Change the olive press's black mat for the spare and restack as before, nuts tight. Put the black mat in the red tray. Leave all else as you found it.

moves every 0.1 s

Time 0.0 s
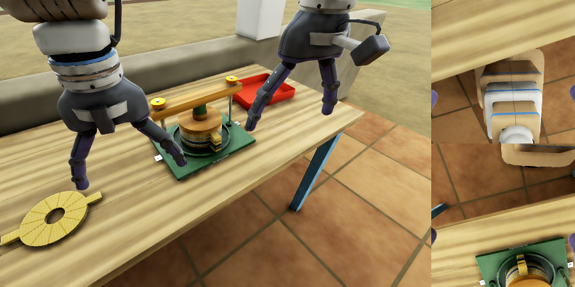C543 R528549322500600500405500468126t500426646i500574647e575480290 L465562302500600500595500532126t500575646i500426647e430488257 E482542

R499499498 L499499498
R499497498 L499497498
R500492498e499498508 L500492499e501494500
R500486498e500494511 L500486499e501488500
R500480499e499487508 L500481498e501483500
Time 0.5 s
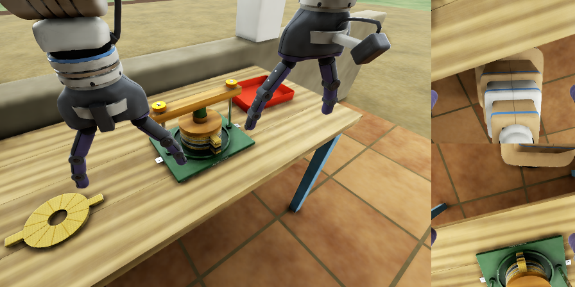C543 R528549322500600500405500468126t500426646i500574647e575483293 L465562302500600500595500532126t500575646i500426647e430489257 E482542

R499476499e496482502 L499477498e503480499
R499472498e494477498 L499471498e505478497
R499474498e496478498 L499474498e503479498
R499478498e497479500 L499478499e502480499
R499480499e498481501 L499481499e502481500
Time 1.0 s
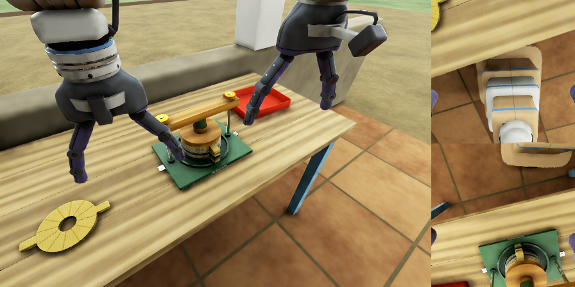C543 R527548323500600500405500468126t500426646i500574647e573482294 L464561304500600500595500532126t500575646i500426647e431487257 E482542

R499478499e498480500 L500479499e502480500
R499477499e497479499 L500477498e502480500
R500477498e497479500 L499477498e502480500
R499478498e498479501 L499478498e501480500
R499479499e498480501 L499479498e501480500
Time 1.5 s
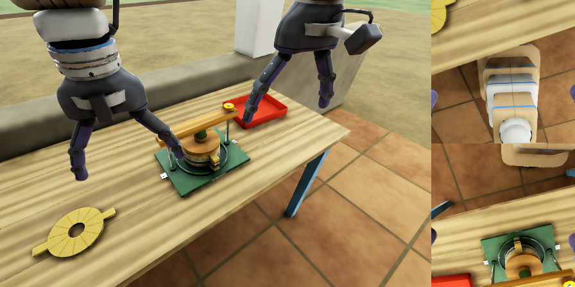C543 R527548325500600500405500468126t500426646i500574647e573483294 L464561305500600500595500532126t500575646i500426647e431489257 E482542

R499479499e498480501 L499479499e501481500
R499478498e498480500 L499478499e502480500
R500479498e498481500 L499479498e502481500
R500479498e498481501 L500480498e501481501
R499484498e500482504 L500484498e499483503
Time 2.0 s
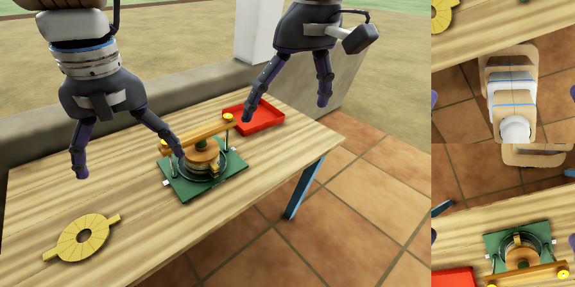C543 R527548325500600500405500468126t500426646i500574647e572483295 L464561306500600500595500532126t500575646i500426647e431489258 E482542

R499490499e501488504 L499491499e498488503
hold
hold
hold
hold
hold
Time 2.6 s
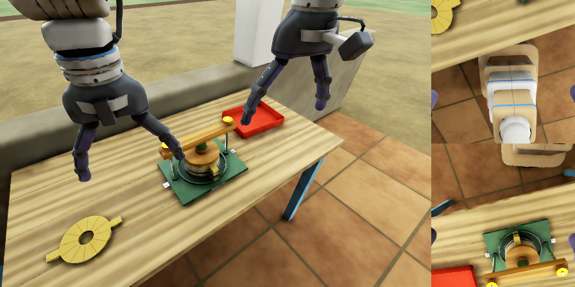C543 R527550326500600500405500468126t500426646i500574647e573483296 L464563306500600500595500532126t500575646i500426647e431488258 E482542

R499499498
hold
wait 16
R498492498t500508500i500492500e493495494 L498501498t500492500i500508500
R494486498t500512500i500488500e487490487 L496504498t500488500i500512500
R484485497500499500500t500511500i500489500e478489485 L493508498500498500500t500489500i500511500
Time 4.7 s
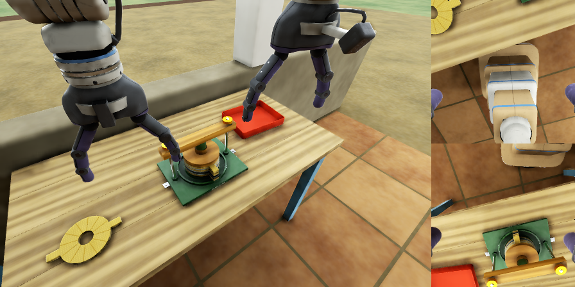C543 R526547326500600500405500468117t500433647i500566647e570481292 L463564306500600500595500532117t500567646i500433647e430488259 E482542

R475489497500498500500t500509499i500490499e472490486 L490513498t500491500i500511500
R471502497500498500500t500506500i500489500e476497496 L487518499501497500500t500493500i500511500
R470518497501497500500t500505500i500489500 L485522500501496500500i500511500
R475533497501496500500t500506500i500488500 L484525500500496500500t500495500i500511500
R479543497500496501500t500507500i500489497 L483526500500496500500t500494500i500511498
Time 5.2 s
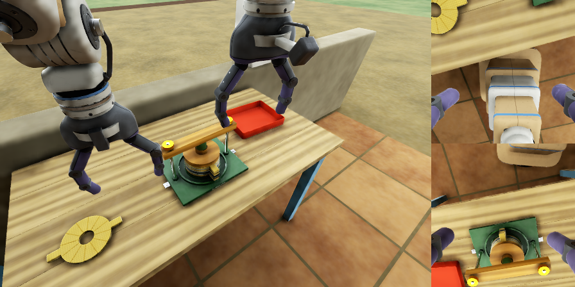C543 R512553325501600500407501463089t500444646i500550647e560481294 L456575306500600500592500538090t500556646i500450647e421493263 E482542

R483546498500496501500t500508500i500489493 L483526500500496500500t500493499i500511493
R486548498500496501500t500508500i500495496 L483526499500497500500t500492500i500509493
R488549497500496501500t500508498i500495493 L484525499500497500500t500492498i500505493
R490548497500497501500t500508495 L485523499501496500500t500492495i500502496
R491546498501497501500t500508491 L487519499501497500500t500492492
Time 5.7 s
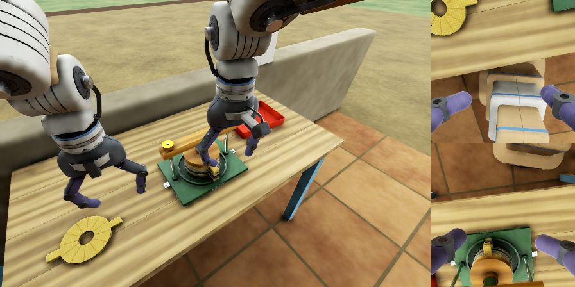C543 R504581324501600499410500457064t500457644i500537638e555494308 L447590307500600500590500545064t500543644i500463638e412501267 E482542

R493541498501497501500t500504500i500494498 L490514499500498500500t500495498i500505498
R496530498500497500500t500509503i500484496 L494510499t500491504i500515496
R498517499t500500499i500501500 L497505499500499500500t500499499i500499500
R499507499t500503497i500498500 L498501498t500497498i500503500
Rt500507495i500493498 Lt500492495i500508498
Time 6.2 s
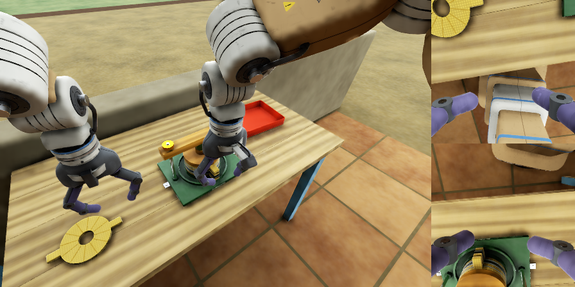C543 R501595324501600500412500453049t500464642i500530636e551502314 L444595307500600500588500547050t500536642i500469636e409504268 E482542

Rt500499496i500506501 Lt500501496i500495501
Lt500504497
Ri500510502
Rt500497500
R501498498
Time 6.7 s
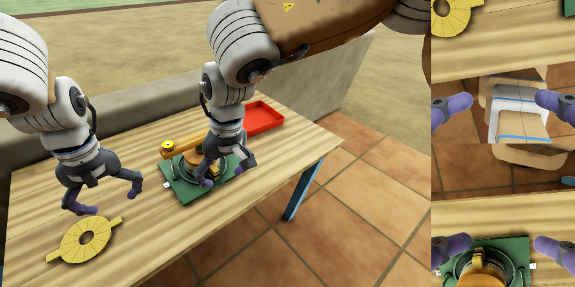C543 R501595324500600500412500453056t500463637i500536637e551502314 L444595307500600500588500547056t500537637i500464638e409504268 E482542

R501497498 L501498498
hold
L500498498
hold
hold
B501498501
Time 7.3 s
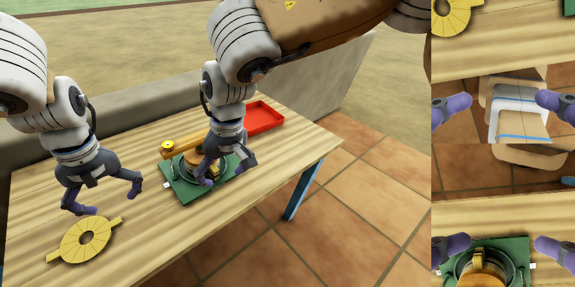C543 R502595324500600500412500453058t500462637i500537637e552502314 L444595306500600500588500547058t500538637i500463638e409504268 E482542

B506493505
B512485510
B519476515
B525469519
B530463523
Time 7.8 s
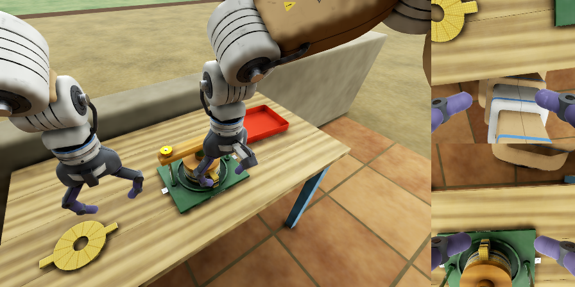C542 R502595324500600500412500453058t500462637i500537637e552502315 L444595307500600500588500547058t500538637i500463638e410504269 E482542

B534458527
B538453530
B540451532
B542449533
B542449532
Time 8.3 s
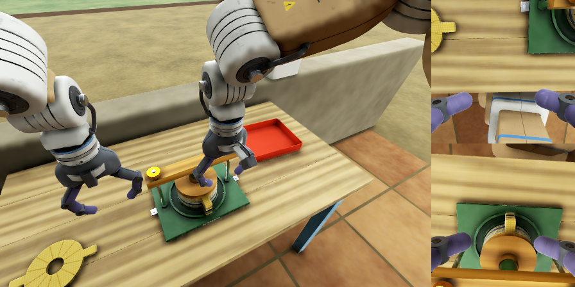C543 R501595324500600500412500453058t500462637i500537637e552502318 L444595307500600500588500547058t500538637i500463638e411504270 E482542

B542449532
B541450532
B537455529
B534458527
B528465523
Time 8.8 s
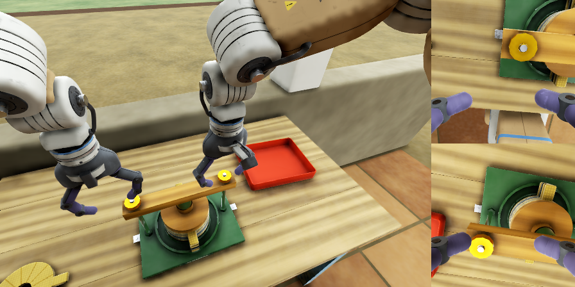C543 R501595323500600499411500453058t500462637i500537637e551502313 L444595306500600500588500547058t500538637i500463638e409504267 E482542

B524470519
B518478513
B512486509
B504494504
hold
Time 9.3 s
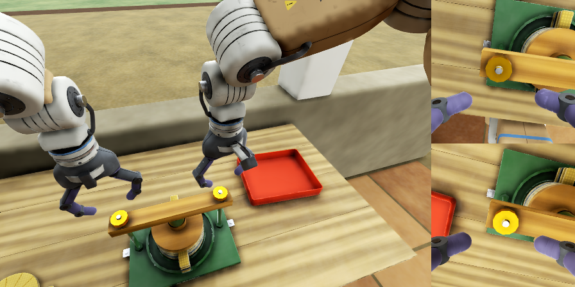C543 R501595323500600500412500453058t500462637i500537637e551501313 L443595306500600500588500547058t500538637i500463638e408504266 E482542

hold
hold
hold
hold
hold
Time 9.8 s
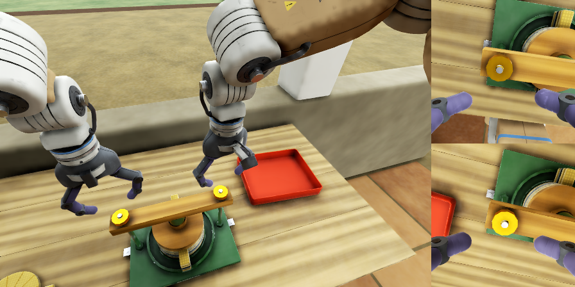C543 R502595324500600500412500453058t500462637i500537637e551502314 L444595306500600500588500547058t500538637i500463638e409504268 E482542

hold
hold
hold
E501501
E515515
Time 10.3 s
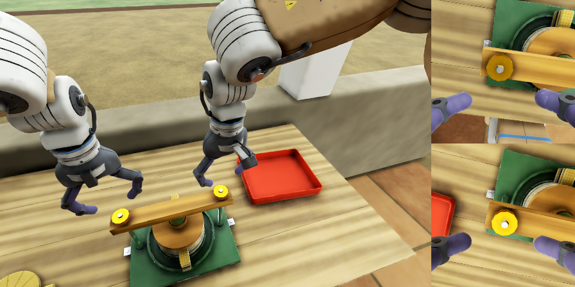C543 R502595324500600500411500454058t500462637i500537637e552502314 L444595307500600500589500546058t500538637i500463638e409504268 E482543

E539537
E559556
E560558
E541540
hold
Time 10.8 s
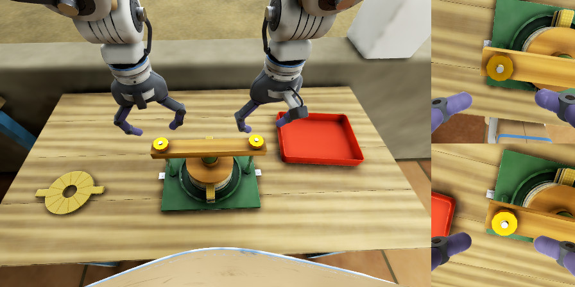C557 R525590322500600500403500478058t500462637i500537637e571497300 L465591320500600500597500522058t500538637i500463638e422500292 E497556

hold
hold
hold
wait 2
R500504499 L499504499
R499510500 L499510500
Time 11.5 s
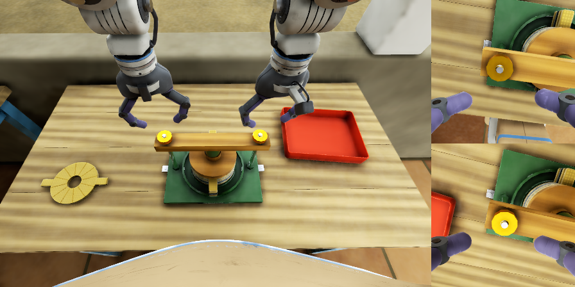C558 R526591322500600500402500479058t500462637i500537637e572498299 L466591321500600500598500521058t500538637i500463638e422500294 E498557

R498519502 L498519502
R497525503 L497525503
R497521502 L498521502
R499513500 L498513501
R500505499 L499505499
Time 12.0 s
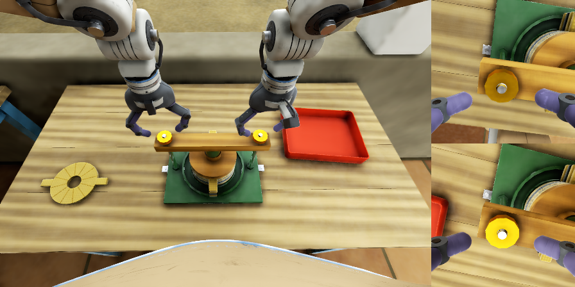C558 R525602323500600499402500479058t500462637i500537637e569505303 L465602323500600499598500521058t500538637i500463638e423506297 E498557

hold
hold
hold
R500499499500501500500 L500499499500501500500
R500501499500508500500 L500501499500508500500
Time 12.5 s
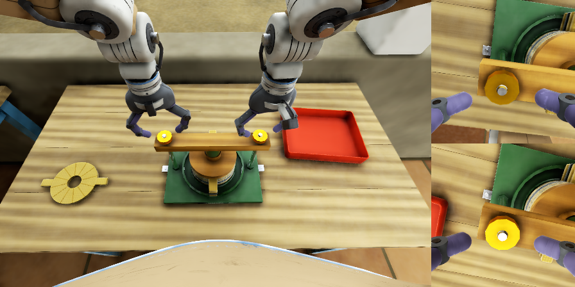C558 R525602324500600500402500480058t500462637i500537637e569505304 L465602323500600500598500520058t500538637i500463638e423507297 E498557

R500503498500515500500 L500503498500515500500
R500504498501518500500 L500504498500518500500
R500504499501519500500 L500504498500519500500
R500505498500519500500e499506503 L500504498501519500500
R500504499500519500500e499505502 L500504499501519500500
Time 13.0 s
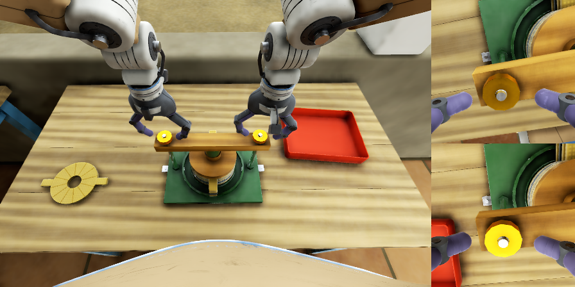C558 R525605323500600500401500516058t500462637i500537637e570508305 L465605322500600500599500484058t500538637i500463638e424507297 E498557

R500504499500518500500e500507503 L499504499500518500500
R500504499500519500500e500507503 L500504499500519500500
R500504498500519500500 L500504499500519500500
R500504498500517500500 L500505499500518500500
R500504499500511500500 L500504499500511500500
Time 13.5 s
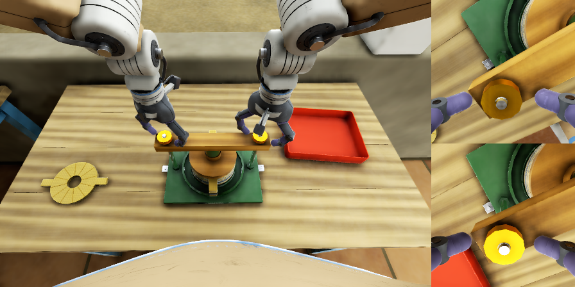C558 R525608323500600500412500547058t500462637i500537637e570511306 L465608323500600500588500452058t500538637i500463638e425507297 E498557

R500504499 L500504498
R500504499 L500504498
R500498499 L500499499
L499498499
hold
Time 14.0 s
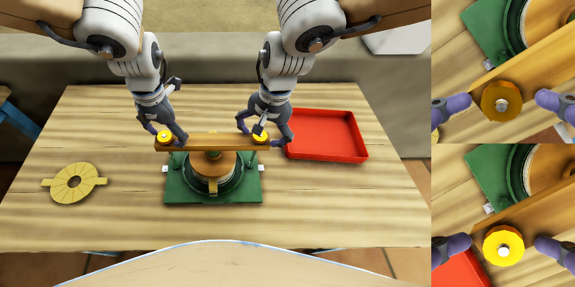C558 R525609324500600500413500549058t500462637i500537637e570512307 L465609323500600500587500451058t500538637i500463638e426508298 E498557

R500499498
hold
hold
R500499500500508500500t500503497i500495493 L499500499500507500500t500497498i500505493
R501500501501514500500t500506493 L499500499500514500500t500494493
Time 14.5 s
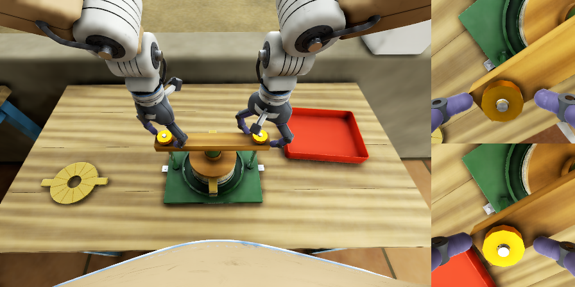C558 R525609324500600500417500555053t500464635i500534634e570513307 L465609323500600500584500445053t500536636i500466634e426507298 E498557

R501501501501513500500i500495495 L499501499500513500500i500504494
R500501500500508500500i500495498 L499501499500508500500i500504498
R500501499 L500501499i500505500
Ri500495500 L500501499i500505500
Rt500502500i500495500 Lt500498500i500505500
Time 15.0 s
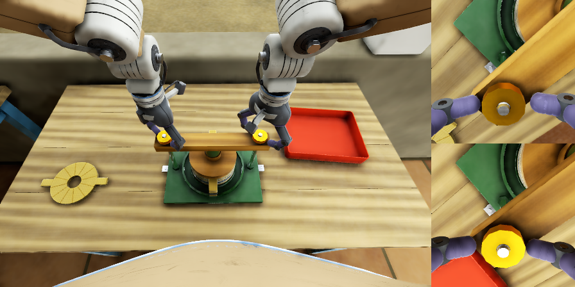C558 R525610324500600500423500563043t500468630i500527631e571514307 L465610323500600500578500437043t500532630i500473631e426508298 E498557

R500499499t500503500i500495500 Lt500497500i500505500
Rt500503500i500495500 Li500505500
Rt500506500i500500501 Lt500494500i500505500
R500499498i500501500 Li500500499
Rt500505500 Lt500495500i500499499
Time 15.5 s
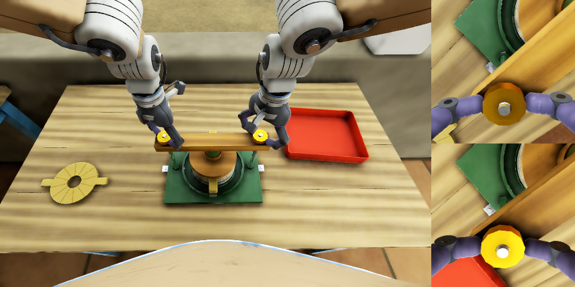C558 R525610324500600500423500563034t500474630i500525631e571514307 L465610323500600500578500437034t500526630i500476631e426508298 E498557

Rt500502498i500493497 Lt500498499i500507497
Rt500509495i500480490 Lt500491495i500521490
Rt500516491i500470482 Lt500484491i500531482
Rt500518490i500469480 L500499498t500481490i500531480
Rt500520489i500470481 Lt500480489i500531480
Rt500520490i500470482 Lt500480490
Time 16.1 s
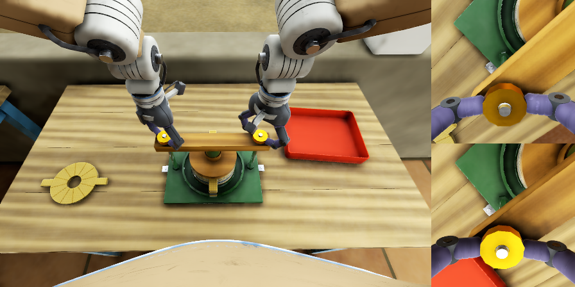C558 R525610324500600500423500563029t500476629i500522629e571514307 L465610323500600500578500437029t500524629i500479630e426508297 E498557

R500498498500496500500 L500498498500496500500
R500498498500491500500 L500498498500491500500
R500498498500486500500 L500499498500486500500
R500498498500482500500 L500499498501482500500
R500498498501476500500 L501498498501476500500
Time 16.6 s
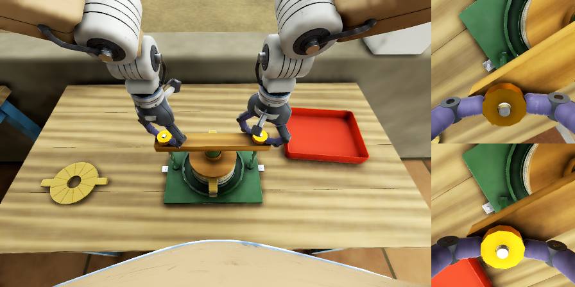C558 R525610324500600499412500547029t500476629i500522630e570514307 L464610323500600500589500454029t500524629i500479630e425509298 E498557

R500498498501471500500e497494498 L501498498500472500500
R501498499500466500500 L501499499500469500500
R501498499500461500500 L501499499500466500500
R501498498500454500500e494492497 L501498499500458500500
R501498498500448500500 L501498499500450501500
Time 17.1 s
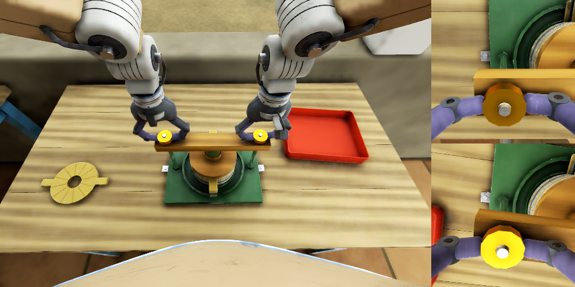C558 R525610324500600500402500479029t500476629i500522630e568510306 L465610323501600500599500516029t500524629i500478630e423512299 E498557

R501498499500446500500 L501498499500446501500
R501498499500445500500 L501498499501444500500
R501498499500445500500e497498499 L501499499501445500500e498509503
R501498499500446500500 L501499499500446500500
R501498499500446501500e500501500 L501498500499445500500
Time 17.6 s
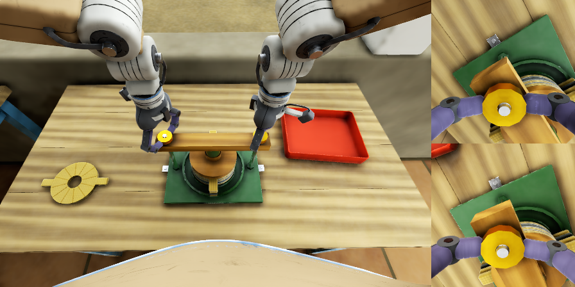C558 R525610324500600500467500406029t500476629i500522630e566507305 L465610323500600500538500593029t500524629i500478630e420518301 E498557

R501498499500445500500e502503501 L500498500500444500500e500508502
R501498499500445500500 L500499500500445501500e504502501
R501499500500444500500e500501501 L500499500500445501500e503500500
R501499500500445500500 L500498500500445500500e502499500
R501498500500446500500e501502501 L500498500500445500500
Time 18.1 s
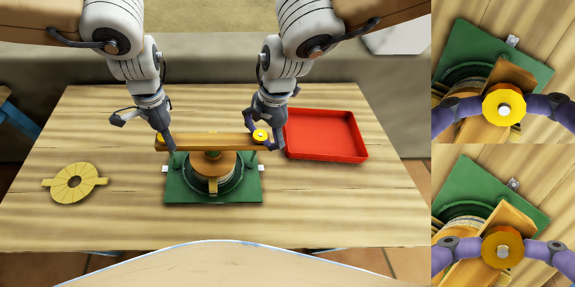C558 R525610324500600500566500425029t500476629i500522630e566507305 L465610323500600500438500579029t500524629i500478630e420519302 E498557

R500498500500445500500 L499499500500445500500e501500500
R500499500500444501500e501502501 L499499500500444500500
R500498500500445501500e502502501 L499498500500445500500e501499500
R500498500500445500500e501502501 L499498500500444500500
R500498500501446500500 L499499499500446500500e501500500
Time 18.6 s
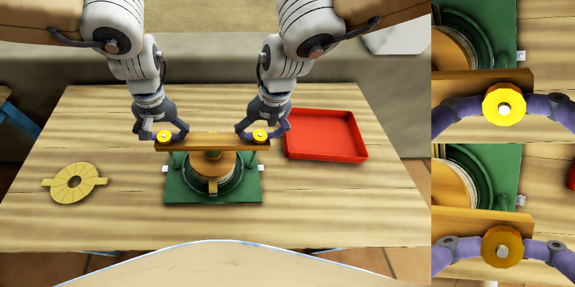C558 R525610324500600500599500517029t500476630i500522630e566507305 L465610323500600500401500488029t500524629i500478630e420519302 E498557

R500498500501444500500e500501500 L499499499500444500500e500499500
R500498499500445500500 L499498499500445500500e501499500
R500498499500445500500e497498499 L499499499500446500500e500500500
R499498499500452500500 L499499499500455500500
R499498499500461500500 L499498498500466500500t500480488i500531481
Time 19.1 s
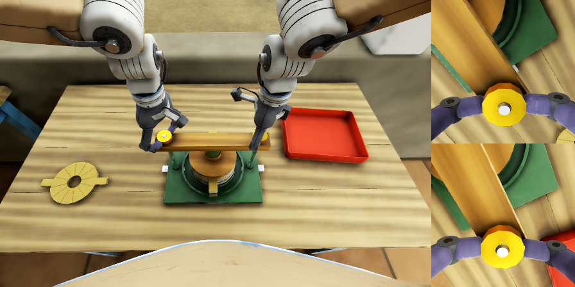C558 R525610324500600500538500593029t500476630i500522630e565506304 L465610323500600500456500410029t500524629i500478630e420519302 E498557

R500499499500477500500 L499499498500481500500
R500498499500493500500 L499499498500494500500
R500498499500499500500
hold
Rt500515492i500476487 Lt500485492i500525487
R500499499500501500500t500505498i500490497 L500499499500502500500t500495498i500510497
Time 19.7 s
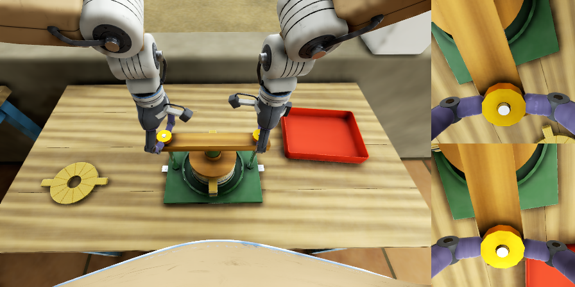C558 R525610324500600500518500598029t500476630i500522630e565505303 L465610323500600500472500404029t500524629i500478630e420520302 E498557

R500499499500502500500t500499500i500500501 L500499499500503500500t500501500i500500501
R500499498500504500500t500497500i500503500 L499499498500504500500t500503500i500498500
R499499498500508500500t500496500i500504500 L499499498500508500500t500504500i500496500
R499499499500522500500t500492501i500508499 L500499498500522500500t500508500i500492499
R500499499500538500500t500495500i500509500 L500499498500538499500t500505500i500491499e503492498
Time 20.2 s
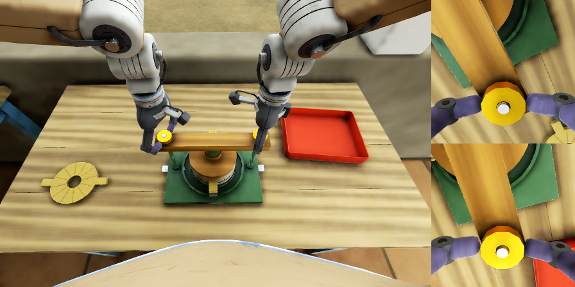C558 R525610324500600500536500593040t500470630i500527631e566506304 L465610323500600500455500411039t500530630i500474631e420520302 E498557

R501499498500548500500t500498500i500505500 L500499499500548500500t500502500i500494500
R500499498500553500500i500501500 L500498499500553500500i500499500
R500499499500555500500 L500498499500555500500
R500499499500556500500 L500499499500556499500e505490497
R500499499500555500500 L500499499500555500500
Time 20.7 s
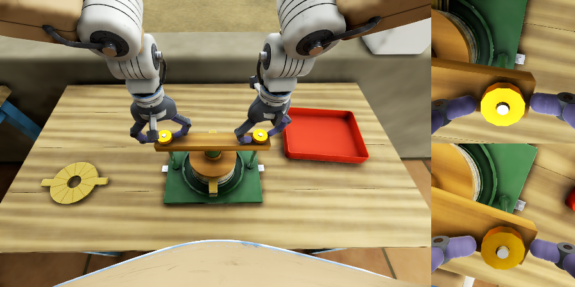C558 R525610324500600500595501532047t500468630i500531630e569511306 L464610323500600500402500478046t500532630i500469630e422514300 E498557

R500498499500555499500e501507503 L500498498500555500500
R500498498500555499500 L500498499500555500500
R500499498500555500500 L500499499500555500500
R500499499500556500500 L500499499500555500500
R500499499500555500500 L500498499500555500500
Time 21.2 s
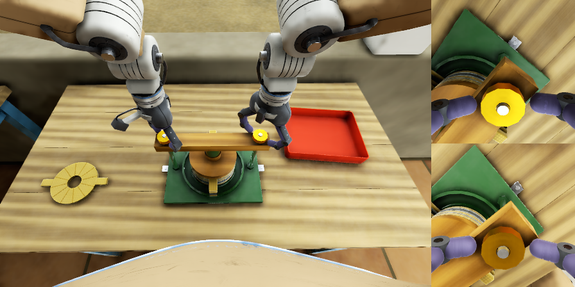C558 R525610324500600500568500427046t500468630i500531630e572516308 L465610323500600500440500580046t500532630i500469630e425509298 E498557

R500499498500554500500 L500498498500555500500
R500499498500554499500e500507502 L500499498500555499500e501500500
R500499499500555499500e497500500 L500499499500554499500
R499499499500555500500 L499499499500554500500e500502501
R500498499500555500500e501503501 L499498499500555500500
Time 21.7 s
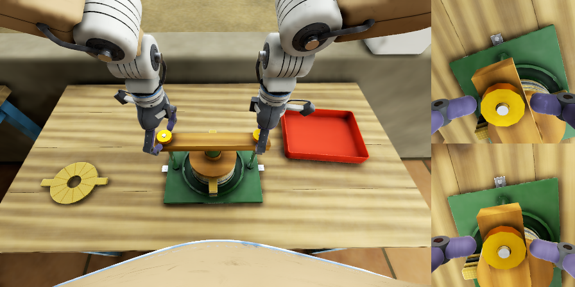C558 R525610324500600500471500404046t500468630i500531630e572519309 L465610323500600500539500592046t500532630i500469630e426507298 E498557

R500499499500554500500e498499500 L500499499500554500500e499502501
R500499498500555500500 L500499499501556500500
R500498498500555500500e498499500 L500499499500556500500e500503501
R500499499500555500500 L500499498500555500500
R500499499500556500500e498500500 L500499498500555500500e499503501
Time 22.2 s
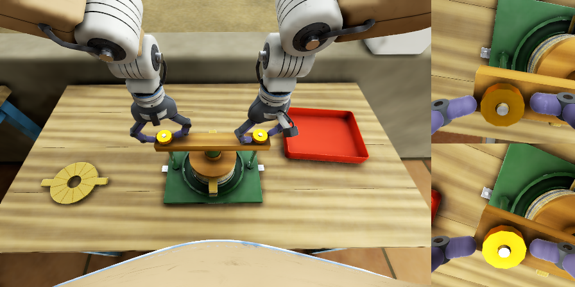C558 R525610324500600500406500466046t500468630i500531630e572519309 L465610323500600500597500523046t500532630i500469630e426507297 E498557

R500499499500555500500e498499500 L500498499500555500500
R500498499500556500500 L499498499500555500500e500502501
R500498498500556500500e499500500 L499499499500556500500
R500499498500555500500 L500499499500555499500
R500499499500550500500e500504501 L500498499500550499500
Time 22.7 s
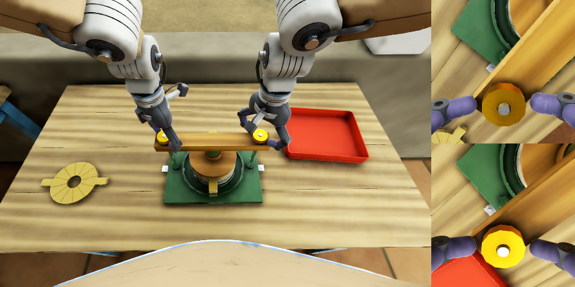C558 R525610324500600500431500572046t500468630i500531630e572519309 L465610323500600500561500421046t500532630i500469630e427506297 E498557

R500499499500544500500 L500499498500544500500
R500498499500527500500 L500499498500527500500
R500499499500509500500 L500498499500509500500
R500499499
hold
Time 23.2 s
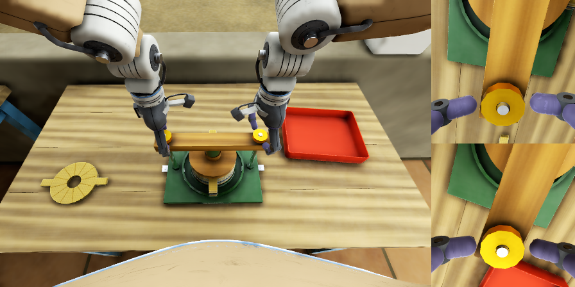C558 R525610324500600499467500594046t500468630i500531630e573520309 L465610323500600500523500403046t500532630i500469630e429504296 E498557

Rt500503500i500495500 Lt500493500i500505500
hold
R500499498501499500500t500505500i500495500 L500499499500499500500
R500499498501498500500t500506500i500495500 L500499499500498500500t500497500i500505500
R500498499500498500500i500495500 L500499499500498500500t500502500i500505500
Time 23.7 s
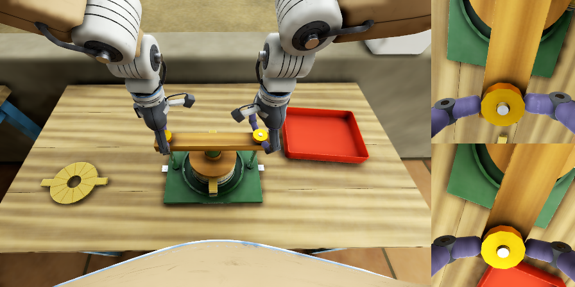C558 R525610324500600500465500594035t500474630i500525631e573520309 L465610323500600500525500403034t500525630i500475630e429504296 E498557

Ri500495500 L500499499501498500500
R500499499500495500500t500502498i500494497 L500499499501495500500t500494497i500510495
R500499499500479500500t500510494i500482490 L500499498500479500500t500485493i500521488
R500499499500461500500t500518490i500473483 L500499498500461500500t500480490i500529481
R500498498500451500500t500519490i500471482 L500498498500451500500
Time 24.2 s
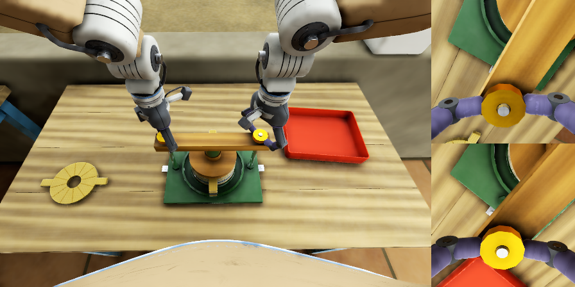C558 R525610324500600500430500571030t500476629i500522629e572519309 L465610323500600500563500422029t500524628i500478629e427506297 E498557

R500497498500448500500t500520490i500470482e496488497 L500498498500448500500t500481491i500530482
R500497498500446500500 L500497499500446500500
R500497498500444500500 L500498498500444500500t500481490
R501498499500446500500t500520489 L500498498500446500500
R501498499500445501500e496491497 L500498499500445501500
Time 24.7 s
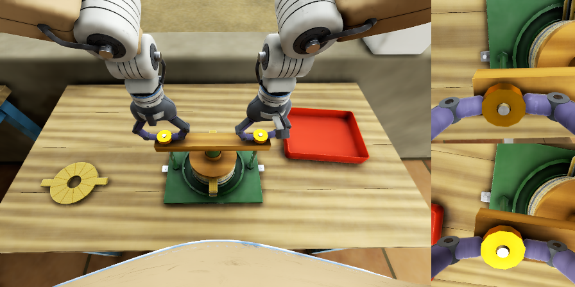C558 R525610324500600500403500477029t500477629i500522630e571514307 L465610323501600500599499513029t500524629i500478629e423511299 E498557

R501498499500446500500 L500498499500446501500
R501498499500444500500 L501498499501445501500e498508503
R501498499500445500500 L500498499500445500500
R501498499500445500500 L501498499500445500500
R501498499500446500500e493491496 L501498499500446501500
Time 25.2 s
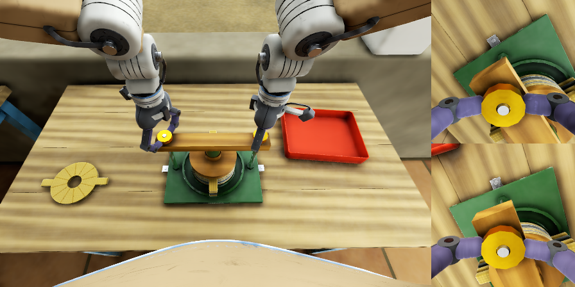C558 R525610324500600500471500404029t500477629i500523630e568509306 L465610323500600500539500592029t500523629i500478629e421517301 E498557

R501498499500445501500 L501498499500445500500
R501498499500444501500e498497499 L501498499500444500500e500504500
R501498499500445500500 L500498499500445500500e502499500
R501498499501445500500e500502501 L501498499500445500500
R501498499501446500500 L500498499500445500500e501500500
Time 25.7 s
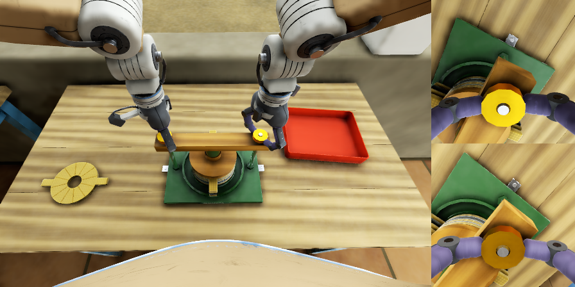C558 R525610324500600500568500427029t500477629i500522630e566507305 L465610323500600500440500580029t500523629i500478629e420520302 E498557

R501498500500445500500e501503501 L500498499500445500500
R501498500500444500500 L500498499500444500500e504499500
R500498500500444500500e501502501 L500498499499444500500
R500498499500445500500 L500498499500445500500e502499500
R500498500500445500500e501502501 L500498499500445500500
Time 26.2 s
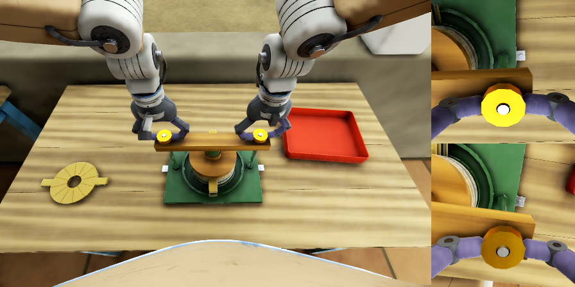C558 R525610324500600500598500522029t500477630i500522630e566506304 L465610323500600500401500488029t500523629i500478630e420519301 E498557

R500498500500445500500 L500498499500445500500e503499500
R500498500500445500500e501502501 L500498499500444500500
R500498499500445500500 L500498499500445500500e501500500
R500498499500448500500 L500498499500449500500e500499500
R500498499500455500500 L500498499500455500500
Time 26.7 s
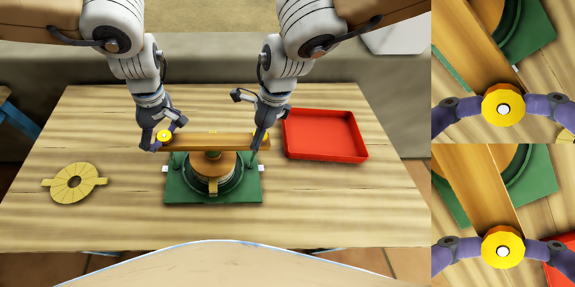C558 R525610324500600500534500594029t500477630i500522630e565505304 L465610323500600500456500410029t500523629i500478630e420519302 E498557

R500498499500473500500 L500498499500473500500
L499498499500490500500
hold
R500498499500500500500
hold
Rt500515492i500476487 Lt500485492i500524487
R500498499500501500500t500505498i500490497 L500499499501501500500t500495498i500509497
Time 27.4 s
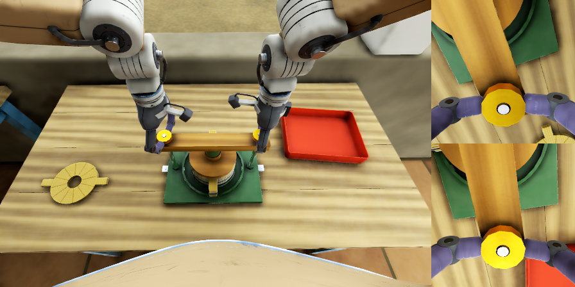C558 R525610324500600500518500598029t500477630i500522630e564504303 L465610323500600500472499404029t500524629i500478630e420520302 E498557

R500498499500502500500t500499500i500500501 L500499499501503500500t500501500i500500501
R500499499500504500500t500497500i500503500 L500498498500504500500t500503500i500497500
R500499499500508500500t500496499i500504499 L499499498500508500500t500504500i500496500
R500499499500522500500t500493500i500508499 L499499499500522500500t500507501i500493500e503496499
R499499498500538500500t500494500i500507500 L500499499500538500500t500505501i500492500
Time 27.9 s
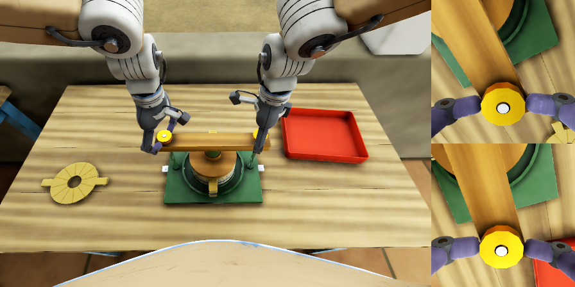C558 R526610324500600500529500596037t500472630i500526630e565505304 L465610323500600500461500408037t500528629i500474630e420519301 E498557

R500499498500548500500t500497500i500504500 L500499498500548500500i500495500e505492498
R500499498500552500500t500501500 L500499498500552500500i500499500
R500498499500555500500t500501500 L500498499500555500500t500499500
R500499499500554500500 L500498499499554500500e507489497
R500499498500555500500 L500498499500556500500
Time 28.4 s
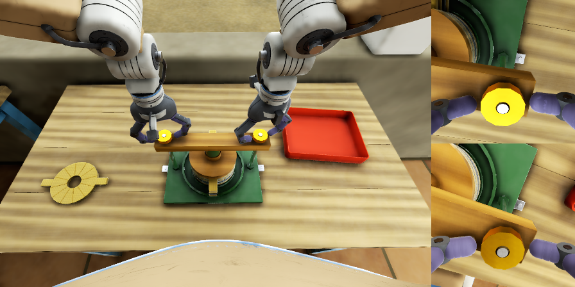C558 R525610324500600499597501522046t500468630i500531630e569510306 L465610323500600500401500488046t500531630i500469630e422514300 E498557

R501499499501555499500 L500499498500555500500
R501499499500556499500 L500499498500555500500
R500498499500555500500 L500498499500555500500e508490496
R500499499500556500500e502507502 L500499499500556500500
R500499498500556500500 L500498499500556500500
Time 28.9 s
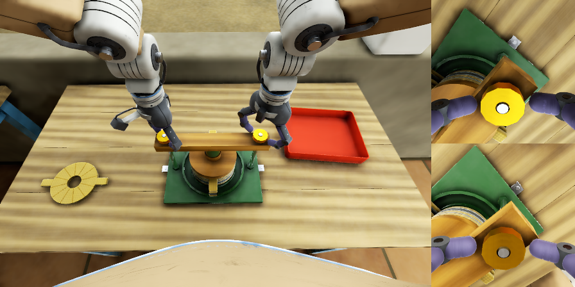C558 R525609324500600500568500427046t500468630i500531630e571515308 L465610323500600500440500580045t500531630i500469630e425508298 E498557

R499499498500554500500 L500498499500554500500e503499500
R499499499500554500500 L500499499500554500500e499503502
R500499499500555499500e499506502 L499499499500555500500
R500498498500555499500e499501500 L499499499500555500500e500502501
R500498498500555500500e499501500 L500499498500555500500
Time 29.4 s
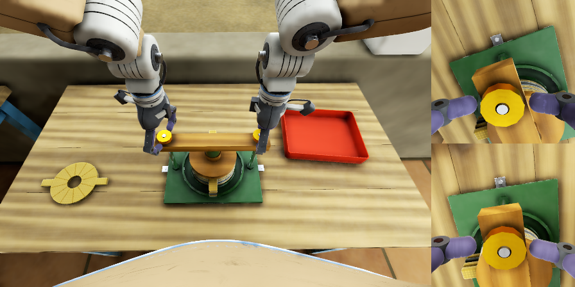C558 R525610324500600500472500404046t500468630i500531630e572518309 L465610323500600500538500593045t500531630i500469630e426507297 E498557

R500499499500556500500e499499500 L500499498500556500500e499503501
R500499499500555500500 L500498499500555500500
R500498499500555500500e499500500 L500498499500555499500e500502501
R500499499500555500500 L500499499500555500500e498504502
R499499498500554500500e499500500 L499499499500554500500
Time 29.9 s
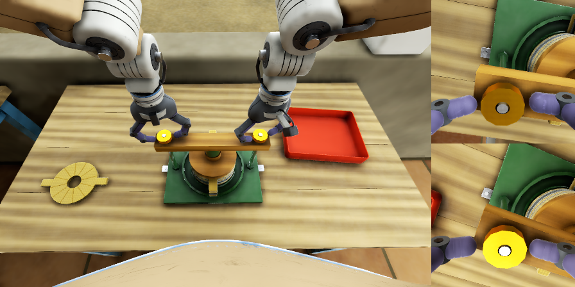C558 R525610324500600500403500477046t500468630i500531630e572519309 L465610323500600500599500513045t500531630i500469630e426508298 E498557

R500499498500554500500e499499500 L500499499500554500500e501501500
R500498498500555500500 L500499498500556500500
R500498499500555500500e499500500 L500499499500554500500e499502501
R501499499500554500500 L500498499500554500500
R500499499500552500500e500504501 L500498499500552499500
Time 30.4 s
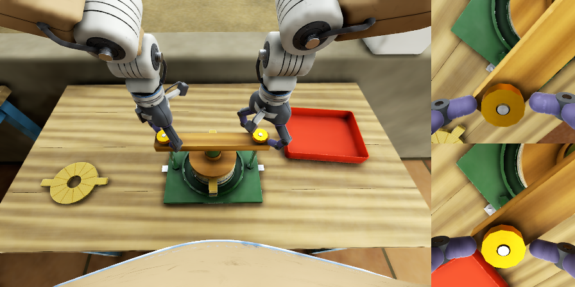C558 R525609324500600500430500571046t500468630i500531630e572519309 L465610323500600500562500422045t500531630i500469630e426507297 E498557

R500499499500545500500 L500499498500545500500
R500499498500527500500 L499499498500527500500
hold
hold
hold
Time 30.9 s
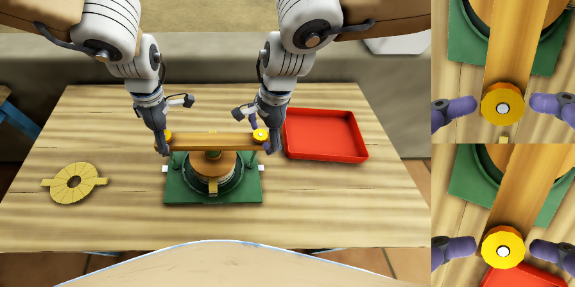C558 R525609324500600500466500594046t500468630i500531630e573520309 L465609323500600500524500403045t500531630i500469630e428505296 E498557

Rt500507500i500495500 Lt500497500i500505500
R500498499500499500500 L500499499500499500500
R500498499500498500500t500506500 L500499499500498500500t500493500i500505500
R500499499501498500500t500503500i500495500 L500498499500498500500i500505500
R500499499501498500500t500498500i500495500 L500498499500498500500i500505500
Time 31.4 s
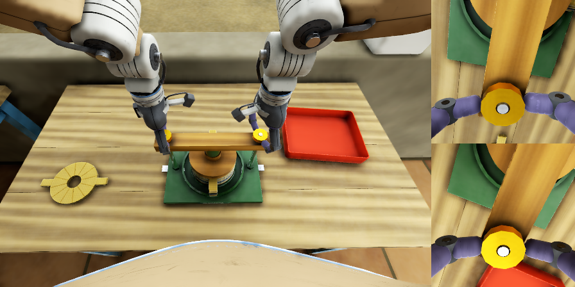C558 R525609324500600500464500593034t500475630i500525630e573520309 L465609323500600500526500403034t500525631i500475631e428505296 E498557

R500499499500495500500i500499500 L500499499501495500500t500502499i500501499
R500499499500479500500t500506497i500489495 L500499499500479500500t500494496i500512494
R500499499500462500500t500515493i500479488 L500499499500462500500t500486492i500523487
R500498498500452500500t500516493i500477487e495491498 L500498498500452500500t500480489i500529481
R500498498500447500500t500516492i500476486 L500497498500447500500t500481490i500528483
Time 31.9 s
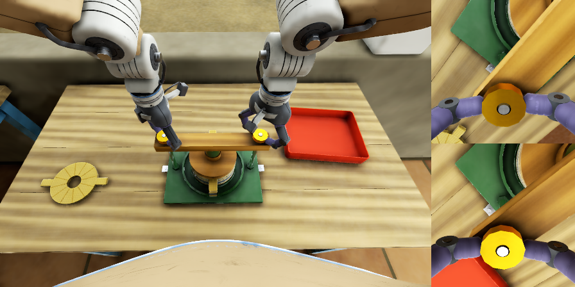C558 R525610324500600500417500556030t500476629i500523629e572518308 L465610323500600500576499436029t500524629i500478629e425508297 E498557

R500498498500445500500t500517491i500474484 L500498498500445500500t500480490i500529483
R500497498500445500500t500518490i500472483 L500497499500445501500
R500497499500445500500t500520490i500470482e494490497 L500497499500445501500
R500498499500444500500 L500498499501444500500t500480489i500529482
R500498498501446500500 L500498499501446500500
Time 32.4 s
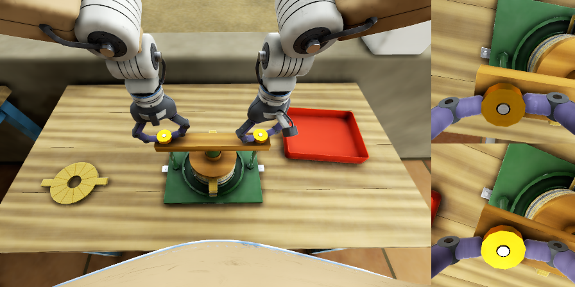C558 R525610324500600500410500457030t500477629i500523629e570513307 L465610323501600500594499533029t500523630i500478630e422513300 E498557

R500498498500445500500e495490496 L500498499500445500500
R501498499500445500500 L500498499500445500500
R501498499500444500500 L500498499500444500500
R501498499500444500500 L500498499500444501500
R501498499500445500500 L500498499500445501500e503501501
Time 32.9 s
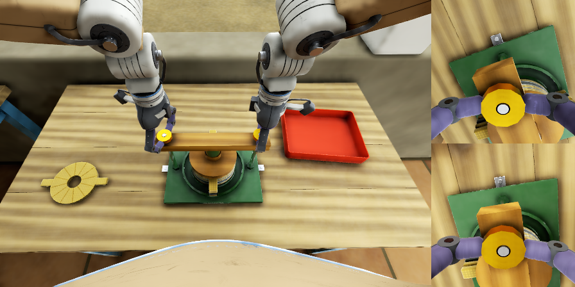C558 R525609324500600500493500400030t500477629i500523629e567508305 L465610323500600500518500598029t500523629i500477630e420519301 E498557

R501498499500445500500e497495498 L500498499500445500500
R501498499500446500500 L500498499500445500500e502499500
R501498499500446500500e501502501 L500498499500445500500e502498500
R501498499500445501500 L500498499500446500500e501499500
R501498500500444501500e502502501 L500498499500445499500e500501500
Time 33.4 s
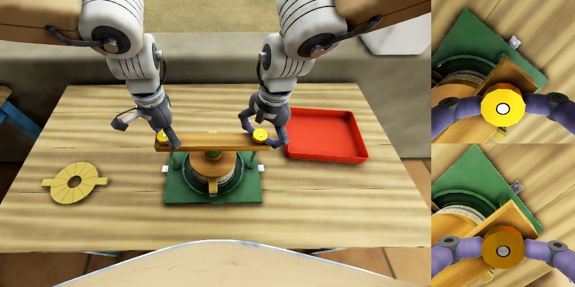C558 R525610324500600500582500443030t500477629i500523629e566506304 L465610323500600500424500566029t500523629i500477630e420519301 E498557

R501498500501446500500 L500498499500445500500e502500500
R501498500500446500500e500502501 L500498499500445500500e502500500
R501498500500445500500 L500498499500445500500e499501500
R500498500500444500500e501503501 L500498499500445500500e500500500
R500498500501445500500 L500498499500445500500e500500500
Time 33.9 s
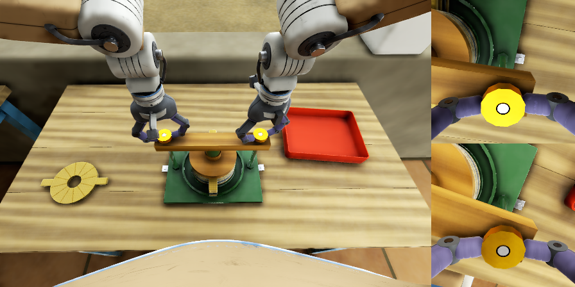C558 R525609324500600500591500542029t500477629i500523629e566506304 L465609323500600500405500468029t500523629i500477630e420518301 E498557

R500498500500446500500e501502501 L500498499500445500500e500499500
R500498500500445500500 L500498499500445499500
R500498500500448500500 L500498499500448500500
R500498500500454500500 L500498499500454500500e500503501
R500498499500472500500 L500498499500472500500
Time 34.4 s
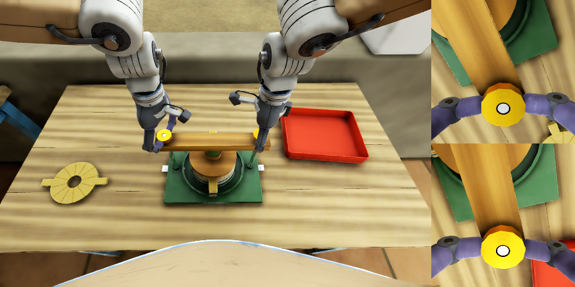C558 R526609324500600500521500598029t500477629i500522629e565505303 L465609323500600500469500405029t500523630i500477630e420520302 E498557

R500498499501491500500 L500498499500491500500
hold
R500498499500500500500
hold
Rt500515492i500476488 Lt500485492i500524487
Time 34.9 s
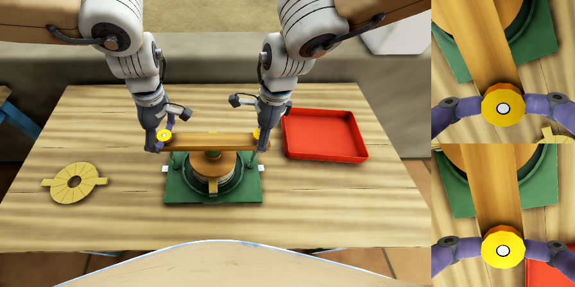C558 R525609324500600500518500598030t500477629i500523629e565504303 L465609323500600500472500404029t500523630i500477630e419520302 E498557

R500498499500501500500t500505498i500491497 L500498499501502500500t500495498i500509497
R500498499500503500500t500499500i500500501 L500498499501503500500t500501500i500500501
R500499499500504500500t500497500i500502500 L500498499500504500500t500503500i500497500
R499499499500508500500t500496500i500504499 L500499498500508500500t500504500i500496500
R499499499500522500500t500493501i500507499 L500499498500522500500t500507500i500493499
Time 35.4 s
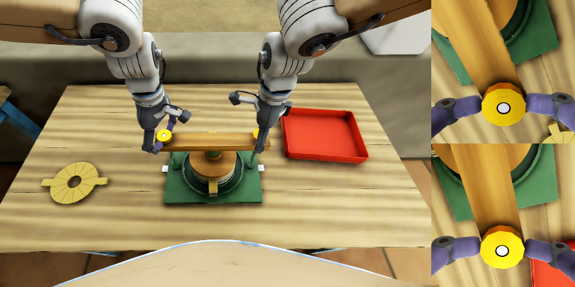C558 R525609324500600500529500596037t500472630i500526630e565505303 L465609323500600500461500408037t500528630i500474630e419520302 E498557

R500499499500538500500t500494500i500507500 L500499499500538500500t500505500i500493500e504492498
R501499498500548500500t500497500i500504501 L500499499500548500500i500496500
R500499498500553500500 L500498498500553500500
R500498499501555500500t500501500 L500498498500555500500t500499500
R500499499500556500500 L500499499500556500500t500499500e507490497
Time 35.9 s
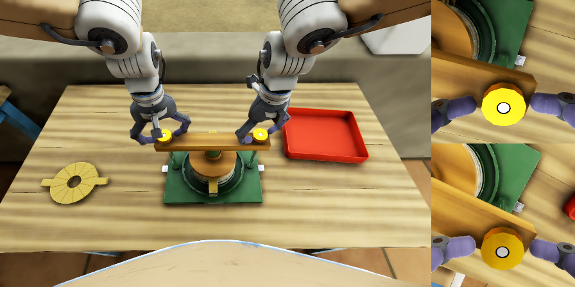C558 R525609324500600500595500533046t500468630i500531631e569509305 L465609323500600500403500477046t500532630i500469630e421515300 E498557

R500499498500555500500 L500499499500555500500
R500499498500555499500 L500498498500555500500
R500499498500555499500e501507503 L499499499500555500500
R500499499500554500500 L500499499500554500500
R500499499500554500500 L500498499500554500500e509490496
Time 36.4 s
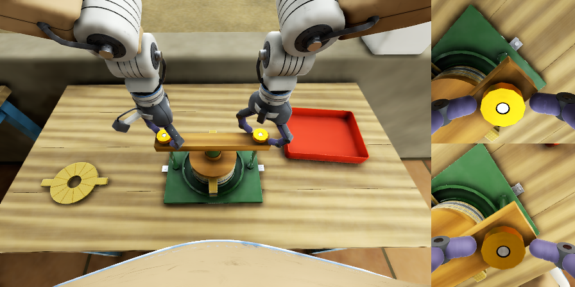C558 R525609324500600500582500443046t500468630i500531631e571514307 L465609323500600500424500565046t500531630i500469630e424510299 E498557

R500499499500555500500 L500498499500555500500
R500498498500556500500 L500499498500556500500e504497499
R500498499500554500500 L500499498500554500500
R500499499500555500500e499503501 L500499499500555500500e501501501
R500499498500555499500 L500499499500555500500e498504502
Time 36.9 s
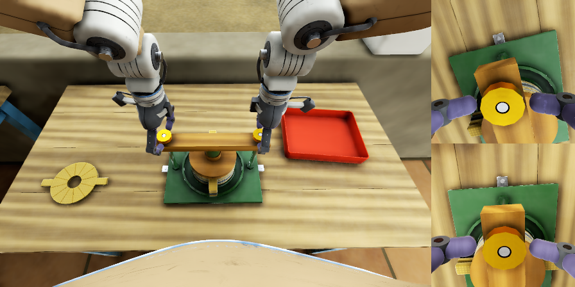C558 R525609324500600500482500402046t500468630i500531631e572518309 L465609323500600500529500596046t500531630i500469630e426507297 E498557

R500499498500555499500e498500500 L499499499500555500500
R499499499500555500500e498498499 L499499499500555500500e500501500
R500498499500554500500 L500498498500554499500
R500498499500555500500e499500500 L500498499500555499500e499503502
R500499499500554500500 L500498499501554500500
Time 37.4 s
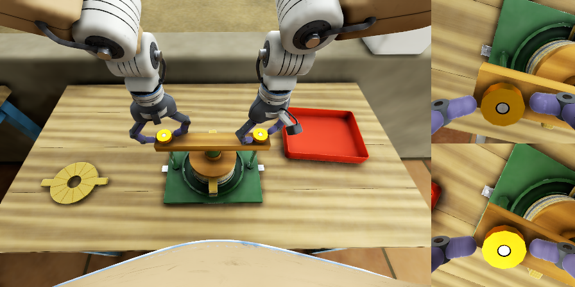C558 R525609324500600500406500466046t500468630i500531631e572518309 L465609323500600500597500524046t500531630i500469630e426507297 E498557

R500499499500554500500e499500500 L500499499501554500500e501502501
R500499498500555500500e499497499 L500499498500555500500
R500498498500555500500 L500499499500555500500e500503501
R500498499500555500500e500502501 L500498499500555500500
R500499499500555500500 L499499499500554500500
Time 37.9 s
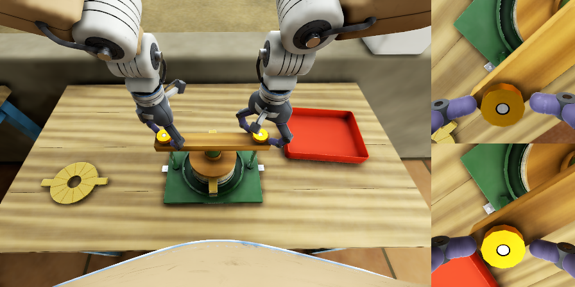C558 R525609324500600500423500564046t500468630i500531631e572518309 L465609323500600500569500428046t500531630i500469630e426507297 E498557

R500499499500552500500e500504501 L499499499500552500500
R500499498500544500500 L500499498500544500500
R500498498501526500500 L500498499500526500500
R500499499
R500499499500501500500 L500499499500501500500
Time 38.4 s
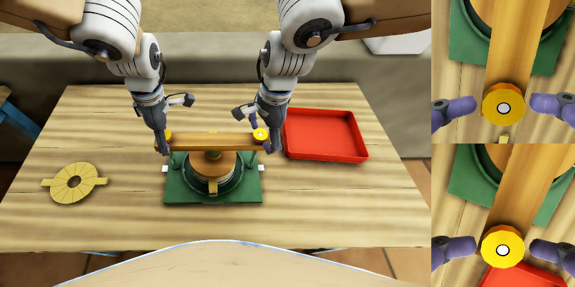C558 R525609324500600500466500594046t500468630i500531631e573520309 L465609323500600500524500403046t500531630i500469630e429503296 E498557

hold
Rt500503500i500495500 Lt500493500i500505500
hold
R500499499500499500500t500506500i500495500 L500498498500499500500t500494500
R500499499500498500500t500506500i500495500 L500498498500498500500t500502500i500505500
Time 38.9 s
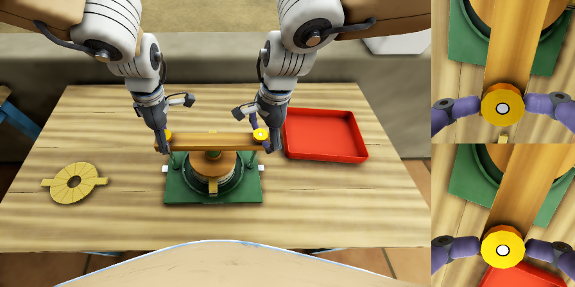C558 R525609324500600500465500594037t500473630i500526631e573520309 L465609323500600500525500403035t500525630i500474630e429503296 E498557

R500499499500498500500i500495500 L500499499500498500500i500505500
R500499499500498500500t500498500i500499500 L500499499500498500500t500501500i500501500
R500498499500495500500t500506497i500488495 L500499499500495500500t500492497i500511495
R500498499500479500500t500514492i500477487 L500499498500479500500t500484493i500522488
R499499498501462500500t500520488i500470480 L499499498500462500500t500480489i500529481
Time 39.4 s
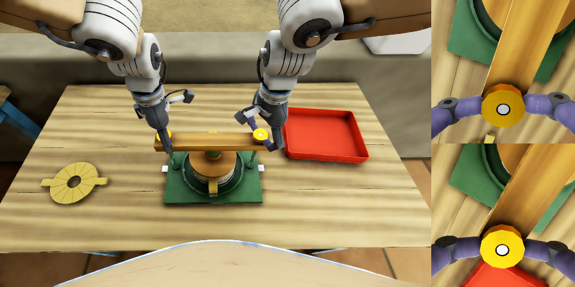C558 R525609324500600500444500583031t500475629i500522630e573519309 L465609323500600499547500412030t500524629i500477629e428504296 E498557

R499498498501451500500t500519490i500472482 L499498498501451500500t500482490i500528482
R500498498500447500500t500521490i500470482e495489497 L500498498501447500500t500480490i500530482
R500497498500445500500t500520490 L500497498500445500500
R500497498500445500500 L500497498500445500500
R500498498500444500500i500470481 L500498498500444500500
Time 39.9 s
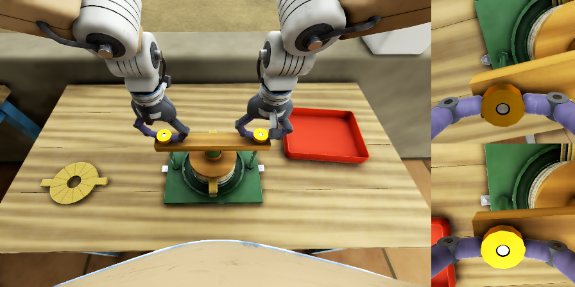C558 R525609324500600500400500498030t500476629i500522630e571514307 L465609323500600500600500492029t500523629i500477629e424509298 E498557

R500498498500444500500e494491497 L500498498500444500500
R500498498500444500500 L500498498500445501500
R501498498500445500500 L500498498500445501500
R501498499500445500500e493491497 L500498498501444500500e498509503
R501498499501445500500 L500498498501444500500
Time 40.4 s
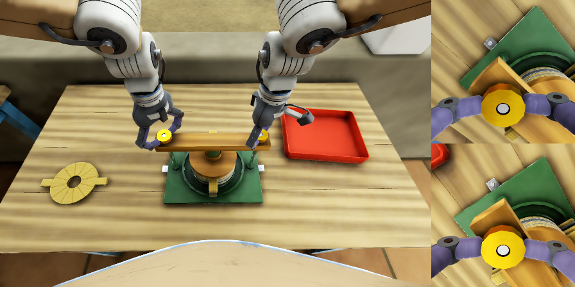C558 R525609324500600500453500412030t500477629i500523630e568509305 L465609323500600500556499583029t500523630i500477629e421515300 E498557

R501498499501445500500 L501498498500445500500
R501498499500446500500 L501498499499446500500
R501498499500445500500 L501498499500446500500e502503501
R501498499500445500500e499500500 L501498499500446501500
R501498499500445500500e502504502 L501498499500445500500e503500500
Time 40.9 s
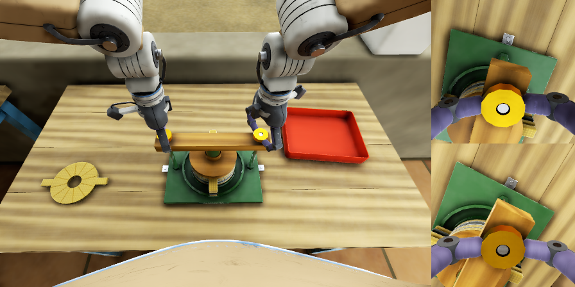C558 R525609324500600500544500410030t500476629i500522630e566506304 L465609323500600500467500594029t500523630i500477630e420518301 E498557

R501498500500446500500 L501498499500445500500e502499500
R501498500500445500500e500501500 L501498499500444500500e501501501
R501498500500445500500 L501498499500445500500e502500500
R501498500500445501500e501502501 L501498499500445500500e501500500
R500498500500446501500 L500498499500446500500e501499500
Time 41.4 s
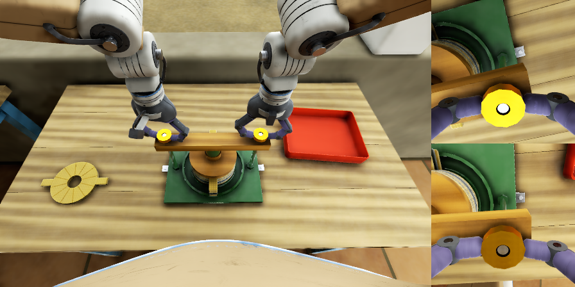C558 R525609324500600500600500502030t500476629i500523630e567506304 L465609323500600500400500508029t500523629i500477629e420518301 E498557

R500498500500445500500e500504502 L500498500500445500500
R500498500500445500500 L500498499500445500500e501500500
R500498500500444500500e500502501 L500498499500444500500
R500498500501445500500 L500498499500445500500e500500500
R500498500500449500500 L500498499500449500500e500499500
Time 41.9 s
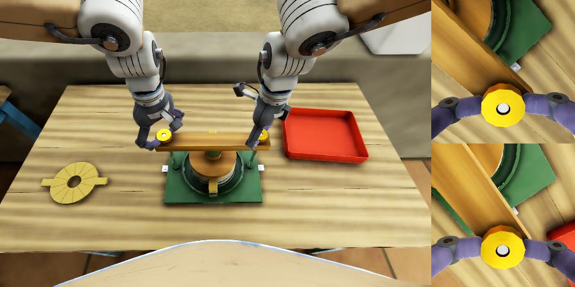C558 R525609324500600500550500586030t500476629i500522630e566506304 L465609323500600500441500419029t500523630i500477629e420518301 E498557

R500498499500454500500 L500498499501454500500
R499497499500472500500 L500497499500472500500
R499495499500490500500 L499496499500490500500
L500496499
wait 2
R500498498500500500500 L499499498500500500500
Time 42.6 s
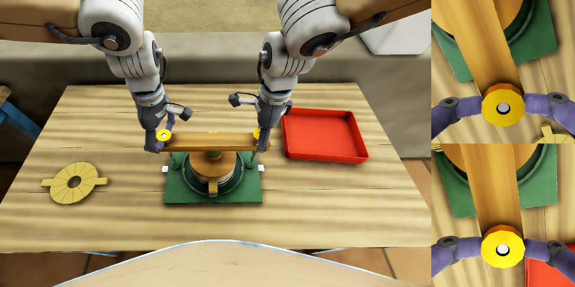C558 R525609324500600500518500598030t500476630i500522630e565504303 L465609323500600500472500404029t500523630i500477630e420519301 E498557

hold
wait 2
R499497499500501500500t500513494i500480490 L500497499500501500500t500488494i500520491
R499496499500502500500t500502499i500496499 L499496499500503499500t500498499i500504499
R499496499501504500500t500498500i500501500 L499496499501504499500t500502500i500499500
R499497499501508500500t500497500i500503500 L499497499501506500500t500503500i500497500
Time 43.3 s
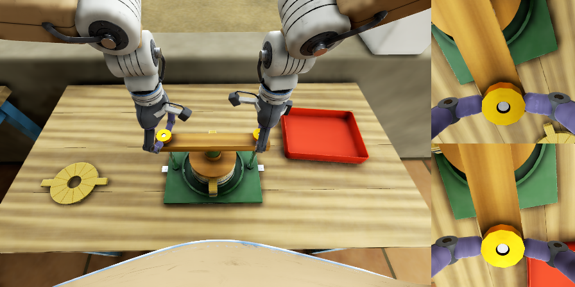C558 R525609324500600500521500598033t500475630i500524631e565504303 L465609323500600500469500405033t500525630i500476631e419519301 E498557

R500497499500524500500t500493499i500507499 L500497499500515500500t500506500i500494499
R500498499500540500500t500493499i500507499 L500498499500526500500t500507500i500493499
R500499499500549500500t500496500i500505500 L500499499500539500500t500504500i500495500
R500499499500553500500i500502500 L500499498500549500500e505492498
R501499499500554500500t500501500 L500499498500553500500
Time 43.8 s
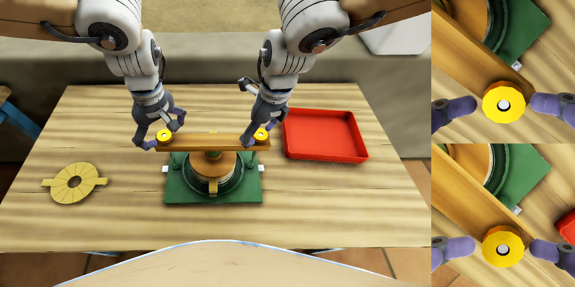C558 R525608324500600500581500558047t500468630i500531630e568507305 L465608323500600500422500438046t500532630i500469631e420516301 E498557

R501499498500555500500t500501500 L500499498500554500500
R500499498500555500500 L500498499500555500500e506490497
R499499498500554500500 L500499499500555500500
R500499499500555500500 L500499499500555500500
R500499499500555500500e501508503 L500499499500554500500e507490496
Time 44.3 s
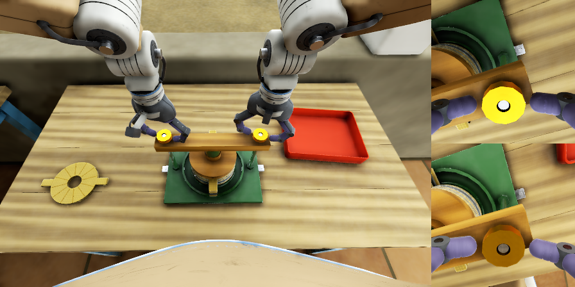C558 R525608324500600500591500459046t500469630i500531630e571513307 L465609323500600500407500537046t500532630i500469631e423511299 E498557

R500499499500555500500 L500498499500554500500
R500498498500554500500 L500498498500554500500
R500498498500555500500 L499499498500556500500
R500499499500555499500 L499498499500556500500
R500499499500556500500e497501501 L500498499500556500500e502499499
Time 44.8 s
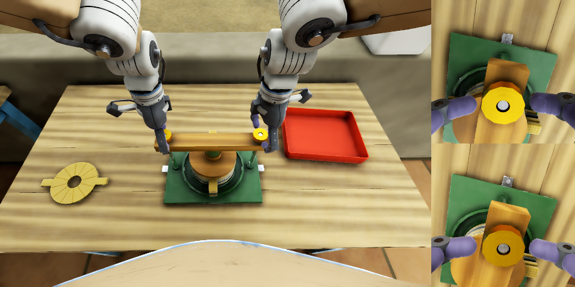C558 R525608324500600500512500401046t500469630i500531630e572518309 L465608323500600500484500599046t500532630i500469631e426506297 E498557

R500499498500556500500 L500499499500555500500e499504502
R500498499500556500500e498499500 L500499498500555500500
R500499499500554500500e498499500 L500499499500554500500e501500500
R500499498500552500500 L500498499500555500500e498504502
R500499498500547500500e499500500 L499499499500554500500
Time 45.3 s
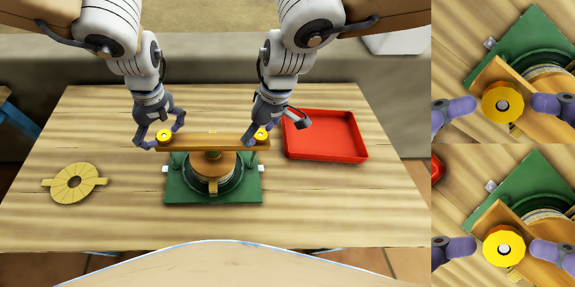C558 R525608324500600500421500439046t500469630i500531630e572517308 L465608323500600500577500564046t500532630i500469631e426507297 E498557

R499498499500529500500 L499499499500545500500e501500500
R500498499500509500500 L500498498500531499500e497504502
R500499499 L500498498500517499500
L500499499
hold
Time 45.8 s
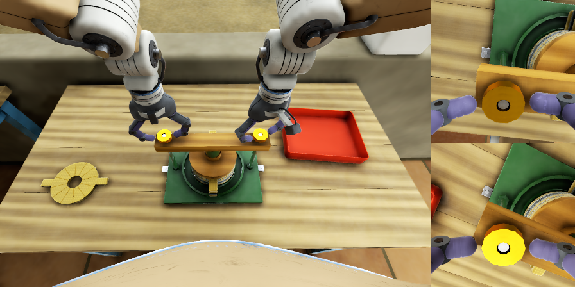C558 R525608324500600500408500461046t500469630i500531630e572517308 L465608323500600500598500519046t500532630i500469631e425507297 E498557

hold
Rt500507500i500495500 Lt500497500i500505500
R500499498500499500500 L500500498500499500500
R500500498500498500500t500506500i500495500 Lt500496500i500505500
Rt500501500i500495500 L500500499500498500500t500494500i500505500
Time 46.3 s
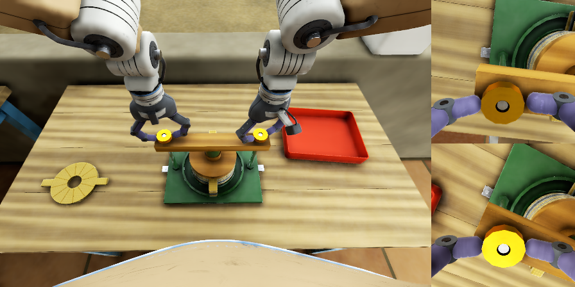C558 R525609324500600500409500459035t500475630i500526630e572517308 L465609323500600500598500520038t500528630i500474631e425507297 E498557

R500500499500499500500t500498500i500495500 L500500499i500505500
R500500499500495500500t500505497i500489495 L500500499501496500500i500500499
R500500499500478500500t500514493i500478488 L500500499501486500500t500499499i500506498
R501500499500459500500t500520489i500471481e496493498 L500499499500474500500t500491494i500518491
R500499499500449500500t500518491i500472483 L500499499500461500500t500483491i500528484
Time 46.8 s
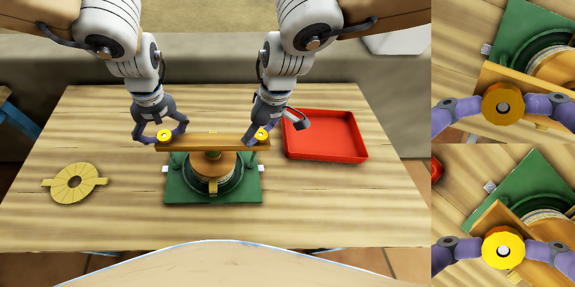C558 R525609324500600500434500425030t500477628i500523629e571516308 L465609323500600500588500548031t500524629i500477630e425508298 E498557

R500498499500446500500t500519491i500471483 L500499499500450500500t500481489i500530481
R500498499500446501500 L500498499500447500500t500481490i500530482
R500498499500445501500i500471483e495490496 L500498499500446500500t500481490
R500499498500444500500 L500498499500444500500
R500499498501444500500 L500498498500444500500
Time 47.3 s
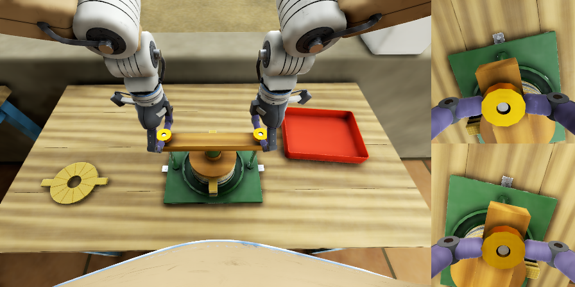C558 R525609324500600500532500405030t500477629i500523629e569510306 L465609323500600500505500600029t500524629i500478629e421514300 E498557

R500498499500444500500 L500498499500444500500
R501499499500446500500e492491496 L500499499499446501500
R500499499500446500500e495494498 L500499498499445500500e500508502
R500499499500446500500 L500499499500445500500e500500500
R500499499500444500500e498500500 L500498499500444500500
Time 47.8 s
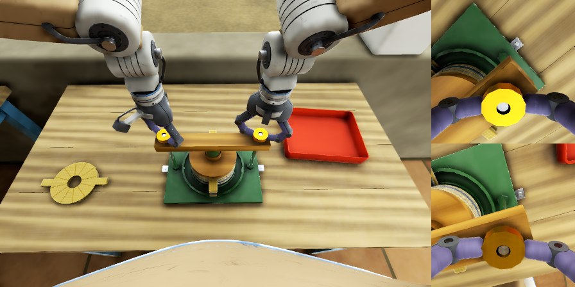C558 R525609324500600500598500479030t500477629i500523629e566506304 L465609323500600500416500554029t500524629i500478629e420518301 E498557

R501498499500445500500e501503501 L500498498500446501500e502499500
R500499499500445500500 L500499499500445500500
R500499499500445500500e500501501 L500498499500445500500e501501500
R500498499500446500500 L500498499500446500500e502499500
R500499499500445500500e501502501 L500499499500445500500e501501501
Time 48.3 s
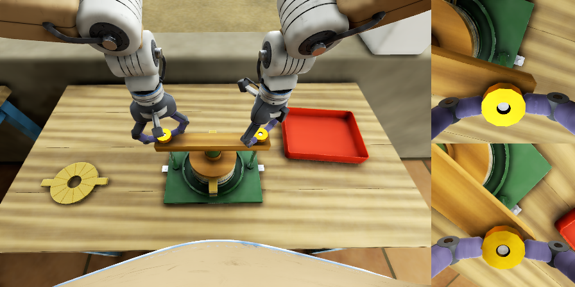C558 R525609324500600500568500573030t500477629i500523629e566505304 L465609323500600500410500456029t500524629i500478629e420518301 E498557

R500499499500447500500 L500499498500445500500e501500500
R500498499500451500500 L500498498500446500500
R500497499500471500500 L500498499500456500500
R500496499500489500500 L500498499500466500500
L500497499501482500500
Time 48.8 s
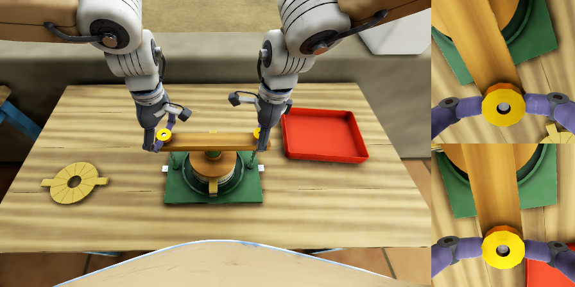C558 R525608324500600500517500599030t500477629i500523629e565504303 L465608323500600500470500405029t500524629i500478629e419520302 E498557

L500496498501494500500
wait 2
L500498499
hold
R500497499 L500497499
R500491499 L500492499e505490498
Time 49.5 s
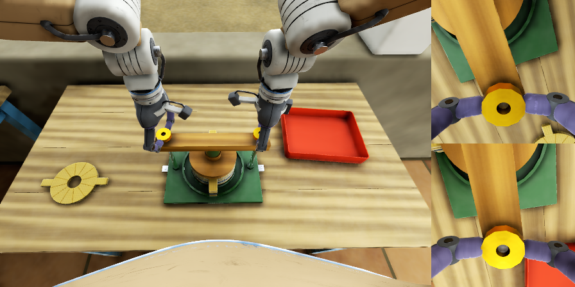C558 R525608324500600500517500598030t500477629i500523629e565504303 L465608323500600500472500404029t500524629i500478629e419520301 E498557

R501484499500501500500 L499485498e504481495
R506479498500502500500 L496479496500502500500e498482494
R512477498500504500500 L492477495500504500500e492484493
R516482498500507500500 L488482494500506500500
R519491498500509500500 L487491493499507500500
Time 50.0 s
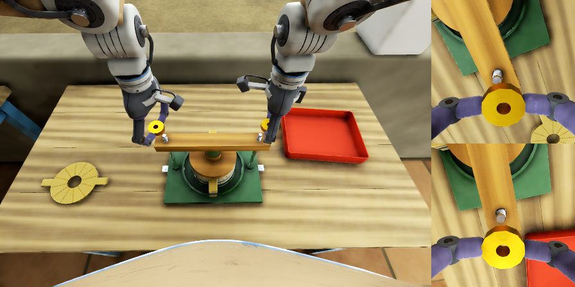C558 R529599324500600500522500598030t500477629i500523629e571498299 L462599322500600501468501405029t500524629i500478629e416511298 E498557

R519496499500510500500 L486496493499509500500
R518500499500510500500 L485499492500510501500
R521506498500513500500 L480504490500513501500
R524512497500516499500 L477508489500516500500
R524517498500518499500t500519489i500471484e521519507 L478513489500517500500
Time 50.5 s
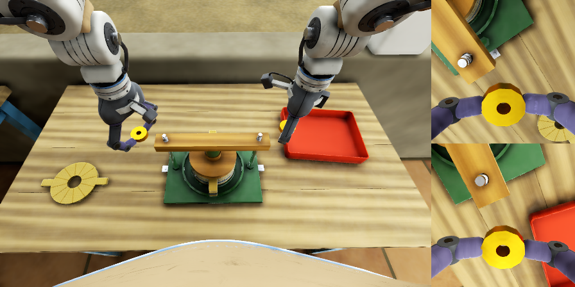C558 R541601324500600500546500589030t500477629i500523629e581499299 L452600317500600500446500416029t500524629i500478629e406511296 E498557

R522520498500518500500e522525508 L480517490499517500500
R521522498500518500500e522528508 L483521491499518500500t500480488i500529483
R519523499500518500500e519527507 L486523493500518500500
R517524499500518500500e518529506 L489525493500518500500
R517524498500518500500e515528504 L490525494500517500500
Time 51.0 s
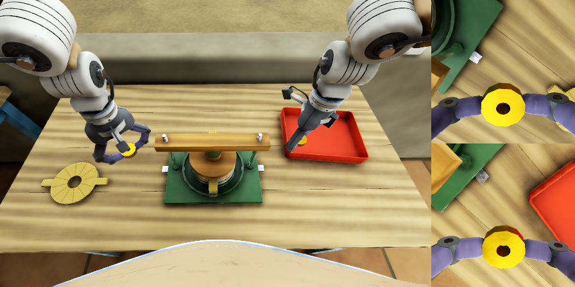C558 R552614324500600499573501568030t500477629i500523629e593514303 L443613313500600499421500438029t500523629i500477629e399517295 E498557

R517525498501518499500 L492527495501518500500
R515525498501518499500 L494526496501518500500
R514525498500518500500e512528501 L494526496500517500500
R515526498500518500500e515530499 L495527497500517500500
R515526498501518500500e509523499 L497527498500518500500
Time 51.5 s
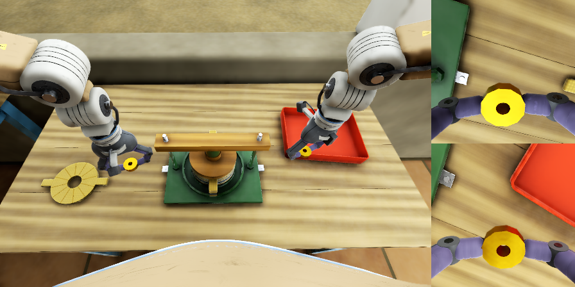C558 R560628323500600499591500541030t500477629i500523629e600528303 L440627311500600499406500465029t500523629i500477629e398527297 E498557

R513525499501518500500e506521499 L498527498500518500500
R513526499501518500500e509527497 L497528498501518500500e501525503
R513527498500518500500e509530496 L498528498501517500500e500528501
R512524498500517500500e504522498 L499525498500516500500e500525500
R511523498501515500500 L499523498500515500500e499523499
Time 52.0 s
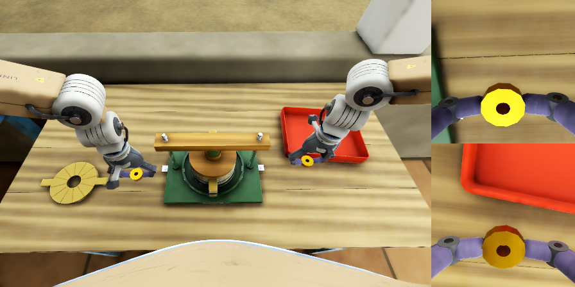C558 R568644323500600499600500505030t500477629i500523629e605541301 L438644311499600499400499501029t500523629i500477629e399540299 E498557

R508516499501511500500 L499516499501511499500
R504509499500507500500 L500510499501507500500
R501503499
R500500499501501500500 L500500498500501500500
R500498499
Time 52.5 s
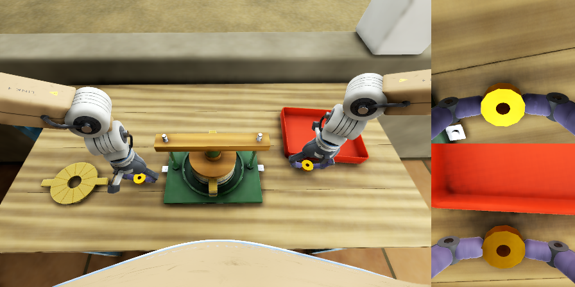C558 R571650323500600500600500493030t500477629i500523629e605545301 L438650311499600500401499513029t500523629i500477629e399545298 E498557

hold
L499499499
R499501499 L499502499
R499505498 L499505499
R499508498 L500508499
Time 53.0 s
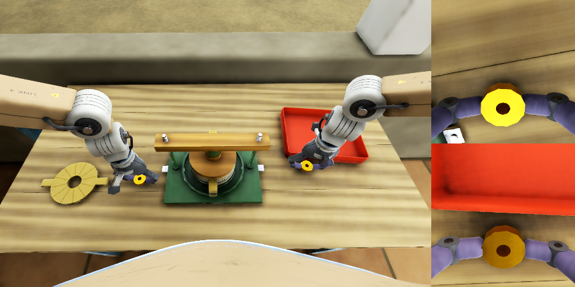C558 R570652323500600500600500493030t500477629i500523629e605546301 L438652311500600500401500513029t500523629i500477629e400546298 E498557

R499508499 L500508499
R500507499 L500506499
R500504499 L500504499
hold
hold
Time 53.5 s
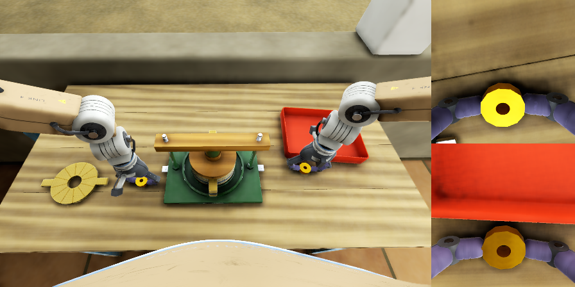C558 R570655323500600500600500493030t500477628i500523629e604548301 L438655311500600500401500513029t500523629i500477629e400549299 E498557

Lt500485492i500524488
Lt500495498i500509498
Lt500501500i500500501
Lt500503500i500498500
Lt500504500i500496499
Lt500508501i500491501
Lt500509502i500490502
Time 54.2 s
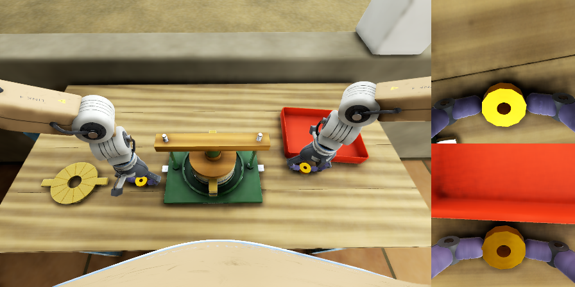C558 R570655323500600500600500493030t500477628i500523629e604548301 L438655311500600500401500513037t500528629i500474630e400549298 E498557

L499497499t500505501i500494501
L499492499t500501501i500498501
L500485499
L503473498500503500500t500499500
L505464497500507500500
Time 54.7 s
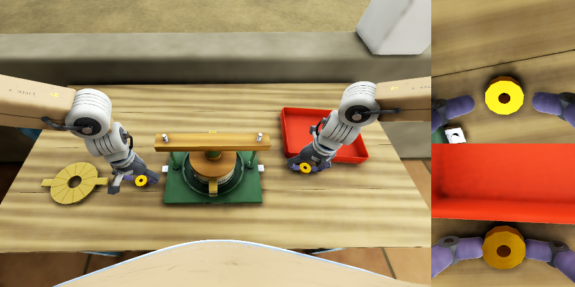C558 R571655323500600500600500493030t500477628i500523629e604548301 L439649311500600500401500515050t500534631i500467632e399544298 E498557

L508461497500511500500
L511464496500515500500
L515465496500517500500
L516466496500517500500
L517467497500517500500
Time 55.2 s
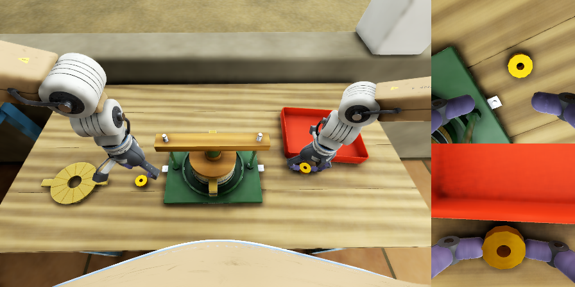C558 R570655323500600500600500493030t500477628i500523629e604548301 L445631309500600501408500538050t500533631i500467632e401530299 E498557

L518468497500518500500
L519468497500518500500
L520468497500518500500
L521470498500517499500
L523471499500517499500
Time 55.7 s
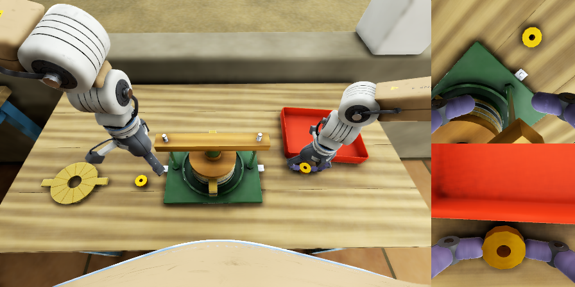C558 R570655323500600500600500493030t500477628i500523629e604548301 L456612309501600501428500569050t500533631i500467632e408518299 E498557

L526474501500518500500
L529479502500518500500e526485500
L531484504500517499500e528487499
L531489507500517499500
L532494509501518499500
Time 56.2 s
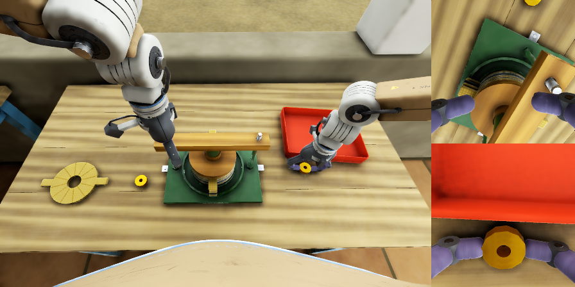C558 R570655323500600500600500493030t500477628i500523629e604548301 L472602311502600501455500589050t500533631i500467632e422510299 E498557

L532499511501518499500
L532503514500517499500
L530506516500517499500
L527509516501516499500
L523510515501514499500
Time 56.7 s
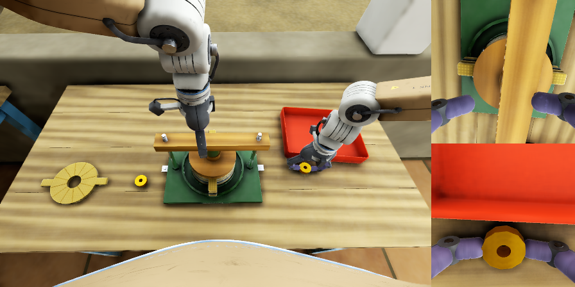C558 R570655323500600500600500493030t500477628i500523629e604548301 L490604319503600500486501599050t500533631i500467632e441513299 E498557

L516507511501511499500
L509504507501507499500
L503501503501503499500
L500500500
hold
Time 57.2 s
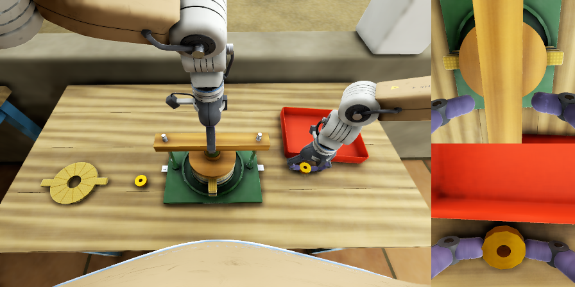C558 R570655323500600500600500493030t500477628i500523629e604548301 L495607324504600500498500600050t500533631i500467632e447516298 E498557

hold
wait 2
L498499498
L497499498
hold
hold
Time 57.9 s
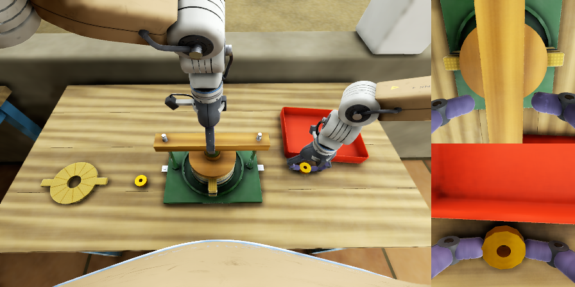C558 R570655323500600500600500493030t500477628i500523629e604548301 L495607323504600500498500600050t500533631i500467632e446516298 E498557

hold
L499504499
L499510499
L499514499
L499514499
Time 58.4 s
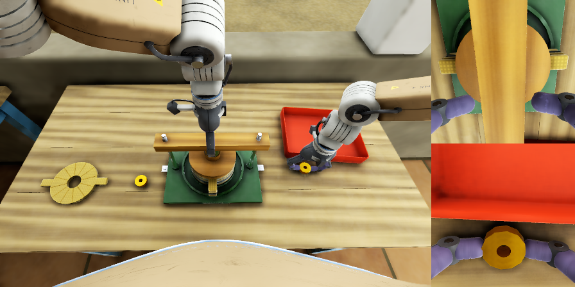C558 R570655323500600500600500493030t500477628i500523629e604548301 L495612323504600500498500600050t500533631i500467632e447518299 E498557

L499512498
L499507498
hold
L499499499
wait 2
Rt500514494i500476488 Lt500495499i500505499
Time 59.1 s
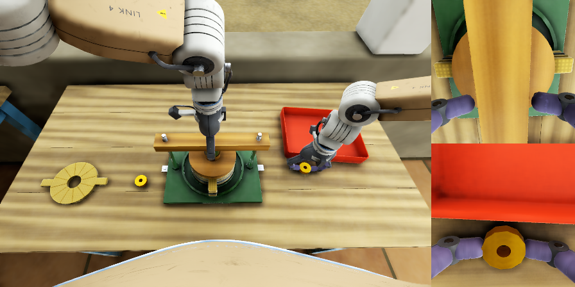C558 R570655323500600500600500493030t500477628i500523629e604548301 L495615323504600500498500600050t500533631i500467632e447521300 E498557

R499499499t500505498i500491497
Rt500499500i500500501
Rt500497500i500502501 Lt500494500i500506500
R499499498t500496500i500504500 Lt500493500i500505500
Rt500493502i500507500 Lt500499500i500502500
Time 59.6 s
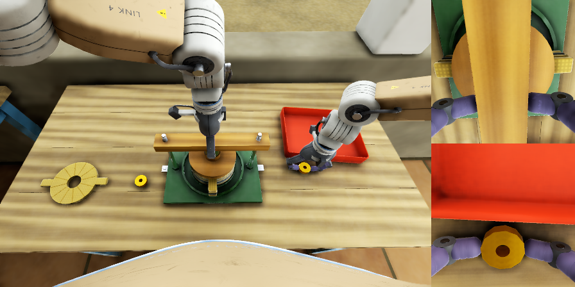C558 R570655323500600500600500493036t500473629i500526630e604548301 L495615323504600500498500600037t500526631i500472631e447521300 E498557

Rt500492502i500508500 Lt500493496i500513494
Rt500496501i500504501 Lt500485492i500525486
Lt500479488i500532479
Li500531481
Rt500501500i500499500 Lt500479489
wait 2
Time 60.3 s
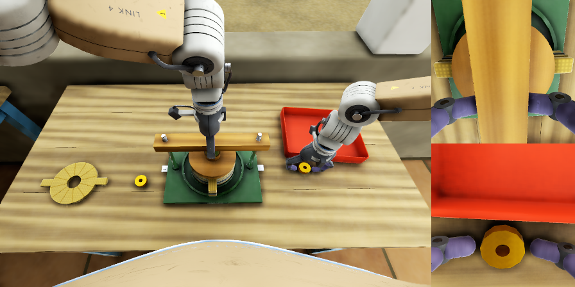C558 R570655323500600500600500493047t500468630i500531631e604548301 L495615323504600500498500600035t500525630i500474630e447521300 E498557

R499498499
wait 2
R499492499t500497504i500504505 L499493499
R498483499 L499488499
R496470499500503500500 L498480498
R494461498499507500500i500501501 L498472498
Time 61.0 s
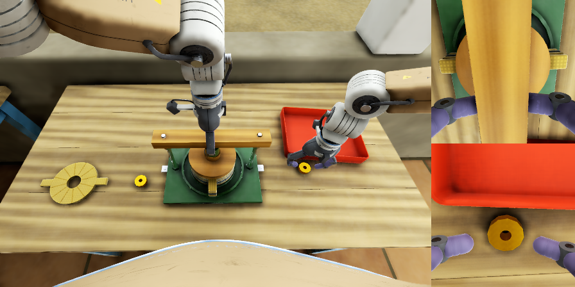C558 R569648323500600501600500492054t500465634i500535635e605544300 L494611323504600500498500600035t500525630i500474630e447518299 E498557

R489457499499511500500 L498466498
R484459499500515500500 L497466497
R481461499500517499500t500499501 L492472493
R479463499499517499500 L485480488500501500500e485483497
R480468500499516500500 L476488482500502500500
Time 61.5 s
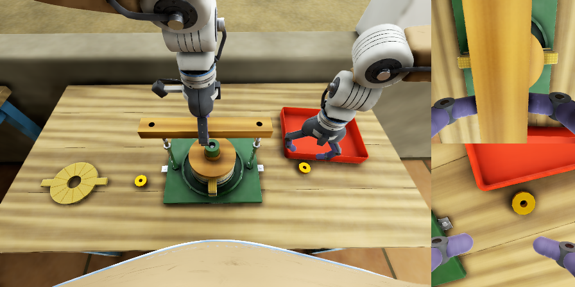C558 R560625323500600500593500462055t500464635i500535636e603533302 L490596320504600500499500600035t500525630i500474630e441508296 E498557

R482474499500514500500e486481505 L469495477500502500500
R483477499500512500500e486478504 L467504475500502500500
R482477499500512500500e484480504 L467511475499503500500
R477475499499514500500e479480505 L470516477499503501500
R471471499499516500500e475477505 L471521478499503501500
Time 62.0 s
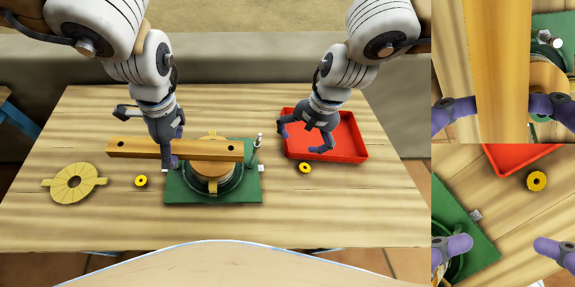C558 R550612323500600500580500440055t500464635i500535636e596521304 L474601308504600500504499600035t500525630i500474630e424507297 E498557

R467472500500518500500e471479505 L472525479499503500500
R464476499500518500500e468480504 L473527480500503500500
R462481499500518500500e466484504 L475528481500503500500
R460485499500518500500 L477529482500503500500
R459491500500518500500 L478530483500503500500
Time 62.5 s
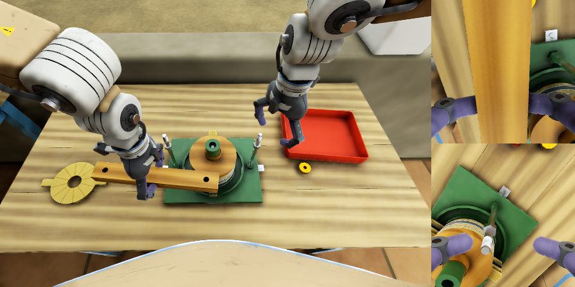C558 R529602323500600500555500417055t500464635i500535636e579512306 L460618298504600500510500600035t500525630i500474630e414517300 E498557

R458497500500518500500 L479532484500503501500
R459502499500518501500e460502502 L481532485500503501500
R460507499500518501500e459504500 L482533485500502500500
R462511499500518500500 L482532485500502500500
R463514499501518500500 L482532485500503500500
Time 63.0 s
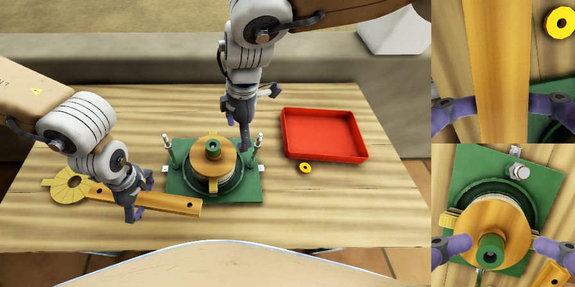C558 R509605323501600499527499404055t500464635i500535636e557515307 L451635291504600499514500599035t500525630i500474630e407532301 E498557

R466516499501517501500 L485529488500503500500t500479488i500531483e483531496
R470516499501515501500 L488524490e486529494
R479512500501511501500 L493516493500501500500e488522494
R488507499501506501500 L496508495501501500500e493514495
R496503499500503500500 L499503497e495506498
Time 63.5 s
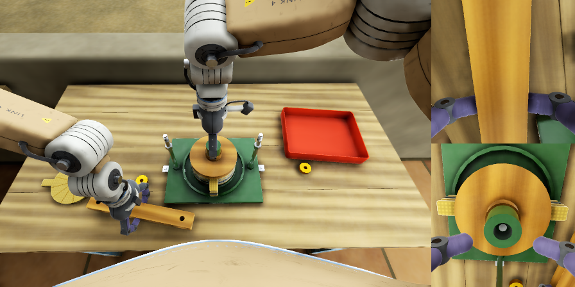C558 R495613323500600500503500400055t500464635i500535636e543523305 L445648286504600499518500598035t500525630i500474630e401546299 E498557

R500500499500501500500 Le498502499
hold
hold
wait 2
R503499499 L502498500
R504499499 L503498500
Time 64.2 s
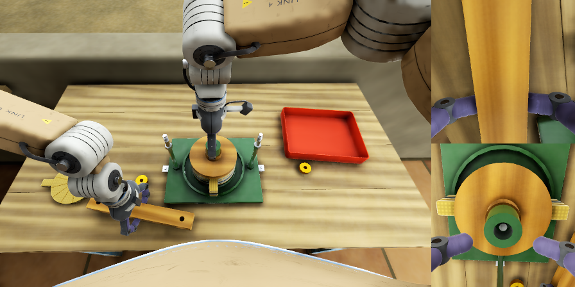C558 R495613324500600500502500400055t500464635i500535636e542523305 L445648286504600500518500598035t500525630i500474630e401547299 E498557

L503498499
hold
hold
R501505498 L501500499
R501512499 L501503499
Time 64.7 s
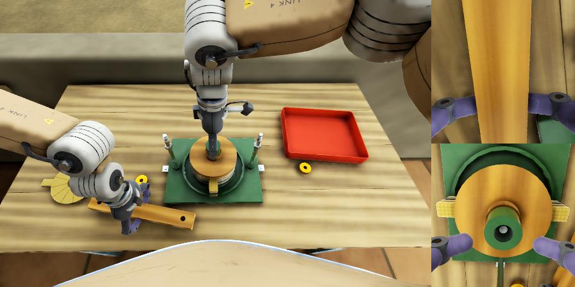C558 R495613324500600500502500400055t500464635i500535636e542524305 L446648286504600500518500598035t500525630i500474630e401547299 E498557

R501520499 L501507499
R501526499 L501509499
R501526499 L501507500
R501522499 L501504499
R502515498 L501503499
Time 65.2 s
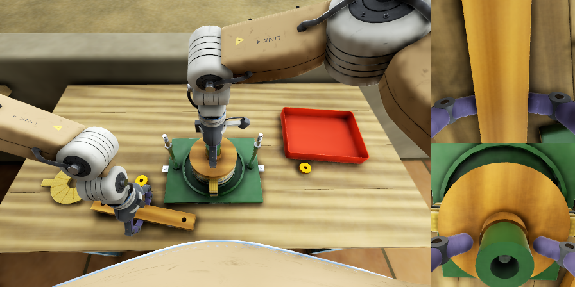C558 R495627324500600500502500400055t500464635i500535636e541533306 L446653286504600499518500598035t500525630i500474630e401551298 E498557

R501507498 L501502499
R501502499
hold
hold
Rt500505495i500495495 Lt500489494i500518493
Lt500500501i500501500
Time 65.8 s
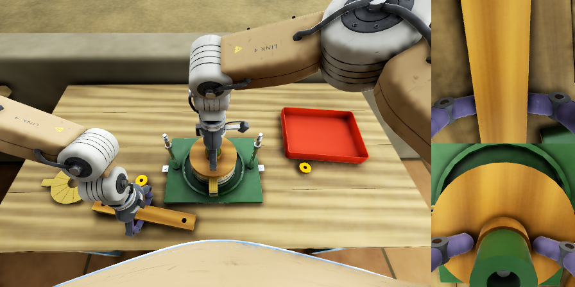C558 R495630324500600500502500400052t500466634i500534635e540534306 L446654286504600500518499598035t500525630i500474630e401551298 E498557

Ri500496496 Lt500502500i500498500
Ri500497499 Lt500504500i500496500
Ri500501500 Lt500507501i500494501
Rt500501500 Lt500507501i500494501
Rt500500502i500494498 L501498499t500504501i500497501
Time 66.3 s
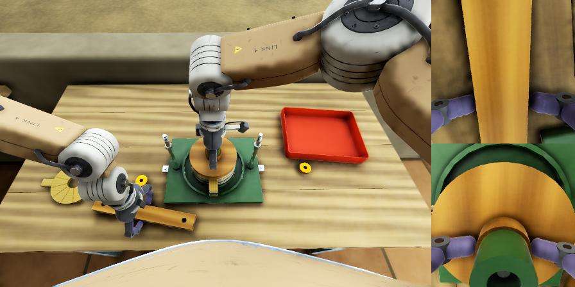C558 R495630324500600500502500400046t500469630i500531631e540534306 L446654286504600500517500598046t500531631i500469631e401552298 E498557

Rt500507499i500483493 Lt500501500
Rt500514496i500475488
Rt500516494i500476487 Li500501500
Rt500517492i500473487 L501497499
R501492499t500517491 L501492499
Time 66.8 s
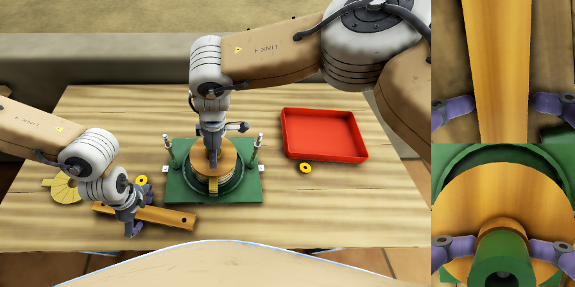C558 R495630324500600500502500400040t500471631i500527630e540534306 L446653286504600500518500598049t500533631i500467632e401551298 E498557

R501484499 L501486499
R501472499 L504481500500497500500
R501459499 L508478501500494501500
R503452499 L513481503500489501500
R506448498 L515485504500485500500
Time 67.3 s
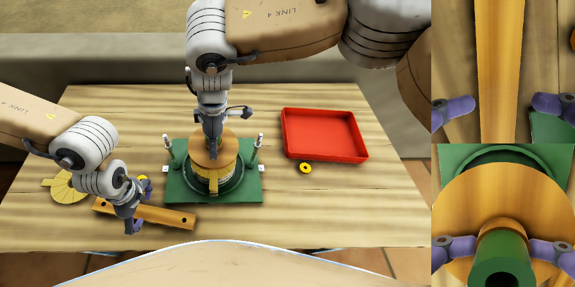C558 R496614324500600500502500400040t500471631i500527630e543524306 L449644287504600500508500600049t500533631i500467632e404545300 E498557

R514451496e514465495 L516488504500483500500
R523455495e523462494 L517489504500482501500
R534463493e534468496 L518489504500482501500
R543473491e541472495 L518490504500482500500
R548483490e544479495 L518491505500482500500
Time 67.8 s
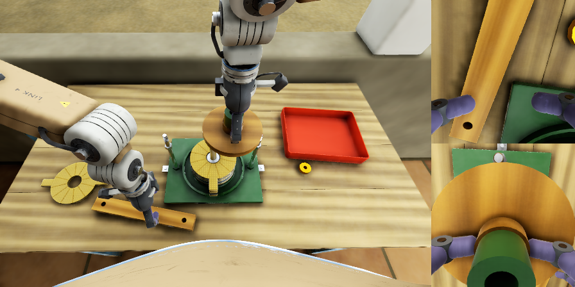C558 R509593321500600501502501400040t500471631i500527630e558506303 L457639290503600501475500597049t500533631i500467632e412542303 E498557

R550489490e546488496 L518491505500482501500
R550496490e547496497 L518492505500482501500
R549503490e545501495 L518493504500482500500
R547509490e542505494 L517493504500482500500
R546512490e541509493 L517492505500483500500
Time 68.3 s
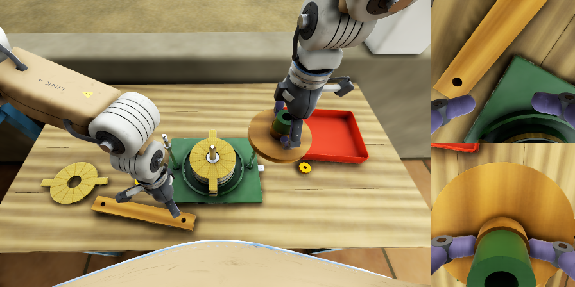C558 R533593317500600500502500400040t500471631i500527630e584503301 L466636293502600501446500584049t500533631i500467632e421540304 E498557

R546516490e540513493 L517492505500483500500
R544519491e537515492 L517493504500482500500
R542522491e535516490 L517494505500482500500
R541524491e534522490 L517494504499483500500
R540525491 L515494504500485500500
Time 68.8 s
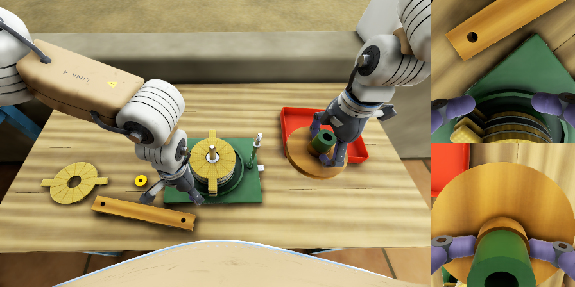C558 R560606312499600500502500400040t500470631i500527630e605513295 L476632297501600501419500559049t500533631i500467632e429539304 E498557

R539526492 L512495504500487500500e515493500
R537528492 L512496503500487500500e516489500
R535528492 L513496503500487500500e515493499
R536530492e526530481 L514495504500485500500
R536531492e524532479 L516495505500483500500
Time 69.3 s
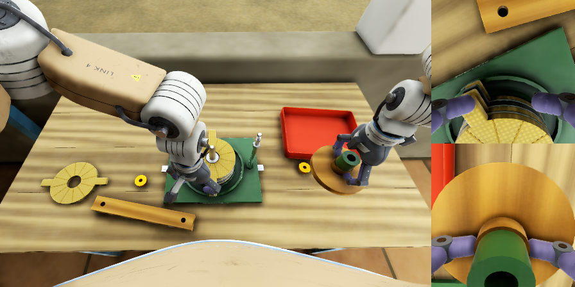C558 R579621309500600500502500400040t500470631i500527630e621527286 L483630299500600501408500539049t500533631i500467632e437536304 E498557

R535531492e521528478 L517496505500482500500
R533531493e518526479 L517496505500482500500
R530529494e508514490 L516497504500483500500e516499496
R526526494e509516485 L514498504500485499500e516494496
R519517496e509518484 L510498503500489499500
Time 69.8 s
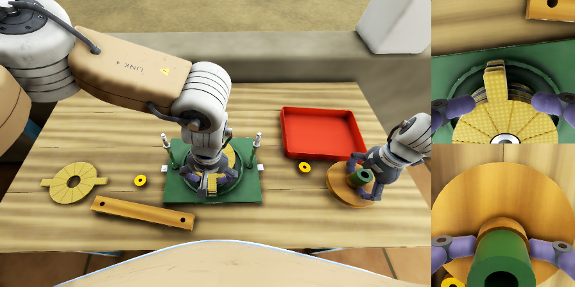C558 R598641306500600500502500400040t500470631i500527630e630539276 L493629303500600500400500504049t500533631i500467632e445535302 E498557

R512510495 L506498501500493500500
R504503498
L499499499
L499499499
hold
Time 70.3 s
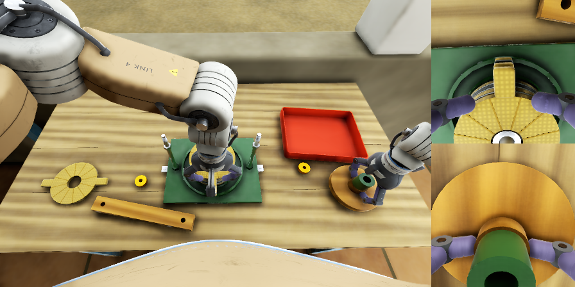C558 R602645305500600500502500400040t500470631i500527630e631542274 L495629303500600500400500498049t500533631i500467632e447535302 E498557

hold
hold
R498497499 L498499499
R497497499 L497499499
R497496499
hold
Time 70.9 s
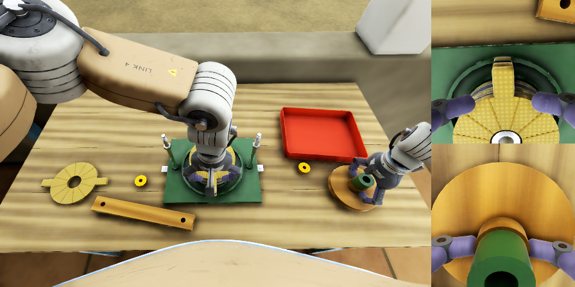C558 R601645305500600500502500400040t500470631i500527630e631542274 L495629303500600500400500498049t500533631i500467632e447535302 E498557

R499497499
hold
R499499499 L499501499t500495499i500505499
R499502499 L499506498
R499506499 L498512498
R499508499 L499518499t500497500i500501500
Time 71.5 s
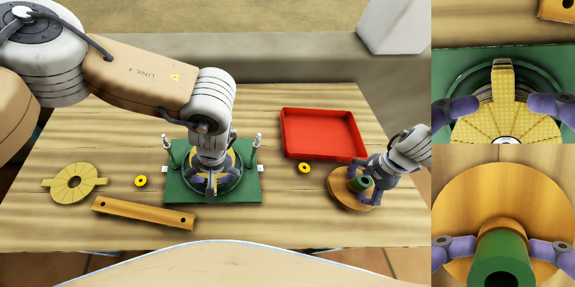C558 R601647305500600500502500400040t500470631i500527630e630543275 L494632303499600500400499498041t500529630i500472631e447538302 E498557

R499507498 L499518499t500495499i500505498
R499505499 L499512498t500498500i500503500
R499502499 L499505498t500497499i500506498
L499502499t500501501i500500501
hold
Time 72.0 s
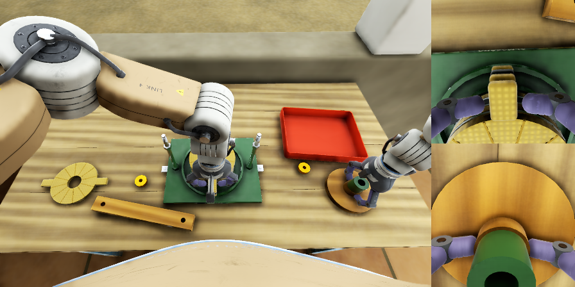C558 R601650305500600500502500400040t500470631i500527630e630545275 L495639303499600500400499498032t500525630i500476630e448542301 E498557

Li500498501
L499498499
R499499499t500511495i500483494 Lt500495500i500505500
R499500499t500502499i500496499 Lt500494500
R499500499t500498500i500501500 Li500505500
Rt500496500i500503500 Lt500497500i500505500
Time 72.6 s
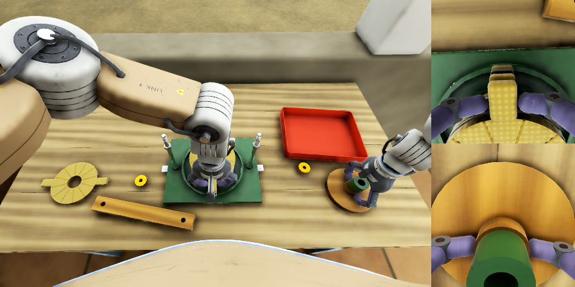C558 R601651305500600500502500400043t500469630i500528630e630545276 L495639303500600500400500498025t500521631i500479631e448542302 E498557

Rt500495503i500508505 Li500505500
Rt500494505i500508506 Lt500498500i500505500
Rt500498503 Lt500500498i500503498
Lt500494495i500512493
Lt500488492i500520487
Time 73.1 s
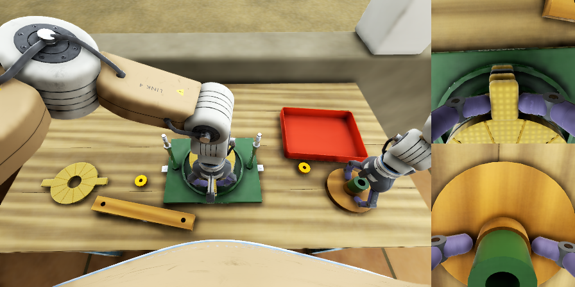C558 R601650305500600500502500400053t500464634i500534634e630545276 L495639303500600500400500498020t500520629i500483630e449542301 E498557

Rt500500499i500504502 Lt500486492i500522486
Lt500485492i500522487
R499498498t500499501 L499497499t500485493
R499492498i500505502 L499492499
R500482498 L499483499
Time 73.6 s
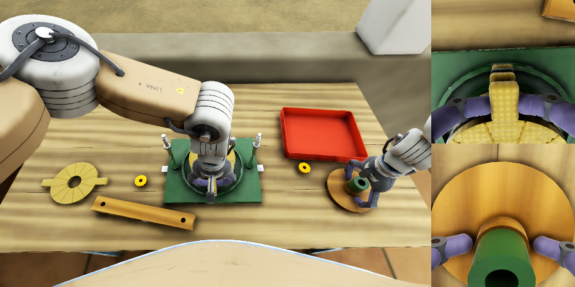C558 R601649305500600500502500400057t500464634i500537636e630544275 L495637303500600500400500498018t500519629i500484629e448541301 E498557

R500470499i500500499 L499472498
R497465500i500498499 L499462498
R494469501 L499456499e496465499
R487473504 L498452500e496458496
R474476511i500499500 L497452500e495461494
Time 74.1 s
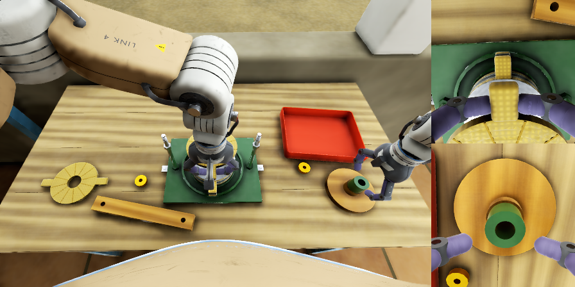C558 R600635306500600500502500400056t500464635i500536635e632539273 L495620303500600500400500498018t500518629i500484629e445525301 E498557

R462478515 L492455502500499500500e492462492
R456481517 L482461507500497500500e483466493
R453483517 L472467511500495500500e475475496
R451484515e466486536 L465475515499495500500e469480497
R451486514e462482534 L460482517499495500500e468481495
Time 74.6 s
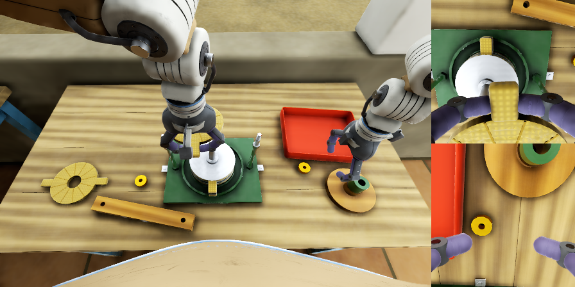C558 R578625315500600500502500400056t500464635i500536635e617532292 L486598307500600500400500493018t500518629i500484629e433508298 E498557

R451487513e461486530 L458488518500494500500e468488495
R451487511e460491526 L458495518500494501500e469496497
R451488510e456488523 L458502518500494501500
R450489509e453487520 L458509519500494500500
R449490508e455490516 L460518517500494500500
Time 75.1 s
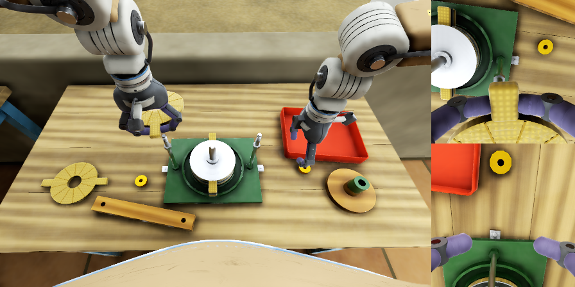C558 R551619321500600500502500400056t500464635i500536635e593525306 L463596318500600500402500482018t500518629i500484629e415507296 E498557

R450491506 L464525515501494501500
R449493504 L469530514501494501500
R449497503 L474534511501494500500
R449503502 L478539509501494500500
R449508500 L481541507501494500500
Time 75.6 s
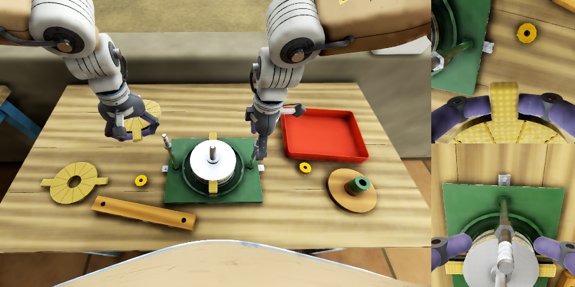C558 R521616324501600499502499400056t500464635i500536635e568525310 L445614326500600500405500470018t500518629i500484629e406518298 E498557

R451513499 L484543506500494500500
R456518498 L488541505500495500500
R461522497 L491539503501495501500
R469521497 L494532502501496501500
R481516497 L497521501501497500500
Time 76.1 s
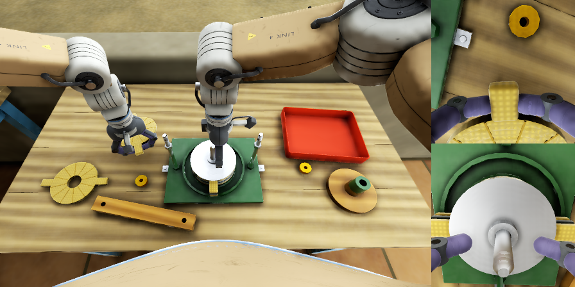C558 R498627323501600499502499400056t500464635i500536635e544534307 L439637329500600499408499461018t500518629i500484629e406534301 E498557

R490509498 L499511500
R497504499
R501500499
hold
hold
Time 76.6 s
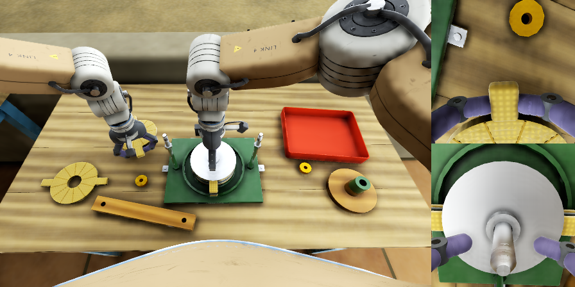C558 R495630323500600500502500400056t500464635i500536635e540536306 L438640330500600500409500459018t500518629i500484629e406537301 E498557

hold
hold
R503499499 L502498499
L503498499
R503499498
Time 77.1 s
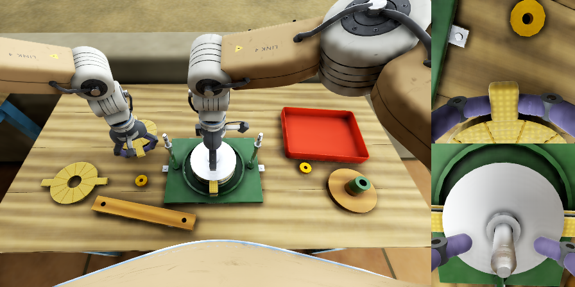C558 R495630323500600500502500400056t500464635i500536635e541536306 L438640330500600500409500459018t500518629i500484629e406537301 E498557

hold
hold
R501499499t500501500i500499499
R501502499t500505496i500497497 L501504499
R501506499t500506499i500492498 L501510499
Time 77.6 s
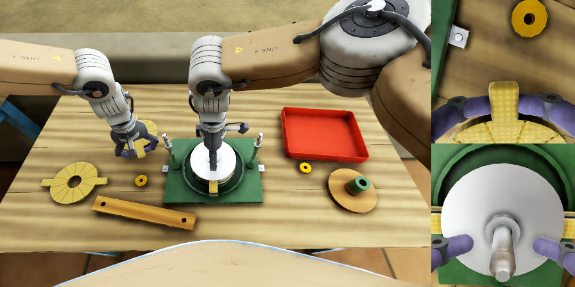C558 R495631323500600500502500400051t500467633i500534634e541537306 L438642330500600500409500459018t500518629i500484629e406538301 E498557

R502511499t500501499i500496496 L501519498
R502514499t500502500i500496499 L501525498
R501513498t500508498i500487495 L501525499
R501509498t500501498i500500499 L500520499
R501506498i500504499 L501513499
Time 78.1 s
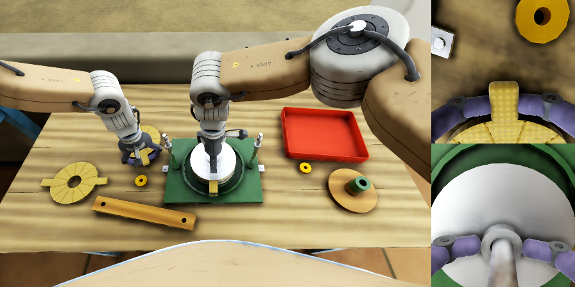C558 R496637323500600500502500400037t500471631i500525630e540541306 L438654330500600499409500459018t500518629i500484629e409547301 E498557

R501504499i500508501 L501506499
Rt500497499i500504500 L501502499
Rt500497500i500503501
hold
Rt500498501i500503502
Rt500506501i500497502 Lt500489494i500517491
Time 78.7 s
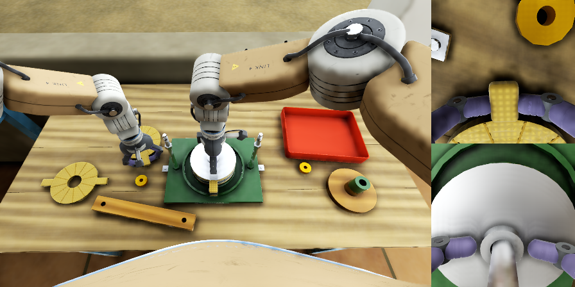C558 R495638324500600500502500400044t500469629i500529629e540542306 L438656330500600500409500459018t500518629i500484629e410548301 E498557

R501501499i500496501 L501498499t500496498i500507497
Lt500501500i500499500
Rt500503501i500496501 Lt500503500i500497500
Rt500498501i500496501 L501498499t500505501i500496500
Rt500498500i500500501 Lt500508502i500492501
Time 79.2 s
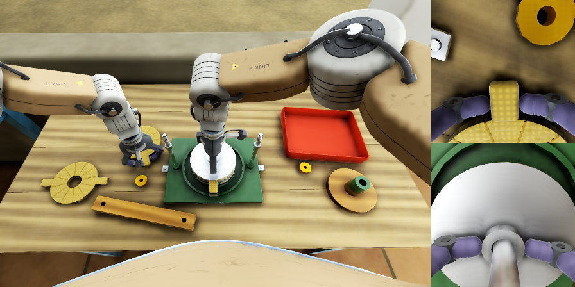C558 R495638324500600500502500400035t500474630i500526630e539542306 L438655330500600500409500459024t500522629i500481630e409548301 E498557

Rt500505498i500491497 Lt500508502i500492501
Rt500512495i500482492 Lt500507501i500495500
Rt500517493i500476487 Li500498500
hold
Rt500517493i500475487
R502499498 L500498499
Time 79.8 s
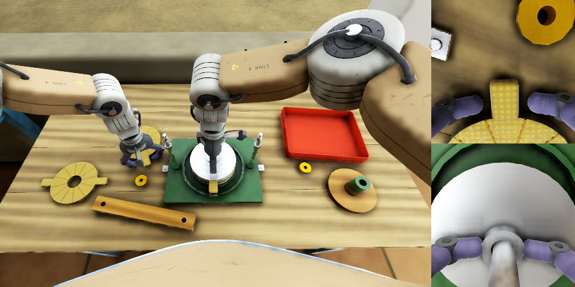C558 R495638324500600500502500400032t500475629i500524629e539542306 L438655330500600500409500459039t500530630i500475630e409548301 E498557

R502494498 L500494499t500500501
R502486498 L501489498t500499500
R501470499 L502480496t500496500
R501457499 L503473494
R501452498 L505465488500502500500
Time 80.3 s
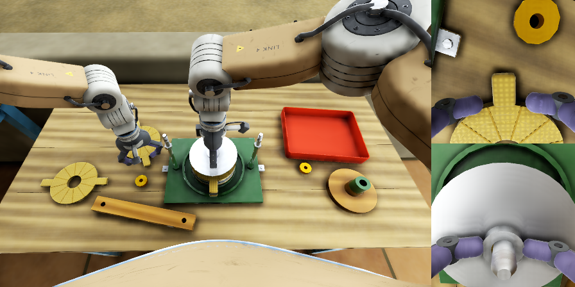C558 R496627323500600500502500400031t500476630i500524630e542535306 L439648328500600500409500459036t500527630i500475630e407543301 E498557

R502456496e505471499 L507463483500504500500
R506464488e509471499 L510462480500505500500
R512474479e516477501 L512464478499505500500
R521486469e521482502 L515468475499506501500
R528496462e527488504 L518471473499506501500
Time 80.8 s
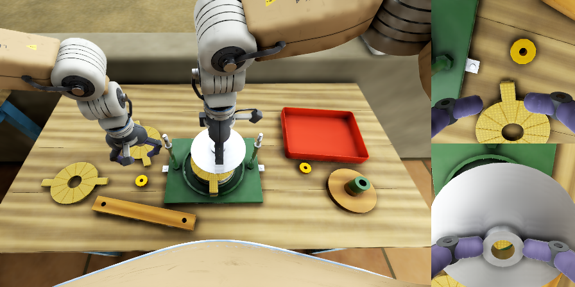C558 R499612317500600501502501400031t500476630i500523630e550521307 L444631319500600501406501467035t500526630i500475630e403530299 E498557

R533507461e528500506 L523476471499506500500
R535516464e527511507 L527483470499506500500
R537522469e525515506 L531491472499506500500
R539525475e526517505 L536497475500506500500
R540527481 L539501480500507500500
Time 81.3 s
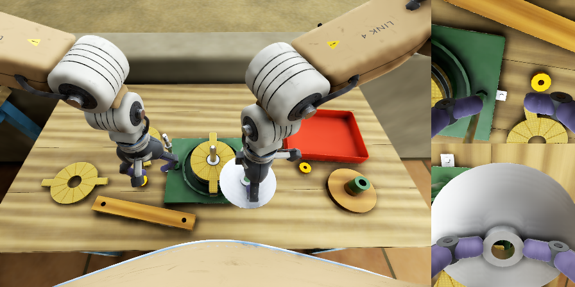C558 R517620299500600501502501400031t500476630i500524630e564526311 L458622305500600500402500478035t500526630i500475630e414525302 E498557

R541527485 L540505486499507500500
R542528490 L541509491499506500500
R542528495 L540511495500506500500
R543529499 L541512499500506499500
R541527502 L539512503500505499500
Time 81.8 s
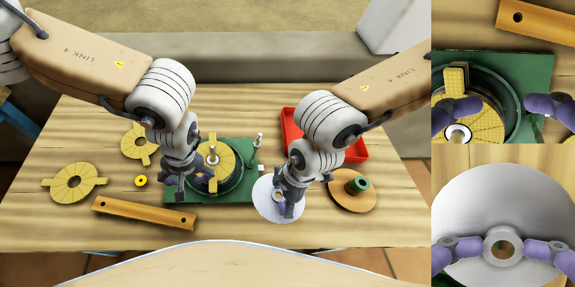C558 R542638294500600500502500400031t500476630i500523630e583539310 L481627300499600499400499491035t500526630i500475630e436531304 E498557

R539526505 L534511505501505499500
R535523507 L528509505501504499500
R526515506 L518506504501503499500
R515508504 L510504503
R506502501 L504501501
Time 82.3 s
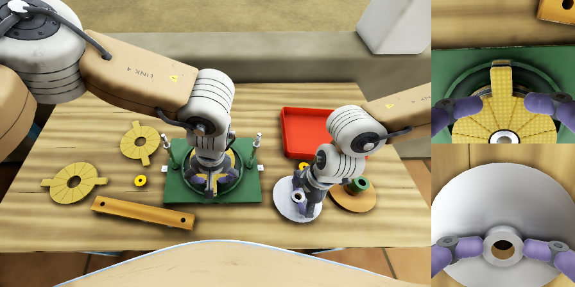C558 R558649298500600500502500400031t500476630i500523630e600546303 L494632303500600500400500498035t500526630i500475630e448536301 E498557

hold
hold
L499499499500500500500
hold
hold
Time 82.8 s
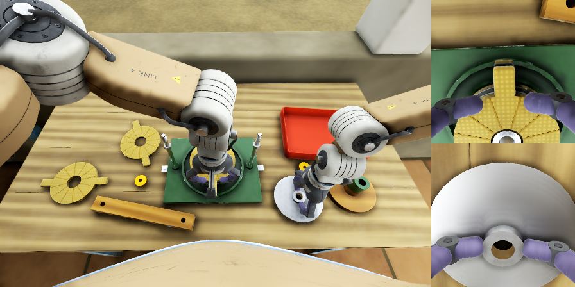C558 R559650298500600500502500400031t500476630i500523630e601546303 L495632303500600500400500498035t500526630i500475630e449536301 E498557

hold
hold
R498497499 L498499499
R496497499 L497499499
hold
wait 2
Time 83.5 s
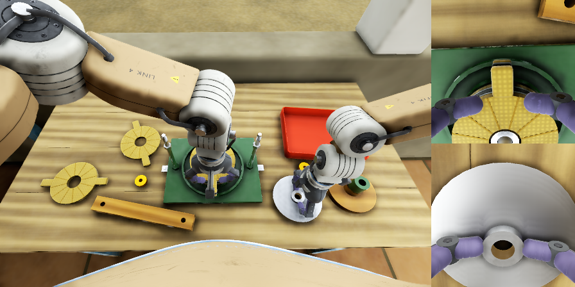C558 R558650298500600500502500400031t500476630i500523630e600547303 L495632303500600500400500498035t500526630i500475630e448536301 E498557

R500500499500500502500 L499505498
R500503499500500504500e515509490 L499511498
R500506499501500504500e515512489 L499516499
R500507499501500503500e511511491 L499518499
R500506499 L499515499
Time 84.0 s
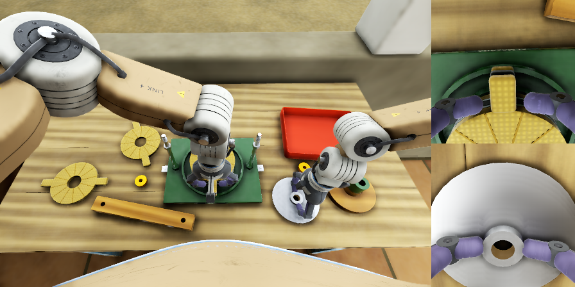C558 R558654298495600500502500400031t500476630i500523630e605551300 L495639303500600500400500498035t500526630i500475630e449541301 E498557

R500504499 L499508499
hold
L499500498
hold
L499499499
R499500499t500512494i500480490 Lt500496500i500505501
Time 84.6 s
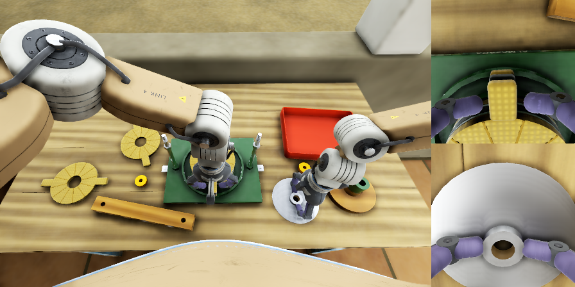C558 R558655298494600500502500400031t500476630i500524630e606553299 L495642303500600500400500498035t500526630i500475630e450543301 E498557

Rt500504498i500492497
R499500499t500499500i500501500 Li500505500
Rt500497500i500503500 Lt500497500i500505500
Rt500495501i500505501 Li500505500
Rt500493501i500507501 Lt500497500i500505500
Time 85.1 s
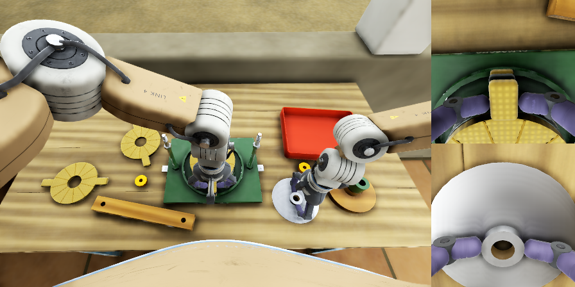C558 R558655298494600500502500400036t500473629i500526629e606553299 L495642303500600500400500498023t500521631i500481631e450543301 E498557

R500500499t500493501i500507501 Lt500497500i500505500
Rt500494501i500507501 Lt500498498i500505497
Ri500506502 Lt500492495i500514492
Ri500505502 Lt500487491i500521485
Rt500501502i500498501 Lt500485491i500522485
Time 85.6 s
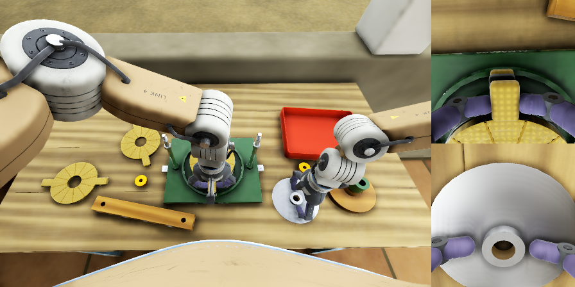C558 R558655298494600500502501400047t500467629i500531629e606553299 L495642303500600500400500498018t500520629i500485630e450543301 E498557

Rt500505500i500491498 L499497499t500484492i500523486
R499496498t500509499i500486496 L499492499t500485493
R499490498t500510497 L499485499i500523487
R496481499t500497500i500507502 L499471499t500485492
R491475499t500494501i500511504 L499459499
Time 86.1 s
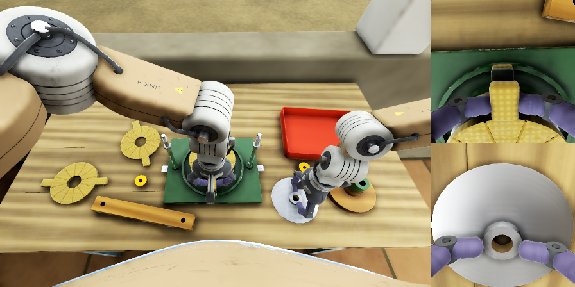C558 R558652298494600501502501400030t500475629i500521627e606550299 L495637303500600500400500498018t500519629i500485630e448538301 E498557

R487477499t500493502i500510504 L498462499e497472499
R491487499t500498501i500504501 L498480498e499484499
hold
L500499499
L499498499
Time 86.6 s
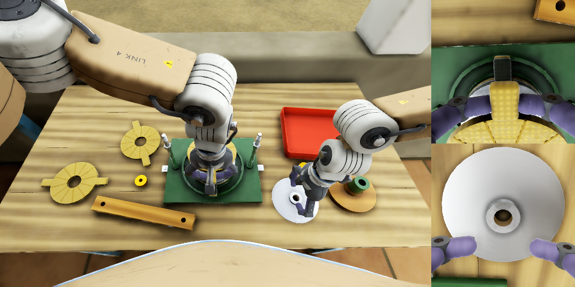C558 R555645298494600500502501400046t500469630i500531631e604547302 L495625303500600500400500498018t500519629i500485630e447531301 E498557

R498495498 L498494498
R496490498 L498487499
R489481499 L499474499
R479473500 L499461499
R471469501500500499500 L494453501500499500500e491463494
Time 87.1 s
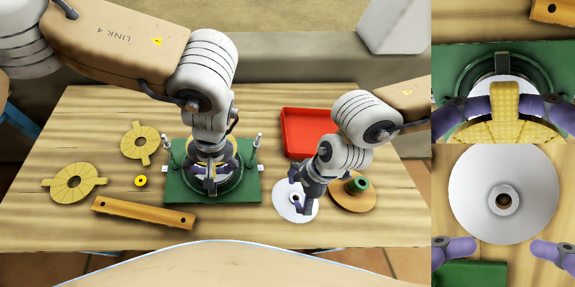C558 R550638298494600501502501400046t500469630i500531631e599542304 L494615303500600500400500498018t500519629i500485630e445524301 E498557

R465468502 L488451504500498500500e488458491
R462469503500500499500 L477460509500496500500e478466493
R461470505 L465471515500494500500e468473494
R460471509499500499500 L456481520500493500500e462482496
R461472511e463476503 L453491521499493500500e461494499
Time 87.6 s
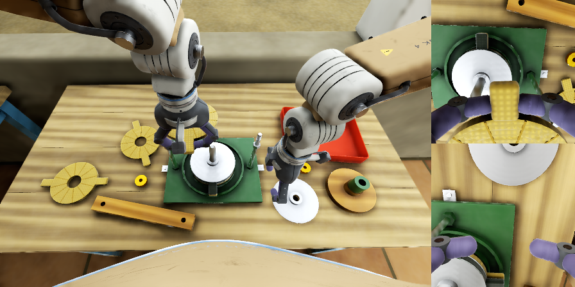C558 R532623300496600501502501400046t500469630i500531631e579530310 L483597309501600501400501490018t500519629i500485630e431506297 E498557

R460473513500500499500e461471499 L451499522500493501500e461501500
R460476516e462475497 L450504522500493501500e463505499
R461480520500500499500 L453512521500493500500e467510500
R461485523 L457521519500493500500e472514501
R463495525 L463531517501494501500e477523504
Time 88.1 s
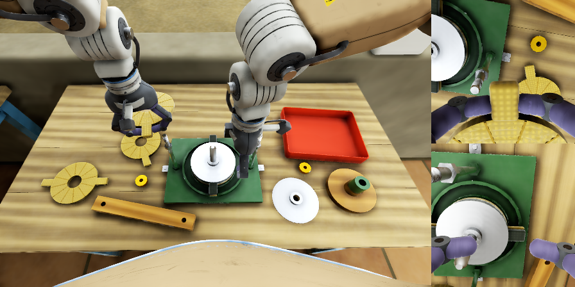C558 R511611310498600500502500400046t500469630i500531631e559519309 L457600321501600499403501477018t500519629i500485630e411510297 E498557

R467506526501500500500 L469538514501494501500e483532507
R473520524 L474544512501493501500e488534507
R481532519501500500500 L479546509501493500500e494532506
R490538513 L484545507501493500500
R495539507501500500500 L487544505501494501500
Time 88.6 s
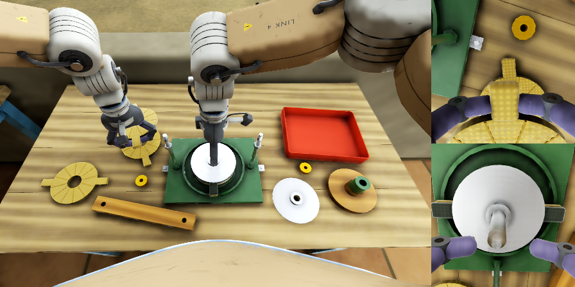C558 R496621322499600499502499400046t500469630i500531631e542529306 L442623328500600499406500465018t500519629i500485630e405527300 E498557

R499531502 L491534504501495501500
R502519500501500500500 L496521502501497500500
R502510499 L499510500
hold
hold
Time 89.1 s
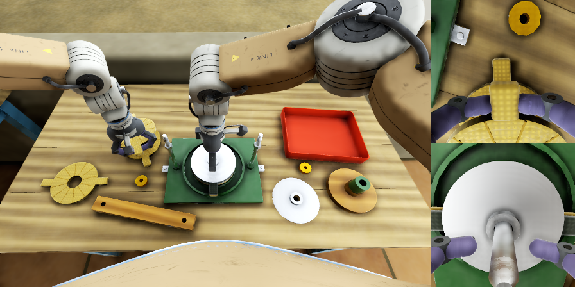C558 R495633323500600500502500400046t500469630i500531631e539536306 L438637330500600500409500459017t500519629i500485630e405535300 E498557

hold
hold
hold
R503499498 L502498499
R504499498 L503498498
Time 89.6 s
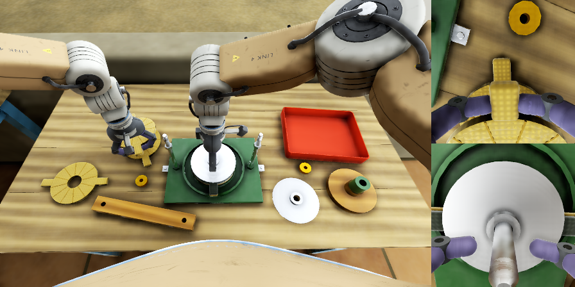C558 R495633323500600500502500400046t500469630i500531631e540536306 L438637330500600500409500459017t500519629i500485630e405535300 E498557

hold
hold
L501498499
hold
R501500499 L501500499
R501503499 L501506499
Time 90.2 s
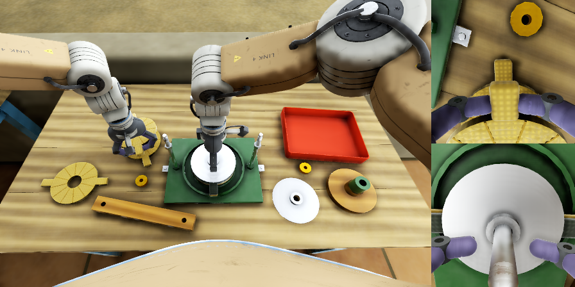C558 R495634323500600500502500400046t500469630i500531631e540536306 L438638330500600500409500459017t500519629i500485630e405535301 E498557

R501507499 L501513499
R501512499 L501521499
R501514499 L501525499
R501512499 L500524499
R501508499 L501518499
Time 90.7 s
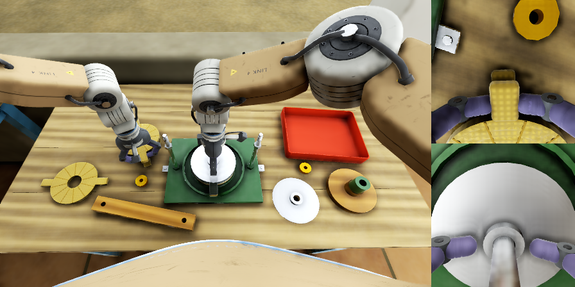C558 R495641323500600500502500400046t500469630i500531631e539541305 L438650330500600500409500459017t500519629i500485630e408544301 E498557

R501505498 L501511498
R501502499 L501504498
Rt500500501i500497500 L501501499
Rt500504499i500493499
hold
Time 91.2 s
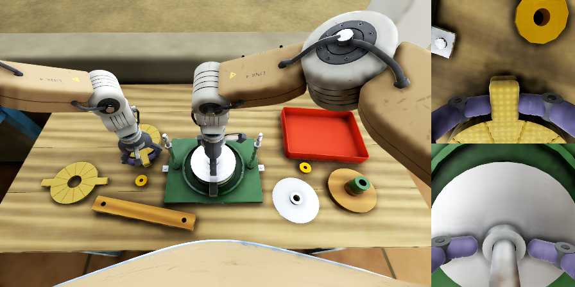C558 R495642324500600500502500400040t500471629i500527630e538542305 L438653330500600500409500459017t500519629i500485630e408547301 E498557

R501501498t500502499i500496499
Rt500504499i500492498 Lt500491495i500515492
R502501498t500510497i500484494e500507500 L501497499t500498499i500503499
Rt500515494i500476488e501508500 Lt500502500i500499500
Rt500514495 Lt500504500i500497500
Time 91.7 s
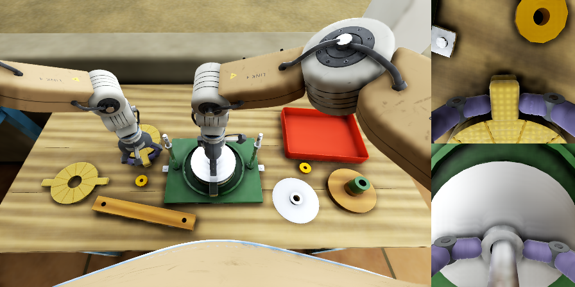C558 R495642324500600500502500400032t500475628i500523628e539544305 L439653330500600500409500459021t500521630i500483630e409547301 E498557

Rt500516494i500476488 Lt500508501i500492499
Lt500507500i500490500
Ri500475488 Lt500503500i500493500
hold
Lt500498500
Lt500499500
hold
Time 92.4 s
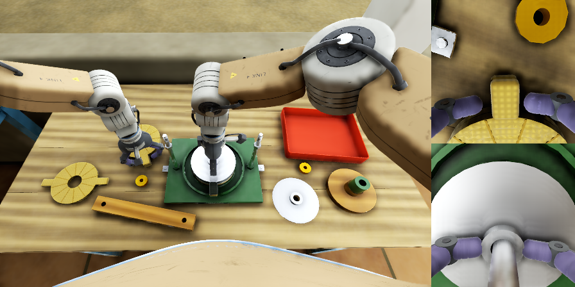C558 R495642324500600500502500400032t500475629i500523629e539544305 L439653330500600500409500459035t500526630i500474630e409547301 E498557

R502498499 L500496499
R502492499 L500489499
R502481499 L500483498500498500500e498488501
R501465499 L498480497500496500500e495487500
R501455499 L495481495500492500500e491489498
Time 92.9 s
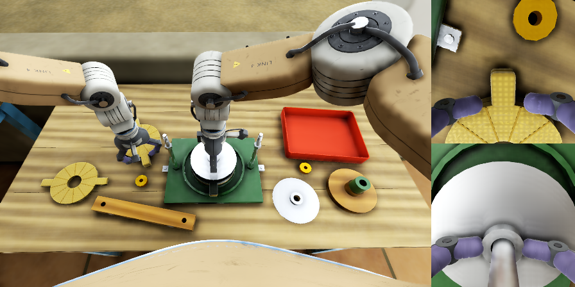C558 R496637323500600500502500400031t500475630i500523630e541539306 L438648329500600500409500458036t500526630i500474630e406542301 E498557

R501450499t500516492i500475485 L490484493500488500500e487491496
R502450496 L487489491500485500500
R505459491 L485492489500482500500
R511472483e513477500 L484494488499482500500
R520483470e521481502 L483496489500482500500
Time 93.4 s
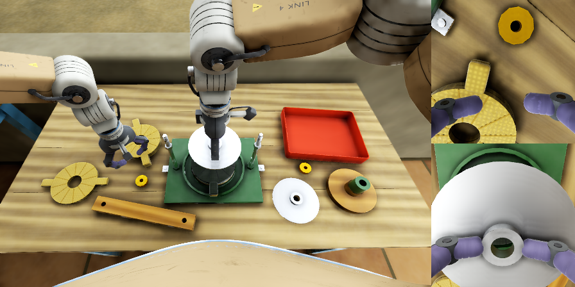C558 R497614321500600500502500400031t500475630i500523630e546523307 L432642325501600500424501435036t500526630i500474630e397539297 E498557

R528493461e528491505 L483498489500482501500
R533504459e528501506 L484499488500482500500
R536513463e527508506 L485499489500484500500
R538519468e525514505 L487499491500487500500
R540523473e527518505 L489500493500489500500
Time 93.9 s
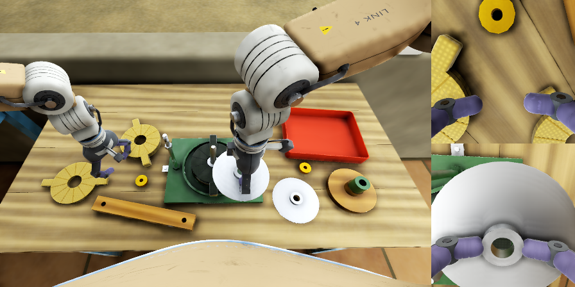C558 R515618301500600501502501400031t500475630i500523630e562524310 L421642320500600500450501413036t500526630i500474630e387540292 E498557

R541525480e530519504 L490500493499489500500
R544527484e533520502 L489501492499488500500
R544526489 L487502490500486501500
R545527494 L484503489500483501500
R544526500e546526491 L484503489500482500500
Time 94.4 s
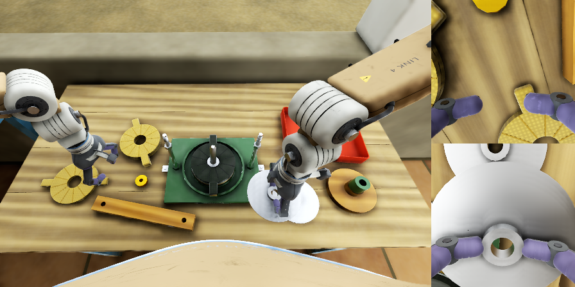C558 R538633294499600500502500400031t500475630i500523630e580536311 L414643315500600500474500403036t500526630i500474630e381541287 E498557

R545526503 L483504489500482500500
R542524506 L485504490500484500500
R534519507 L488503491500487500500
R525513506 L491502493500490500500
R515506503 L495501496500494500500
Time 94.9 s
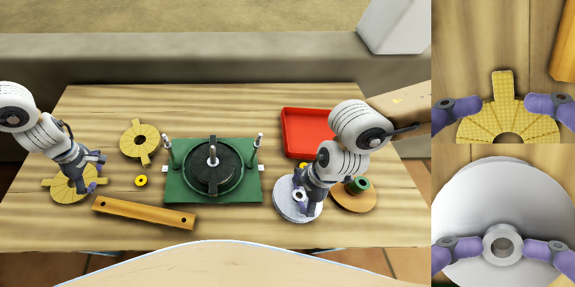C558 R558646297500600500502500400031t500475630i500523630e602545303 L406646311500600500502500400036t500526630i500474630e374543281 E498557

R506501501 L498500498
hold
hold
hold
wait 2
R498497500
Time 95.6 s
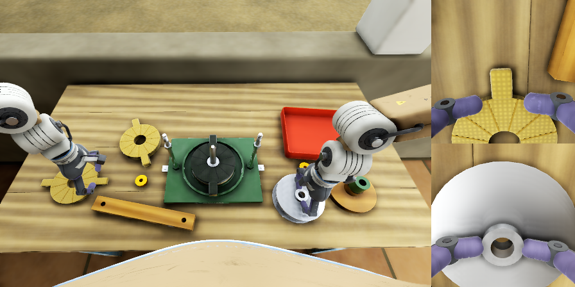C558 R559647298500600500502500400031t500475630i500523630e603546302 L406646310500600500504500400036t500526630i500474630e374544281 E498557

hold
hold
hold
R501502498
R501505498
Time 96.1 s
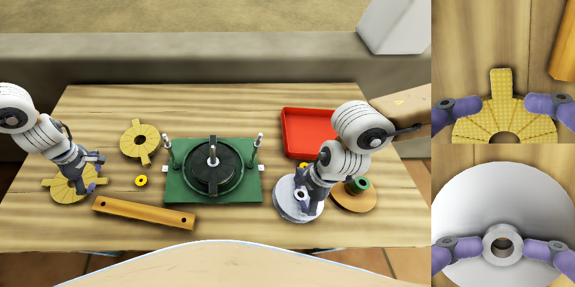C558 R559647298500600500502500400031t500475630i500523630e603546302 L406646310500600500504500400036t500526630i500474630e374544281 E498557

R501507498
R500507498
R500506499
R500503499
R500500499
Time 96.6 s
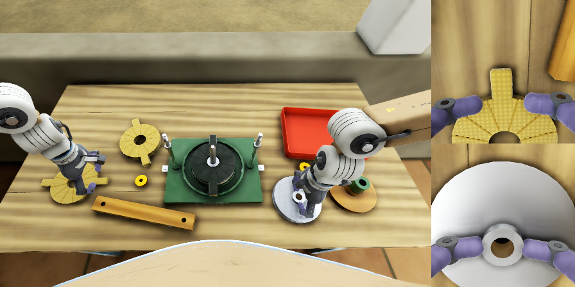C558 R559651298500600500502500400031t500475630i500523630e602549302 L406646310500600500504500400036t500526630i500474630e374544281 E498557

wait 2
R500500499t500508496i500486494
R500501499t500500501i500499500
Rt500498500i500502500
Rt500496500i500504500
Rt500493501i500507500
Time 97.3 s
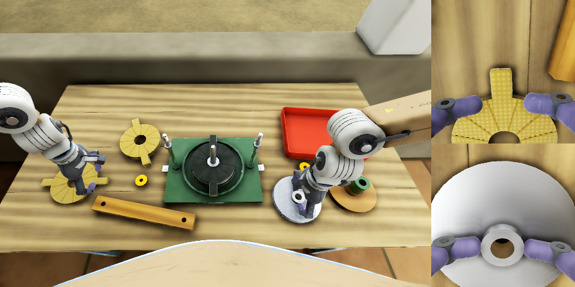C558 R559652298500600500502500400037t500472629i500525630e602550302 L406646310500600500504500400036t500526630i500474630e374544281 E498557

Rt500493502i500507501
Ri500507501
R501499499t500495501i500506501
R501493499
R500486499t500498501i500502501
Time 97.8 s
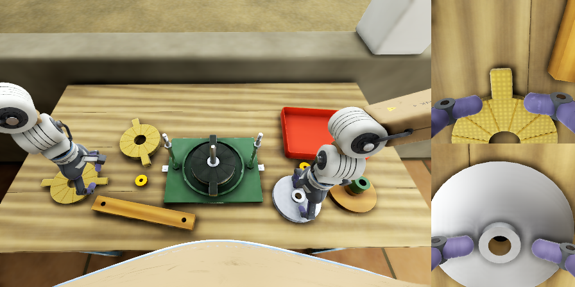C558 R559650298500600500502500400052t500466630i500534630e603549302 L406646310500600500504500400036t500526630i500474630e374544281 E498557

R495479499500504500500t500505500i500493499
R489476500500508500500t500510498i500486496e488481508
R483480500500512499500t500503500i500496499e482486511
R479484501500516499500t500498500i500503501e478492511
R477489501499518500500e477497509
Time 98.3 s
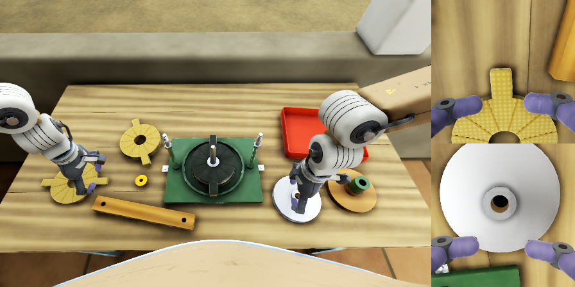C558 R551640299500600500481500402042t500470630i500528630e596542306 L406646310500600500504500400036t500526630i500474630e374544281 E498557

R475491501499518500500e475498509
R475493502500519500500e476497509
R475495501501519501500
R474495501500519500500
R475495502500519500500
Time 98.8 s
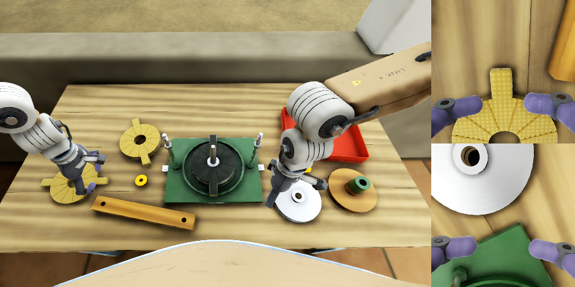C558 R536637300501600500448500415045t500469630i500530630e582541310 L406646310500600500504500400036t500526630i500474630e374543281 E498557

R475496502500519500500
R475496501500518501500
R475497501500518501500
R475498501500519500500
R474498501500519500500e473500500
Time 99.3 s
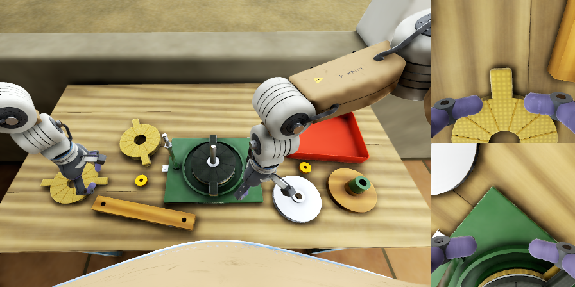C558 R522636301500600499421500439045t500469630i500530630e569543312 L406646310500600500504500400036t500526630i500474630e374544281 E498557

R475498501501519500500e474492500
R476498502501518500500e475494499 Le502499502
R476498501500517501500e479500498
R480498501500514501500
R484500501500512500500
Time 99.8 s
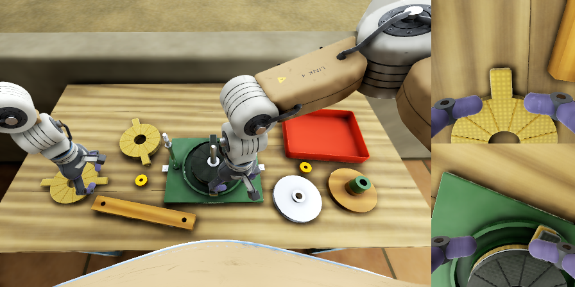C558 R509635302500600500406500466045t500469630i500530630e556541311 L406646310500600500504500400036t500526630i500474630e375543281 E498557

R483498501501513500500
R480499500501515501500
R478499501500516501500
R479499501500515500500
R485499501500511500500
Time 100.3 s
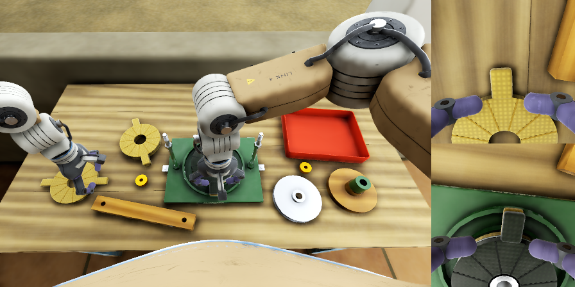C558 R499635303500600500400500491045t500469630i500530630e546543308 L406646310500600500504500400036t500526630i500474630e375543281 E498557

R491499500501507501500
R497499499501504501500
R500498499500501500500
hold
hold
hold
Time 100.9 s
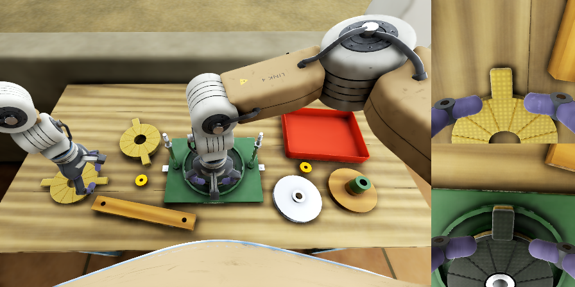C558 R496635303500600500400500498045t500469630i500530630e544544307 L406646310500600500504500400036t500526630i500474630e375543281 E498557

hold
R502499499
hold
R502499499
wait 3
R501505498t500503500i500495500 L501504500
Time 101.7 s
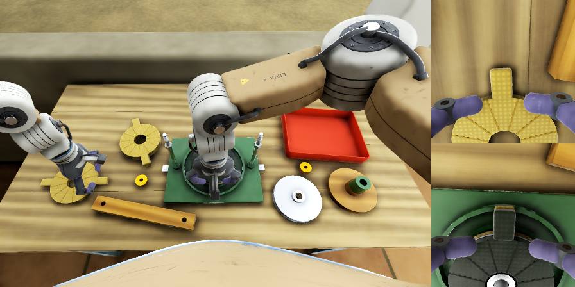C558 R496635303500600500400500498045t500469630i500530630e544544307 L406646310500600500504500400036t500526630i500474630e375543281 E498557

R501512498 L501511500
R501517499t500505500 L501517500
R501519499t500506498i500495498 L500518499
R501514499t500501500i500499500 L500514499
R501507499t500504499i500492498 L501507499
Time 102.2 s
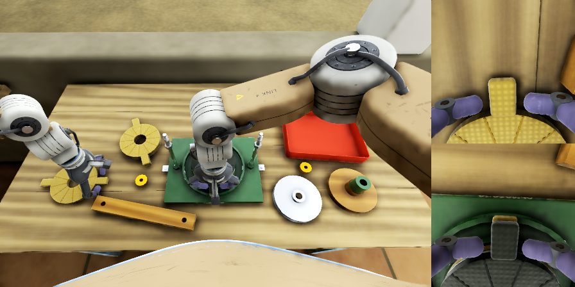C558 R496643303500600499400500498033t500475629i500524629e543549306 L406654311500600499504499400036t500526630i500474630e377548282 E498557

R501502499t500499501i500501501 L502502499
R501500499i500502501
Li500500501
R501499499500501500500
Lt500500501
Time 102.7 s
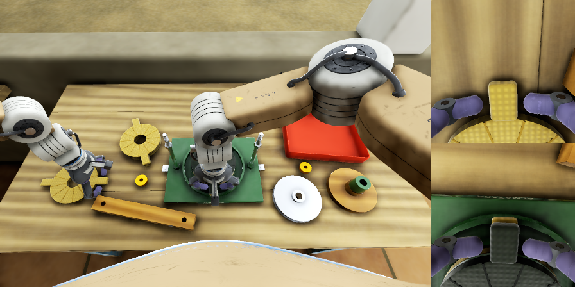C558 R496645303500600500400500498034t500474630i500525630e543550306 L406655311500600500504500400035t500526630i500474630e377549283 E498557

Li500500502
Rt500506500i500495500 Lt500495500i500504501
hold
Li500505500
Rt500502500i500495500 Lt500498500i500505500
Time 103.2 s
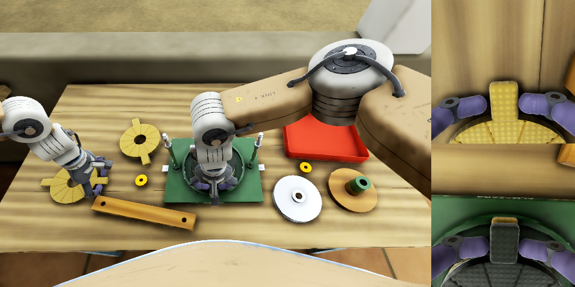C558 R496645303500600500400500498024t500480630i500521630e543550306 L406655311500600500504500400026t500522630i500479630e377549282 E498557

Rt500501500i500495500 Lt500498500
Rt500502500i500495500 Li500504501
Rt500501498i500496498 Lt500497501i500504501
Rt500507495i500488493 Lt500501500i500500501
Rt500513492i500480487 Lt500496498i500508496
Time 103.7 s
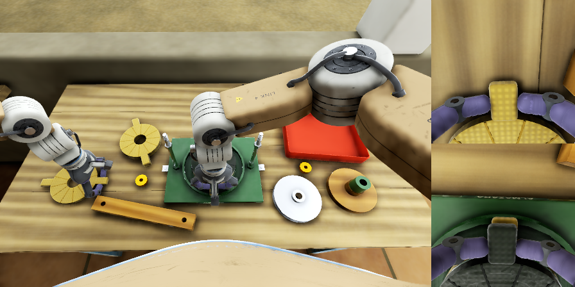C558 R496645303500600500400500498019t500481629i500517629e543550306 L406655311500600500504500400022t500520630i500482631e377549283 E498557

Rt500514492i500479486 Lt500490494i500517490
R501497499t500515493i500478488 L500498498t500485492i500522486
R501491499i500478488 L501492499
R501483499 L501483499t500485492i500522487e499490500
R501470499 L501470499t500485492e496482498
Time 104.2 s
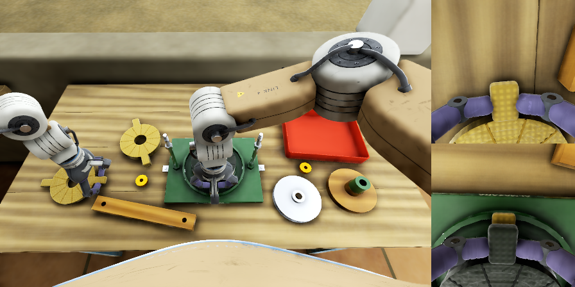C558 R496640303500600500400500498018t500482629i500516629e543549306 L406651311500600500504500400017t500519629i500485629e376548282 E498557

R501457499e502461503 L502458499i500521488e494475496
R501450499e500448502 L507454500500502501500
R501445499e502448498 L515452502500506501500
R502445499e503451494 L523457504500511500500
R504445501500501500500e507454492 L530462505499515500500
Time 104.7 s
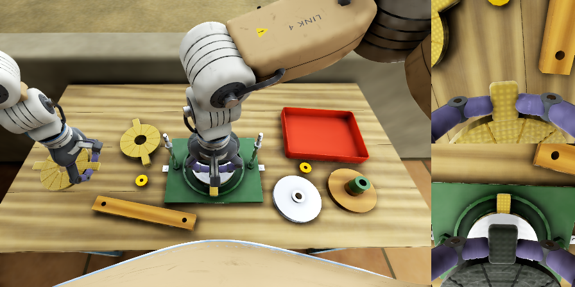C558 R496613303500600500400500499018t500482629i500516629e545524306 L413628312500600501492501400017t500518630i500485629e376534282 E498557

R512450506500506500500e514458492 L534467505499518501500
R521457512500511500500e522465494 L537470504500519501500
R530468518501515500500e529476497 L539472503500518500500e527478517
R537479522501517499500e532481497 L539474502500518500500e530475515
R541488525501518499500e533488498 L538475501500518500500e530478513
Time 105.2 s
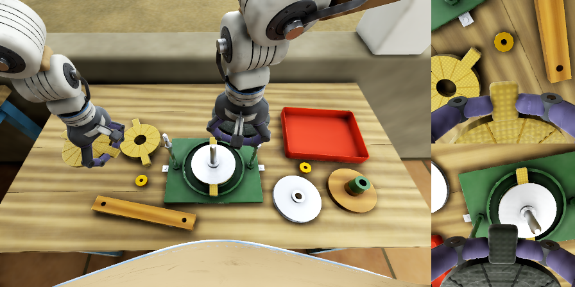C558 R508596311500600501402500520018t500482629i500516629e559506304 L431614315500600500461500408017t500518630i500485629e389521291 E498557

R541496526501518499500e532497501 L538477500499518500500e529483512
R542504526501519499500e531505503 L540478499499518499500e531485511
R541511525501519499500e529510504 L540478498500518500500
R540517524501518499500e525513504 L540479495500518500500
R538520523502518499500 L540480494500518500500
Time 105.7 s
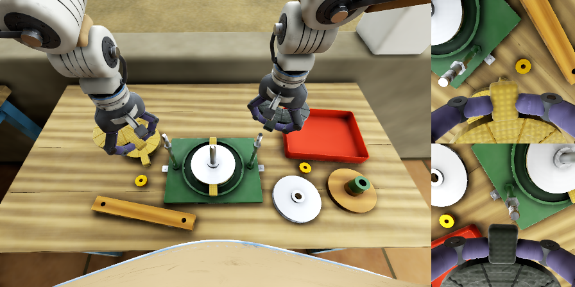C558 R532601327502600502417500556018t500482629i500516629e575509305 L454601314500600500430500429017t500518630i500485629e406512296 E498557

R536523522502518499500 L541481493500518499500t500484490i500521488
R535525522501518499500 L541483492500518499500
R534527522501519499500 L541486490500518500500
R533528521502519499500 L542488489500518500500
R532528520502518499500 L542493487500517499500
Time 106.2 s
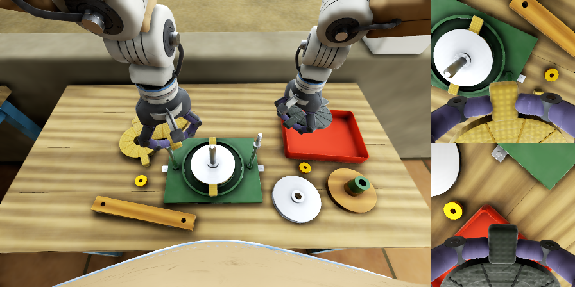C558 R551616340504600502442500581018t500482629i500516629e584520307 L477594310500600500410500457017t500518630i500484629e426507297 E498557

R531529519501518499500 L541500485500517499500
R530530519501518499500 L537511485500518500500e538505498
R529531519502518499500 L532521487500518500500e535511499
R527530518502517498500 L522529490501517499500e524519503
R524527516501515498500 L512532493501515499500e515523505
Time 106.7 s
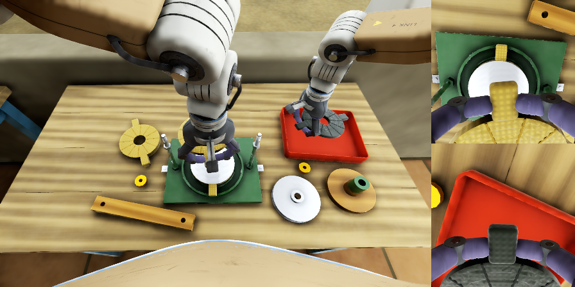C558 R566632350507600502469501595018t500482629i500516629e585534309 L494603304499600500401499486017t500518630i500484629e444511297 E498557

R516519512501511499500 L504525496500511499500
R509511506501507499500 L500515498500507499500
R504504502 L499506498
hold
R499497499501500500500
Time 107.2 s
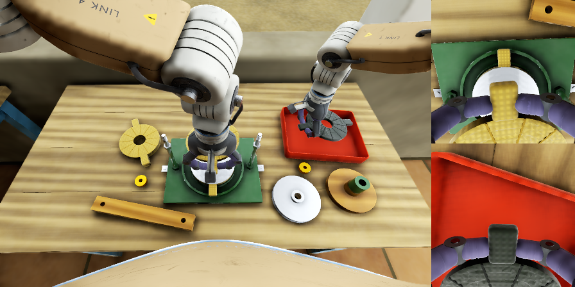C558 R572639354508600501481500598018t500482629i500516629e583540310 L496611303500600500400500498017t500518630i500484629e447517298 E498557

hold
R499498498
hold
L498499499
L497499499
L497499499
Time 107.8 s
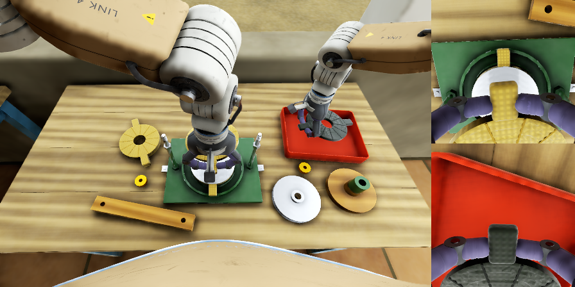C558 R572639354508600502481500598018t500482629i500516629e584540310 L495611303500600500400500498017t500518630i500484629e446517298 E498557

hold
hold
R499500498 L499502498
R499502498 L499507498
R499504498 L499512499i500521489
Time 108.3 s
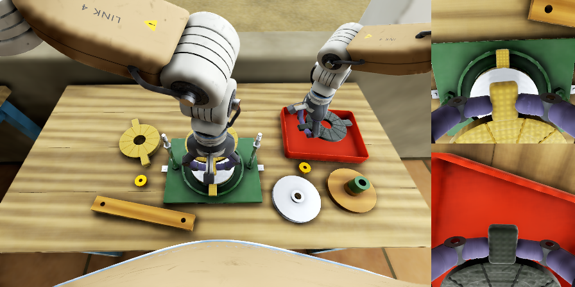C558 R572640354508600502481500598018t500482629i500516629e584540310 L495613303500600500400500498017t500518630i500484629e447518299 E498557

R499507498i500477486 L499517499
R499511498 L499523499
R499513498 L498528499
R499514499 L498530499
R499514499 L499531498
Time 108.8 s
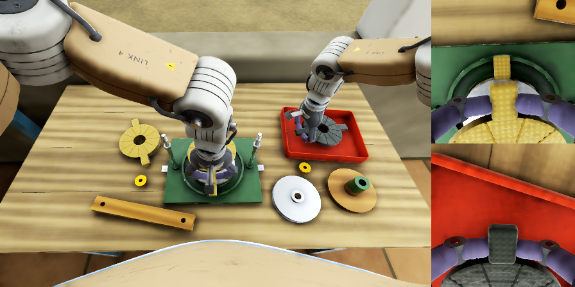C558 R572647354508600501481500598018t500482629i500516629e582546310 L495628303500600499400500498017t500518630i500484630e449528300 E498557

R499513498e492519499 L499531498
R499512498 L500528499
R500510497 L499524499e502523500
R499506498 L499519499e501521500
R499504498 L499511499e500515500
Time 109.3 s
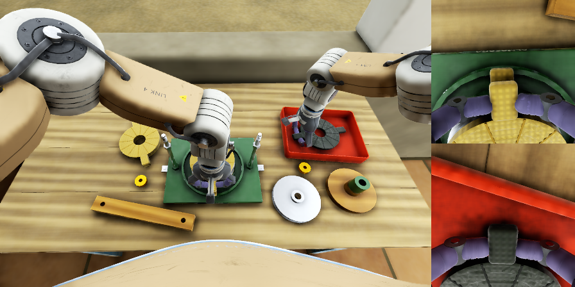C558 R571654354508600501481500598018t500482629i500516629e579553309 L495642303500600500400500498017t500518630i500484630e451540300 E498557

R499502498 L499507499e500513500
R500501498 L499505499e499511500
R500500498 L499504499e500510500
R499500498
L499500499
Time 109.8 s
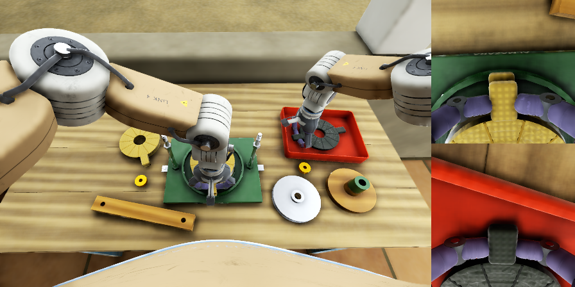C558 R572655354508600502481500598018t500482629i500516629e578554309 L495645303500600500400500498017t500518629i500484630e450545301 E498557

hold
hold
R499499498t500511495i500482490 L499499499t500489493i500517492
R499498498t500504498i500493497 L499498499t500496498i500507498
Rt500499500i500501500 Lt500501500i500499500
Rt500497500i500503500 Lt500503500i500497500
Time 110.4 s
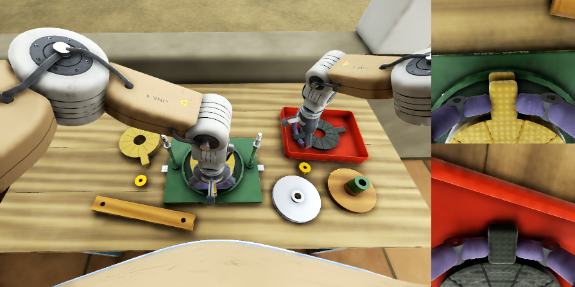C558 R572655354508600501481500598019t500481629i500517630e578554309 L495645303500600500400500498018t500518629i500483631e450545301 E498557

Rt500495500i500504500 Lt500505500i500496499
Rt500486500i500514500 Lt500509501i500492499
Rt500485501i500516501 Lt500506501
Rt500486501i500516501 Lt500503500i500495500
Rt500491502i500511501
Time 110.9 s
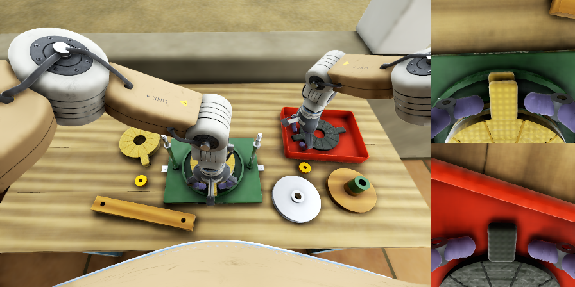C558 R572654354508600502481500598046t500467629i500529629e578554309 L495645303500600500400500498035t500527630i500475630e450545301 E498557

R500498498t500498501i500504501 Lt500499500
R500493498t500506502i500491499 L499496499
R499486497500499500500t500513499i500482495 L499493499
R499479496500497500500t500515497i500479493 L499489499
R499478494500493500500t500510496i500486496 L498485498
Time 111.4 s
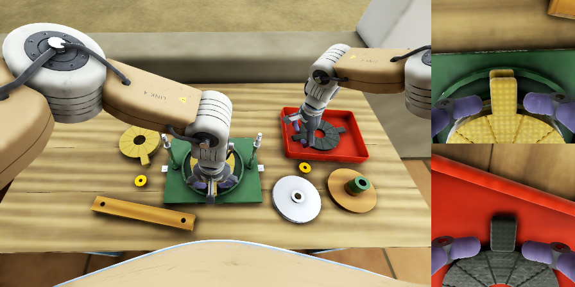C558 R572650354508600502479500598030t500474629i500520626e582549309 L495642303500600500400500498035t500526630i500474630e449543301 E498557

R498482491500488500500t500494501i500510505 L494482497
R497485489500485501500i500515506 L489480496500499500500
R496489488499483501500 L482480494500498500500
R497491488499482500500 L476480494500497500500
R497492488500482500500 L474482494500496500500
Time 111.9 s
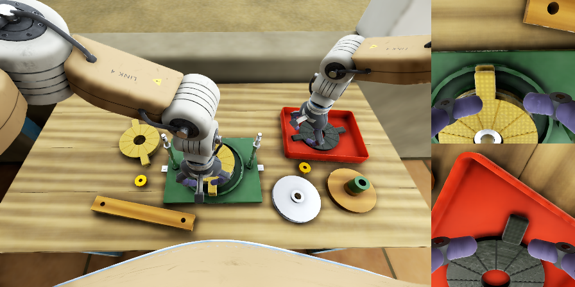C558 R570643350506600503455500589044t500469630i500530630e589542308 L489633301500600500400500496035t500526630i500474630e441536303 E498557

R497493487500481500500 L472483494500496501500
R497494487499482500500 L472484496500496501500e475487502
R496495487499482501500e504492499 L471485497499496500500e471486501
R496495488499482501500 L470486499499495500500
R497495487500482500500 L470487502500495500500
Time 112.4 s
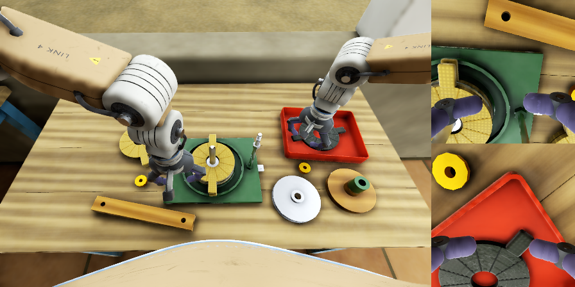C558 R569641343504600505425500566046t500468630i500531630e594538306 L473624300501600500401501487035t500526630i500474630e425530304 E498557

R497496486500482500500 L469489504500495501500
R497497486499482500500e507503497 L470491507499495501500
R496497487499482500500 L470494510499495500500
R496497487499482500500 L471498513500495500500
R496497487499482500500 L473502516500495501500
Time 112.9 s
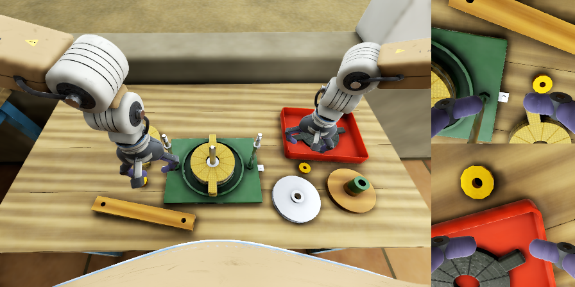C558 R568640337502600505408500540046t500468630i500531630e599537305 L458621304501600500402500478035t500526630i500474630e409527301 E498557

R497498486500482501500e508504497 L475505518500495500500
R497498486500482501500e508505497 L478509519501496500500
R497498486499482500500 L481512519501496501500
R497498487499482500500 L483515520500495500500
R497499487499482500500 L484518521500495500500
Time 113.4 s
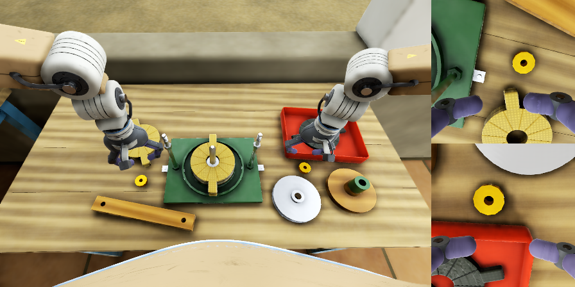C558 R566639329500600504400500502046t500468630i500531630e603537303 L445627316500600499405500469035t500526630i500474630e401531299 E498557

R496499487499482500500 L487519520501496500500
R496499486500482500500 L489520519501496500500
R497499487500484500500e504505498 L491520516501496500500e506512503
R498499488499484500500e503505498 L492520515501496500500
R498499488499484500500 L494517513501497500500
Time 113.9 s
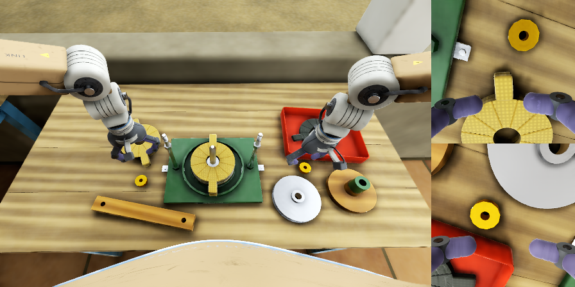C558 R564639323499600503405500469046t500468630i500531630e605537301 L439638326500600499408500461035t500526630i500474630e402538300 E498557

R497499488500484499500 L495513509501498500500
R497499487500483499500 L497508506501498500500
R497500486499482500500 L498505502
R497500487499482500500
R497500487500482500500
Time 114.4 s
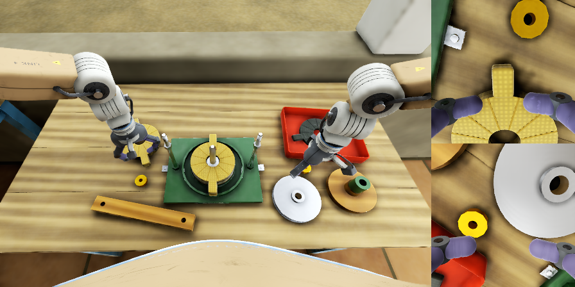C558 R563640316498600502420500440046t500468630i500531630e605537301 L438643329500600500409500459035t500526630i500474630e404542300 E498557

R496501487500482500500
R497501486499482499500
R497501487499482499500e500508500 L499499500
R496501487500482500500e501509499
R497501487500483500500e498502501
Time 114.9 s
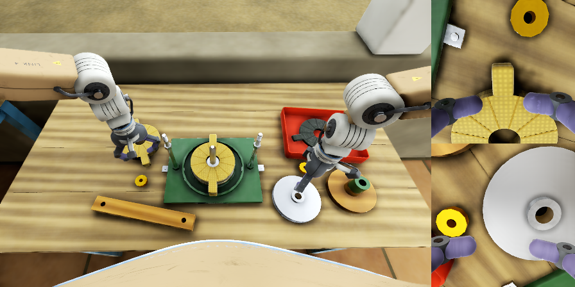C558 R562641310499600501442500418046t500468630i500531630e605540301 L437643330500600500409500459035t500526630i500474630e404542300 E498557

R497501486500482499500e498502502
R496500487500481500500e496501502
R496501487500481500500
R497501487500482499500
R497501487500482499500
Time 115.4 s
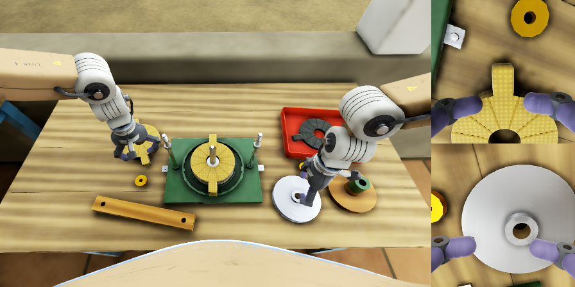C558 R560642303500600501477500403046t500468630i500531630e603540302 L437643330500600500409500459035t500526630i500474630e404542300 E498557

R497501488500483500500
R497501489500485500500
R498500491500489500500
R499500494500493499500
hold
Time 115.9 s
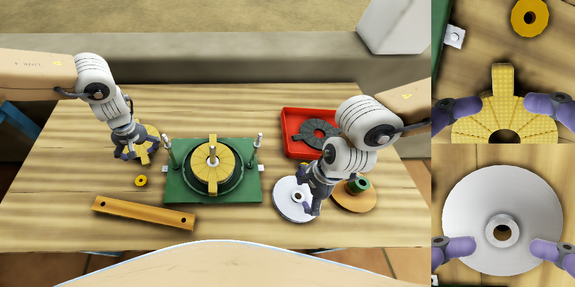C558 R559643298500600500502500400046t500468630i500531630e602541303 L437643330500600500409500459035t500526630i500474630e404542300 E498557

hold
R500499499500500500500
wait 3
R499498499 L501498498
R498498499
hold
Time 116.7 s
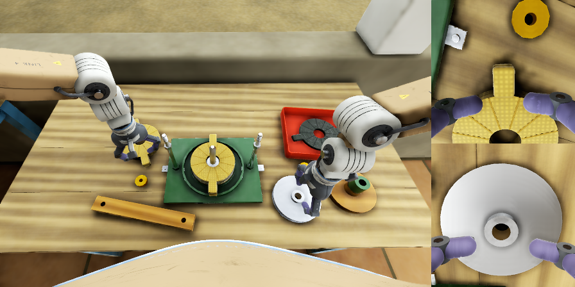C558 R559643298500600500502500400046t500468630i500531630e601541303 L438643330500600500409500459035t500526630i500474630e404542300 E498557

hold
hold
R500504500
R500510500
R500515500
R500517500e503521496
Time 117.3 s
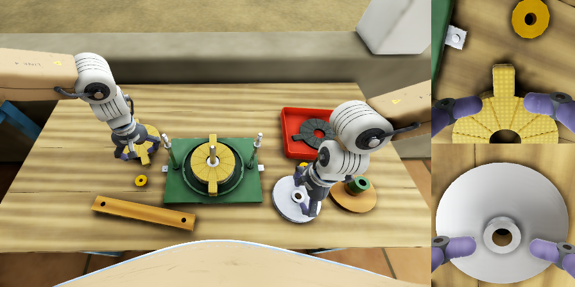C558 R559647298500600500502500400046t500468630i500531630e601545303 L438643330500600500409500459035t500526630i500474630e404542300 E498557

R500513500
R500507499
hold
R499501499t500501500i500499500
R500501499t500503499i500495499
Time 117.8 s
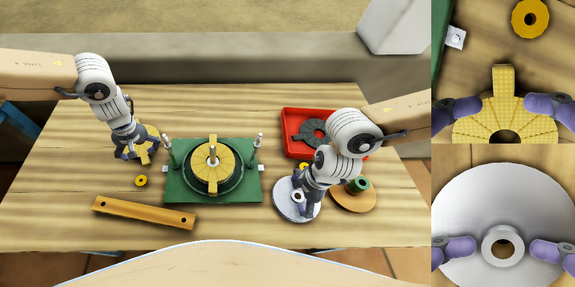C558 R559652299500600500502500400046t500468630i500531630e602550302 L438643330500600500409500459035t500526630i500474630e404542301 E498557

Rt500505499i500493499 L500499499
Ri500492499
Rt500509498i500485496
R500500499t500514495i500478490
Rt500515495i500478489
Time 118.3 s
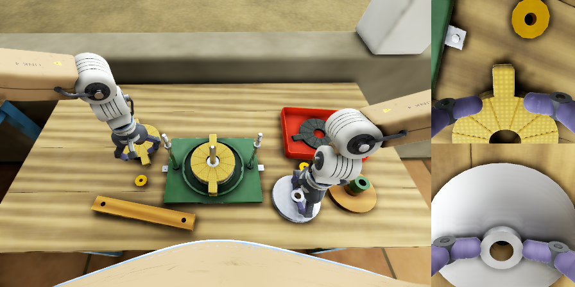C558 R559652299500600501502501400032t500474628i500523628e602550302 L438643330500600500409500459035t500526630i500474630e404542301 E498557

Rt500516494i500477489
Rt500517494i500476488
hold
Rt500516493i500475487
hold
R500499499
R500494499
R498487498
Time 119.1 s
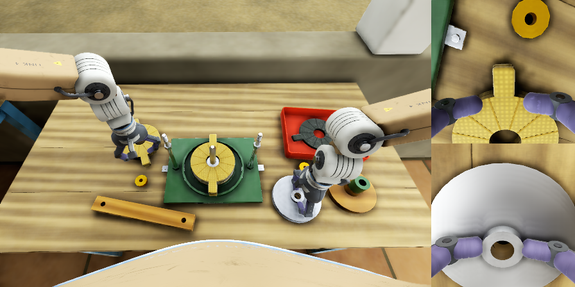C558 R558651298500600500502500400031t500475629i500523630e602549302 L438643330500600500409500459035t500526630i500474630e404542300 E498557

R489476496t500515493i500477488
R480468493t500516492i500475486
R470463491i500475485
R464464491
R460468493e457478514
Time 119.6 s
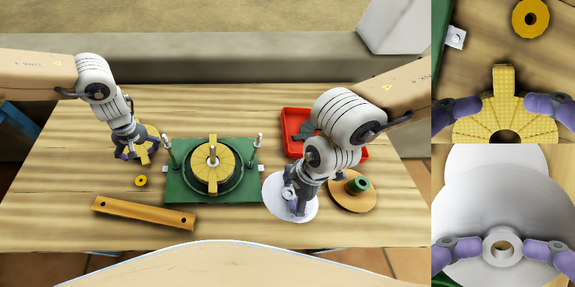C558 R545634295500600501502501400031t500475630i500523630e590540308 L438643330500600500409500459035t500526630i500474630e404542300 E498557

R458469496e457476511 Le502502501
R458470500e461475507
R457471503e460472502
R457473508e464471499
R458476514e467478496
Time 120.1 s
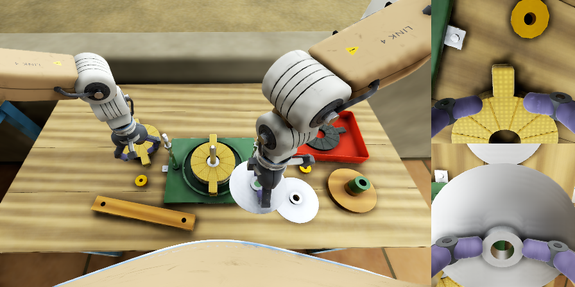C558 R521620297501600500502500400031t500475630i500523630e567526311 L438643330500600500409500459035t500526630i500474630e404542300 E498557

R460480520e471486496
R461485525e473492496
R464490531500500501500e472497495
R467495535e473501495
R472500536e471505494
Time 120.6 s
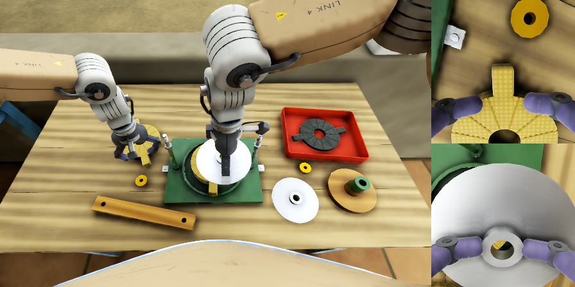C558 R501615313501600499502499400031t500475630i500523630e551522308 L438644330500600500409500459035t500526630i500474630e405542300 E498557

R478503533
R487503525
R493502516
R498500507
hold
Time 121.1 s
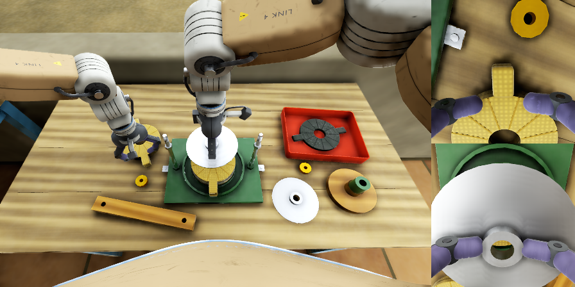C558 R495617323500600500502500400031t500475630i500523630e541525305 L438644329500600500409500459035t500526630i500474630e405542300 E498557

hold
hold
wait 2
R503498499
hold
hold
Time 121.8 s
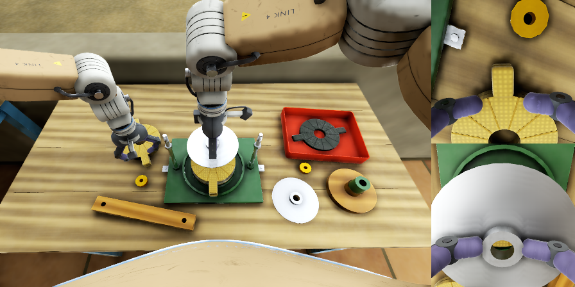C558 R495617323500600500502500400031t500475630i500523630e542525305 L438644329500600500409500459035t500526630i500474630e405542300 E498557

hold
R502499498500500501500 L501499499
R502499498500500502500 L501501499
R502500498500500503500 L501502499500501500500
R503500498500500503500 L500504499
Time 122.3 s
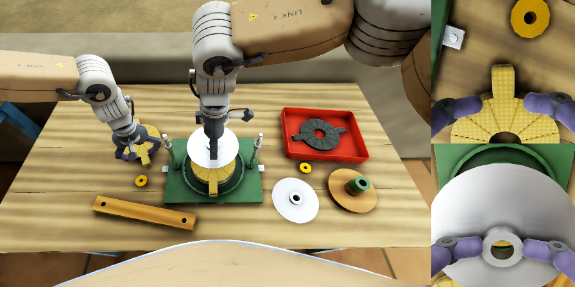C558 R496618323497600500502500400031t500475630i500523630e544525306 L438645330500600500408500460035t500526630i500474630e405543300 E498557

R503502498500500502500 L500506499500501500500
R501505498500500502500 L501507498
R501507498 L501508498
R502509499 L501509499
R502514499501500500500 L501508499
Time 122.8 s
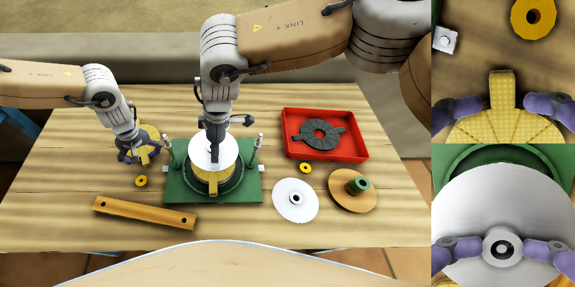C558 R496623323495600500502500400031t500475630i500523630e546528307 L438650329500600500408500460035t500526630i500474630e406546300 E498557

R501521498 L501505499
R501526499 L501503499
R502529499 L501502498
R501526498 L500502498
R501522498 L500501499
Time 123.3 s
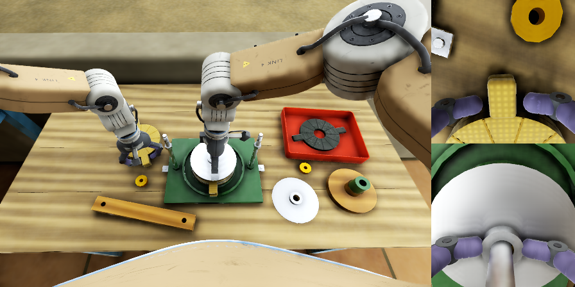C558 R496638323495600500502500400031t500475630i500523630e544539307 L438653329500600500408500460035t500526630i500474630e407548300 E498557

R501514499 L501500499
R502507499 L501500499
hold
hold
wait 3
L502498499
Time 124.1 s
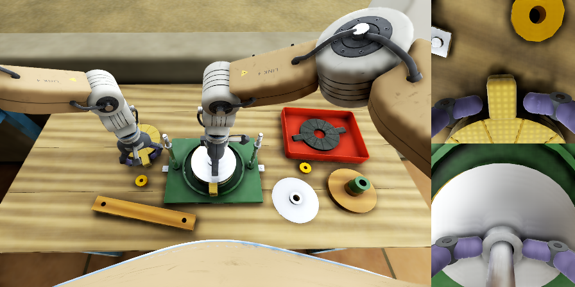C558 R496642323495600500502500400031t500475630i500523630e543542307 L438653330500600500408500460035t500526630i500474630e407549300 E498557

hold
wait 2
R501500498t500508497i500486494 Lt500495500i500505501
Rt500500501i500499500
R501499499t500498500i500502500 Li500505500
R501499499t500496500i500504500 Lt500498500i500505500
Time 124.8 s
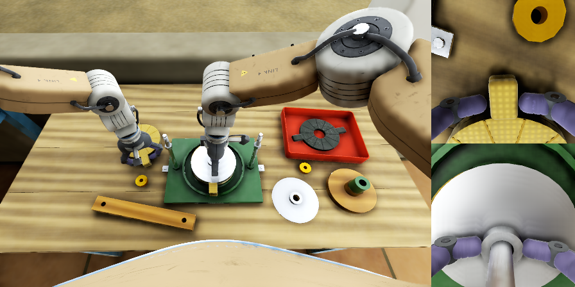C558 R496642323495600500502500400033t500474630i500523630e543542307 L438653330500600500408500460027t500522630i500478631e407549301 E498557

R501498499t500493501i500507500 Lt500498500i500505500
R501497498t500493501i500507500 Lt500498500i500505500
Rt500495500i500506501 Lt500497500i500501500
R501498499i500502501 Lt500496497i500509495
Rt500501500 Lt500490494i500517490
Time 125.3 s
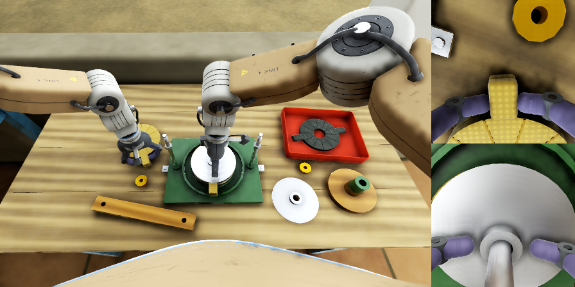C558 R496641323495600500502500400049t500466630i500531630e543542307 L438653330500600500408500460021t500520631i500482631e407549300 E498557

R501498499t500502500i500499500 Lt500486491i500524484
Li500522486
Lt500485492i500523486
R501495499t500501500 L501494498
R501489499 L501488498
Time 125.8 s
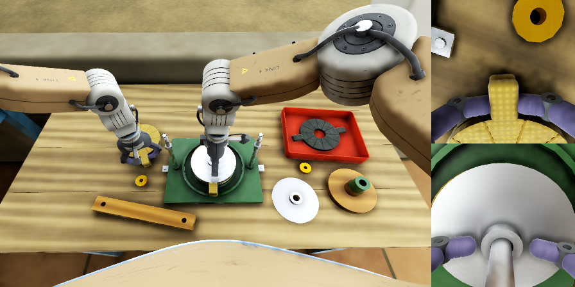C558 R496640323495600500502500400046t500468630i500531631e543541307 L438652329500600500408500460018t500518629i500484629e407548300 E498557

R501478498 L501477499
R502465497 L501463499e496476502
R505455496 L502452499500501500500e495467501
R509450492 L504446499500502500500
R515454486499500499500 L509446498500504500500
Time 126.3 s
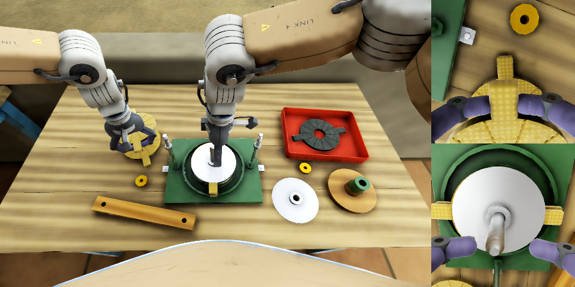C558 R497621321495600501502501400046t500469630i500531631e549528308 L439632330501600501408501462018t500518629i500484629e403534300 E498557

R521463480 L514448498499505501500
R529479476499500499500 L521451498499506501500
R536496473499500498500 L530455497500507500500e523472501
R540509472 L537459494500507500500e530466499
R541520475 L541466491499506500500e534472499
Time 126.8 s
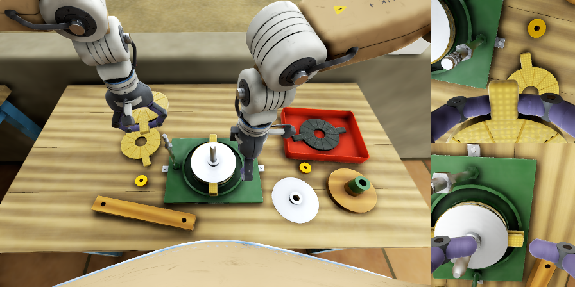C558 R515614308496600501502501400046t500469630i500531631e565522310 L454605328500600501404500474018t500518629i500484629e411517299 E498557

R541526478500500499500 L544472487499506500500e535481500
R540529481 L547476484500507500500e538481497
R539529484499500499500 L546484480500507500500e538485496
R540530486499500498500 L545493475500507500500e535495498
R540530489 L543503471500507500500e533503500
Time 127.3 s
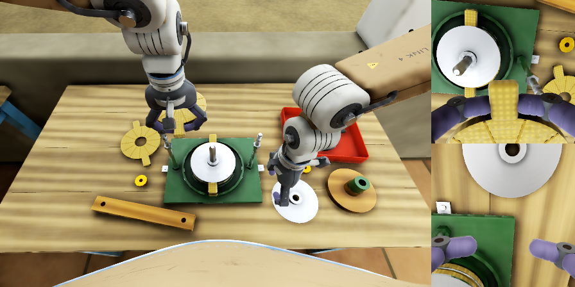C558 R538631300498600500502500400046t500469630i500531631e581533310 L479597318500600500401500487018t500518629i500484629e430508298 E498557

R540530492 L539514469500506500500e532510501
R540529494500500499500 L534522470500506499500e529515502
R537526496 L527526472500506499500e525521503
R530521497501500499500 L519525477500505499500e519522503
R519512499501500499500 L511517485500503499500
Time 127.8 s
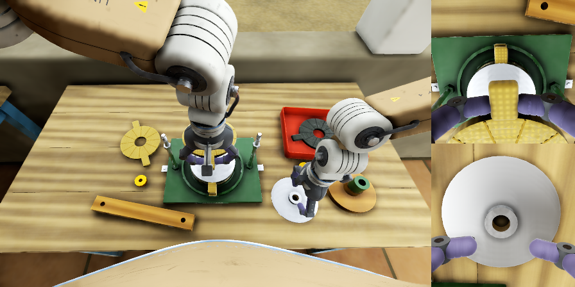C558 R557645298499600500502500400046t500469630i500531631e599544304 L494609304500600500400500497018t500518629i500484629e445516299 E498557

R510505499 L504509492
R503501499 L501503496500501500500
hold
hold
hold
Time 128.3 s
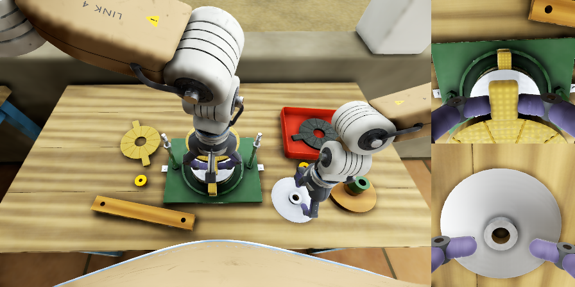C558 R559647298500600500502500400046t500469630i500531631e602545303 L495611303500600500400500498018t500518629i500484629e447518299 E498557

hold
L498499499
R497498499 L497499499
L497499499
hold
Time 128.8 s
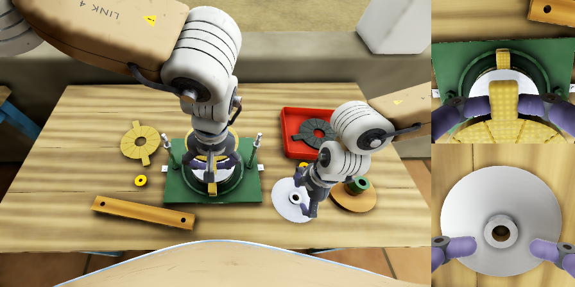C558 R558646298500600500502500400046t500469630i500531631e601545303 L495611303500600500400500498018t500518629i500484629e446518299 E498557

R499499499
hold
hold
L499501499
R498500500 L499505499
R498502500 L499511499
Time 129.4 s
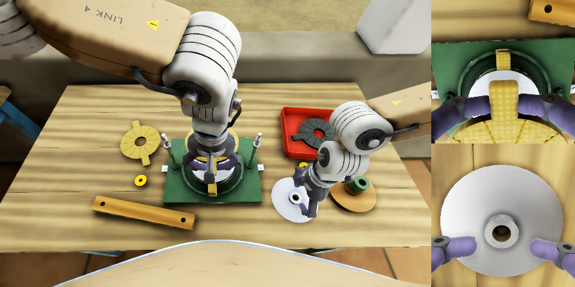C558 R558647298500600500502500400046t500469630i500531631e601545303 L495612303500600500400500498018t500518629i500484629e447519299 E498557

R499504500 L499517499t500485491i500523487
R499506500 L499523498
R499509500 L499530499
R499509499 L499533499
R499508499 L499532499
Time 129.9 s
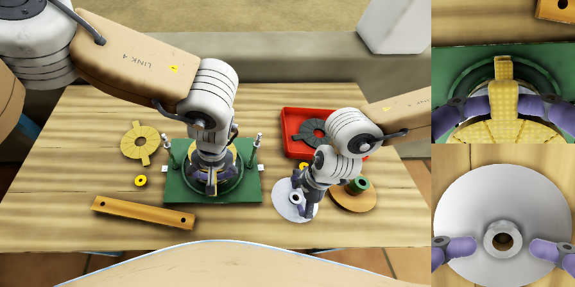C558 R558652298500600500502500400046t500469630i500531631e600548303 L495629303499600500400499498017t500518629i500484630e449529301 E498557

R499506499 L499529498
R499504499 L499525498
R499503499 L499518499
R499502499 L499511499
R499501499 L498507499
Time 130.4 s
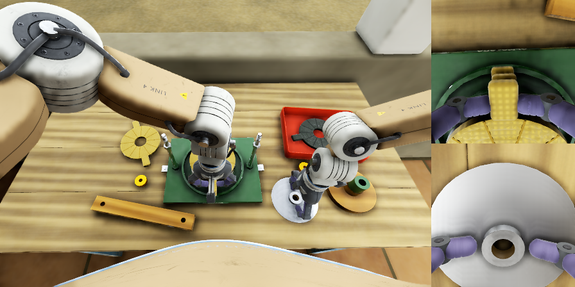C558 R558655298500600500502500400046t500469630i500531630e600551303 L495640303500600500400500498017t500518629i500484630e451539301 E498557

R499501499 L499505499e497510500
R499501499 L499503499
hold
Ri500500501
hold
Rt500502501 Lt500486492i500522487
Rt500507500i500496501 Lt500493497i500512495
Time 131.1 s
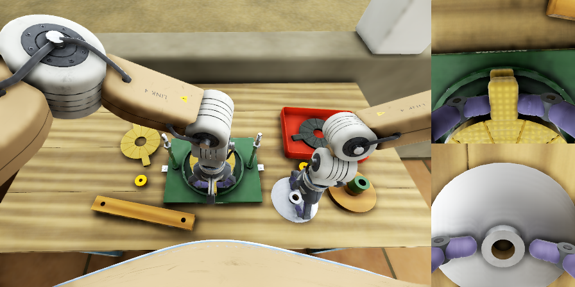C558 R558655299500600500502500400045t500469630i500531630e600551303 L495642303500600500400500498018t500518629i500484630e451541301 E498557

L499498499t500501500i500501500
Ri500496501 Lt500502500i500498500
Rt500498500i500496501 L499498499t500504500i500496500
Ri500496501 Lt500507501i500492500
Ri500496501 Lt500507500i500491500
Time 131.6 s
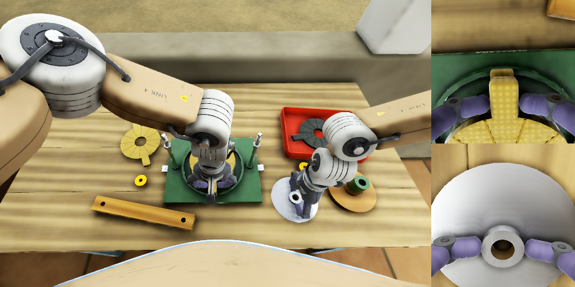C558 R558655299500600500502500400036t500473629i500525630e600551303 L495642303500600500400500498027t500523630i500480631e451541301 E498557

Ri500496501 Lt500503500i500494500
Ri500496501 Li500498500
Rt500501501i500500501
Rt500509498i500491496
Rt500516494i500482490
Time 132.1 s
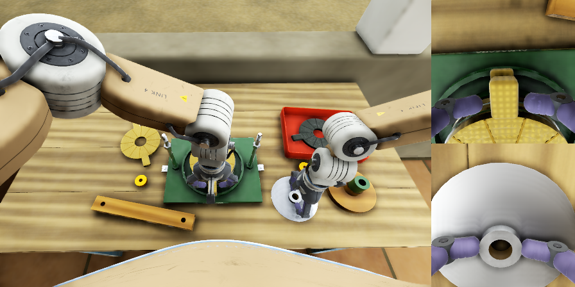C558 R558655299500600500502500400034t500472629i500523630e600551303 L495642303500600500400500498036t500526630i500474631e451541301 E498557

R499497498t500518492i500475486 L499494499
R498490498 L499488499
R491479497t500517492i500474486 L495481498
R482469494i500474485 L487477495500499500500
R472464492 L474475493500497499500
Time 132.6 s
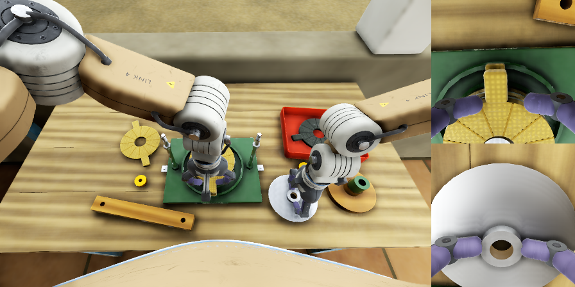C558 R552646297500600500502500400031t500475630i500522630e597547305 L491633302500600500400500497035t500526630i500474631e446536302 E498557

R465462491 L461476491500495500500
R461464492 L453478492499494500500
R460466495 L451482496499493500500e453485502
R458466498 L450484502500493501500e451484499
R459467501 L451485509500493501500e451486495
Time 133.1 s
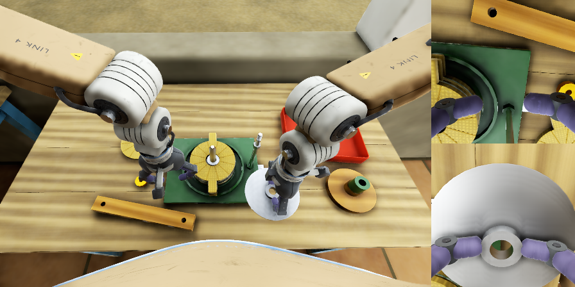C558 R532628294500600500502500400031t500475630i500522630e577535311 L466623301500600501401501485035t500526630i500474631e423528304 E498557

R459468506e465471500 L452488517499492501500e451490492
R460470511e466469496 L456493524499492501500e459494490
R459474517e469476495 L461502530500492500500
R460480523e471488495 L468514533500493500500
R463487529e472494495 L474525533500493501500
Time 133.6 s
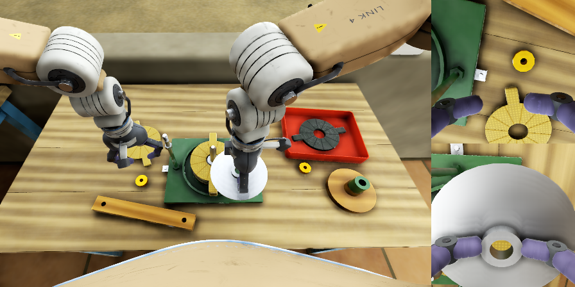C558 R512616302500600500502500400031t500475630i500522630e559522309 L446624315501600499404501472035t500526630i500474631e403527299 E498557

R466493534e472500495 L481533530501493501500
R471499536e470504494 L487537526501493500500
R476503536 L490538522501494500500
R483504529 L494532516501495501500
R490503519 L498521509
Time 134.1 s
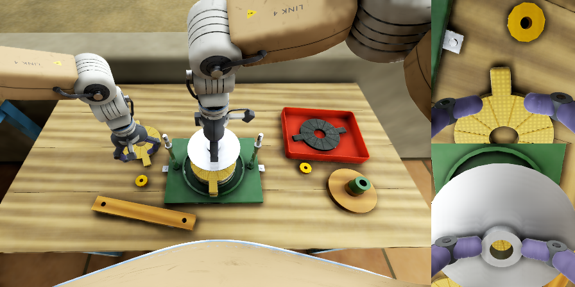C558 R496616321500600499502499400031t500475630i500522630e544524305 L438644329500600499408500460035t500526630i500474631e405540300 E498557

R497501510 L500510503501499500500
R500499503
hold
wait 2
L501499499
hold
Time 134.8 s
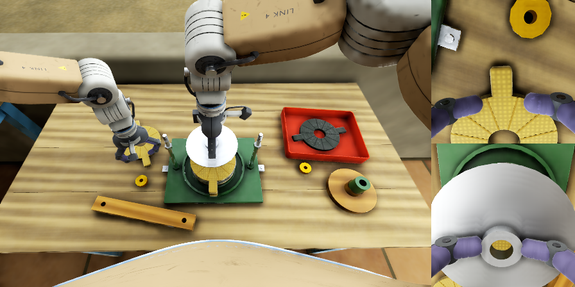C558 R495617323500600500502500400031t500475630i500522630e542525305 L438646330500600500409500459035t500526630i500474631e406543301 E498557

R503498498
R504498498
hold
hold
R501499499
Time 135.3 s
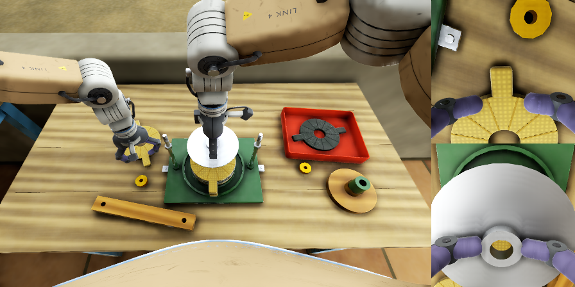C558 R495617323500600500502500400031t500475630i500522630e542525305 L438646330500600500409500459035t500526630i500474631e406543301 E498557

R502501498 L501500499
R502504497 L501502499
R502506498 L501505499
R502507499 L500507499
R501509498 L500510499
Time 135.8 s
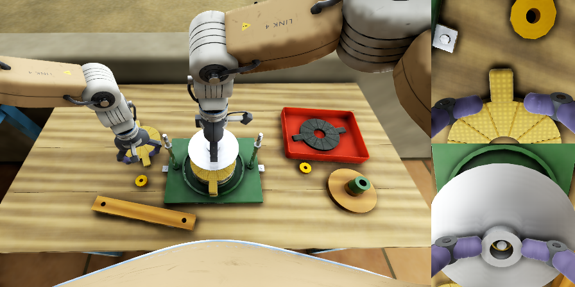C558 R496621323500600500502500400031t500475630i500522630e542527306 L438649330500600500409500459035t500526630i500474631e406545301 E498557

R501513498 L501512499500501500500
R502520499 L501509499
R502526499 L501507499
R501526499 L501505499
R501522499 L501503499
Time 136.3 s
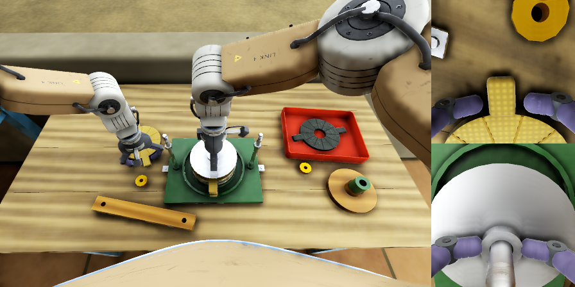C558 R496635323500600500502500400031t500475630i500522630e540536306 L438655330500600499408500460035t500526630i500474631e408549301 E498557

R501514498 L501501499
R501507498 L501501498
L500500498
R502499499
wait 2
Rt500509496i500486494 Lt500495501i500504501
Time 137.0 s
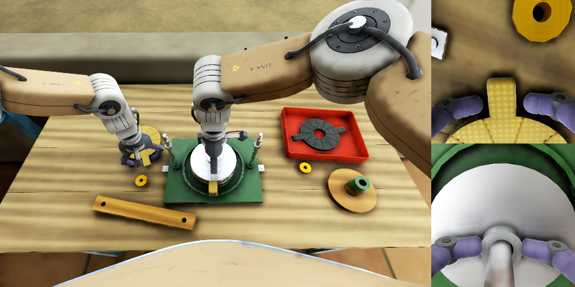C558 R496638323500600500502500400031t500475630i500522630e540539306 L438656330500600500408500460035t500526630i500475630e408549301 E498557

Rt500501500i500499500
Rt500498500i500502500 Lt500495500i500505500
R501499499t500496500i500504500 Li500505500
R501498499t500492501i500508500 Li500505500
R501496499i500508500 Lt500498500
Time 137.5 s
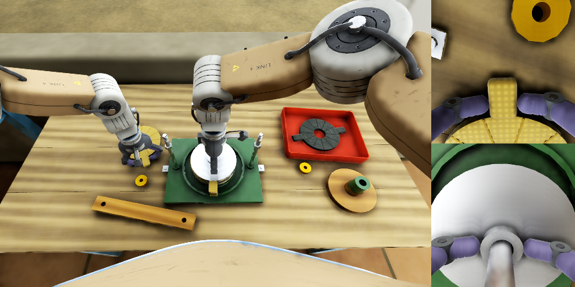C558 R496638323500600500502500400040t500470630i500526630e539539306 L438656330500600500408500460023t500520630i500481630e408549301 E498557

Rt500496500 Lt500498501i500504501
Rt500501499i500502500 Lt500499499i500504498
Lt500493496i500513493
Rt500502500i500499500 Lt500488492i500520487
L501499499t500486493i500521487
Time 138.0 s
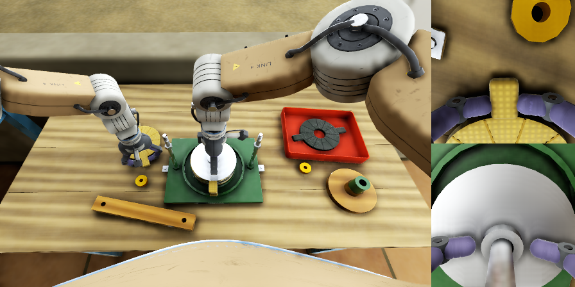C558 R496637323500600500502500400047t500468630i500531630e540539306 L438656330500600500408500460018t500519628i500484629e408550301 E498557

Lt500485493i500522488
R501495498t500496504i500504505 L501495499
R501488498 L501490499
R506478499t500497503 L501479499i500522487
R515468500 L501466499e494475500
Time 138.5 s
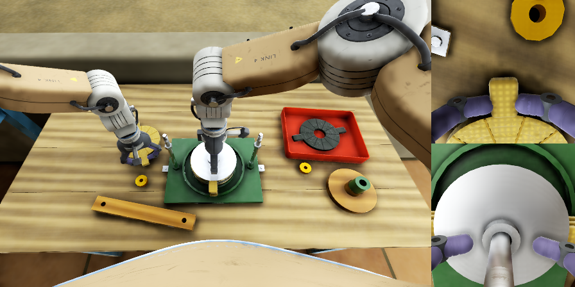C558 R497632323500600500502500400054t500465634i500535635e542535306 L438652330500600500408500460017t500518629i500484630e407547301 E498557

R527464500 L502457499
R539467501 L502451498500501501500
R547473501t500499501 L505449498500503500500
R551481499 L509450499500504500500
R554487498 L514451498500505500500
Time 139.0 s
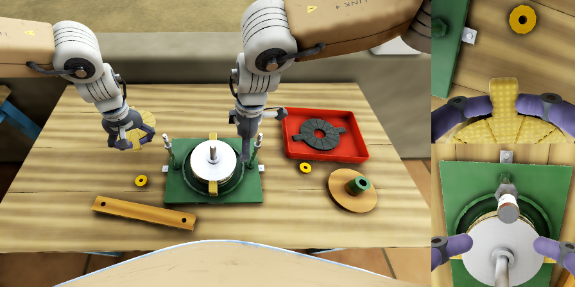C558 R514618324500600501502501400055t500464635i500535635e564523310 L439629330500600500407501463017t500518629i500484629e403529299 E498557

R554493497 L520453497499506501500e514469499
R555497495 L526456497499507501500e521470500
R555501493 L532462495500506500500
R555504492 L538467492500506500500
R553507490 L541473489499506500500e534481500
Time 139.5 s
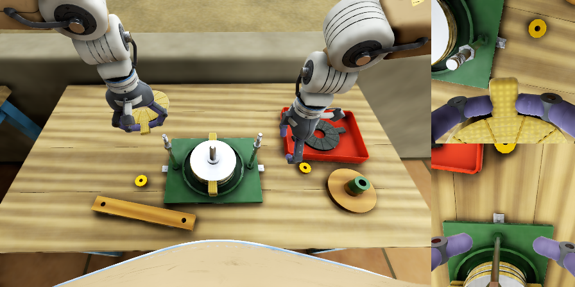C558 R547617322499600501502501400055t500464635i500535635e592522305 L454605328500600501403500475017t500518629i500484629e413515299 E498557

R552509489 L543479486499506500500e537481498
R552511487 L544485482500506500500e536487498
R551512485 L543490478500506500500
R549513484 L541496474500506500500
R547514484 L538504472500506499500
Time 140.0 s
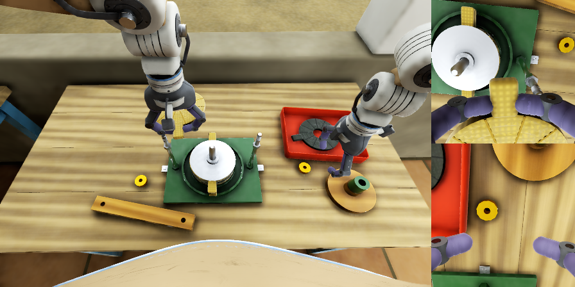C558 R572622316499600500502500400055t500464635i500535635e615526292 L476597320499600500401499485017t500518629i500484629e431509298 E498557

R548515482 L536512469500506499500
R546515481e530521465 L530518470500506499500
R542515482e527520465 L523523475500505499500
R534512484e517515472 L516523481500504499500
R523508488 L509518488500503500500
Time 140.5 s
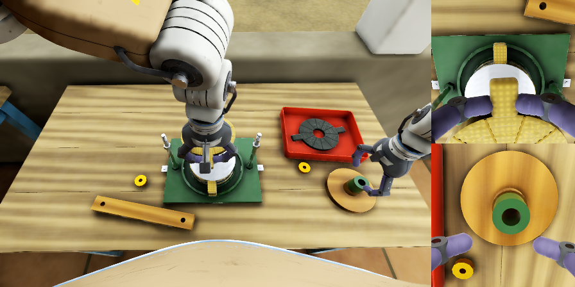C558 R599632307499600500502500400055t500464635i500535635e631536273 L494608305500600500400500496017t500518629i500484629e444516299 E498557

R511503494 L502509494500502500500
R503500497 L499502497
hold
hold
hold
hold
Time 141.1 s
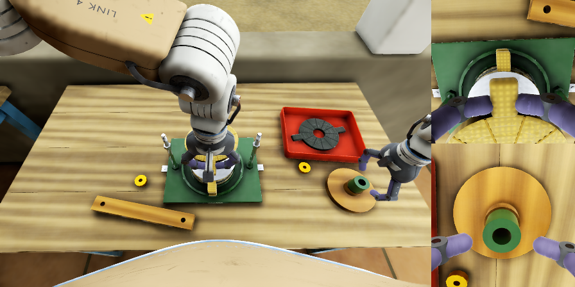C558 R602634305500600500502500400055t500464635i500535635e633537271 L495611303500600500400500498017t500518629i500484629e445518299 E498557

hold
R497497500 L499499499
R496497500
hold
hold
hold
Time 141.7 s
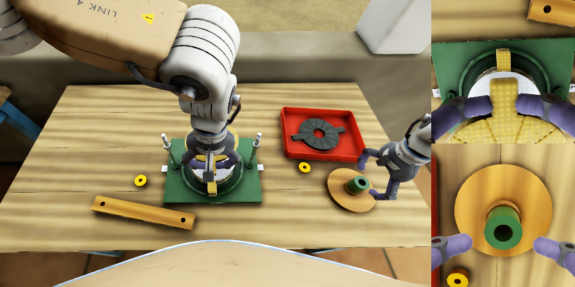C558 R601633305500600500502500400055t500464635i500535635e632536271 L495611303500600500400500498017t500518629i500484629e446518299 E498557

R500500499 L499502499
R500503499 L499506499
R500507499 L499512499t500485491
R500510499 L498518499
R500513499 L498523498
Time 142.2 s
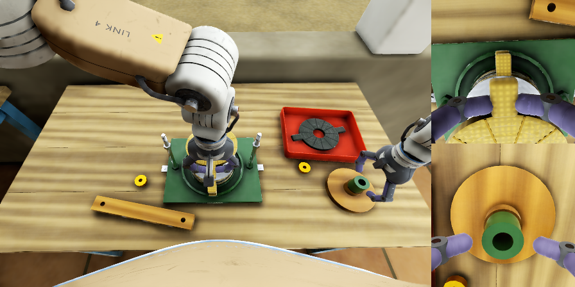C558 R602637305500600500502500400055t500464635i500535635e632538272 L495617303500600500400500498017t500518629i500484630e446522300 E498557

R499516499e498511504 L499528498e506517502
R499517499 L499530499
R500516499 L499529499
R500513499 L499524499
R499511499 L499518499
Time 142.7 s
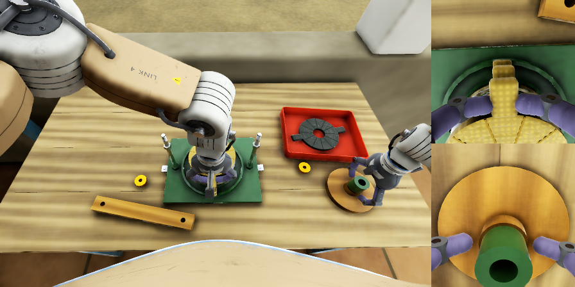C558 R602647305500600500502500400055t500464635i500535635e631542274 L494634303500600500400500498017t500518629i500484630e449532301 E498557

R499507499 L499512499
R499503499 L499507499
R499502498 L499505499
R499502499 L499504498
L499502498
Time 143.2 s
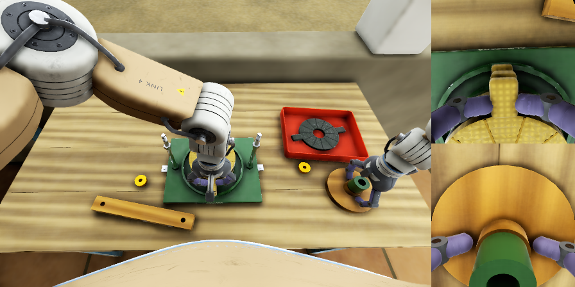C558 R602650306500600500502500400055t500464635i500535635e630544275 L495638303500600500400500498017t500518629i500484629e450536301 E498557

hold
L499499499
hold
Rt500503497i500495495 Lt500489493i500517491
Rt500505495 Lt500496498i500506498
L499498499t500501500i500499500
Ri500497499 Lt500503500i500497500
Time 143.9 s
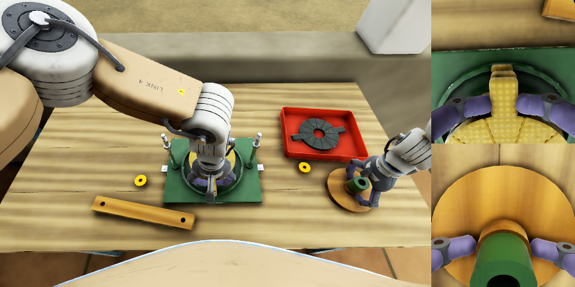C558 R602650306500600500502500400046t500468631i500531631e630544275 L494638303500600500400500498018t500519629i500484630e450536301 E498557

Ri500495500 Lt500505500i500496499
Rt500501500i500499500 Lt500508501i500492500
Rt500498502 Lt500506500
Rt500504500i500490496 Lt500502500
Rt500511497i500480491 Li500498500
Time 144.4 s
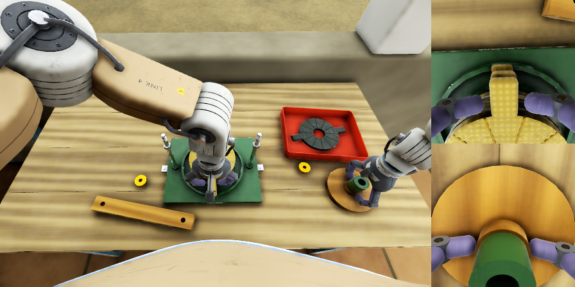C558 R602650306500600500502500400045t500468631i500530631e630544275 L494638303500600500400500498035t500527630i500475630e450536301 E498557

Rt500516494i500474487
Ri500477488
R499497499t500518491i500474487 L499497499t500505500i500495500
R499492499 L499492499t500507501i500493501
R498484499 L498485499
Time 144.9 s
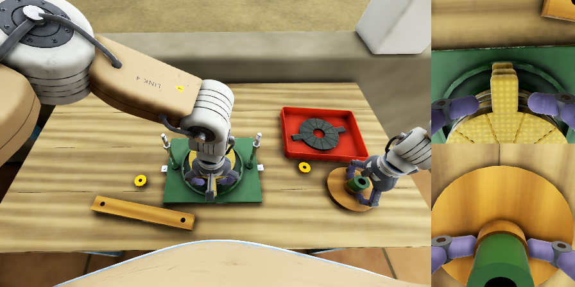C558 R602648305500600500502500400040t500470631i500526630e630544275 L494636303500600500400500498045t500531630i500470631e450535301 E498557

R494472500 L494480497500503500500
R488462500t500516492i500476488 L490479496500507500500
R480458502t500518491i500474486 L485484495500511500500
R473458504 L483490493500515500500
R467459505e487480520 L481494493501518500500
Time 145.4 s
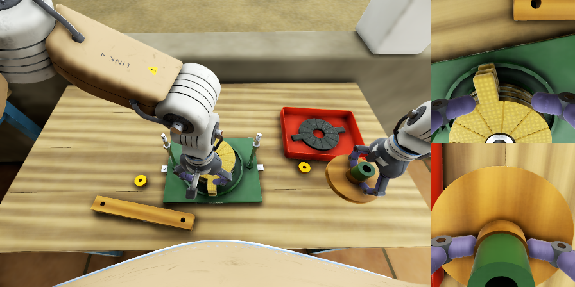C558 R592628307500600501502501400040t500470631i500526631e630537276 L488628301500600500402500518049t500533631i500468631e443528302 E498557

R465462505e483477524 L480498493501519500500
R463465505e478475526 L480500493500518500500
R460467506e473469527 L480502492500518500500
R460469506e470469525 L480504493500518500500
R459469506e468475523 L481505493500518500500
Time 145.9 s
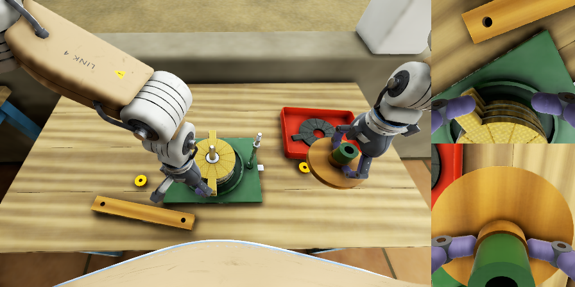C558 R572611310500600500502500400040t500470631i500526631e618522289 L478629298501600501414500551049t500533631i500468631e436526303 E498557

R458470506e466473520 L481506492500519500500
R457472506e463471517 L481506492500519500500
R456473507e462475515 L481506493501518500500
R456474507e462481513 L481506493501518500500
R455476507e462485512 L482506493500518499500
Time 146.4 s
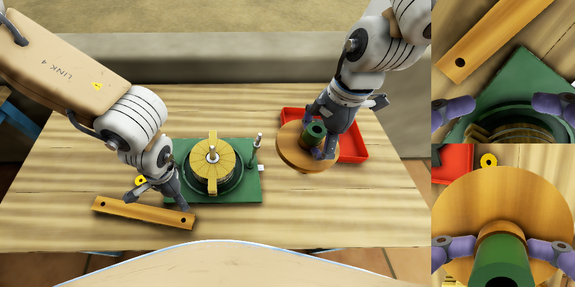C558 R549598314500600500502500400040t500470631i500526631e598508298 L468633294502600501437500577049t500533631i500468631e430526303 E498557

R455479506e460489511 L482507493500518499500
R453482507e458491510 L482508493500519500500
R452485507e456493508 L482507493500519500500e480512501
R452490507e454497506 L482507493500518500500e475516501
R451495507e453501505 L481507493500518500500e474518499
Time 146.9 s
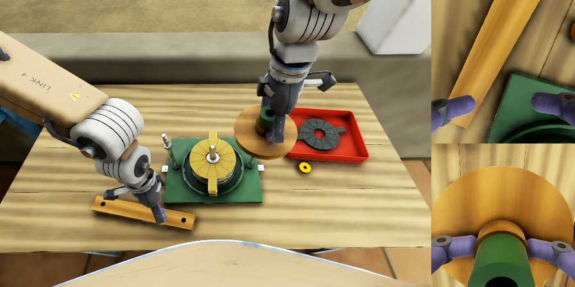C558 R523591319500600500502500400040t500470631i500526631e574503302 L459638291503600500468500595049t500533631i500468631e420531304 E498557

R453503507e453506504 L482507493501518500500e475517498
R455510507 L483508493501518499500e477513497
R459520506 L483508493500518499500e476514494
R465527505 L484507493500518500500e476516494
R471531505 L484507494500518500500e478516492
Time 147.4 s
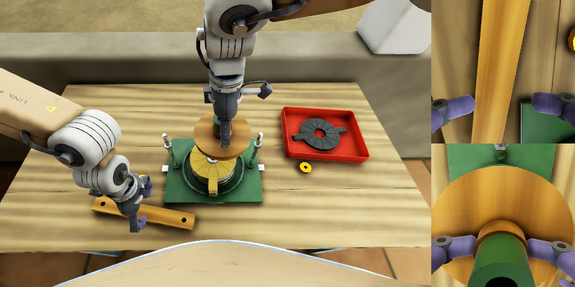C558 R500601322500600499502499400040t500470631i500526631e550511304 L449642287504600500502500600049t500533631i500468631e407539301 E498557

R479530504 L486506495500516500500e478514492
R488523502 L490505495500511500500
R495515500 L495502496500507500500
R500505499 L499500498500504500500
hold
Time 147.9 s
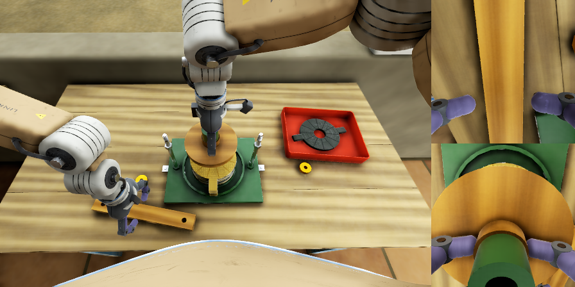C558 R495611323500600500502500400040t500470631i500526631e542519304 L445645286504600499518500598049t500533631i500468631e401544299 E498557

hold
hold
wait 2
R503498499
R504498499 L503498499
hold
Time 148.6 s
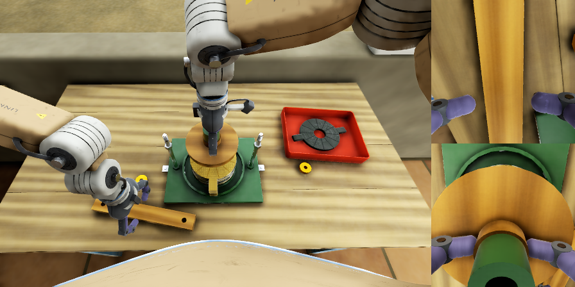C558 R495612323500600500502500400040t500470631i500526631e542519304 L446645286504600499518500598049t500533631i500468631e401544299 E498557

hold
hold
R503500498 L501500499
R504502498 L501502499
R504505498 L501504499
R503507499 L501506499
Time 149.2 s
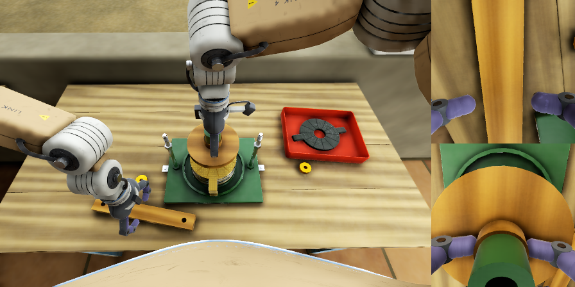C558 R496614323500600500502500400040t500470631i500526631e543520305 L446646286504600499518500598049t500533631i500468631e401545299 E498557

R502507499 L501509498
R501508498 L501510499
R501515498 L501508499
R501521499 L501506499
R502521499 L502503499
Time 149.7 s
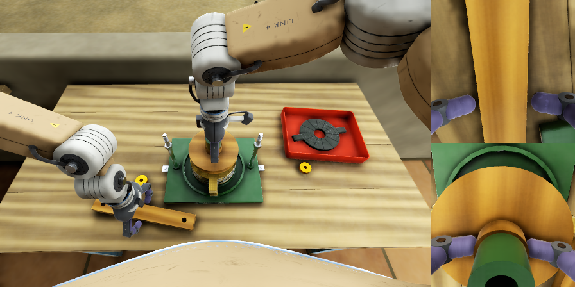C558 R496622323500600500502500400040t500470631i500526631e542526306 L446652286504600499518500598049t500533631i500468631e401549299 E498557

R502518499 L501502499e498507497
R502512499 L501502499e496509496
R502506499 L501501499e496507497
Le498504498
hold
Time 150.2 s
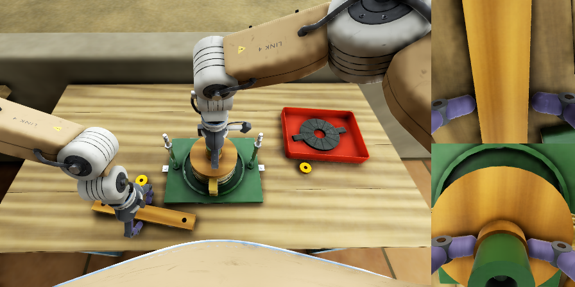C558 R497629323500600500502500400040t500470631i500526631e541531306 L446653286504600499518500598049t500533631i500468631e400553297 E498557

hold
hold
R502499499t500510496i500486494 Lt500495499i500505499
R502500499t500499500i500499500
Rt500498500i500502500
Rt500496500i500504500 Lt500494500i500505500
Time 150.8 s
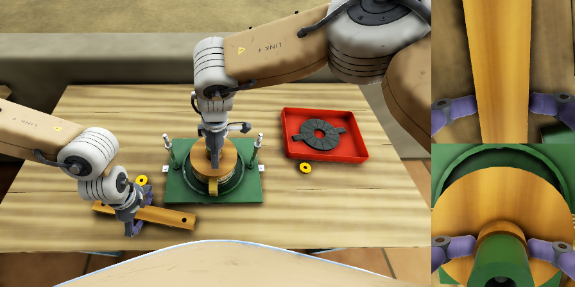C558 R497630323500600500502500400043t500468631i500528631e541532306 L446653286504600499518500598040t500529630i500472630e400553297 E498557

R501499499t500494504i500509505 Lt500494500i500505500
Ri500509506 Lt500497499i500505498
Rt500498503i500505504 Lt500490495i500518491
Rt500501500 Lt500483490i500529483
Lt500480489i500531481
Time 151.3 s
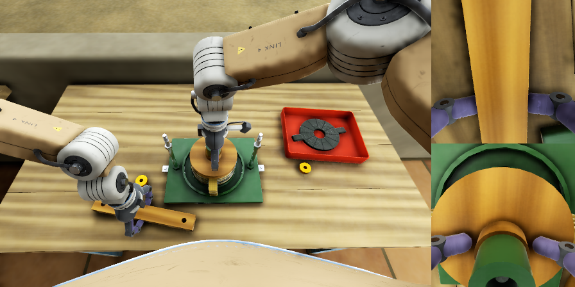C558 R496630323500600500502500400055t500464635i500535635e541532306 L446653286504600499518500598035t500526630i500474629e400553297 E498557

Lt500479489
R501498498 Li500531482
R501492498 L501496499
R501484499t500500501i500501500 L501492499
R501471499 L501486500
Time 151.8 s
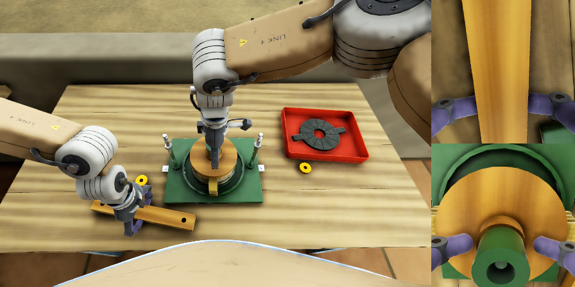C558 R496625323500600500502500400055t500464635i500536636e542529306 L446651286504600499518500598035t500525630i500474630e400552297 E498557

R503460499500499500500 L502481501
R509455499500497500500 L506475502500499500500
R516458498500493500500 L510471505
R526467499499489500500 L512469508500498501500
R533478499499485499500 L514470509500498501500
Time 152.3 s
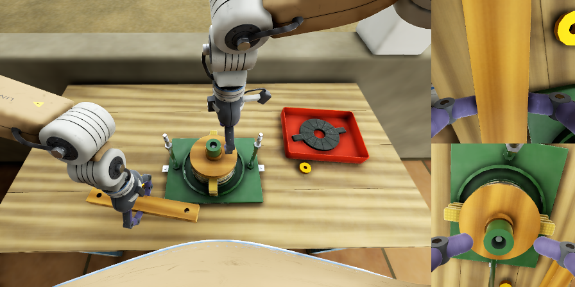C558 R503606323500600500512500401055t500464635i500536636e551514306 L449639289504600499516500599035t500525630i500474630e402542300 E498557

R538485498500483500500 L516471510500498500500
R541491498500483500500 L516471510500498500500
R541495498500483499500 L516471510500497500500
R539497498499483499500 L517473511
R534498499499485500500 L518473512500498500500e514478501
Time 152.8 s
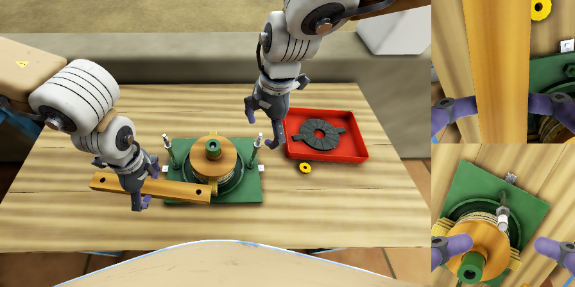C558 R526601323500600500546500411055t500464635i500536636e570508305 L458623296504600499511500599035t500525630i500474630e408530301 E498557

R529501499500488500500 L519473512500497500500e515478500
R527504499500489499500 L518473512
R528507498500487499500 L518473512500498500500
R530513498500485500500 L518475513501498500500
R533520499500483500500 L519475513501497500500
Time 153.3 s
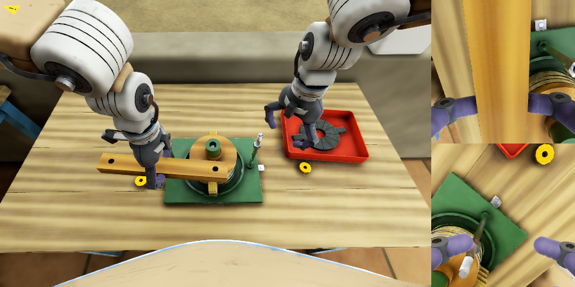C558 R542606323500600500567500426055t500464635i500536636e584509304 L468609303504600500507500600035t500525630i500474630e416519301 E498557

R532525499500482500500 L521476514
R529527498500483500500 L521478514500498500500e521483497
R527530498500483499500e519524502 L522481516500497500500e524481495
R525531499501482500500e520530501 L523484517e526487496
R524532499501482500500e519531500 L524489517500498500500e527495497
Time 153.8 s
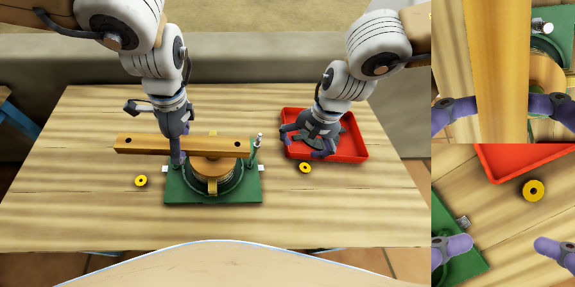C558 R557623323500600500588500453055t500464635i500536636e596520304 L480599312504600499503500600035t500525630i500474630e427511299 E498557

R522533499501482500500e516531499 L525492518501498500500
R521534498501482500500e516534497 L525497518501498500500
R520533499501482500500e514534496 L523500517501498499500e517504498
R518532498500483499500e510530496 L519502513501498499500e510504499
R514528499500485500500e507526496 L513503510500498500500e522507498
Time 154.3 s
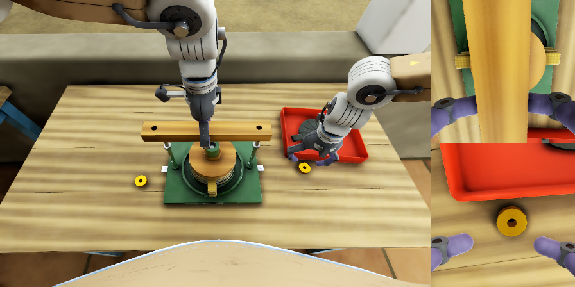C558 R568643323500600499599500484055t500464635i500536636e604538302 L493600322505600500499500600035t500525630i500474630e441513298 E498557

R510521499501489500500e506519496 L508503506
R507513499501493500500 L506501503
R503504499501496500500
L499498499501500500500
hold
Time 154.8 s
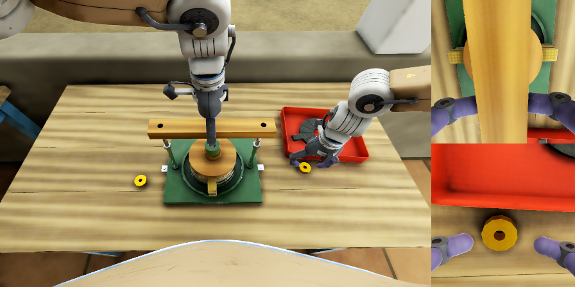C558 R571647323500600500600500494055t500464635i500536636e606542300 L495600323504600500498500600035t500525630i500474630e446514297 E498557

Lt500479487i500531483
hold
hold
R497498499 L498499498
R496498499 L497499498
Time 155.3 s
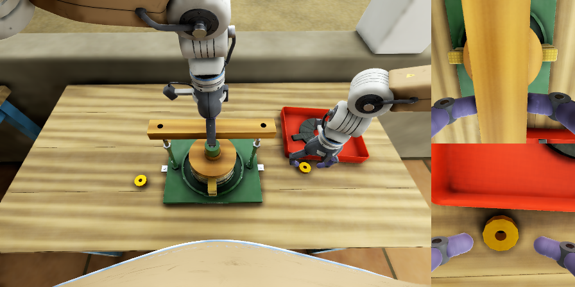C558 R571647323500600500600500493055t500464635i500536636e606542300 L495600323504600500498500600035t500525630i500474630e446514297 E498557

L497498498
L498498498
hold
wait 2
L499500499
L499502499
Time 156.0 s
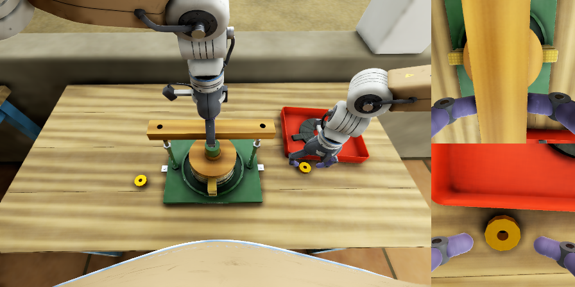C558 R570647323500600500600500493055t500464635i500536636e605542301 L495601323504600500498500600035t500525630i500474630e446514298 E498557

L499503499
L499503499
L499503499
L499503498
L499504498
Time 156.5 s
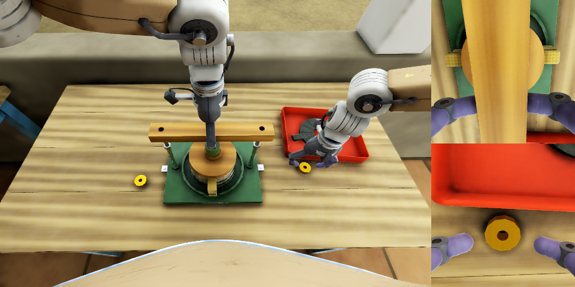C558 R570647323500600500600500493055t500464635i500536636e605542301 L495604323504600500498500600035t500525630i500474630e446516298 E498557

L499504499
L499503499
L499503498
L498503498
L498503499
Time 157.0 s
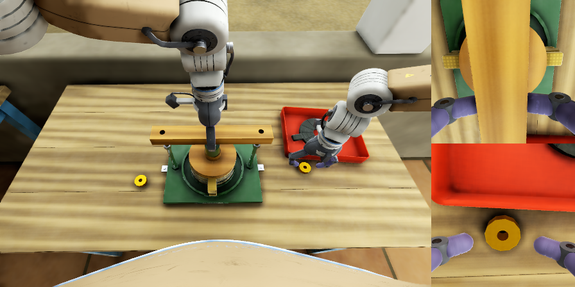C558 R570647323500600500600500493055t500464635i500536636e605542301 L495607323504600500498500600035t500525630i500474630e446517299 E498557

L499503499
L499503498
L499503498
L498503499
L499503499
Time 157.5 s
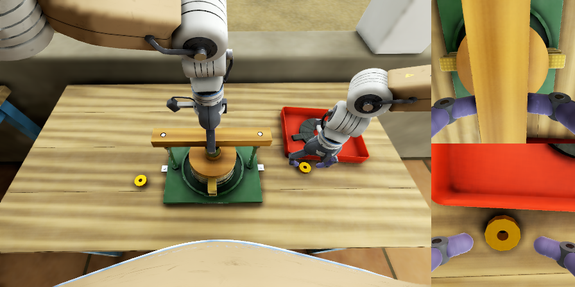C558 R570647323500600500600500493055t500464635i500536636e605542301 L495610324504600500498500600035t500525630i500474630e446519299 E498557

L499503498
L499504498
L498504498
L499503499
L499503499
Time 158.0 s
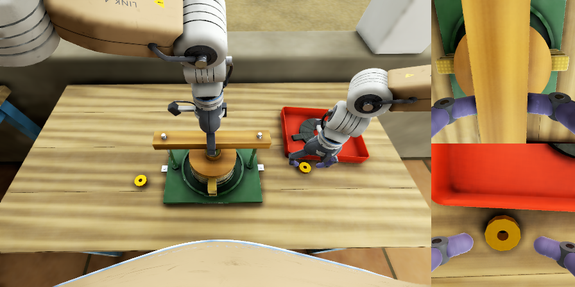C558 R570647323500600500600500493055t500464635i500536636e605542301 L495613324504600500498500600035t500525630i500474630e447521300 E498557

L499503498
L498503498
L498503498
L499502499
hold
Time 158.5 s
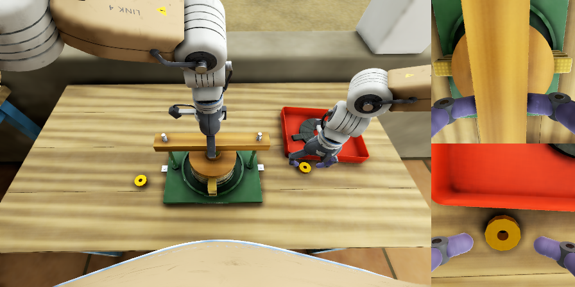C558 R570647323500600500600500493055t500464635i500536636e605542301 L495615324504600500498500600035t500525630i500474630e447523300 E498557

hold
Lt500481489i500529485
Lt500491496i500515495
Lt500501500i500500501
Lt500503500i500498500
Lt500504500i500496500
Lt500507501i500493502
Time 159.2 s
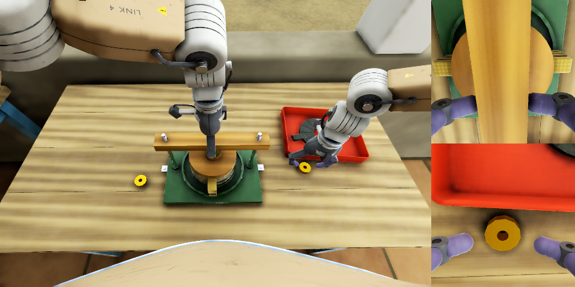C558 R570647323500600500600500493055t500464635i500536636e605542301 L495615324504600500498500600040t500528630i500472631e447523300 E498557

Lt500507501
L499497498t500504501i500497501
L499491498
L497485498t500499500i500501499
L491478497500498500500
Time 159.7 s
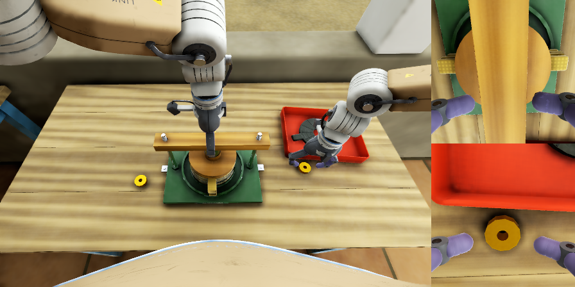C558 R570647323500600500600500493055t500464635i500536636e605542301 L494612323504600500498500600050t500534631i500467632e446521300 E498557

L484474496500495500500
L475478493500490500500
L468483492499486500500
L464488491499483501500
L463492491500482501500e467493500
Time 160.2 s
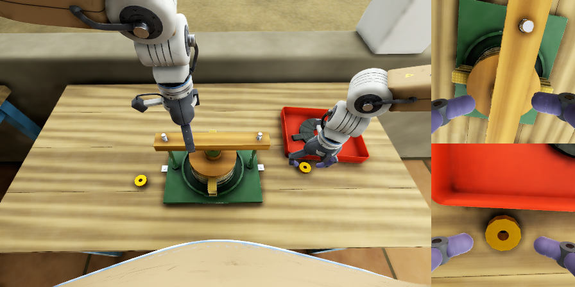C558 R570647323500600500600500493055t500464635i500536636e606542301 L479601320504600501474500596049t500533631i500467632e431514300 E498557

L463495491500482501500e468490497
L462497491499482501500e469491495
L463502490499483501500
L463508490499482501500
L466515492499482500500
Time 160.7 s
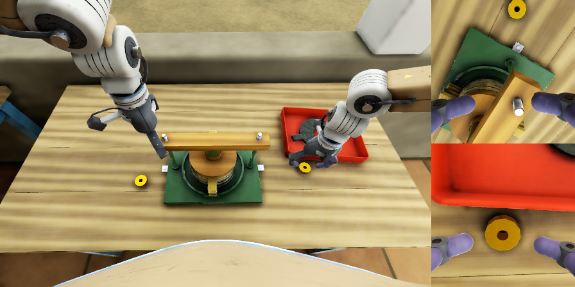C558 R570648323500600500600500493055t500464635i500536636e606543301 L461603316502600502446500584049t500533631i500467632e412513298 E498557

L469521493499482500500
L474525493499483501500
L476528493500482501500
L480530495500482501500
L482532495500482501500
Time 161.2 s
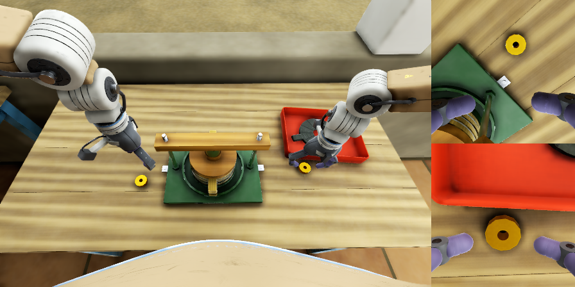C558 R570648323500600500600500493055t500464635i500536636e606543301 L446619313501600501418500558049t500533631i500467632e401524298 E498557

L485533496500482500500
L487534496500482500500
L489534496500483500500
L490534497500483500500
L491534497500483500500
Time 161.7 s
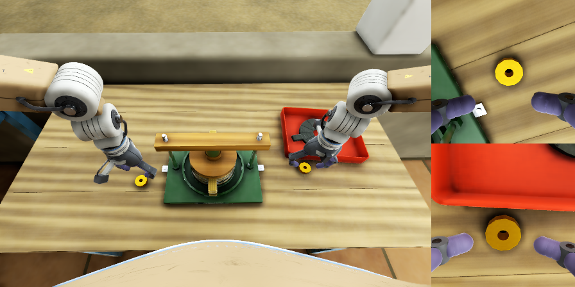C558 R570648323500600500600500493055t500464635i500536636e606543301 L440637311500600500405500530049t500533631i500467632e397538298 E498557

L493530497500485500500
L495521498500489500500
L497512498501493500500
L499504499501497500500
L500500499
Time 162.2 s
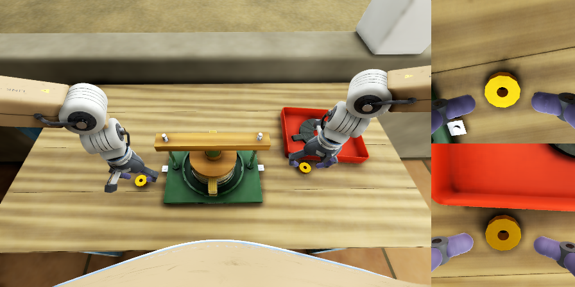C558 R570648323500600500600500493055t500464635i500536636e606543301 L438648311500600500401500512049t500533631i500467632e396547297 E498557

L500499499
hold
hold
hold
L501498499
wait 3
R499503499t500504495i500495495 L500503499t500499500i500503499
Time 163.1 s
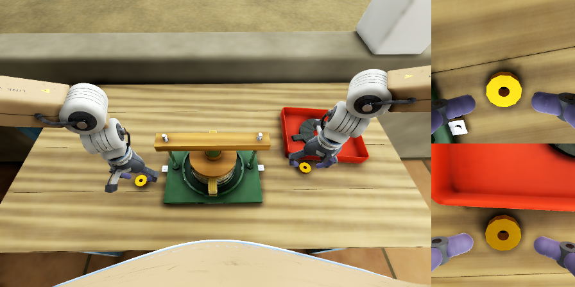C558 R570648323500600500600500493055t500464635i500536636e606543301 L438648311500600500401500513049t500533631i500467632e396547297 E498557

R499508499t500507498i500490498 L500508499t500495500i500508498
R500512499t500501498i500497496 L499512499t500498500i500503499
R500512499t500503500i500495499 L499513499t500500499i500499500
R499509499t500509497i500485493 L499510499
R500505499t500500498i500502499 L500506499
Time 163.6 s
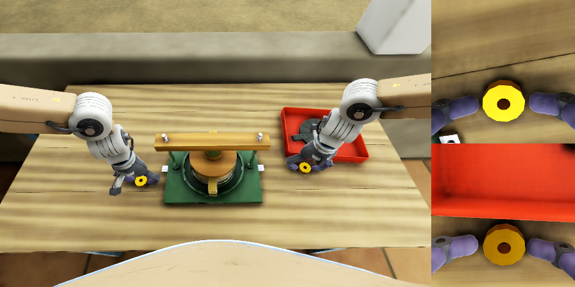C558 R570654323500600500600500493038t500471632i500526631e604547301 L438654311500600500401500513044t500531630i500470631e398551297 E498557

R500502498
Rt500494500i500510502 Li500499500
Rt500497500i500505501
Rt500499500i500501500
Rt500504500i500496500 Lt500497500i500505500
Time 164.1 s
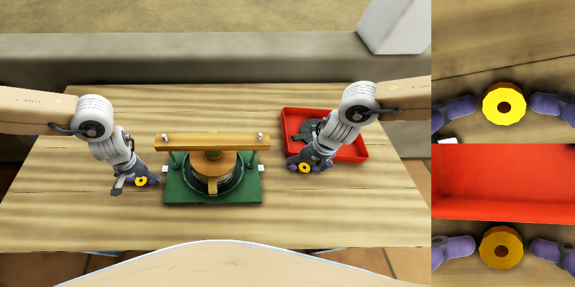C558 R570655323500600500600500493048t500468630i500532631e604547301 L438655311500600500401500513046t500532630i500469631e398551297 E498557

Ri500495500
Ri500495500 Lt500493500i500505500
Rt500506500i500495500 Li500505500
Ri500495500 Li500505500
Ri500495500 Lt500502500i500501500
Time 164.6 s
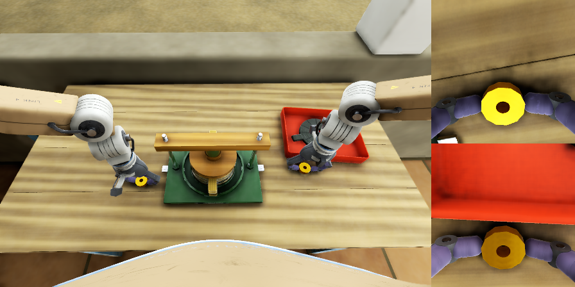C558 R570655323500600500600500493034t500475631i500525631e604547301 L438655311500600500401500513033t500525630i500475631e398551297 E498557

Rt500502498i500494497 Lt500495497i500512495
Rt500510494i500482490 Lt500486493i500523487
Rt500517490i500472483 Lt500480489i500529481
Rt500519489i500471481 Li500527483
R500497499t500520490i500471483 L500497499t500479489i500528483
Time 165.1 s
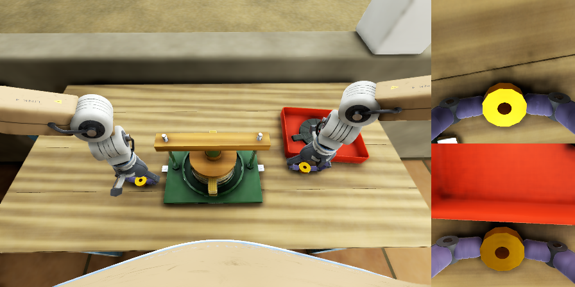C558 R570655323500600500600500493030t500476629i500522629e604547301 L438655311500600500401500513029t500524629i500478629e398551297 E498557

R500491499t500520490i500471483 L500492499
R499485499500499500500 L500486499500499500500t500480490
R496477499500496500500t500520489 L501479499500496500500e499485502
R493470500500491500500 L502472500500492500500
R491469499500487499500 L503470501500487500500
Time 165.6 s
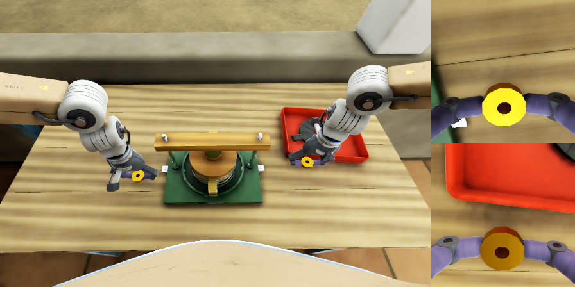C558 R568644323500600501600500503029t500476630i500522629e605541301 L439644311500600500400500504029t500524629i500478629e397545297 E498557

R489470499500484499500 L503471500500484500500
R486471500499483500500 L503471501500483500500
R485472499499482500500 L504471501499483500500
R484472499500482500500 L504471501499483500500
R484472499500483500500e493491503 L504471501500483500500e504478501
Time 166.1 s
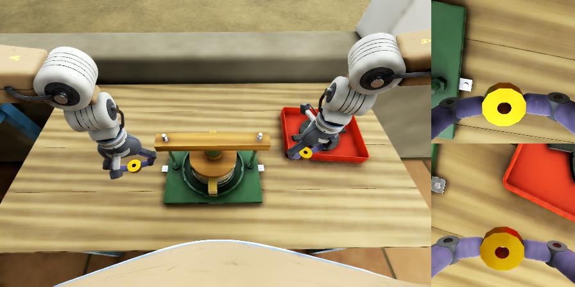C558 R561629323500600501593500536029t500476630i500522629e602531303 L441629312500600500404500471029t500524629i500478629e396537297 E498557

R483473500500483500500e486481504 L504471501500483500500e506473501
R483474499500482500500 L505472501500484500500e508474500
R482473499500482500500 L504474501500485500500e507476499
R482475499499484500500 L504476500500487500500e504479498
R485479500499486500500 L504478500500487500500e504484498
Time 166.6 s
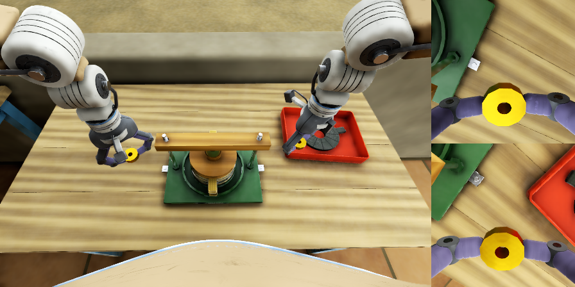C558 R552617324500600500579500561029t500476630i500522629e595521304 L443617313500600500415500448029t500524629i500478629e398523297 E498557

R487482500500488500500 L505478502500487500500e505483498
R485482499500488500500 L509477503499486500500e511481499
R482480499500485500500 L514477505499484500500t500480488i500529484e515484501
R479480499500483500500 L518479507500483500500e518489503
R476481499500483500500 L521483508500483500500e521491504
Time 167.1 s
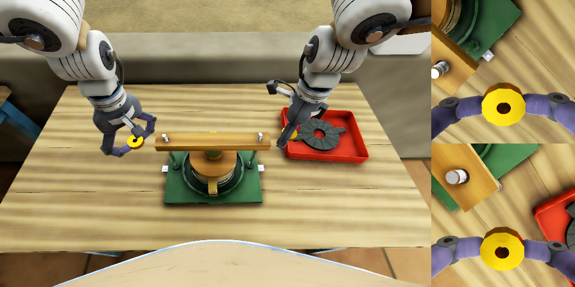C558 R541606324500600500557500582029t500476630i500522629e588514305 L451604316500600500436500423029t500523629i500478629e404515296 E498557

R473485499500483500500 L523489509500483500500e526491504
R472489500500483500500 L525493510501483500500e529494505
R472494500500483500500 L524497509501484500500e526500506
R475497499500485501500 L521499508500486500500e522505506
R481500499500490501500 L515500506500490499500e516505504
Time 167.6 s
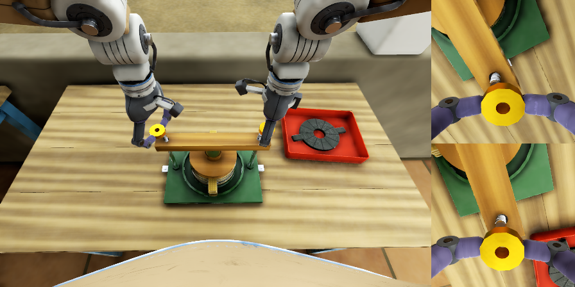C558 R528603324500600500531500595029t500476630i500522629e574510306 L462602322499600499459499409029t500523628i500477630e418513299 E498557

R489501499500494500500t500520488i500471485 L509500502501494499500
R495500498 L504499500
hold
R500498499i500470482 L500499499500500500500
hold
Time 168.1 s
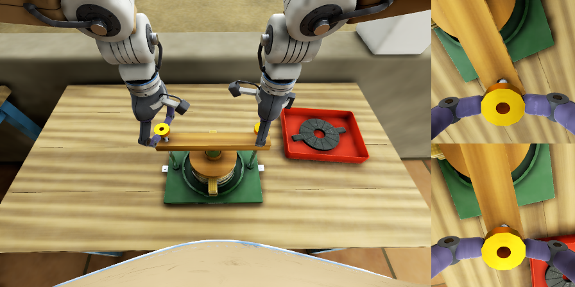C558 R525603324500600500526500597029t500477629i500523630e571511306 L465603323500600500465500406029t500523628i500477630e420513299 E498557

Lt500481490i500530482
hold
hold
R501499498
hold
hold
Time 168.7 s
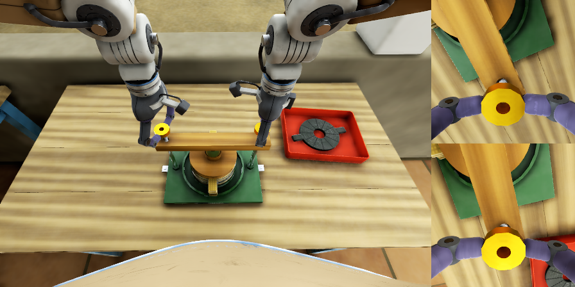C558 R525603324500600500526500597029t500477629i500523630e572511306 L465603323500600500465500406029t500523629i500477630e420513299 E498557

hold
R500499499
R500501498 L500500498
R499502498 L500502499
R499503499 L500503499
R500503499 L500504499
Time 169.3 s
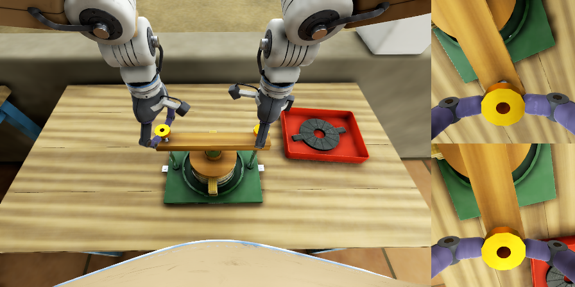C558 R525605324500600500526500597029t500477629i500523630e571512306 L465604323500600500465500406029t500523629i500477630e420514300 E498557

R500504499t500519490i500469480 L500504498
R500504499 L500504498
R500504498 L500504498
R500504498 L500504499
R500503498 L499503499
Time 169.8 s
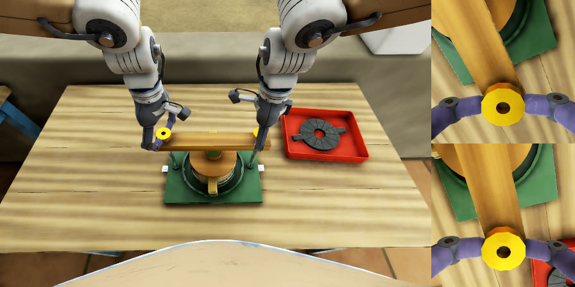C558 R525608324500600500526500597029t500477629i500523630e571514307 L465607323500600500465500406029t500523629i500477630e420516300 E498557

R500502499 L499503499
R500502499 L500502498
hold
L500499499
R499499498
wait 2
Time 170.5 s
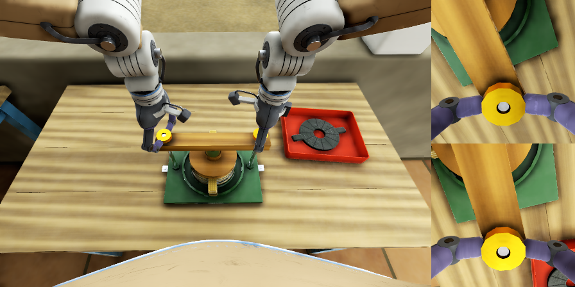C558 R525609324500600500526500597029t500477629i500523630e571515308 L465609323500600500465500406029t500523629i500478630e420517301 E498557

R499499498500518500500 L500499499500519500500
R499499498500538500500 L500499499500538500500
R499499499500548500500 L500498499500548500500e506492498
R499499499500553500500 L500499499500553500500
R499499499500555500500e499503501 L500499499500555500500e507489497
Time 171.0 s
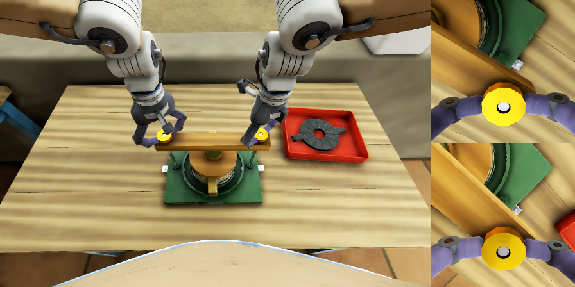C558 R525609324500600500574500568029t500477629i500523630e572518309 L465609323500600500419500441029t500524629i500478630e421514300 E498557

R499499499500556500500 L500498499500555500500
R500499499500555500500e499500500 L500499499500554500500
R500499499500555500500 L500499499500554500500
R500499499500555500500e499503501 L500498499500555500500e508491496
R500499500500555500500e498500500 L500499499500555500500
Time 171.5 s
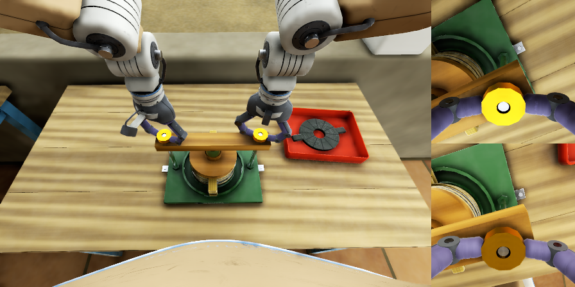C558 R525609324500600500595500470029t500477629i500523630e572519309 L465609323500600500408500540029t500523629i500478630e425508298 E498557

R500499500500555500500 L500499499500555500500e504497499
R500499499501555500500e499500500 L500498499500555500500
R501499499500556500500e499498499 L500499499500555500500e501501500
R501499499500555500500 L500498499501554500500e498504502
R501499499500555500500e499500500 L500498499500555500500
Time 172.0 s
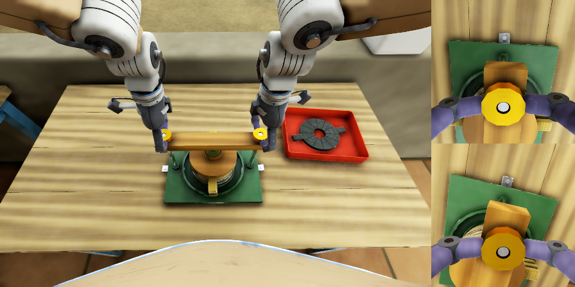C558 R525609324500600500511500401029t500477629i500523630e573518309 L465609323500600500499500600029t500523629i500478630e426507298 E498557

R501499499500554500500 L500499499500555500500e502502501
R501498499500555500500e498499500 L500498499500555500500
R501499499500556500500 L500499499500555500500e499502501
R501499498500555500500e500504501 L500499499500555500500
R501499498500555500500e498499500 L500498499500555500500e500502501
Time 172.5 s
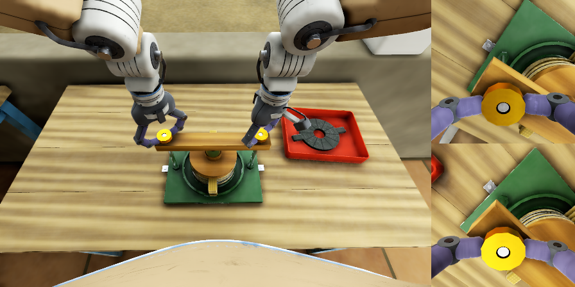C558 R525609324500600500420500439029t500477629i500523630e573519309 L465609323500600500585500552029t500523629i500478630e426506297 E498557

R501499498500555500500 L500498499500555500500
R501499498500555500500e498499500 L500499499500555499500e499503501
R501499498500556500500 L500498499500555500500
R500499498500555500500e498500500 L500498499500555500500e500502501
R500499498500554500500e498499500 L500499499500555500500
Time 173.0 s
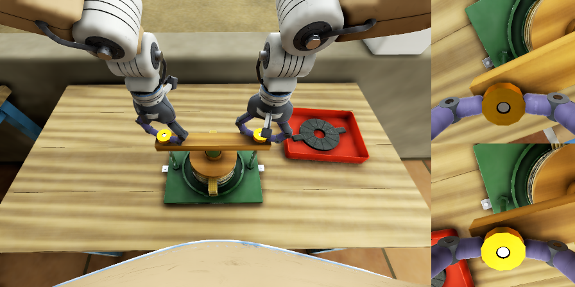C558 R525609324500600500408500538029t500477629i500523630e572518309 L465609323500600500588500453029t500523629i500478630e426507297 E498557

R500499498500555500500 L500499499500555499500
R500499498500550500500 L500498499500550500500
R500499498500543500500e500505501 L500498499500543500500
R500499498500526500500 L500499499500526500500
hold
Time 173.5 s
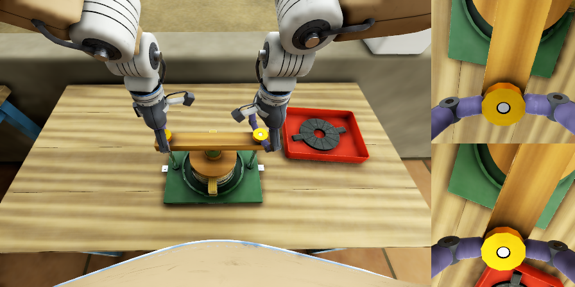C558 R525609324500600500465500594029t500477629i500523630e573520309 L465609323500600500525500403029t500523629i500478630e429503295 E498557

hold
hold
R500499498500499500500t500510496i500482492 L500499499500499500500t500490495i500517492
R500499498500497500500t500499500i500499501 L500499499500498500500t500501500i500501500
R500499498500496500500t500498500i500501500 L500499499500496500500t500502500i500499500
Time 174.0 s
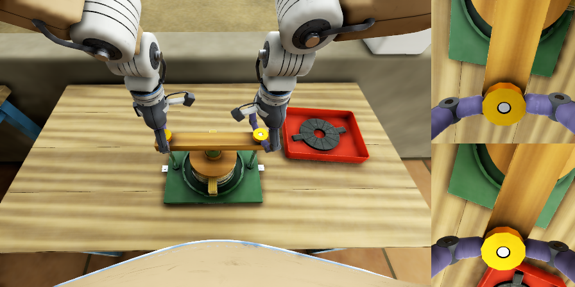C558 R525609324500600500464500593032t500475630i500524631e573520309 L465609323500600500526500403032t500525629i500477630e429503295 E498557

R500499498500492500500t500496500i500503500 L500499498500492500500t500503500i500497500
R500499498500477500500t500493500i500507500 L500499498500478500500t500507501i500492500
R500499498500461500500t500493500i500507500 L500499498500462500500t500507501i500492500
R499499499500452500500t500496500 L500499499500452500500t500504500i500493500
R499499499500448500500i500502500e496491498 L500499499500448500500i500498500
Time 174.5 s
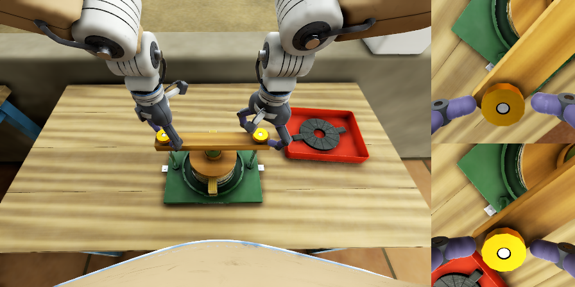C558 R525609324500600500416500555047t500468629i500532631e572518309 L465609323500600499578500437048t500533630i500468630e426506297 E498557

R500499499500445500500 L500499499500445500500t500499500
R500498498500445500500i500499500 L499499498501446500500i500501500
R500498498500446500500 L499499498501446500500i500501500
R500499499500445500500e495490497 L500499499500445500500
R500499499500444500500 L500499499500444500500
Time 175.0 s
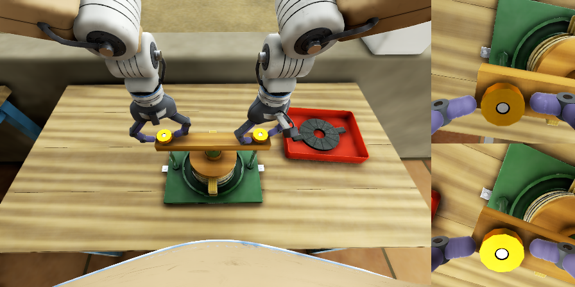C558 R525610324500600500411500455047t500468629i500531631e570513307 L465609323500600500594500535046t500532630i500469630e422512299 E498557

R500498499500445500500 L500499499500445500500e499508503
R500499499500446500500 L500499498500446500500
R500499499500446500500 L500498498500445501500
R500498499500446500500e494491496 L500499499500446500500
R500498498500444500500 L500499499500444500500
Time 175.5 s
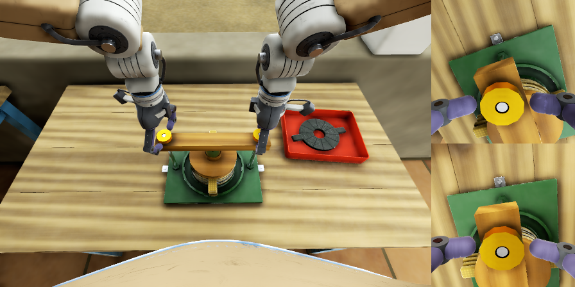C558 R525610324500600500494500400047t500468629i500531631e567508305 L465609323500600500517500599046t500532630i500469630e420517301 E498557

R500499498500445500500e497497498 L500499498500445500500e500505502
R500499499500446500500 L500499499500446500500e502500500
R501499499500446500500e501502501 L500498499500446500500
R500498499500444501500 L500498499500444500500e503502501
R500499499500445501500e501503501 L500499499500445500500e502500501
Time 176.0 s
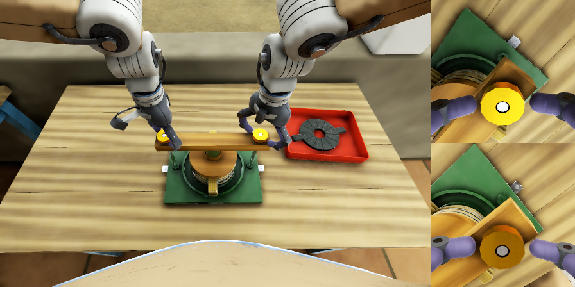C558 R525609324500600500583500444047t500468629i500531631e566507304 L465609323500600500423500564046t500532630i500469630e420519301 E498557

R500499499501444500500 L500499498500444500500e502499500
R500499499501446500500e498501500 L500499498500446500500
R500498499500445500500e499502501 L500499499500445500500e501500500
R501499499500445500500e500503501 L500499499500445500500
R500498499500444500500e499501501 L500498499500444500500e501499500
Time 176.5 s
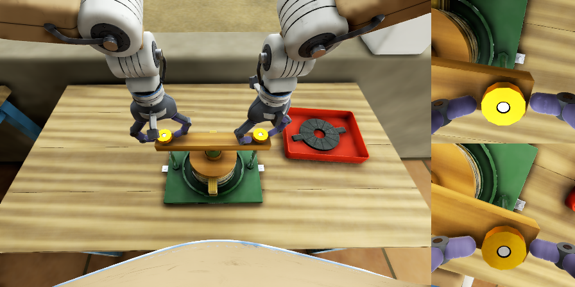C558 R525609324500600500590500543047t500468629i500531631e566506304 L465609323500600500406500466046t500532630i500469630e420518301 E498557

R500498499500444500500e499502501 L500499499500444500500
R500499499500446500500 L500498498500446500500e501500500
R500499499500448500500e497499499 L500499498500448500500e501499500
R500498498500455500500 L500498499500455500500
R500499498500473500500 L500499499500473500500
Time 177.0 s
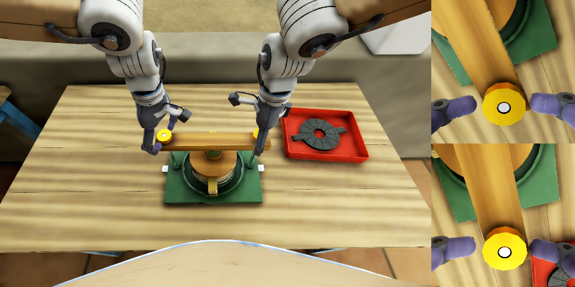C558 R525609324500600500521500598047t500468629i500531631e565505304 L465609323500600499469499405046t500532630i500469630e420519301 E498557

hold
R500499499500499500500 L500499499501499500500
hold
hold
R501498499500501500500t500504501i500495500 L500498498t500497500i500505500
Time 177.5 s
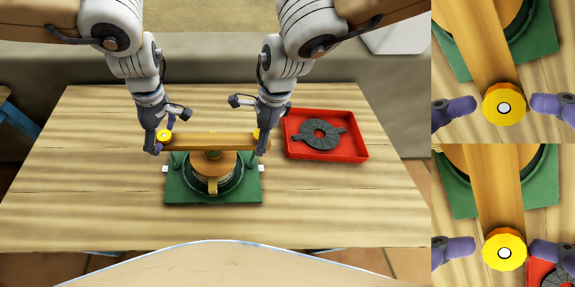C558 R525609324500600500518500598047t500468629i500531631e565505303 L465609323500600500472500404046t500532630i500469630e420519301 E498557

L500498498500501500500
R501498500500502500500t500507500i500495500 L500498498500502500500t500494500i500505500
Ri500495500 L500498499500502500500t500494500i500505500
R500498499500502500500t500504500i500495500 L500499499500502500500i500505500
R500498499501505500500t500498500i500499500 L500499499500505500500t500499500i500505500
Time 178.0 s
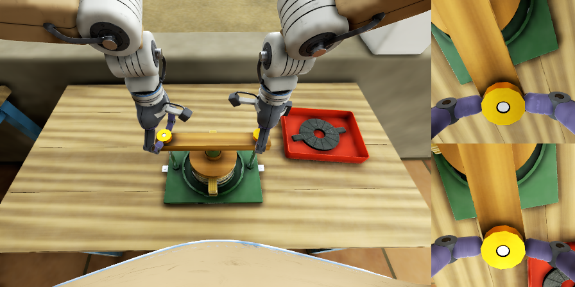C558 R525609324500600500521500598034t500474630i500525631e565505304 L465609323500600500469500405033t500525630i500475631e420519301 E498557

R500498499501521500500t500506497i500488495 L500499499500521500500t500498499i500506498
R500499498500539500500t500514492i500477487 L500499499500539500500t500490495i500518491e504492498
R500499498500549500500t500520489i500470480 L500499498500549500500t500482490i500527483
R500498498500553500500 L500498498500553500500t500481489i500529481
R499498498500555500500t500520490i500470482 L499498498500555500500t500479489i500530481
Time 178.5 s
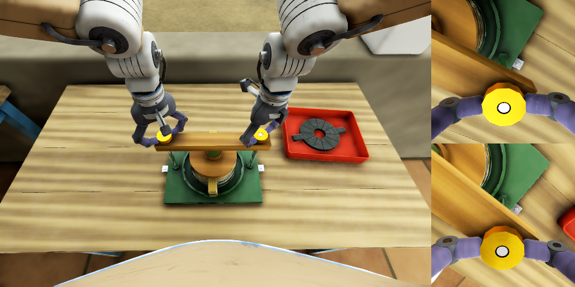C558 R525609324500600500579500561030t500476629i500522629e568509305 L465609323500600500415500447029t500524629i500478629e421515300 E498557

R499498499500555500500 L500498498500556500500e506489497
R500498499500555500500 L500498498500555500500
R500498499501556500500t500520489i500470481 L500498499500555500500
R500498499501556500500e501507502 L500498499500555500500e506490496
R500498499500555500500 L500498499500555500500
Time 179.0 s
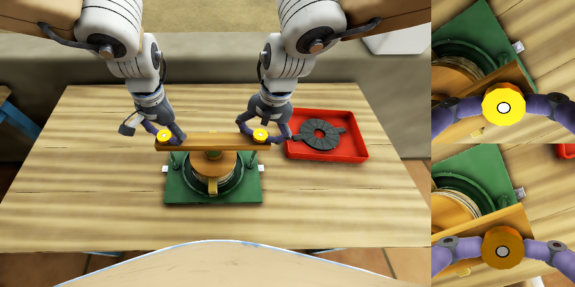C558 R525609324500600500588501452030t500476629i500522630e571513307 L465609323500600500417500556029t500524629i500478630e424510299 E498557

R500498499500555500500 L500498499500555500500
R500498499500555500500 L500498499500555500500
R500498499500556500500 L500498499500556500500e503497499
R500498499500555500500e500506502 L500498499500555500500e500501501
R501498499499554500500e498500500 L500498499500554499500
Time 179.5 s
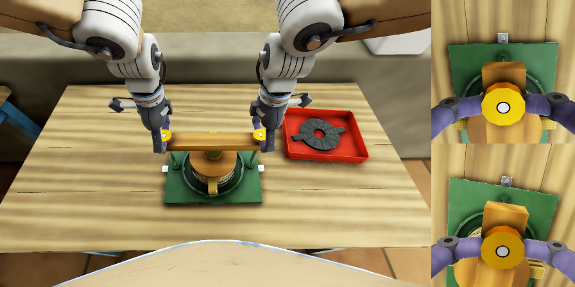C558 R525610324500600500504500400030t500476629i500522630e572518309 L465609323500600500506500600029t500523629i500478630e426507297 E498557

R501498499499556500500 L500498499500556500500e500502501
R501498499500556500500e499500500 L500498499500556500500
R501498499500555500500 L500498499500555500500e500502501
R501498499500554500500e499503501 L500498499500555500500
R501498499500556500500e498498500 L500498499500555500500e501502501
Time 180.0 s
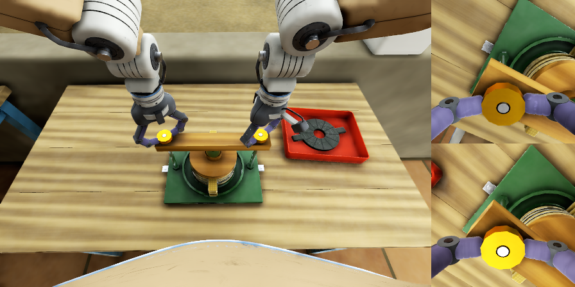C558 R525610324500600500416500446030t500477629i500523630e572519309 L465610323500600500590500545029t500523629i500478630e426507297 E498557

R501498498500556500500 L500498499500556500500
R501498498500555500500e499499500 L500498499500555500500e501503501
R501498498500555500500 L500498499500555500500e499505502
R500498498500555500500e499500500 L500498499500556500500
R500498498500555501500e500498499 L500498499500555500500e502500500
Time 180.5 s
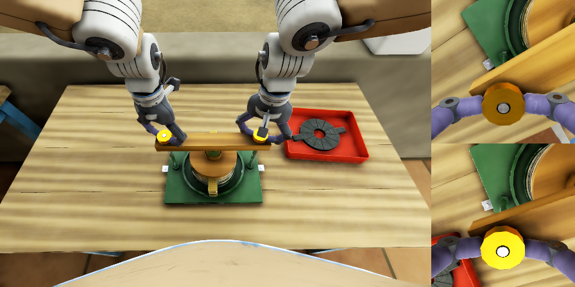C558 R525610324500600500411500545030t500477629i500523630e572518309 L465609323500600500584500445029t500523629i500478630e426507297 E498557

R500498498500554501500 L500498499500554500500
R500498498500553500500 L500498499500552500500
R500498498500545500500 L500498498500545500500
R500498498500528500500 L500498498500528500500
L500498499500509500500
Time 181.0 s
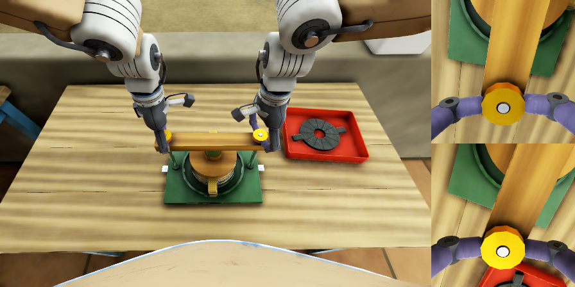C558 R525610324500600500465500594030t500477629i500523630e573521309 L465609322500600500525500403029t500523629i500478630e428504296 E498557

hold
hold
R500498498501499500500t500515492i500476487 L500498498500499500500t500485492i500524487
R500498498501497500500t500505498i500490497 L500498498500497500500t500495498i500509497
R500498498500496500500t500499500i500500501 L500498499500496500500t500501500i500500501
R500498498500492500500t500497500i500502500 L500498499500493500500t500503500i500498500
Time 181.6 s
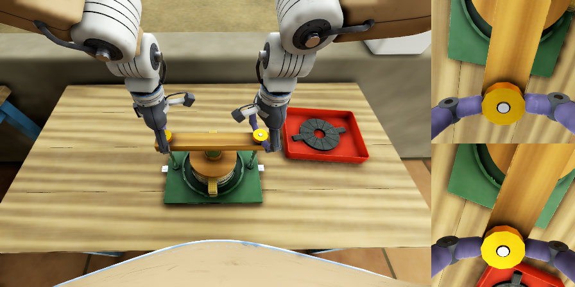C558 R525609324500600500463500593032t500476630i500524631e573521309 L465609323500600500527500404031t500525630i500477631e428504296 E498557

R500499499500477500500t500495500i500504499e497494499 L500499498501478500500t500505500i500496499
R500499499500462500500t500493500i500507499 L500499498501462500500t500507500i500492499
R500498499500451500500t500495500 L499499498500451500500t500505500i500492499
R500498499500446500500i500504500 L499499499500446500500t500502500i500495500
R500499499500445500500i500501500e495490497 L500499499500445500500i500499500
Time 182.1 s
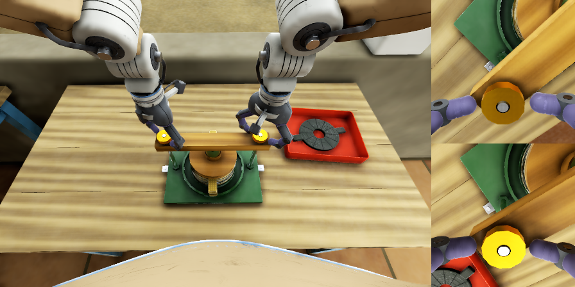C558 R525610324500600500411500546046t500468630i500531630e572518309 L465609323500600500583500445047t500532630i500468630e425508298 E498557

R500499499500445500500 L500499499500445500500i500501501
R500498498500446500500 L500499499500445500500
R500498498500446500500 L500499499500445500500
R500499499500445500500e494491497 L500499498500445500500
R500499499500445500500 L500499498500446501500
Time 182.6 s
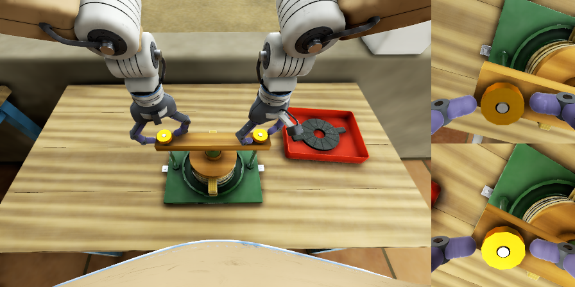C558 R525609324500600500416500446047t500468630i500531630e570512307 L465609323501600500589500546046t500531630i500469631e421514300 E498557

R500498499500446500500 L500498499500446501500
R500499499500445500500 L500499499500445500500
R500499499501446500500e493490496 L500499499500446500500
R500498498500446500500 L499499499500446500500e501500500
R500498498500445500500e497498499 L500499498500445500500
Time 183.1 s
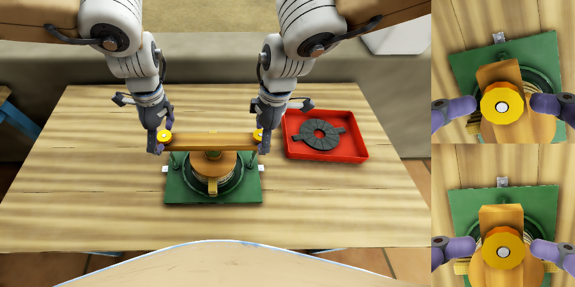C558 R525610324500600500494500400047t500468630i500531630e566507304 L465609323500600500517500599046t500531630i500469631e420518301 E498557

R500499499500446500500 L501498498500446500500e502500500
R501499499500445500500e500502501 L500498499500445501500
R500498499500445500500 L500499499500445501500e503502501
R500499499500446500500e501502501 L500499499500445500500e501500500
R500499499500445500500 L500499498500445500500e501499500
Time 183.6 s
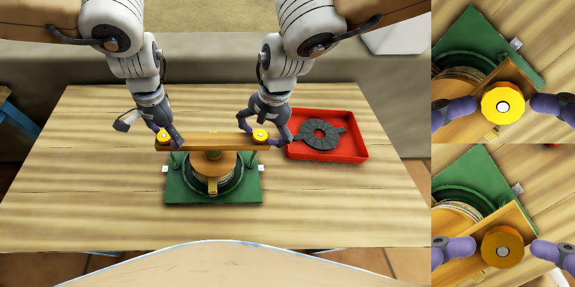C558 R525609324500600500588500452047t500468630i500531630e566507304 L465609323500600500418500557046t500531630i500469631e420518301 E498557

R500499499500444501500e501503501 L500499498500444500500e500500500
R500498499500445501500 L500498499500445500500
R501499499500446500500e501503501 L500498499500446500500e500501501
R500498499501445500500 L500499499500445500500e501498500
R500499498500445500500e500503501 L500499498500445500500e502498500
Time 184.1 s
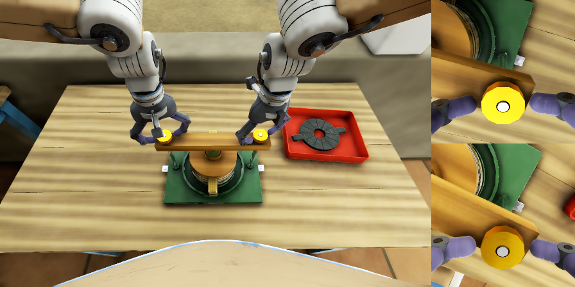C558 R525609324500600500590500543047t500468630i500531630e566506304 L465609323500600500406500466046t500531630i500469631e420518301 E498557

R500499499500446500500 L500499498500446500500
R500499499500450500500 L500499499500450500500
R500498499500456500500 L500499499500456500500
R500498498500473500500 L500498498500474500500
L500498498501491500500
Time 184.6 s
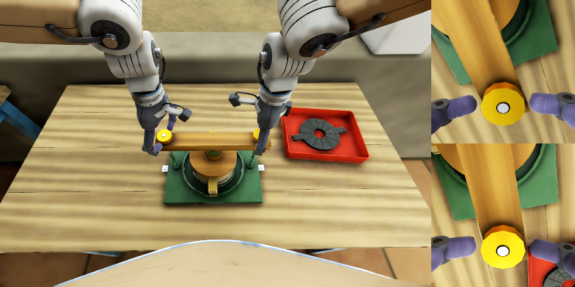C558 R526609324500600500519500598047t500468630i500531630e565504303 L465609323500600499471500404046t500531630i500469631e419521302 E498557

R500499499 L500499499
hold
R500499499500500500500
hold
Rt500504500i500495500 Lt500493500i500505500
R500499498500501500500 L500498498500501500500
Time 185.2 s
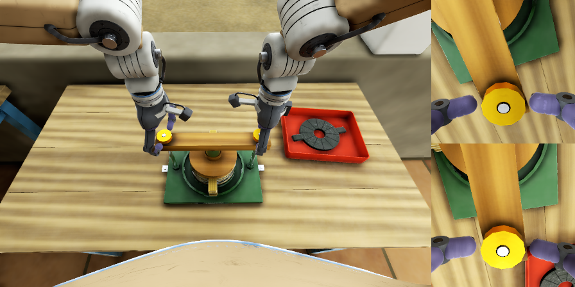C558 R525609324500600500518500598045t500469630i500531630e565504303 L465609323500600500472500404043t500530630i500470631e419521302 E498557

R500499499500502500500t500507500i500495500 L500498499500502500500t500494500i500505500
R500498499500502500500i500495500 L500499499500502500500t500497500i500505500
Ri500495500 L500499499t500502500i500505500
R500499499500502500500t500498500i500499500 L500499499500501500500i500501500
R500499499500512500500t500506497i500488495 L500499499500512500500t500494497i500512495e503494499
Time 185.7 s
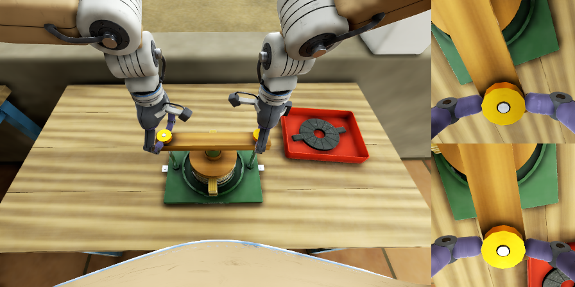C558 R525609324500600500521500598035t500474630i500525631e565505303 L465609323500600500470500405035t500527630i500476631e419521302 E498557

R500499499500530500500t500514493i500477487 L500499498500531500500t500485493i500523487
R500499498501545500500t500520489i500470481 L500499498500545500500t500480489i500530480
R500498498501552500500t500519490i500472482 L500498498500551500500t500481490i500529481
R500498498500554500500t500520490i500471482 L500498498500554500500t500480490i500530481
R500498498500555500500 L499498498500555500500e506489497
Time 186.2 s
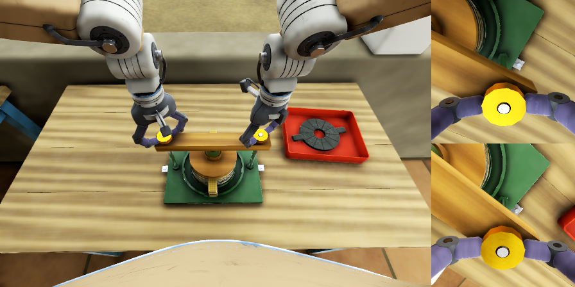C558 R525610324500600500585500552030t500476629i500523629e568509305 L465610323500600500410500457029t500524629i500478629e420517301 E498557

R500498499500555500500 L500498499500555500500
R500498499500554500500 L500498499500555500500
R500498499500556499500 L500498499500556500500
R500498499500555499500 L500498499500555499500e506490497
R500498499501554500500 L500498499500554499500
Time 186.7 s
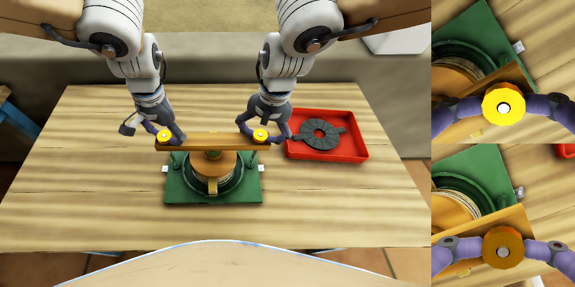C558 R525610324500600500588500453030t500477629i500523629e571515308 L465610323500600499417500556029t500524629i500478630e423511299 E498557

R500498499501555500500 L500498499501555500500
R500498499500555500500e500507502 L500498499501555500500
R500498499499555500500 L500498499500555500500
R500498499500556500500e499502501 L500498499500556500500e504497498
R500498499500556500500 L500498499500555500500e500502501
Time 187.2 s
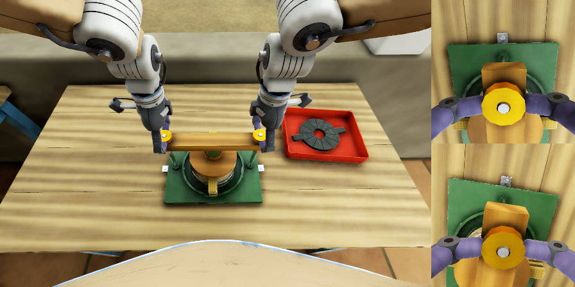C558 R525610324500600500514500401030t500477629i500523629e572518309 L465610323500600500496500600029t500524629i500478630e426507297 E498557

R500498498500555500500e499503501 L500498499500555500500
R500498498500554500500e498499500 L500498499500555500500e501501500
R500498498500554500500 L500498499500554500500
R500498499499555500500e498499500 L500498499500555500500e500503501
R500498499499556500500e498498500 L500498499500556500500e500504502
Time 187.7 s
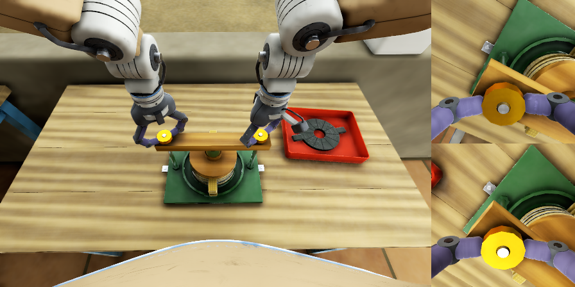C558 R525610324500600500416500446030t500477629i500523629e572518309 L465610323500600500589500545029t500523629i500478630e426507297 E498557

R500498499500556500500e499500500 L500498499500555500500e500503502
R500498499500554500500e500500500 L500498499500554500500
R500498499500554500500 L500498499500554500500e502500500
R500498499500554500500e500500500 L500498499500554500500e500504502
R500498499501556500500e500499500 L500498499500556500500
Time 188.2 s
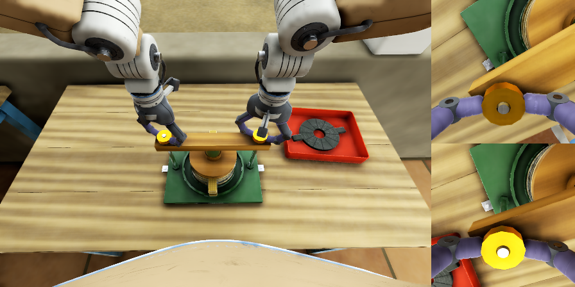C558 R525610324500600500411500546030t500477629i500523629e572519309 L465610323500600500584500445029t500524629i500478630e426507298 E498557

R500498498501553500500 L500498498500553500500e505496498
R500498499500550501500 L500498498500550500500
R500498499500538501500 L500498499500538500500
R500498499500519500500 L500498498501518500500
L500498498501504500500
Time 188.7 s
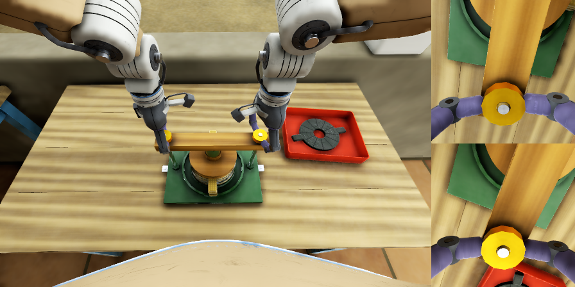C558 R525610324500600500466500594030t500477629i500523629e573521309 L465610323500600500524500403029t500523629i500478630e428505296 E498557

hold
hold
R500498499501498500500t500510495i500483493 L500498499500499500500t500489495i500517493
R500498499501497500500t500499500i500499500 L500498499500498500500t500501500i500501500
R500498499500496500500t500498500i500501500 L500498498500496500500t500502500i500499500
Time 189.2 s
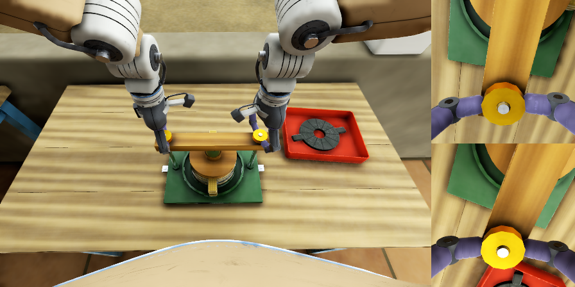C558 R525610324500600500465500594031t500476629i500523630e573521309 L465610323500600500525500403030t500524630i500477630e428505296 E498557

R500499498500493500500t500496500i500503499 L500498499500492500500t500504500i500497500
R500499498500478500500t500494500i500506499e498495499 L500499499500477500500t500507501i500493500
R500499498500461500500t500494500i500507500 L500499498500462500500t500508501i500493499
R500499498500452500500t500497500 L500499498500452500500t500503500i500495500
R500498499500447500500i500502501e496492498 L499499499500447500500i500498500
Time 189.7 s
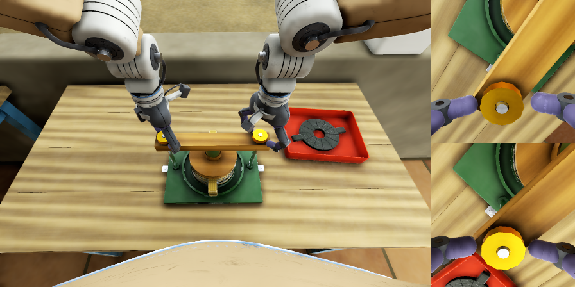C558 R525610324500600500423500564046t500468630i500531630e572519309 L465610323500600500570499429047t500533631i500469630e425507298 E498557

R500499499500444500500 L499499499500445501500
R500499499500445500500 L500499499500445501500
R501499499500445500500e494490497 L500499499501445500500
R500498499500446500500 L500499499501446500500
R500498498500445500500 L500498498500444500500
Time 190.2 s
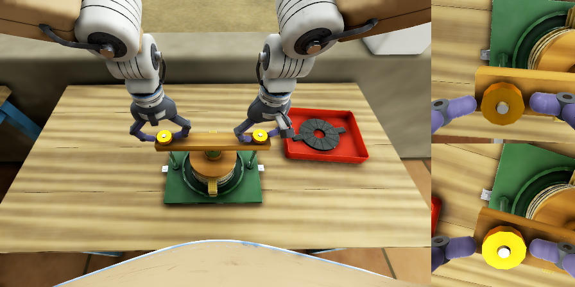C558 R525610324500600500403500474046t500469630i500531631e570513307 L465610323500600500599500515046t500531630i500469631e422513300 E498557

R500498498500446500500 L500499498500446500500
R500499499500446500500e493490496 L500499499500446500500
R500499499500445500500 L500499499500445500500
R500498499501445500500 L499499498500446500500e500508502
R500498498500446500500 L500498499500446500500e502502501
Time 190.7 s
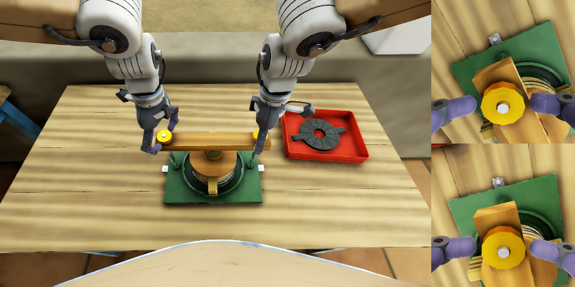C558 R525610324500600500484500401046t500469630i500531631e567508305 L465609323500600500527500596046t500531630i500469631e420518301 E498557

R501499498500446500500e497499500 L501498499500446500500e503501501
R501499499500445500500 L500499498500445500500e503499500
R500499499500445500500e500503501 L500500498500445500500
R500498499501445500500 L500499499500445500500e501503501
R500499499500445500500e501502501 L500498499500444500500e502499500
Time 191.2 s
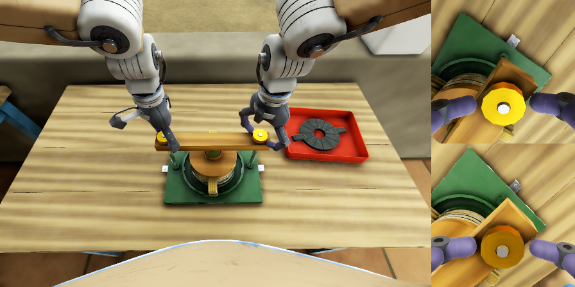C558 R525610324500600500577500436046t500469630i500531631e566507304 L465610323500600500431500572046t500531630i500469631e420519301 E498557

R500498499500446500500 L500498499500445500500e502500500
R500499499500446500500e501503501 L500499499500446500500e501500500
R500499499500445500500 L500499499500445500500
R500499499500444500500e501503502 L500499498500444500500e501500500
R500498499500445500500 L500499498500446500500
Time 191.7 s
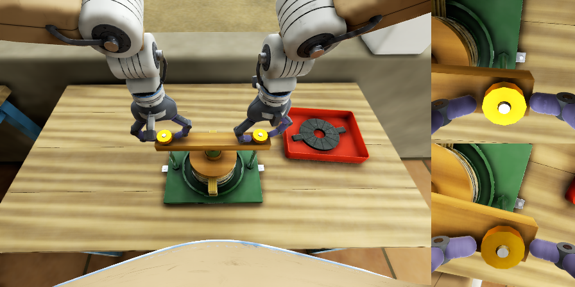C558 R525610324500600500594500534046t500469630i500531631e566507305 L465610323500600500403500476046t500531630i500469631e420519301 E498557

R500499499500445500500e500502501 L500498499500446500500e500501500
R500499499500445500500 L500499499500445500500e500500500
R500498499500450500500 L500498499500449500500
R500498498500455500500 L500498498500455500500
R500499498500474500500 L499499498500474500500
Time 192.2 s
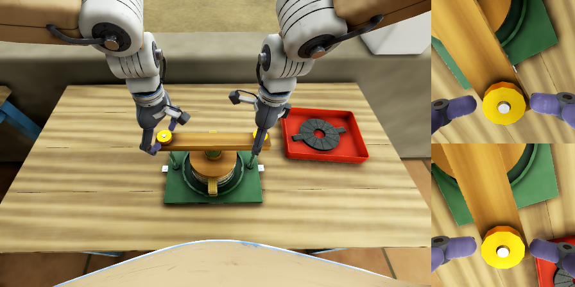C558 R525610324500600500525500597046t500469630i500531631e565505303 L465609323500600500465500406046t500531630i500469631e419521302 E498557

R500499499500491500500 L500499499500491500500
L500499499
hold
Rt500507501i500495500 Lt500497500i500505500
R500499499500501500500 L501498499501501500500
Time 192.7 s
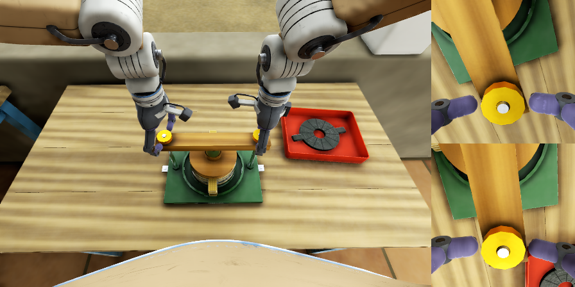C558 R525610324500600500518500598041t500472630i500529631e565505303 L465610323500600500472500404042t500530630i500471631e419521302 E498557

R501499499500502500500t500506500i500495500 L501498499501502500500t500493500i500505500
R501498499500502500500t500503500i500495500 L500499498500502500500i500505500
R500498499500502500500t500498500i500495500 Li500505500
Ri500498500 L500499499500501500500t500502500i500501500
R500499499500505500500t500506496i500489495 L500499499500505500500t500495497i500512495
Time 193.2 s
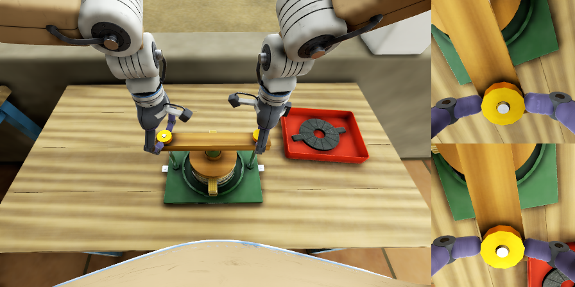C558 R525610324500600500521500598035t500473630i500524631e565505303 L465610323500600500469500405034t500526630i500475631e419521302 E498557

R500499498500521500500t500515492i500478487 L500499499500521500500t500486492i500523487e503494499
R500499498500539500500t500521489i500470480 L500499498500539500500t500480489i500530481
R500498498501549500500t500519490i500472481 L500498498500549500500t500481490i500528482
R500498498501552500500t500520490i500470482 L500498498500553500500t500480490i500529482
R500498498500555500500 L500498498500555500500e505489497
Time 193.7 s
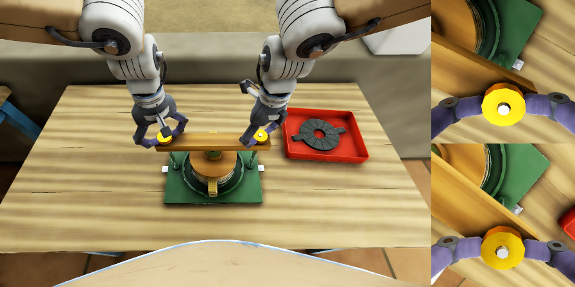C558 R525610324500600500585500552029t500476629i500522629e568509305 L465610322500600500410500457029t500524629i500478629e421518301 E498557

R500498499500555500500 L500498499500554500500
R500498499501555500500 L500498499500555500500
R500498499501554500500 L500498499500555499500
R500498499500555500500 L500498499500555499500e505491497
R500498499500555500500 L500498499500555500500
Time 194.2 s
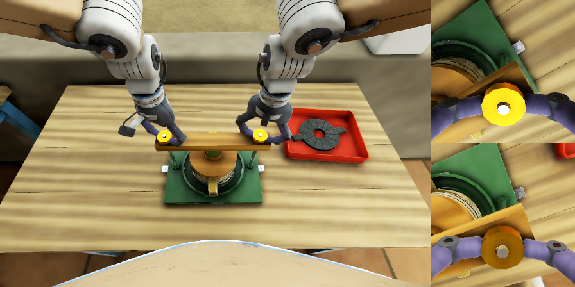C558 R525610324500600500588500452029t500476630i500522630e571514307 L465610323500600500418500557029t500523629i500478629e423512299 E498557

R500498499500554500500 L500498499500554500500
R500498499500554500500e500507502 L500498499500554500500e508490496
R500498499500555500500 L500498499500555500500
R500498499500555500500 L500498499500555500500e503498499
R500498499500556500500e498502501 L500498499500555499500e499502501
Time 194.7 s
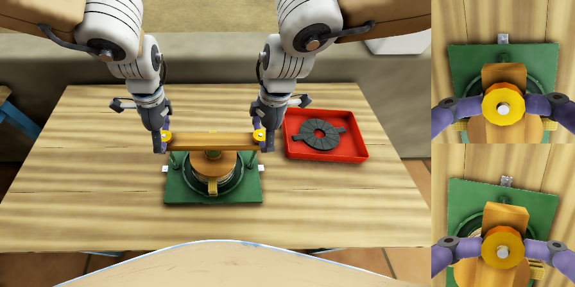C558 R525610324500600500503500400029t500477630i500522630e572519309 L465610323500600500507500600029t500523629i500477629e426507298 E498557

R500498499500556500500 L500498499500555499500e500502501
R500498499500554500500e498500500 L500498499500555500500e501503501
R501498499499554500500e498499500 L500498499500555500500
R501498499500555500500e499500500 L500498499500554500500e501501501
R501499499500555500500e499499500 L500498498500554500500
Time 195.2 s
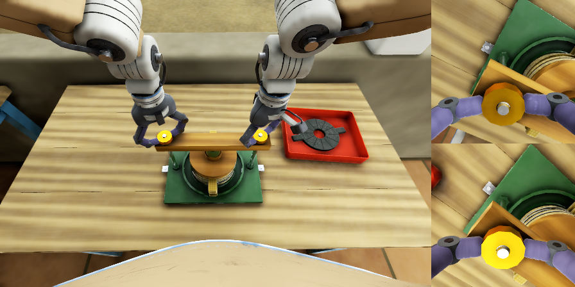C558 R525610324500600500415500447029t500477630i500522630e572519309 L465610323500600500590500544029t500523629i500477629e426508298 E498557

R501498499500554500500 L500498498500554500500e500502501
R501498499500554500500e500501500 L500498498500555500500
R500499499500556500500e500500500 L500498499500556500500e501502500
R500498498500555500500 L500498498501555500500e500504502
R500498498500555500500e500499500 L500498498500555500500
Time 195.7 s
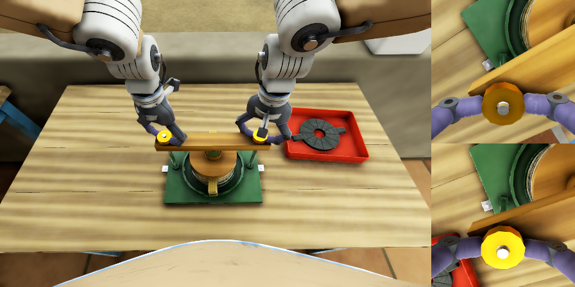C558 R525610324500600500411500546029t500477630i500522630e572519309 L465610323500600500584500445029t500523629i500477629e426508298 E498557

R501499499500555500500 L500498498500555500500
R500498498500551500500 L500498498500552500500
R500498498500546500500e502507502 L500498499500546500500
R500498499501528500500 L500498499500528500500
R500498499501510500500
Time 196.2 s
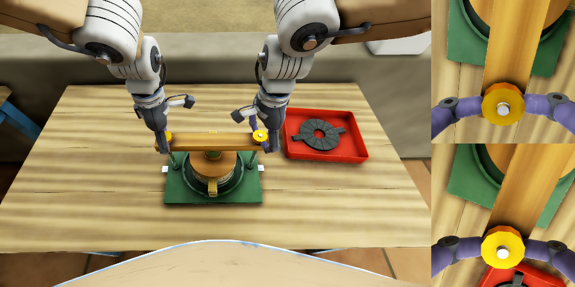C558 R525610324500600500466500594029t500477630i500522630e572521309 L465610323500600499524500403029t500523629i500477629e429504296 E498557

hold
hold
hold
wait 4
R500498499500499500500t500510495i500483492 L500498498501499500500t500490496i500517493
R500498499500497500500t500501500i500499500 L500498498501498500500t500499500i500501500
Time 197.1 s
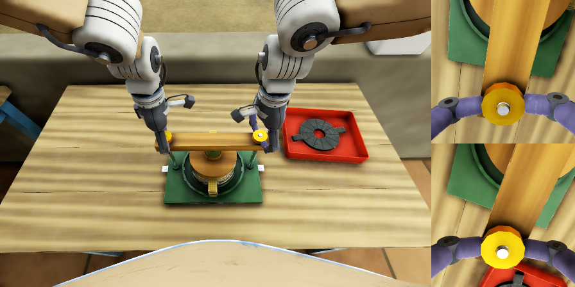C558 R525610324500600500465500594030t500476630i500522630e573521309 L465610323500600500525500403030t500524629i500477630e429504296 E498557

R500498499500496500500t500498500i500501500 L500498498500496500500t500502500i500499500
R500498498500494500500t500496500i500503500 L500499499500492500500t500504500i500497500
R500498498500485500500t500493500i500507500 L500499499500478500500t500507499i500494499
R500499498500475500500t500493500i500508500 L500499499500462500500t500507500i500494500
R500499499500462500500t500497500i500506500 L499499499500452500500t500504500
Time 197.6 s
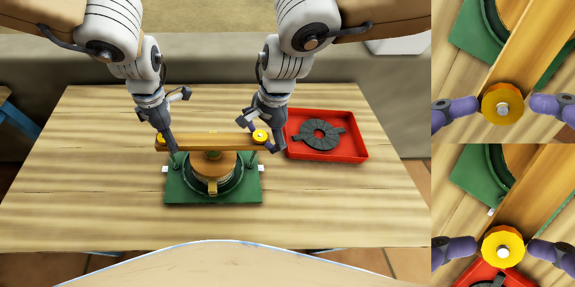C558 R525610324500600500439500579046t500468630i500530631e572520309 L465610323500600500563500422045t500532629i500470630e427506297 E498557

R500499499500450500500i500502500e496492498 L499499498500446500500t500501501
R500498499500445500500 L500499498500444500500
R500498498500445500500 L500499498500445500500
R500499498500445500500e495490497 L500499499500445500500
R500499499500445500500 L500499499500446501500
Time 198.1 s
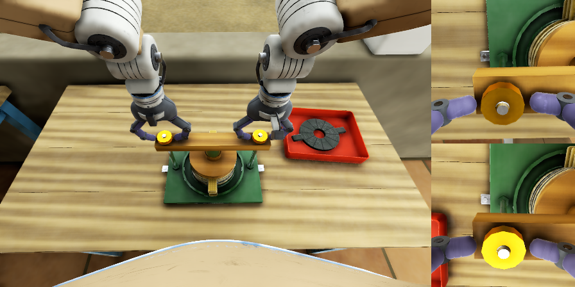C558 R525610324500600500401500489046t500468630i500531631e571515308 L465610323500600500599500515046t500532630i500469630e423512299 E498557

R500498499500444500500 L500499499500448501500
R500498499500447500500 L500498499501455500500
R500499499500457500500e494492497 L500498499500473500500
R500499498500469500500 L500499498
R500498498500483500500 L500499498500499500500
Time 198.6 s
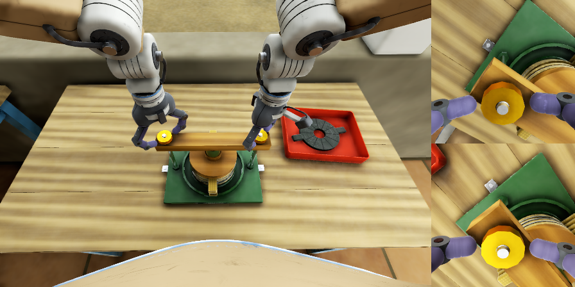C558 R525610324500600500438500421046t500468630i500531631e569510306 L465610323500600500577500563046t500532630i500469630e421515300 E498557

hold
hold
hold
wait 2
R500500499
hold
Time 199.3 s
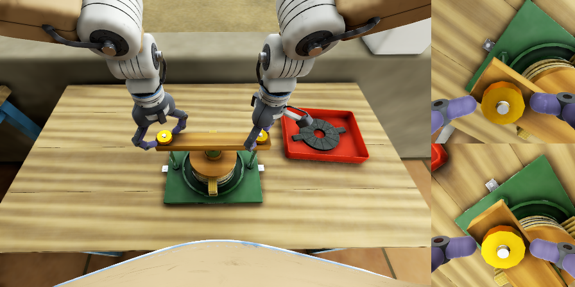C558 R525610324500600500440500420046t500468630i500531631e569510306 L465610323500600500578500563046t500532630i500469630e421515300 E498557

hold
hold
R501498498500508500500t500503500i500495500 L500499499500492500500t500497500i500505500
R501498499500514500500 L500499499500486500500
R500499499500512500500t500507500i500495500 L500499499500489500500t500495500i500505500
R499499498500507500500i500495500 Lt500494500i500505500
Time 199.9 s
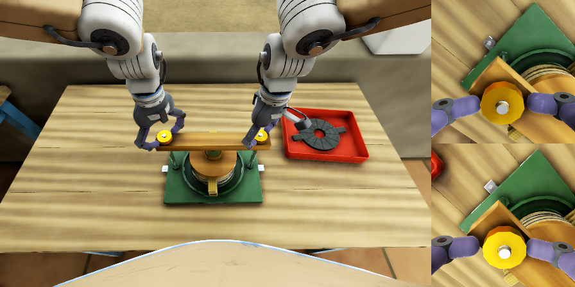C558 R525610324500600500429500430038t500472630i500527631e569511306 L465610323500600499568500573039t500529630i500473630e421516301 E498557

R500499498500504500500i500495500 Li500505500
R500499499500504500500t500498500i500498500 L500499498501504500500i500500501
R500499499500512500500t500505497i500488495 L500499498501521500500t500499498i500506498
R500499499500523500500t500514493i500477487 L500499499500538500500t500491495i500518491
R500499499501537500500t500520489i500470480 L500499499500548500500t500483490i500528483
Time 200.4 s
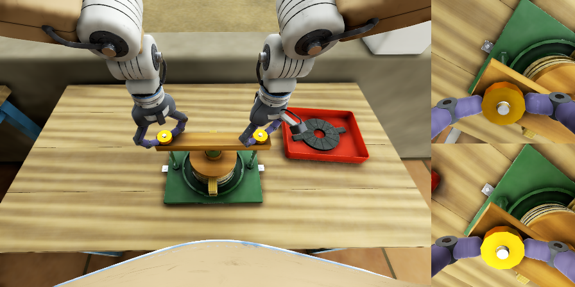C558 R525610324500600500415500447031t500475629i500523630e570513307 L465610323500600500587500550032t500525629i500477630e422515300 E498557

R501498499501548500500e502508503 L500498499500552500500t500481490i500529481
R501498499500552500500t500520489i500470481 L500497499500552500500t500480490i500530482
R501498499500552500500t500520490 L501497499500546500500
R500498499500542500500 L501497499500527500500e506493497
R500498499500531500500e500503501 L500498499500510500500t500480489
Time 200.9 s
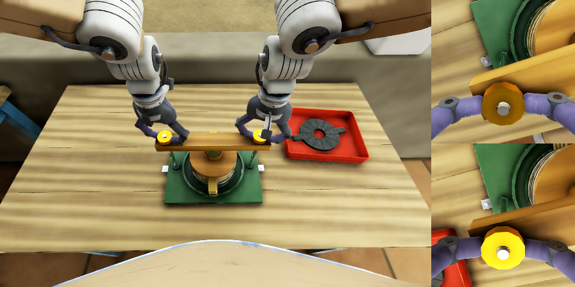C558 R525610324500600500404500527029t500477629i500523630e572518308 L465610323500600500596500474029t500523630i500477630e424510299 E498557

R500498499500516500500
L500498499
R500498499500501501500
hold
hold
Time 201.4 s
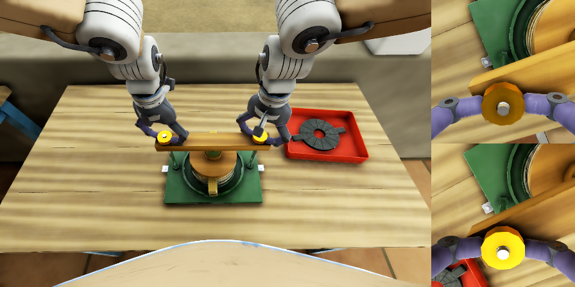C558 R525611324500600500412500547029t500477629i500523630e572518309 L465610323500600500596500470029t500523630i500477630e424510299 E498557

R501498499500508500500 L500498499500508500500
R501498499500515500500 L500498499500516500500
R500498499500518500500 L500498499501519500500
R500498499500518500500 L500498499501518500500
R500498499501519500500 L500498499500518500500
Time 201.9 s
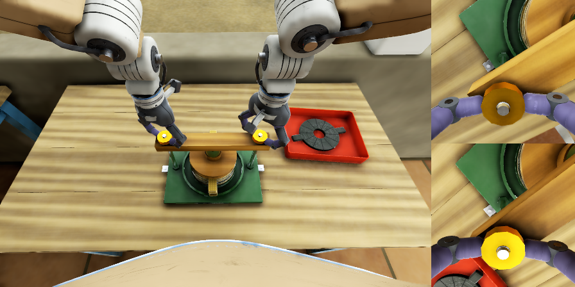C558 R525611324500600500425500566030t500477629i500523630e572519309 L465610323500600500585500448029t500523630i500477630e425509298 E498557

R500498499501517500500 L500498499500517500500
R501498499500511500500 L500498499500512500500
hold
R500498499500502500500
hold
Rt500515492i500476487 Lt500485492i500524487
Rt500505498i500490497 Lt500495498i500510497
Rt500499500i500500501 Lt500501500i500500501
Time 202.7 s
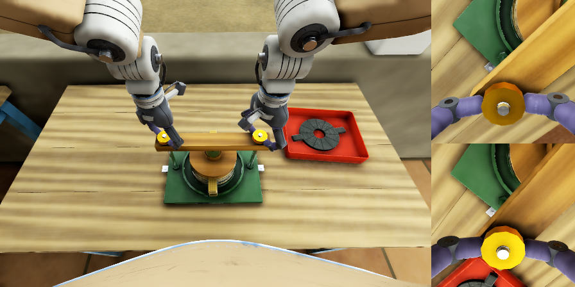C558 R525611324500600500436500577030t500477629i500523630e572520309 L465610323500600500576500436030t500524630i500477630e425508298 E498557

Rt500497500i500502500 Lt500503500i500497500
Rt500495500i500504499 Lt500504500i500496499
Rt500489505i500513505 Lt500510504i500487505
Rt500489505i500515506 Lt500512506i500486506
Rt500494504i500509505 Lt500507505i500491505
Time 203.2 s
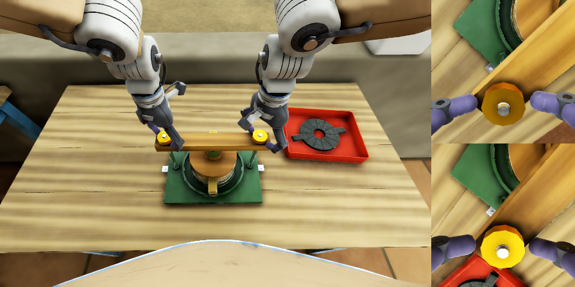C558 R525610324500600500437500578050t500465633i500532634e572520309 L465610323500600500576500435050t500534633i500468634e425508298 E498557

Lt500503502
Rt500501500i500505502 Li500497502
R500499499i500505503 L499500499t500501500
R500494499i500506503 L499495498
R500486499t500499501i500502501e499489497 L499487498t500502500i500496502
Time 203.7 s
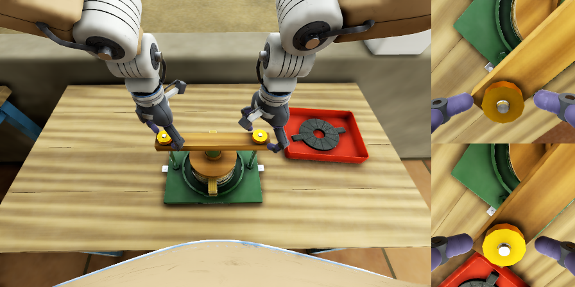C558 R525609324500600500437500578057t500464635i500538637e573520309 L465609323500600500575500434056t500536635i500464636e425507298 E498557

R501473498i500499499e499475492 L499474497t500501500i500499500
R504464495i500498499e503470489 L496464495t500500501i500501499
R513465490i500498499e513472487 L486465490
R523472485e523474485 L477471485t500499500
R531480481e530481484 L470480481
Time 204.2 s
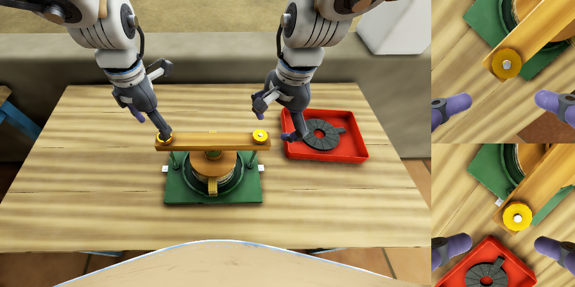C558 R531594321500600500437499578057t500463636i500536636e579505303 L459594319500600501575500434056t500537636i500464636e418497291 E498557

R533484480 L468485480
R526489484 L474490484
R515494491 L484493490
R507497496 L493497495
L498499498
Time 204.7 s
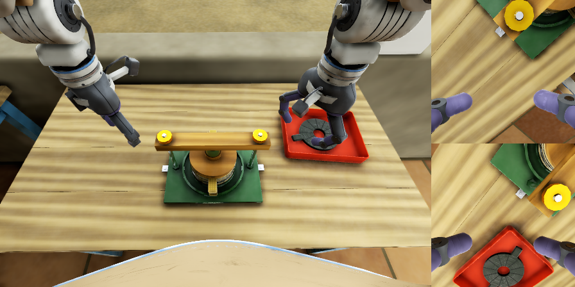C558 R543589315500600500437500578056t500463636i500536636e591501297 L448589313500600500575500434056t500536635i500464636e406493285 E498557

hold
hold
hold
hold
hold
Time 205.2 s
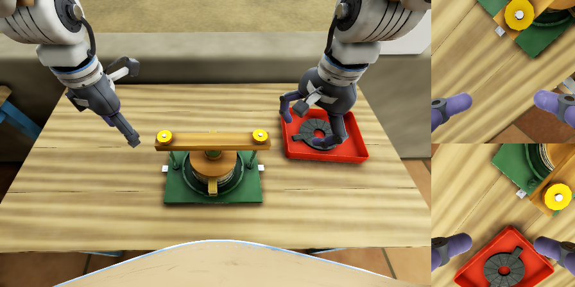C558 R543589315500600500437500578056t500463636i500536636e591501297 L448589312500600500576500434056t500536635i500464636e406493285 E498557

hold
hold
hold
hold
hold
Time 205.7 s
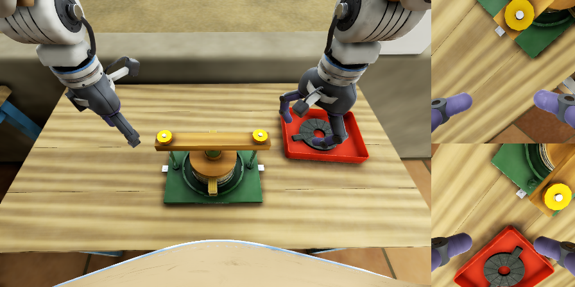C558 R543589315500600500437500578056t500463636i500536636e591501297 L448589312500600500576500434056t500536635i500464636e406493284 E498557

done
